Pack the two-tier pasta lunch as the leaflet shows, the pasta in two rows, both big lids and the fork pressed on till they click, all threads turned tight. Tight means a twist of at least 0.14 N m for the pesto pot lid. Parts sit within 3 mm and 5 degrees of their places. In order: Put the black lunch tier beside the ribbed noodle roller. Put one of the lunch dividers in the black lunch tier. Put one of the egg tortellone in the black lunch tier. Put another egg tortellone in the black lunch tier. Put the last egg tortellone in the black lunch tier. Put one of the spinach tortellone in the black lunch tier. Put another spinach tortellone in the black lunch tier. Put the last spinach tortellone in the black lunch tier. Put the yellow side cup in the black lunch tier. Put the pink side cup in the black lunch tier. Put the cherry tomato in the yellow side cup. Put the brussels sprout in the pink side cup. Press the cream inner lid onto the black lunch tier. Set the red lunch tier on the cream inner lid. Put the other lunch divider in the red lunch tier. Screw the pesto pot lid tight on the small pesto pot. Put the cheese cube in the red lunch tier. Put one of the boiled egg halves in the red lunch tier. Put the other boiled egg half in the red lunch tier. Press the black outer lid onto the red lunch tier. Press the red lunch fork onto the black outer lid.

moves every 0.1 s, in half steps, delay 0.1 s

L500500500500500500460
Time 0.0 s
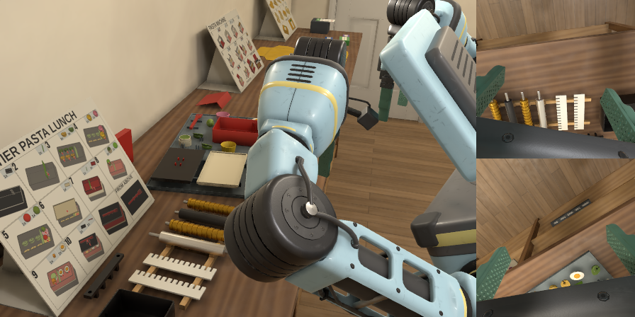C526 R587601503500600500443500418110e644582541 L533607430500600500442500418110e515580360

L487506491500508500460
L466514479500520500460
L442524464500530500460
L425532453500540500460
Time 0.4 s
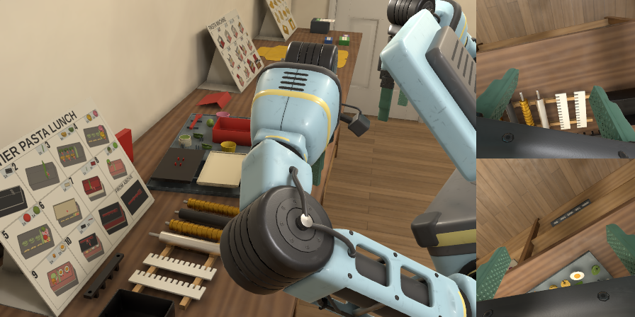C526 R587601504500600500443500418110e644582541 L528609427500600501435500424074e514583358

L418534449500544500460
L418534449500546500500e494544449
L417536448499546502500
L417536448499546502500
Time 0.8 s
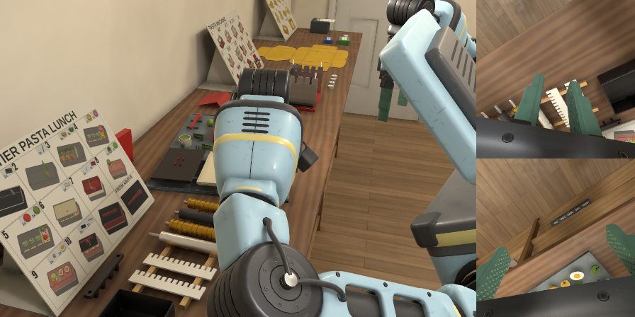C526 R587601503500600500443500418110e644582541 L510617416500600501414501450027e511594348

L417534448500548500500
L417534448500548500500
L417536448499546502500
L417536448499546502500e505522473
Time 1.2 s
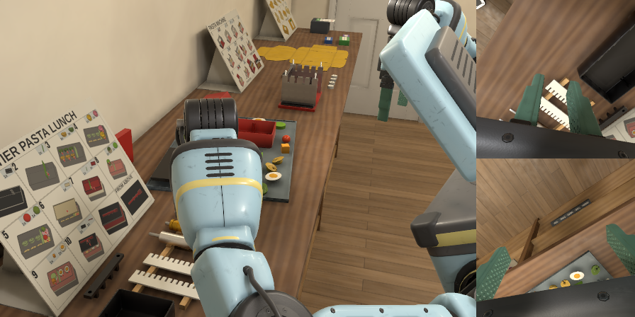C526 R587601503500600500443500418110e644582541 L494623406501600501402501479027e511603339

L417536448499546502500e505518478
L417536448499546502500e505516482
L431552458499538502500
L452574472499526502500
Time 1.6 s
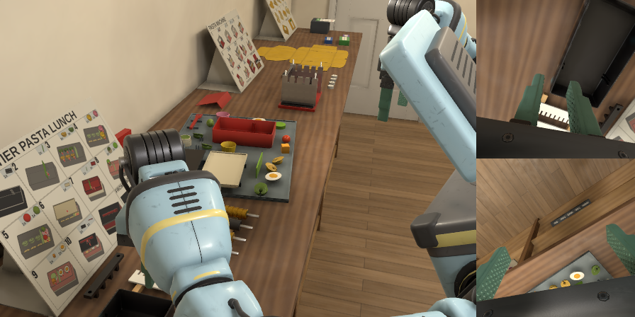C526 R587601504500600500443500418110e644582541 L474633393501600500401501516027e512607334

L474580486500516500500
L491568495
L500542500
L500518500
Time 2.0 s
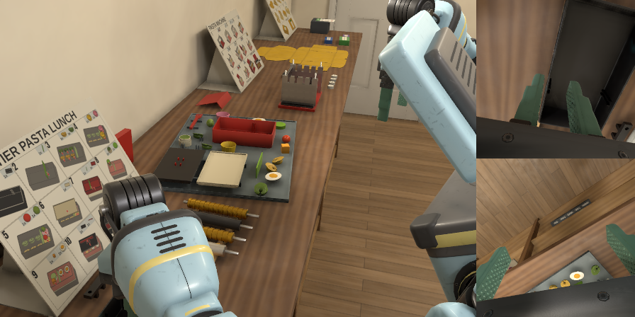C526 R587601503500600500443500418110e644582541 L469648391501600500403501526027e512614331

hold
hold
L500502500
L498522495
L498542487
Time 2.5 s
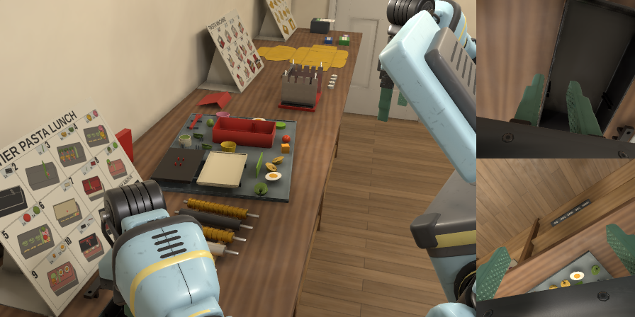C526 R587601503500600500443500418110e644582541 L469649391500600500403501525027e513615330

L498552487
L499554490501500503500
L500540496
L499524497
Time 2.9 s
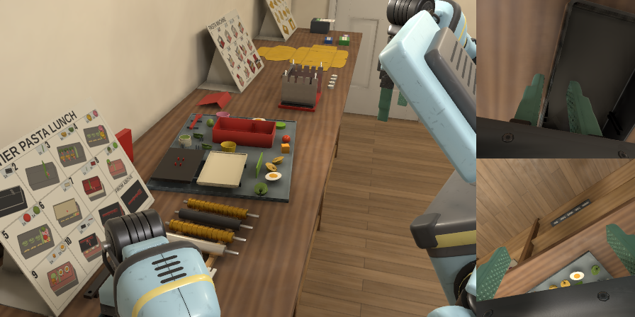C526 R587601503500600500443500418110e644582541 L469661388500600500403500526027e514618327

hold
L500504500
L500500500500500500473
hold
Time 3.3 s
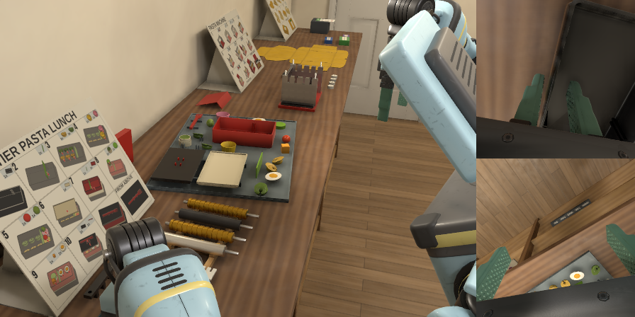C526 R587601504500600500443500418110e644582541 L468663388499600500403499526026e514619327

hold
hold
hold
hold
L499472502e496486503
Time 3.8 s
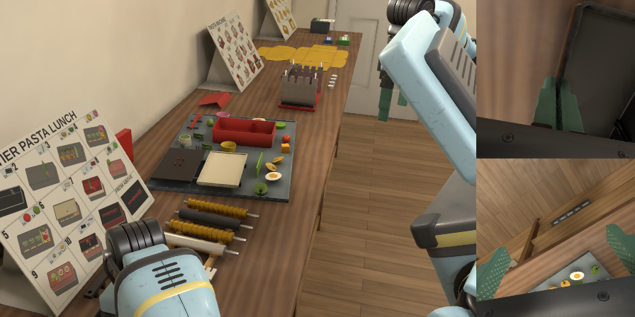C526 R587601503500600500443500418110e644582541 L468663388500600500403500526003e514619327

L499442502e498478508
L503414504500502500500e495472513
L510402507500504500500e496466516
L527408526500508500500e493470521
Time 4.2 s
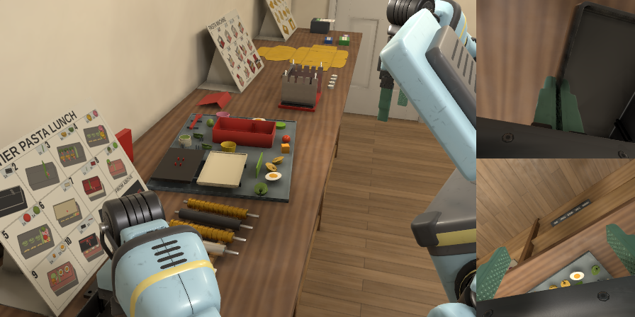C526 R587601503500600500443501418110e644582541 L469649389500600500404500527003e514616328

L547426544500514500500e490476527
L565454560500520500500e491482525
L576478566500524500500e492486523
L579494568500524500500e490490527
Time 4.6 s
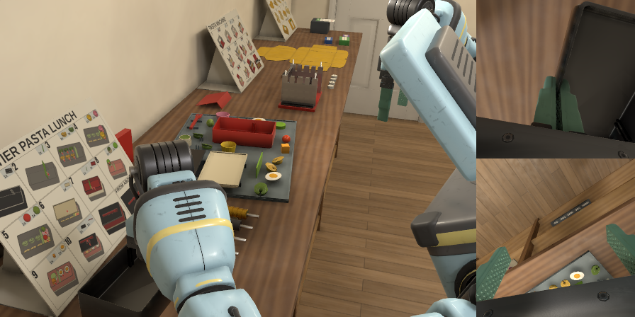C526 R587601504500600500443501418110e644582541 L480636399500600500407500538003e512610333

L580496571501524498500e488488535
L580498571501524498500e488486539
L580498571500524500500e487484550
L580496571500524500500e488482552
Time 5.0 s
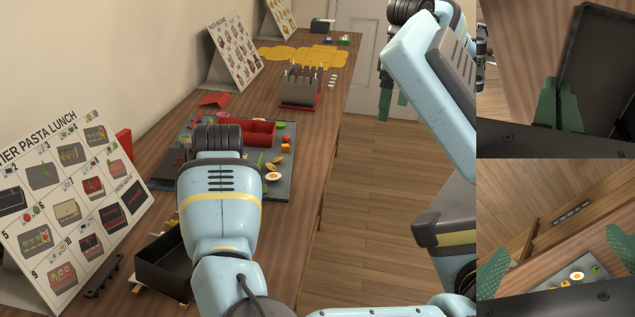C526 R587601504500600500443501418110e644582541 L497635414500600499416500554003e509607341

L582496571501526498500
L580498571501524498500
L578498570500524500500
L578496570502524501500e497480573
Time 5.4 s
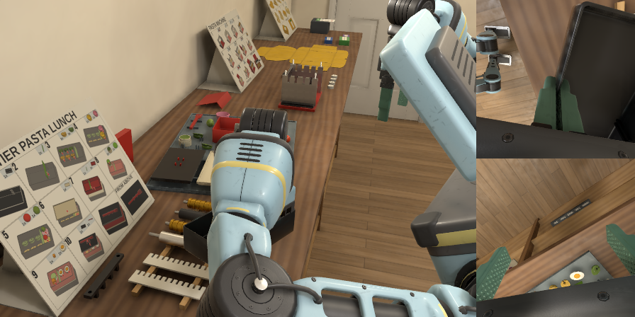C526 R587601503500600500443501418110e644582541 L515635429500600499427500569003e507603354

L580496571503524499500e501480578
L580498571501524498500e505480582
L578498570500524500500
L578496570502524501500
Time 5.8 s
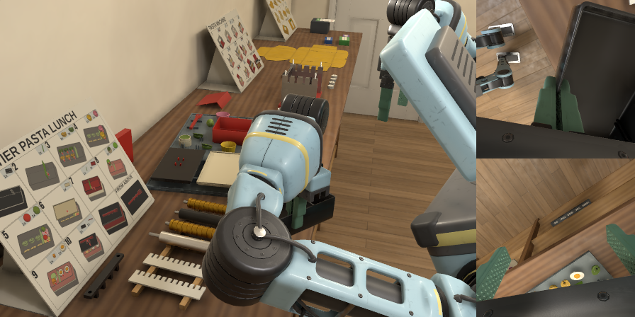C526 R587601503500600500443501418110e644582541 L533634444500600499442500581003e507599372

L576496566502524501500
L564498555500520500500e521488570
L546498541501514498500e520488552
L524498522503508499500
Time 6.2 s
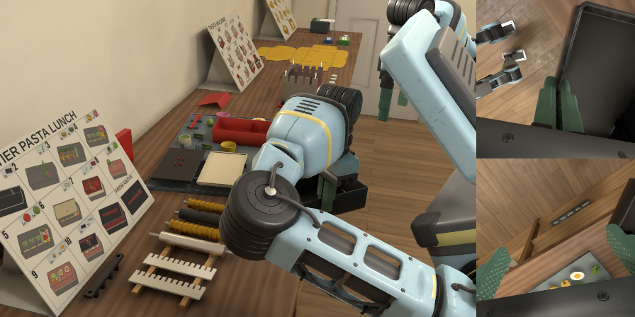C526 R587601504500600500443501418110e644582541 L548634457499600499456501590003e511596391

hold
hold
L500500500
hold
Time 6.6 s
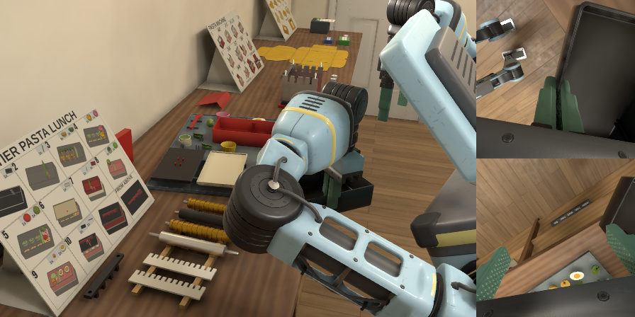C526 R587601503500600500443501418110e644582541 L550633459500600500458500591003e512595394

B500498502
B501496505
B501493508
B502490511
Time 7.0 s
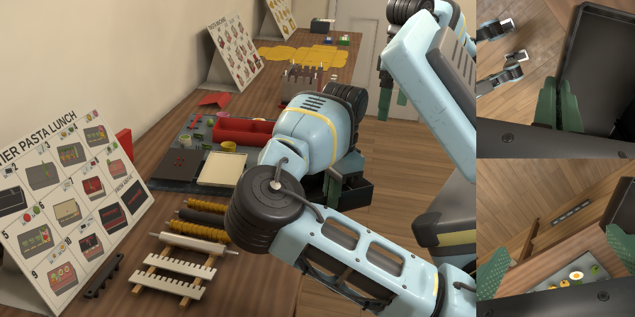C526 R587601504500600501444501417110e643582542 L550634459500600500457500590003e513596394

B502487515
B503484518
B503481521
B504478524
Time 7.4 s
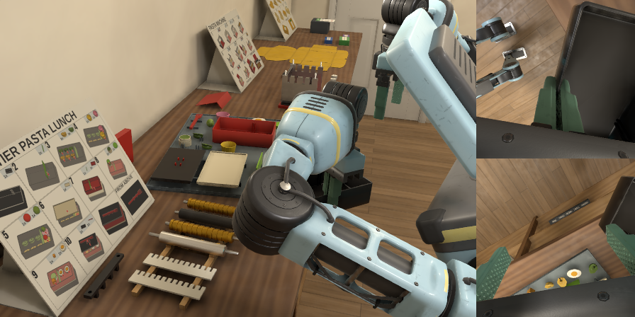C526 R585601506500600501447501415110e640582547 L550634460500600500453500588003e516596393

B504476527
B505474530
B505472532
B506470534
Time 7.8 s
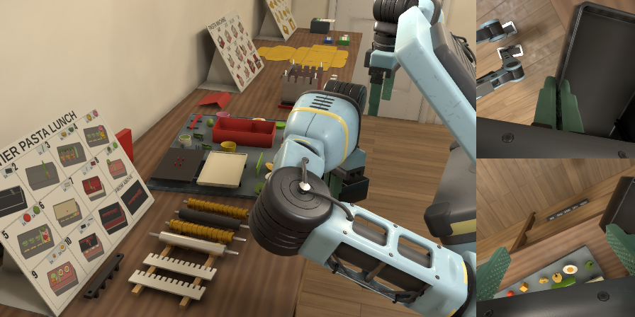C526 R582601511500600501454501411110e633582556 L550634463500600500446500584003e522596393

B506468536
B506466538
B507465540
B507464542
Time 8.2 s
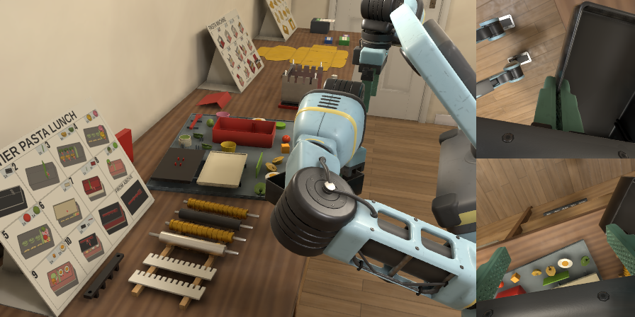C526 R577601517500600501464501407110e622582568 L551634466500600500437500578003e530596393

B507463543
B507462543
B508461543
B508460544
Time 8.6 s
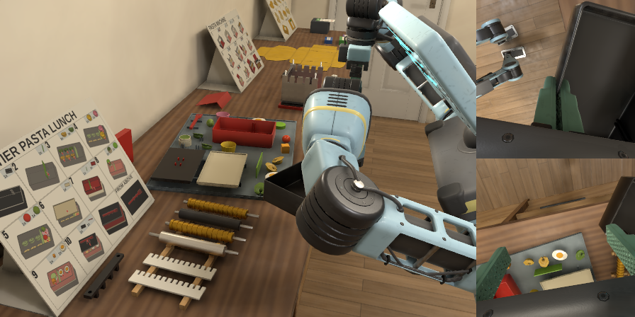C526 R569601524500600501478501402110e608582579 L550634469500600500427500568003e539596394

B508461545
B508461545
B507461544
B507462543
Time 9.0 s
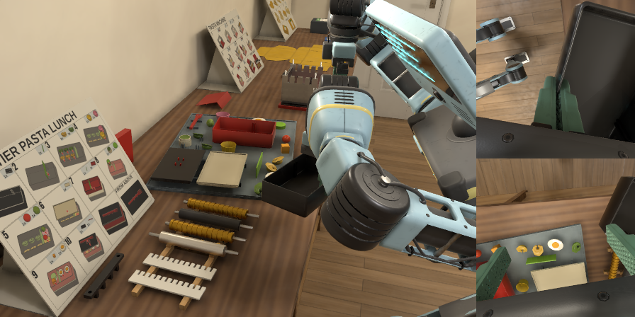C526 R560601530500600501491501400110e592582590 L549634473500600500418500557003e548596397

B507463542
B507464542
B507465540
B507466538
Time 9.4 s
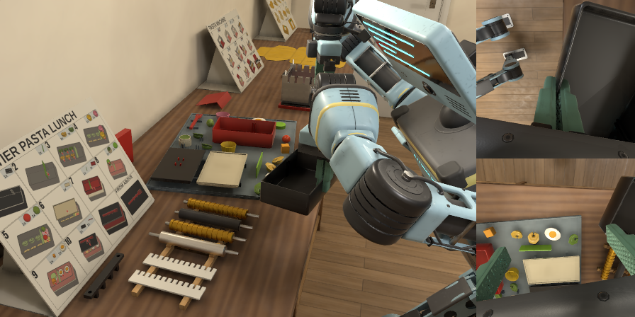C526 R552601534500600501504501400110e576582598 L548634476500600500411500546003e557596401

B506468536
B505470535
B505472532
B505473530
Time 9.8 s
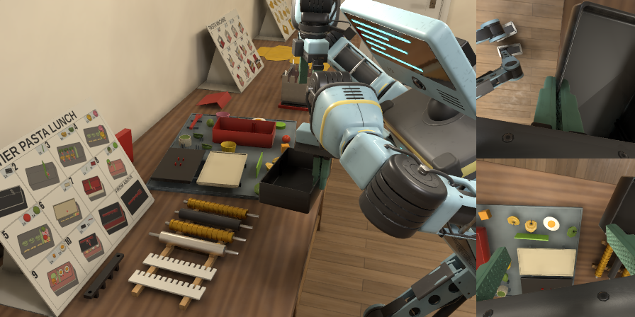C526 R544601537500600500515500401110e560582603 L547634479500600500407500537003e564596405

B504476527
B504479524
L501498498 B503481521
B503484519
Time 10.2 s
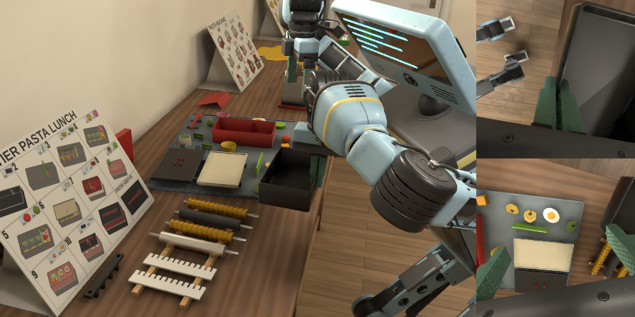C526 R539601538500600500522500402110e549582605 L546634481500600500405500530003e569596409

B502486516
B502489512
B501493508
B501496505
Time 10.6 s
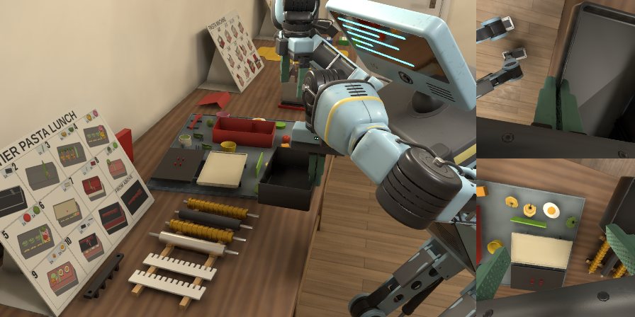C526 R535601539500600500527500404110e542582606 L545634482500600500403500525003e572596411

hold
hold
L500502500
L501522503
L499546506
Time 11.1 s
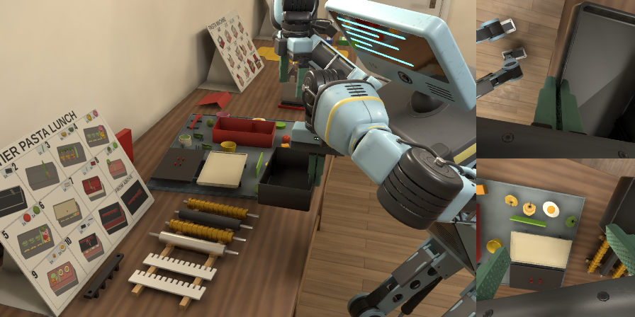C526 R534601539500600500528500404110e541582606 L545634482500600500403500524003e572596411

L499570511
L499584511501502498500
L501586507e489540499
L501576503
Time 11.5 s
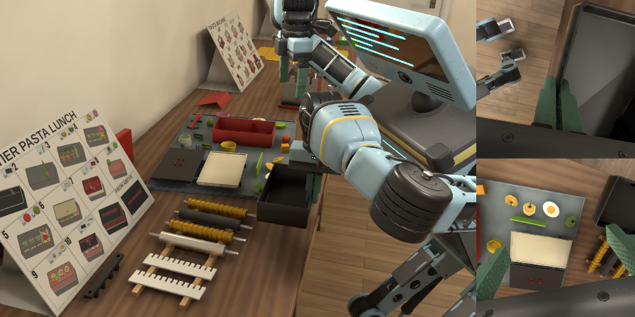C526 R534601539500600500528500404110e541582606 L545648484500600500403500525003e569603411

L500552500
L500532500
L499522502
L500518500500500500515
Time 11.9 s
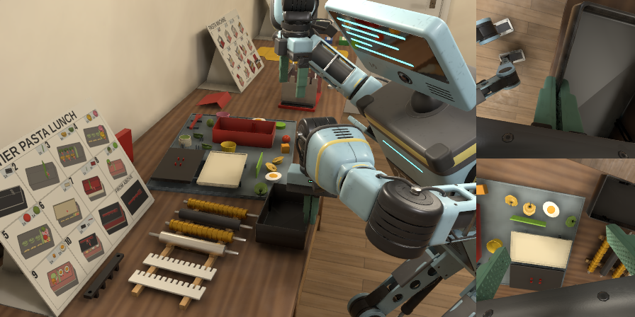C526 R534601539500600500528500404110e541582606 L545660484501600500403501525003e568609411

L500510500
hold
hold
hold
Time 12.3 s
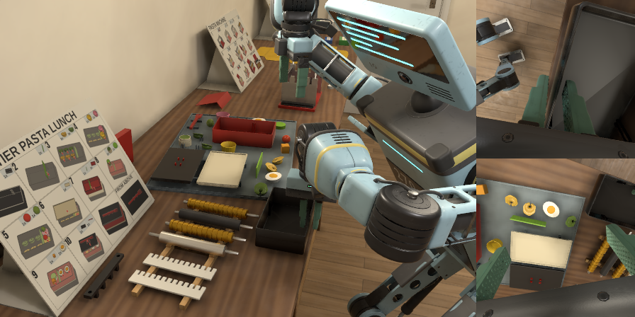C526 R534601539500600500528500404110e541582606 L544663484500600500403500525018e568611411

hold
R493516521500502500460 L500484500
R486532543500506500460 L500466500
R477548563500510500460 L499448502
R474556574500512500460e518548571 L500434500500498500500
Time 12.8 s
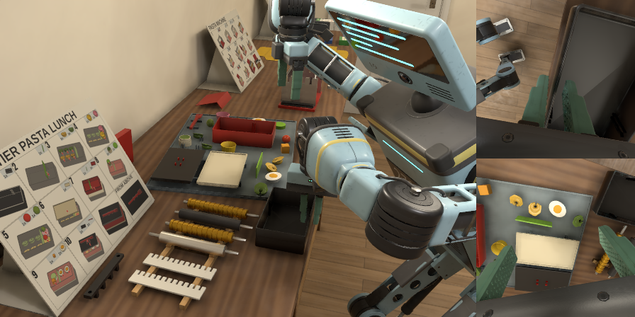C526 R533605545500600500525500403087e541585611 L545658484500600500403500525018e568609411

R471560580500512500460e526550573 L504430488502496501500
R472558581500512500463e529552568 L510432478505492503532
R473558579500512500500e533554565 L517442464509486505500
R471556580500512500500e537552561 L521450452512484507540
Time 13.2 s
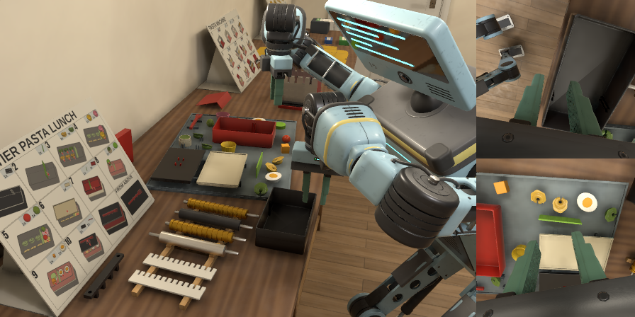C526 R527618562500600500516500401030e546596626 L546643481498600503402498520035e571602409

R470554581500512500500e542548557 L521456448512482507540
R471550584500512500500e543546551 L521458448512482507540
R471546587502512501500e546538545 L523458449513482505539
R470546589502512501500 L524458447515482506500
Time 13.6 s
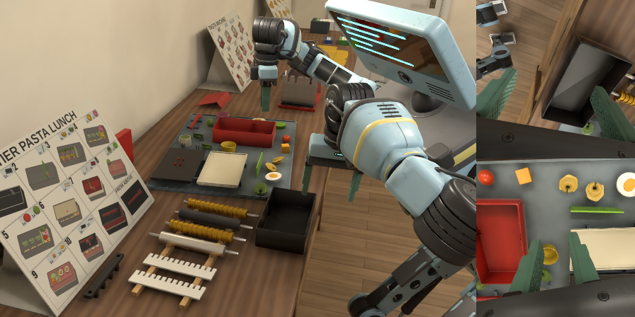C526 R520630580500600500507500400029e555607639 L551633469492599512401491507092e582600396

R469542588500512500500 L523456444515480506500e569496448
R468538589500514500500 L522456446514482503500
R467536591502514501500 L521456448514482503500
R468534592502514501500 L521458448514482503500
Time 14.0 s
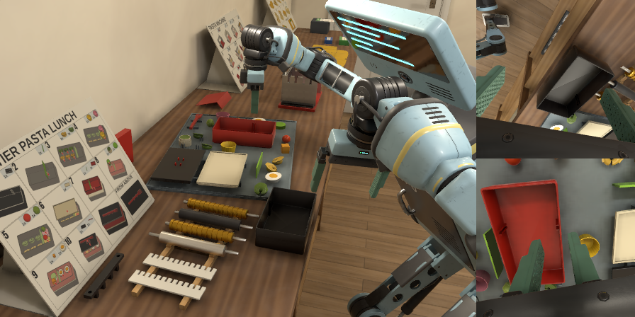C526 R513639600500600500497500400029e565614646 L556624457486597522401488491110e597600385

R468528592500514500500 L522458446515482501500
R468526592500514500500 L524456447517482502500
R468524589501512503500 L523458449517482502500
R469524583501512503500 L519460451515484501500
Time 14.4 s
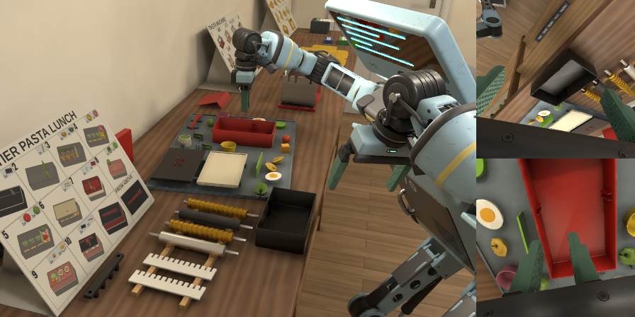C526 R507646620501600500487500401029e571619650 L561614446480593531404487476110e611602377

R477528565500510500500 L514468462511488501500
R483530543500506500500 L510480473506492501500
R491520520 L505490487
R497506505
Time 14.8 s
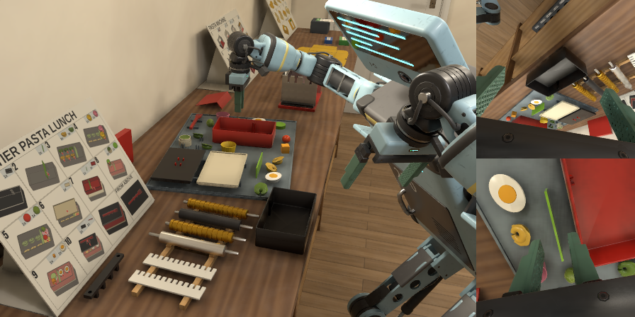C526 R502651633500600500481500402029e573620651 L564608438476590536406488467110e620604374

L500500500500500500500
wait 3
R499500497
hold
R498500499
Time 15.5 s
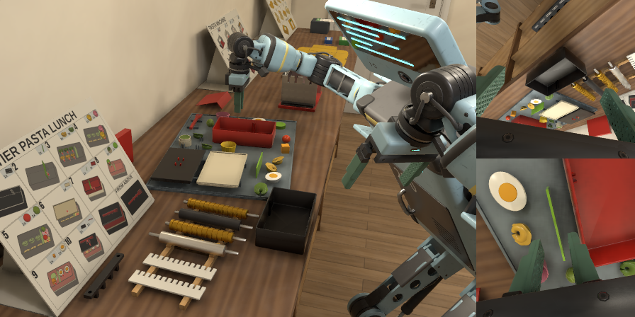C526 R502652633500600500481500402029e573620651 L564608438476590536406488467110e620604374

hold
hold
hold
R500500500500502500493
hold
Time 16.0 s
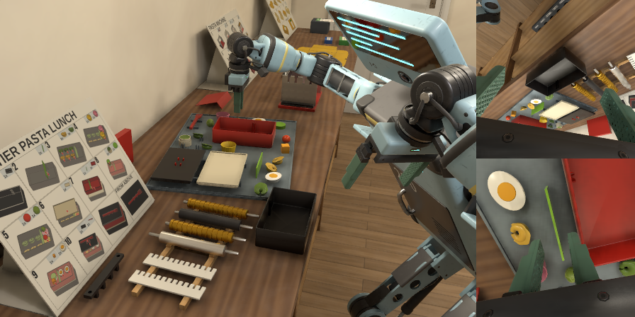C526 R502652633500600500481500402026e573620651 L564608438476590536406488467110e620604374

R500500500500500500493
hold
hold
hold
R503510499
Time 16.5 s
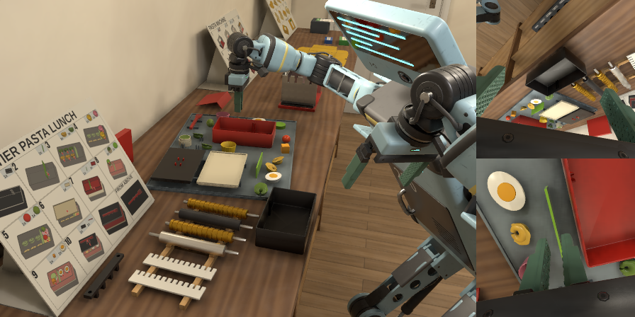C526 R502652633500600500481500402015e573620651 L564608438476590536406488467110e620604374

R505528498
R505542498
R501544498
R500538500
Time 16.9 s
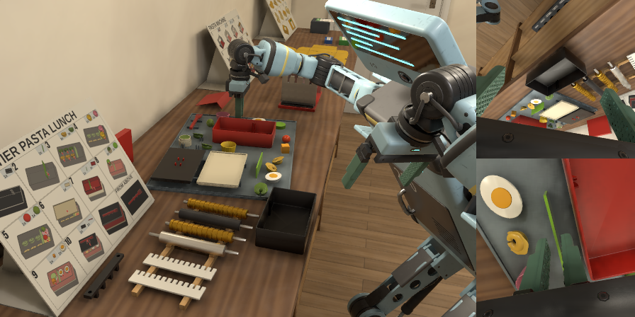C526 R503658632500600500481500402015e575621652 L564608438476590536406488467110e620604374

R500526500
R500514500
hold
hold
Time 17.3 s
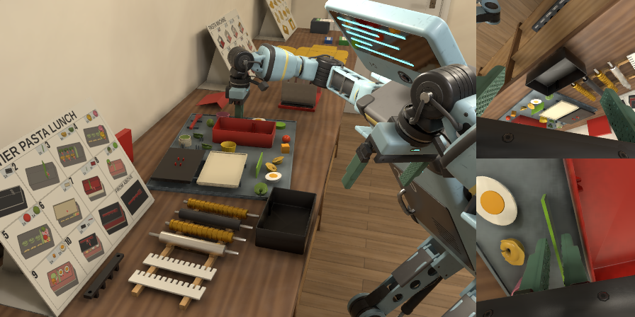C526 R503663632500600500481500402015e576622652 L564608438476590536406488467110e620604374

R500500500500502500495
hold
R500500500500500500497
hold
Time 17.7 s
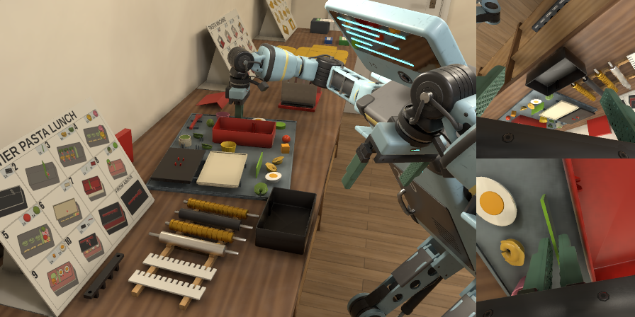C526 R503663632500600500480500402004e576622652 L564608438476590536406488467110e620604374

R500500500500500500497
hold
hold
R500470500500500500504
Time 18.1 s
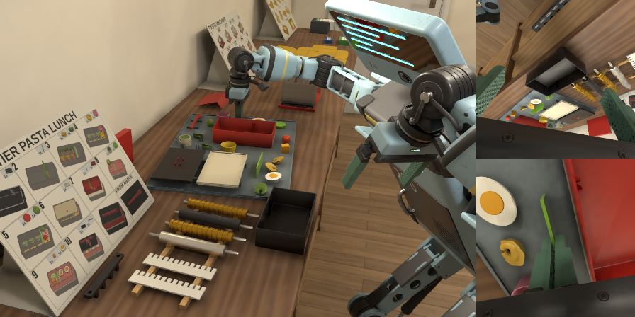C526 R503663632500600500480500402002e576622652 L564608438476590536406488467110e620604374

R501438498
R502418492
R505414482
R511438454
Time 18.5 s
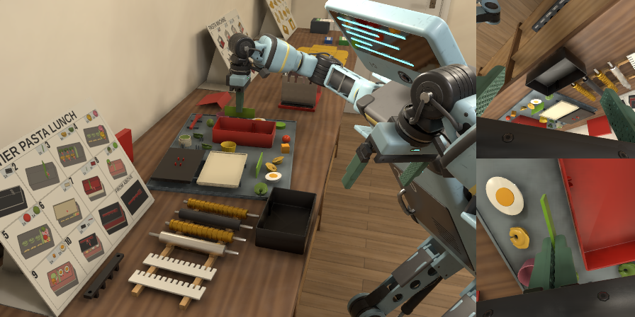C526 R503652632500600500480500402002e574621651 L564608438476590536406488467110e620604374

R518470424
R523492403501500498500e484488491 Le499500502
R527500396 Le506492501
R527502392500502500500
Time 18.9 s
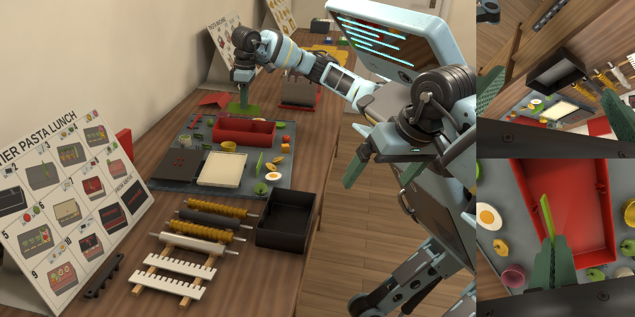C526 R507643614500600501480501402002e570618649 L564608438476590536406488467110e620604374

R528504390
R528504390 L500500500
R526504389498502499500
R526504389e451478464
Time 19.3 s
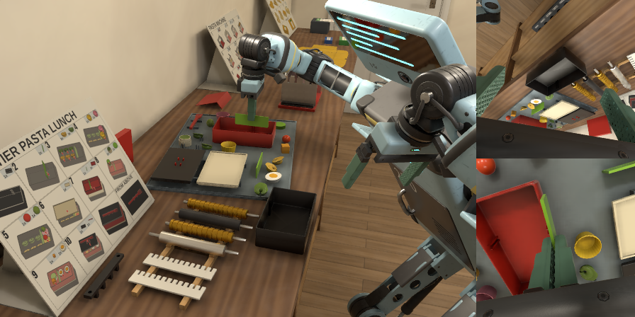C526 R513644591499600501479501402002e563615645 L564608438476590536406488467110e621604374

R526504389e449472459
R527502392e447470451
R527502392498502499500
R527502392
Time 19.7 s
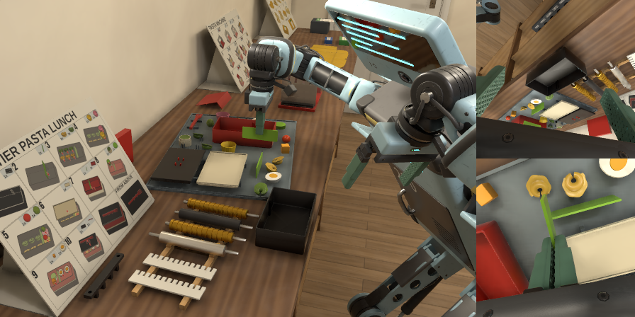C526 R518644570500600501478501402002e551610636 L564608438476590536406488467110e621604374

R527504392
R525504391
R525502391499502502500e451472414
R527502392e456470408
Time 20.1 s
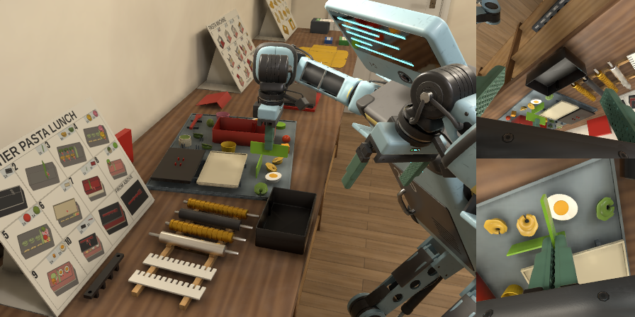C526 R524645543500600500477500403002e538605620 L564608438476590536406488467110e621603374

R527502392e461476404
R527502392498502499500e466482402
R526502393e474484397
R527502396e482484399
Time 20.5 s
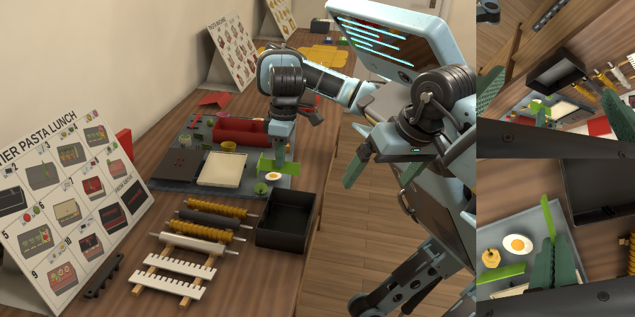C526 R529645522499600501476500403002e529600599 L564608438476590536406488467110e621604374

R524504406e489488407
R517514427e493498428
R511522449
R506516476
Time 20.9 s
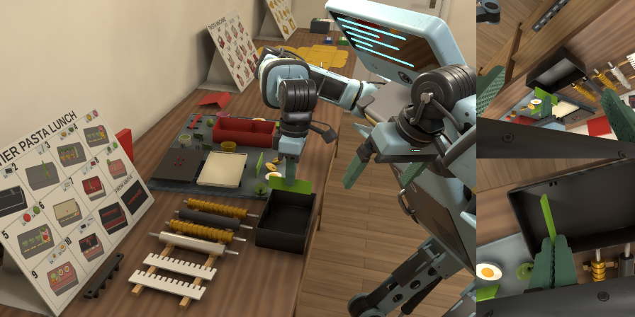C526 R534648501500600501475500403002e526597579 L564608438476590536406488467110e621604374

R502504492
hold
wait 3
R499500502
hold
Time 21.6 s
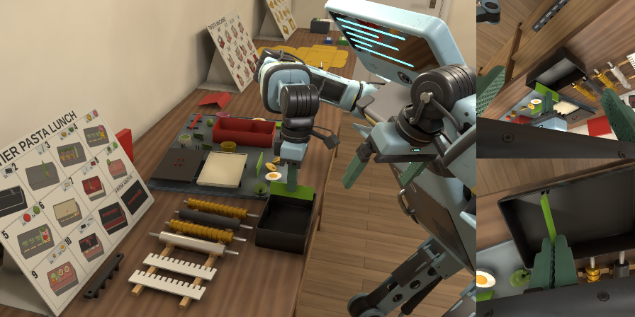C526 R535649499499600500475500403002e526598575 L564608438476590536406488467110e621604374

hold
hold
R501518503500502500500
R501536503
R501542503
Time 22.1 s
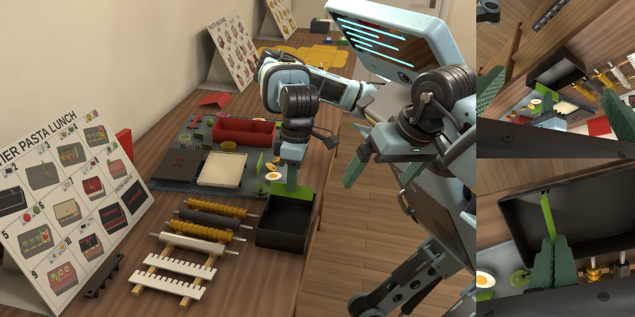C526 R535650499499600500475500403002e526599576 L564608438476590536406488467110e621604374

R500540500
R500540500
R500538500
R500530500
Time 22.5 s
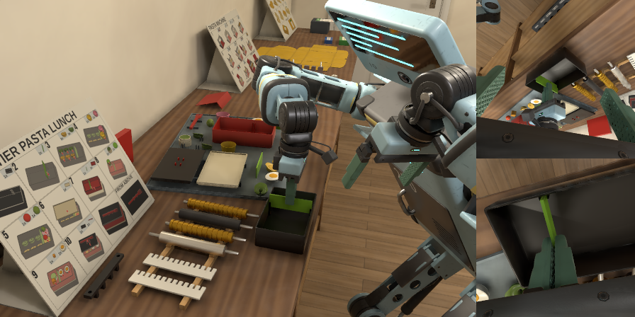C526 R535658500499600500474500403002e524604576 L564608438476590536406488467110e621604374

R500520500
R500510500
hold
hold
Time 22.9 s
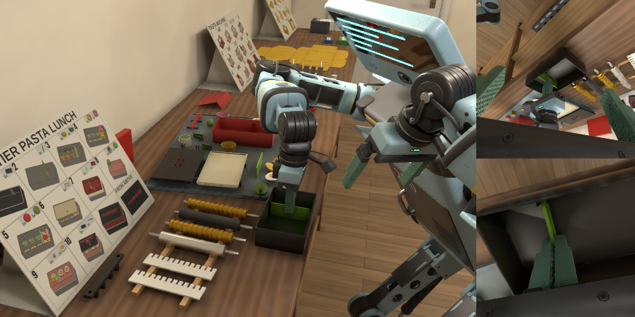C526 R535664500500600500475500403002e524606576 L564608438476590536406488467110e621604374

R500502500500500500510
hold
hold
hold
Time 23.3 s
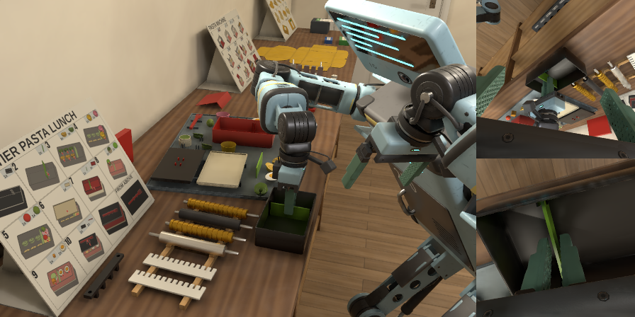C526 R535664500500600500475500403012e524607576 L564608438476590536406488467110e621604374

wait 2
R500470500e504480500
R501442503e508466507
R497434523500506500500e511462522
R490444547501514498500
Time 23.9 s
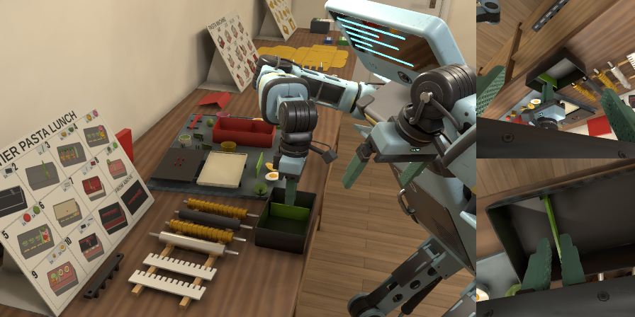C526 R535656500500600500474500403012e525603576 L564608438476590536406488467110e621604374

R483462573500524500500
R479488593500530500532
R478500604501532498500
R477500606501534498500e530508605
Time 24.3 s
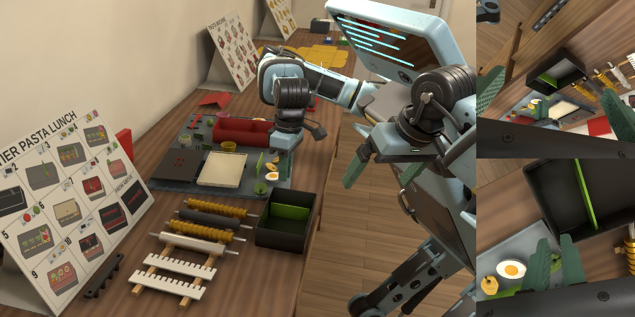C526 R532650514499600500459499409013e527600591 L564608438476590536406488467110e621604374

R477500606500534500500e539508605
R478500608500534500500e544516599
R478500608503534499500e549518595
R476500608503534499500
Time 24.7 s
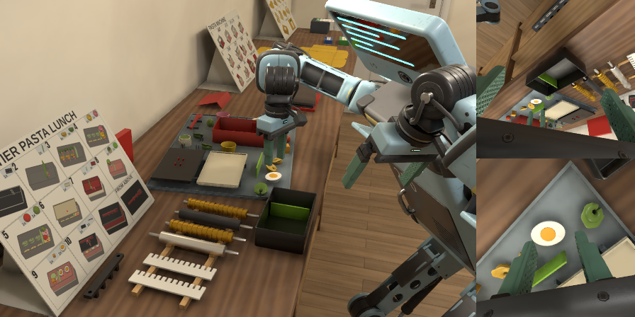C526 R527650541500600499435500424044e535603614 L564608438476590536406488467110e621604374

R477500606500534500500
R477500606500534500500
R476500608502534501500
R477500606502534501500
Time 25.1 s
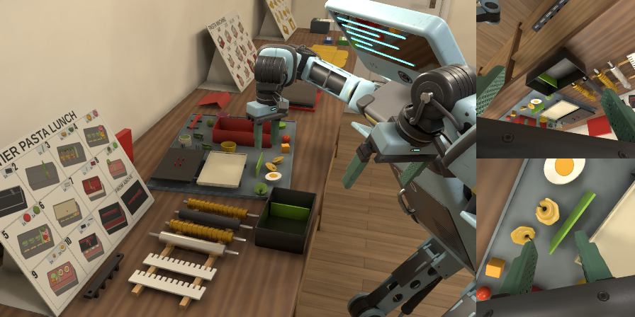C526 R522650564500600499418500443044e548608633 L564608438476590536406488467110e621604374

R477500606500534500500
R477500606501534498500
R478500608503534499500
R477500606502532501500
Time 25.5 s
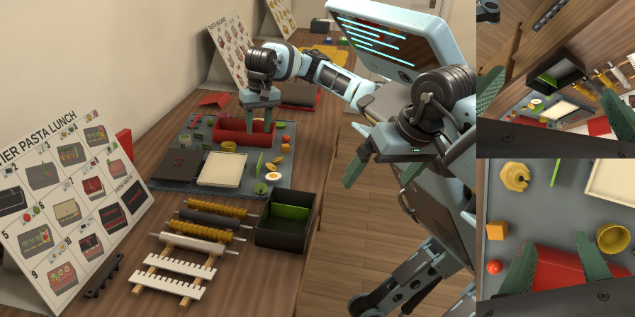C526 R517650587500600499406500466044e561615645 L564608438476590536406488467110e621604374

R477502606500534500500
R477502606500534500500
R477500606502534501500
R477500606502532501500
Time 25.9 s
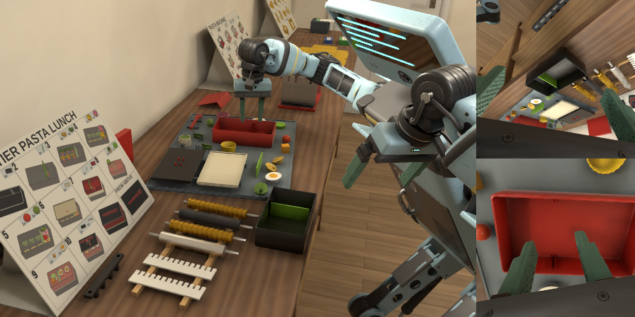C526 R513650608500600499401500488044e572619650 L564608438476590536406488467110e621604374

R477500606502532501500
R475500605500534500500
R476502599500532500500
R479506589502528501500
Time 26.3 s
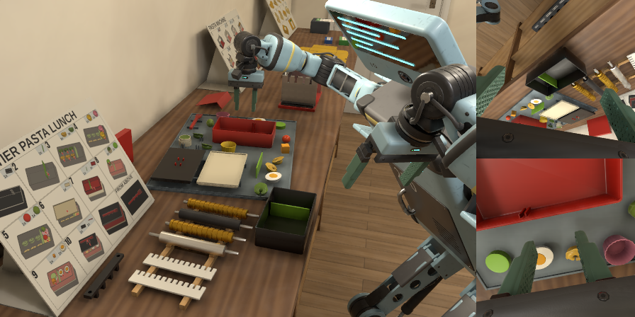C526 R507650634500600499401501516044e577621653 L564608438476590536406488467110e621603374

R485520565502520501500
R490532540502514501500
R494522520
hold
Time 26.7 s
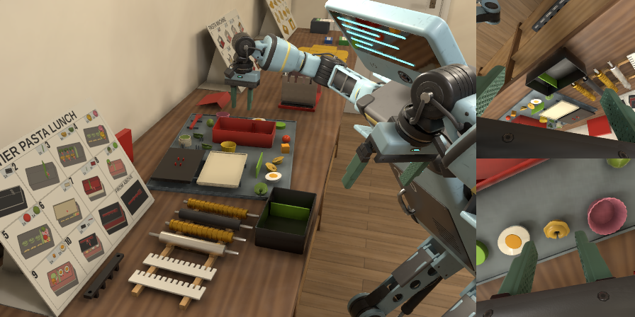C526 R505655646500600500405500530044e578622653 L564608438476590536406488467110e621603374

R498500499
hold
hold
hold
R499500497
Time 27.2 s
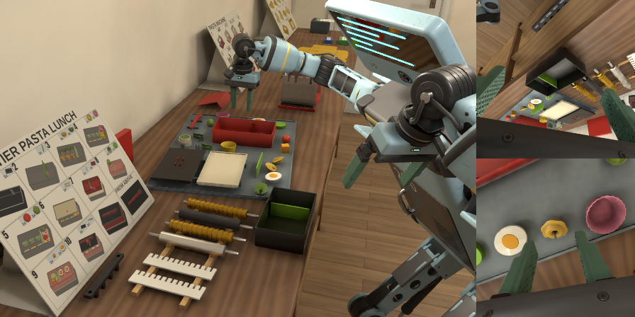C526 R504655646500600500405500530044e578622653 L564608438476590536406488467110e621603374

hold
hold
hold
R500520500501502498500
R500538500
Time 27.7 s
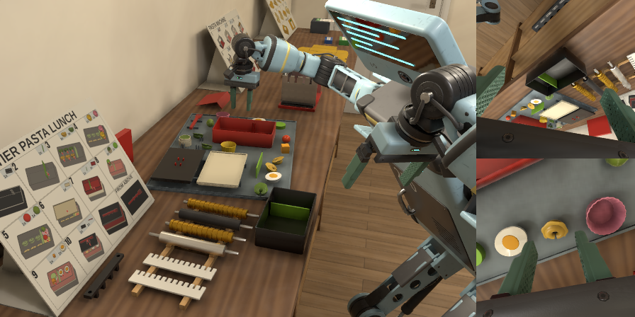C526 R504655646500600500405500530044e578622653 L564608438476590536406488467110e621603374

R500546500
R500544500
R500532500
R500520500
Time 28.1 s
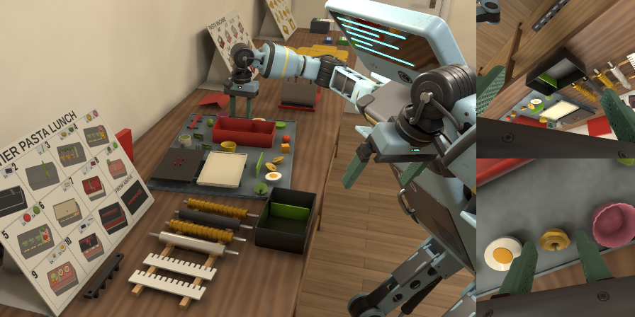C526 R504664646501600501405501531044e579623653 L564608438476590536406488467110e621603374

hold
hold
hold
R500500500500500500497
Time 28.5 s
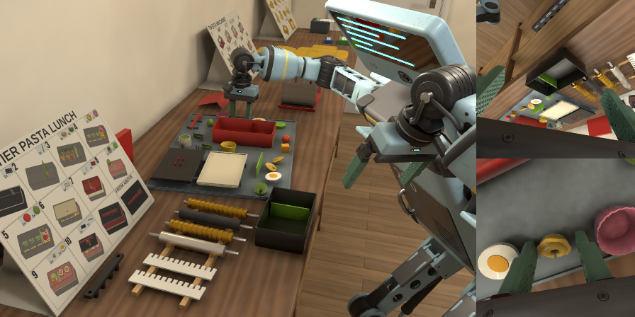C526 R504667646501600501405500531044e580623654 L564608438476590536406488467110e621603374

hold
R500500500500500500497
hold
R500500500500500500497
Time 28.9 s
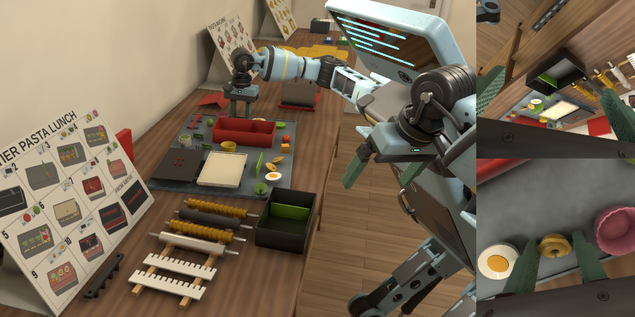C526 R504667646501600500405500531038e580623654 L564608438476590536406488467110e621603374

hold
R500500500500500500497
hold
R500500500500500500497
hold
R500500500500500500497
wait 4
R502500501
hold
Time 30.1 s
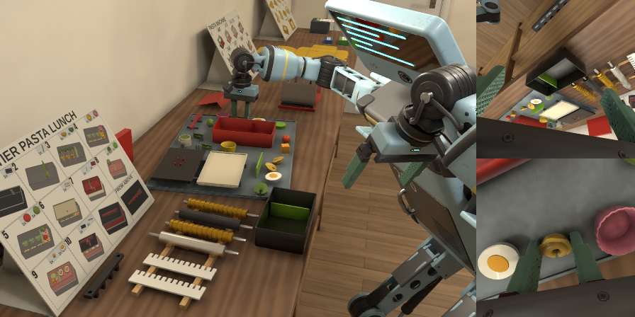C526 R504667646501600500405500531033e580623654 L564608438476590536406488467110e621603374

hold
hold
R500470500
R500440500
R501418494500498500500
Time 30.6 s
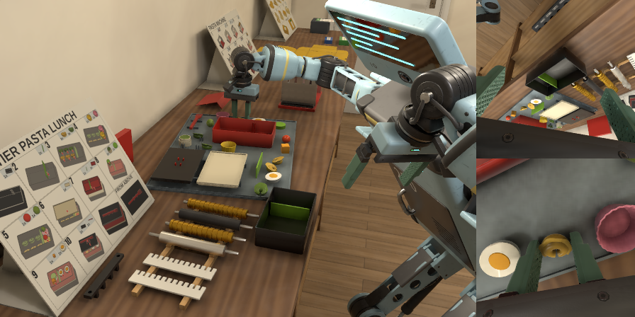C526 R504664646501600500405500531033e580623653 L564608438476590536406488467110e621603374

R503414481500494500500
R510440453500486500500
R514470423500478500500
R518490403501472498500
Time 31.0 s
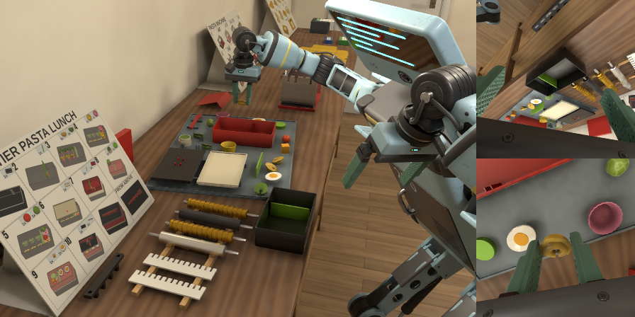C526 R505649643500600500404500528033e576621652 L564608438476590536406488467110e621603374

R519498392501468498500
R520502391498468499500
R520504391498468499500
R521504389498468499500
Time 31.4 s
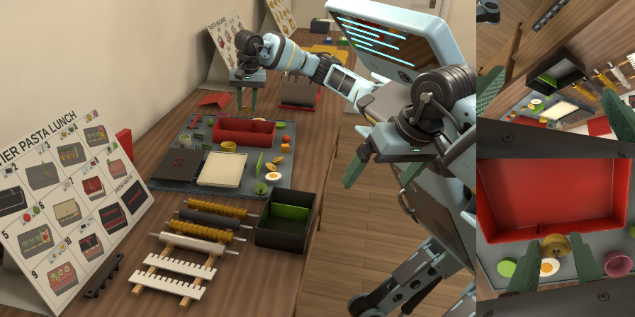C526 R509647619500600501400500504033e573620651 L564608438476590536406488467110e621603374

R520502391498468499500e461486479 Le500502500
R519502390498468499500e456482476
R519502390500468500500e448484470
R521504389500468500500e443484462
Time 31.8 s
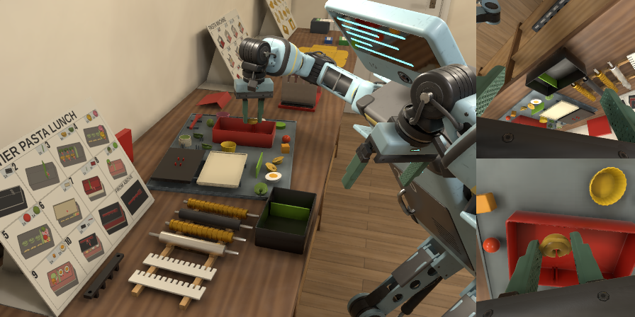C526 R514647595500600501402500479033e565617647 L564608438476590536406488467110e621604374

R520502391498468499500e441482457
R520502391498468499500
R520502391498468499500
R520502391498468499500
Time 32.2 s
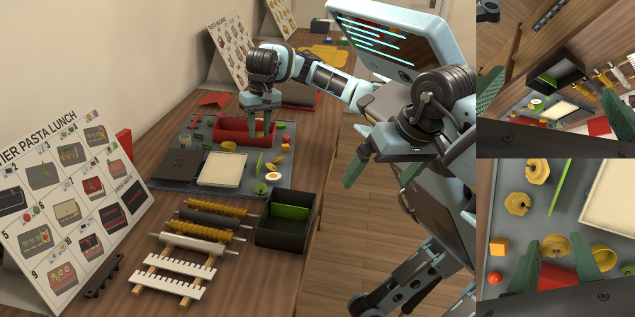C526 R518648571500600501410501456033e551614637 L564608438476590536406488467110e621603374

R520502391500468500500e439480428
R520502391500468500500
R520500391497468501500
R520502391498468499500
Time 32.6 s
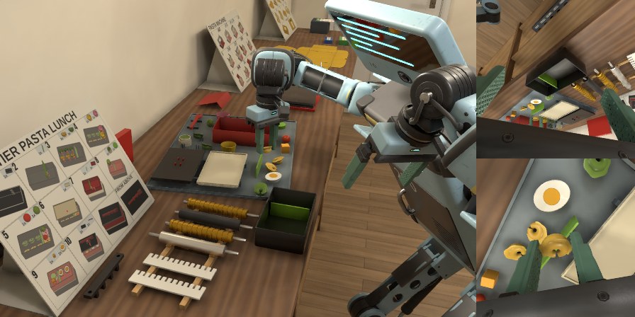C526 R522649550500600501421501438033e537610621 L564608438476590536406488467110e621604374

R520502391498468499500e456486404
R519502392500470500500e464484399
R519502392499470502500e471486394
R520502391497468501500
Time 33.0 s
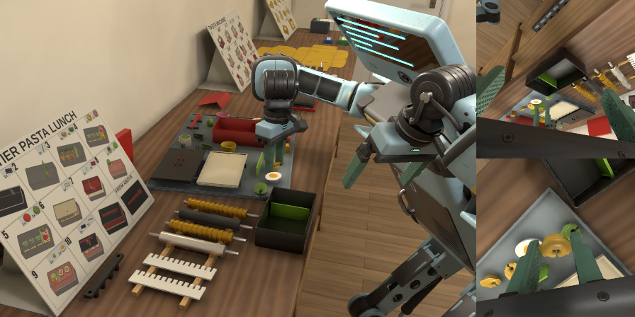C526 R526649527501600501439501421033e527607599 L564608438476590536406488467110e621603374

R520502391498468499500
R519502390500468500500
R519502392499468502500
R518502399497470501500
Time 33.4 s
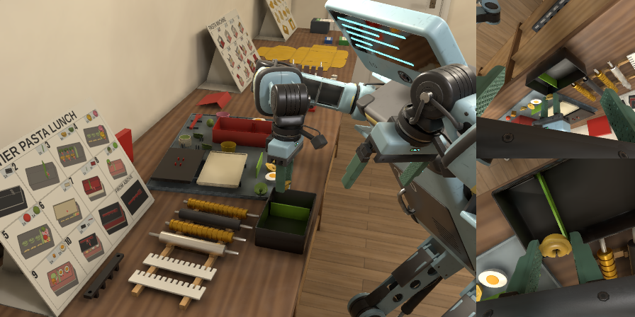C526 R531649499500600501462501408033e524606575 L564608438476590536406488467110e621603374

R516504407498472499500
R514514428500478500500
R510522448499486502500
R503516474497492501500e505502478
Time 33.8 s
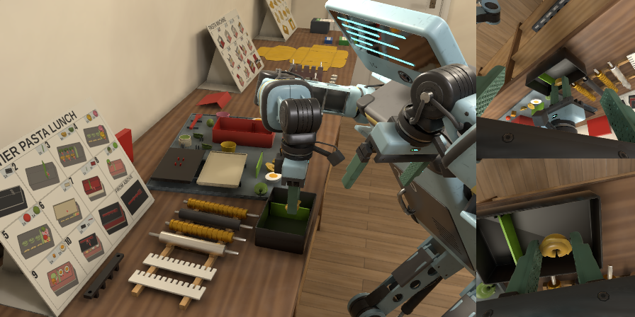C526 R535650481501600501480501402033e526607555 L564608438476590536406488467110e621603374

hold
hold
hold
R503524499
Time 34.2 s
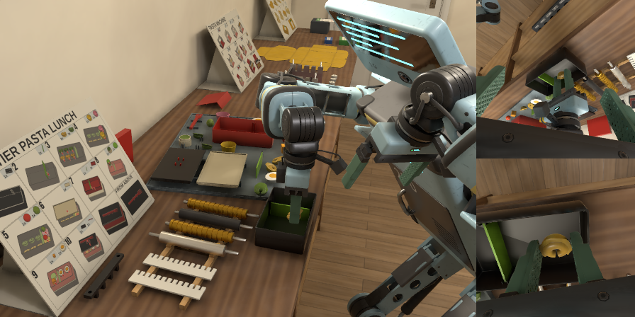C526 R535653476500600500485500401033e526607552 L564608438476590536406488467110e621604374

R503548499
R500560500
R500558500
R500544500
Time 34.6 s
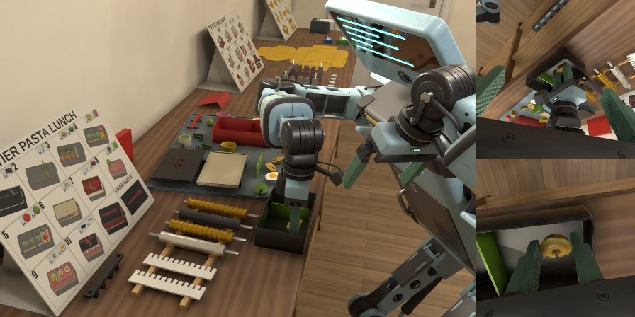C526 R536660476500600500485500401033e526612552 L564608438476590536406488467110e621604374

R500526500502500501504
R500510500
hold
hold
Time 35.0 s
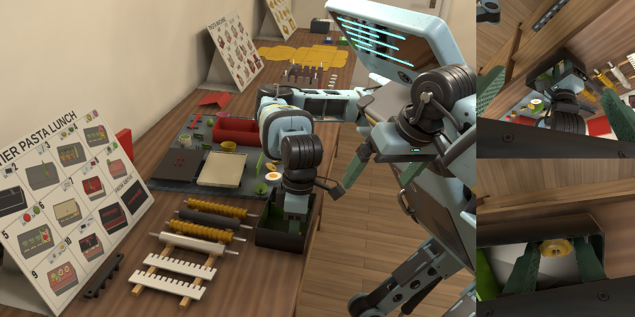C526 R536668476500600501485501401037e525615552 L564608438476590536406488467110e621604374

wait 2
R500480500
R500464504
R503470524
R506486544
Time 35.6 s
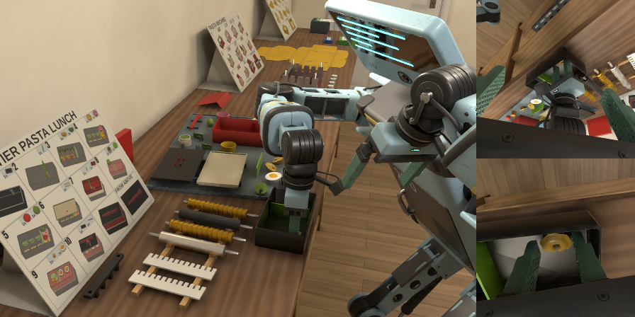C526 R536665476500600501485501401037e525613552 L564608438476590536406488467110e621604374

R506498556498498499500
R506504553
R504518534
R501530512
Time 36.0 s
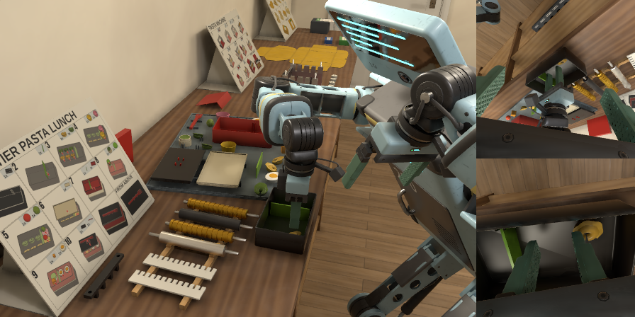C526 R537663487500600499486499401037e523613563 L564608438476590536406488467110e621604374

R498524495
R498510487
R495502484
R495500484
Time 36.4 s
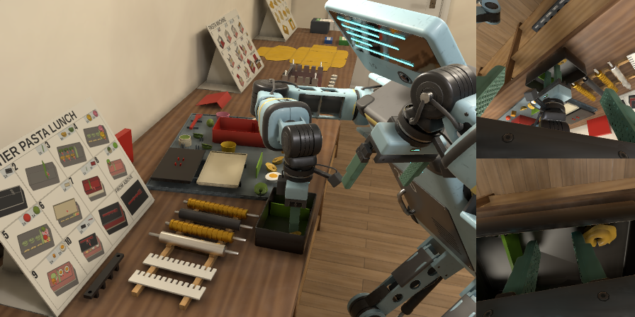C526 R537667487500600500486500401037e523616563 L564608438476590536406488467110e621604374

R495500484
R497500485
R499500490
hold
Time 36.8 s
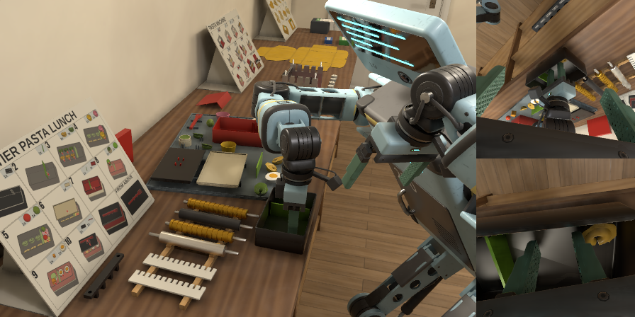C526 R536667484500600500486500401037e523616560 L564608438476590536406488467110e621604374

hold
hold
R501474503e502476505
R501448507e503462506
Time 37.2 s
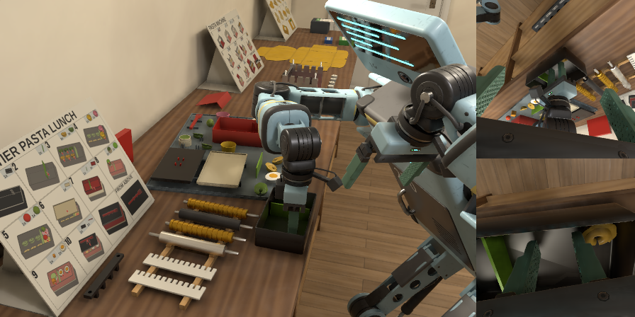C526 R536667484500600500486500401037e523616560 L564608438476590536406488467110e621604374

R501428514e504464509
R499426527e503466520
R496450554e498476549
R495478581500502500504e495492577
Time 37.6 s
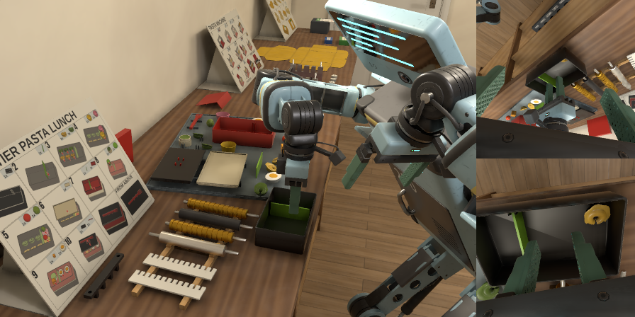C526 R536652488500600500486500401037e524608562 L564608438476590536406488467110e621604374

R494496599e496504596
R493502605501502498500e502508606
R495504606501502498500
R495502606502504501500
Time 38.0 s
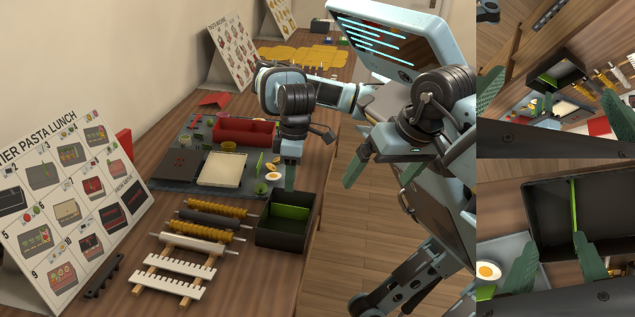C526 R535651510500600500485500401041e524608582 L564608438476590536406488467110e621604374

R495502606
R494502608501502498500
R493504605501502498500e541514604
R493504605e551510600
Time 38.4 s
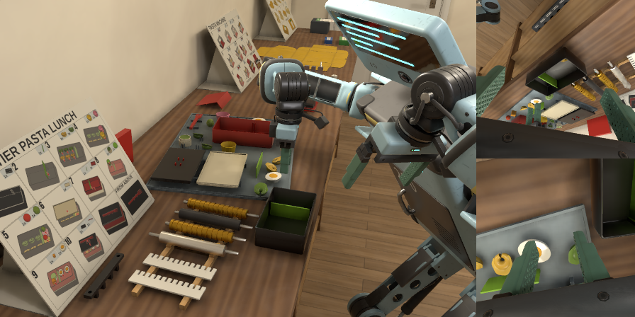C526 R534651533500600499482500402041e529611606 L564608438476590536406488467110e621604374

R495502606502504501500e560512603
R495502606e567516595
R493504601e571518588
R495506590501502498500e568518573
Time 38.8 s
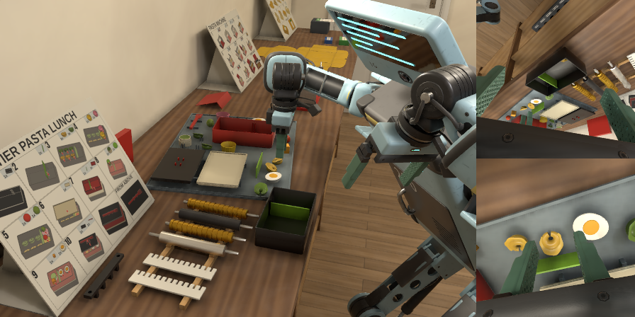C526 R533652553500600500481500402041e542614628 L564608438476590536406488467110e621604374

R496514571e556516553
R497520548
R498514524502502501500
hold
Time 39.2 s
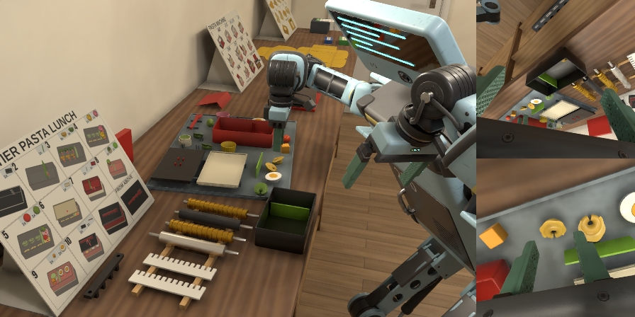C526 R532655569500600500480500402041e555618640 L564608438476590536406488467110e621604374

hold
hold
R500520500500498500500
R501540498
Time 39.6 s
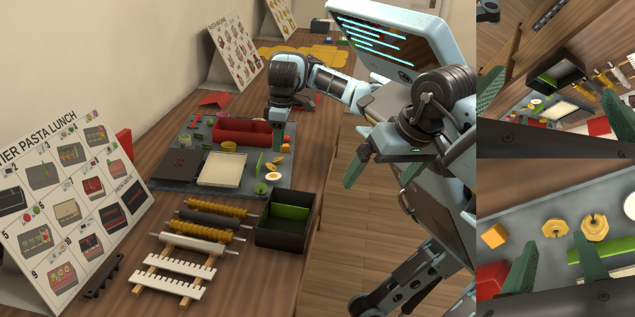C526 R532655570500600501479500402041e555618641 L564608438476590536406488467110e621604374

R501548498
R500544500
R500532500498500499500
R500518500
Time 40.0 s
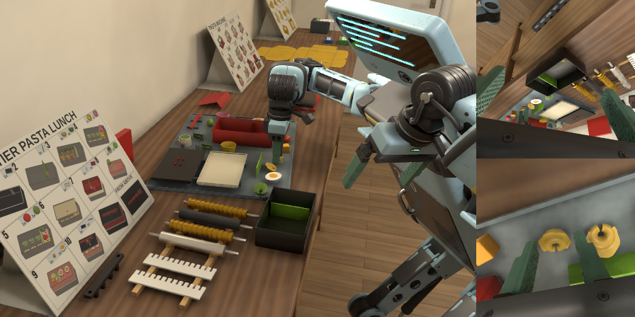C526 R532665570500600500480500402041e556621642 L564608438476590536406488467110e621604374

R500508500
hold
hold
R500500500500500500497
hold
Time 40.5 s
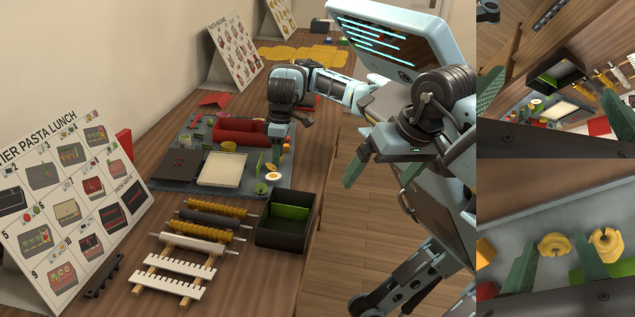C526 R532667570500600500480500402041e557622642 L564608438476590536406488467110e621604374

R500500500500500500497
R500500500500500500497
hold
R500500500500500500497
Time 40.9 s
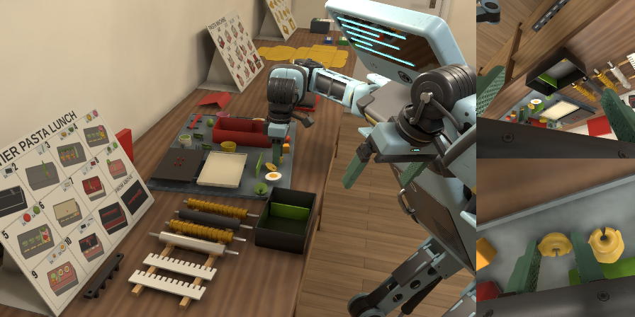C526 R532667570500600500480500402035e557622642 L564608438476590536406488467110e621604374

hold
R500500500500500500497
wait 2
R501472498500500500497
R501444494
R504436472500498500500
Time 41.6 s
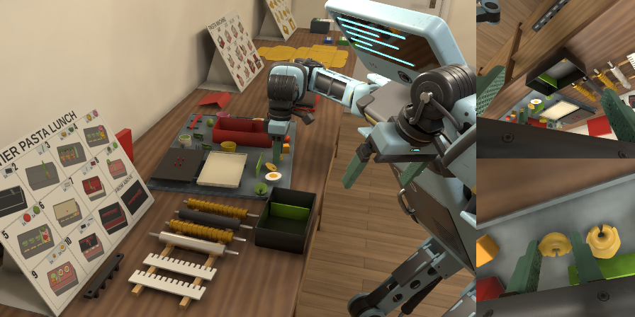C526 R532665570500600500480500402034e557621642 L564608438476590536406488467110e621604374

R504446446e450470455 Le500500500
R505466419502496501500e431468433
R508486400502496501500e423474415
R510496394500496500500
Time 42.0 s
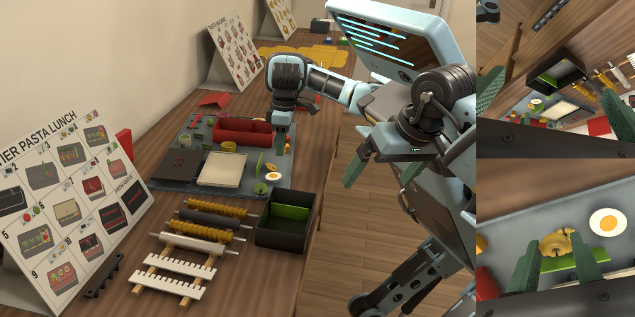C526 R533653559500600500482500402034e546615632 L564608438476590536406488467110e621603374

R511496392498496499500
R511494392498496499500
R511494392500496500500e451482392
R509494391500496500500e461478391
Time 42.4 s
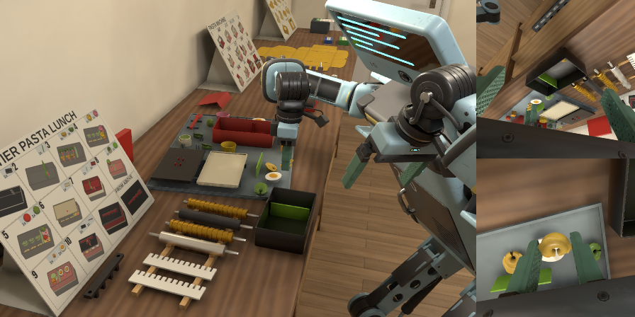C526 R535652532500600500485501401034e531612611 L564608438476590536406488467110e621603374

R509494391500496500500e470482391
R510494394497496501500e479488396
R510496394497496501500e487490398
R508496400500496500500
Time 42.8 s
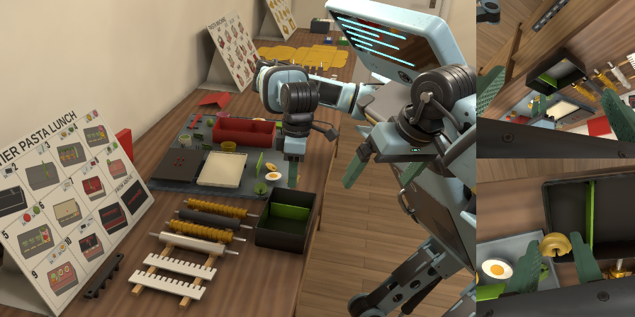C526 R537651512500600501487501401034e524608586 L564608438476590536406488467110e621603374

R508500409500496500500
R506508426
R504518450497498501500
R502514476
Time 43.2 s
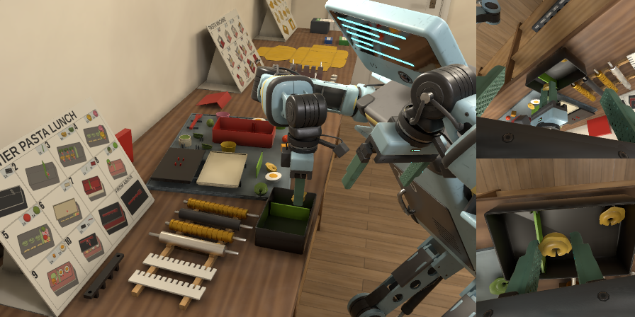C526 R539652491500600501490501400034e524607566 L564608438476590536406488467110e621603374

hold
hold
hold
R498524499
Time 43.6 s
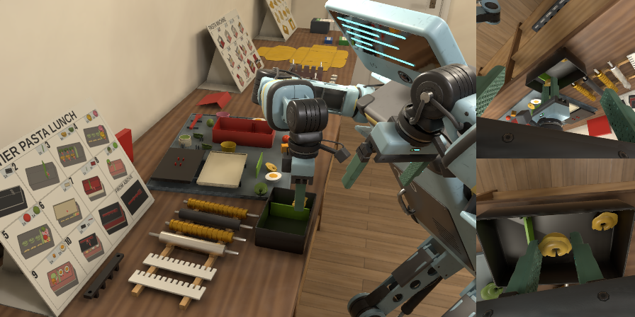C526 R539653489500600500491500400034e524608564 L564608438476590536406488467110e621603374

R498548499
R500560500
R500558500
R500544500
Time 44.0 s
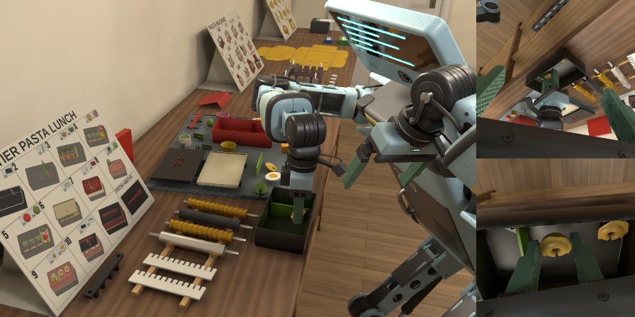C526 R539663489500600500491500400034e523613564 L564608438476590536406488467110e621603374

R500526500500500500504
hold
hold
R500500500
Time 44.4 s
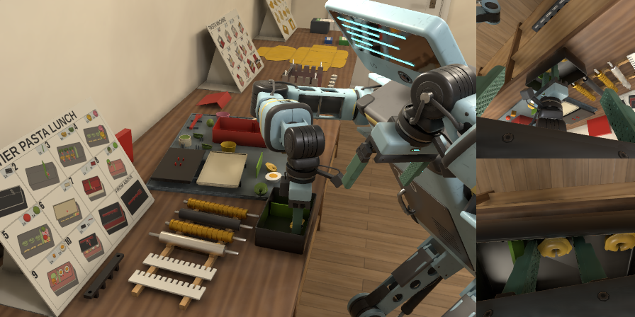C526 R539668489500600500491500400038e523616564 L564608438476590536406488467110e621603374

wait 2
R500476500e502480501
R499456497500502500500
R497464485500512500500
R492486473500522500476
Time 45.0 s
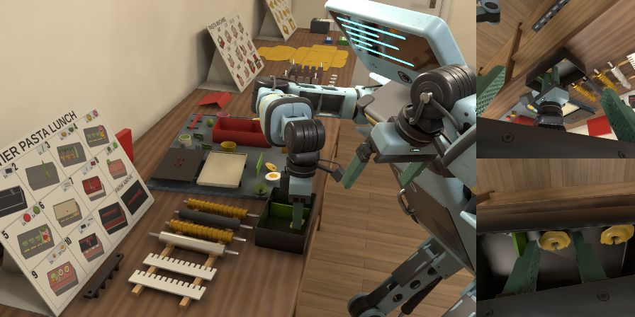C526 R538665489500600500490500400038e523613564 L564608438476590536406488467110e621604374

R489498467500528500500
R490504467500526500500
R494504481500516500500
hold
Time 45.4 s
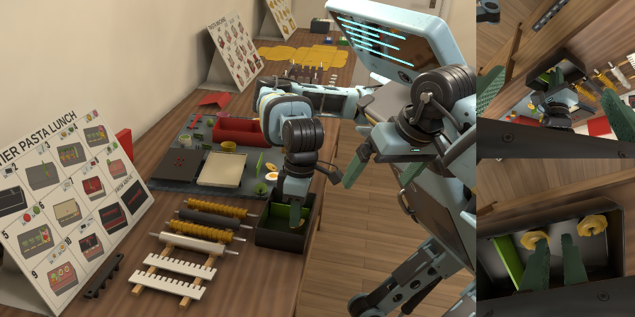C526 R537662482500600500472500404014e524612558 L564608438476590536406488467110e621604374

hold
R500500500500500500486
hold
hold
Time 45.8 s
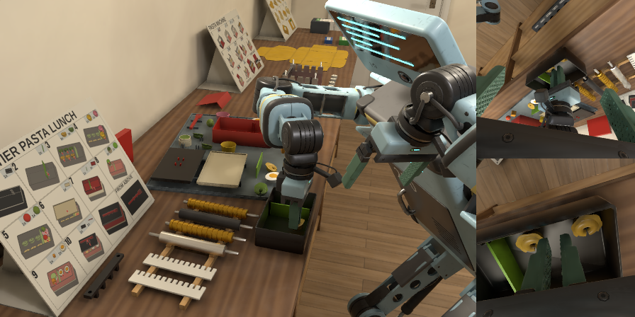C526 R536662481500600500469500405005e524612557 L564608438476590536406488467110e621604374

hold
R500504500
R500518500
R502532501
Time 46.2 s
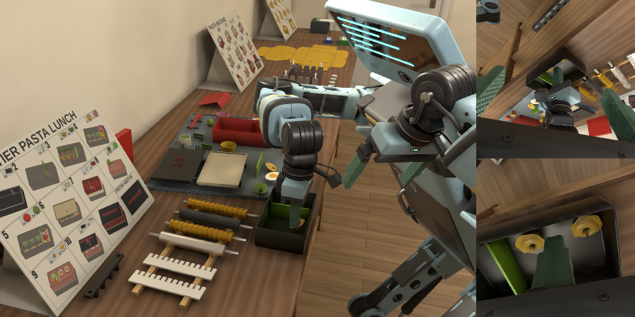C526 R536663481500600500470500405000e524612557 L564608438476590536406488467110e621604374

R502526508
R504510514
R503502515
R503500515
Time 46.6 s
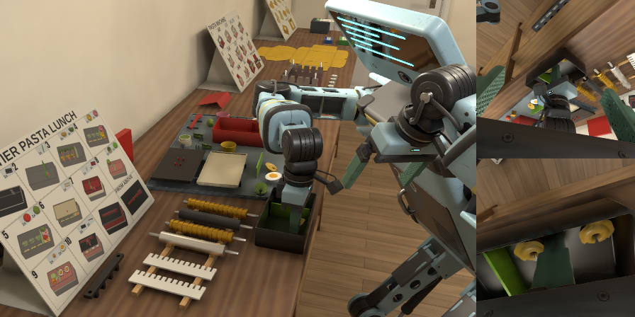C526 R537667483500600500470500405000e524615559 L564608438476590536406488467110e621604374

R501500510
hold
hold
R499474497
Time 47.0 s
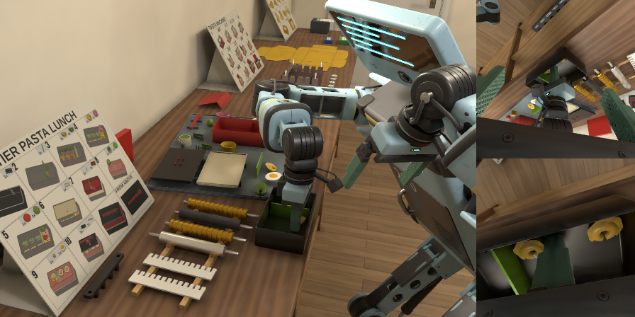C526 R537667485500600500470500405000e523615561 L564608438476590536406488467110e621604374

R499448497
R499428506
R498426521500498500500
R493448551500496500500e499470547
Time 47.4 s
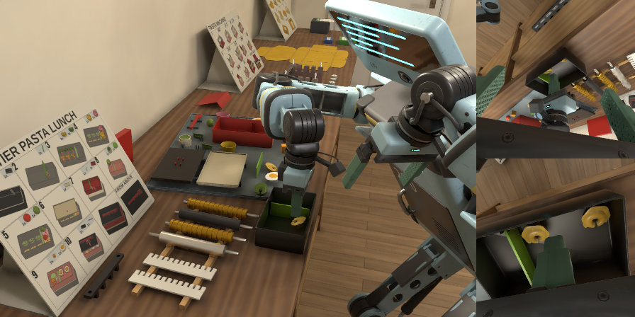C526 R537658485500600500470500405000e524610561 L564608438476590536406488467110e621604374

R490478581500494500540e496486580
R488496598500492500540
R488500603500492500536
R489502605503492499500
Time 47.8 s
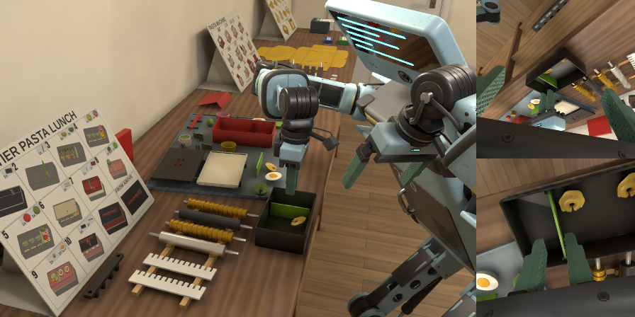C526 R535651503500600500474499403029e524607576 L564608438476590536406488467110e621603374

R489504605503492499500
R486504606500490500500
R486502606500490500500e533510607
R489502605501492498500e541508601
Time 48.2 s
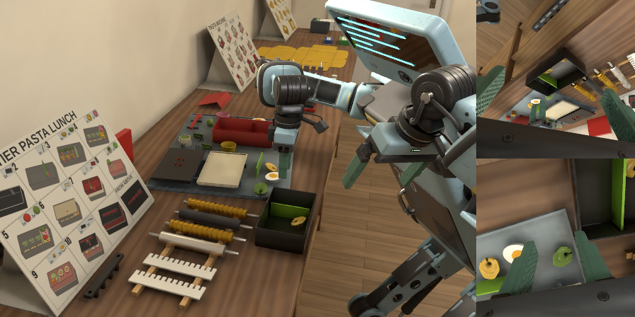C526 R532651526500600499481499402044e527611599 L564608438476590536406488467110e621603374

R488502603503492499500
R488502598502492501500
R490506590500494500500
R492514570500496500500
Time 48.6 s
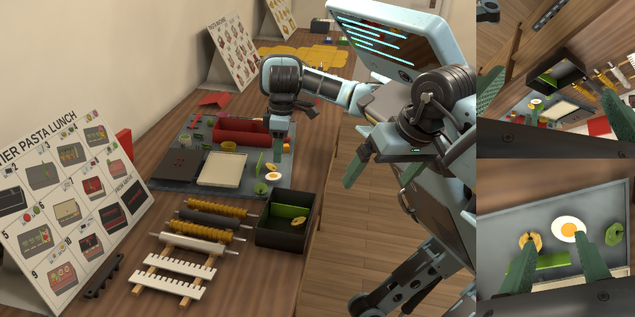C526 R530652548500600500487500401044e537614621 L564608438476590536406488467110e621603374

R494522549503496499500
R497514523
R499504506
hold
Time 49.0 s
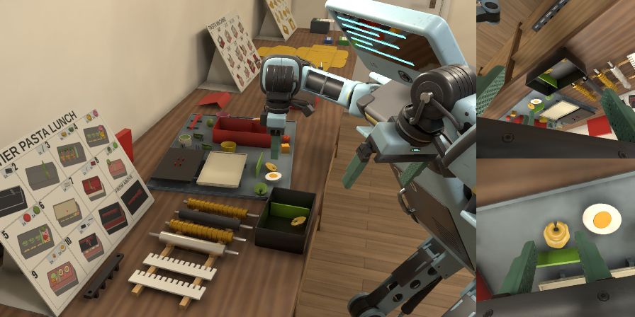C526 R529655557500600500489500401044e544617630 L564608438476590536406488467110e621603374

hold
R500520500
R498540499497500501500
R498546499e507514508
R500544500e504512505
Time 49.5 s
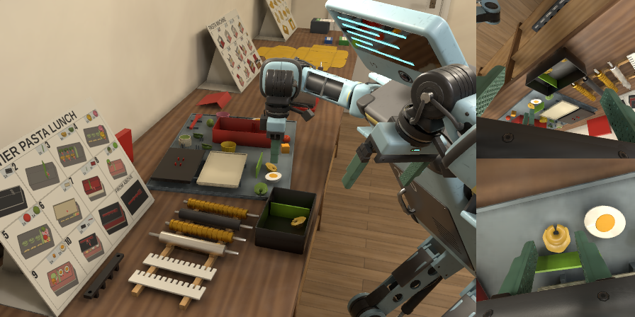C526 R529659557500600500489500401044e545619631 L564608438476590536406488467110e621603374

R500532500e504506505
R500520500e502508501
Re502500501
hold
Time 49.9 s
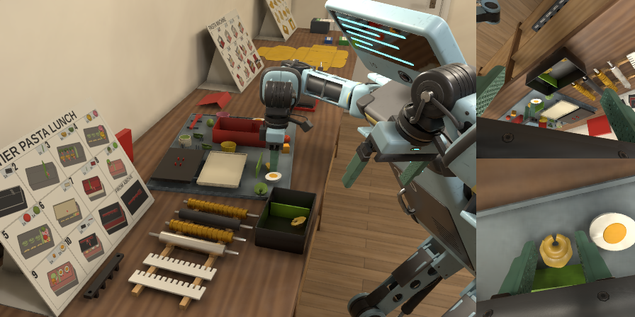C526 R529665557500600500489500401044e545621632 L564608438476590536406488467110e621603374

hold
R500502500500500500497
R500500500
R500500500500500500497
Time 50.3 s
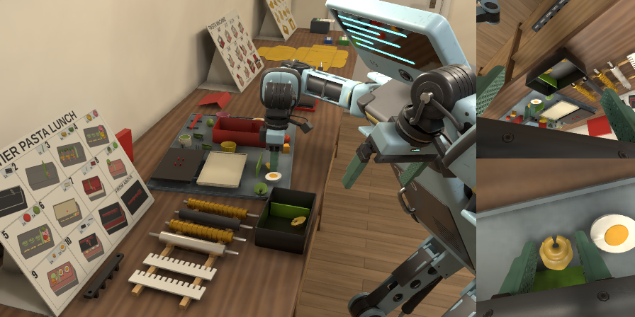C526 R529666557500600500489500401043e545620632 L564608438476590536406488467110e621603373

hold
R500498500500500500497
hold
R500500500500500500497
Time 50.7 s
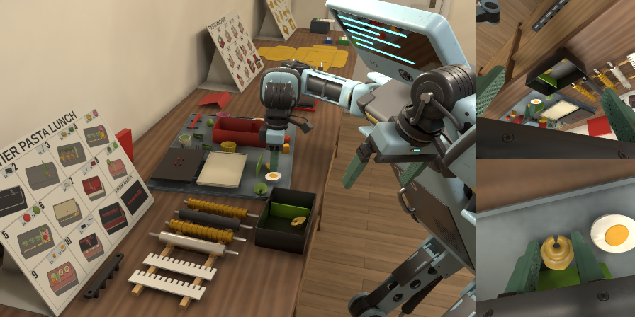C526 R529666557500600500489500401035e545620632 L564608438476590536406488467110e621603373

hold
R500500500500500500497
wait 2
R500470500
R500440496500504500500
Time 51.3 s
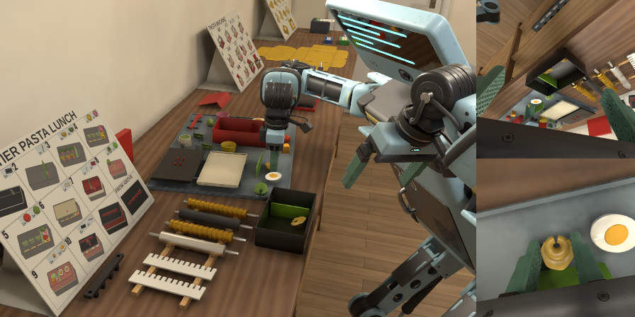C526 R529666557500600500489500401034e545620632 L564608438476590536406488467110e621603373

R503428481500522500500
R504432463501544498500
R505456444501568498500
R506484430501584498500e459472437
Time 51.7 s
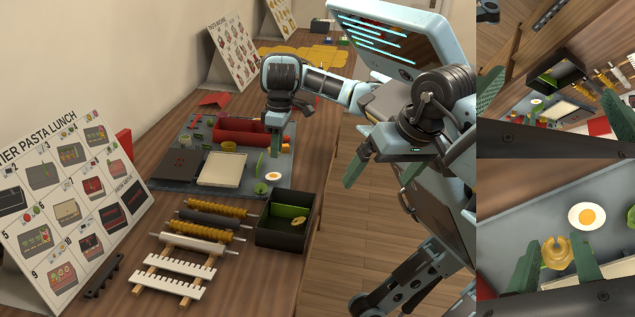C526 R529651551500600500466500406034e542615627 L564608438476590536406488467110e621603373

R506498426500590500497e463470434
R507498424500592500500
R507498424500594500500
R507500424500594500500
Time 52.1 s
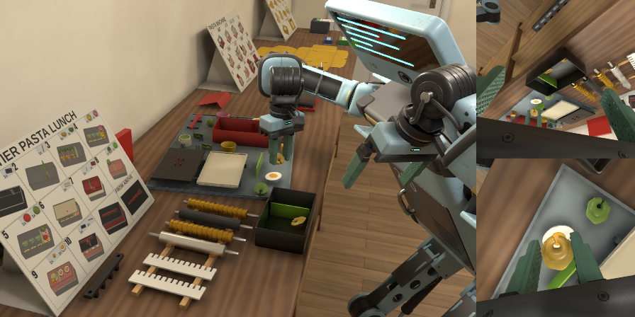C526 R531650535500600500415501448033e533609613 L564608438476590536406488467110e621604374

R507500424499592502500e477476429
R507500424499592502500e483470430
R509498425500594500500e487470427
R509498425500594500500e490474426
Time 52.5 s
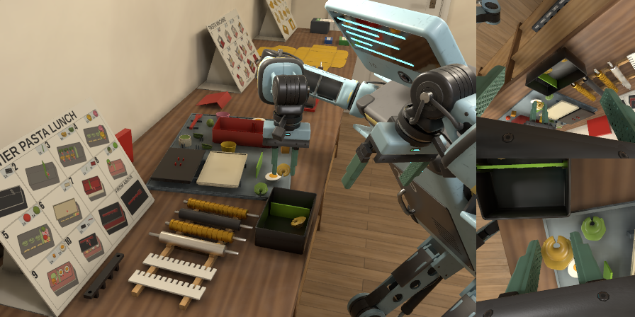C526 R532650519500600501401500515033e528604597 L564608438476590536406488467110e621604374

R507498424500592500500e494474426
R507500424499592502500
R507498424499592502500
R507498424500592500500
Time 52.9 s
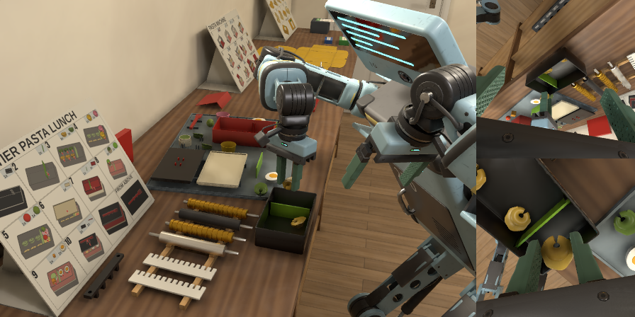C526 R533650504500600501427499569033e526598581 L564608438476590536406488467110e621603374

R507500424498592499500
R508504427499590502500
R507510440499574502500
R505518457500552500500
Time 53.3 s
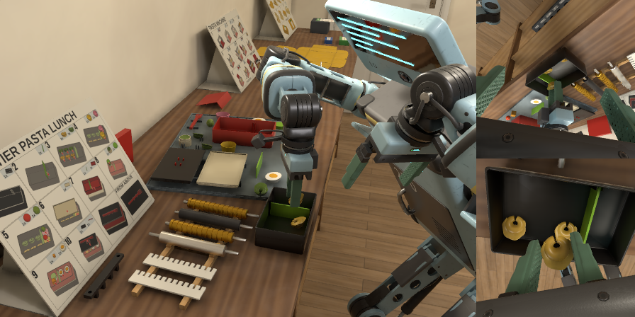C526 R535650486500600501495499600033e528594564 L564608438476590536406488467110e621603374

R501514478500528500500
hold
hold
hold
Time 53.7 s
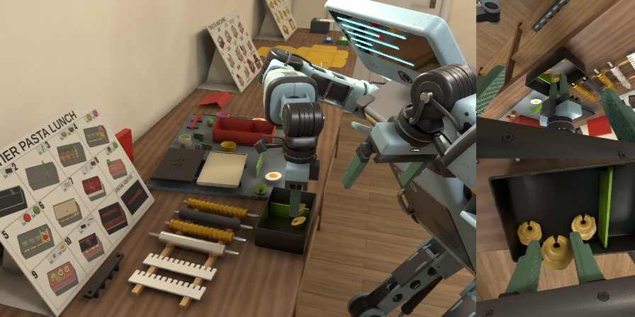C526 R535652482500600501513499599033e529594558 L564608438476590536406488467110e621603374

hold
R500520500498500499500e499502502
R500542500
R500550500
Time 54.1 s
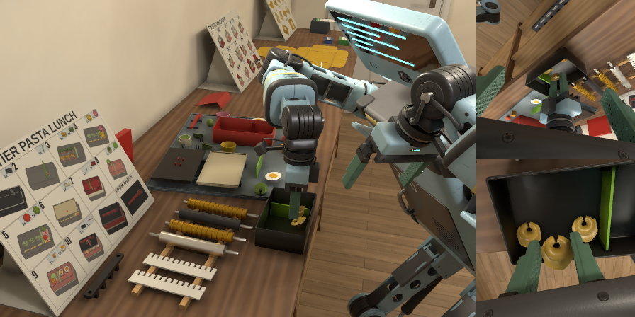C526 R535655482500600500513500599033e529594559 L564608438476590536406488467110e621604374

R501546498500498500500
R501534498
R500520500500500500503
R500510500
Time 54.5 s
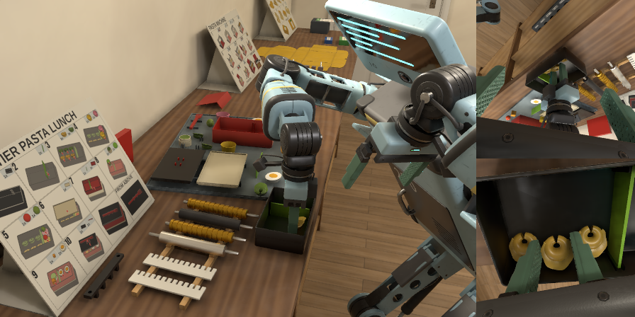C526 R536664482500600500512500599033e527599558 L564608438476590536406488467110e621604374

hold
hold
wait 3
R500472500
R498444504
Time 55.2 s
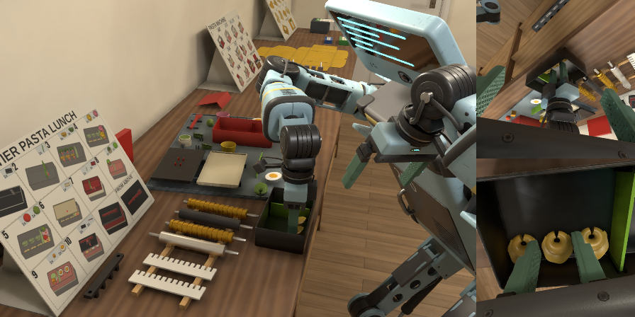C526 R536665482500600500512500599036e527599558 L564608438476590536406488467110e621604374

R492434519500506500500
R482438538500514500500
R469462563500522500500
R459486580500526500511
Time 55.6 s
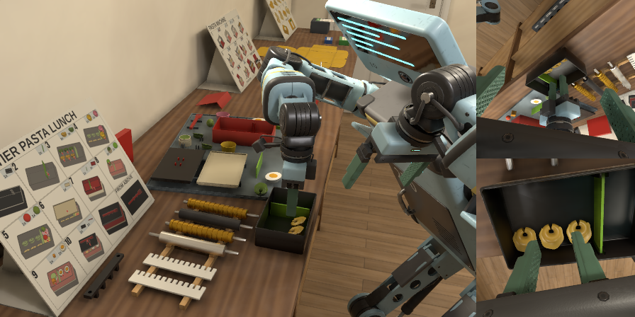C526 R534652486500600500517500599036e528593563 L564608438476590536406488467110e621604374

R453498591501530498500
R451500594500532500500
R453500595502532501500e510500592
R453500595502532501500e515498585
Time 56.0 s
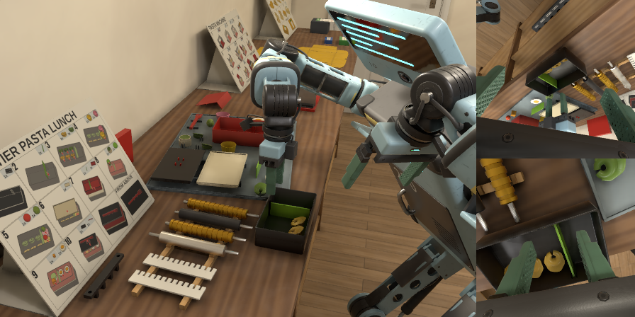C526 R525650502500600500535500594047e528593582 L564608438476590536406488467110e621604374

R451500594501534498500
R451500594501534498500
R451502594500532500500
R451500594502532501500
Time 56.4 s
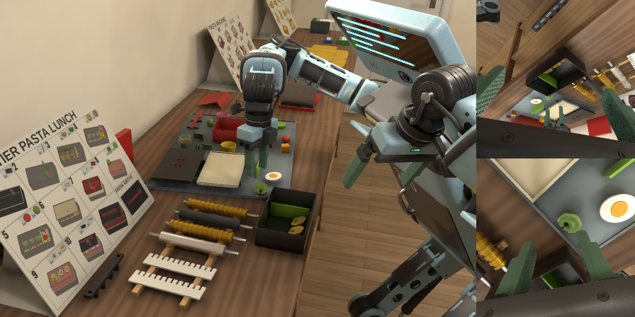C526 R514650526501600500560500580047e532595601 L564608438476590536406488467110e621604374

R451500594502532501500
R451500594500532500500e528512558
R451500594500532500500e530510555
R452500592502532501500
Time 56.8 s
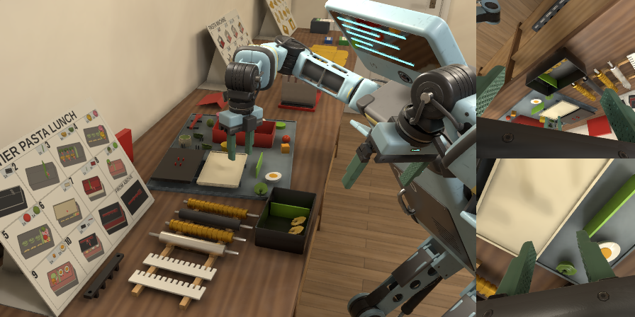C526 R503650546500600500578500563047e537598615 L564608438476590536406488467110e621604374

R451500594502532501500
R450500596500532500500
R451500594500532500500
R452500592502534501500e518510526
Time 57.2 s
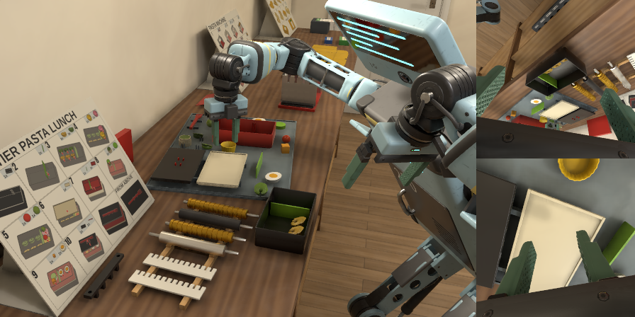C526 R494650564500600500589500545047e543602625 L564608438476590536406488467110e621604374

R451500594502534501500e515506519
R451500594500532500500e511502513
R453502595500532500500
R452500592502532501500
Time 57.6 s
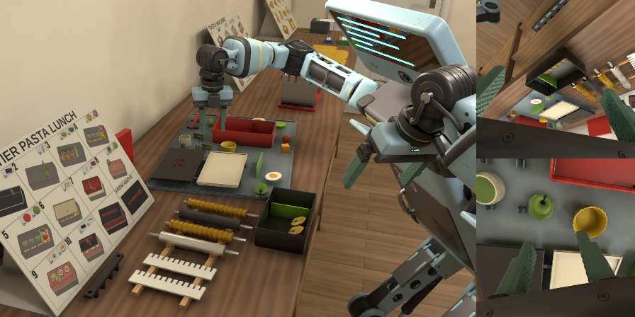C526 R482650588501600500598499519047e546604629 L564608438476590536406488467110e621604374

R453502586502530501500
R458506577502526501500
R469520558502520501500
R481530535502512501500
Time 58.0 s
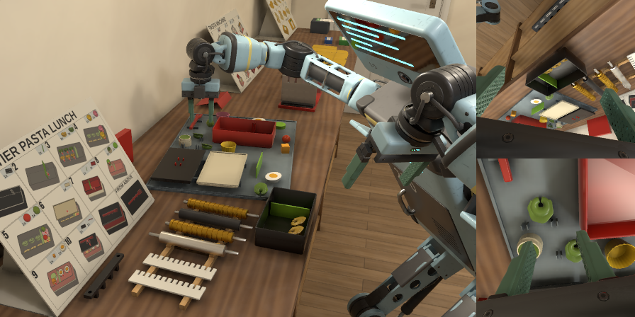C526 R473651607501600500600499496047e545605629 L564608438476590536406488467110e621604374

R491524516
hold
hold
hold
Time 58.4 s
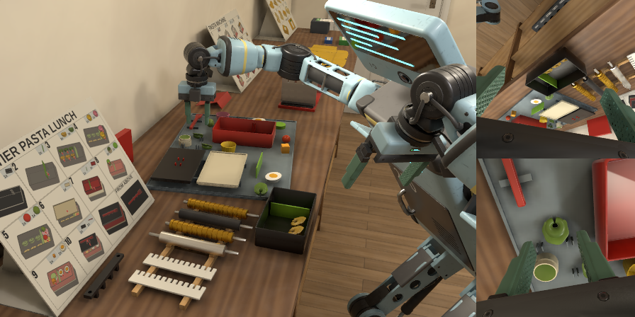C526 R470655612500600501600500490047e545607629 L564608438476590536406488467110e621604374

R498518499
R496538498
R498548499498500499500
R500544500
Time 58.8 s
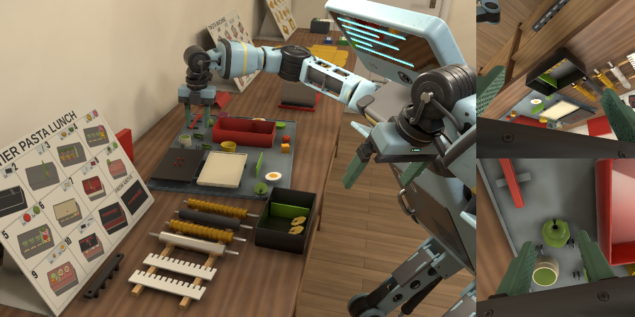C526 R470659611500600501600500491047e545609629 L564608438476590536406488467110e621604374

R500532500
R500518500
R501508498
hold
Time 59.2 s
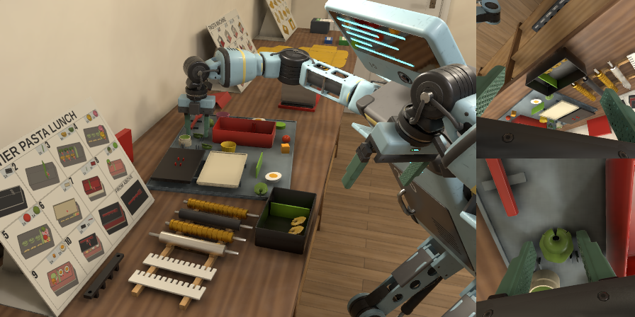C526 R470667611501600500600499491047e544611630 L564608438476590536406488467110e621604374

R500500500
R499500502500500500497
hold
R500500500500500500497
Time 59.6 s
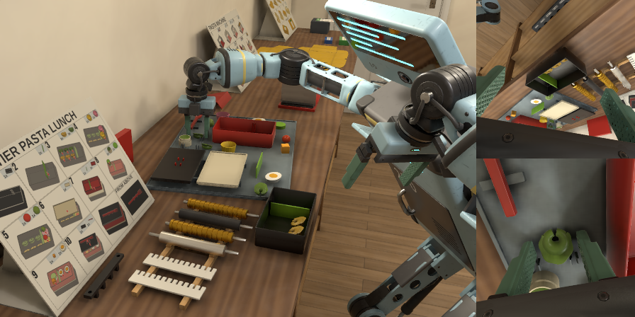C526 R470667611501600500600499491045e544611630 L564608438476590536406488467110e621604374

hold
R500500500500500500497
hold
R500500500500500500497
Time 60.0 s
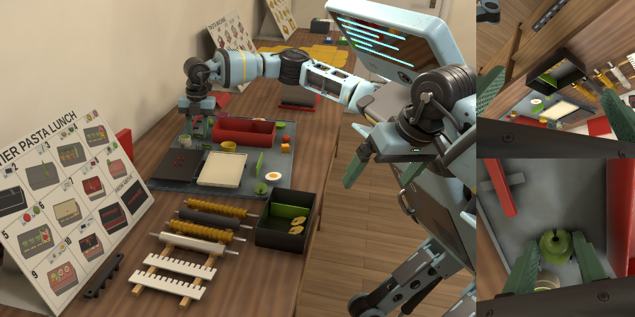C526 R470667611501600500600499491039e544611630 L564608438476590536406488467110e621604374

hold
R500500500500500500497
hold
R500500500500500500497
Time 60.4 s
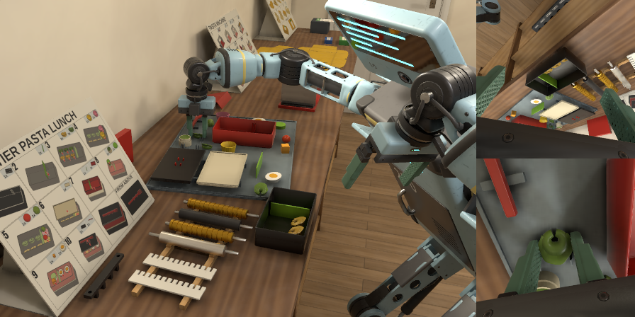C526 R470667611501600500600499491034e544611630 L564608438476590536406488467110e621604374

hold
R500500500500500500497
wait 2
R500472500
R501442498e503472495
R503418495
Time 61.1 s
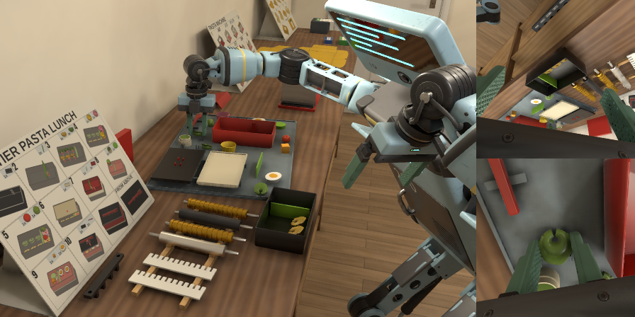C526 R470663612501600500600499491033e544611630 L564608438476590536406488467110e621604374

R506414485500496500500
R517438459500486500500
R527466433502478501500
R534488416502472501500
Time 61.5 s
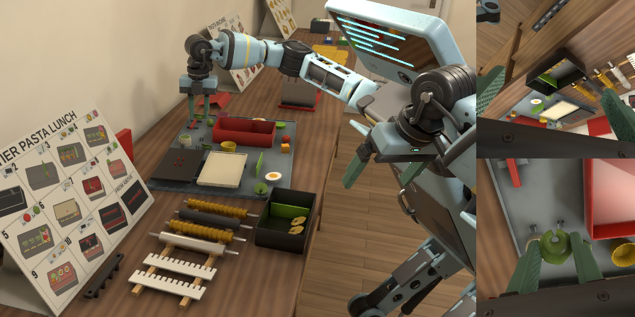C526 R472648605500600500600500497033e545604628 L564608438476590536406488467110e621604374

R540498405500468500500
R542504402499468497500
R540504401499468497500e489488483
R541502399500466500500e486482476
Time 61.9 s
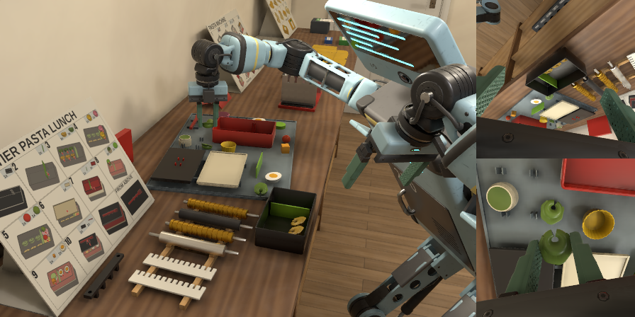C526 R480647587500600501598500518033e545603627 L564608438476590536406488467110e621604374

R542502400500466500500
R541502399498468499500
R540502401498468499500
R540504401498468499500
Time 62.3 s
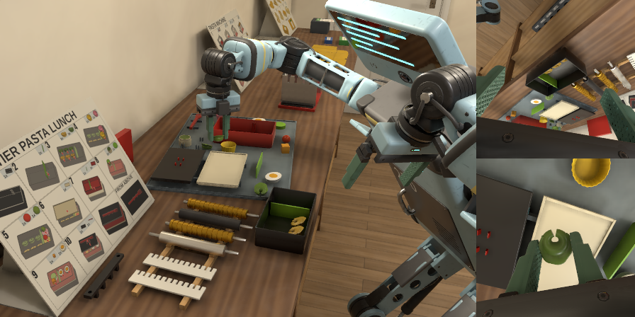C526 R489648565500600501591500542033e541600621 L564608438476590536406488467110e621604374

R542504402500468500500e475484450
R542502402500466500500e476480444
R540500401500466500500
R541502399498468499500
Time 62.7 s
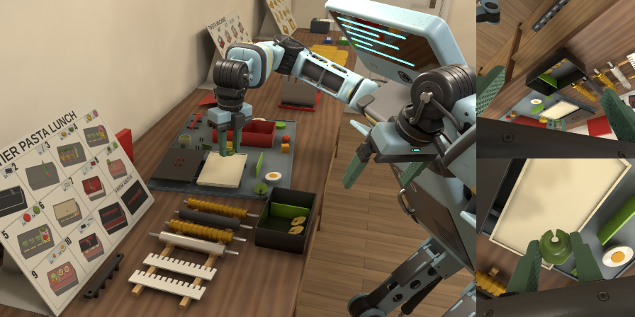C526 R497649544500600501578500563033e535597611 L564608438476590536406488467110e621603374

R541502399498468499500
R540502401500468500500
R540502401500468500500
R542502402498468499500e486492420
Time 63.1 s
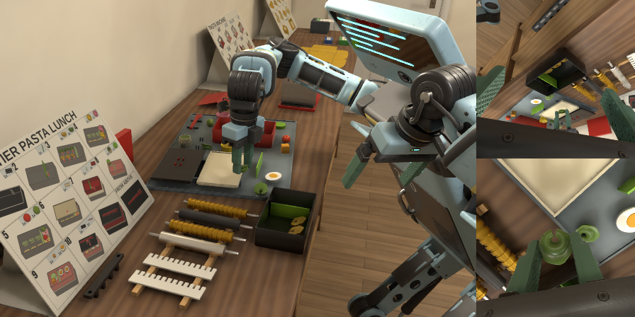C526 R507649519500600501557499582033e530595595 L564608438476590536406488467110e621604374

R542504402498468499500e491492416
R540502401500468500500e496494411
R540502401500468500500
R539502407500468500500
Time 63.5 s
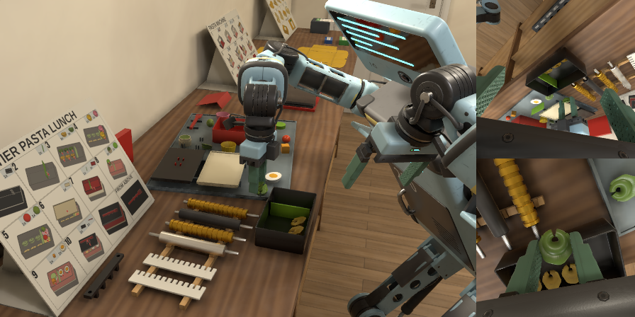C526 R515649501500600501539499592033e527594576 L564608438476590536406488467110e621604374

R534506416498472499500
R526514435497478501500
R518520453499484502500
R510514478
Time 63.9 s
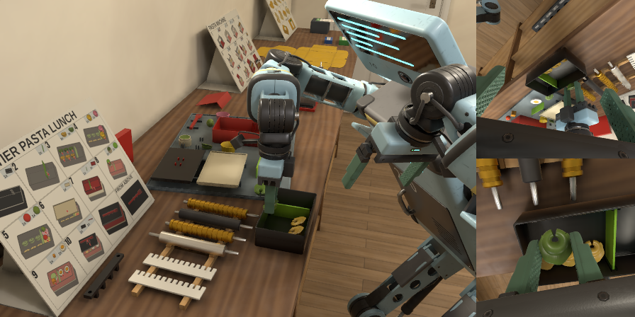C526 R523652481500600501517499599033e528595559 L564608438476590536406488467110e621604374

R503506495
hold
hold
R500524500498496499500
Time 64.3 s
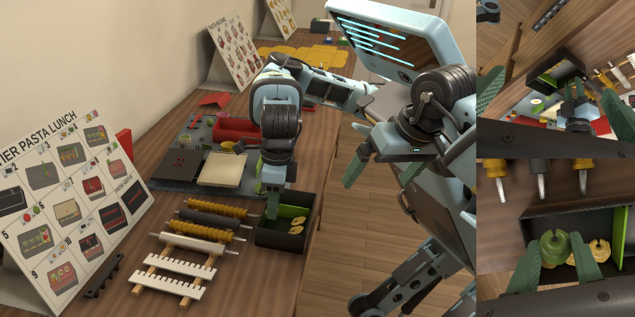C526 R523653480500600501515499599033e529596556 L564608438476590536406488467110e621604374

R502550501498494499500
R502562501
R500558500500498500500
R500542500
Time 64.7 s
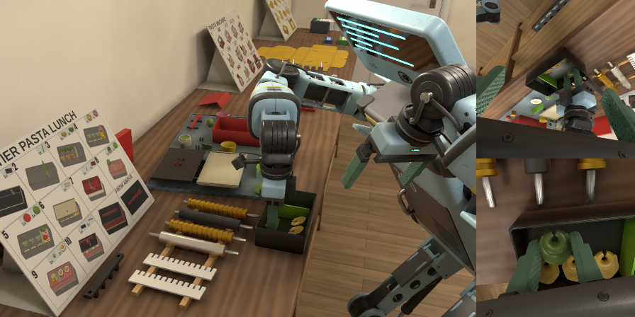C526 R524663480500600500513500599033e527601556 L564608438476590536406488467110e621604374

R500526500500500500504
R500512500
R500504500
hold
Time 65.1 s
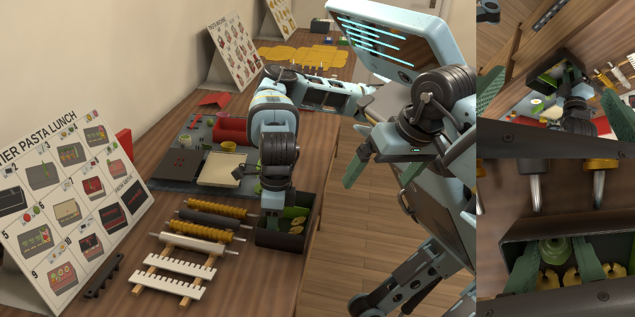C526 R524668480500600500512500599037e526604556 L564608438476590536406488467110e621604374

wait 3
R500480500
R500462504
R502468522
R507486542
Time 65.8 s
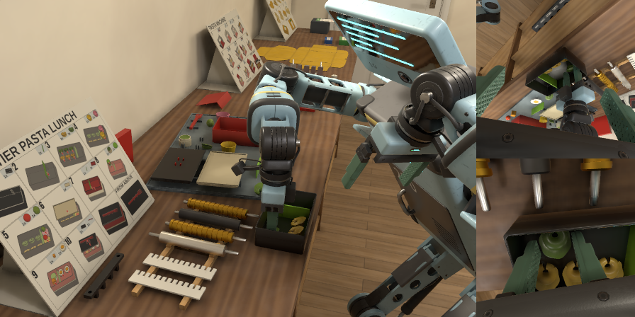C526 R524664480500600500512500599037e527602557 L564608438476590536406488467110e621604374

R507496554e496486554
R506504556
R506518535502502501500
R502530513
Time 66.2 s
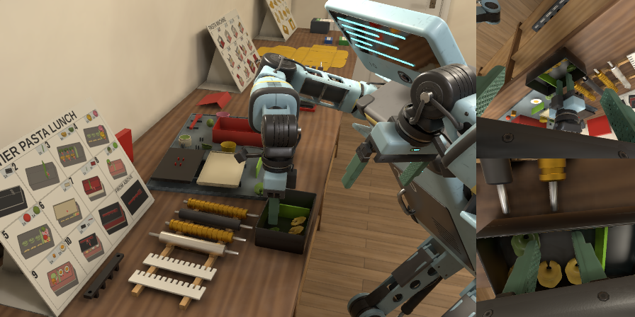C526 R525662490500600500512500599037e526599567 L564608438476590536406488467110e621604374

R498524495
R496510486
R495502484
R497500485
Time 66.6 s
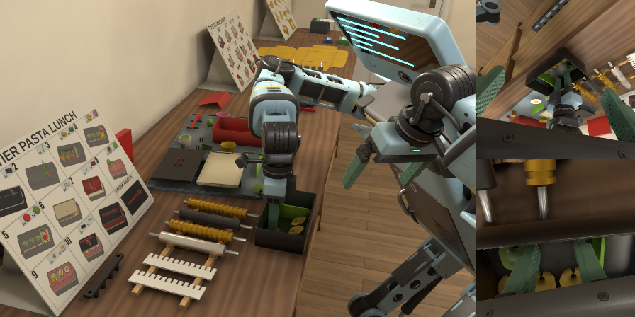C526 R525667491500600501513499599037e525601567 L564608438476590536406488467110e621604374

R497500485
R497500485
R497500489
hold
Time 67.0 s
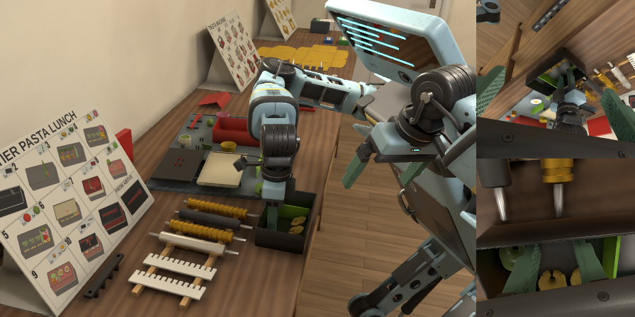C526 R524667487500600501513499599037e525602563 L564608438476590536406488467110e621604374

hold
hold
R500472504
R500442509500498500500
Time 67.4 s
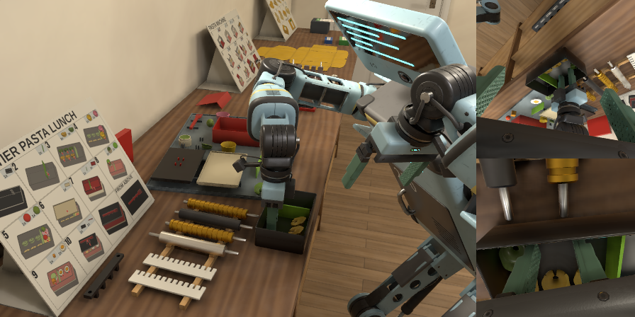C526 R524667487500600501513499599037e525602563 L564608438476590536406488467110e621604374

R495424518500494500500
R487426532500488500500
R476450557500478500500
R464480583500468500510
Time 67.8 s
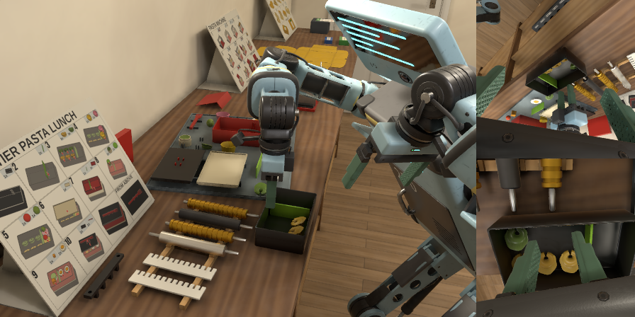C526 R522651492499600500506500600037e527596568 L564608438476590536406488467110e621604374

R458496595501464498500e500508589
R455498601501462498500e505510591
R458498600500462500500e509516589
R458498600500462500500e513520589
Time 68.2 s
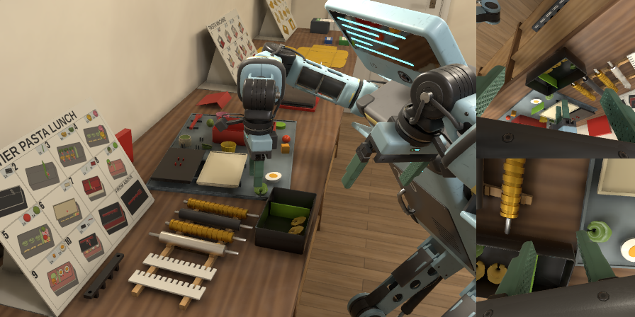C526 R513650513500600500479500598047e527597586 L564608438476590536406488467110e621603374

R456500599500462500500e517520582
R456500599500462500500e521516575
R457500602502460501500
R457498602502460501500
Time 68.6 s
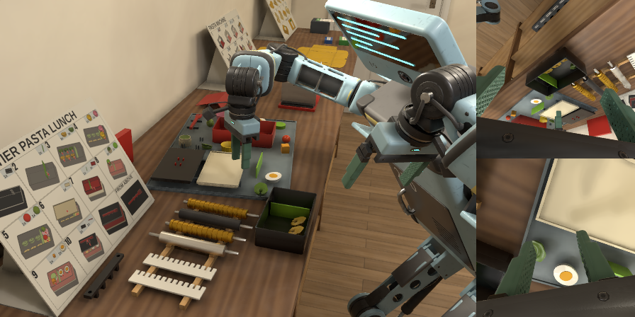C526 R504650535500600500452500588047e531601604 L564608438476590536406488467110e621603374

R456498599500462500500
R456498599500462500500
R455498601500460500500
R455498601500460500500e526510541
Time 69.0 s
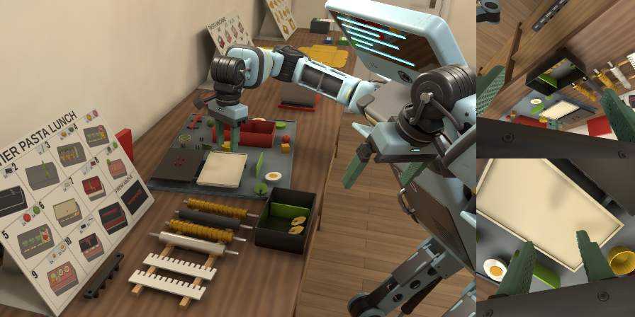C526 R495649554500600500431500573047e537606618 L564608438476590536406488467110e621603374

R458498600502462501500e526506537
R457498597502462501500e522508530
R458500595500462500500e515506522
R461502588500466500500
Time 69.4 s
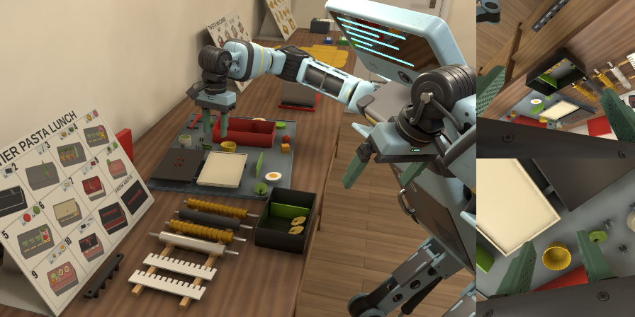C526 R485649578500600500411500546047e542608626 L564608438476590536406488467110e621604374

R469510570502472501500
R478518549502480501500
R489514524
R496506507
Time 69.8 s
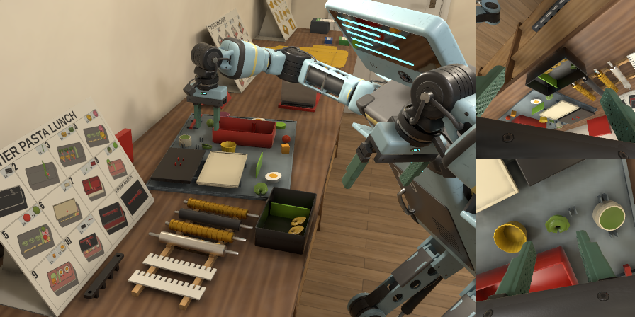C526 R479651591501600501405500530047e544610629 L564608438476590536406488467110e621603374

hold
hold
R501506498500508500500
R499514497500518500500
R499528497500522500500
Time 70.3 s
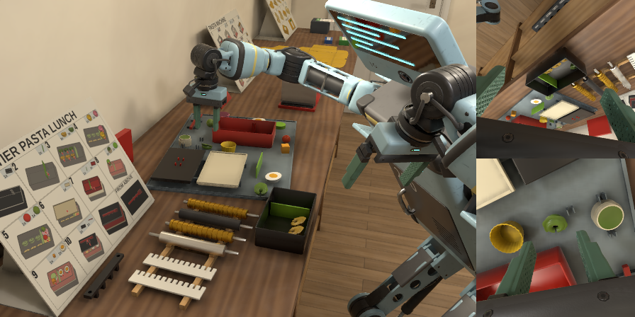C526 R479652592500600501405500532047e544610630 L564608438476590536406488467110e621603374

R499542497499522502500
R499552497500514500500
R498554499
R498542499
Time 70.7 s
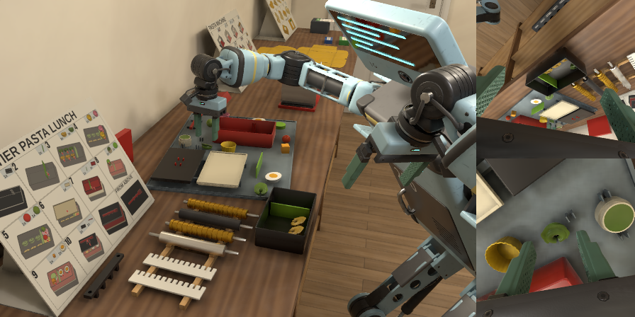C526 R479660592500600501411500545047e545613630 L564608438476590536406488467110e621603374

R500526500
R501512498499500502500
hold
hold
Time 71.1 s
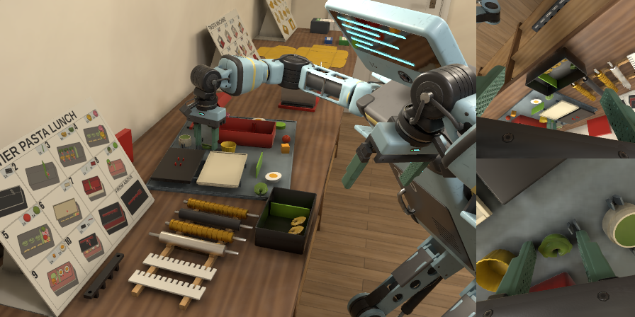C526 R479667591500600500411500545047e545616631 L564608438476590536406488467110e621603374

R499500502500500500497
hold
R500500500500500500497
hold
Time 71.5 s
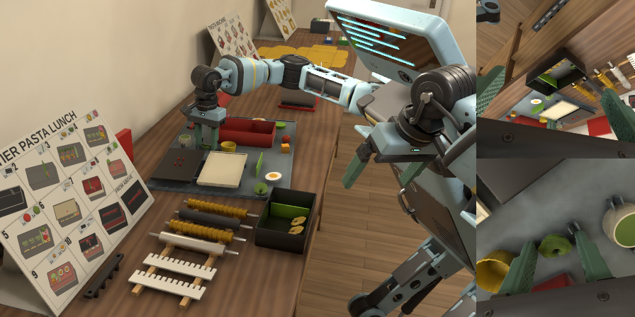C526 R478667592500600500411500545044e545616631 L564608438476590536406488467110e621603374

R500500500500500500497
hold
R500500500500500500497
hold
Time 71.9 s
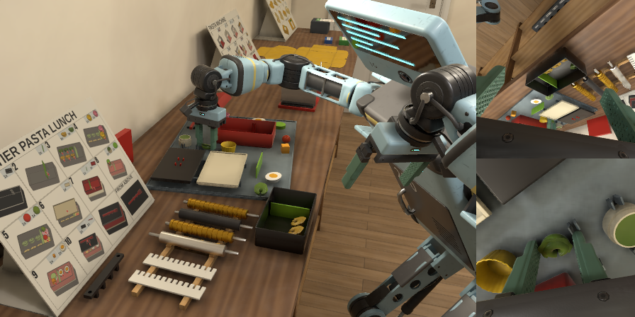C526 R479667592500600500411500545038e545616631 L564608438476590536406488467110e621603374

R500500500500500500497
hold
R500500500500500500497
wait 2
R500470500
R501440498
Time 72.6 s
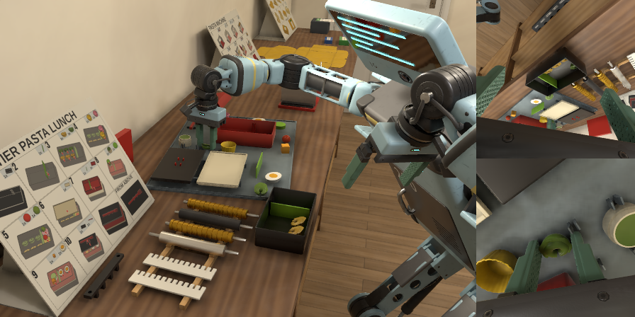C526 R479667592500600500411500545035e545616631 L564608438476590536406488467110e621603374

R504418493500498500500e499470493
R509416484500492500500e497466489
R520438459500478500500e492470485
R534468432501464498500
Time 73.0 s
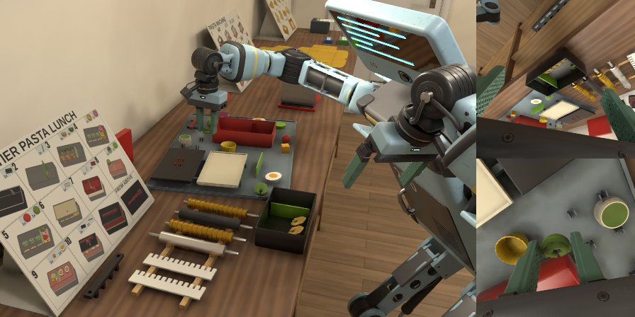C526 R479651590499600500410499543035e544610629 L564608438476590536406488467110e621603374

R542490414501454498500
R545500404500450500500
R549504401500448500500
R549504401500448500500
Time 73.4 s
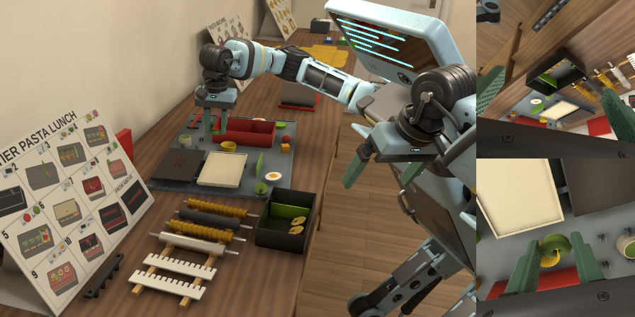C526 R488647572500600501401500512035e541608625 L564608438476590536406488467110e621604374

R549502401498448499500
R549504401498448499500e473486454
R549504401500448500500
R549502401500448500500
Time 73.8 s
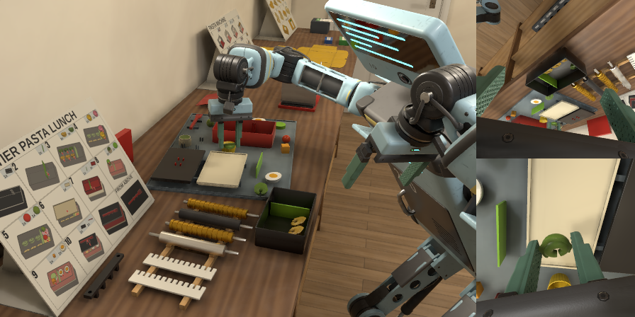C526 R498648551500600500404500473035e536606617 L564608438476590536406488467110e621604374

R549504401499448497500
R548504403498448499500
R548504403500450500500e476486426
R549502401500450500500
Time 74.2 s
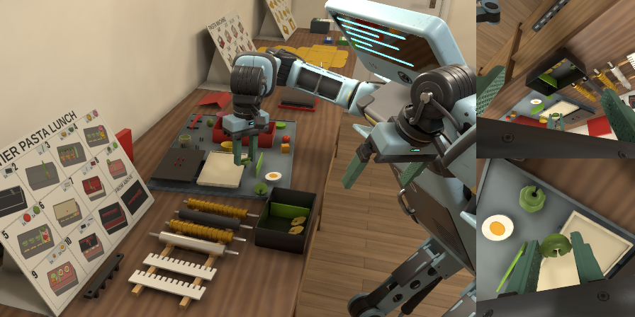C526 R509649529500600500422500438035e529605603 L564608438476590536406488467110e621604374

R547502400500448500500
R546504402498448499500
R546502407498450499500
R542506414500456500500
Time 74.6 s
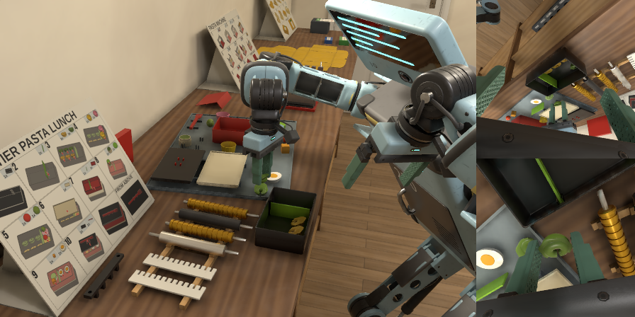C526 R519649508500600501451500413035e525603584 L564608438476590536406488467110e621603374

R534514432500466500500
R523520453498476499500
R510516478498488499500e501502482
hold
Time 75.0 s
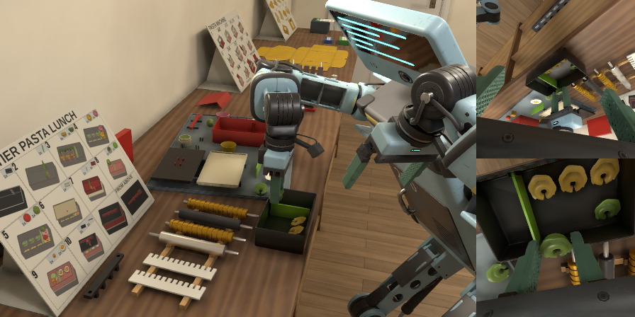C526 R527652493500600501477501403035e524605569 L564608438476590536406488467110e621603374

hold
hold
R500524500499500502500
R500548500
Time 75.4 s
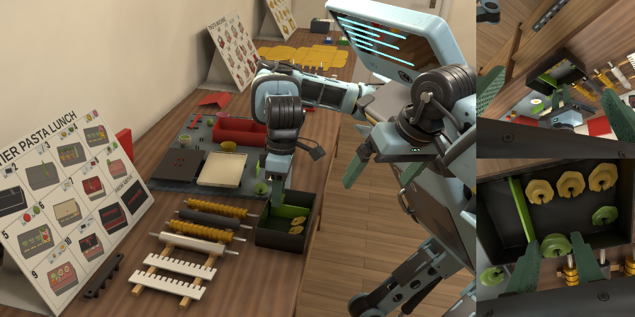C526 R527653492500600500478500402035e524604569 L564608438476590536406488467110e621603374

R500560500
R500558500
R502544501
R500526500500500500504
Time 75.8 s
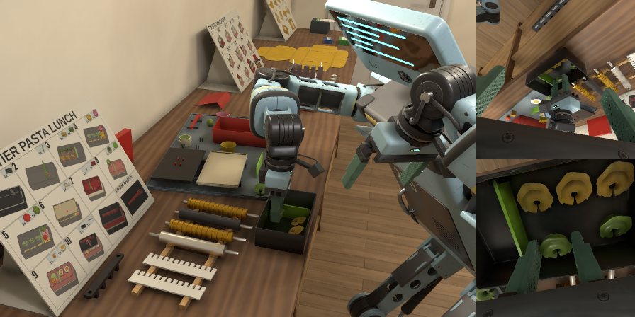C526 R527665492500600500478500402035e523610569 L564608438476590536406488467110e621603374

R498510499
hold
R500500500
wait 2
R500478500
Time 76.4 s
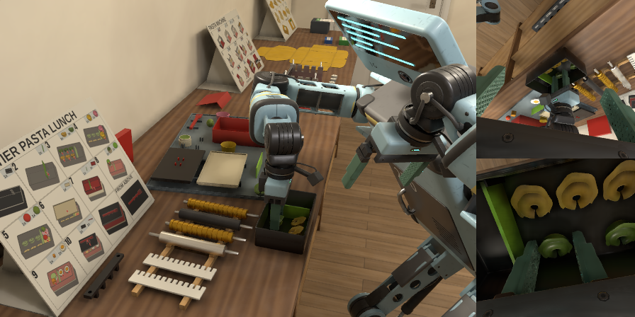C526 R527668492500600500478500402039e523612569 L564608438476590536406488467110e621603374

R499458497
R496462486500504500500
R492484473501510498475
R489500467501512498500
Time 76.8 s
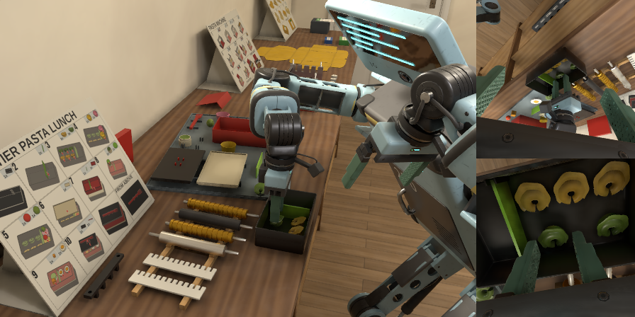C526 R527662491500600500477500403039e523609568 L564608438476590536406488467110e621603374

R488506468500510500500
R493504480
hold
hold
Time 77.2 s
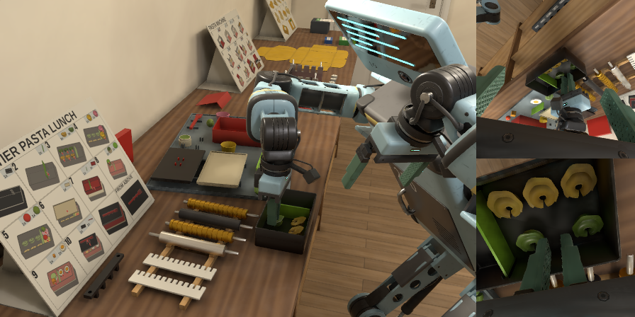C526 R524662485500600500470500404014e524609562 L564608438476590536406488467110e621603374

R499500502500502500486
R500500500
R500500500500500500500
hold
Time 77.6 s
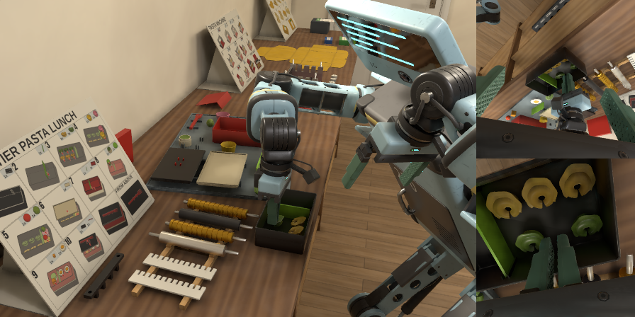C526 R524662485500600500470500405000e524609562 L564608438476590536406488467110e621603374

R500504500
R500518500
R502532501
R502526508
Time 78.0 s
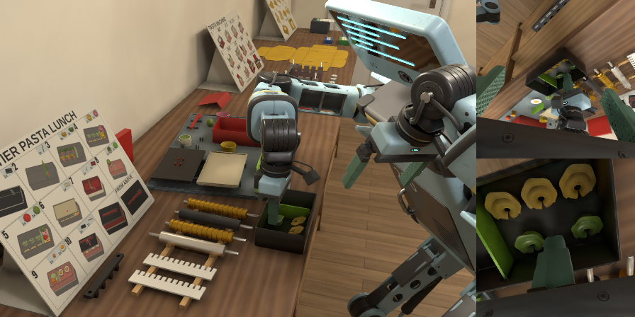C526 R524664485500600500470500405000e524610562 L564608438476590536406488467110e621603374

R504510514
R505502516
R505500516
R501500510
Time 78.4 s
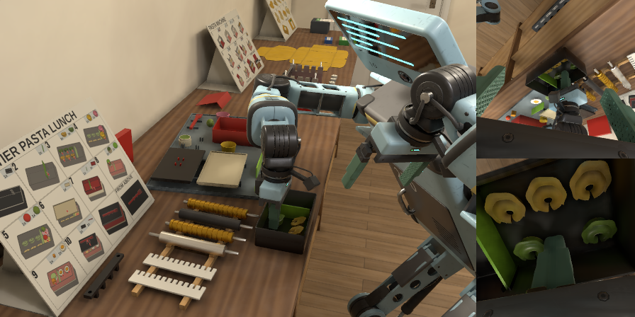C526 R525667487500600500470500405000e523612564 L564608438476590536406488467110e621603374

hold
hold
R499472497e504478497 Le500500500
R499444497500502500500
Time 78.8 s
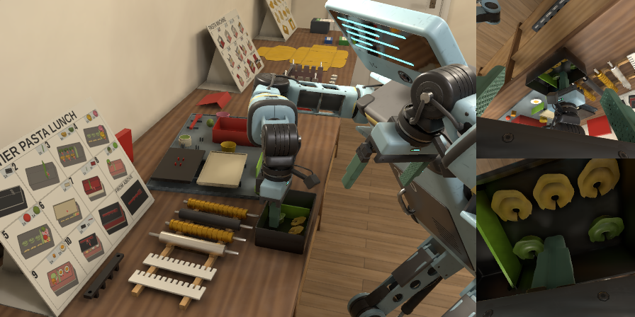C526 R525667488500600500470500405000e523612565 L564608438476590536406488467110e621603374

R498426508500512500500
R495426527500526500500
R487450554500552500500
R483480577500576500540
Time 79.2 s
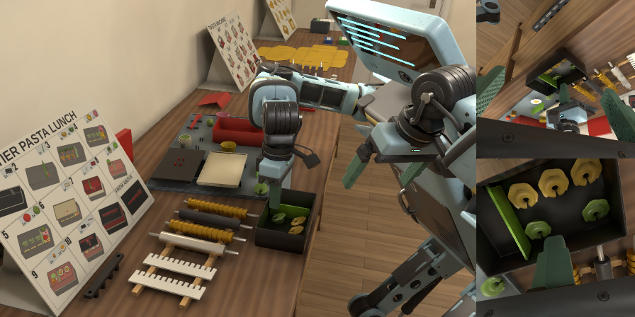C526 R525653490500600500461500408000e524604567 L564608438476590536406488467110e621603374

R484496589500588500540e506486590
R483500591500590500540e512486588
R484500589503588499536e515490585
R485504583501582498500
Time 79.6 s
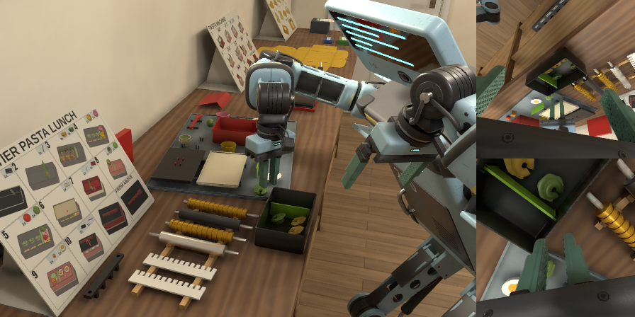C526 R522650506500600500419499441019e526601586 L564608438476590536406488467110e621604374

R486512568500566500500
R490522549500548500500
R496516525503526499500
hold
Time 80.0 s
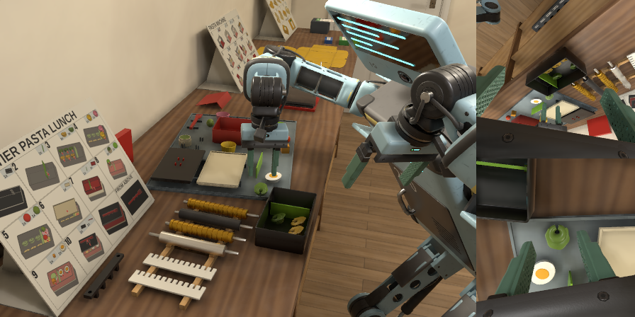C526 R518653524500600500400500496048e529602600 L564608438476590536406488467110e621604374

R500500500500500500500
hold
hold
R500520500
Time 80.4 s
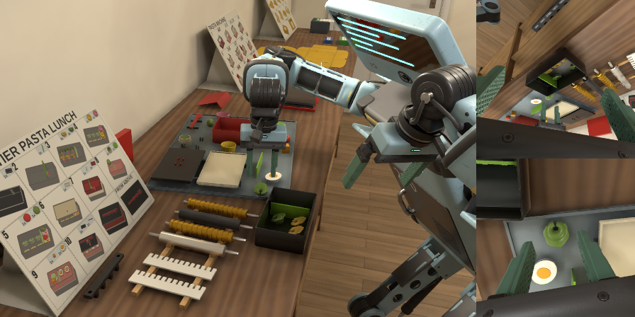C526 R518654525500600500400500499048e529602601 L564608438476590536406488467110e621604374

R501542498
R500552500
R500548500
R500534500
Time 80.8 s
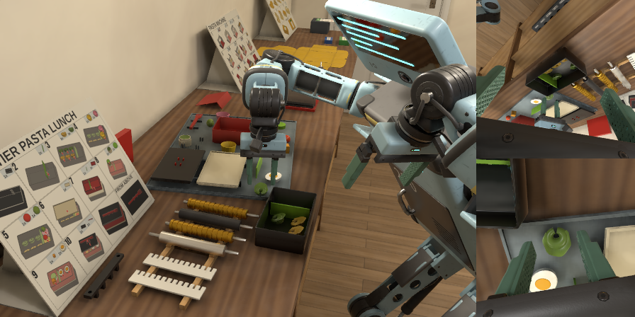C526 R519661524500600500400500499048e528606601 L564608438476590536406488467110e621604374

R500522500
hold
hold
R498500499500500500497
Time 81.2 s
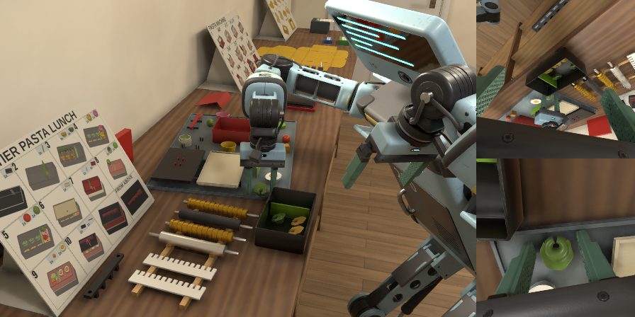C526 R519666525500600500400500499048e528609601 L564608438476590536406488467110e621604374

hold
R500500500500500500497
hold
R500500500500500500497
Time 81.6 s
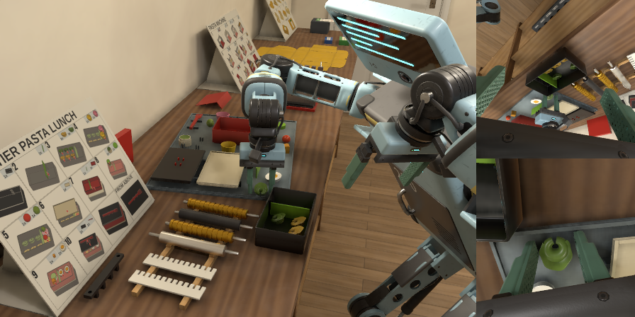C526 R518666524500600500400500499042e528609601 L564608438476590536406488467110e621604374

hold
R500500500500500500497
hold
R500500500500500500497
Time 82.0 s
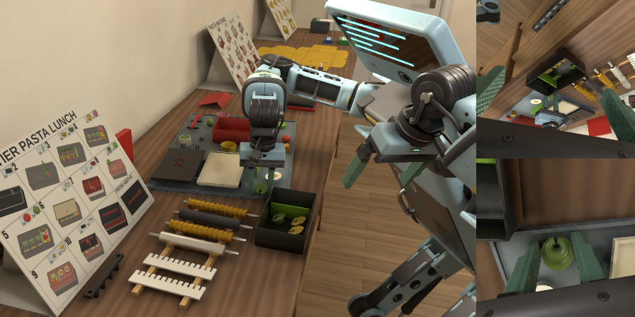C526 R518666524500600500400500499036e528609601 L564608438476590536406488467110e621604374

hold
R500500500500500500497
hold
hold
R500500500500500500497
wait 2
R500470500e504478500
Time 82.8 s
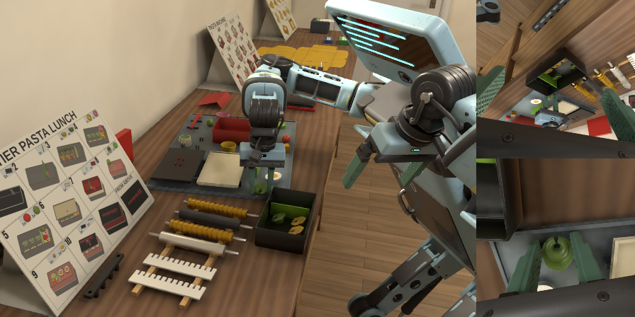C526 R518666525500600500400500499033e528609601 L564608438476590536406488467110e621604374

R501438498500502500500
R502420488500516500500
R504424472500534500500
R506450451500558500500
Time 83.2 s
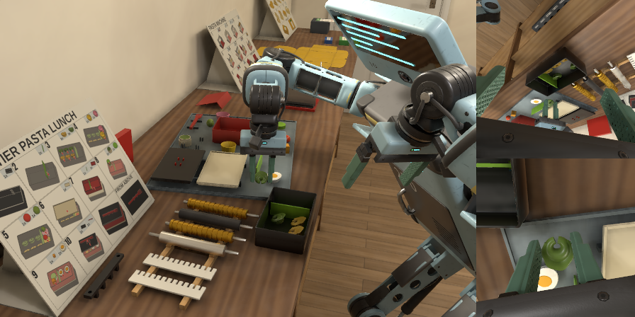C526 R518658524500600500400500501033e529603600 L564608438476590536406488467110e621603374

R510480435501580498500e494468435
R509498428501590498500e496470432
R509500428502592501500
R509502428502592501500
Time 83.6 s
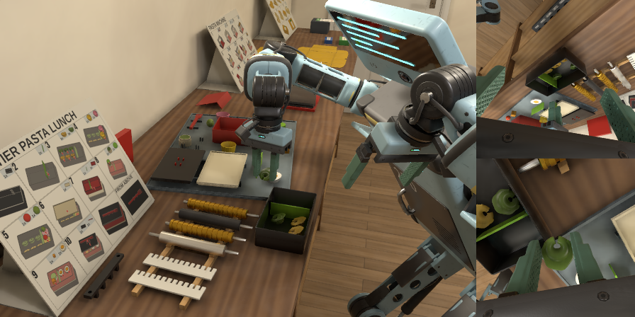C526 R520649511501600500417500556034e528595587 L564608438476590536406488467110e621603374

R509502428499592502500
R509504428499592502500
R510506431500588500500
R509514441500574500500e511486442
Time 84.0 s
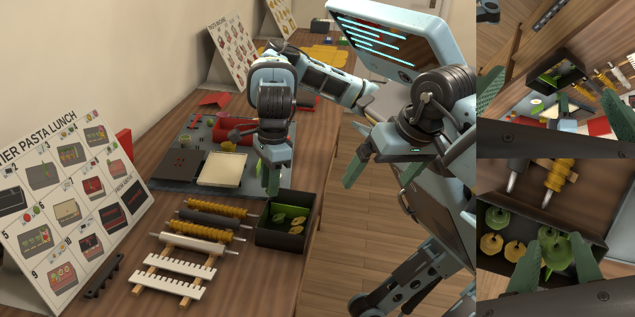C526 R522649495500600501471499596034e528592571 L564608438476590536406488467110e621603374

R507520458499554502500
R502514479499528502500
hold
hold
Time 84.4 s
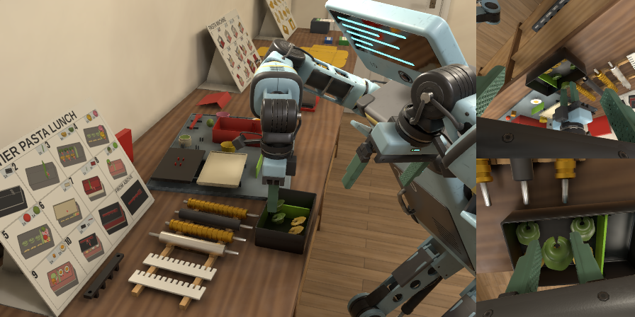C526 R523652486500600501512499599033e530590562 L564608438476590536406488467110e621603374

R498520499498498499500
R499540497498496499500
R498550499
R500546500
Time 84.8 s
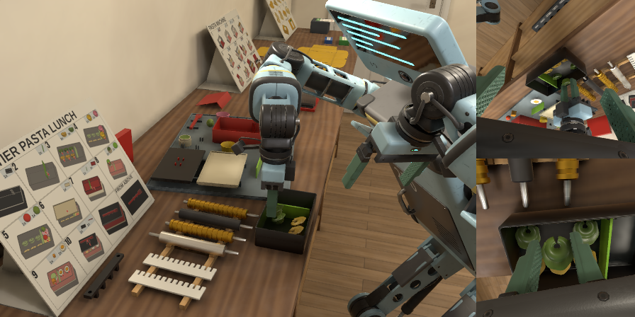C526 R523655485500600500512500599033e529592562 L564608438476590536406488467110e621603374

R500534500
R500520500500500500503
R500508500
hold
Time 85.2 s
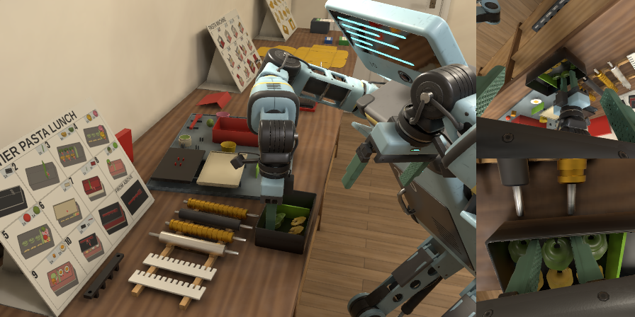C526 R523664485500600500511500599034e528596561 L564608438476590536406488467110e621603374

hold
R500500500
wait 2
R500472500
R498444504
R495432522
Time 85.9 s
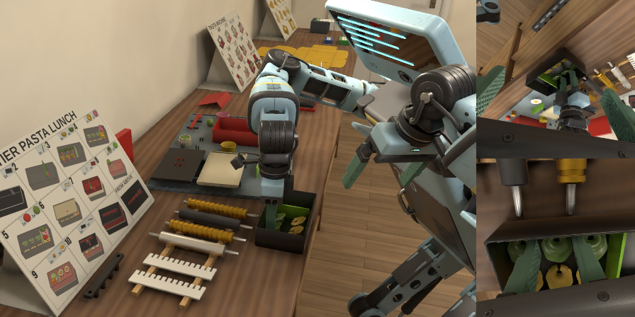C526 R523663485501600500510500599036e528595561 L564608438476590536406488467110e621603374

R489440546
R479462573
R472486594500500500464
R469498604502498501500e505498596
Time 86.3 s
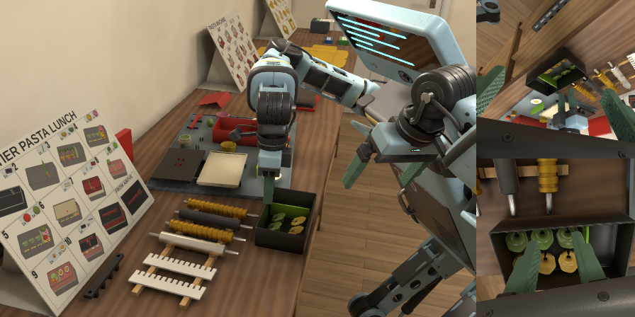C526 R521650495500600500511500599036e529590571 L564608438476590536406488467110e621603374

R471500605e511500597
R473500606
R472500607
R470502606
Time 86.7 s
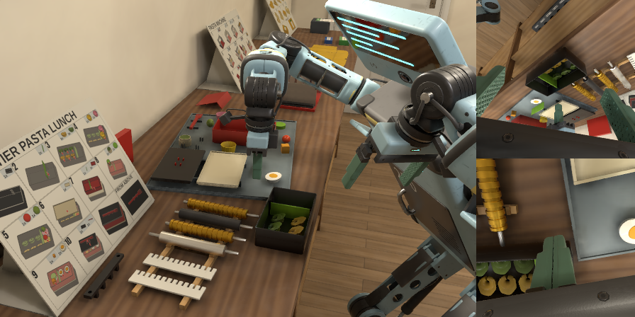C526 R514650517500600500510500600000e531591593 L564608438476590536406488467110e621604374

R470500606
R471500605500498500500e531518581
R471500605e536516576
R471498605
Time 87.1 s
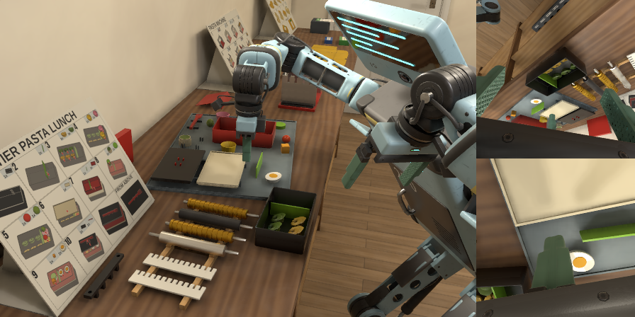C526 R508650541500600500509500600000e537595612 L564608438476590536406488467110e621604374

R470500606
R470500606
R471500605
R471500600502498501500e535520544
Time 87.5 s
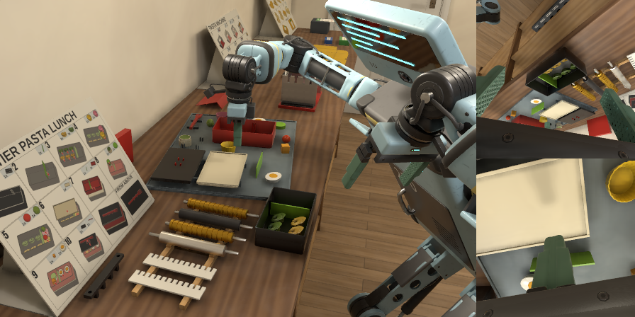C526 R503650561500600500509500600000e545601627 L564608438476590536406488467110e621603374

R473502592e533512536
R480512571e524514527
R488520548
R493516526
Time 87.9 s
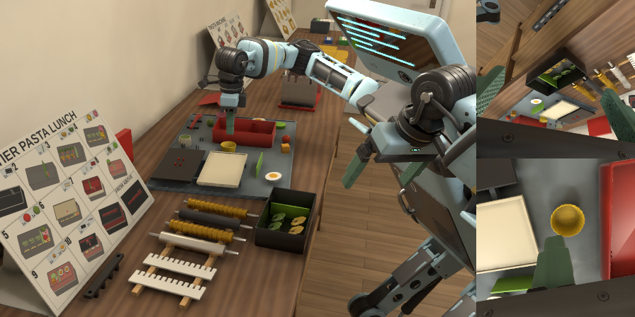C526 R496651583500600500508500600000e552605636 L564608438476590536406488467110e621604374

hold
hold
hold
hold
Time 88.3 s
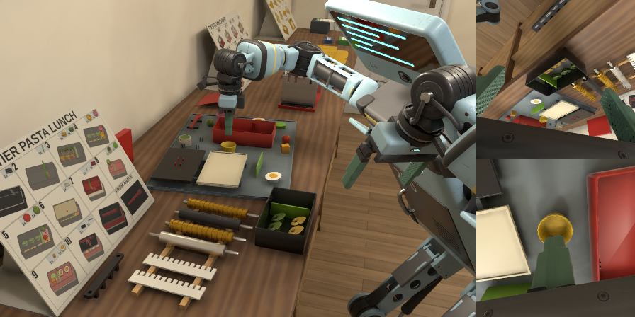C526 R496653586500600500508500600000e553607637 L564608438476590536406488467110e621604374

R500528500
R498556499
R500556500499500497500
R500538500499500497521
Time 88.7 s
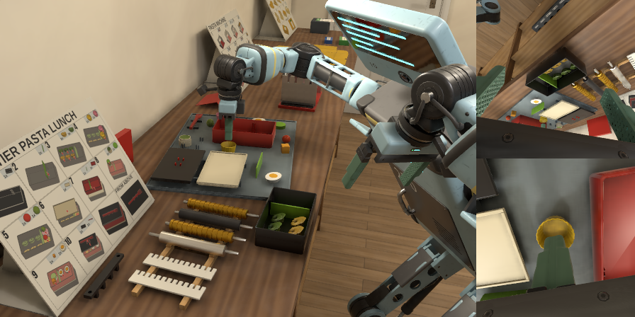C526 R495659586500600501508499600000e553609637 L564608438476590536406488467110e621604374

R500522500500500500500
hold
R499504502
hold
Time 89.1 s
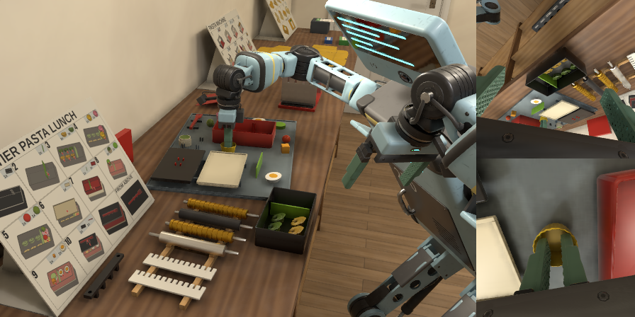C526 R496664586501600500508500600014e553610637 L564608438476590536406488467110e621604374

hold
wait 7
R500476500
R500446500
R502420496
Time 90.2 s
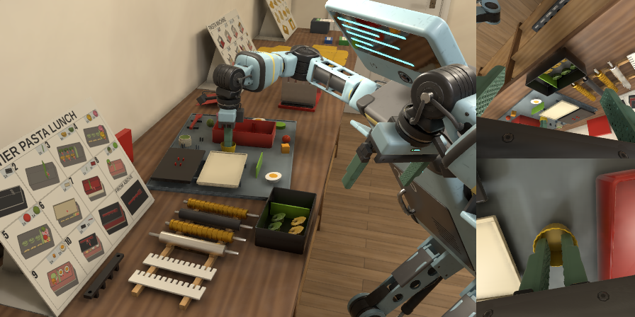C526 R495662586501600500508500600015e553610637 L564608438476590536406488467110e621604374

R508414489e499466490
R521434466500498500500e494466486
R534464441e489476483
R547486421500498500500e485480478
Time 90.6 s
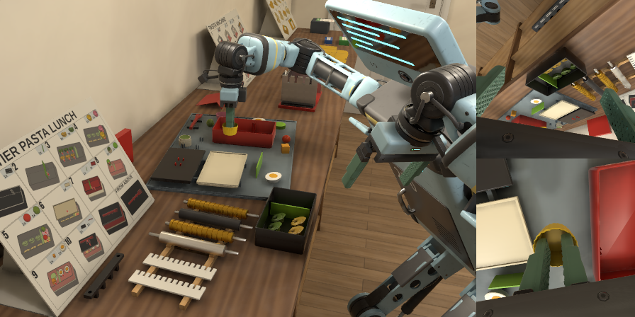C526 R497646583500600500507500600015e552604635 L564608438476590536406488467110e621603374

R552498412500496500500
R554504409
R556504410501498498500e466492461
R554504409500498500500
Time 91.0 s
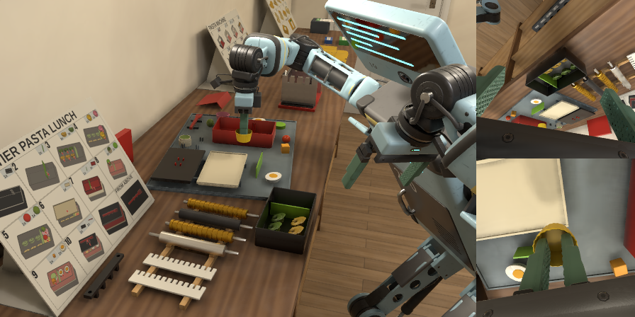C526 R508645565500600501505499600015e548600630 L564608438476590536406488467110e621604374

R554504409498496499500
R556504410
R554504409500498500500e469470435
R554504409500496500500e469470427
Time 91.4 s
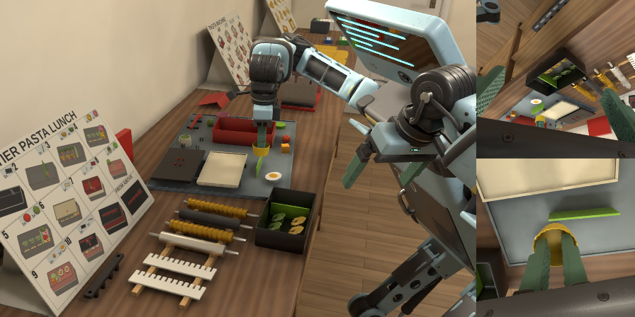C526 R520646545500600500503500600015e540596619 L564608438476590536406488467110e621604374

R554504409e472472421
R554504409498498499500e475474416
R554502409498496499500e480474414
R551504414
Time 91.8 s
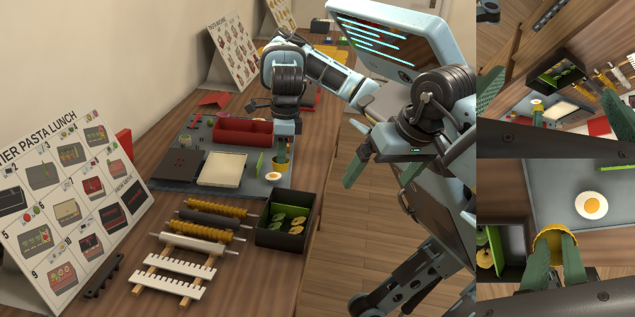C526 R530647527500600501502499600015e534590601 L564608438476590536406488467110e621603374

R547506421500498500500
R538514439
R525520459
R510516481498498499500
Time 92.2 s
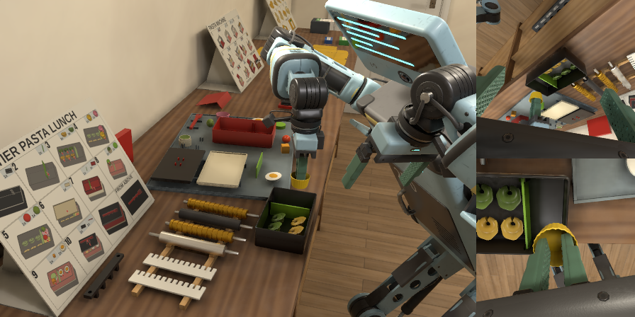C526 R542648508500600501499499600015e531586584 L564608438476590536406488467110e621603374

R503506495
hold
hold
hold
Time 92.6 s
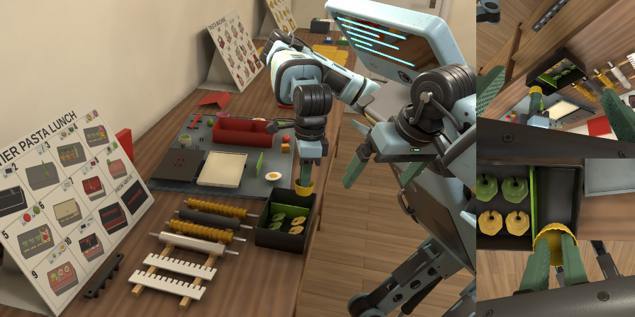C526 R543650505500600500499500600015e530587581 L564608438476590536406488467110e621603374

R500504500
R500524500
R502546501
R503558499
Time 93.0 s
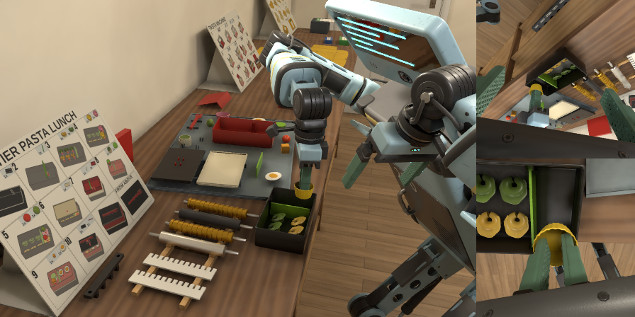C526 R543654505500600500499500600015e530588581 L564608438476590536406488467110e621603374

R500558500
R500542500
R500526500
hold
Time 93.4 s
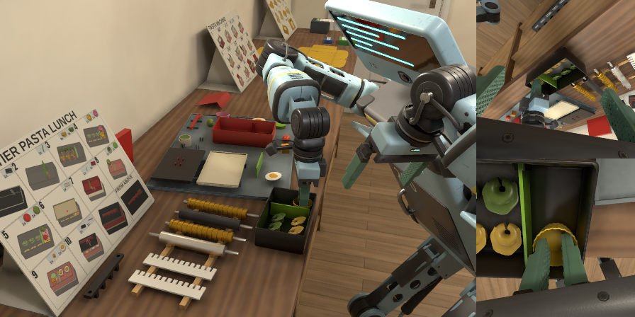C526 R544664505500600500498500600015e528594579 L564608438476590536406488467110e621604374

hold
R500500500500502500497
hold
R500500500500500500497
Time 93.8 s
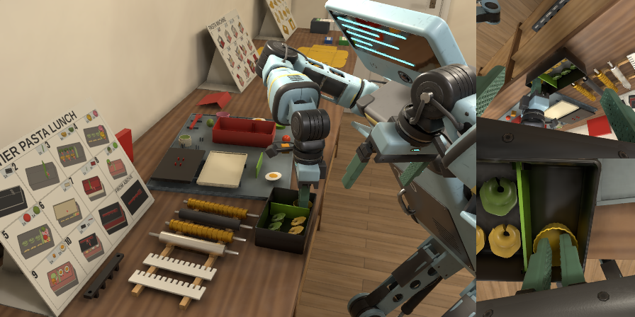C526 R544665505500600500499500600012e527594579 L564608438476590536406488467110e621603374

hold
hold
hold
R500472500500500500493e509478505
R498442504
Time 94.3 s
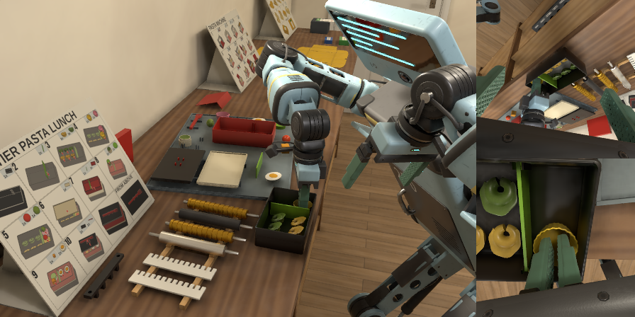C526 R544665505501600500499500600000e527594579 L564608438476590536406488467110e621603374

R491430520
R483436543
R474460570500498500500
R466486588
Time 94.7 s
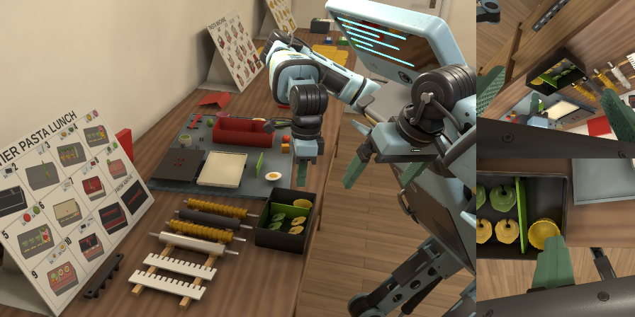C526 R541651512500600500499500600000e531588586 L564608438476590536406488467110e621604374

R460500599
R460502603500498500500e530526605
R460500603e539524601
R460498603502498501500e542530595
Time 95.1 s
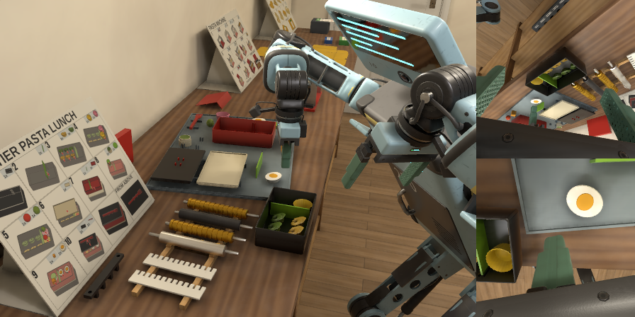C526 R533650533500600500497500600000e535593608 L564608438476590536406488467110e621604374

R460500603e546534588
R460500603e548538580
R460500603500498500500e551538573
R459500605e553532562
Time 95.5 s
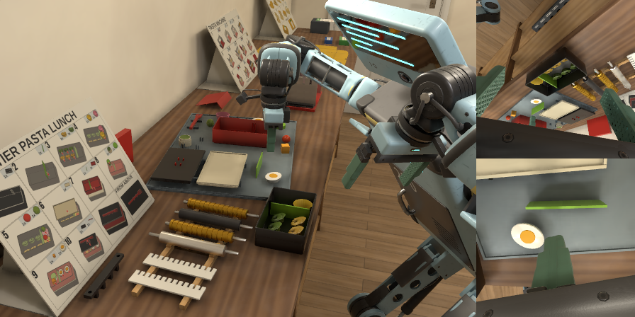C526 R524650556500600500496500600000e545600627 L564608438476590536406488467110e621604374

R460500603502498501500
R458500603502498501500
R458500603
R458500603502498501500
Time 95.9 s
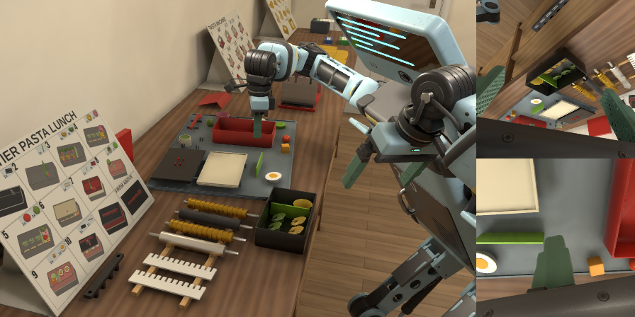C526 R515650579500600500495500600000e557608640 L564608438476590536406488467110e621603374

R458500603502498501500
R460500603
R460500603500498500500
R457498604
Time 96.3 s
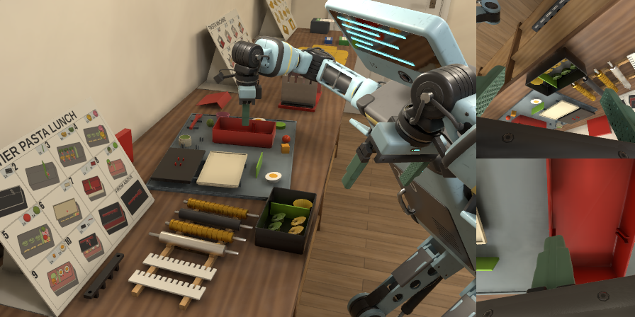C526 R508650598500600500494500600000e565614646 L564608438476590536406488467110e621603374

R457498604502498501500
R458500603
R458500603502498501500
R457498602
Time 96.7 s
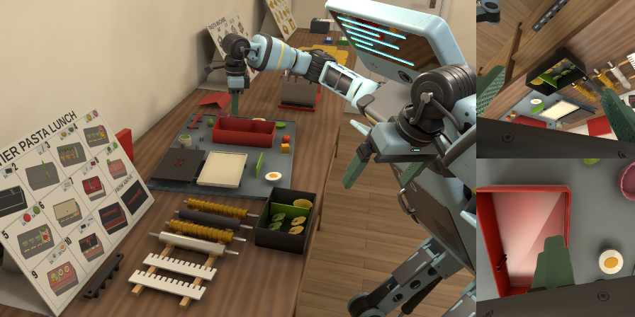C526 R498650624501600500492500600000e568617648 L564608438476590536406488467110e621603374

R458500595
R462502587502498501500
R470510568
R477518547
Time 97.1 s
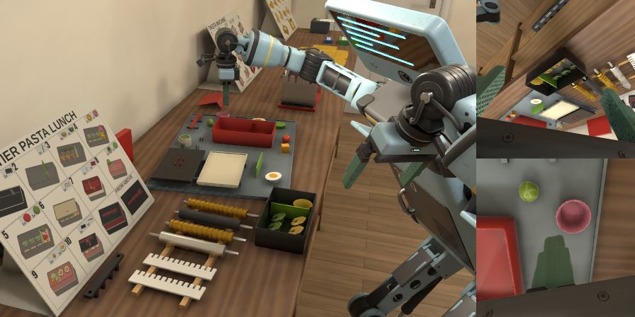C526 R491650645501600500491500600000e565616647 L564608438476590536406488467110e621603374

R487514525
hold
hold
hold
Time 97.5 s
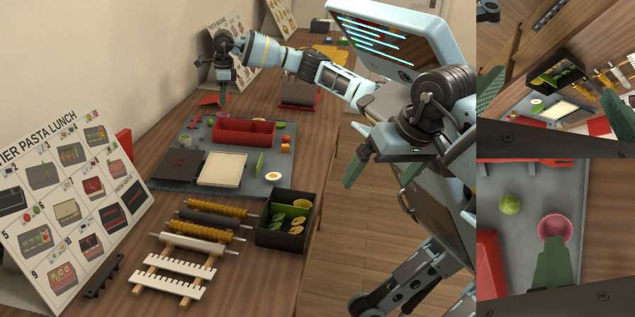C526 R488653649501600500491500600000e563616645 L564608438476590536406488467110e621603374

hold
hold
R498530499
R498556499499500502500
R499556502
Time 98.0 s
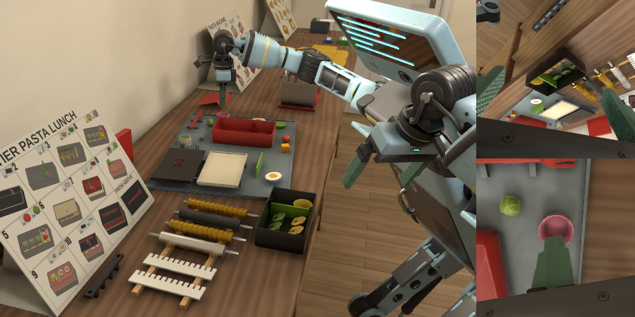C526 R488653649500600501491499600000e563616646 L564608438476590536406488467110e621603374

R499538502499500502521
R500522500
hold
R500502500
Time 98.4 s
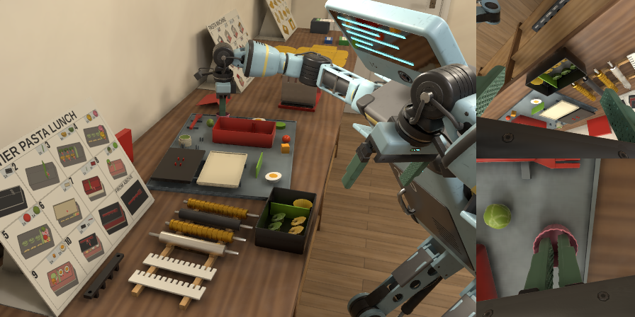C526 R488664649500600500490500600012e565619647 L564608438476590536406488467110e621603374

R500502500
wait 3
R500498500
R500474500e496488495
R500446496e494480494
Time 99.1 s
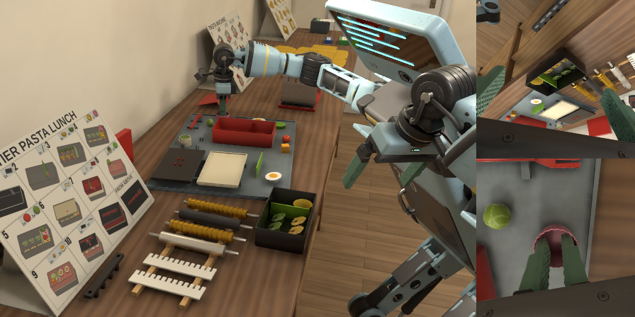C526 R488664649500600500490500600015e565619647 L564608438476590536406488467110e621603374

R506432480
R513436464
R520456438
R526482414501502498500
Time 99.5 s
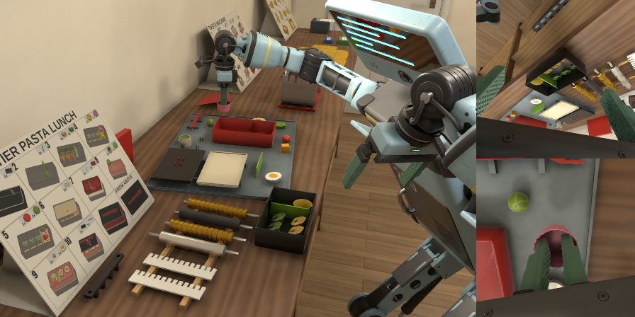C526 R489653646499600500491500600015e564615646 L564608438476590536406488467110e621603374

R530496402
R532500399
R533500397498502499500
R533500397
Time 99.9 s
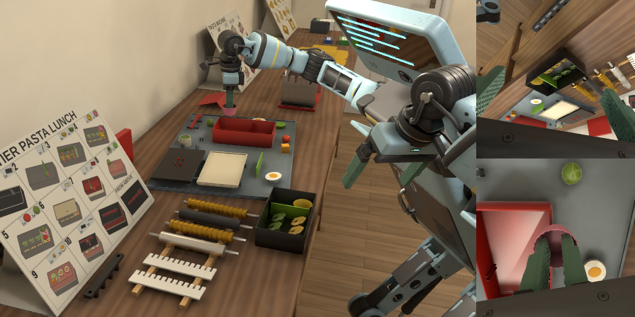C526 R495649625500600501491499600015e566616647 L564608438476590536406488467110e621603374

R531500396500502500500e487488491
R531500396e481480485
R532498395498502499500
R531498396
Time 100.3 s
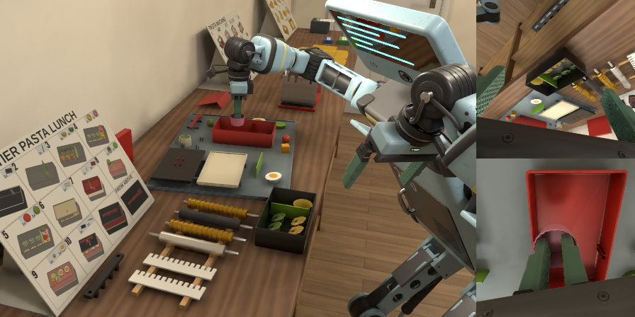C526 R502649605499600501493499600015e563614645 L564608438476590536406488467110e621604374

R531498396498502499500
R531500396
R533500397498502499500
R532500399e456472456
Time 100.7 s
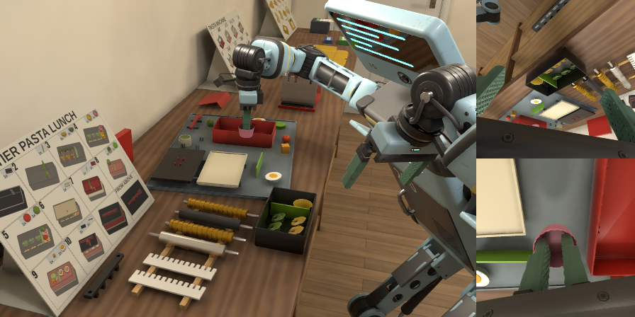C526 R509648580499600501494499600015e555610639 L564608438476590536406488467110e621604374

R533498397500502500500e453466448
R531498396500502500500e451468439
R530498398498502499500e452472433
R530498398498502499500e455470428
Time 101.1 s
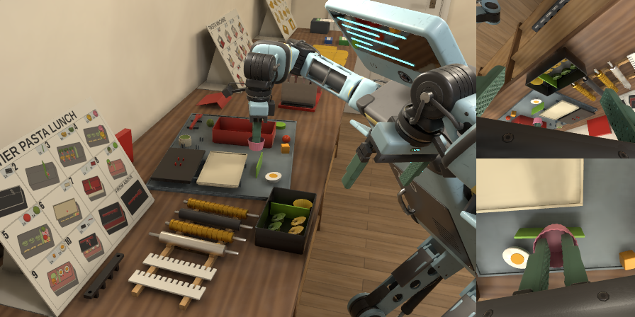C526 R515648561499600501496499600015e545603628 L564608438476590536406488467110e621604374

R533498397e458468423
R532498399498502499500
R532498399
R530500398500502500500
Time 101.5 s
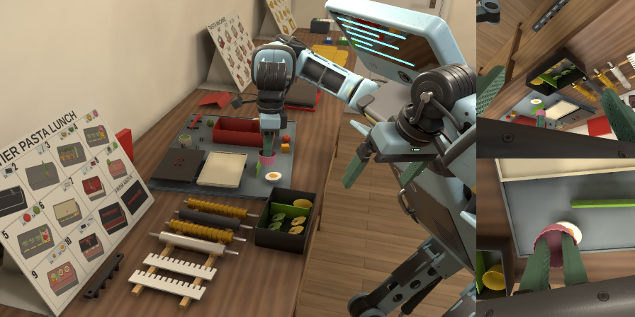C526 R522648538500600501497499600015e536597611 L564608438476590536406488467110e621603374

R529500404
R527502412
R520510434e489488435
R515518456498502499500
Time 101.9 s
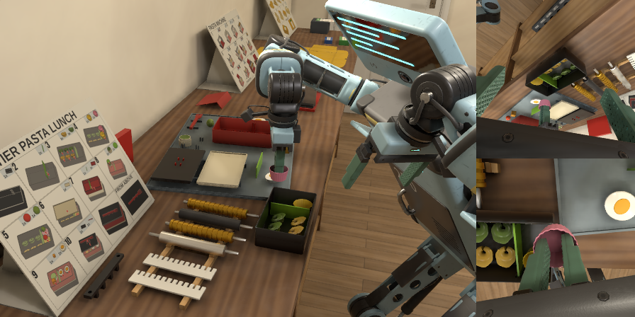C526 R529648515500600501498499600015e530593591 L564608438476590536406488467110e621603374

R508514477
hold
hold
hold
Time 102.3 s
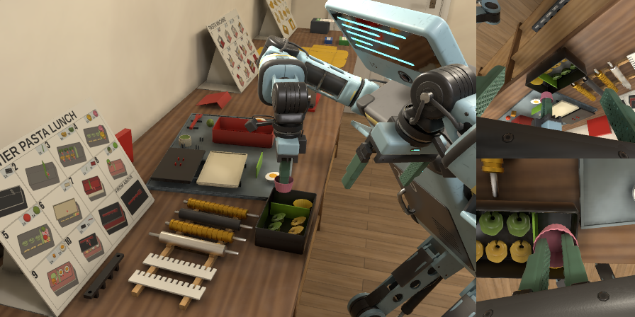C526 R531650508500600500499500600015e529593585 L564608438476590536406488467110e621603374

R499524502
R499548502
R497560501
R498556499
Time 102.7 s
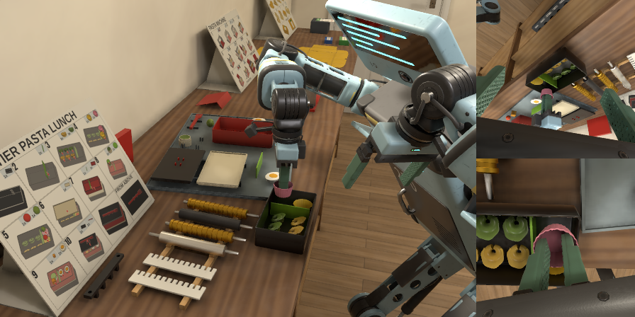C526 R531656509500600500499500600015e528595585 L564608438476590536406488467110e621603374

R500542500
R502526501
R500512500
R500504500
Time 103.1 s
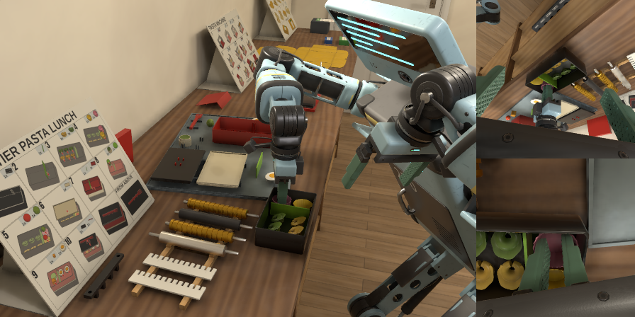C526 R531664509500600500499500600015e526600585 L564608438476590536406488467110e621603374

hold
R500500500500498500497
hold
R500500500500500500497
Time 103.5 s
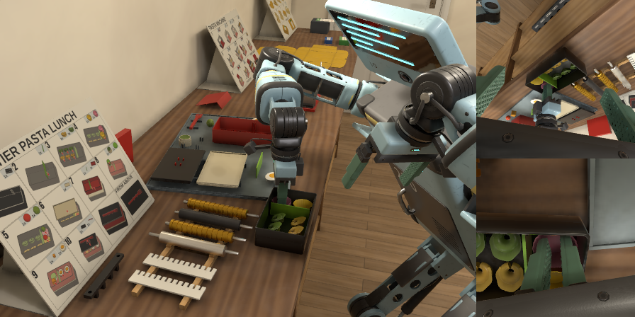C526 R531665509500600500498500600012e526600585 L564608438476590536406488467110e621603374

hold
hold
hold
R500472500500500500491
R501444503
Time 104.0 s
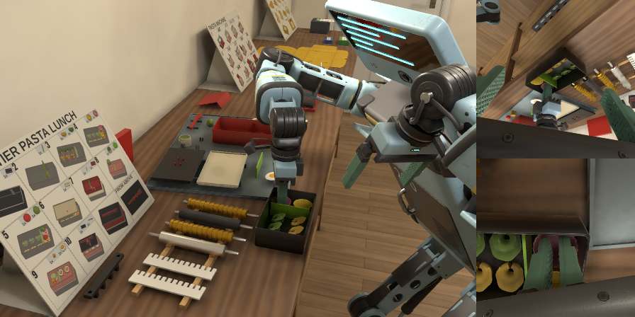C526 R531665509500600500499500600009e526600585 L564608438476590536406488467110e621603374

R501430519
R504434539e519468540
R506458565500498500500e522480564
R509482589500498500539e525500588
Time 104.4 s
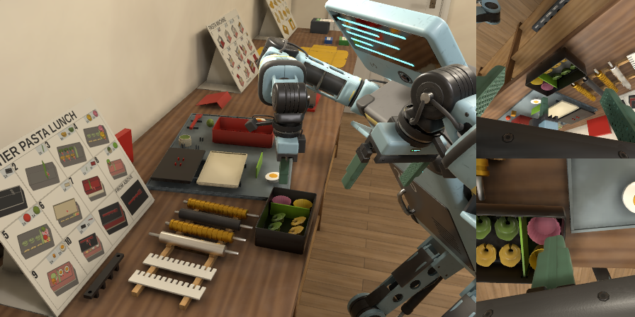C526 R531651514500600500498500600000e529594590 L564608438476590536406488467110e621604374

R508496602500498500500e530514600
R508498607501496498500e538518602
R510498608
R511500606502498501500
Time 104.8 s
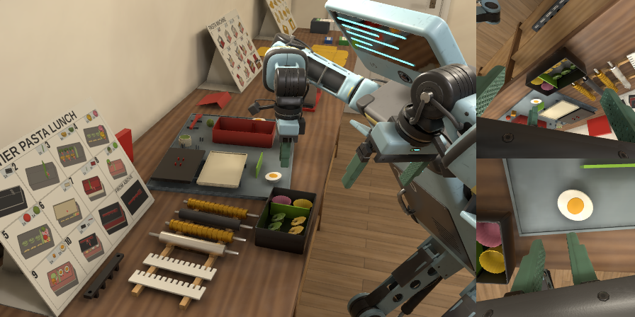C526 R533649537500600500496500600034e536596611 L564608438476590536406488467110e621603374

R509500605502498501500
R508498607
R508498607501496498500
R510498608
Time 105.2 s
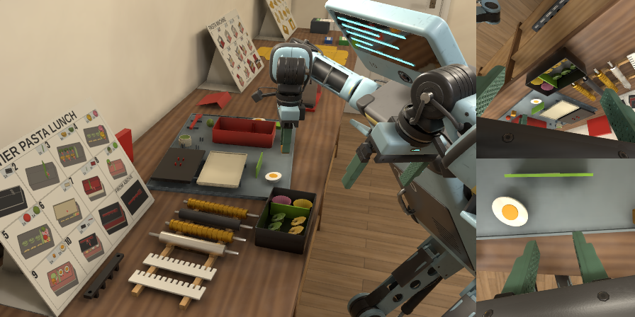C526 R536649560500600500495500600039e549604632 L564608438476590536406488467110e621603374

R511498606
R509498605502498501500
R508498607502496501500
R509498605
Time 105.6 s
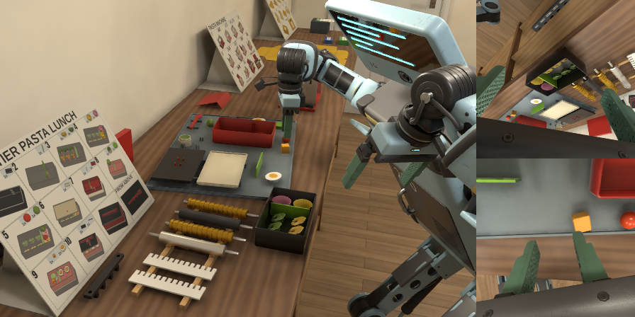C526 R538649580500600500493500600039e567615648 L564608438476590536406488467110e621603374

R508500600501498498500
R506502590
R504510573502498501500e559522516
R503518549e550510513
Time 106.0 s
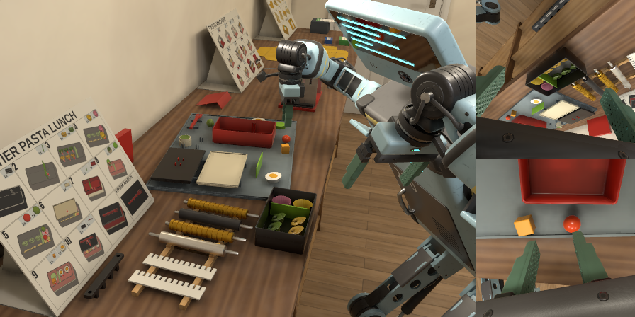C526 R540649603500600500491500600039e585625655 L564608438476590536406488467110e621603374

R502514526
hold
hold
hold
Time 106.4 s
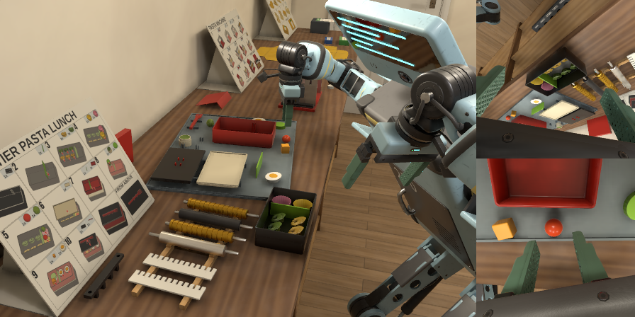C526 R540651608500600500491500600039e592626656 L564608438476590536406488467110e621604374

R502522496501500498500
R506542494
R505550496
R501550498
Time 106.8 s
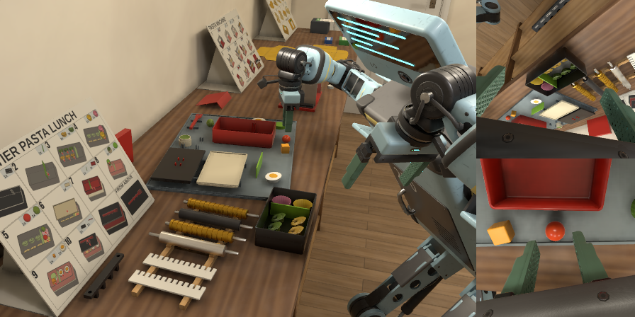C526 R541656607501600501491499600039e594626657 L564608438476590536406488467110e621603374

R500538500
R500522500
R500510500
hold
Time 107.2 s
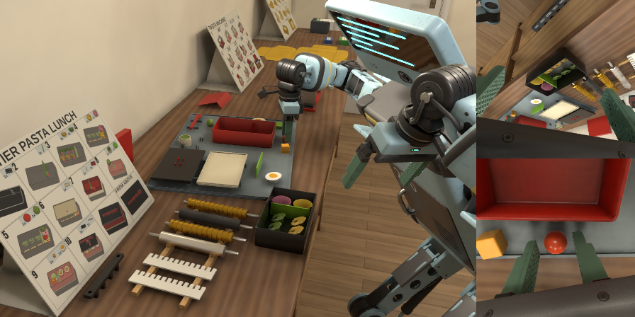C526 R541664607501600501490499600039e596627657 L564608438476590536406488467110e621603374

R500500500
R500500500500500500497
hold
R500500500500500500497
hold
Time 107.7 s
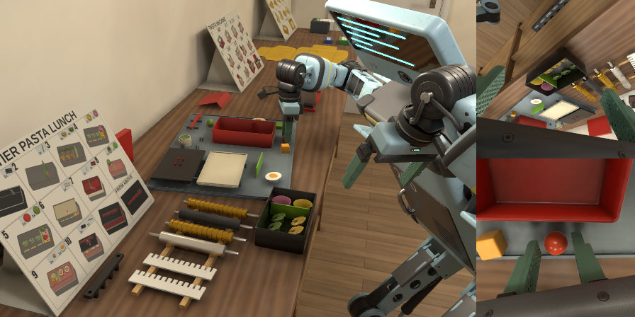C526 R541664607501600501490499600036e597627657 L564608438476590536406488467110e621603374

R500500500500500500497
hold
R500500500500500500497
hold
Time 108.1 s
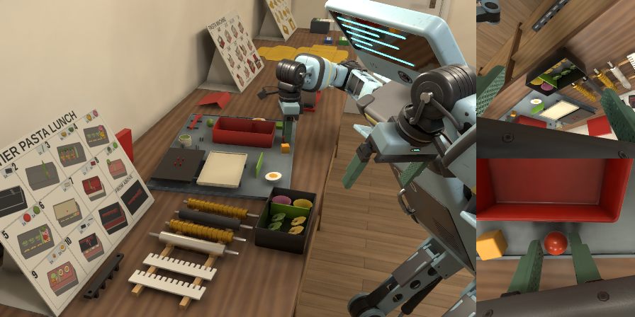C526 R541664607501600501490499600031e597627657 L564608438476590536406488467110e621603374

R500500500500500500497
hold
R500500500500500500497
hold
hold
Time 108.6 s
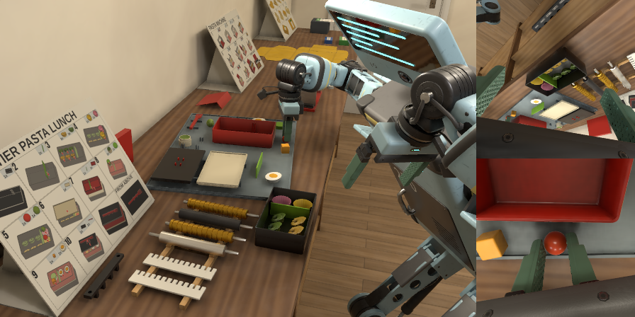C526 R541664607501600501490499600025e597627657 L564608438476590536406488467110e621603374

hold
R500468500
R501436498e479498498
R500418491500498500500e462494495
R500416479500492500500
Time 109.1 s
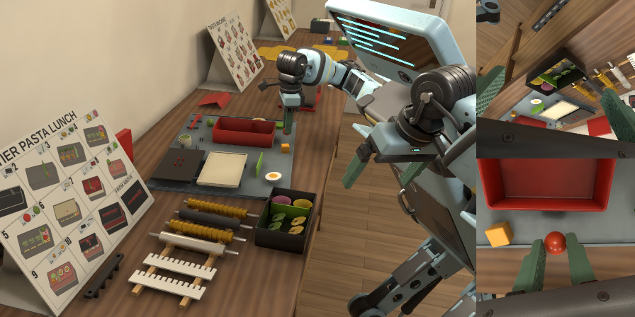C526 R541656607500600501490499600024e595626657 L564608438476590536406488467110e621604374

R501442448500482500500
R502474417501472498500
R502494399501464498500
R503500390500462500500
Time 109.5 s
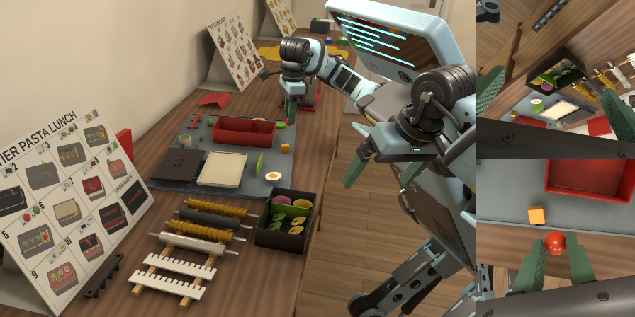C526 R541645593500600501475499597024e581621654 L564608438476590536406488467110e621604374

R503504388498462499500
R503504388498462499500e403458439
R502504387498462499500e405458428
R503504386500460500500e406460417
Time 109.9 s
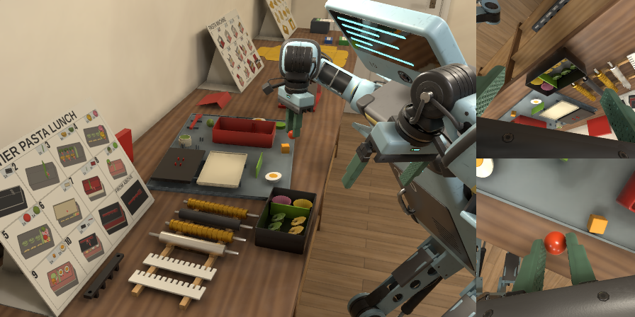C526 R542646572500600501451499587024e560613643 L564608438476590536406488467110e621603374

R503506386498460499500e412466407
R503504386497460501500e421468398
R502504387497462501500
R502504387498462499500
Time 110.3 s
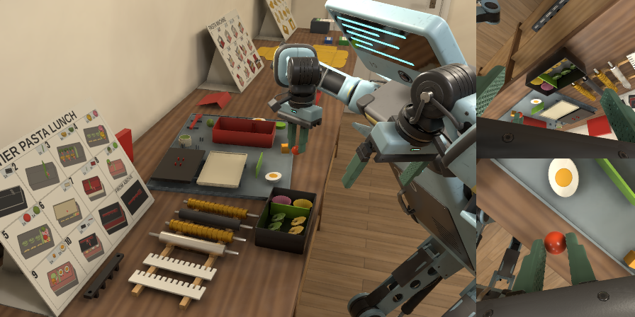C526 R542646548500600501428499569024e540605623 L564608438476590536406488467110e621603374

R502504387498462499500
R502504387497462501500e460486385
R502504392499462502500
R501506401499466502500
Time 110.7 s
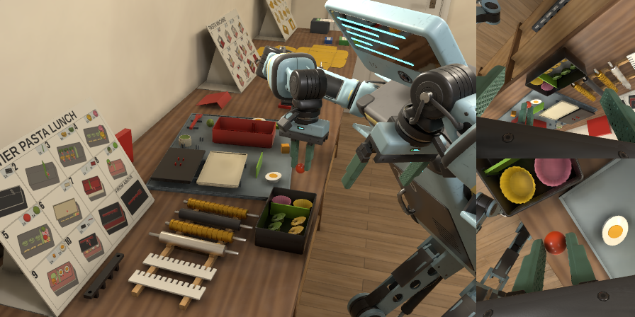C526 R543647524500600501411500546024e528602598 L564608438476590536406488467110e621603374

R502514421498472499500
R500522445498482499500
R497516471497490501500
R499506493
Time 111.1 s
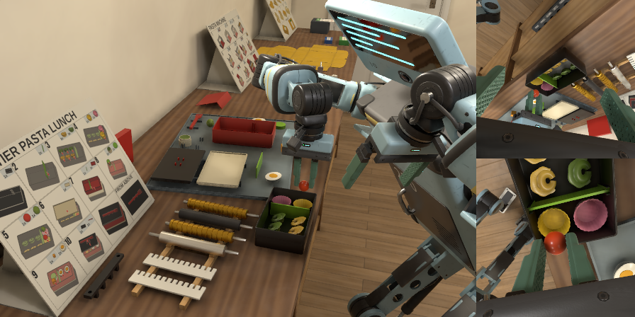C526 R543651505500600501403500525024e525603580 L564608438476590536406488467110e621603374

hold
hold
R498518499
R498538499
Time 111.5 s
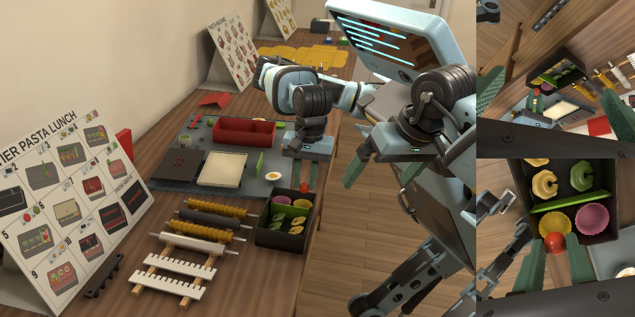C526 R543651505500600500403500525024e524603580 L564608438476590536406488467110e621603374

R499546502
R499544502
R500532500
R500520500502502501503
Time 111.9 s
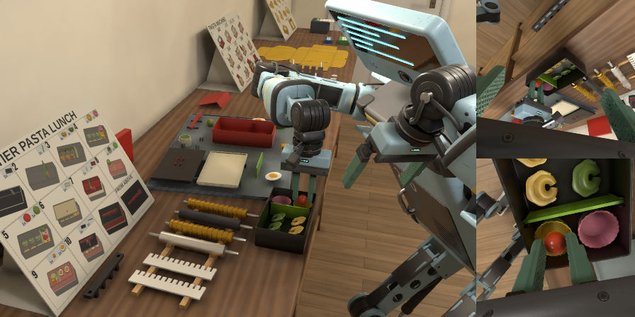C526 R543660505500600500403500525024e523608580 L564608438476590536406488467110e621603374

hold
R500502500500500500500
hold
hold
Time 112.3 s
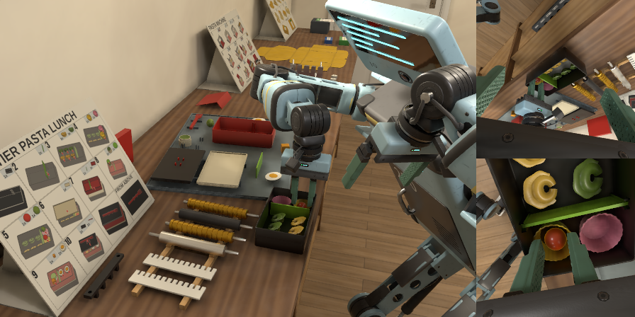C526 R543662505500600500403500525027e523610579 L564608438476590536406488467110e621603374

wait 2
R500472500e504480502
R496444507e508464507
R486440531
R472454556500500500511
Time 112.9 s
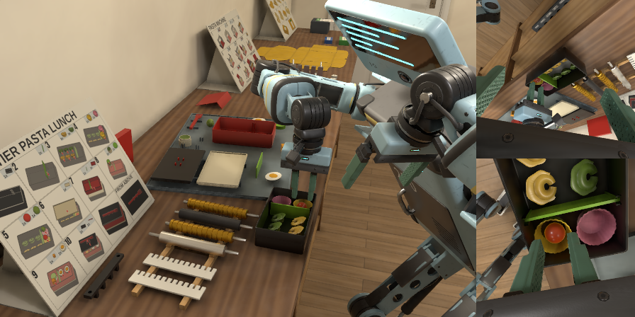C526 R543658505500600500403500525027e524606580 L564608438476590536406488467110e621603374

R460476578
R454492593
R451500599
R450502600e535514599
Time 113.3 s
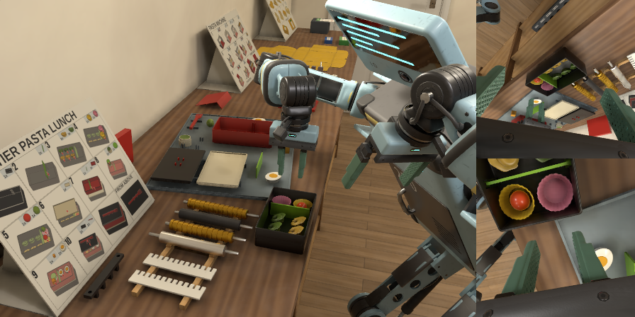C526 R535650521500600500403500525038e527606597 L564608438476590536406488467110e621603374

R451502599
R451500599
R450498598
R449500600
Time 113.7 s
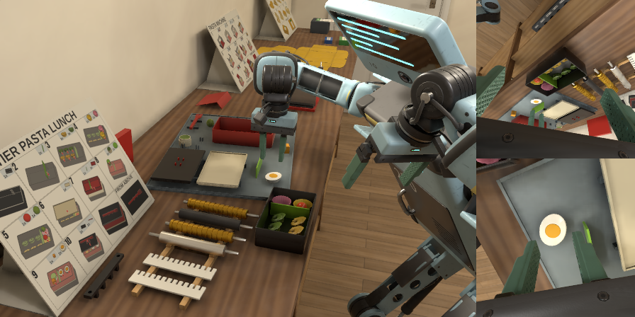C526 R524650543500600500403500525038e536610618 L564608438476590536406488467110e621604374

R450500600
R450500600e549508556
R450500598
R450500598
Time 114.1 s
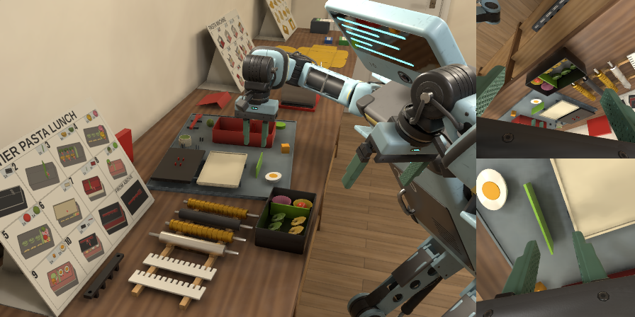C526 R513650565500600500403500525038e546614632 L564608438476590536406488467110e621604374

R450500598
R450500600
R450500600
R450500598
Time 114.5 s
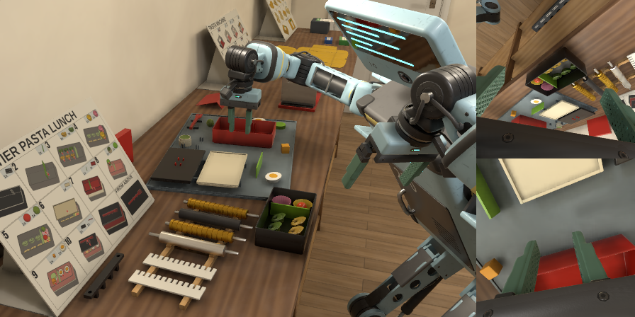C526 R502650587500600500403500525038e554616640 L564608438476590536406488467110e621604374

R450500598
R449500600e507498504
R449500600e500496500
R450500598e494494494
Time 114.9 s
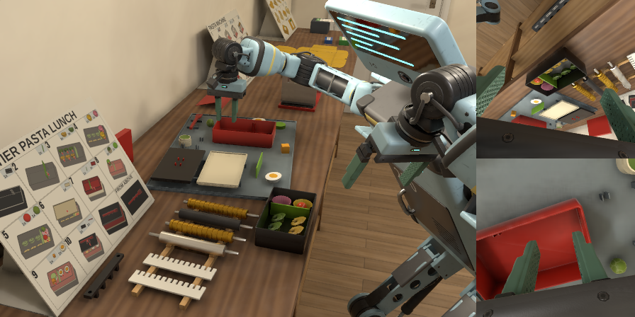C526 R492650609500600500403500525038e557617642 L564608438476590536406488467110e621603374

R452502592
R454502584
R463512564
R474522543
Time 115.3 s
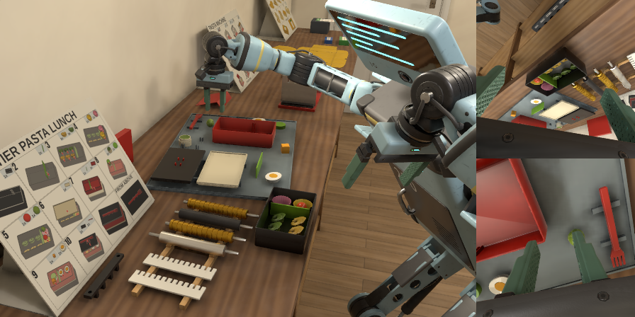C526 R482650629501600500403500525038e555616640 L564608438476590536406488467110e621603374

R486516522
hold
R498500499
hold
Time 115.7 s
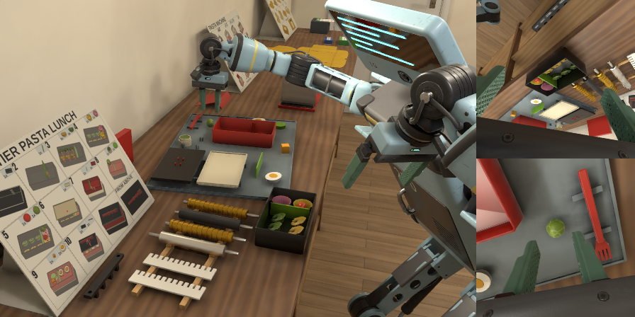C526 R478653636500600501403500525038e553617639 L564608438476590536406488467110e621603374

R500504500
R500520500
R501538498
R501546498
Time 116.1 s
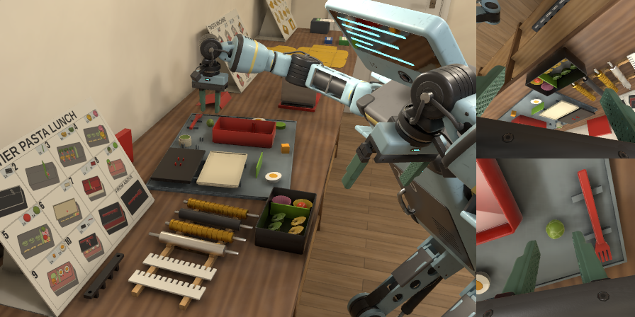C526 R478655636500600501403500525038e553617639 L564608438476590536406488467110e621603374

R498544499
R497532501
R500520500
hold
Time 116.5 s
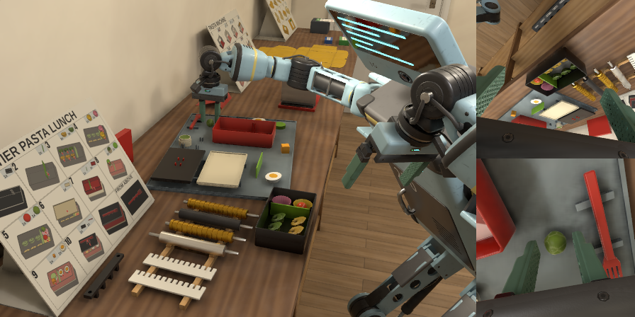C526 R478663635500600501403500525038e554620640 L564608438476590536406488467110e621603374

hold
R500500500
R500500500498500499497
hold
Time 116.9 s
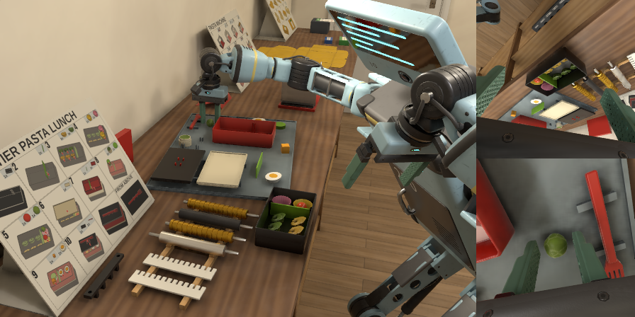C526 R478665635500600501403500525038e554620640 L564608438476590536406488467110e621603374

R500500500500500500497
hold
R500500500500500500497
hold
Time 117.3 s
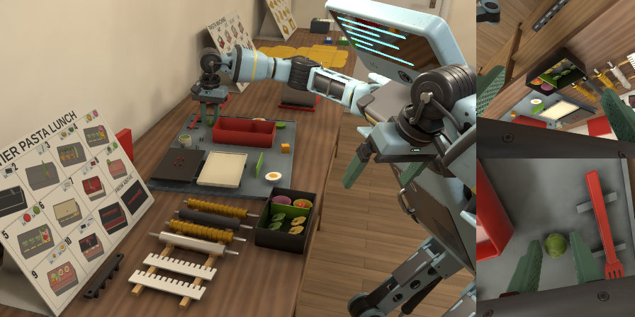C526 R478665635500600501403500525032e554620640 L564608438476590536406488467110e621603374

R500500500500500500497
hold
R500500500500500500497
hold
hold
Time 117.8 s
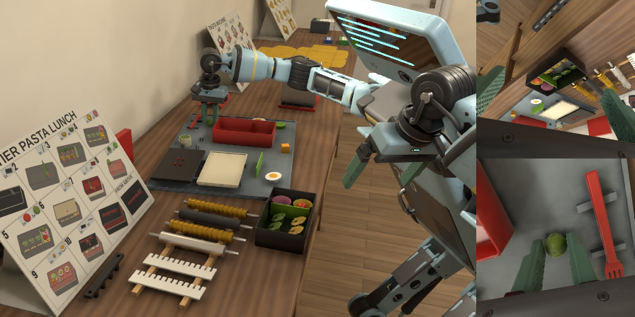C526 R478665635500600501403500525025e554620640 L564608438476590536406488467110e621603374

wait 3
R500470500
R501438498
R504416493
R507414483
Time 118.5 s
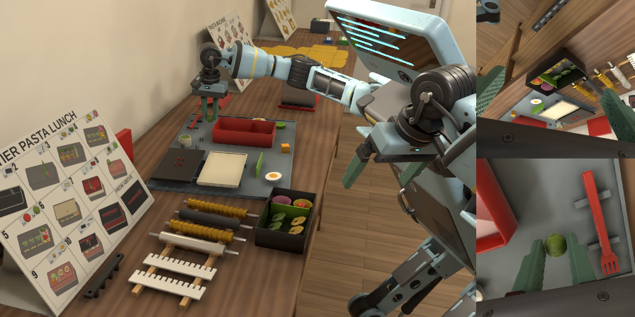C526 R478659635500600500403500525025e554619639 L564608438476590536406488467110e621603374

R518440455e505478498
R530470428
R539492410
R542500400
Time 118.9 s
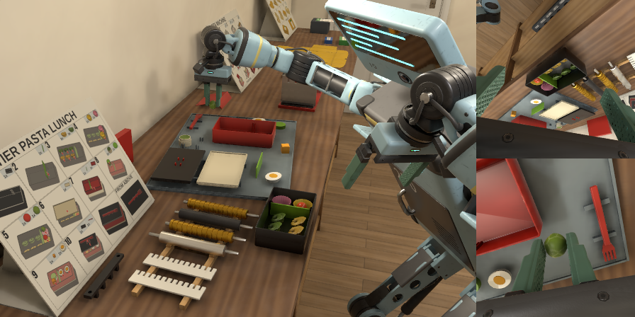C526 R482645626500600501403500525025e554615639 L564608438476590536406488467110e621604374

R544504397
R545504395
R544504394
R543504396
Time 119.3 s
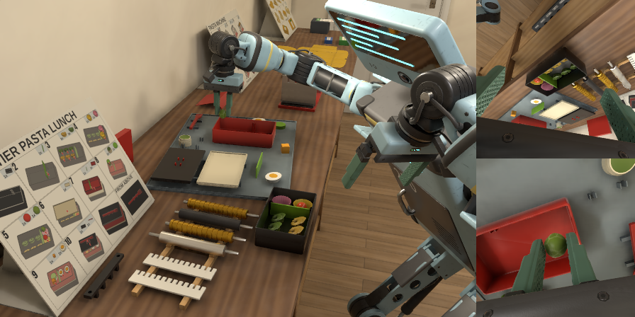C526 R490645607500600501403499525025e555616640 L564608438476590536406488467110e621604374

R544504394e480492482
R544504394e473484474
R544504397
R545504395
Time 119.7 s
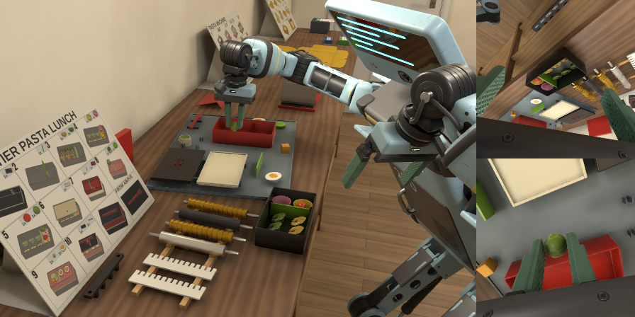C526 R500646584500600501403499525025e550614636 L564608438476590536406488467110e621603374

R543504396
R543504396
R543502396e455486440
R544502397e458478434
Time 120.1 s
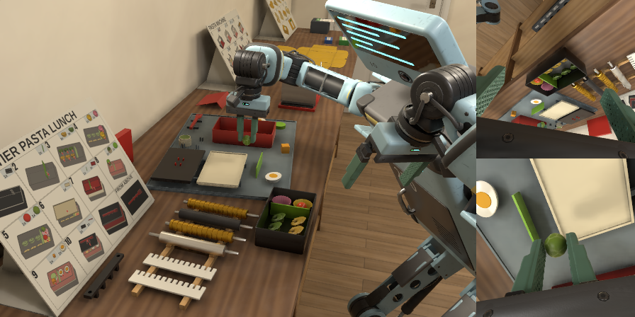C526 R510647559500600501403500525025e541612626 L564608438476590536406488467110e621603374

R544502397
R544504397
R542502397
R542502397
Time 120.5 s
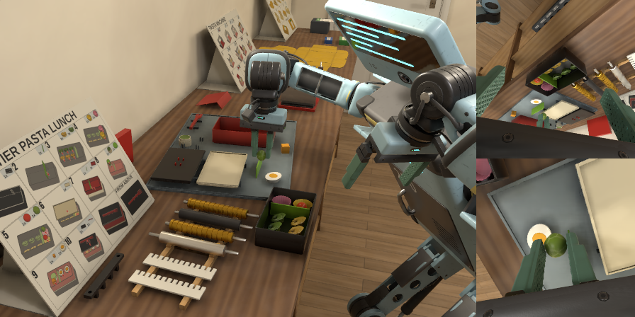C526 R520647536500600500403500525025e532608610 L564608438476590536406488467110e621604374

R541502404
R539506412e481484413
R529514429
R519520451
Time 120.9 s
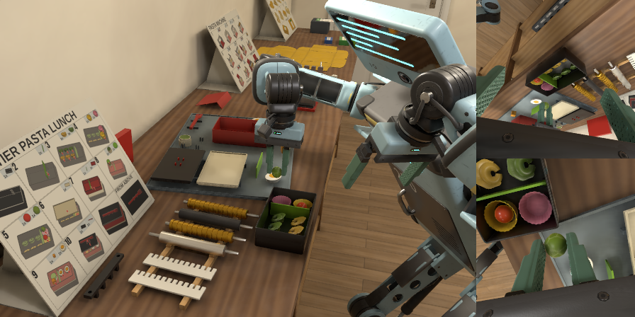C526 R528648515500600500403500525025e526605591 L564608438476590536406488467110e621604374

R511516476
hold
hold
hold
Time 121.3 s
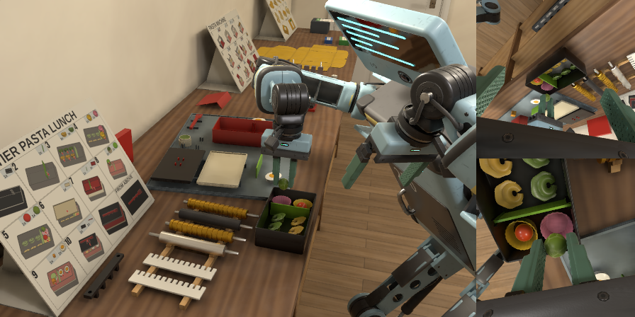C526 R531651508500600500403500525025e524606584 L564608438476590536406488467110e621603374

R498518499
R498538499
R500546500
R500540500
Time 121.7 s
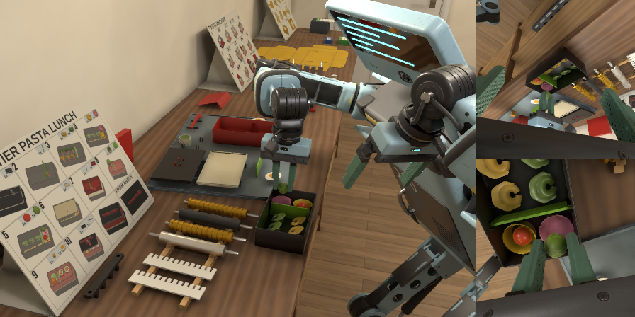C526 R531655508500600500403500525025e524608585 L564608438476590536406488467110e621603374

R500528500
R500520500500500500503
hold
hold
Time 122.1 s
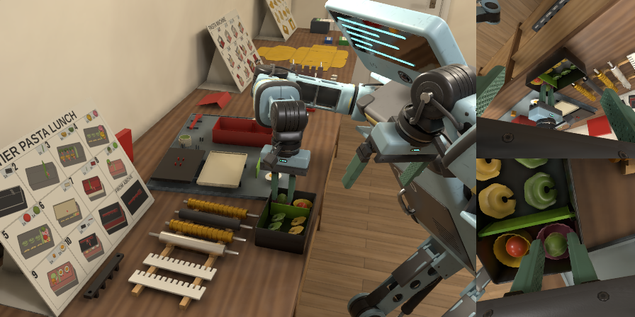C526 R531662508500600500403500525028e523612585 L564608438476590536406488467110e621603374

hold
hold
R500474500
R495448504
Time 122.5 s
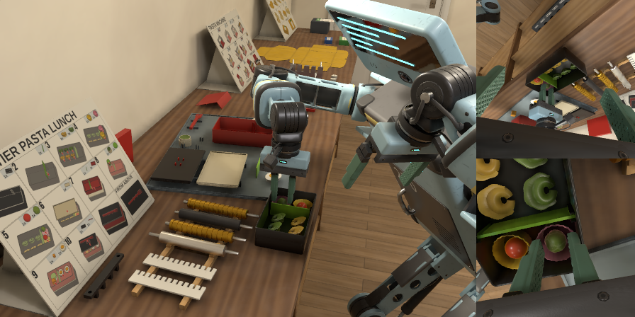C526 R531662508500600500403500525028e523612585 L564608438476590536406488467110e621603374

R480440521500498500500
R462450541500496500500e511474538
R447470560501494498500
R434488571502492501540
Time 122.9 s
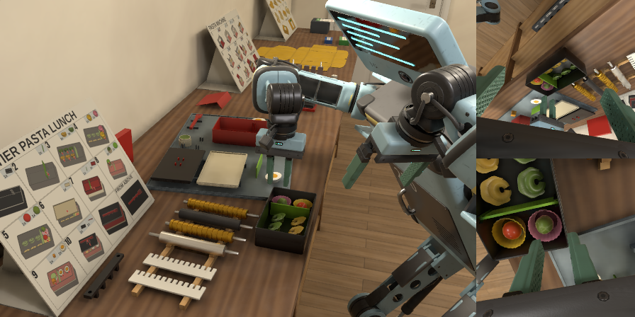C526 R527651513500600500403500524028e525607589 L564608438476590536406488467110e621603374

R430498576500492500540
R429496577500494500539
R429496577500494500500
R429496577502492501500
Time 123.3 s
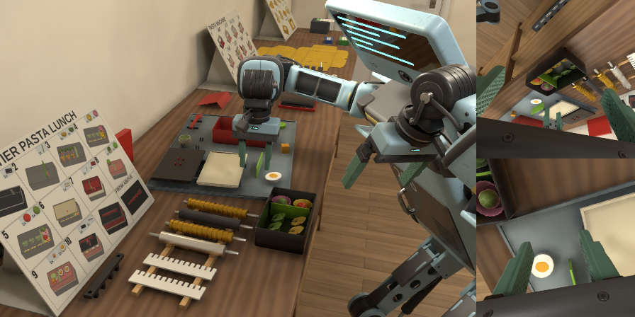C526 R512649529500600500402500518060e528609603 L564608438476590536406488467110e621603374

R433498573502492501500
R440500565500494500500
R453510550500496500500e511502522
R468518535
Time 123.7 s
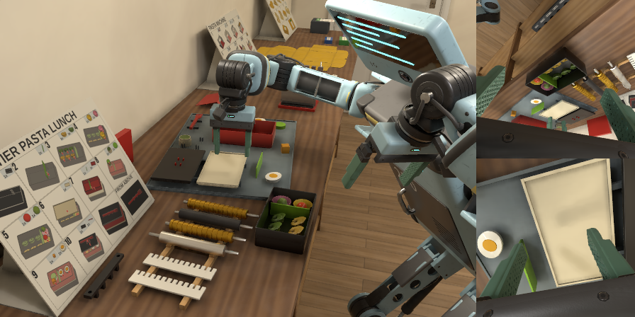C526 R498649545500600500401500513070e532611611 L564608438476590536406488467110e621603374

R483514518
hold
hold
hold
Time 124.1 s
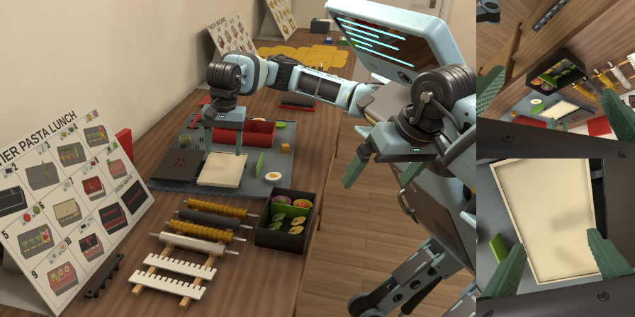C526 R493651550500600500401500512070e533612613 L564608438476590536406488467110e621604374

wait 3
R501498498
hold
R500500500500498500500
hold
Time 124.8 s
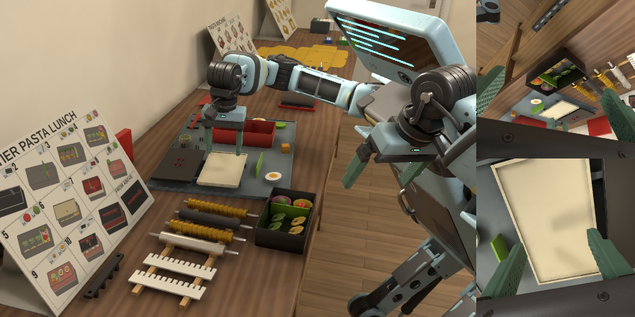C526 R493651549500600500401500512070e533612613 L564608438476590536406488467110e621604374

R500504500
R500518500
R499534502
R499544502
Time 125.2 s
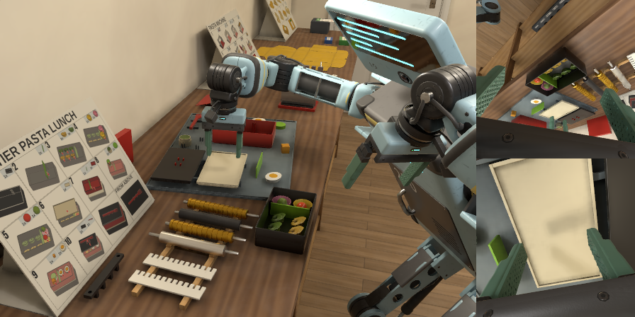C526 R493654549500600500401500511070e533612614 L564608438476590536406488467110e621604374

R499544502
R500534500
R500522500499500502522
R500510500
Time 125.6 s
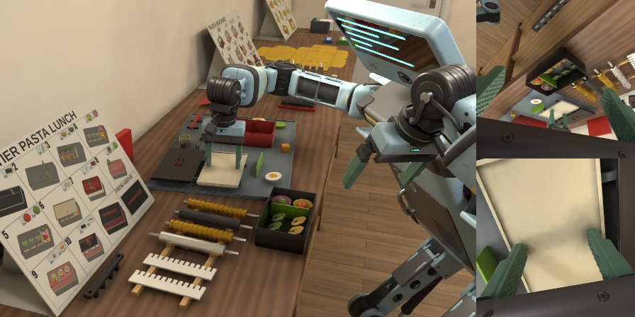C526 R493661549500600500401500511070e533616615 L564608438476590536406488467110e621604374

hold
R500504500
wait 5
R500476500
R503448495
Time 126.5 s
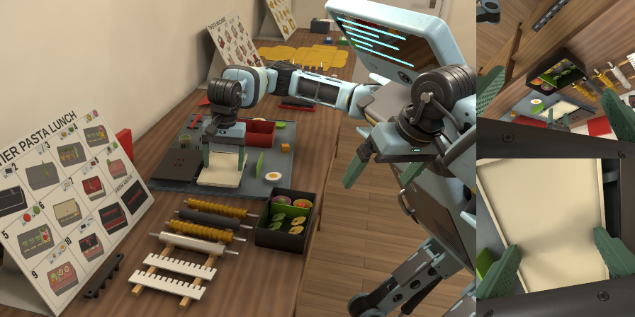C526 R493662549500600500401500511084e533617615 L564608438476590536406488467110e621604374

R516436475500502500500
R533446452
R547468430502504501500e485472460
R556488417500506500500
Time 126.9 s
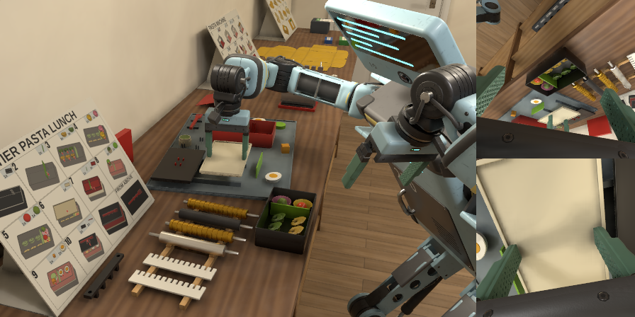C526 R497651544500600500401500512084e531612611 L564608438476590536406488467110e621604374

R562496411500506500500
R563498409500506500500
R564498407500506500500
R563496409498506499500
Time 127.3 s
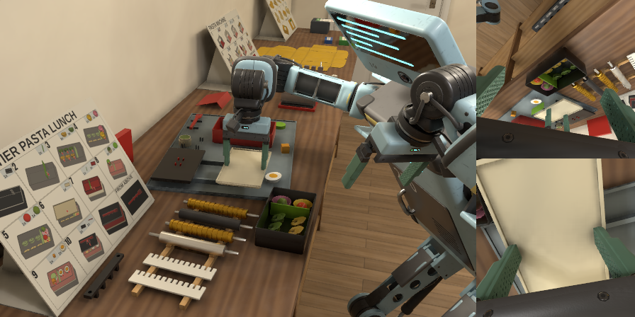C526 R510649525499600501401499517084e527609599 L564608438476590536406488467110e621604374

R561496408498506499500e488484421
R561498408500506500500e493480417
R558498413500506500500
R554500420498506499500
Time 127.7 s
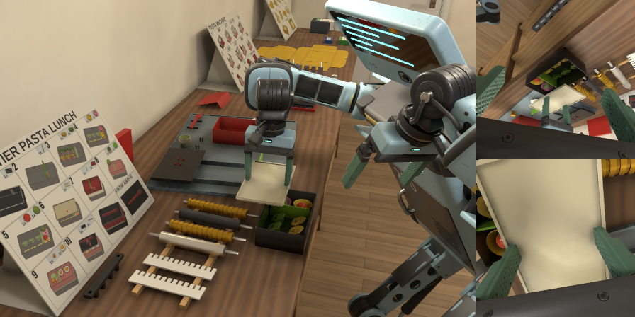C526 R521649508499600500402499521084e524605581 L564608438476590536406488467110e621603374

R542510439
R529518459500502500500
R516516479
hold
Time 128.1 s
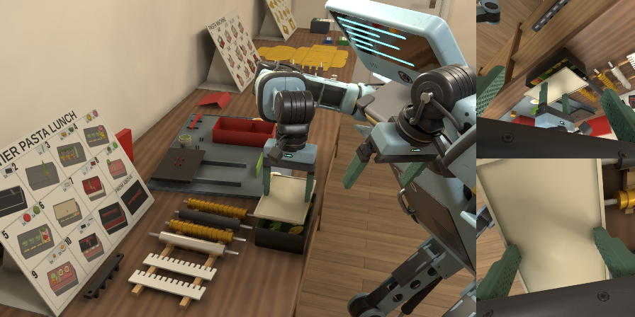C526 R532651491500600500403499525084e524605567 L564608438476590536406488467110e621603374

hold
hold
hold
hold
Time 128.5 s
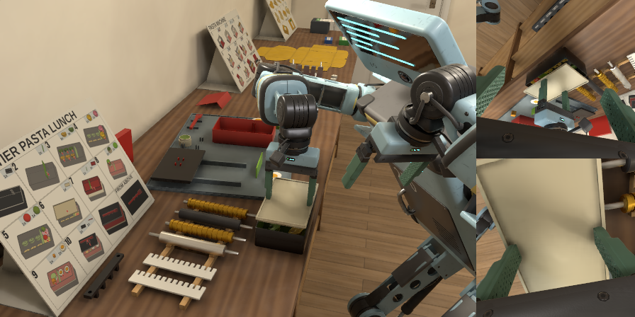C526 R533651491499600500403499525084e524605567 L564608438476590536406488467110e621603374

hold
R499498502
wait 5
R497508501503500504500
R496516503505500507500
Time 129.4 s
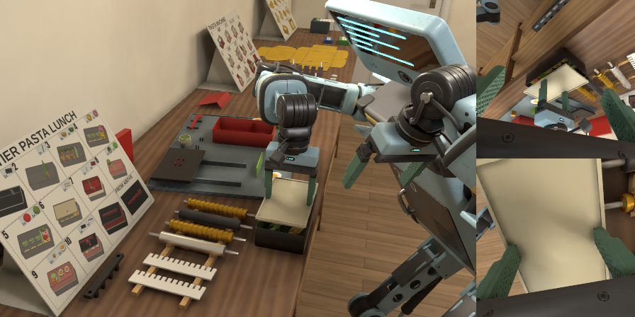C526 R533651491499600500403499525084e524605567 L564608438476590536406488467110e621603374

R498518504
R500516500
R503510499
R508504498
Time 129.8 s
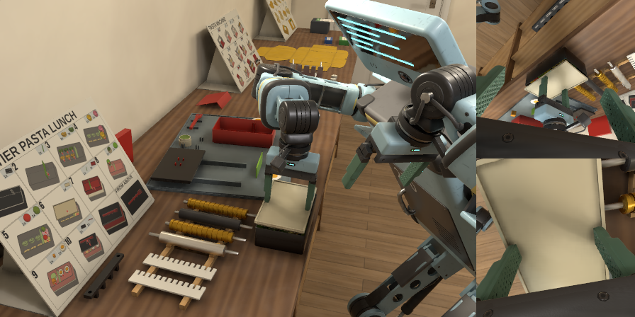C526 R532654491496600502403496525084e524606566 L564608438476590536406488467110e621603374

R506500494
R502500492
R500502496498500499500
R501504498497500496500
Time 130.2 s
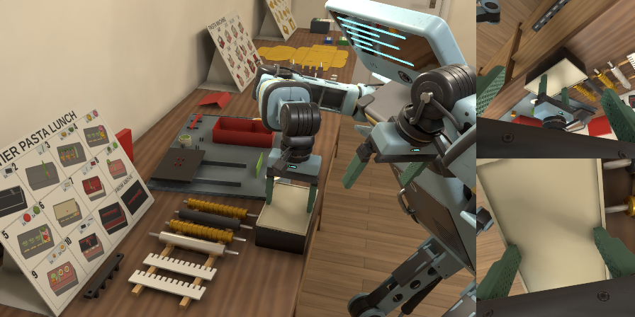C526 R533655490496600502403496525084e524606565 L564608438476590536406488467110e621603374

R500506500496500495500
R500506500496500495500
R500504500
R498504499
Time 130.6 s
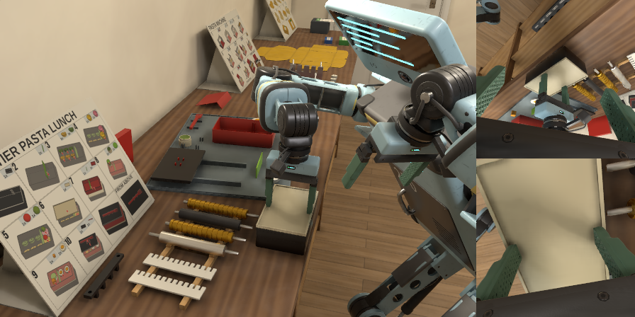C526 R533656490499600500403499525084e524608566 L564608438476590536406488467110e621603374

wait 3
R500510500
R500516500
R500522500
R500526500
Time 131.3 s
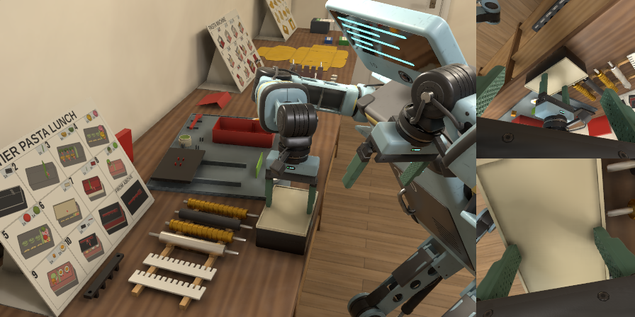C526 R533657490499600499403499525084e524608566 L564608438476590536406488467110e621603374

R500526500
R500524500
R500512500
R500500500
R500496500
R500492500
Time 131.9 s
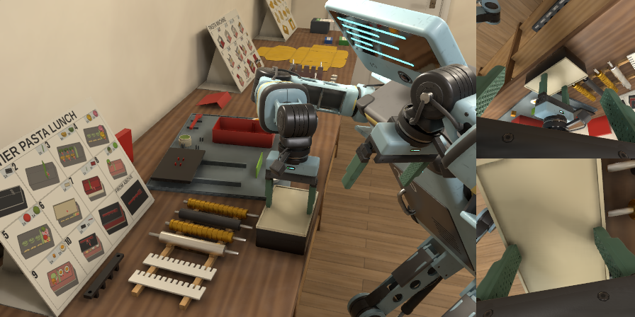C526 R533657490499600499403500525084e524608566 L564608438476590536406488467110e621604374

hold
hold
hold
R498502499
R500504500500500500490
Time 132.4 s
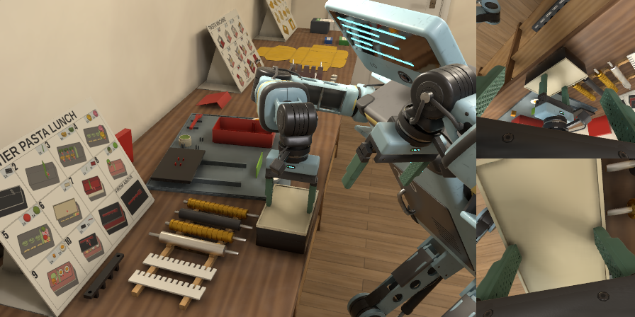C526 R533656490499600500403500525084e524608566 L564608438476590536406488467110e621603374

hold
R500500500
hold
hold
hold
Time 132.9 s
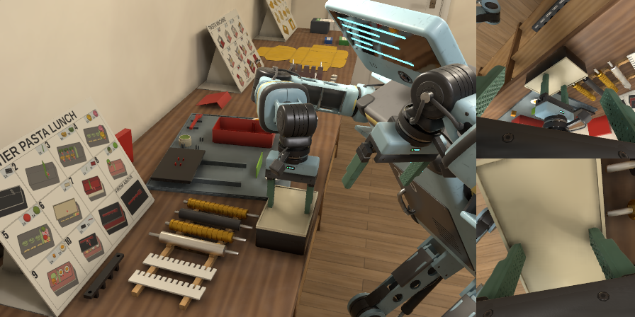C526 R533656490499600499403500525074e524608566 L564608438476590536406488467110e621603374

R500474509500496500500
R497450523500490500500
R488456552500480500500e502478551
R483478577500470500496
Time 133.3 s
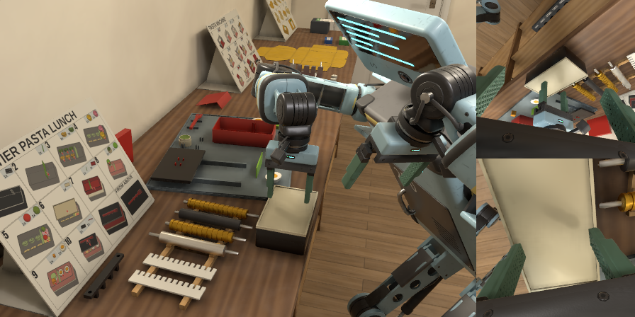C526 R533650493499600499402499519074e524606568 L564608438476590536406488467110e621603374

R480490592500464500500
R480496596500462500500
R478498595503462499500
R478498595503462499500
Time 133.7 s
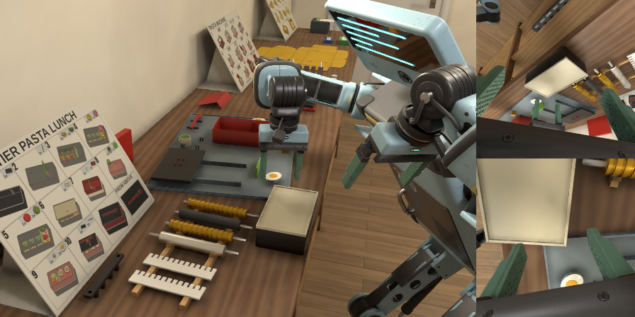C526 R528648513499600499400499492070e525606587 L564608438476590536406488467110e621604374

R480498596500462500500e525510588
R480498596500462500500
R480498596502462501500
R479498593503462499500
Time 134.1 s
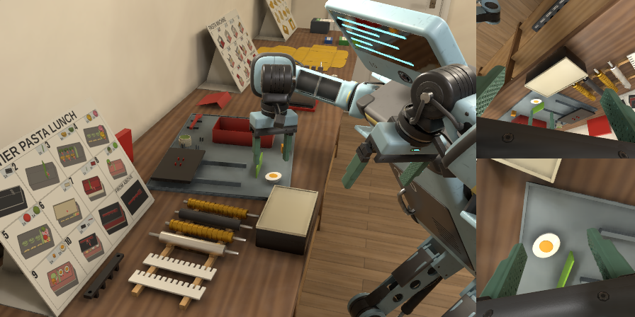C526 R524647534500600499407499464070e530610607 L564608438476590536406488467110e621603374

R479498593503462499500
R478498595500462500500
R480498596500462500500e552512571
R480498596502462501500e553508565
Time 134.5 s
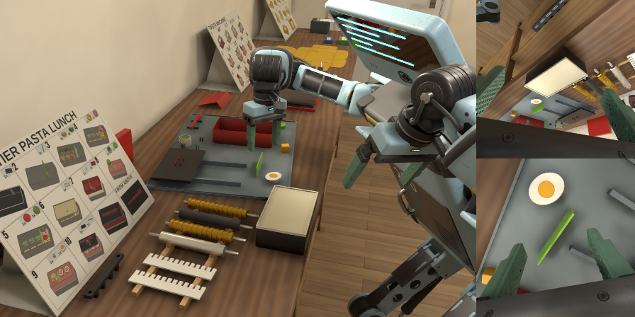C526 R519647555500600499421499439070e539614624 L564608438476590536406488467110e621604374

R478496595502462501500e555508559
R479498593500462500500
R479498593500460500500
R478498595502462501500
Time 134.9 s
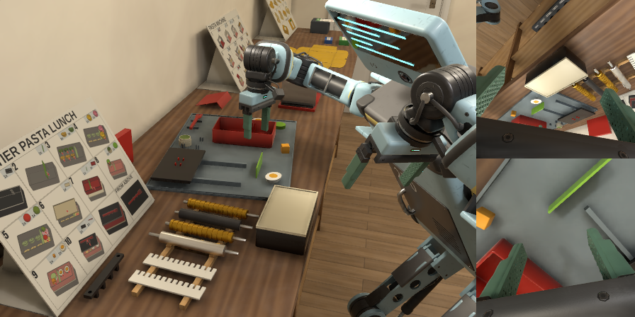C526 R516646573500600499438499421070e551616637 L564608438476590536406488467110e621604374

R480498596503462499500
R481498594503462499500
R480498592502462501500
R481500585500464500500
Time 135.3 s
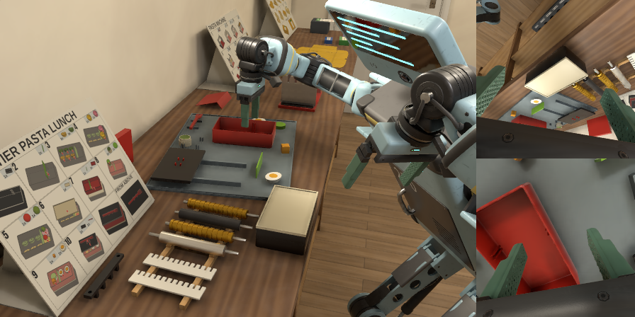C526 R511646596500600500466500406070e561619645 L564608438476590536406488467110e621604374

R485510569500472500500
R490518549502480501500
R493514526502490501500
hold
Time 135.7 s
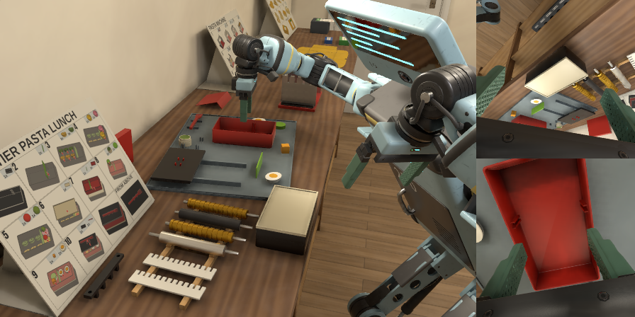C526 R508648609500600500484500401070e568620649 L564608438476590536406488467110e621603374

hold
hold
hold
R500518500
R500536500
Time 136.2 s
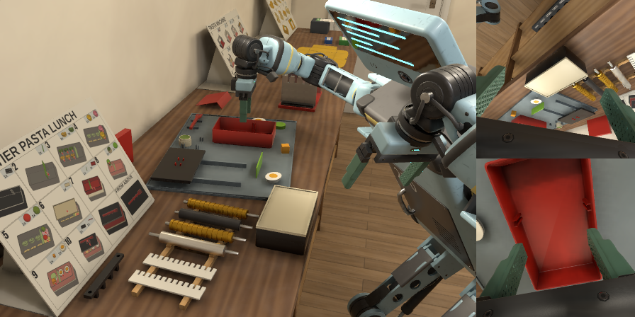C526 R508649610500600501485500401070e568620649 L564608438476590536406488467110e621603374

R499546502
R500544500
R500532500
R500520500500500500524
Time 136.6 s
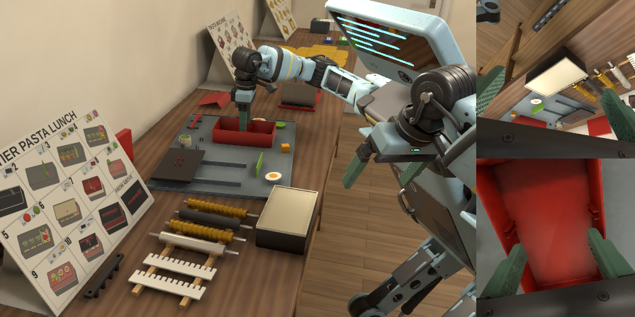C526 R508658610500600501485501401070e570621650 L564608438476590536406488467110e621603374

R500510500
R500506500
hold
hold
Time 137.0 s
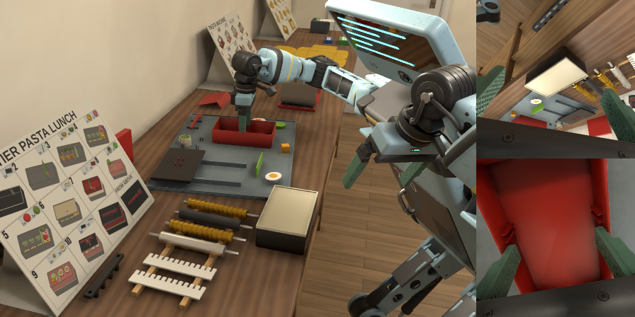C526 R508660610500600501485501401086e571622650 L564608438476590536406488467110e621603374

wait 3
R500498500
R500472500
R502444492500502500500
R507438465500514500500
R514448437500526500500e467484482 Le500500500
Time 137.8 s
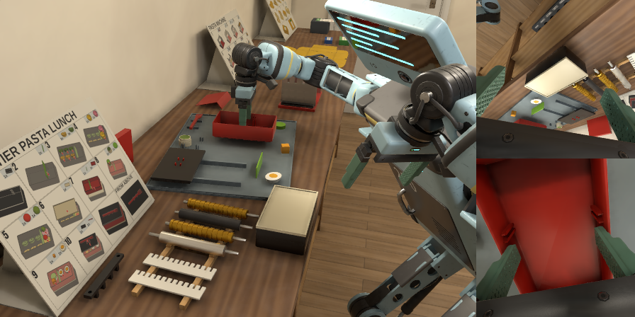C526 R508652609500600501483501401086e570621649 L564608438476590536406488467110e621603374

R520468413500534500500
R523484399500540500500
R525494391500544500500
R523492390500544500500
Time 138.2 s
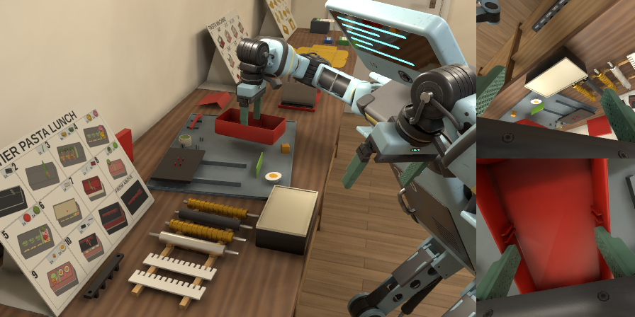C526 R512646592500600501461501408086e561618644 L564608438476590536406488467110e621603374

R523492390498544499500e441484450
R524492388498544499500e440478443
R524494388500544500500e438478435
R524494388500544500500e439480428
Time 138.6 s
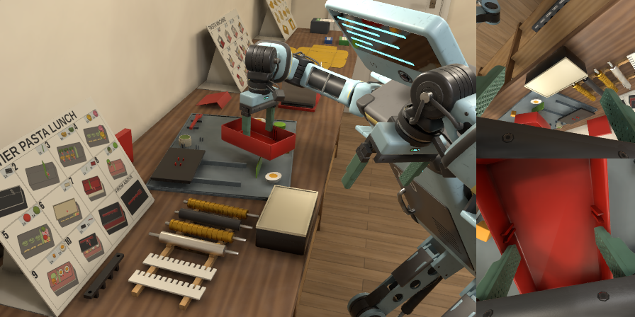C526 R517645565500600501430501429086e547615634 L564608438476590536406488467110e621603374

R523492390497544501500e444476422
R525492391498546499500e454458421
R525492391498546499500e459454412
R523492390500544500500e462462407
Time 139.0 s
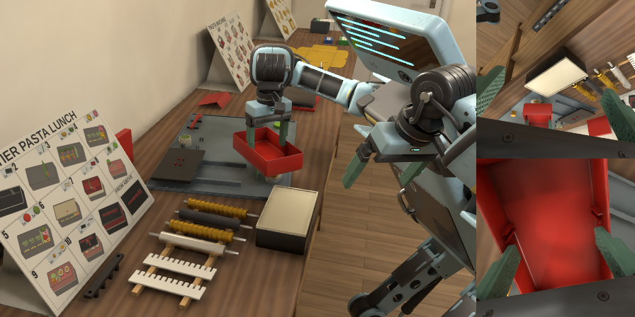C526 R523643541500600501410500456086e535609617 L564608438476590536406488467110e621603374

R524492388500544500500e466470400
R524492388499544502500e474470397
R523492390499544502500e482470395
R522492392498544499500
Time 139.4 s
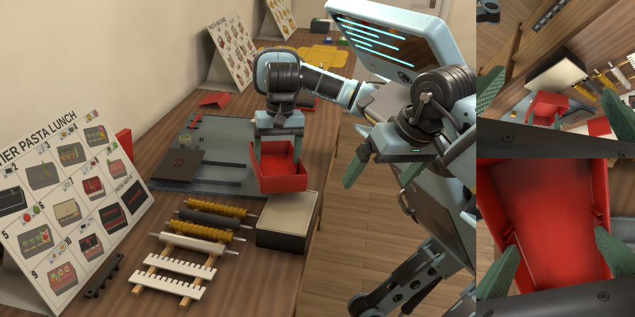C526 R528642517500600501401500488086e528601595 L564608438476590536406488467110e621604374

R522492396498542499500
R522496405498538499500
R518506425499530502500
R511516447499522502500
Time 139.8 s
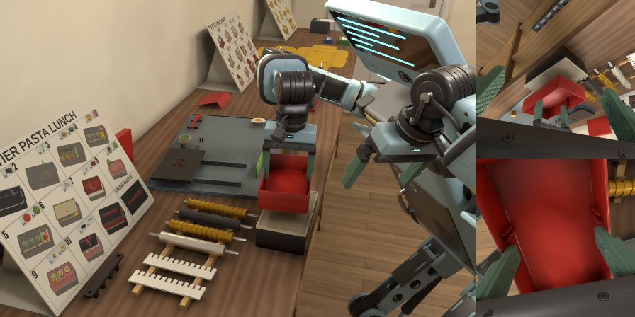C526 R532641495501600500402500518086e526597573 L564608438476590536406488467110e621604374

R505512473
hold
R500500500500500500500
hold
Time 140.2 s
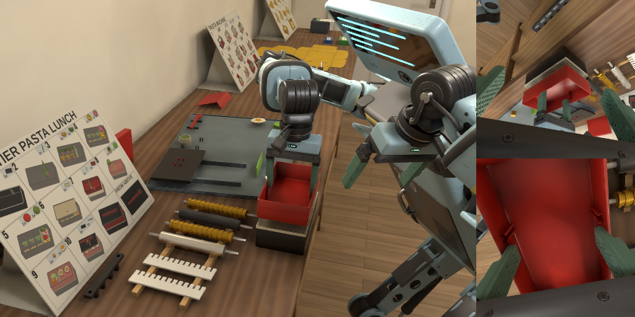C526 R533643490500600500403500525086e527597566 L564608438476590536406488467110e621604374

hold
hold
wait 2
R499510502504500502500
R499520502504500505500
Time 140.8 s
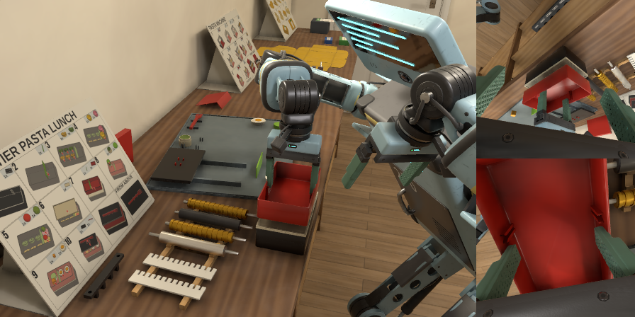C526 R533643490500600500403500525086e527597566 L564608438476590536406488467110e621604374

R501520503504500505500
R502514501502500501500
R503506499
R504502497
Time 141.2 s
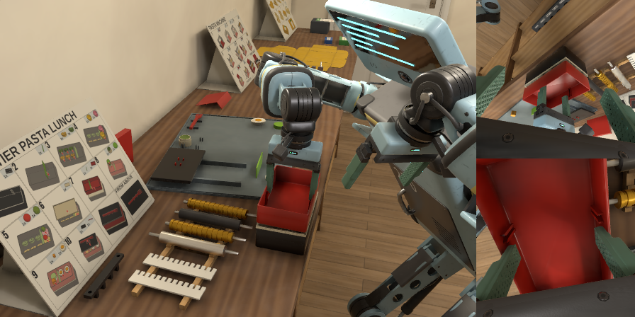C526 R533647490498600503403497525086e526598565 L564608438476590536406488467110e621604374

R505498496
R501498494
R499500497498500499500
R500502500496500498500
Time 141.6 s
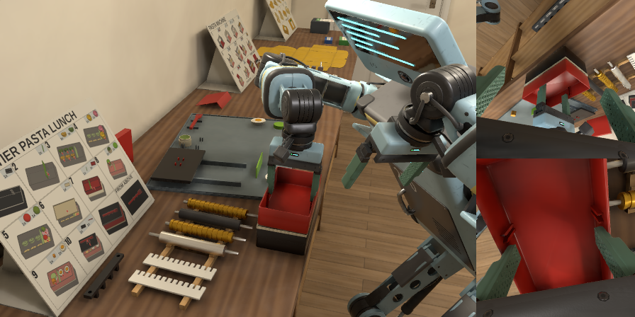C526 R534648490498600503403497525086e526598564 L564608438476590536406488467110e621604374

R500504500497500496500
R498504499497500496500
R499502502
R498500504
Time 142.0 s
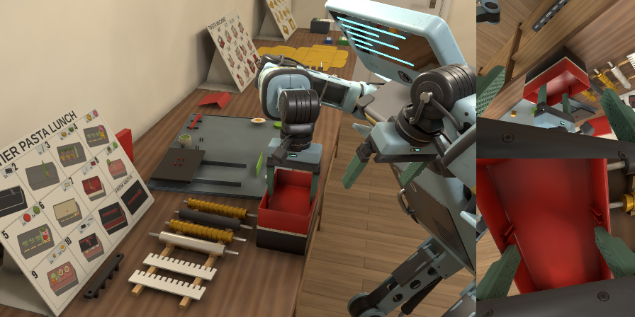C526 R534648489500600501403500525086e526599565 L564608438476590536406488467110e621604374

R499500502
R500502500
hold
hold
R500500500
R500500500500500500490
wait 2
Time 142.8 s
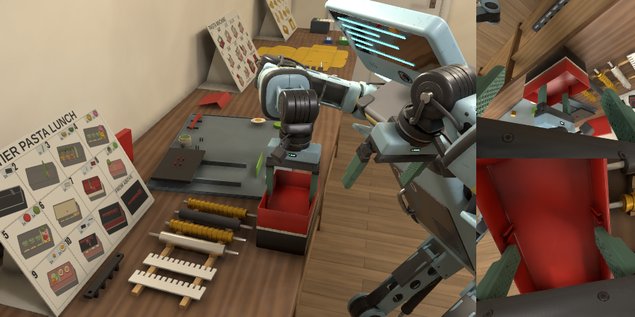C526 R534649490500600500403500525086e526599566 L564608438476590536406488467110e621604374

hold
hold
hold
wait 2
R499472502
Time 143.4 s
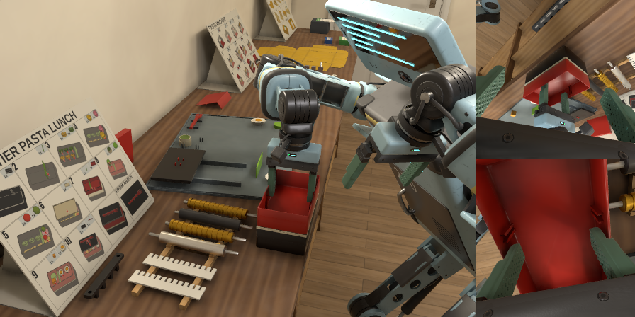C526 R534649490500600500403500525076e526599566 L564608438476590536406488467110e621604374

R498446508e511466506
R495446531500498500500
R488464560500498500460
R479486584500498500460
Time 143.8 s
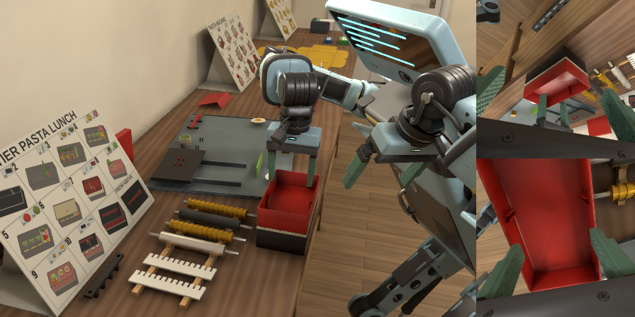C526 R533639494500600500403500524076e527595569 L564608438476590536406488467110e621604374

R475504600500496500460
R474514607501496498469
R476514608501496498500
R476514608502496501500e522520603
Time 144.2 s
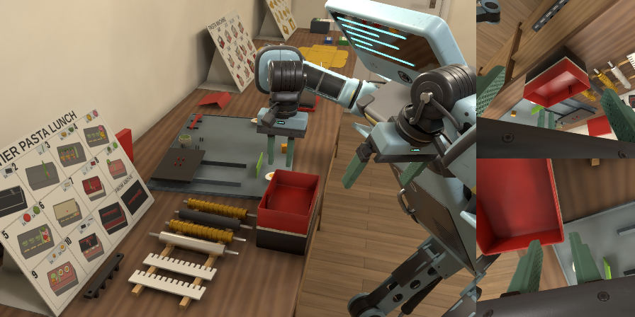C526 R528640516500600500402500522029e527598589 L564608438476590536406488467110e621604374

R475514609502496501500e531518603
R476514608
R475514605500496500500
R477516601
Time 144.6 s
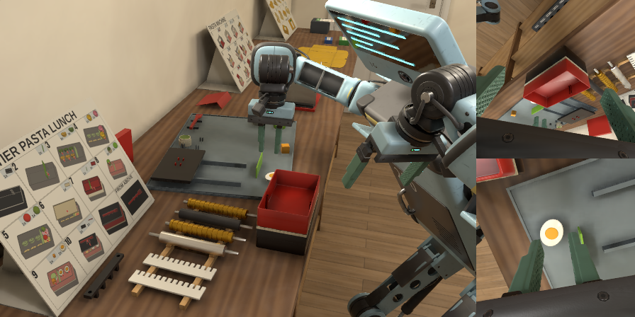C526 R523643539500600500402500519029e534603611 L564608438476590536406488467110e621604374

R478522595
R484534568501498498500
R491542538
R497528514502498501500
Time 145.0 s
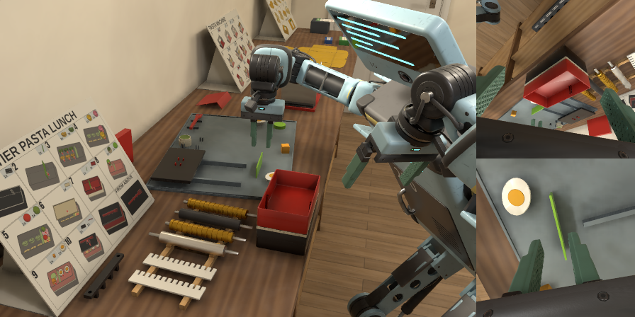C526 R519649557500600500401500517029e543610627 L564608438476590536406488467110e621604374

R498510504
hold
hold
R500518500e503502504
R500538500500502500500e503508504
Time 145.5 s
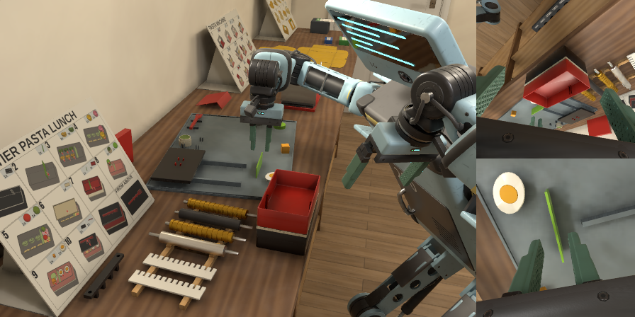C526 R518652558500600501401500516029e544612629 L564608438476590536406488467110e621604374

R500546500e501514503
R500542500e502516505
R500532500e501512503
R500520500e501508503
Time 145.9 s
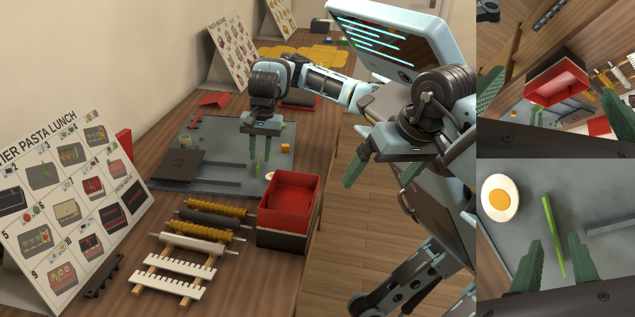C526 R518660558500600501401500517029e544614630 L564608438476590536406488467110e621604374

Re500502500
R500502500
hold
R500500500500500500493
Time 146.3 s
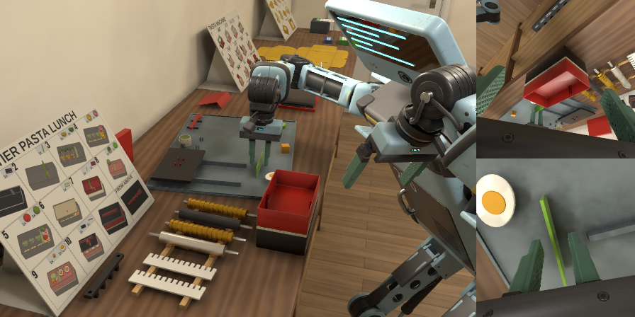C526 R518663558500600500401500517029e544615630 L564608438476590536406488467110e621604374

hold
R500500500500500500493
hold
R500500500500500500494
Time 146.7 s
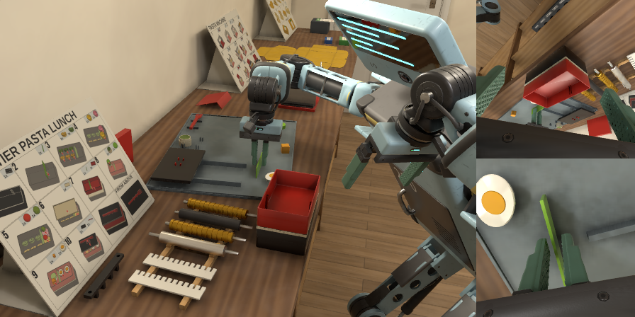C526 R518663558500600500401500517016e544615630 L564608438476590536406488467110e621604374

hold
R500500500500500500497
hold
R500500500500500500497
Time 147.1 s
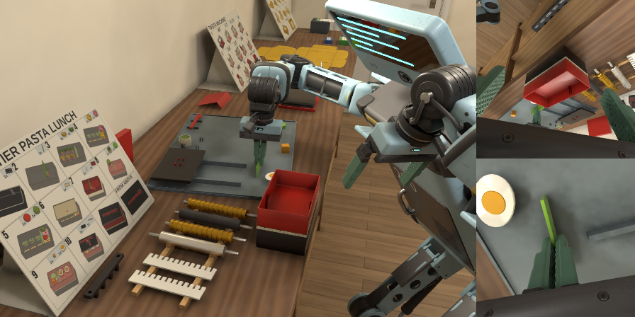C526 R518663558500600500401500517003e544615630 L564608438476590536406488467110e621604374

hold
hold
R500500500500500500504
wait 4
R500470500
R501436498
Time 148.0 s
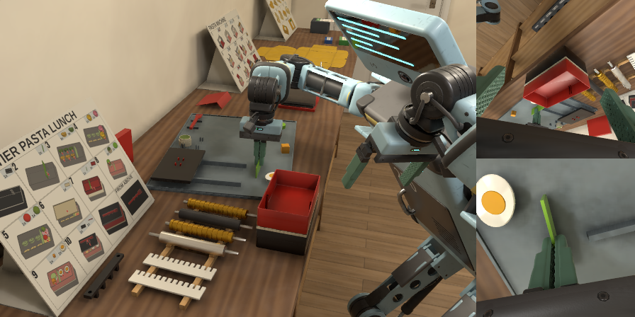C526 R518663558500600500401500517002e544615630 L564608438476590536406488467110e621604374

R500410496500498500500
R501404489501494498500
R507422461501478498500e477460463
R515448431500460500500e466458441
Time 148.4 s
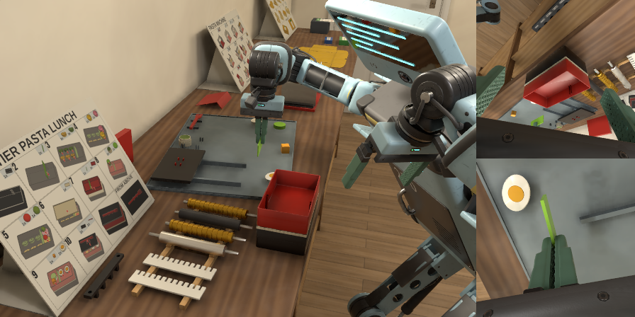C526 R519643556500600500401500513002e543609627 L564608438476590536406488467110e621604374

R519470406500446500500
R521484393500438500500
R521490389500434500500
R521492389498434499500
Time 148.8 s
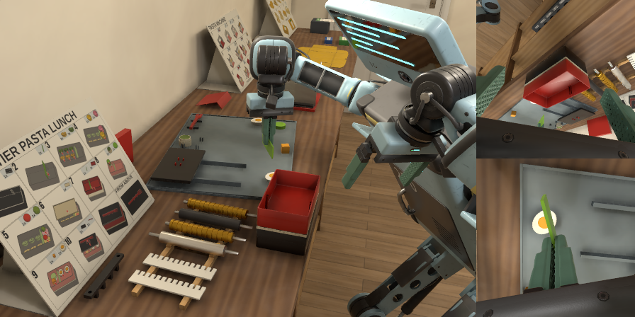C526 R523637535500600501404500472002e534602611 L564608438476590536406488467110e621604374

R521490389497436501500e473480399
R521490389497436501500e486464399
R521488389497436501500e493468396
R520490391500436500500e495484395
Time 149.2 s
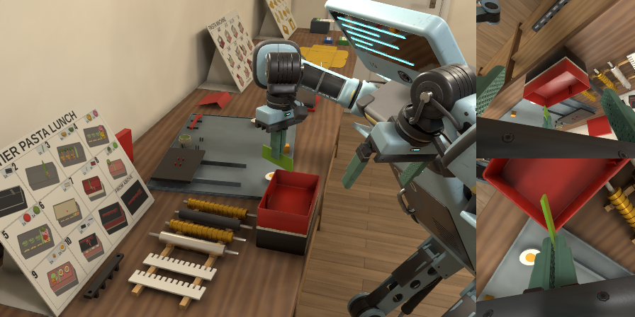C526 R527635511500600501429500430002e527598589 L564608438476590536406488467110e621603374

R520490395500440500500e500492395
R520494404497444501500e504500404
R516506424497456501500e505506428
R510516448499470502500
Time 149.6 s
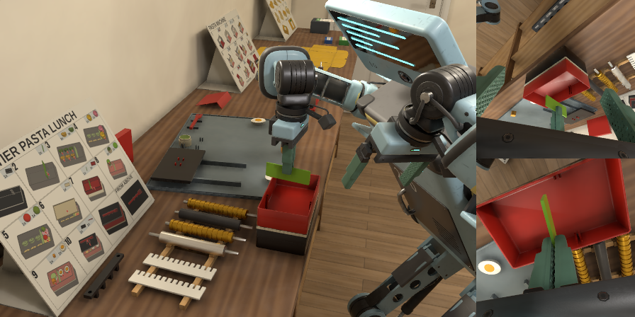C526 R531634489500600500466500406002e527595566 L564608438476590536406488467110e621604374

R504512472500484500500
hold
hold
hold
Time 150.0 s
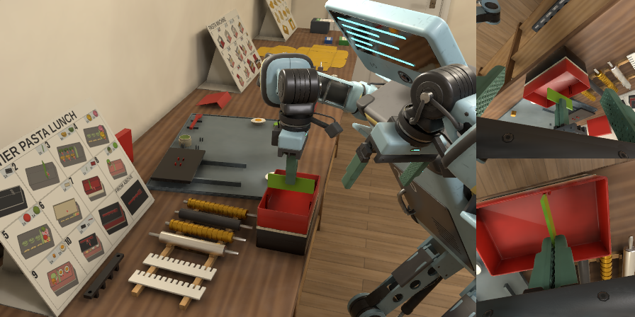C526 R532636484500600500476500403002e528597559 L564608438476590536406488467110e621604374

R499516502499500502500
R499534502
R499540502
R499538502
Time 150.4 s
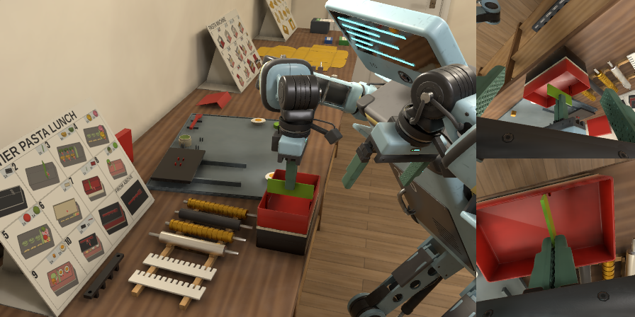C526 R532640484499600500476500403002e527598560 L564608438476590536406488467110e621604374

R500536500
R500534500
R502528501
R500520500
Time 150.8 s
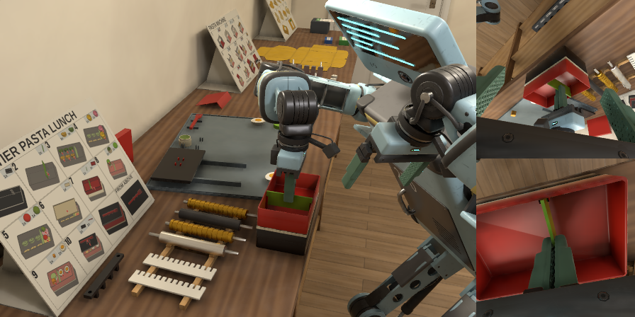C526 R532647484499600500476500403002e526603560 L564608438476590536406488467110e621604374

R500510500
hold
hold
hold
R500500500500500500510
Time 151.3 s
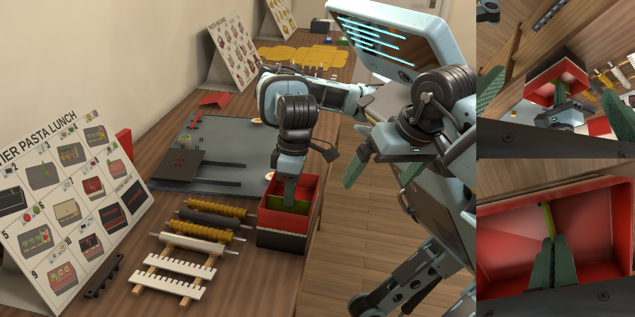C526 R532650484499600500476500403002e525604561 L564608438476590536406488467110e621604374

hold
hold
hold
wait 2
R500472500
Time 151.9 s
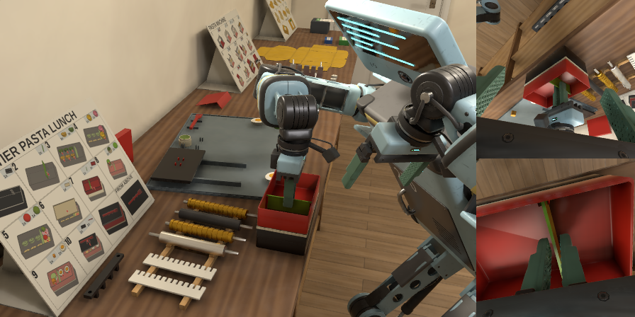C526 R532650484499600500476500403012e525604561 L564608438476590536406488467110e621604374

R500446504
R501440528500502500500
R503454554
R502478581500502500500e497488578
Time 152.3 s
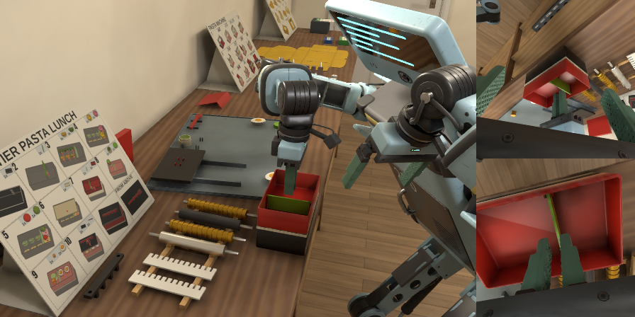C526 R532642485499600500475499403012e526600562 L564608438476590536406488467110e621604374

R501500598500504500540e497500598
R503510608e501508607
R503512608501504498500
R503512608501504498500
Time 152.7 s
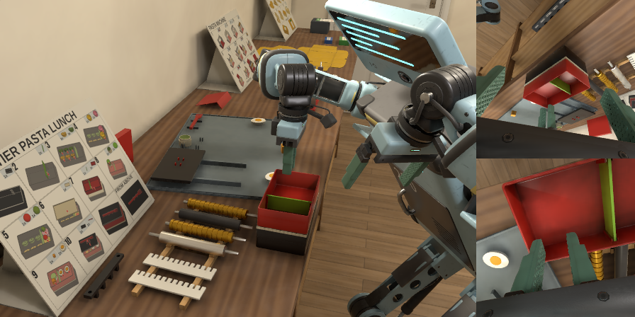C526 R533639507499600499473499404033e526599582 L564608438476590536406488467110e621604374

R505512609501504498500
R504512611
R504512611502504501500e542520611
R504512611e552518605
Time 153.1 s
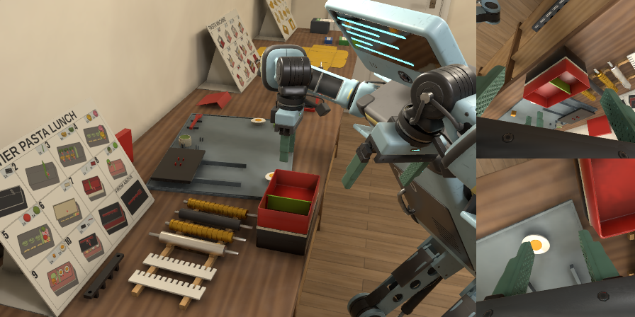C526 R534641531500600499470499404052e530605606 L564608438476590536406488467110e621604374

R504512611501504498500
R504512611501504498500
R504512611503504499500
R504510611503504499500
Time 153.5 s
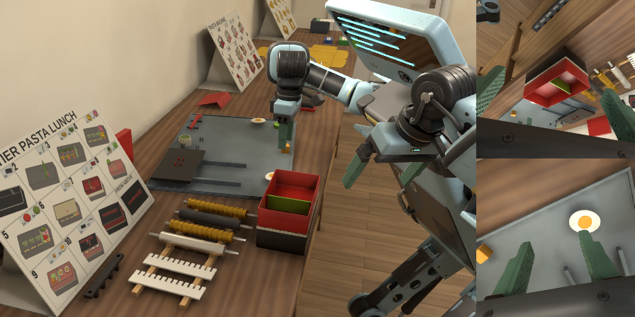C526 R535644552500600499468499405052e544610629 L564608438476590536406488467110e621604374

R503510608
R503512608500504500500
R505512609500504500500
R505512609503504499500
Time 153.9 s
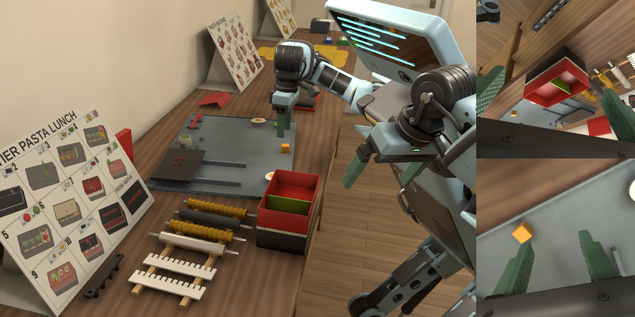C526 R536646579500600499465499406052e564617646 L564608438476590536406488467110e621604374

R502510610503504499500
R502510610502504501500e592522532
R504512611502504501500e588522522
R503512608500504500500
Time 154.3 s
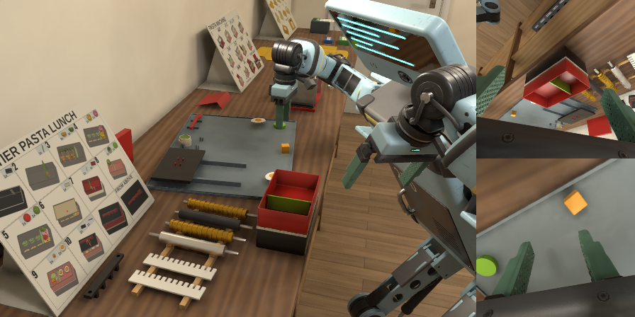C526 R537649603500600500462500407052e585622655 L564608438476590536406488467110e621604374

R501512607500504500500e577500510
R503512604502504501500e571482504
R503512595502504501500e565468501
R501518573e548470499
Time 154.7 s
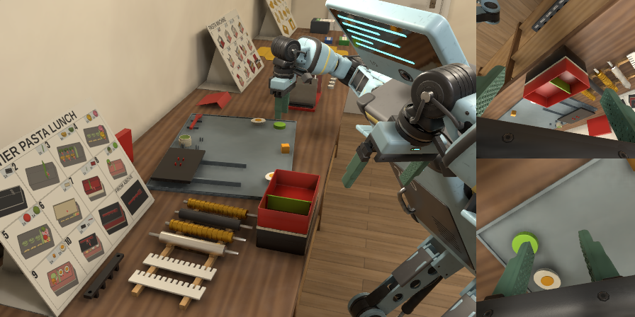C526 R537652626500600500460500408052e603622658 L564608438476590536406488467110e621603373

R499522552e529478497
R499516527e517482498
Re507494499
R500500500
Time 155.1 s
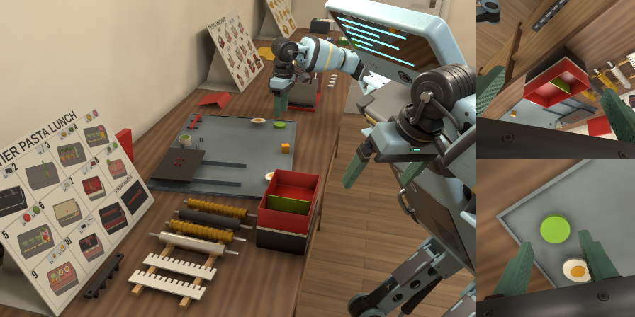C526 R538655638500600500459500409052e611617657 L564608438476590536406488467110e621604374

hold
R500504500
R498520499500502500500
R498536499
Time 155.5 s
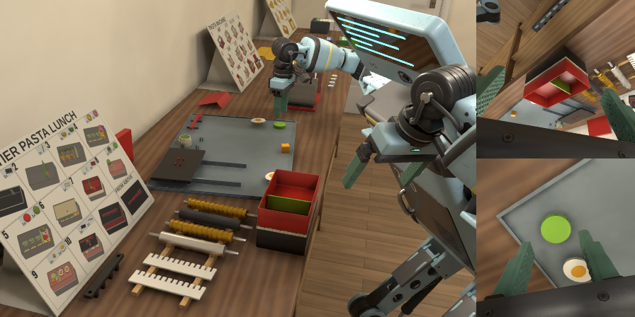C526 R538656638500600500459500409052e611617657 L564608438476590536406488467110e621604374

R500544500
R500544500
R500534500
R500520500
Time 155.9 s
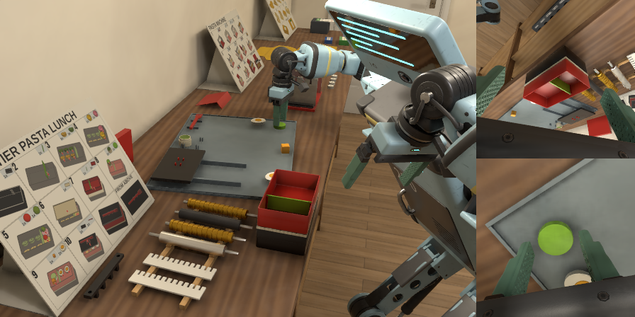C526 R538664638500600500458500409052e612617657 L564608438476590536406488467110e621604374

R500508500
hold
hold
R500500500500500500460
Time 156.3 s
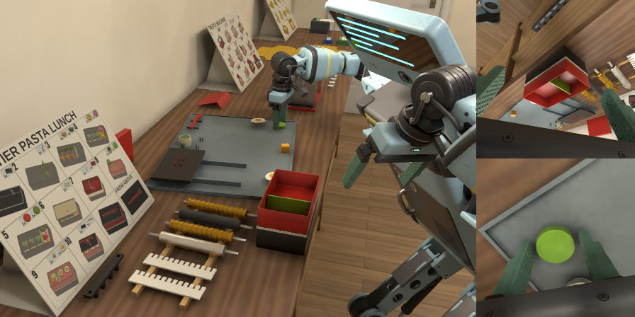C526 R538667638500600500458500409052e612617657 L564608438476590536406488467110e621604374

R500500500500500500460
R500500500500500500460
R500500500500500500490
R500500500500500500490
R500500500500500500490
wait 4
R498470499
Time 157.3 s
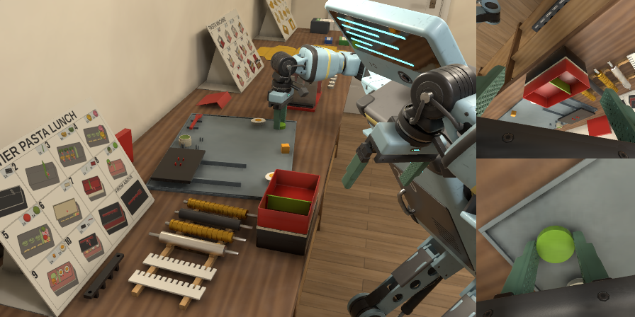C526 R538667638500600500458500409040e612617657 L564608438476590536406488467110e621604374

R493442496
R470440484e449510502
R442452469501502498500
R418470458
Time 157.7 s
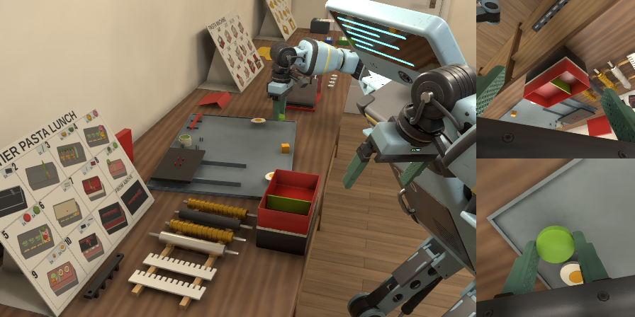C526 R535658637500600500458500409040e608617657 L564608438476590536406488467110e621604374

R407488450500502500500
R401496447
R399496448500502500500
R400494449
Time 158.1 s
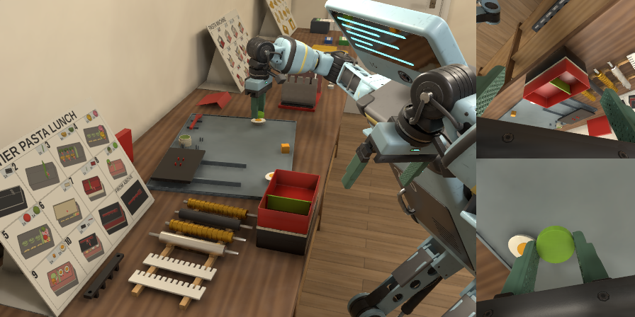C526 R518654628501600500457501410040e584620655 L564608438476590536406488467110e621604374

R400494446501502503500
R399496448501504503500
R400494449e403502436
R399494448
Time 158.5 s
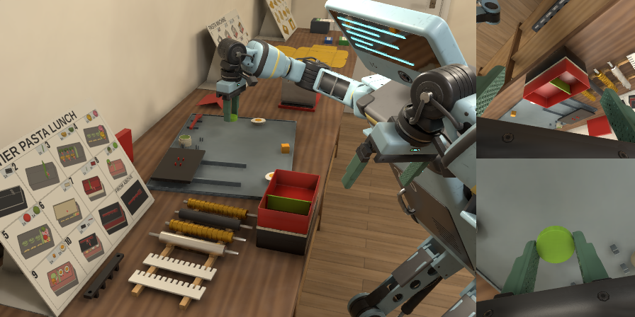C526 R494652615501600500455501411040e560624644 L564608438476590536406488467110e621603374

R399492448501502503500
R406496451e426478422
R413498455501502503500e436474420
R429506466501502503500e453484431
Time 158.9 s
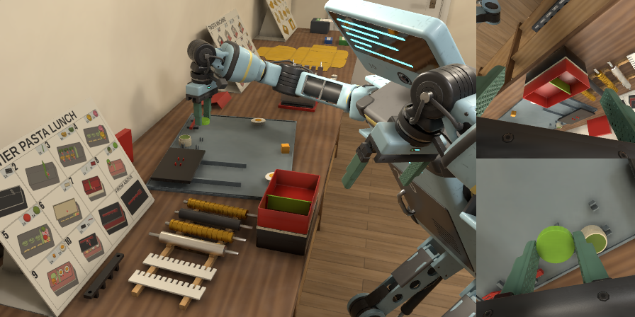C526 R472652604501600500454501411040e541621627 L564608438476590536406488467110e621604374

R452518476
R475516491
R491504500
hold
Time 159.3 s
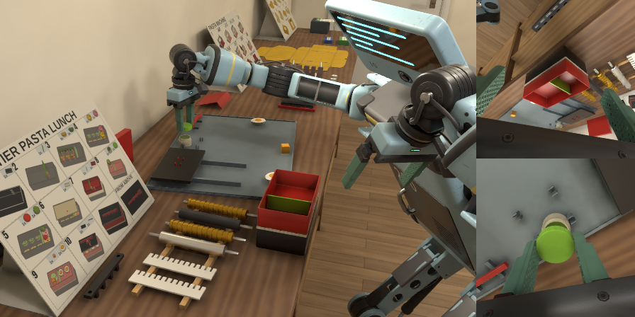C526 R461654598500600501453501412040e533619616 L564608438476590536406488467110e621604374

hold
R501506498505500507500
R503512499510500515500
R504518500515500519500
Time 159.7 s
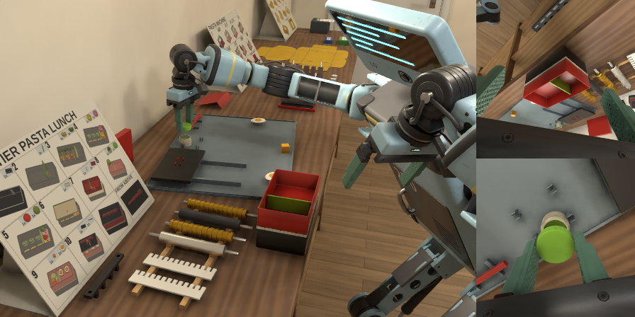C526 R461654598498600502453501412040e534620617 L564608438476590536406488467110e621604374

R504520497515502522500
R502516496512502520500
R503514499509500514500
R502514501
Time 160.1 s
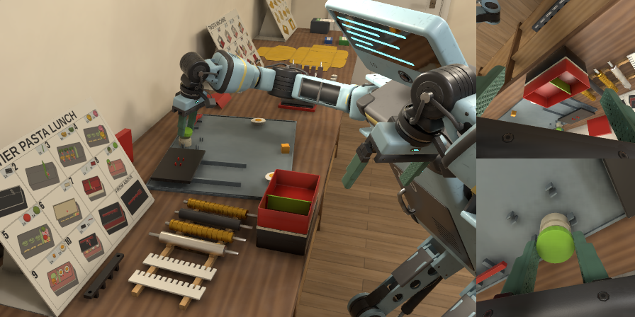C526 R462657598484598512452503412040e538623624 L564608438476590536406488467110e621604374

R500514500
R496508503
R493504505
R494502503492500489500
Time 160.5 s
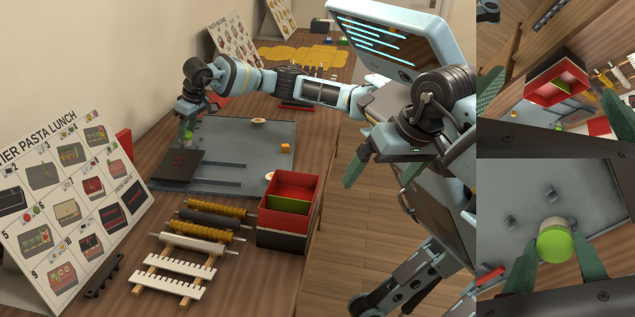C526 R462660598480597514452503412040e539624625 L564608438476590536406488467110e621604374

R495504502485500478500
R495504502482500474500
R496506503483500477500
R499506502490500485500
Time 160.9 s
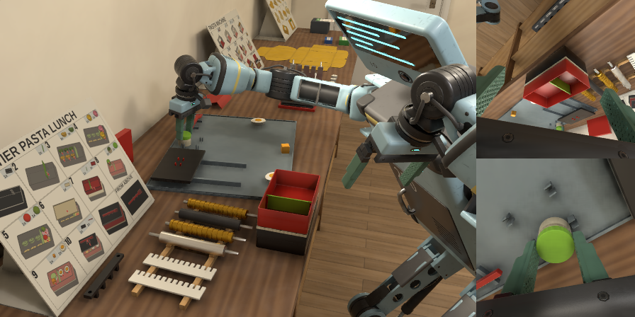C526 R460661599491599507452502412040e535623619 L564608438476590536406488467110e621603374

R500504500
R500502500
hold
hold
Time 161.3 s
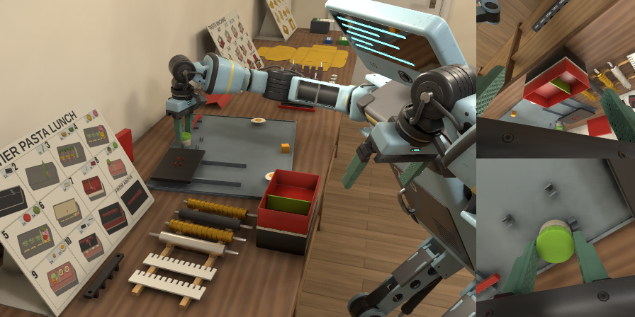C526 R460662599500600501452501412040e533623616 L564608438476590536406488467110e621603374

R500504500
R500506500500504500500
R500508500500524500500
R500508500500548500500
R500508500500574500500
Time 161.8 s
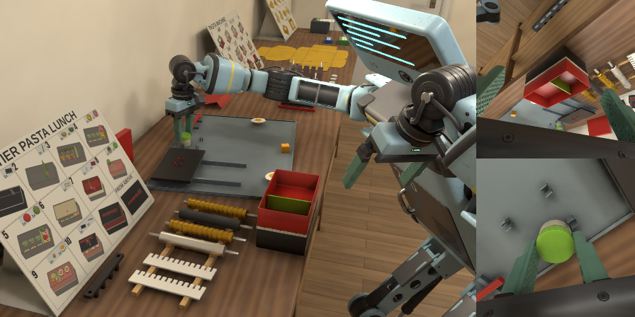C526 R460662599499600501442500419040e533623616 L564608438476590536406488467110e621603374

R500508500500594500500
R500508500498602499500
R500508500498604499500
R500508500500604500500
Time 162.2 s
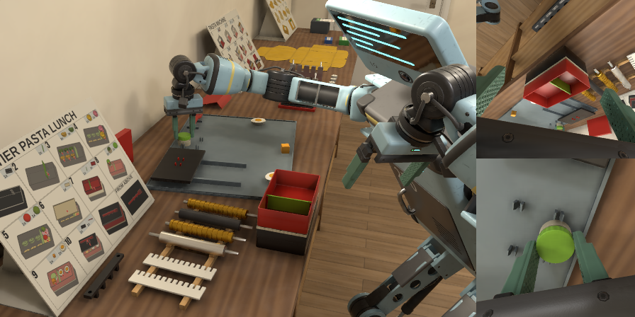C526 R460662599499600501406500465040e533624616 L564608438476590536406488467110e621604374

R500508500501606498500
R500508500498606499500
R500508500500606500500
R497508501500604500500
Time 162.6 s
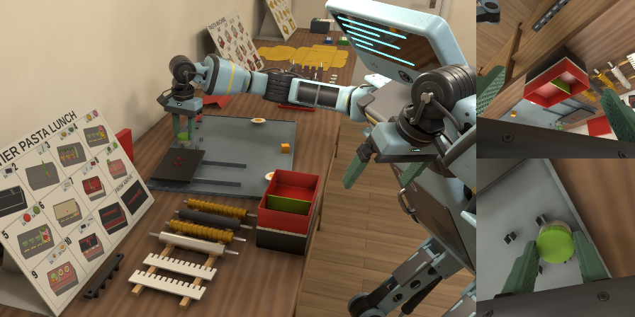C526 R460662599499600501413499550040e533625616 L564608438476590536406488467110e621604374

R497508501500604500500
R500508500500606500500
R500508500500606500500
R500508500498604499500
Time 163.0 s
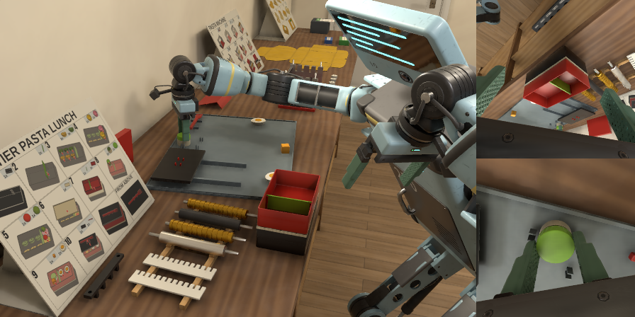C526 R460662599499600501473499596040e533626616 L564608438476590536406488467110e621604374

R500508500498604499500
R500508500500604500500
R500508500500606500500
R500508500500606500500
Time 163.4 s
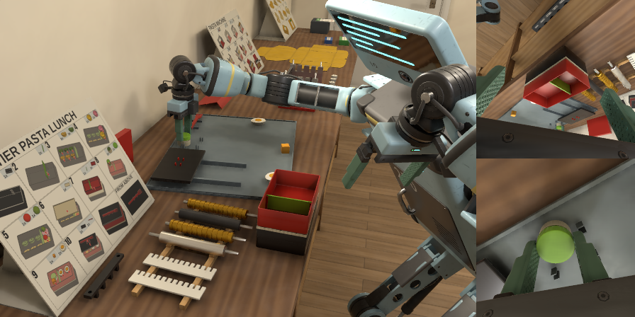C526 R460662599499600501548500588040e533627616 L564608438476590536406488467110e621604374

R500508500501604498500
R500508500499604497500
R500508500498606499500
R500508500500606500500
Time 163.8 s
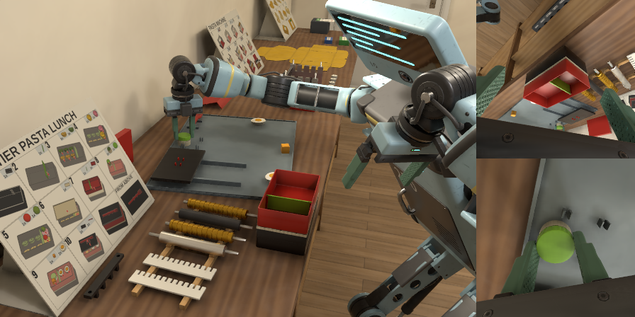C526 R460662599500600501596500529040e533628615 L564608438476590536406488467110e621604374

R500508500500604500500
R500508500500604500500e501502503
R500508500500602500500
R500508500500586500500
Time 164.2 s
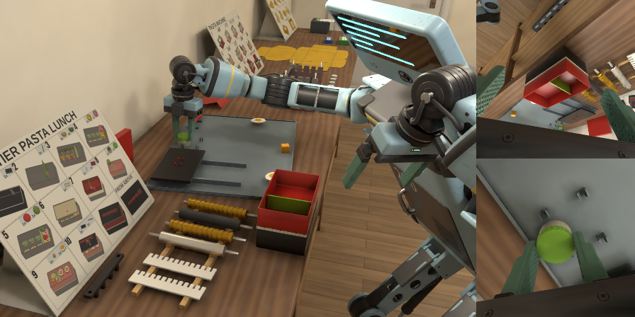C526 R460662599499600501588501453040e533628615 L564608438476590536406488467110e621604374

R500508500498564499500
R500508500499536497500
R500508500501514498500
hold
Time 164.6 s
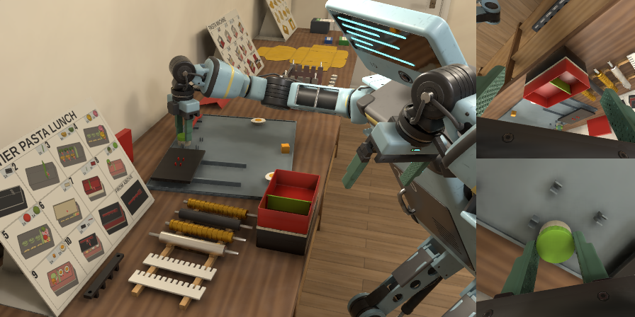C526 R460662599500600501565501424040e533629614 L564608438476590536406488467110e621604374

R500508500500500500500
R500502500500498500500 L499500502500500500460
R503478495500492500500 L494500506504500500460
R509450487500480500500 L492500511508500502461
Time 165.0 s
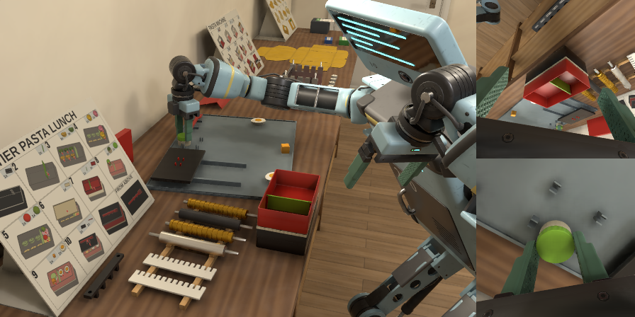C526 R460662599500600501564501423040e533629615 L564608439476590536406488467096e621604374

R521434466500454500500e501466503 L490502515510500503500
R533436447500428500500e506458510 L485502519512500502500
R539450439500414500500e511450517 L480502524516502504500
R540464438500410500500e512448516 L478500529520502506500e498508499
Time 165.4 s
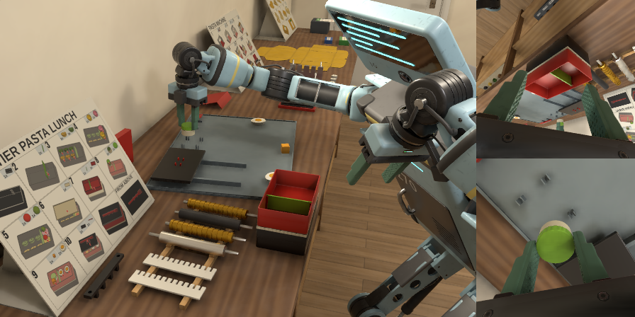C526 R465649590499600501589501455040e533622615 L561608442475586544406490467064e620605373

R541470436501408498500e510450510 L476502532522502505500e496510500
R541468436500408500500e508452502 L476500532522502505500e492516498
R541470436498410499500e505462496 L476502532522500505500e492516498
R541468436499410497500e501462489 L476500532522500505500
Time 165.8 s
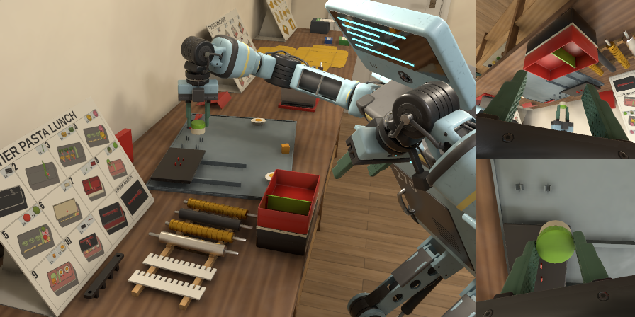C526 R473643578499600501599501514040e535611618 L557609448473579556406491467064e619607373

R540468435500410500500e499468486 L476500532522502505500
R540468435500410500500e500468484 L476500532521502507500
R541470436500408500500e495470479 L476500532521500507500
R541468436500408500500e494474477 L476500532522500505500
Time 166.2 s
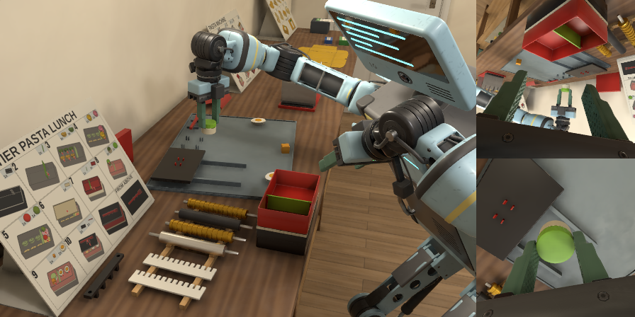C526 R483636562499600501561500579040e535604615 L551609456470566569406493466064e617611373

R541470436500410500500e495472475 L477500531522502505500
R539470437501410498500e496470470 L477502531522502505500
R539468437500410500500 L476500532521500507500
R541470436500410500500 L476500532521500507500
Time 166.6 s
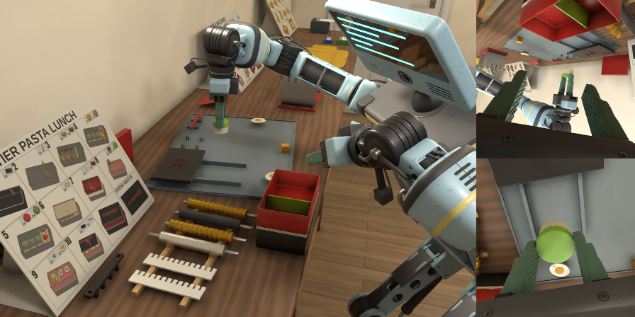C526 R491630550499600501506499600040e534598609 L546609462469554578406495466064e614614374

R541470436498408499500e491478461 L477500531522502505500
R540470438501408498500e497468460 L475500530522502505500
R540468438500410500500e496472457 L475498530522500505500
R540470438500410500500e492482452 L477498531522500505500
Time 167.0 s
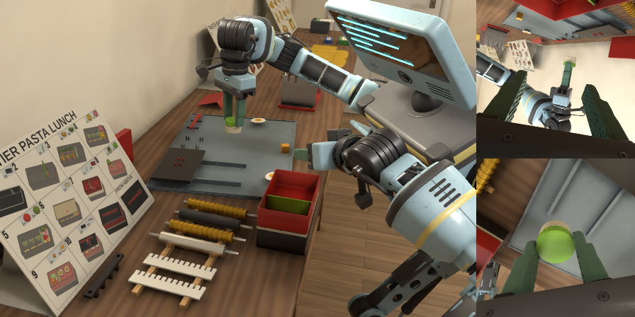C526 R500623536499600501441499580040e533593601 L540609469468539586406496467064e610619375

R539470437500410500500e491488450 L477500531521502507500
R540470435500408500500e498476449 L475500530521500507500
R541470436501408498500e504470450 L476500528520500504500
R541468436500410500500e503474445 L478498529520502504500
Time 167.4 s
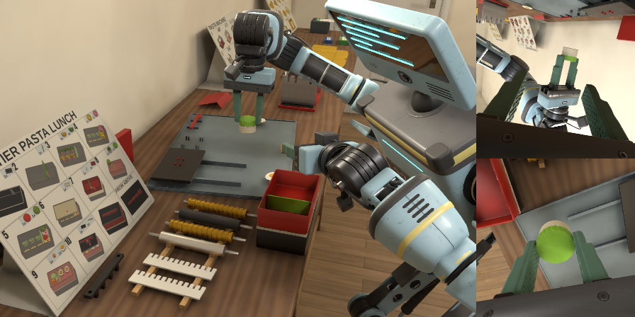C526 R509616520499600501401499516040e531589590 L534609477467522592406498467064e605625376

R540468438498410499500e499486443 L478498529520502506500
R539470437498410499500e503486440 L480500525520500506500
R539470437500410500500e512474440 L482500520516500504500
R540470438500412500500e513476441 L487500516512500502500
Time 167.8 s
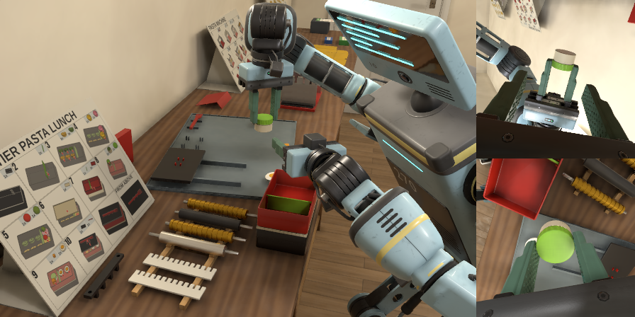C526 R518609507500600500413500450040e532584578 L530609483468507594405499468064e599632380

R534474450500426500500e510486448 L491498513510500503500
R524484463500446500500e507494461 L493500510508500502500
R513490480500470500500 L494500506
hold
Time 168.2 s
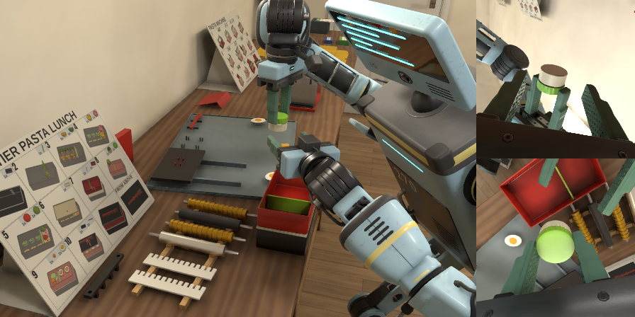C526 R525604497499600501447500415040e534580567 L528608485468500595405500468064e596636382

hold
hold
hold
L496500520
L489500542
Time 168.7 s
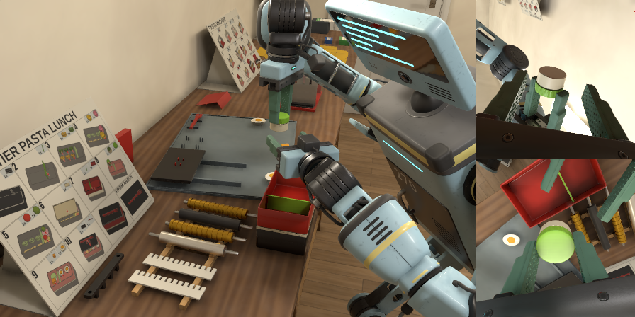C526 R525604496499600501449500414040e534580566 L528608485468500595405500468064e596636382

L484500551
L484498546
L489498537e475482516
L493500526e483484511
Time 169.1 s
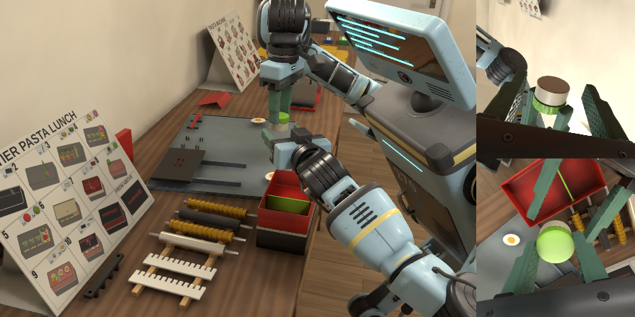C526 R525604496500600501448500414040e534580566 L525608495468500595405500468064e589634387

L495500513e489492508
Le496498503
hold
L501500498500500500460
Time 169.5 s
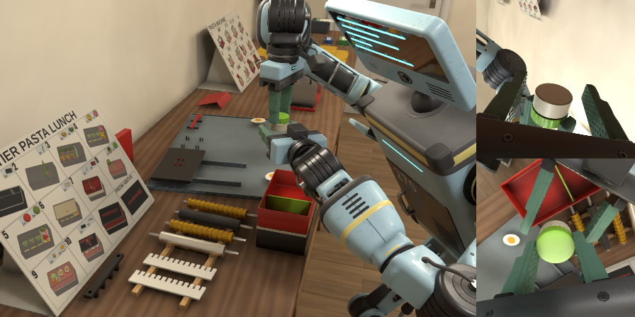C526 R525604496500600501448500414040e534580566 L524608499468500595405500468064e586632389

L500500500500500500460
L500500500500500500460
L500500500500500500460
L500500500500500500490
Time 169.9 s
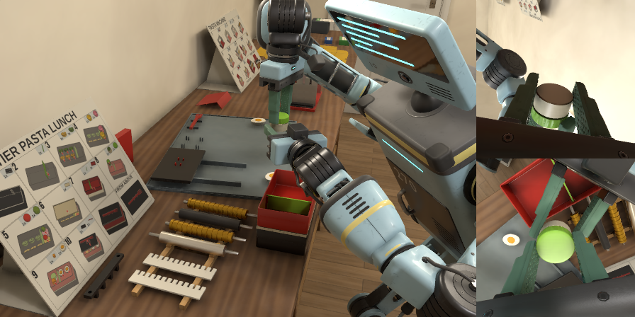C526 R525604496499600501448500414040e534580566 L524608499468500595405500468039e586632389

R500500500 L500500500500500500490
L498500499500500500490
hold
hold
L500500500
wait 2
R500500500500522500504
R500500500500550500500
R500500500500576500500
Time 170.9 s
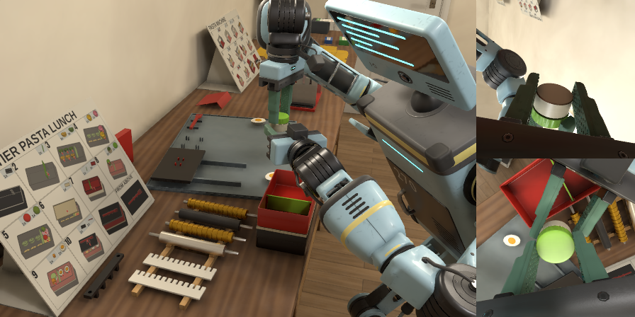C526 R525604496499600501447500415040e535580566 L524608499468500595405500468038e586632389

R500500500500594500500
R500500500500602500500
R500500500500602500500e516476509
R500500500498602499500
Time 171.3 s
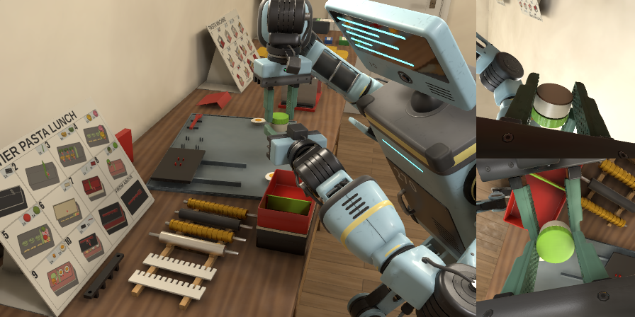C526 R525604496499600501405500470040e536577567 L524608499468500595405500468038e586632389

R501500498500604500500
R500500500500604500500
R501500498500604500500e520476506
R500500500500604500500
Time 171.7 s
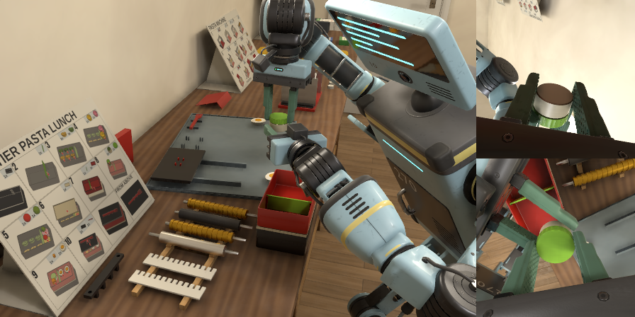C526 R525604496500600501411499545040e540572568 L524608498468500595405500468038e586632389

R500500500500602500500
R500500500500602500500
R500500500500604500500
R500500500500604500500e511490501
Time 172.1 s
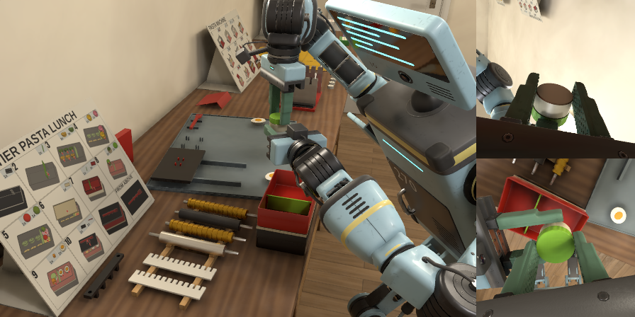C526 R525604496500600501468499595040e544567569 L524608499468500595405500468038e586632389

R500500500500604500500e499502502
R500500500500604500500
R500500500500602500500e497502501
R500500500500586500500e486516501
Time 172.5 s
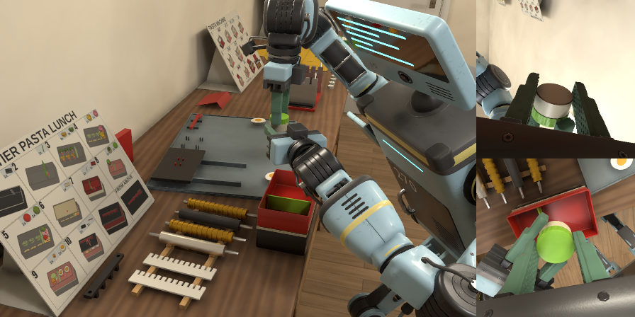C526 R525604496500600501542499591040e545566569 L524608499469500595405500469039e586632389

R498502499500566500504
R498502499500538500500
R500500500
R500500500500506500500
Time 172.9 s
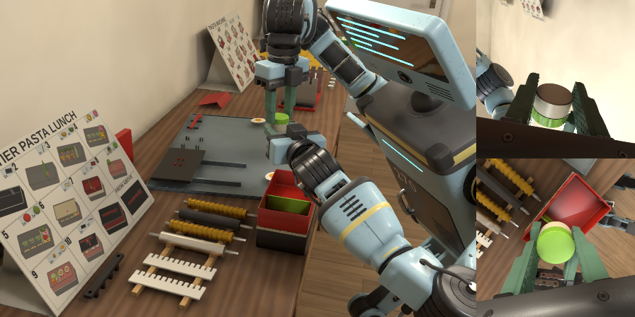C526 R525604497500600501578500563041e544567569 L524608499470500595405500470038e586633389

hold
hold
hold
L498500499499496502526
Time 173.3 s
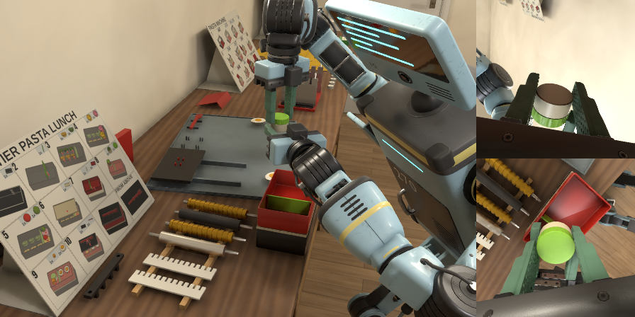C526 R525604497500600501580500560040e544567569 L524608499469500595405500469038e586633389

hold
L500500500500498500500
R500500500500500500504
L504500484
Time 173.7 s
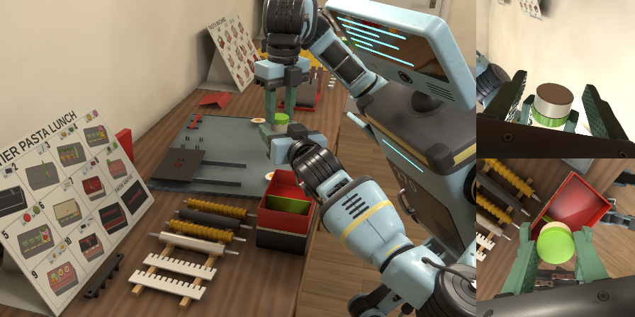C526 R525604496500600501581500559040e544567569 L524608499468500595405500468064e586632389

L513500459
L520500442
L521500441e545514472
L514500457
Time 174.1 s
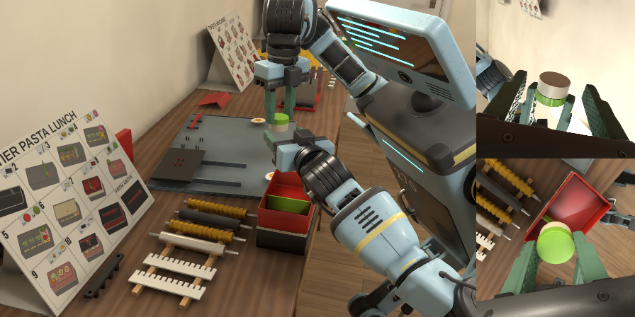C526 R524604496500600500581500559040e544567569 L527608489468500595405500468064e592635385

L506500480
hold
hold
hold
R500512491500492500500 L515500481486498497540
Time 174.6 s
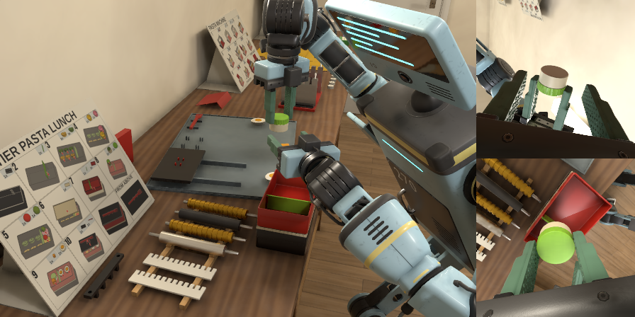C526 R524604497500600501581500559040e544567569 L528608485468500595405499468064e596636382

R501526482500482500500 L533500459470498493540
R502540471500472500500 L549500438457498488538
R501550464500466500500 L558502427447498485500
R499558463500462500500 L562502420442498485500e558426477
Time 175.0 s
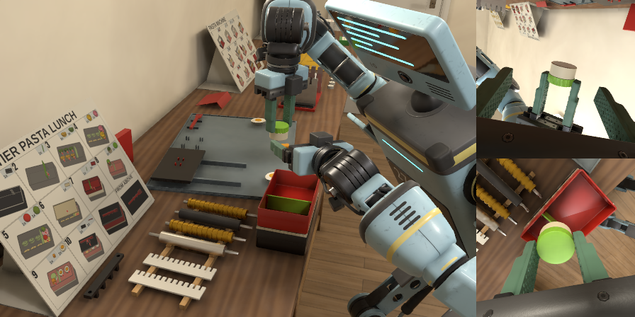C526 R525610493500600501573500569040e542569566 L534608478467520592406498467101e604626377

R500560462500460500500 L563502418441498487500e553432486
R500560462500460500500 L565500417441498487500
R499558461499460502500 L565498417442496485500
R498558462499462502500 L563498416442496485500
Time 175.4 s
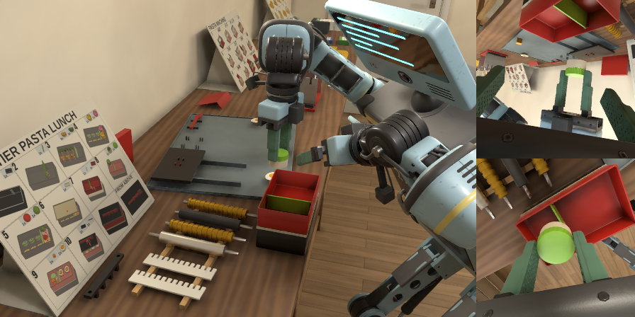C526 R525622485500600501549499587040e538576559 L548608460469559574406493466110e615612373

R500552466500466500500 L561498417441498487500
R502542476498478499500 L553496431452500488500e513464505
R500532487498488499500 L539496448465500490500
R499516497 L521498473480500494500
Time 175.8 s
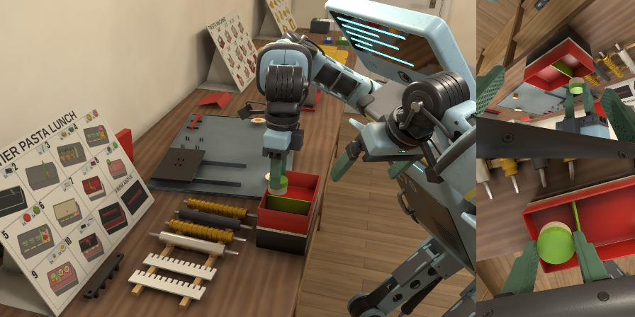C526 R525634477500600501527499596040e535583553 L561608443474586544406489467110e620604374

L507500492492500498500
hold
hold
R497522501
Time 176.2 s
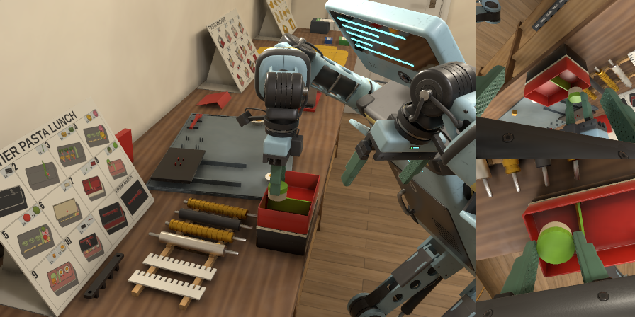C526 R525636477500600500525500597040e535584553 L564607439476590536406488468110e621603374

R497546501501498503500
R497558501
R500554500500500500500
R500540500
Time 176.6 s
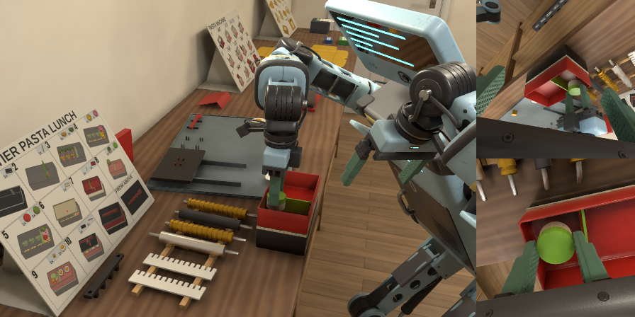C526 R524644477499600501524499597040e533587553 L564608439476590536406488468110e620603374

R500524500500500500510
R500510500500500500504
hold
hold
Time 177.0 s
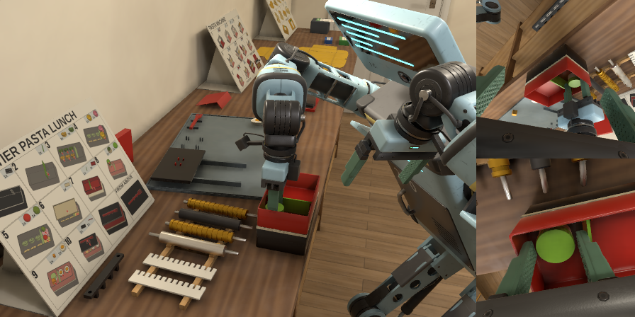C526 R524650477500600501524500597047e532590554 L564608439477590536406488468110e620603374

hold
hold
R500472500
R501446503
R503438520500498500500
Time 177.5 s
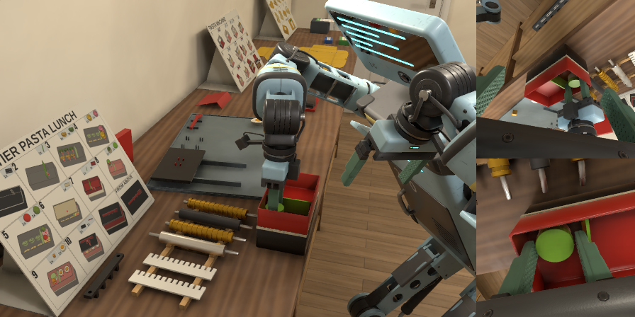C526 R524648477500600501524499597044e532589554 L564608439477590536406488468110e620603374

R506446544500496500500
R508472570500494500500
R511500590500492500492
R512514600500492500500
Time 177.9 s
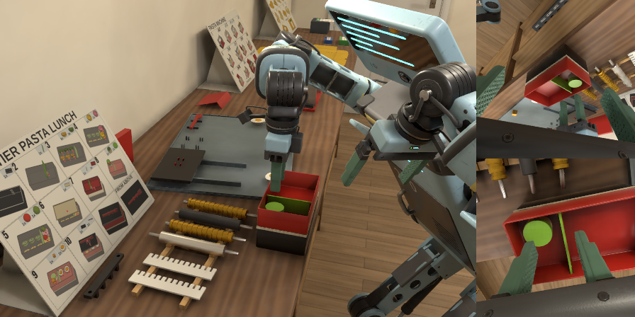C526 R525637486499600501522500598044e533584563 L564608439476590536406488468110e620603374

R512514604501492498500
R513514607501490498500e505506605
R515516608501490498500e513508607
R515516608500490500500e515522606
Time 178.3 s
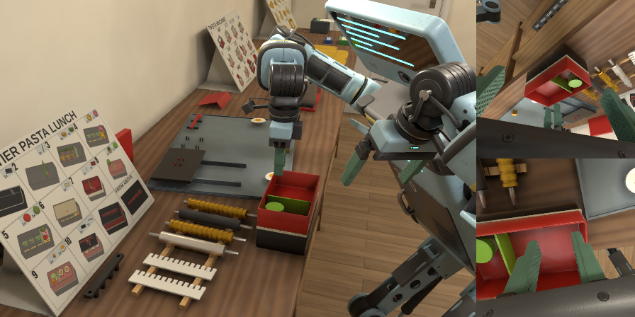C526 R528640508500600500515500599036e532585585 L564608439476590536406488468110e621603374

R515516608501490498500e513544602
R513516607503492499500e520546602
R511516606503492499500
R514516605501490498500
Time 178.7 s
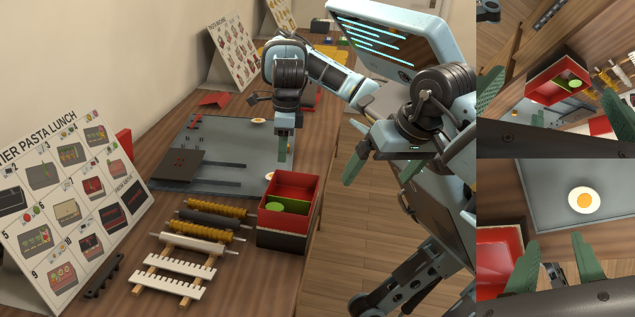C526 R531643532500600500508500600036e536592609 L564608439476590536406488468110e621603374

R515514606500490500500 L500500500
R515514608500492500500
R513516607501492498500
R511516606503490499500
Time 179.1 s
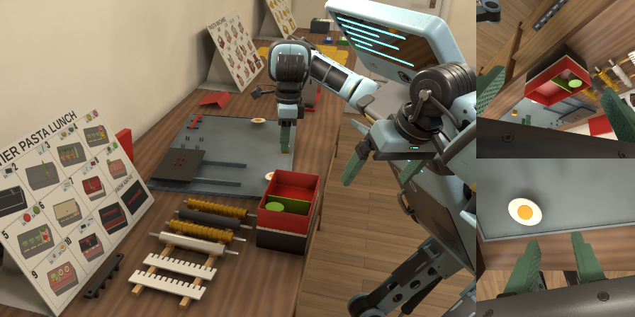C526 R535647555500600500501500600036e548602630 L564608439476590536406488468110e620603374

R512514604502490501500
R514514601500492500500
R512516595501492498500
R508522575503494499500
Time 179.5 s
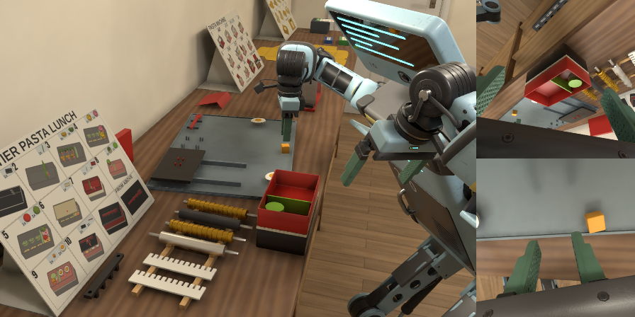C526 R537649575500600500495500600036e566614647 L564608439476590536406488468110e620603374

R506526548502496501500
R503518524
hold
hold
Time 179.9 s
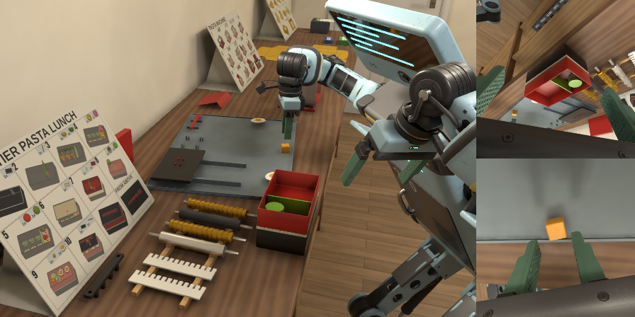C526 R539654589500600500491500600036e577621653 L564608439476590536406488468110e620603374

hold
hold
R500520500
R498540499501500498500
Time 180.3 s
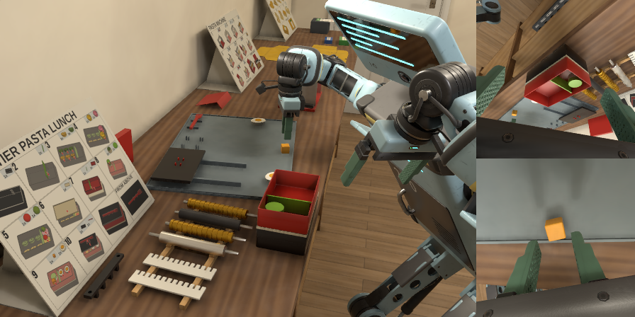C526 R539654589500600500491500600036e577621653 L564608439477590536406488468110e620603374

R500546500
R500542500
R500532500
R500520500
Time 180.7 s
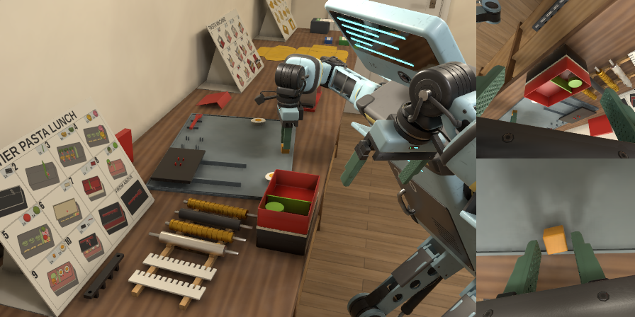C526 R539663589501600501491499600036e579623653 L564608439477590536406488468110e620603374

hold
hold
R500500500500500500497
hold
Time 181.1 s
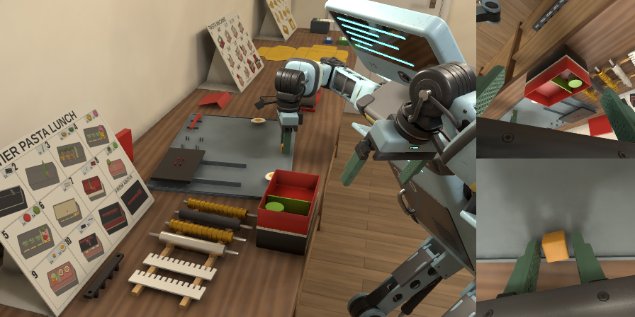C526 R539666589501600501491499600036e579623653 L564608439476590536406488468110e620603374

R500500500500500500497
hold
R500500500500500500497
hold
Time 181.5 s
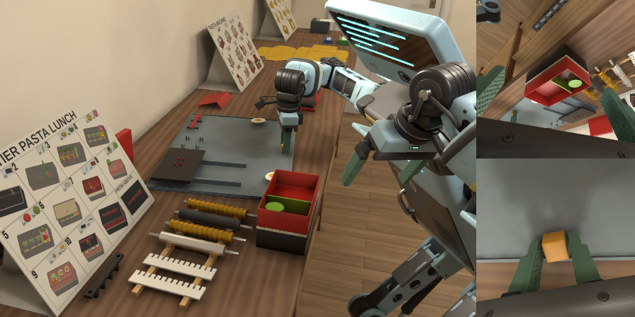C526 R539666589501600501491499600030e579623653 L564608439477590536406488468110e620603374

R500500500500500500497
hold
R500500500500500500497
hold
R500500500500500500497
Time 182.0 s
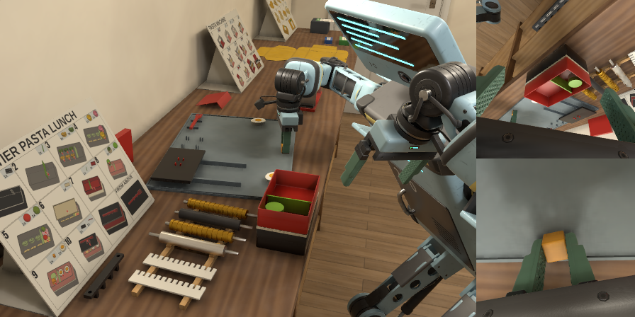C526 R539666589501600501491499600024e579623653 L564608439477590536406488468110e620603374

hold
R500500500500500500497
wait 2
R501470498
R500442491
R498434465500502500500
R499442434500506500500
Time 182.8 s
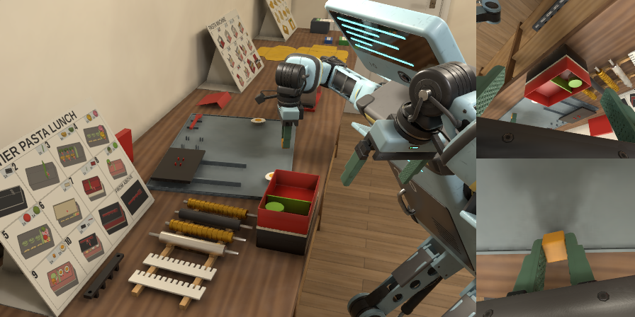C526 R539662589500600501491499600023e577622653 L564608439477590536406488468110e620603374

R498458408500508500500e411444450
R497472396500508500500
R499478393500510500500
R500480391498510499500
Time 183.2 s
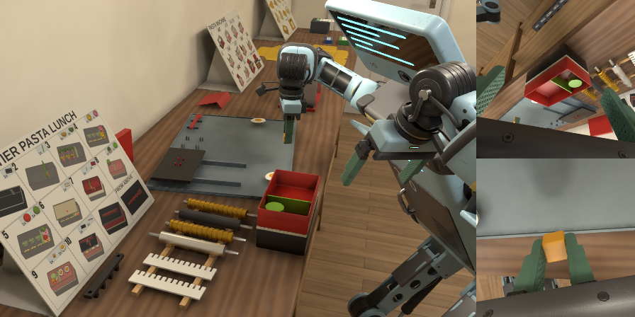C526 R539651573500600501495499600023e559611643 L564608439477590536406488468110e620602374

R498480390498508499500e422450408
R497480392500508500500e433448405
R499478393500510500500e444450402
R500478391497510501500
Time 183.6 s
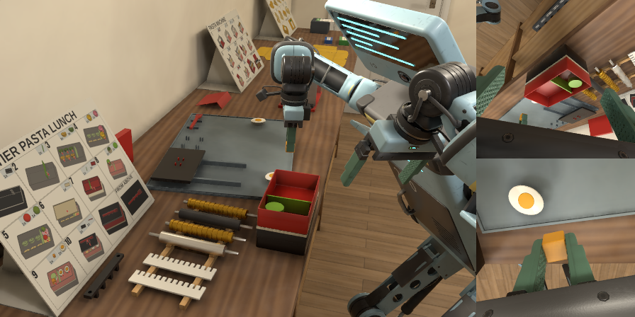C526 R538646547500600501503499600023e542600623 L564608439477590536406488468110e620603374

R498478390497508501500
R497478392500508500500
R497478392500510500500
R500478391497510501500e488470396
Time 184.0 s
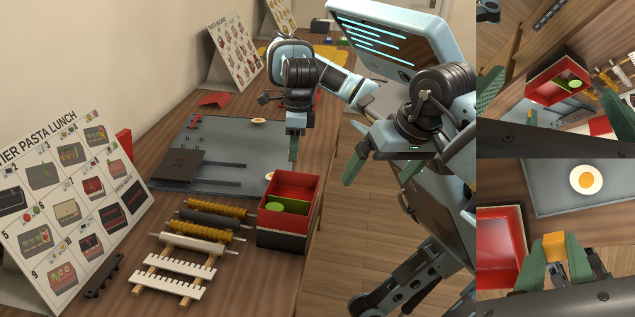C526 R537641523500600501510499599023e532591599 L564608439477590536406488468110e620603374

R500478391497508501500e497472396
R500478391500508500500e501480394
R497480392500508500500e508484393
R496480393499508502500
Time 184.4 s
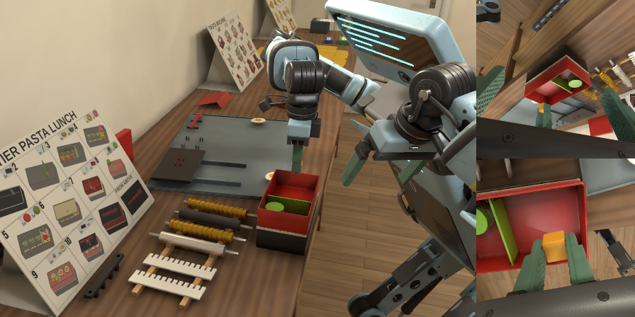C526 R537636499500600501517499599023e531586575 L564608439477590536406488468110e620603374

R497486401499508502500
R499498413497508501500
R499522443
R496540473499502502500
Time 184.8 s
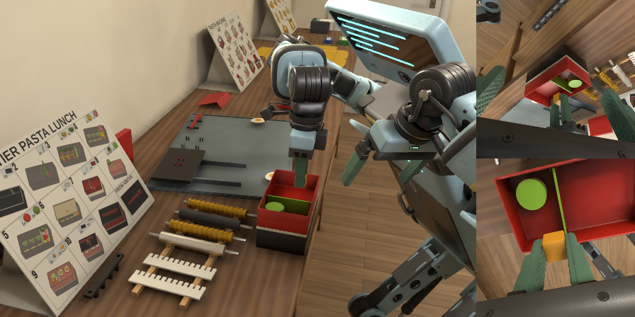C526 R537633477500600501523499597023e534584554 L564608439477590536406488468110e620603374

R496530491
R498510499
R500500500
hold
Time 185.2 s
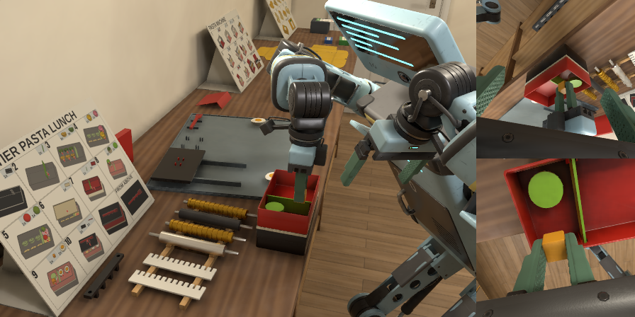C526 R537639474500600501524499597023e534587550 L564608439477590536406488468110e620603374

R500504500
R497522501498502499500
R495544502
R495554502
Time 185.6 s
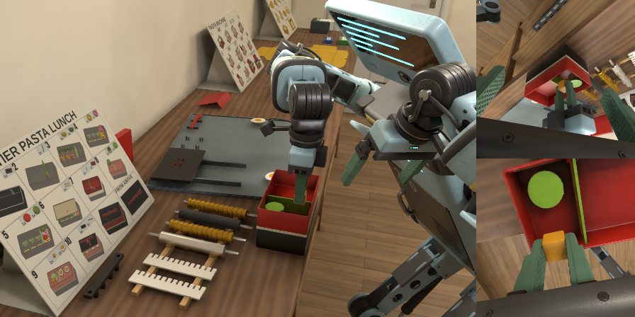C526 R537640474499600500524500597023e534588551 L564608439476590536406488468110e620603374

R497554501
R500540500
R500524500500500500504
R500510500
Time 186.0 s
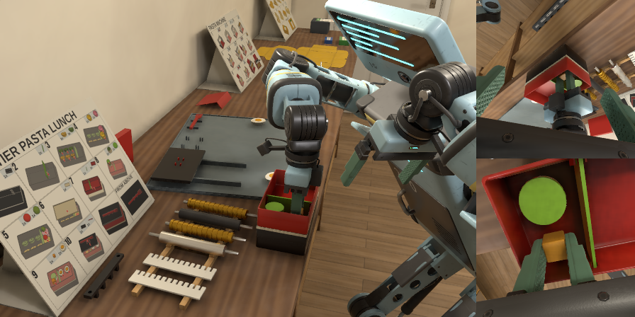C526 R536651474500600500525500597023e531593551 L564608439477590536406488468110e620603374

hold
hold
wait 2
R500472500
R501442503
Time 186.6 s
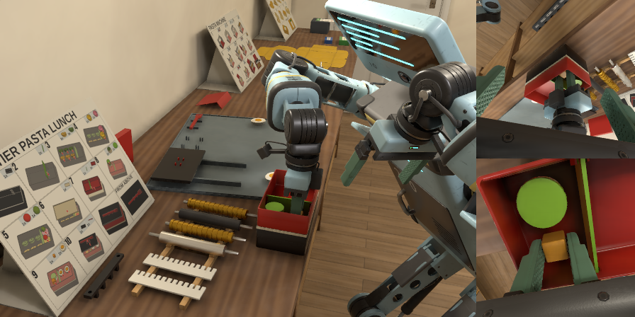C526 R536653474500600500525500597027e531594551 L564608439476590536406488468110e620603374

R500428516500494500500
R497434535500488500500
R492460561500478500500
R490490586500470500537
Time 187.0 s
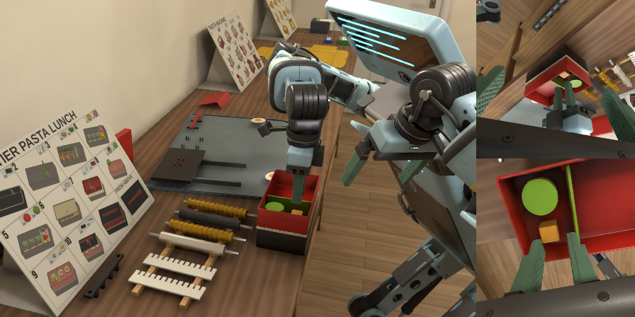C526 R536639478500600500521500598027e532588555 L564608439476590536406488468110e620603374

R490506599500466500500e484506596
R490510603501462498500
R489510605503462499500
R488510607502462501500
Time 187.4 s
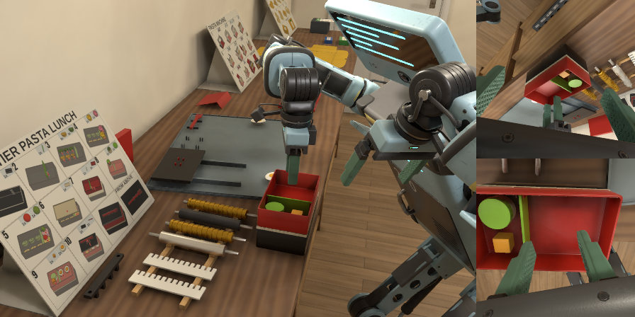C526 R534639498500600499495501600056e529589575 L564608439476590536406488468110e620603374

R489508605500462500500
R490508606501462498500
R490510606501464498500e523526601
R489510605502464501500e530528600
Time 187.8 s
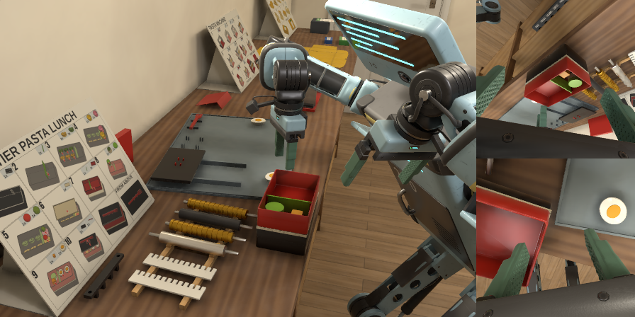C526 R532641518500600500471500596064e530595598 L564608439476590536406488468110e620603374

R489508605502462501500e537528595
R489508605500462500500
R490508603500462500500
R489510605503462499500
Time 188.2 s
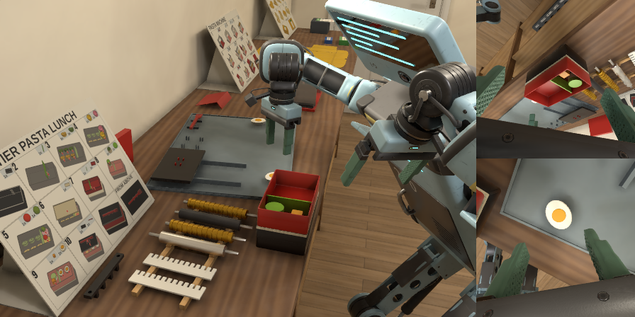C526 R529643541500600500445500584064e539602619 L564608439476590536406488468110e620603374

R489510605503462499500
R490510603500462500500
R489508605500462500500
R489508605502462501500
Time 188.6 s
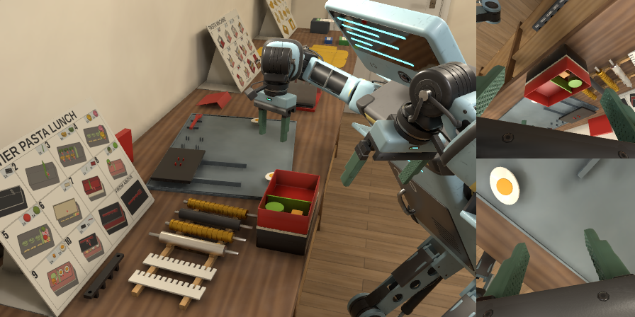C526 R527645567500600500421500562064e552611637 L564608439476590536406488468110e620603374

R489508605502462501500
R490508603500462500500
R490508603500462500500
R489510605502462501500
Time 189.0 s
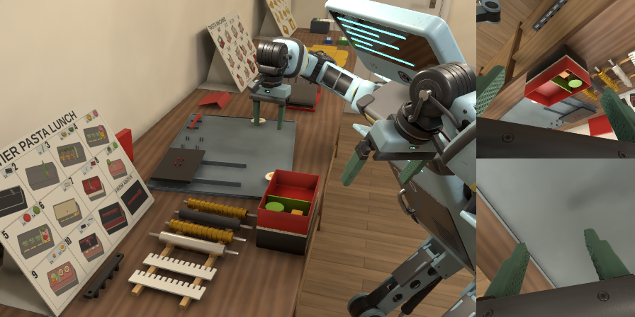C526 R525646587500600500409500540064e568618648 L564608439476590536406488468110e620603374

R489510605502462501500
R489508605502462501500
R489508605502462501500e544518515
R490510603501462498500e535518510 Le496504500
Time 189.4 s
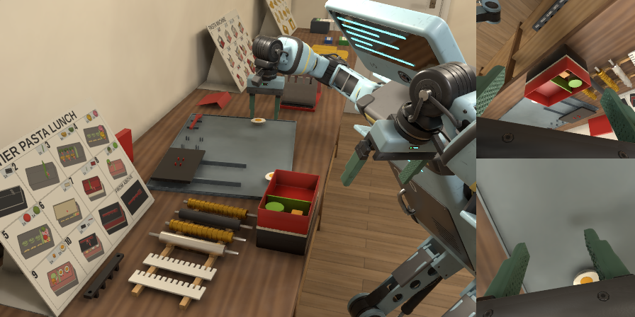C526 R522649613500600500400500510064e581622654 L564608439476590536406488468110e620603374

R490510599501464498500
R489510592502466501500
R492518573502474501500
R494522549502482501500
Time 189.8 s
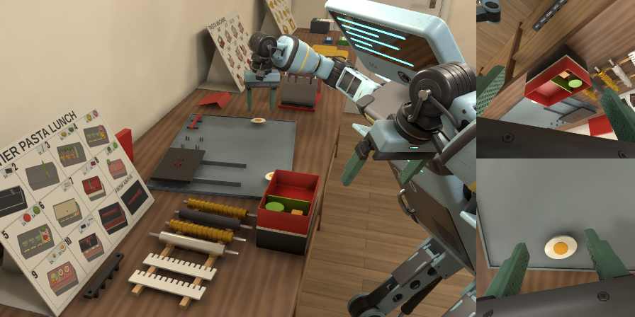C526 R520651635501600500402501483064e588624656 L564608439477590536406488468110e620603374

R496516525502490501500
R498506508
hold
hold
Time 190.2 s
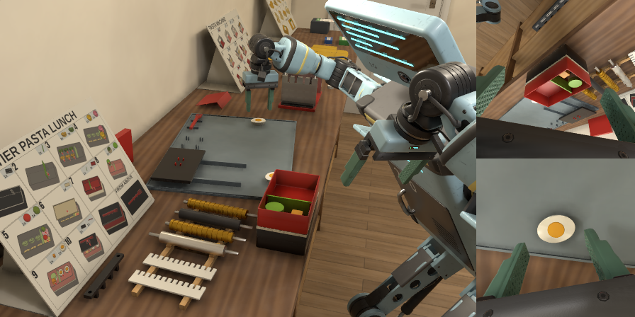C526 R519654642500600501403501474064e590625656 L564608439477590536406488468110e620603374

hold
R498520499
R499540497
R501546498
R500542500e511510501 Le500500500
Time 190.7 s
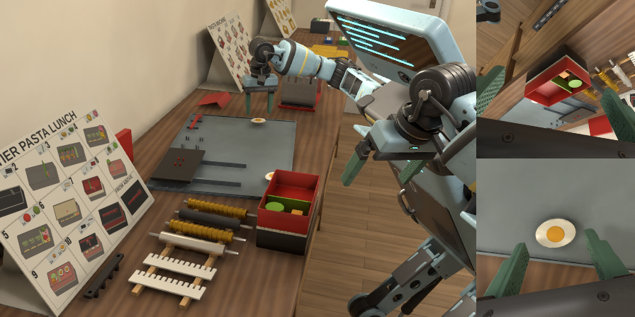C526 R519658641500600501403501474064e591625656 L564608439477590536406488468110e620603374

R500532500
R500520500
R500510500
hold
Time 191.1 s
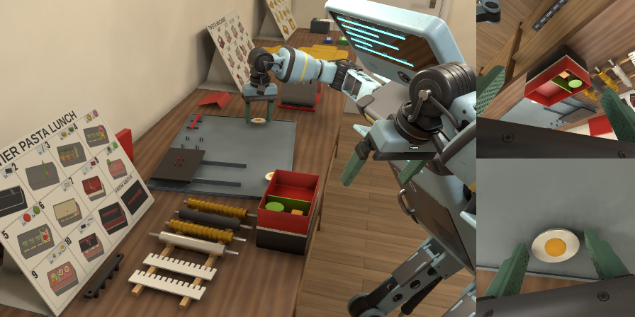C526 R519665641500600501403501474064e593626657 L564608439477590536406488468110e620603374

hold
R500500500498500499497
hold
R500500500500500500497
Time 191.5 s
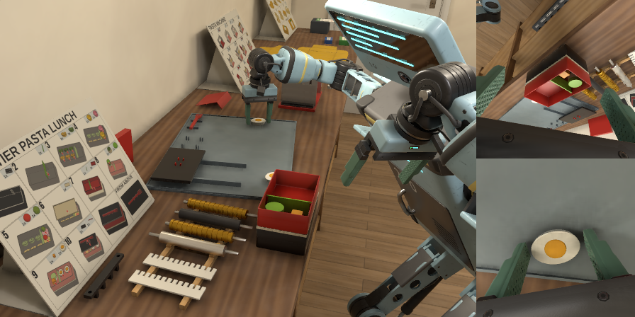C526 R519666641500600501403501474061e593626657 L564608439476590536406488468110e620603374

hold
R500500500500500500497
hold
R500500500500500500497
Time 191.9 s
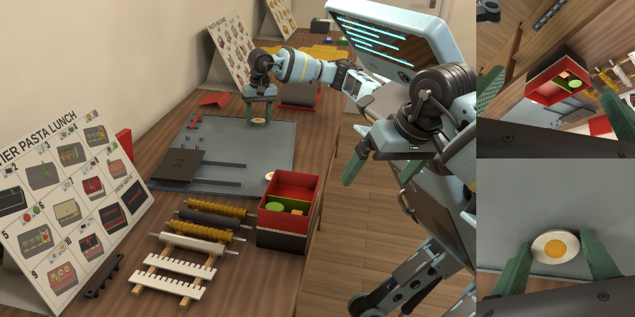C526 R519666641501600500403501474055e593626657 L564608439477590536406488468110e620603374

hold
R500498500500500500497
hold
R500500500
R500500500500500500497
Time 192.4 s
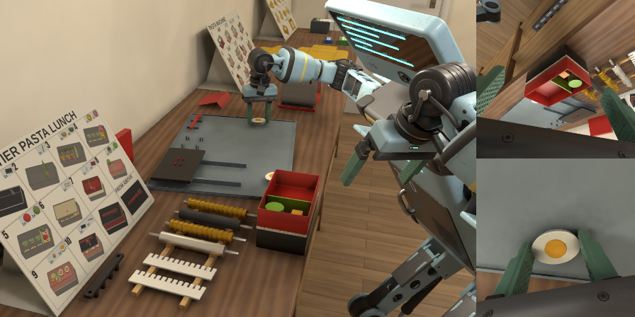C526 R519666641501600500403501474051e593626657 L564608439477590536406488468110e620603374

hold
R500500500
hold
R501496498
R501472494
R501448482
R504446450500504500500
R508462418500508500500
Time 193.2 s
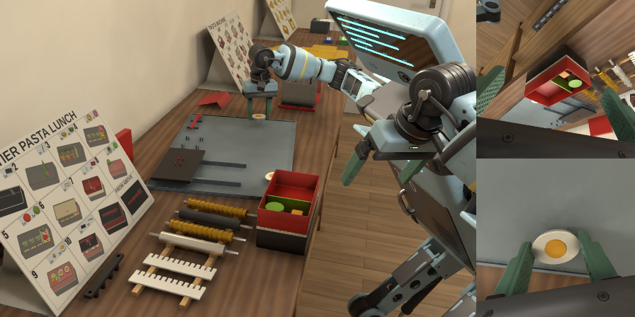C526 R520662640501600500403501474051e592626656 L564608439477590536406488468110e620603374

R509474398500510500500
R511482390500512500500
R512484389500512500500
R512484389500510500500
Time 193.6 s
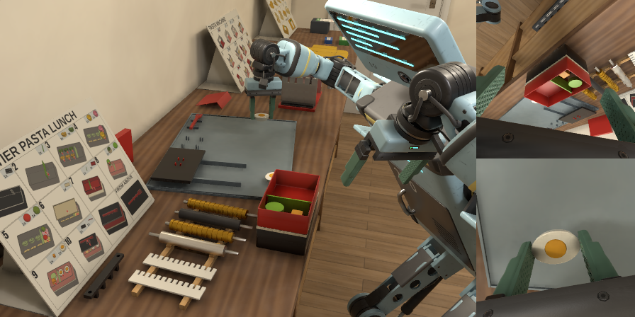C526 R522653619500600501402500482051e585623655 L564608439477590536406488468110e620603374

R512486389498510499500
R511486388498512499500e434476471
R511484388498512499500e429470464
R511484388498510499500e425468457
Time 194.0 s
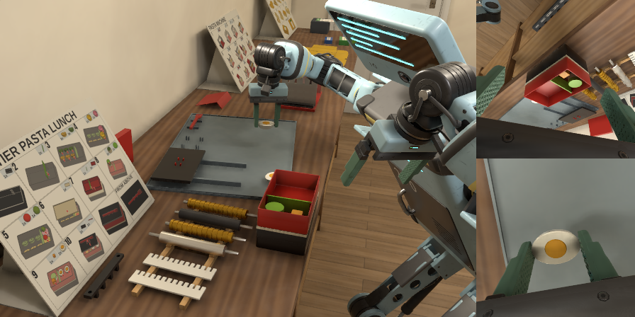C526 R524650598500600501401500489051e571619650 L564608439477590536406488468110e620603374

R512486389500510500500e423466449
R511484390500510500500e425460441
R510484389498510499500e425462432
R511484388498512499500e428464427
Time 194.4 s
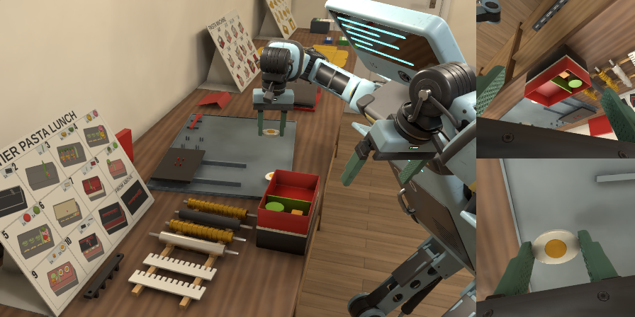C526 R527647570500600501400500498051e554611639 L564608439477590536406488468110e620603374

R511484388498512499500
R511484390500512500500
R512484389499510502500
R512484389499510502500e454464400
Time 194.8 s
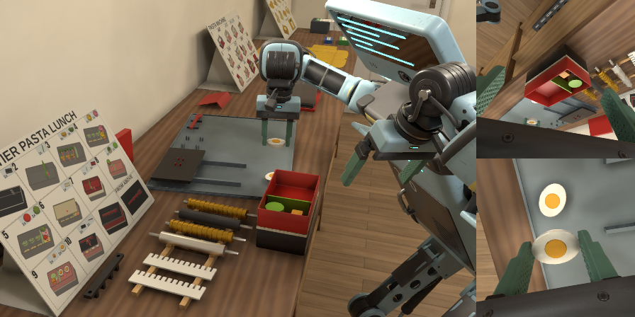C526 R528644549500600501400500505051e539603621 L564608439477590536406488468110e620603374

R510484389498510499500e464464399
R510484389498510499500e471468398
R512486389500512500500e477474392
R511486390499512502500e486474395
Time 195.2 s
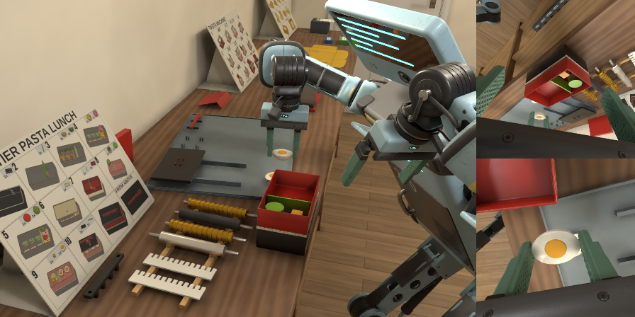C526 R531640525500600501401500513051e530596598 L564608439477590536406488468110e620603374

R511486395499510502500
R510488405498508499500
R508500427498506499500
R504512450499504502500
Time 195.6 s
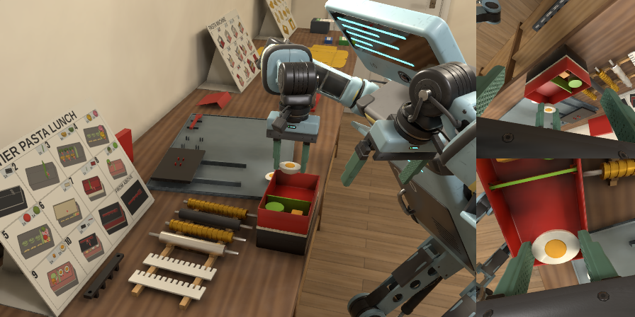C526 R534637499500600501402500522051e528591575 L564608439477590536406488468110e620603374

R501512473
hold
hold
hold
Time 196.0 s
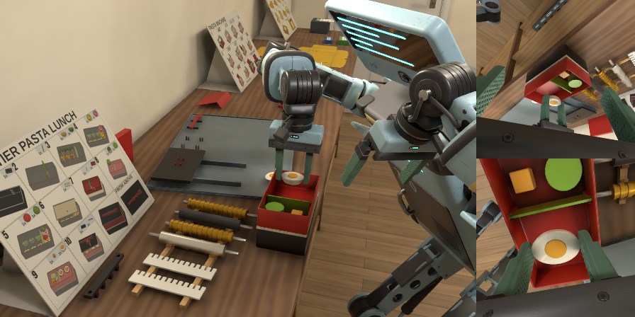C526 R534639492500600501403499524051e528592568 L564608439477590536406488468110e620603374

hold
R500522500498500499500
R499544497
R498556499
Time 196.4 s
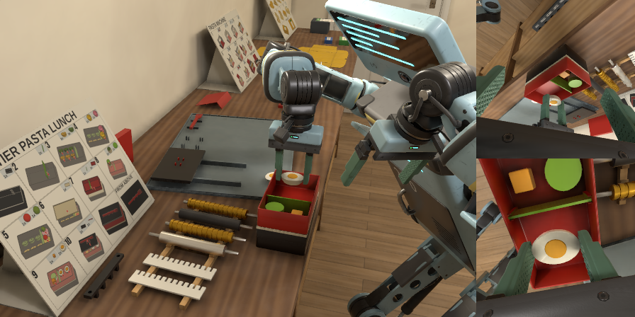C526 R534639492500600500403499524051e528593569 L564608439476590536406488468110e620603374

R500554500
R502540501
R500524500500498500504
R500510500
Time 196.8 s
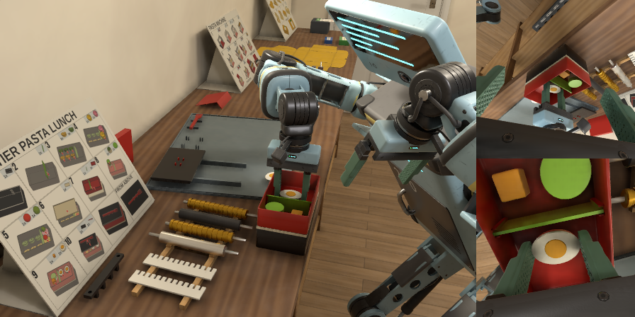C526 R534651492500600500403500524051e526598569 L564608439477590536406488468110e620603374

R500502500500500500500
hold
hold
R500500500
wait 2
R500470500e507478499
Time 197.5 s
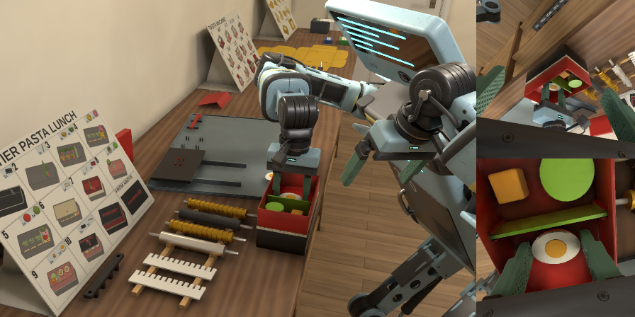C526 R534653492500600500403500523055e526599569 L564608439477590536406488468110e620603374

R499440502500498500500
R499430518500488500500
R496440541500474500500
R490468569500456500500
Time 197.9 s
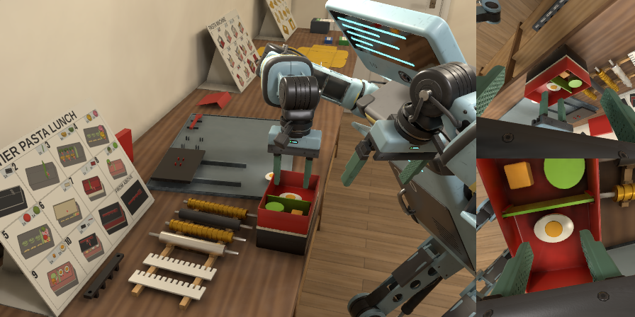C526 R534643493500600500402500520055e527594570 L564608439476590536406488468110e620603374

R486498593500442500509
R484512605500434500500
R484514610502430501500e509530605
R485516612503428499500e518530605
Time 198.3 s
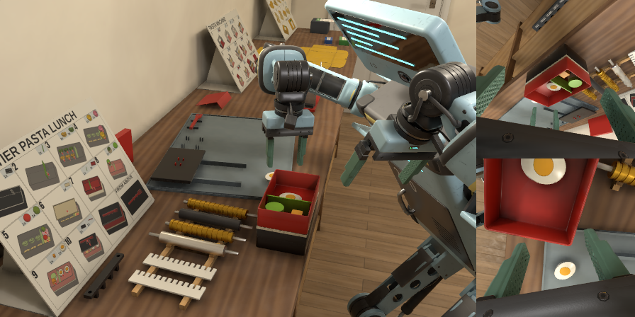C526 R531639512500600499402500480064e527597588 L564608439476590536406488468110e620603374

R486516611503428499500
R487528600500436500500
R488544582500448500500
R494554549503468499500
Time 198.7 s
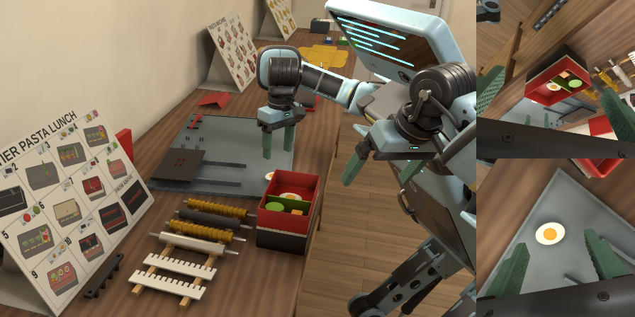C526 R528644535499600500425499434064e532606610 L564608439476590536406488468110e620603374

R497556519503486499500
R499536502
hold
hold
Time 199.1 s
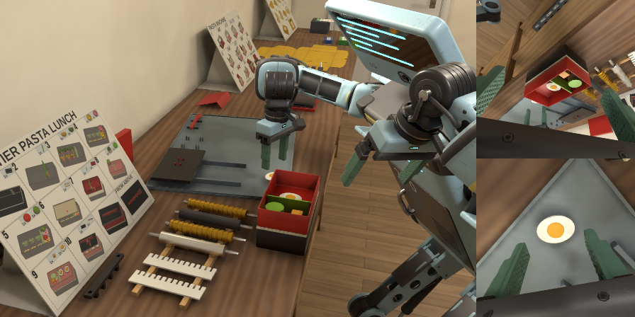C526 R527654542500600501436501423064e535613617 L564608439477590536406488468110e620603374

R500500500
R500504500
R500520500
R500536500e502508508
R500546500
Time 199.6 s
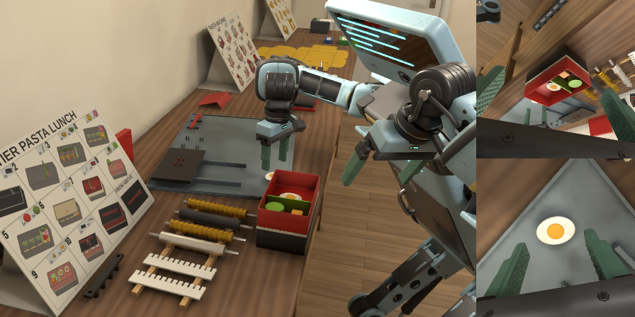C526 R528656542500600501436500423064e535613617 L564608439476590536406488468110e620603374

R500544500
R500532500
R500518500
R500508500
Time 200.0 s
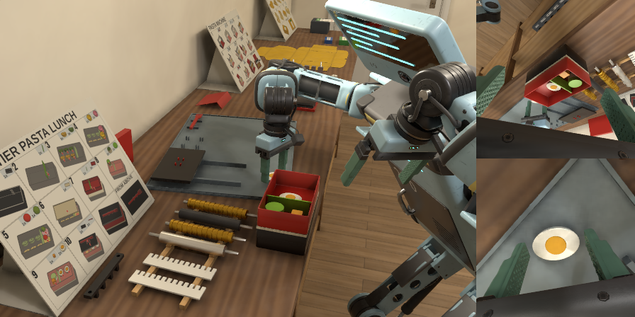C526 R528665542500600501436501423064e535616618 L564608439477590536406488468110e620603374

hold
hold
R500500500498500499497
hold
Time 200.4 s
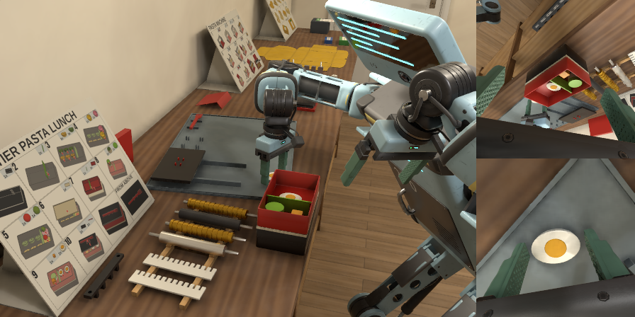C526 R528666542500600501436500423064e535617618 L564608439477590536406488468110e620603374

R500500500500500500497
R500500500500500500497
hold
R500500500500500500497
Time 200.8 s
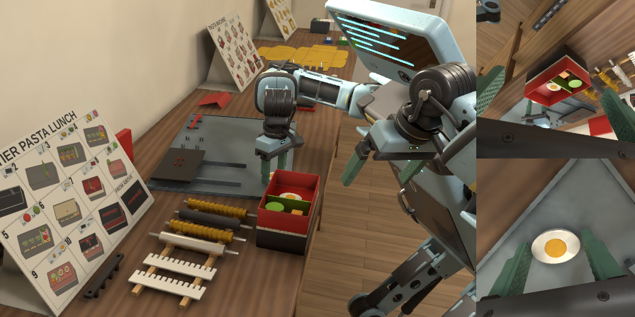C526 R528666542500600500436500423058e535617618 L564608439477590536406488468110e620603374

hold
R500500500500500500497
hold
R500500500500500500497
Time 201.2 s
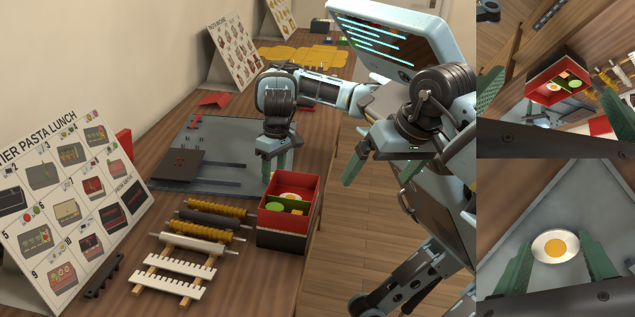C526 R528666542500600500436500423051e535617618 L564608439477590536406488468110e620603374

hold
R500500500500500500497
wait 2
R500474500
R500444500
R501418498
R503408495500506500500
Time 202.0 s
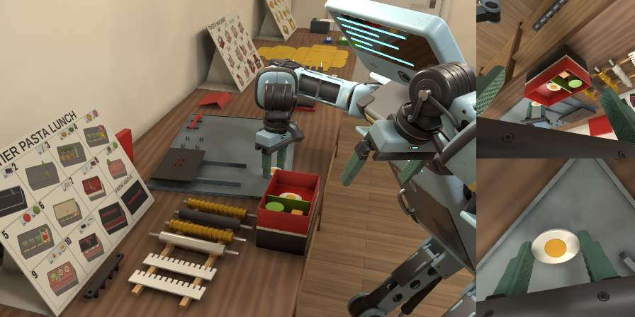C526 R528660542500600500436500423051e535615618 L564608439477590536406488468110e620603374

R508418473500524500500e491448466
R514436449500544500500
R520458429502560501500
R522476421500568500500
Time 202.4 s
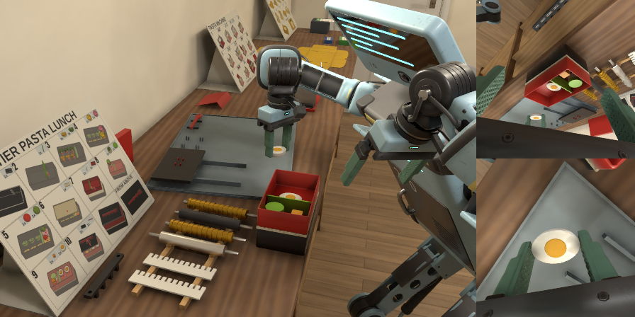C526 R529643536500600500424500435051e533605611 L564608439477590536406488468110e620603374

R522484417500572500500
R521484418500572500500e490458422
R522486421500568500500e496458427
R521490427500564500500
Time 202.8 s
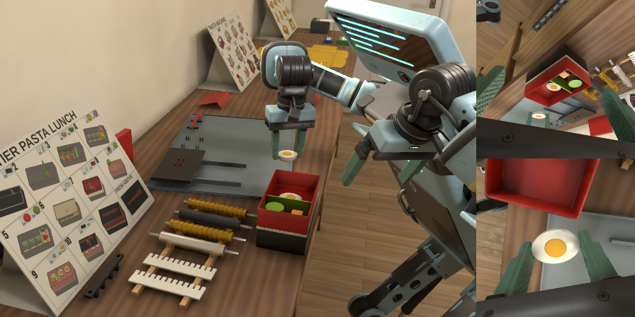C526 R534638518500600501402500483051e529596594 L564608439477590536406488468110e620603374

R515502442500552500500
R510512460497538501500
R507510479497520501500
hold
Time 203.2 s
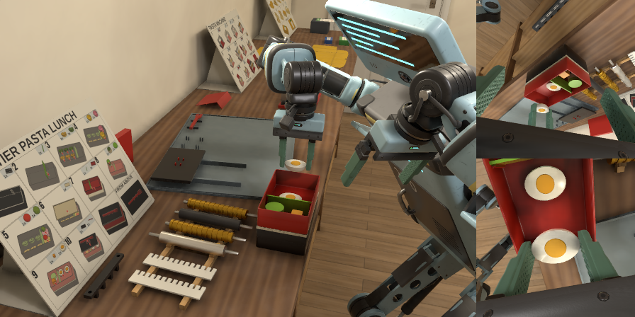C526 R537638506500600501402500522051e529591581 L564608439477590536406488468110e620603374

R500500500
hold
R500504500
R500522500
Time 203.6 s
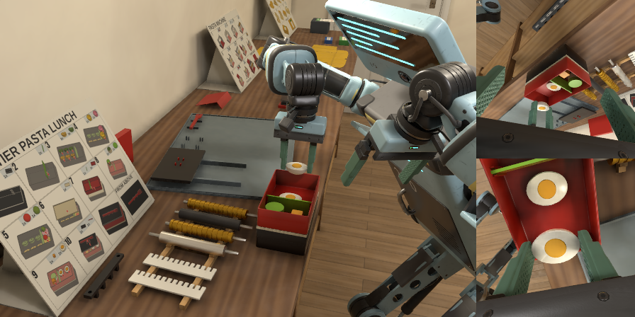C526 R538639505500600500403500524051e529591581 L564608439477590536406488468110e620603374

R499544502501502498500
R499554502
R498554499500500500500
R500540500
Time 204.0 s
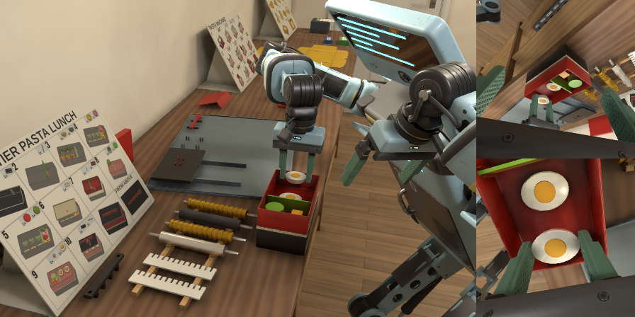C526 R538647505500600501403500525051e527595581 L564608439477590536406488468110e620603374

R500524500500500500504
R500510500
hold
hold
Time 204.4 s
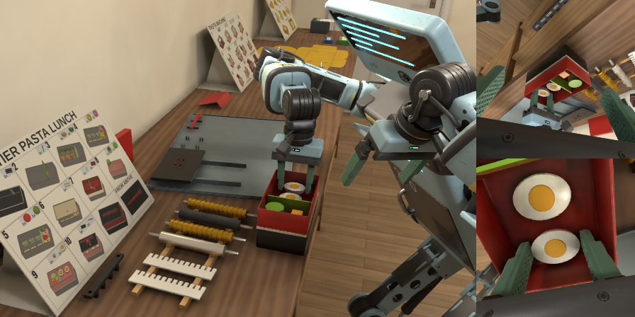C526 R538653505500600501403500525055e526598581 L564608439476590536406488468110e620603374

hold
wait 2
R500470500e507478504
R497440501
R486428509500508500500
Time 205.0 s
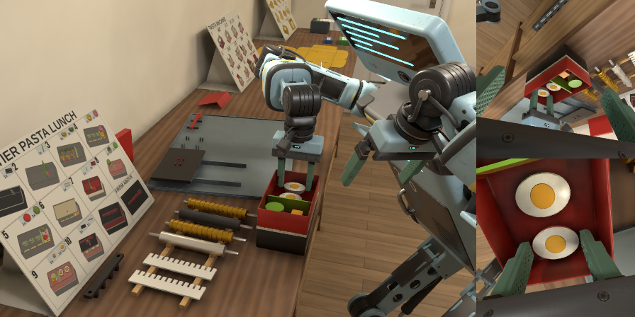C526 R537648505500600500403500525055e527597581 L564608439477590536406488468110e620603374

R469438520500518500500
R444466536500530500500
R426494549500540500497
R413510555500546500500
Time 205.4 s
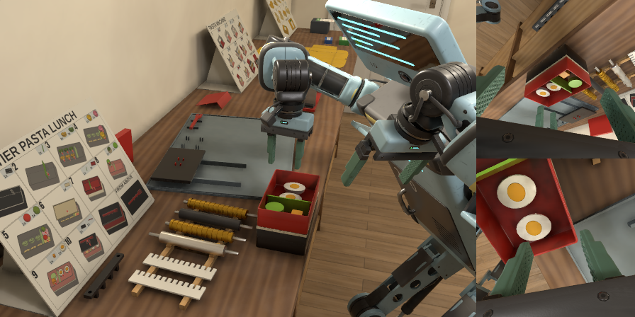C526 R531638509500600500407500537055e529592586 L564608439476590536406488468110e620603374

R410512558502548501500
R410512558502550501500e508508541
R411512556499550502500
R410512558499550502500
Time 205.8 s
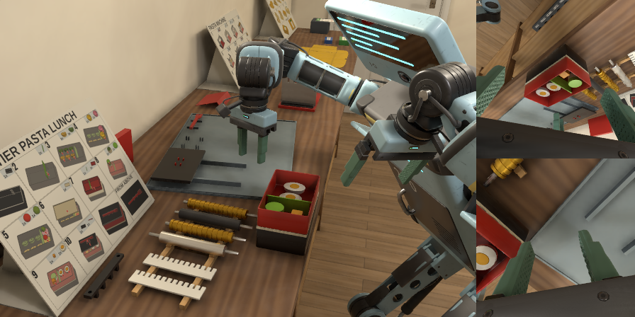C526 R512640522501600501426500568052e530595595 L564608439476590536406488468110e620603374

R409514560502550501500
R410512558502550501500
R410512558500550500500
R410512558500548500500
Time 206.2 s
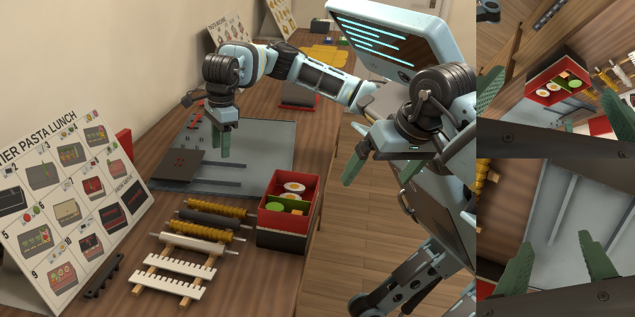C526 R492643534500600501457500590052e530598600 L564608439476590536406488468110e620603374

R410512558501548503500
R414512554501548503500
R419514549502544501500
R436520538502534501500
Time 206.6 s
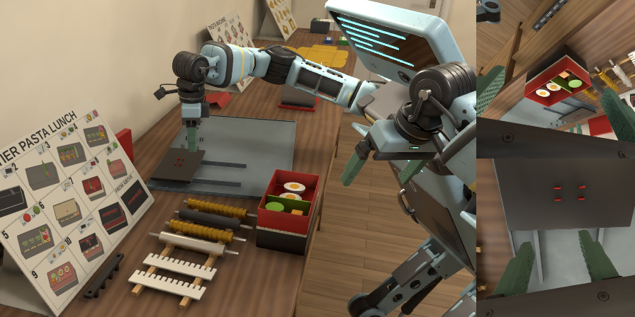C526 R472646547500600500493500600052e529601599 L564608439476590536406488468110e620603374

R456526526501524503500
R477520513499512502500
hold
hold
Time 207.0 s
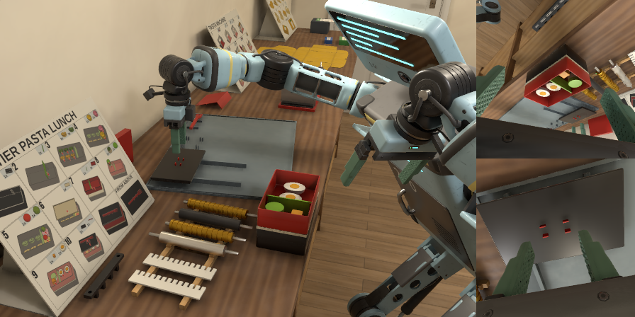C526 R462650554500600500512500599052e527604595 L564608439477590536406488468110e620603374

hold
R500500500
hold
R500510500
R500528500e498506504
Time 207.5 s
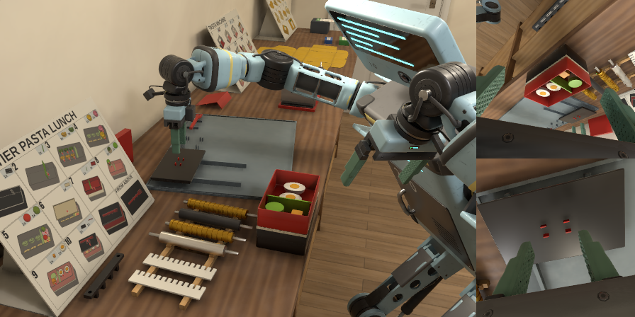C526 R462650554500600500512500599052e527604595 L564608439477590536406488468110e620603374

R499542502e499510506
R499546502
R499540502
R500526500502500501500
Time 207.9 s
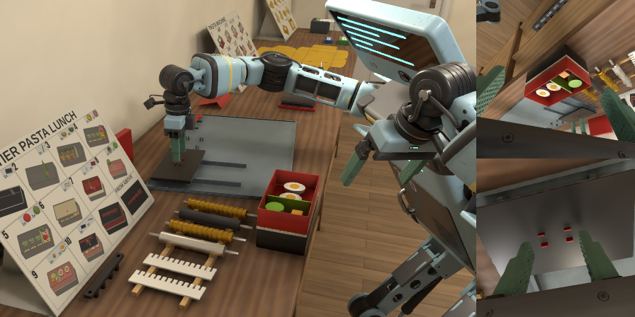C526 R462658554500600500512500599052e527606596 L564608439476590536406488468110e620603374

R500512500
hold
hold
R500502500500500500460
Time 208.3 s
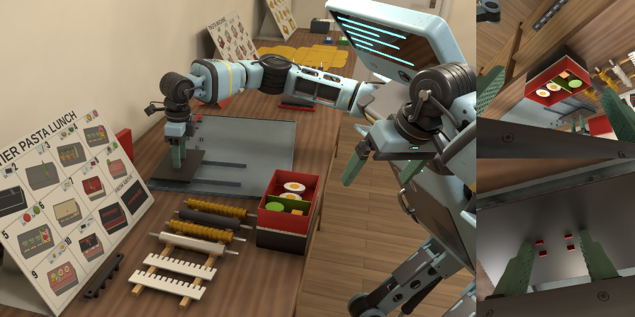C526 R462662554500600501512499599052e526608596 L564608439476590536406488468110e620603374

R500502500500500500460
R500502500500500500460
R500502500500500500490
R500502500500500500490
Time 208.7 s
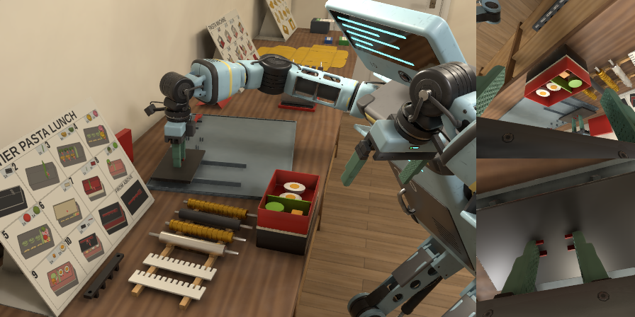C526 R462662554500600501512499599039e526608596 L564608439476590536406488468110e620603374

R500502500500500500490
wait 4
R500474500
R501444498
R507420490
R518418483
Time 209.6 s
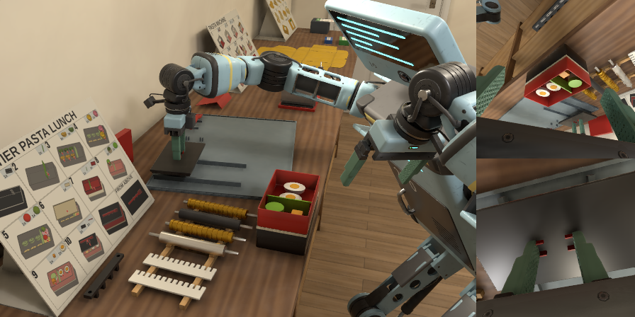C526 R462654554500600501512499599040e527606596 L564608439477590536406488468110e620603374

R540438465500502500500
R561464446500504500500
R574482435501504498500
R578488431501504498500
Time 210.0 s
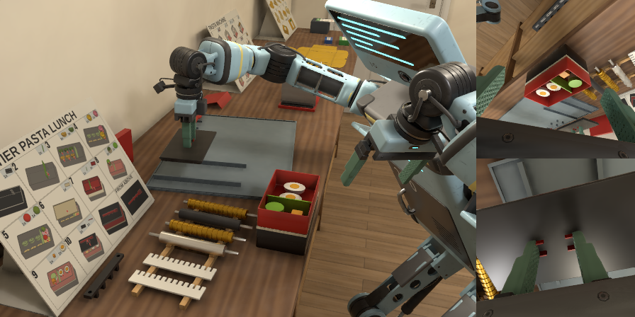C526 R472642545499600501514499599040e528599596 L564608439477590536406488468110e620603374

R579490429e507478495
R579490429498504499500
R579490429
R579490429500504500500
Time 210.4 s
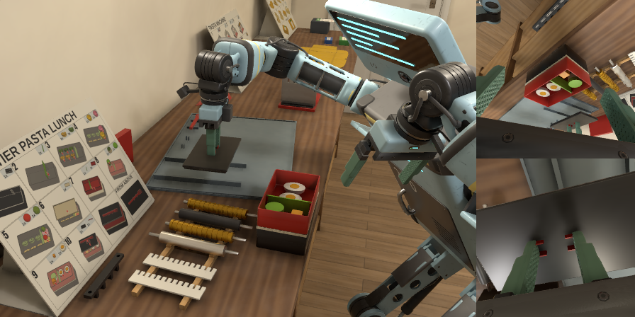C526 R490640529499600501517499599040e530595595 L564608439477590536406488468110e620603374

R578488431500504500500
R579488429501504498500
R578490431501504498500
R578490431498504499500
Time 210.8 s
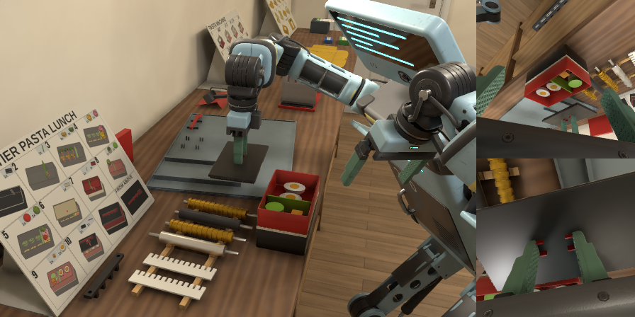C526 R507638514499600502520499598040e530591588 L564608439477590536406488468110e620603374

R576490430498504499500e507474449
R576488430500504500500
R575490433
R566494440500502500500
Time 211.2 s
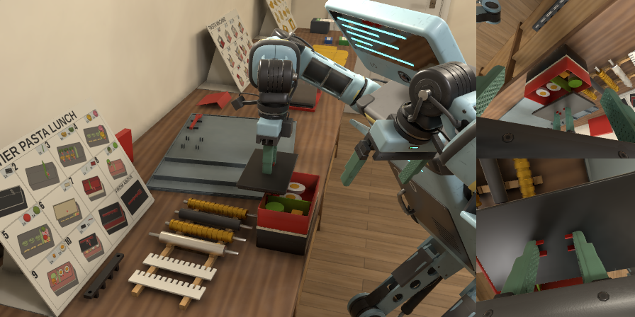C526 R523636499499600501523499597040e531586576 L564608439477590536406488468110e620603374

R552504455
R535514469498502499500
R517512484
hold
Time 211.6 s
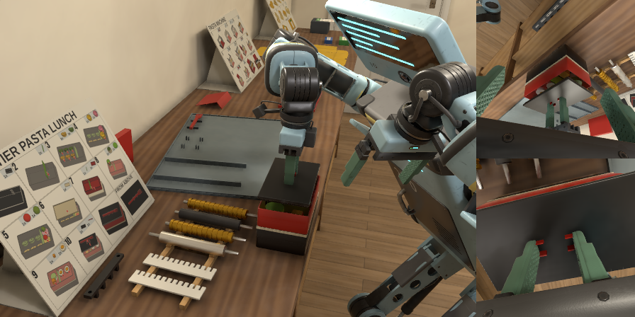C526 R533637490499600501524499597040e532584567 L564608439477590536406488468110e620603374

R500500500
hold
R499502502
R498508504503502504500
R497514505506502506500
R498516504504500505500
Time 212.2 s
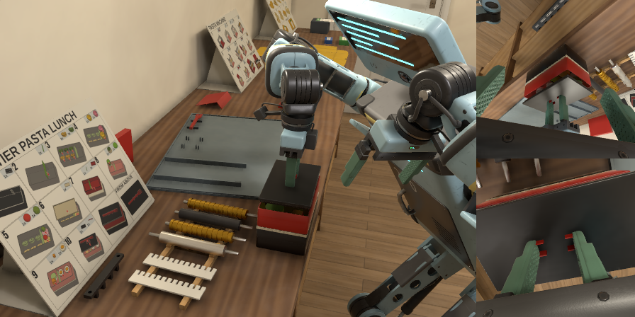C526 R533638490499600501524499597040e532584566 L564608439477590536406488468110e620603374

R499516502
R503510499
R506502497
R506500494
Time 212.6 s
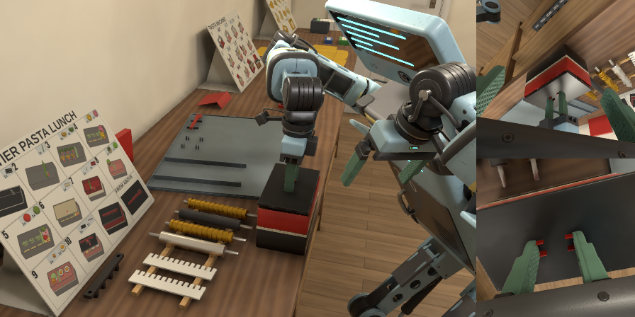C526 R533641490497600503525498597040e532585566 L564608439477590536406488468110e620603374

R502500492
R501502494498500499500
R500504496497500496500
R501504498496500495500
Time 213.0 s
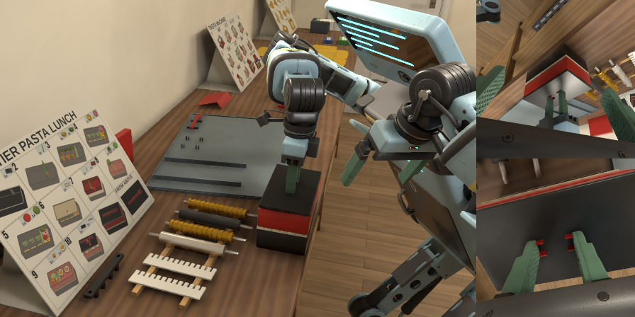C526 R534641489497600503525498597040e532585564 L564608439477590536406488468110e620603374

R500504500496500495500
R500504500
R500504500
hold
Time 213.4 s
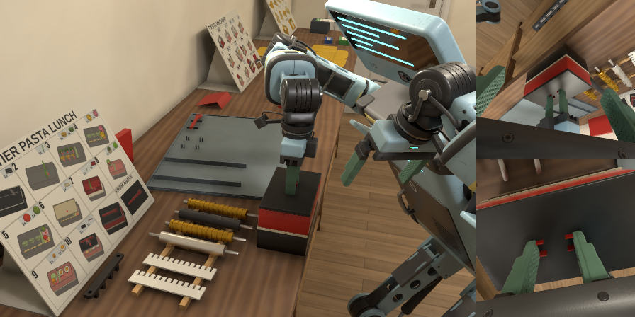C526 R534642489500600500525500597040e531586566 L564608439477590536406488468110e620603374

hold
R500512500
R500518500
R500524500
R500530500
hold
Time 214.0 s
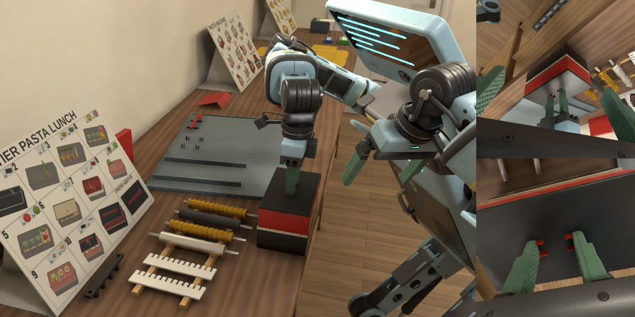C526 R534642489499600500525500597040e531586566 L564608439476590536406488468110e620603374

R500526500
R500514500
R500500500
R500496500
R500494500
hold
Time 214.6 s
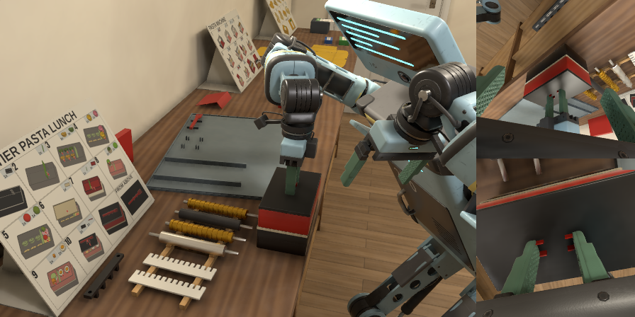C526 R534642489500600500525500597040e531586566 L564608439477590536406488468110e620603374

hold
hold
R500500500
R500502500500500500510
R500502500500500500508
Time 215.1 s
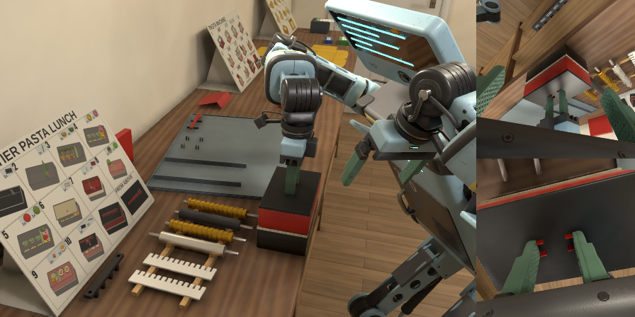C526 R534642489500600501525499597040e531586566 L564608439476590536406488468110e620603374

hold
hold
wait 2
R497476505500498500500
R493452517500496500500
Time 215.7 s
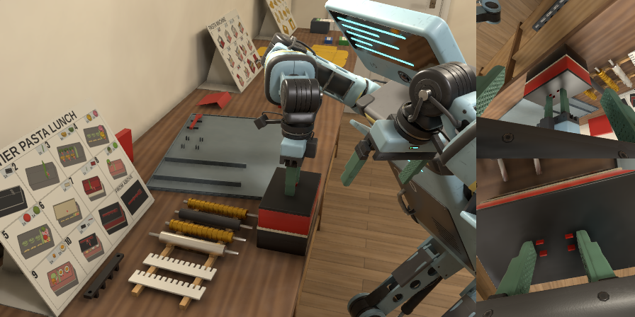C526 R534642489500600501525500597048e531586566 L564608439477590536406488468110e620603374

R483458541500488500500
R469480565500478500486e499498565
R459498585500472500500
R459506594500470500500
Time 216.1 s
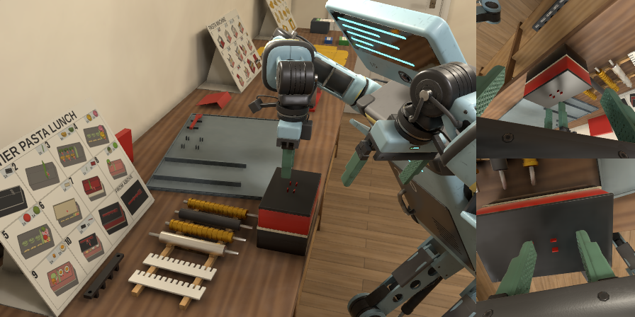C526 R530635497499600500516500599041e532584574 L564608439476590536406488468110e620603374

R457512597500468500500
R455512596500468500500
R456512599501470498500
R456512599503470499500e515528581
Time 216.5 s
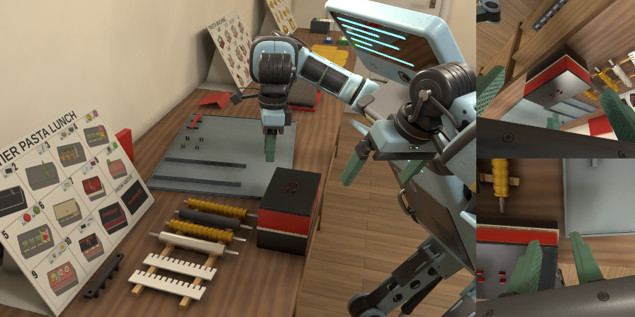C526 R521637518500600500492500600034e531591594 L564608439476590536406488468110e620603374

R455512596502468501500e522524578
R455512596500468500500
R457512597500468500500
R454510598502468501500
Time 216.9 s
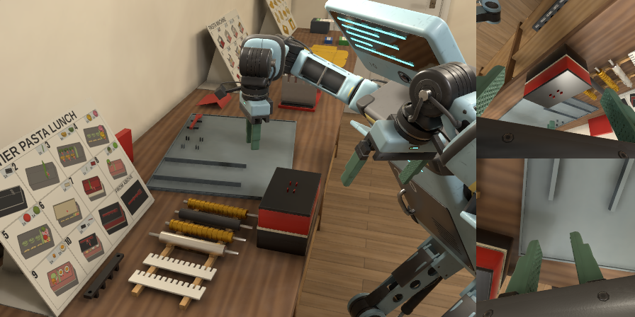C526 R511639539500600500469500595034e535597611 L564608439476590536406488468110e620603374

R454510598502468501500
R457512597500468500500e532520554
R457512597500468500500
R455510596500468500500
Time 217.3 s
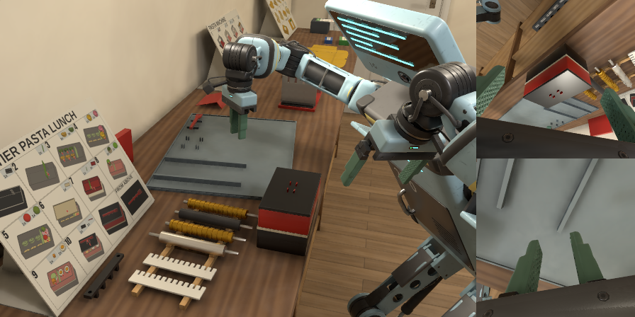C526 R501642561500600500447500585034e542604624 L564608439476590536406488468110e620603374

R455512596502468501500
R455512596502468501500
R454512598500468500500
R456512599500468500500
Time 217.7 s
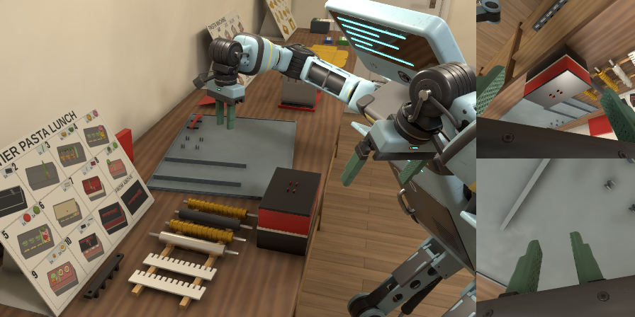C526 R492644582500600501428500570034e547608632 L564608439476590536406488468110e620603374

R456512599502468501500e513508514
R455512596501468503500e507504508
R455510596501468503500e501502503
R454512598502468501500e496500495
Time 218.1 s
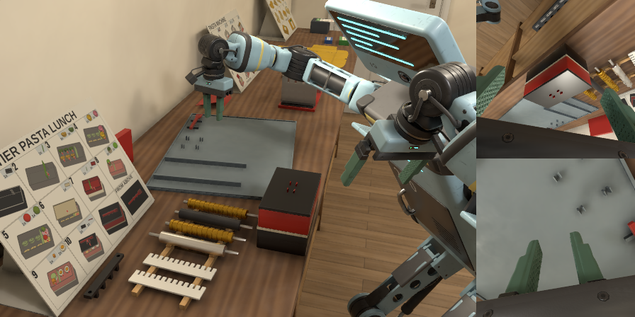C526 R482647603500600500414500551034e550611635 L564608439476590536406488468110e620603374

R455512596500468500500
R454510593500468500500
R455510592502470501500
R460514583501472503500
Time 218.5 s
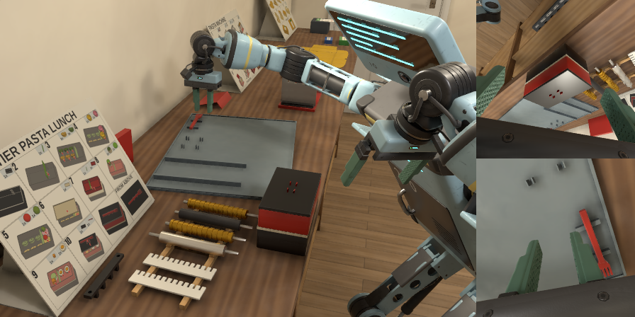C526 R473649625501600500404501529034e547611632 L564608439476590536406488468110e620603374

R468520564501478503500e472492464
R476524544502484501500
R486514522
hold
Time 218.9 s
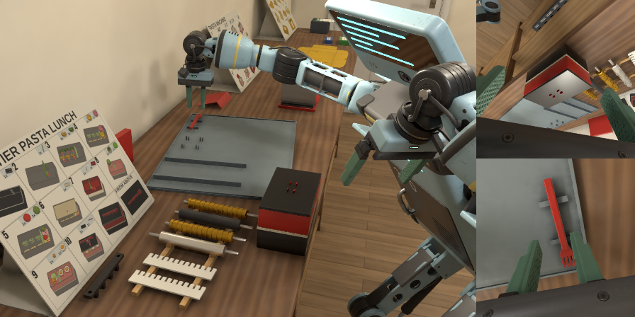C526 R466653639501600500401501514034e540610625 L564608439476590536406488468110e620603374

hold
hold
R498520499
R498540499
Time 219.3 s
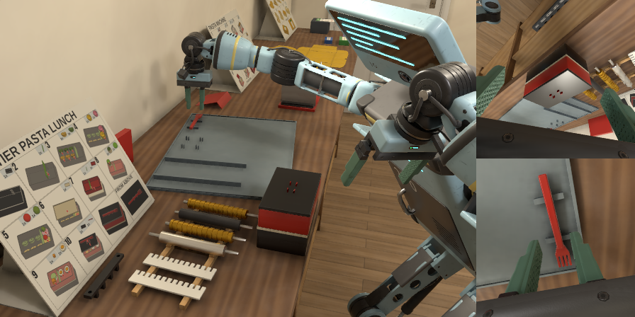C526 R465654641501600501401501512034e539610623 L564608439476590536406488468110e620603374

R498548499
R501544498501498503500
R501532498
R500518500500500500500
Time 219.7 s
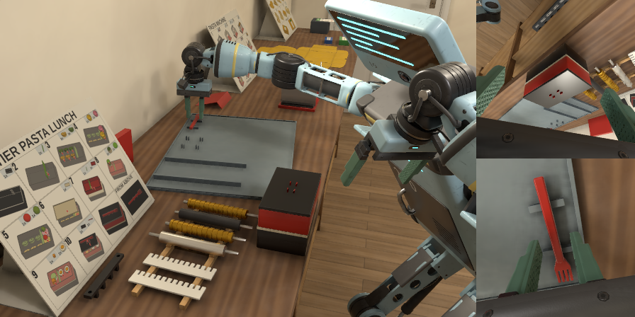C526 R465662640500600501401500512034e541614626 L564608439477590536406488468110e620603374

R498508499
hold
hold
R502500501500500500466
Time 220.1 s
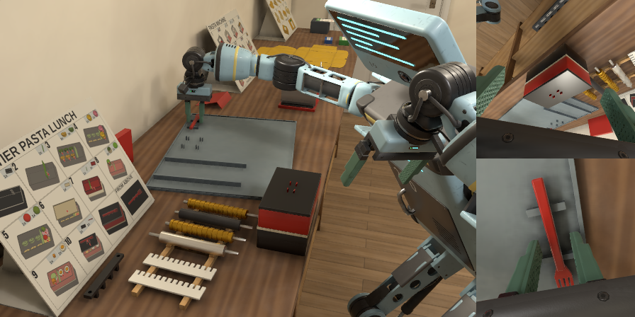C526 R465666640500600501401500511034e541615627 L564608439477590536406488468110e620603374

hold
hold
hold
hold
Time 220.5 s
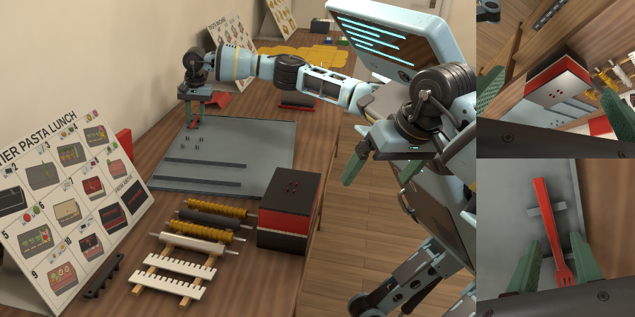C526 R465666640500600501401500511034e541615627 L564608439477590536406488468110e620603374

hold
hold
hold
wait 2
R500472496
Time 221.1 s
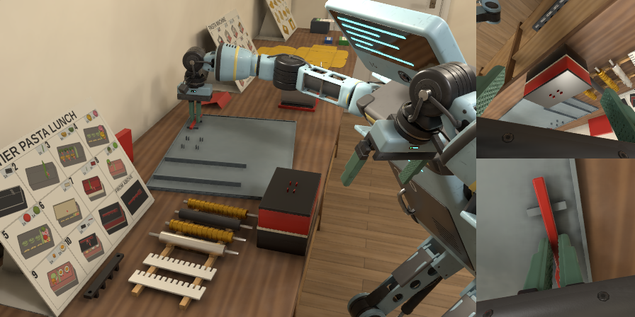C526 R465666640500600501401500511009e541615627 L564608439477590536406488468110e620603374

R505446487
R517442459
R532458433500502500500
R541472415
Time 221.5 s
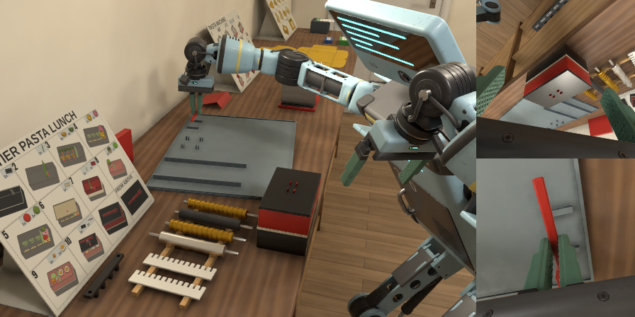C526 R468656634500600501401499511009e543612629 L564608439477590536406488468110e620603374

R546480407498502499500e526492528
R546484402498504499500
R545486399
R546486398499502497500
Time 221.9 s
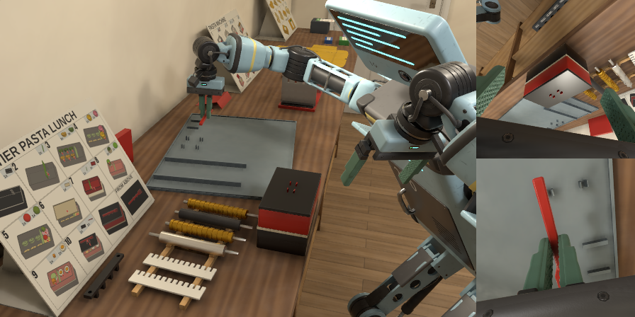C526 R477652614499600501401499514009e550611635 L564608439476590536406488468110e620603374

R547484400499502497500
R547484400498504499500e497488494
R546484398e490480485
R546484398498502499500
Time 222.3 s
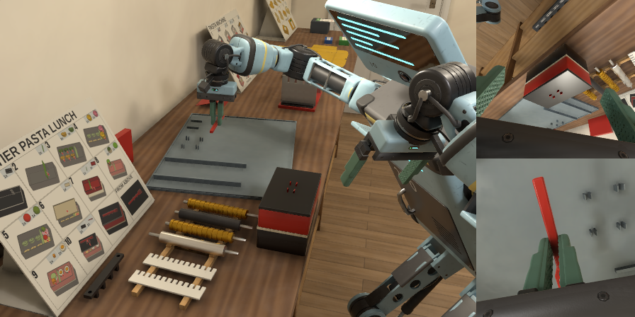C526 R487648592499600501401499516009e550609635 L564608439477590536406488468110e620603374

R546484398
R545486399498502499500
R545486399500504500500
R547484400
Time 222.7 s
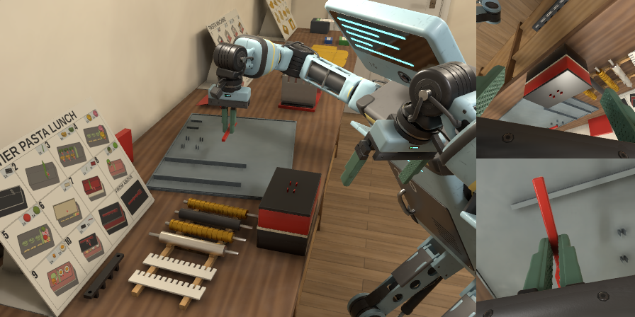C526 R497645570499600501402499517009e546606630 L564608439477590536406488468110e620603374

R546484402499502497500e470470450
R544486401499502497500e472466446
R545484399500502500500
R547484400500502500500
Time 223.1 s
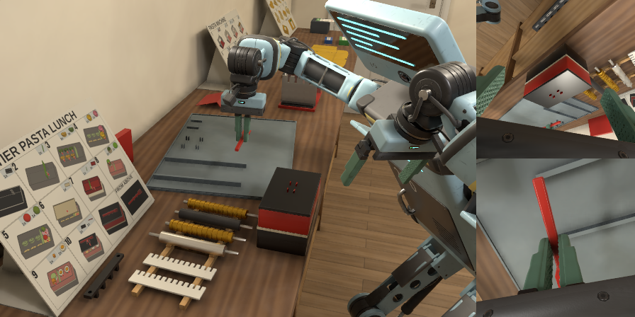C526 R506642551500600501402499519009e539600619 L564608439477590536406488468110e620603374

R546484402498504499500
R545486399
R544486401e482468420
R544484401500502500500
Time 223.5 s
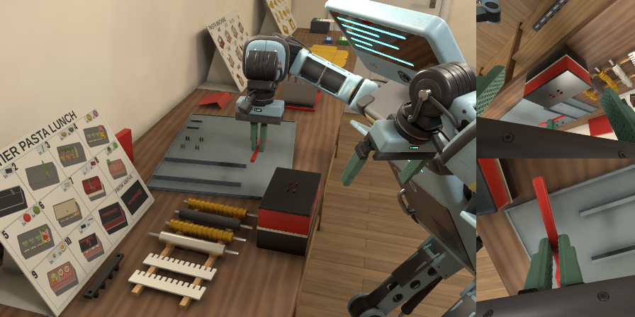C526 R516639529500600501402500521009e533594603 L564608439477590536406488468110e620603374

R547482400
R547484400499502502500
R544486401
R540490408498502499500e505480414
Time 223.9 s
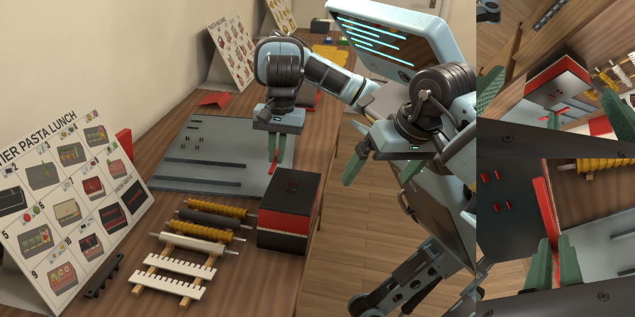C526 R527635505499600501403499523009e530588583 L564608439477590536406488468110e620603374

R537498418498504499500
R527518442
R515536467
R507530488
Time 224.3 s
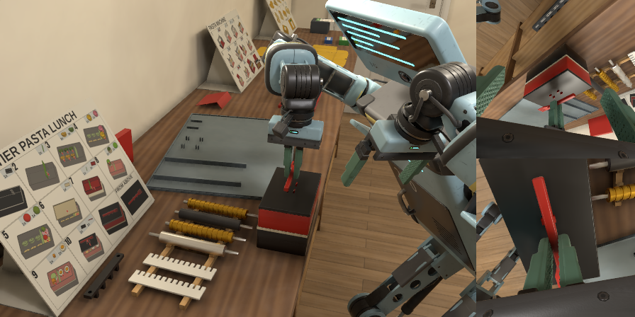C526 R534636490499600501403499525009e531585567 L564608439476590536406488468110e620603374

hold
R500500500
hold
hold
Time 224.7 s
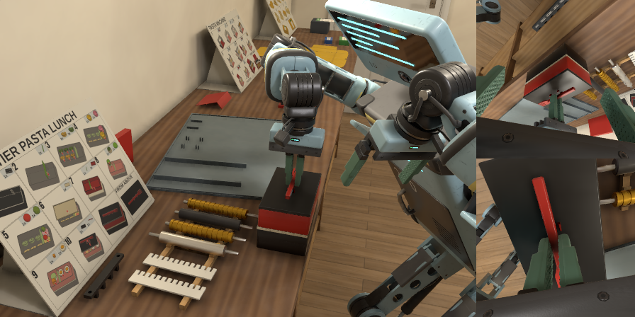C526 R534639489499600501403499524009e531587565 L564608439476590536406488468110e620603374

R499506502
R499512502
R499516502
R499514502
R500508500
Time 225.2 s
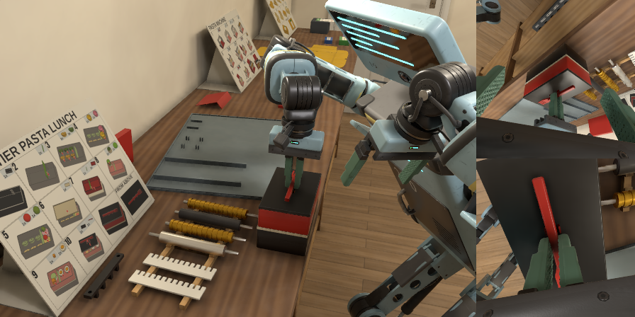C526 R534641489499600501403499524009e530588566 L564608439476590536406488468110e620603374

hold
R500502500
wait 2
R500506500
R500512500
R500518500
R500522500
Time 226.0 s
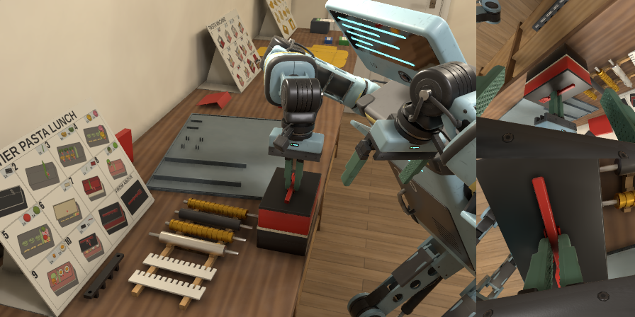C526 R534642489499600500403499524009e530588566 L564608439476590536406488468110e620603374

R500522500
R500520500
R500510500
R500500500
R500496500
R500494500
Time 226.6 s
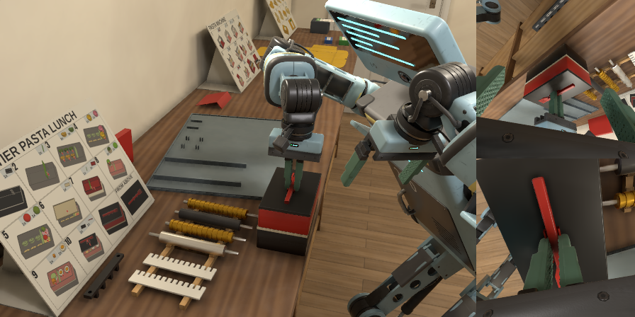C526 R534642489499600501403499524009e530589566 L564608439477590536406488468110e620603374

R500492500
R500494500
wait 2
R500500500
R500502500500500500510
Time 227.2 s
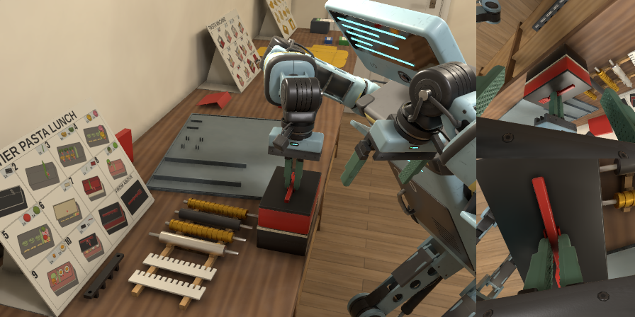C526 R534642489500600501403499524009e530588566 L564608439477590536406488468110e620603374

R500502500500500500508
hold
hold
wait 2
R500474500
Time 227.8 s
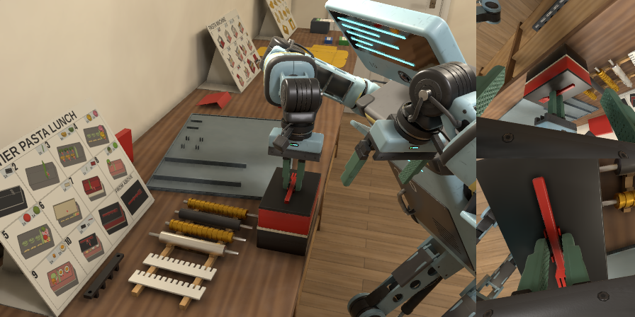C526 R534642489500600501403499524017e530589566 L564608439477590536406488468110e620603374

R496444503
R484424517e516466513
R466422534e514468528
R447434551
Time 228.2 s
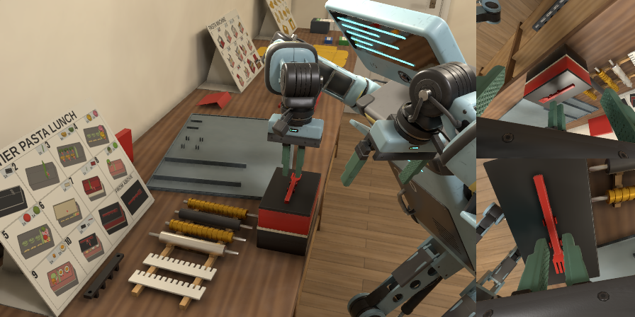C526 R532632490499600501403499524017e532584567 L564608439477590536406488468110e620603374

R437450562500500500540
R445464555500500500540
R460474540502500501540
R480488521502500501540
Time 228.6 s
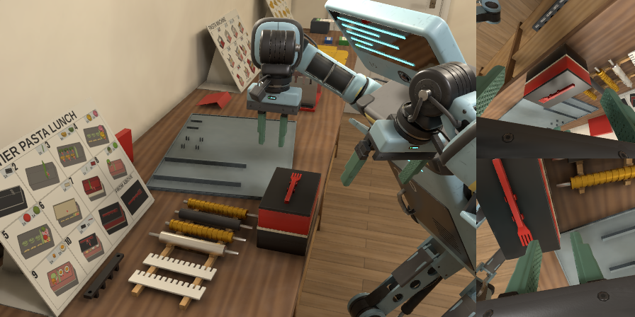C526 R522621501499600500403499525034e533582576 L564608439476590536406488468110e620603374

R493496505500500500540
R497500501500500500540
R500502500
hold
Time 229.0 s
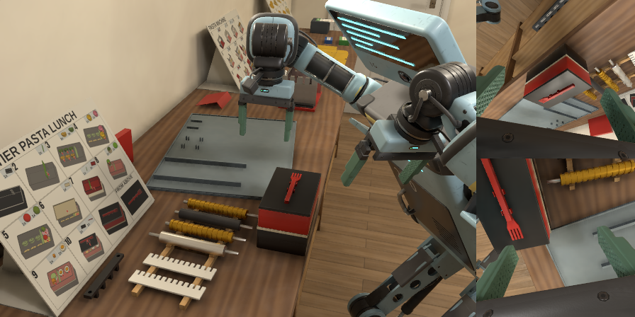C526 R518618505499600500403499525099e533582578 L564608439477590536406488468110e620603374

hold
hold
hold
hold
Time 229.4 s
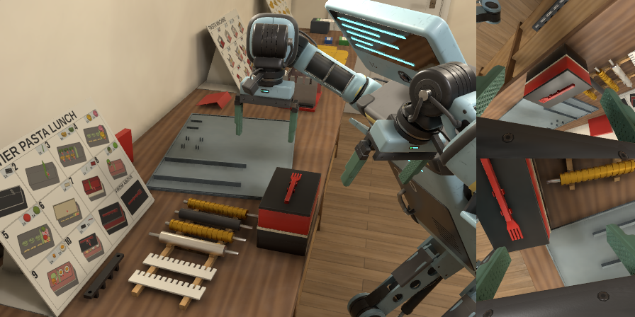C526 R518618505499600501403499525110e533582578 L564608439477590536406488468110e620603374

hold
hold
hold
hold
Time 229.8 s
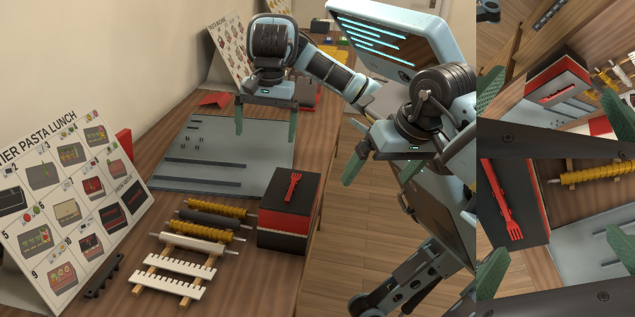C526 R518619505499600501403499525110e533582578 L564608439477590536406488468110e620603374

done
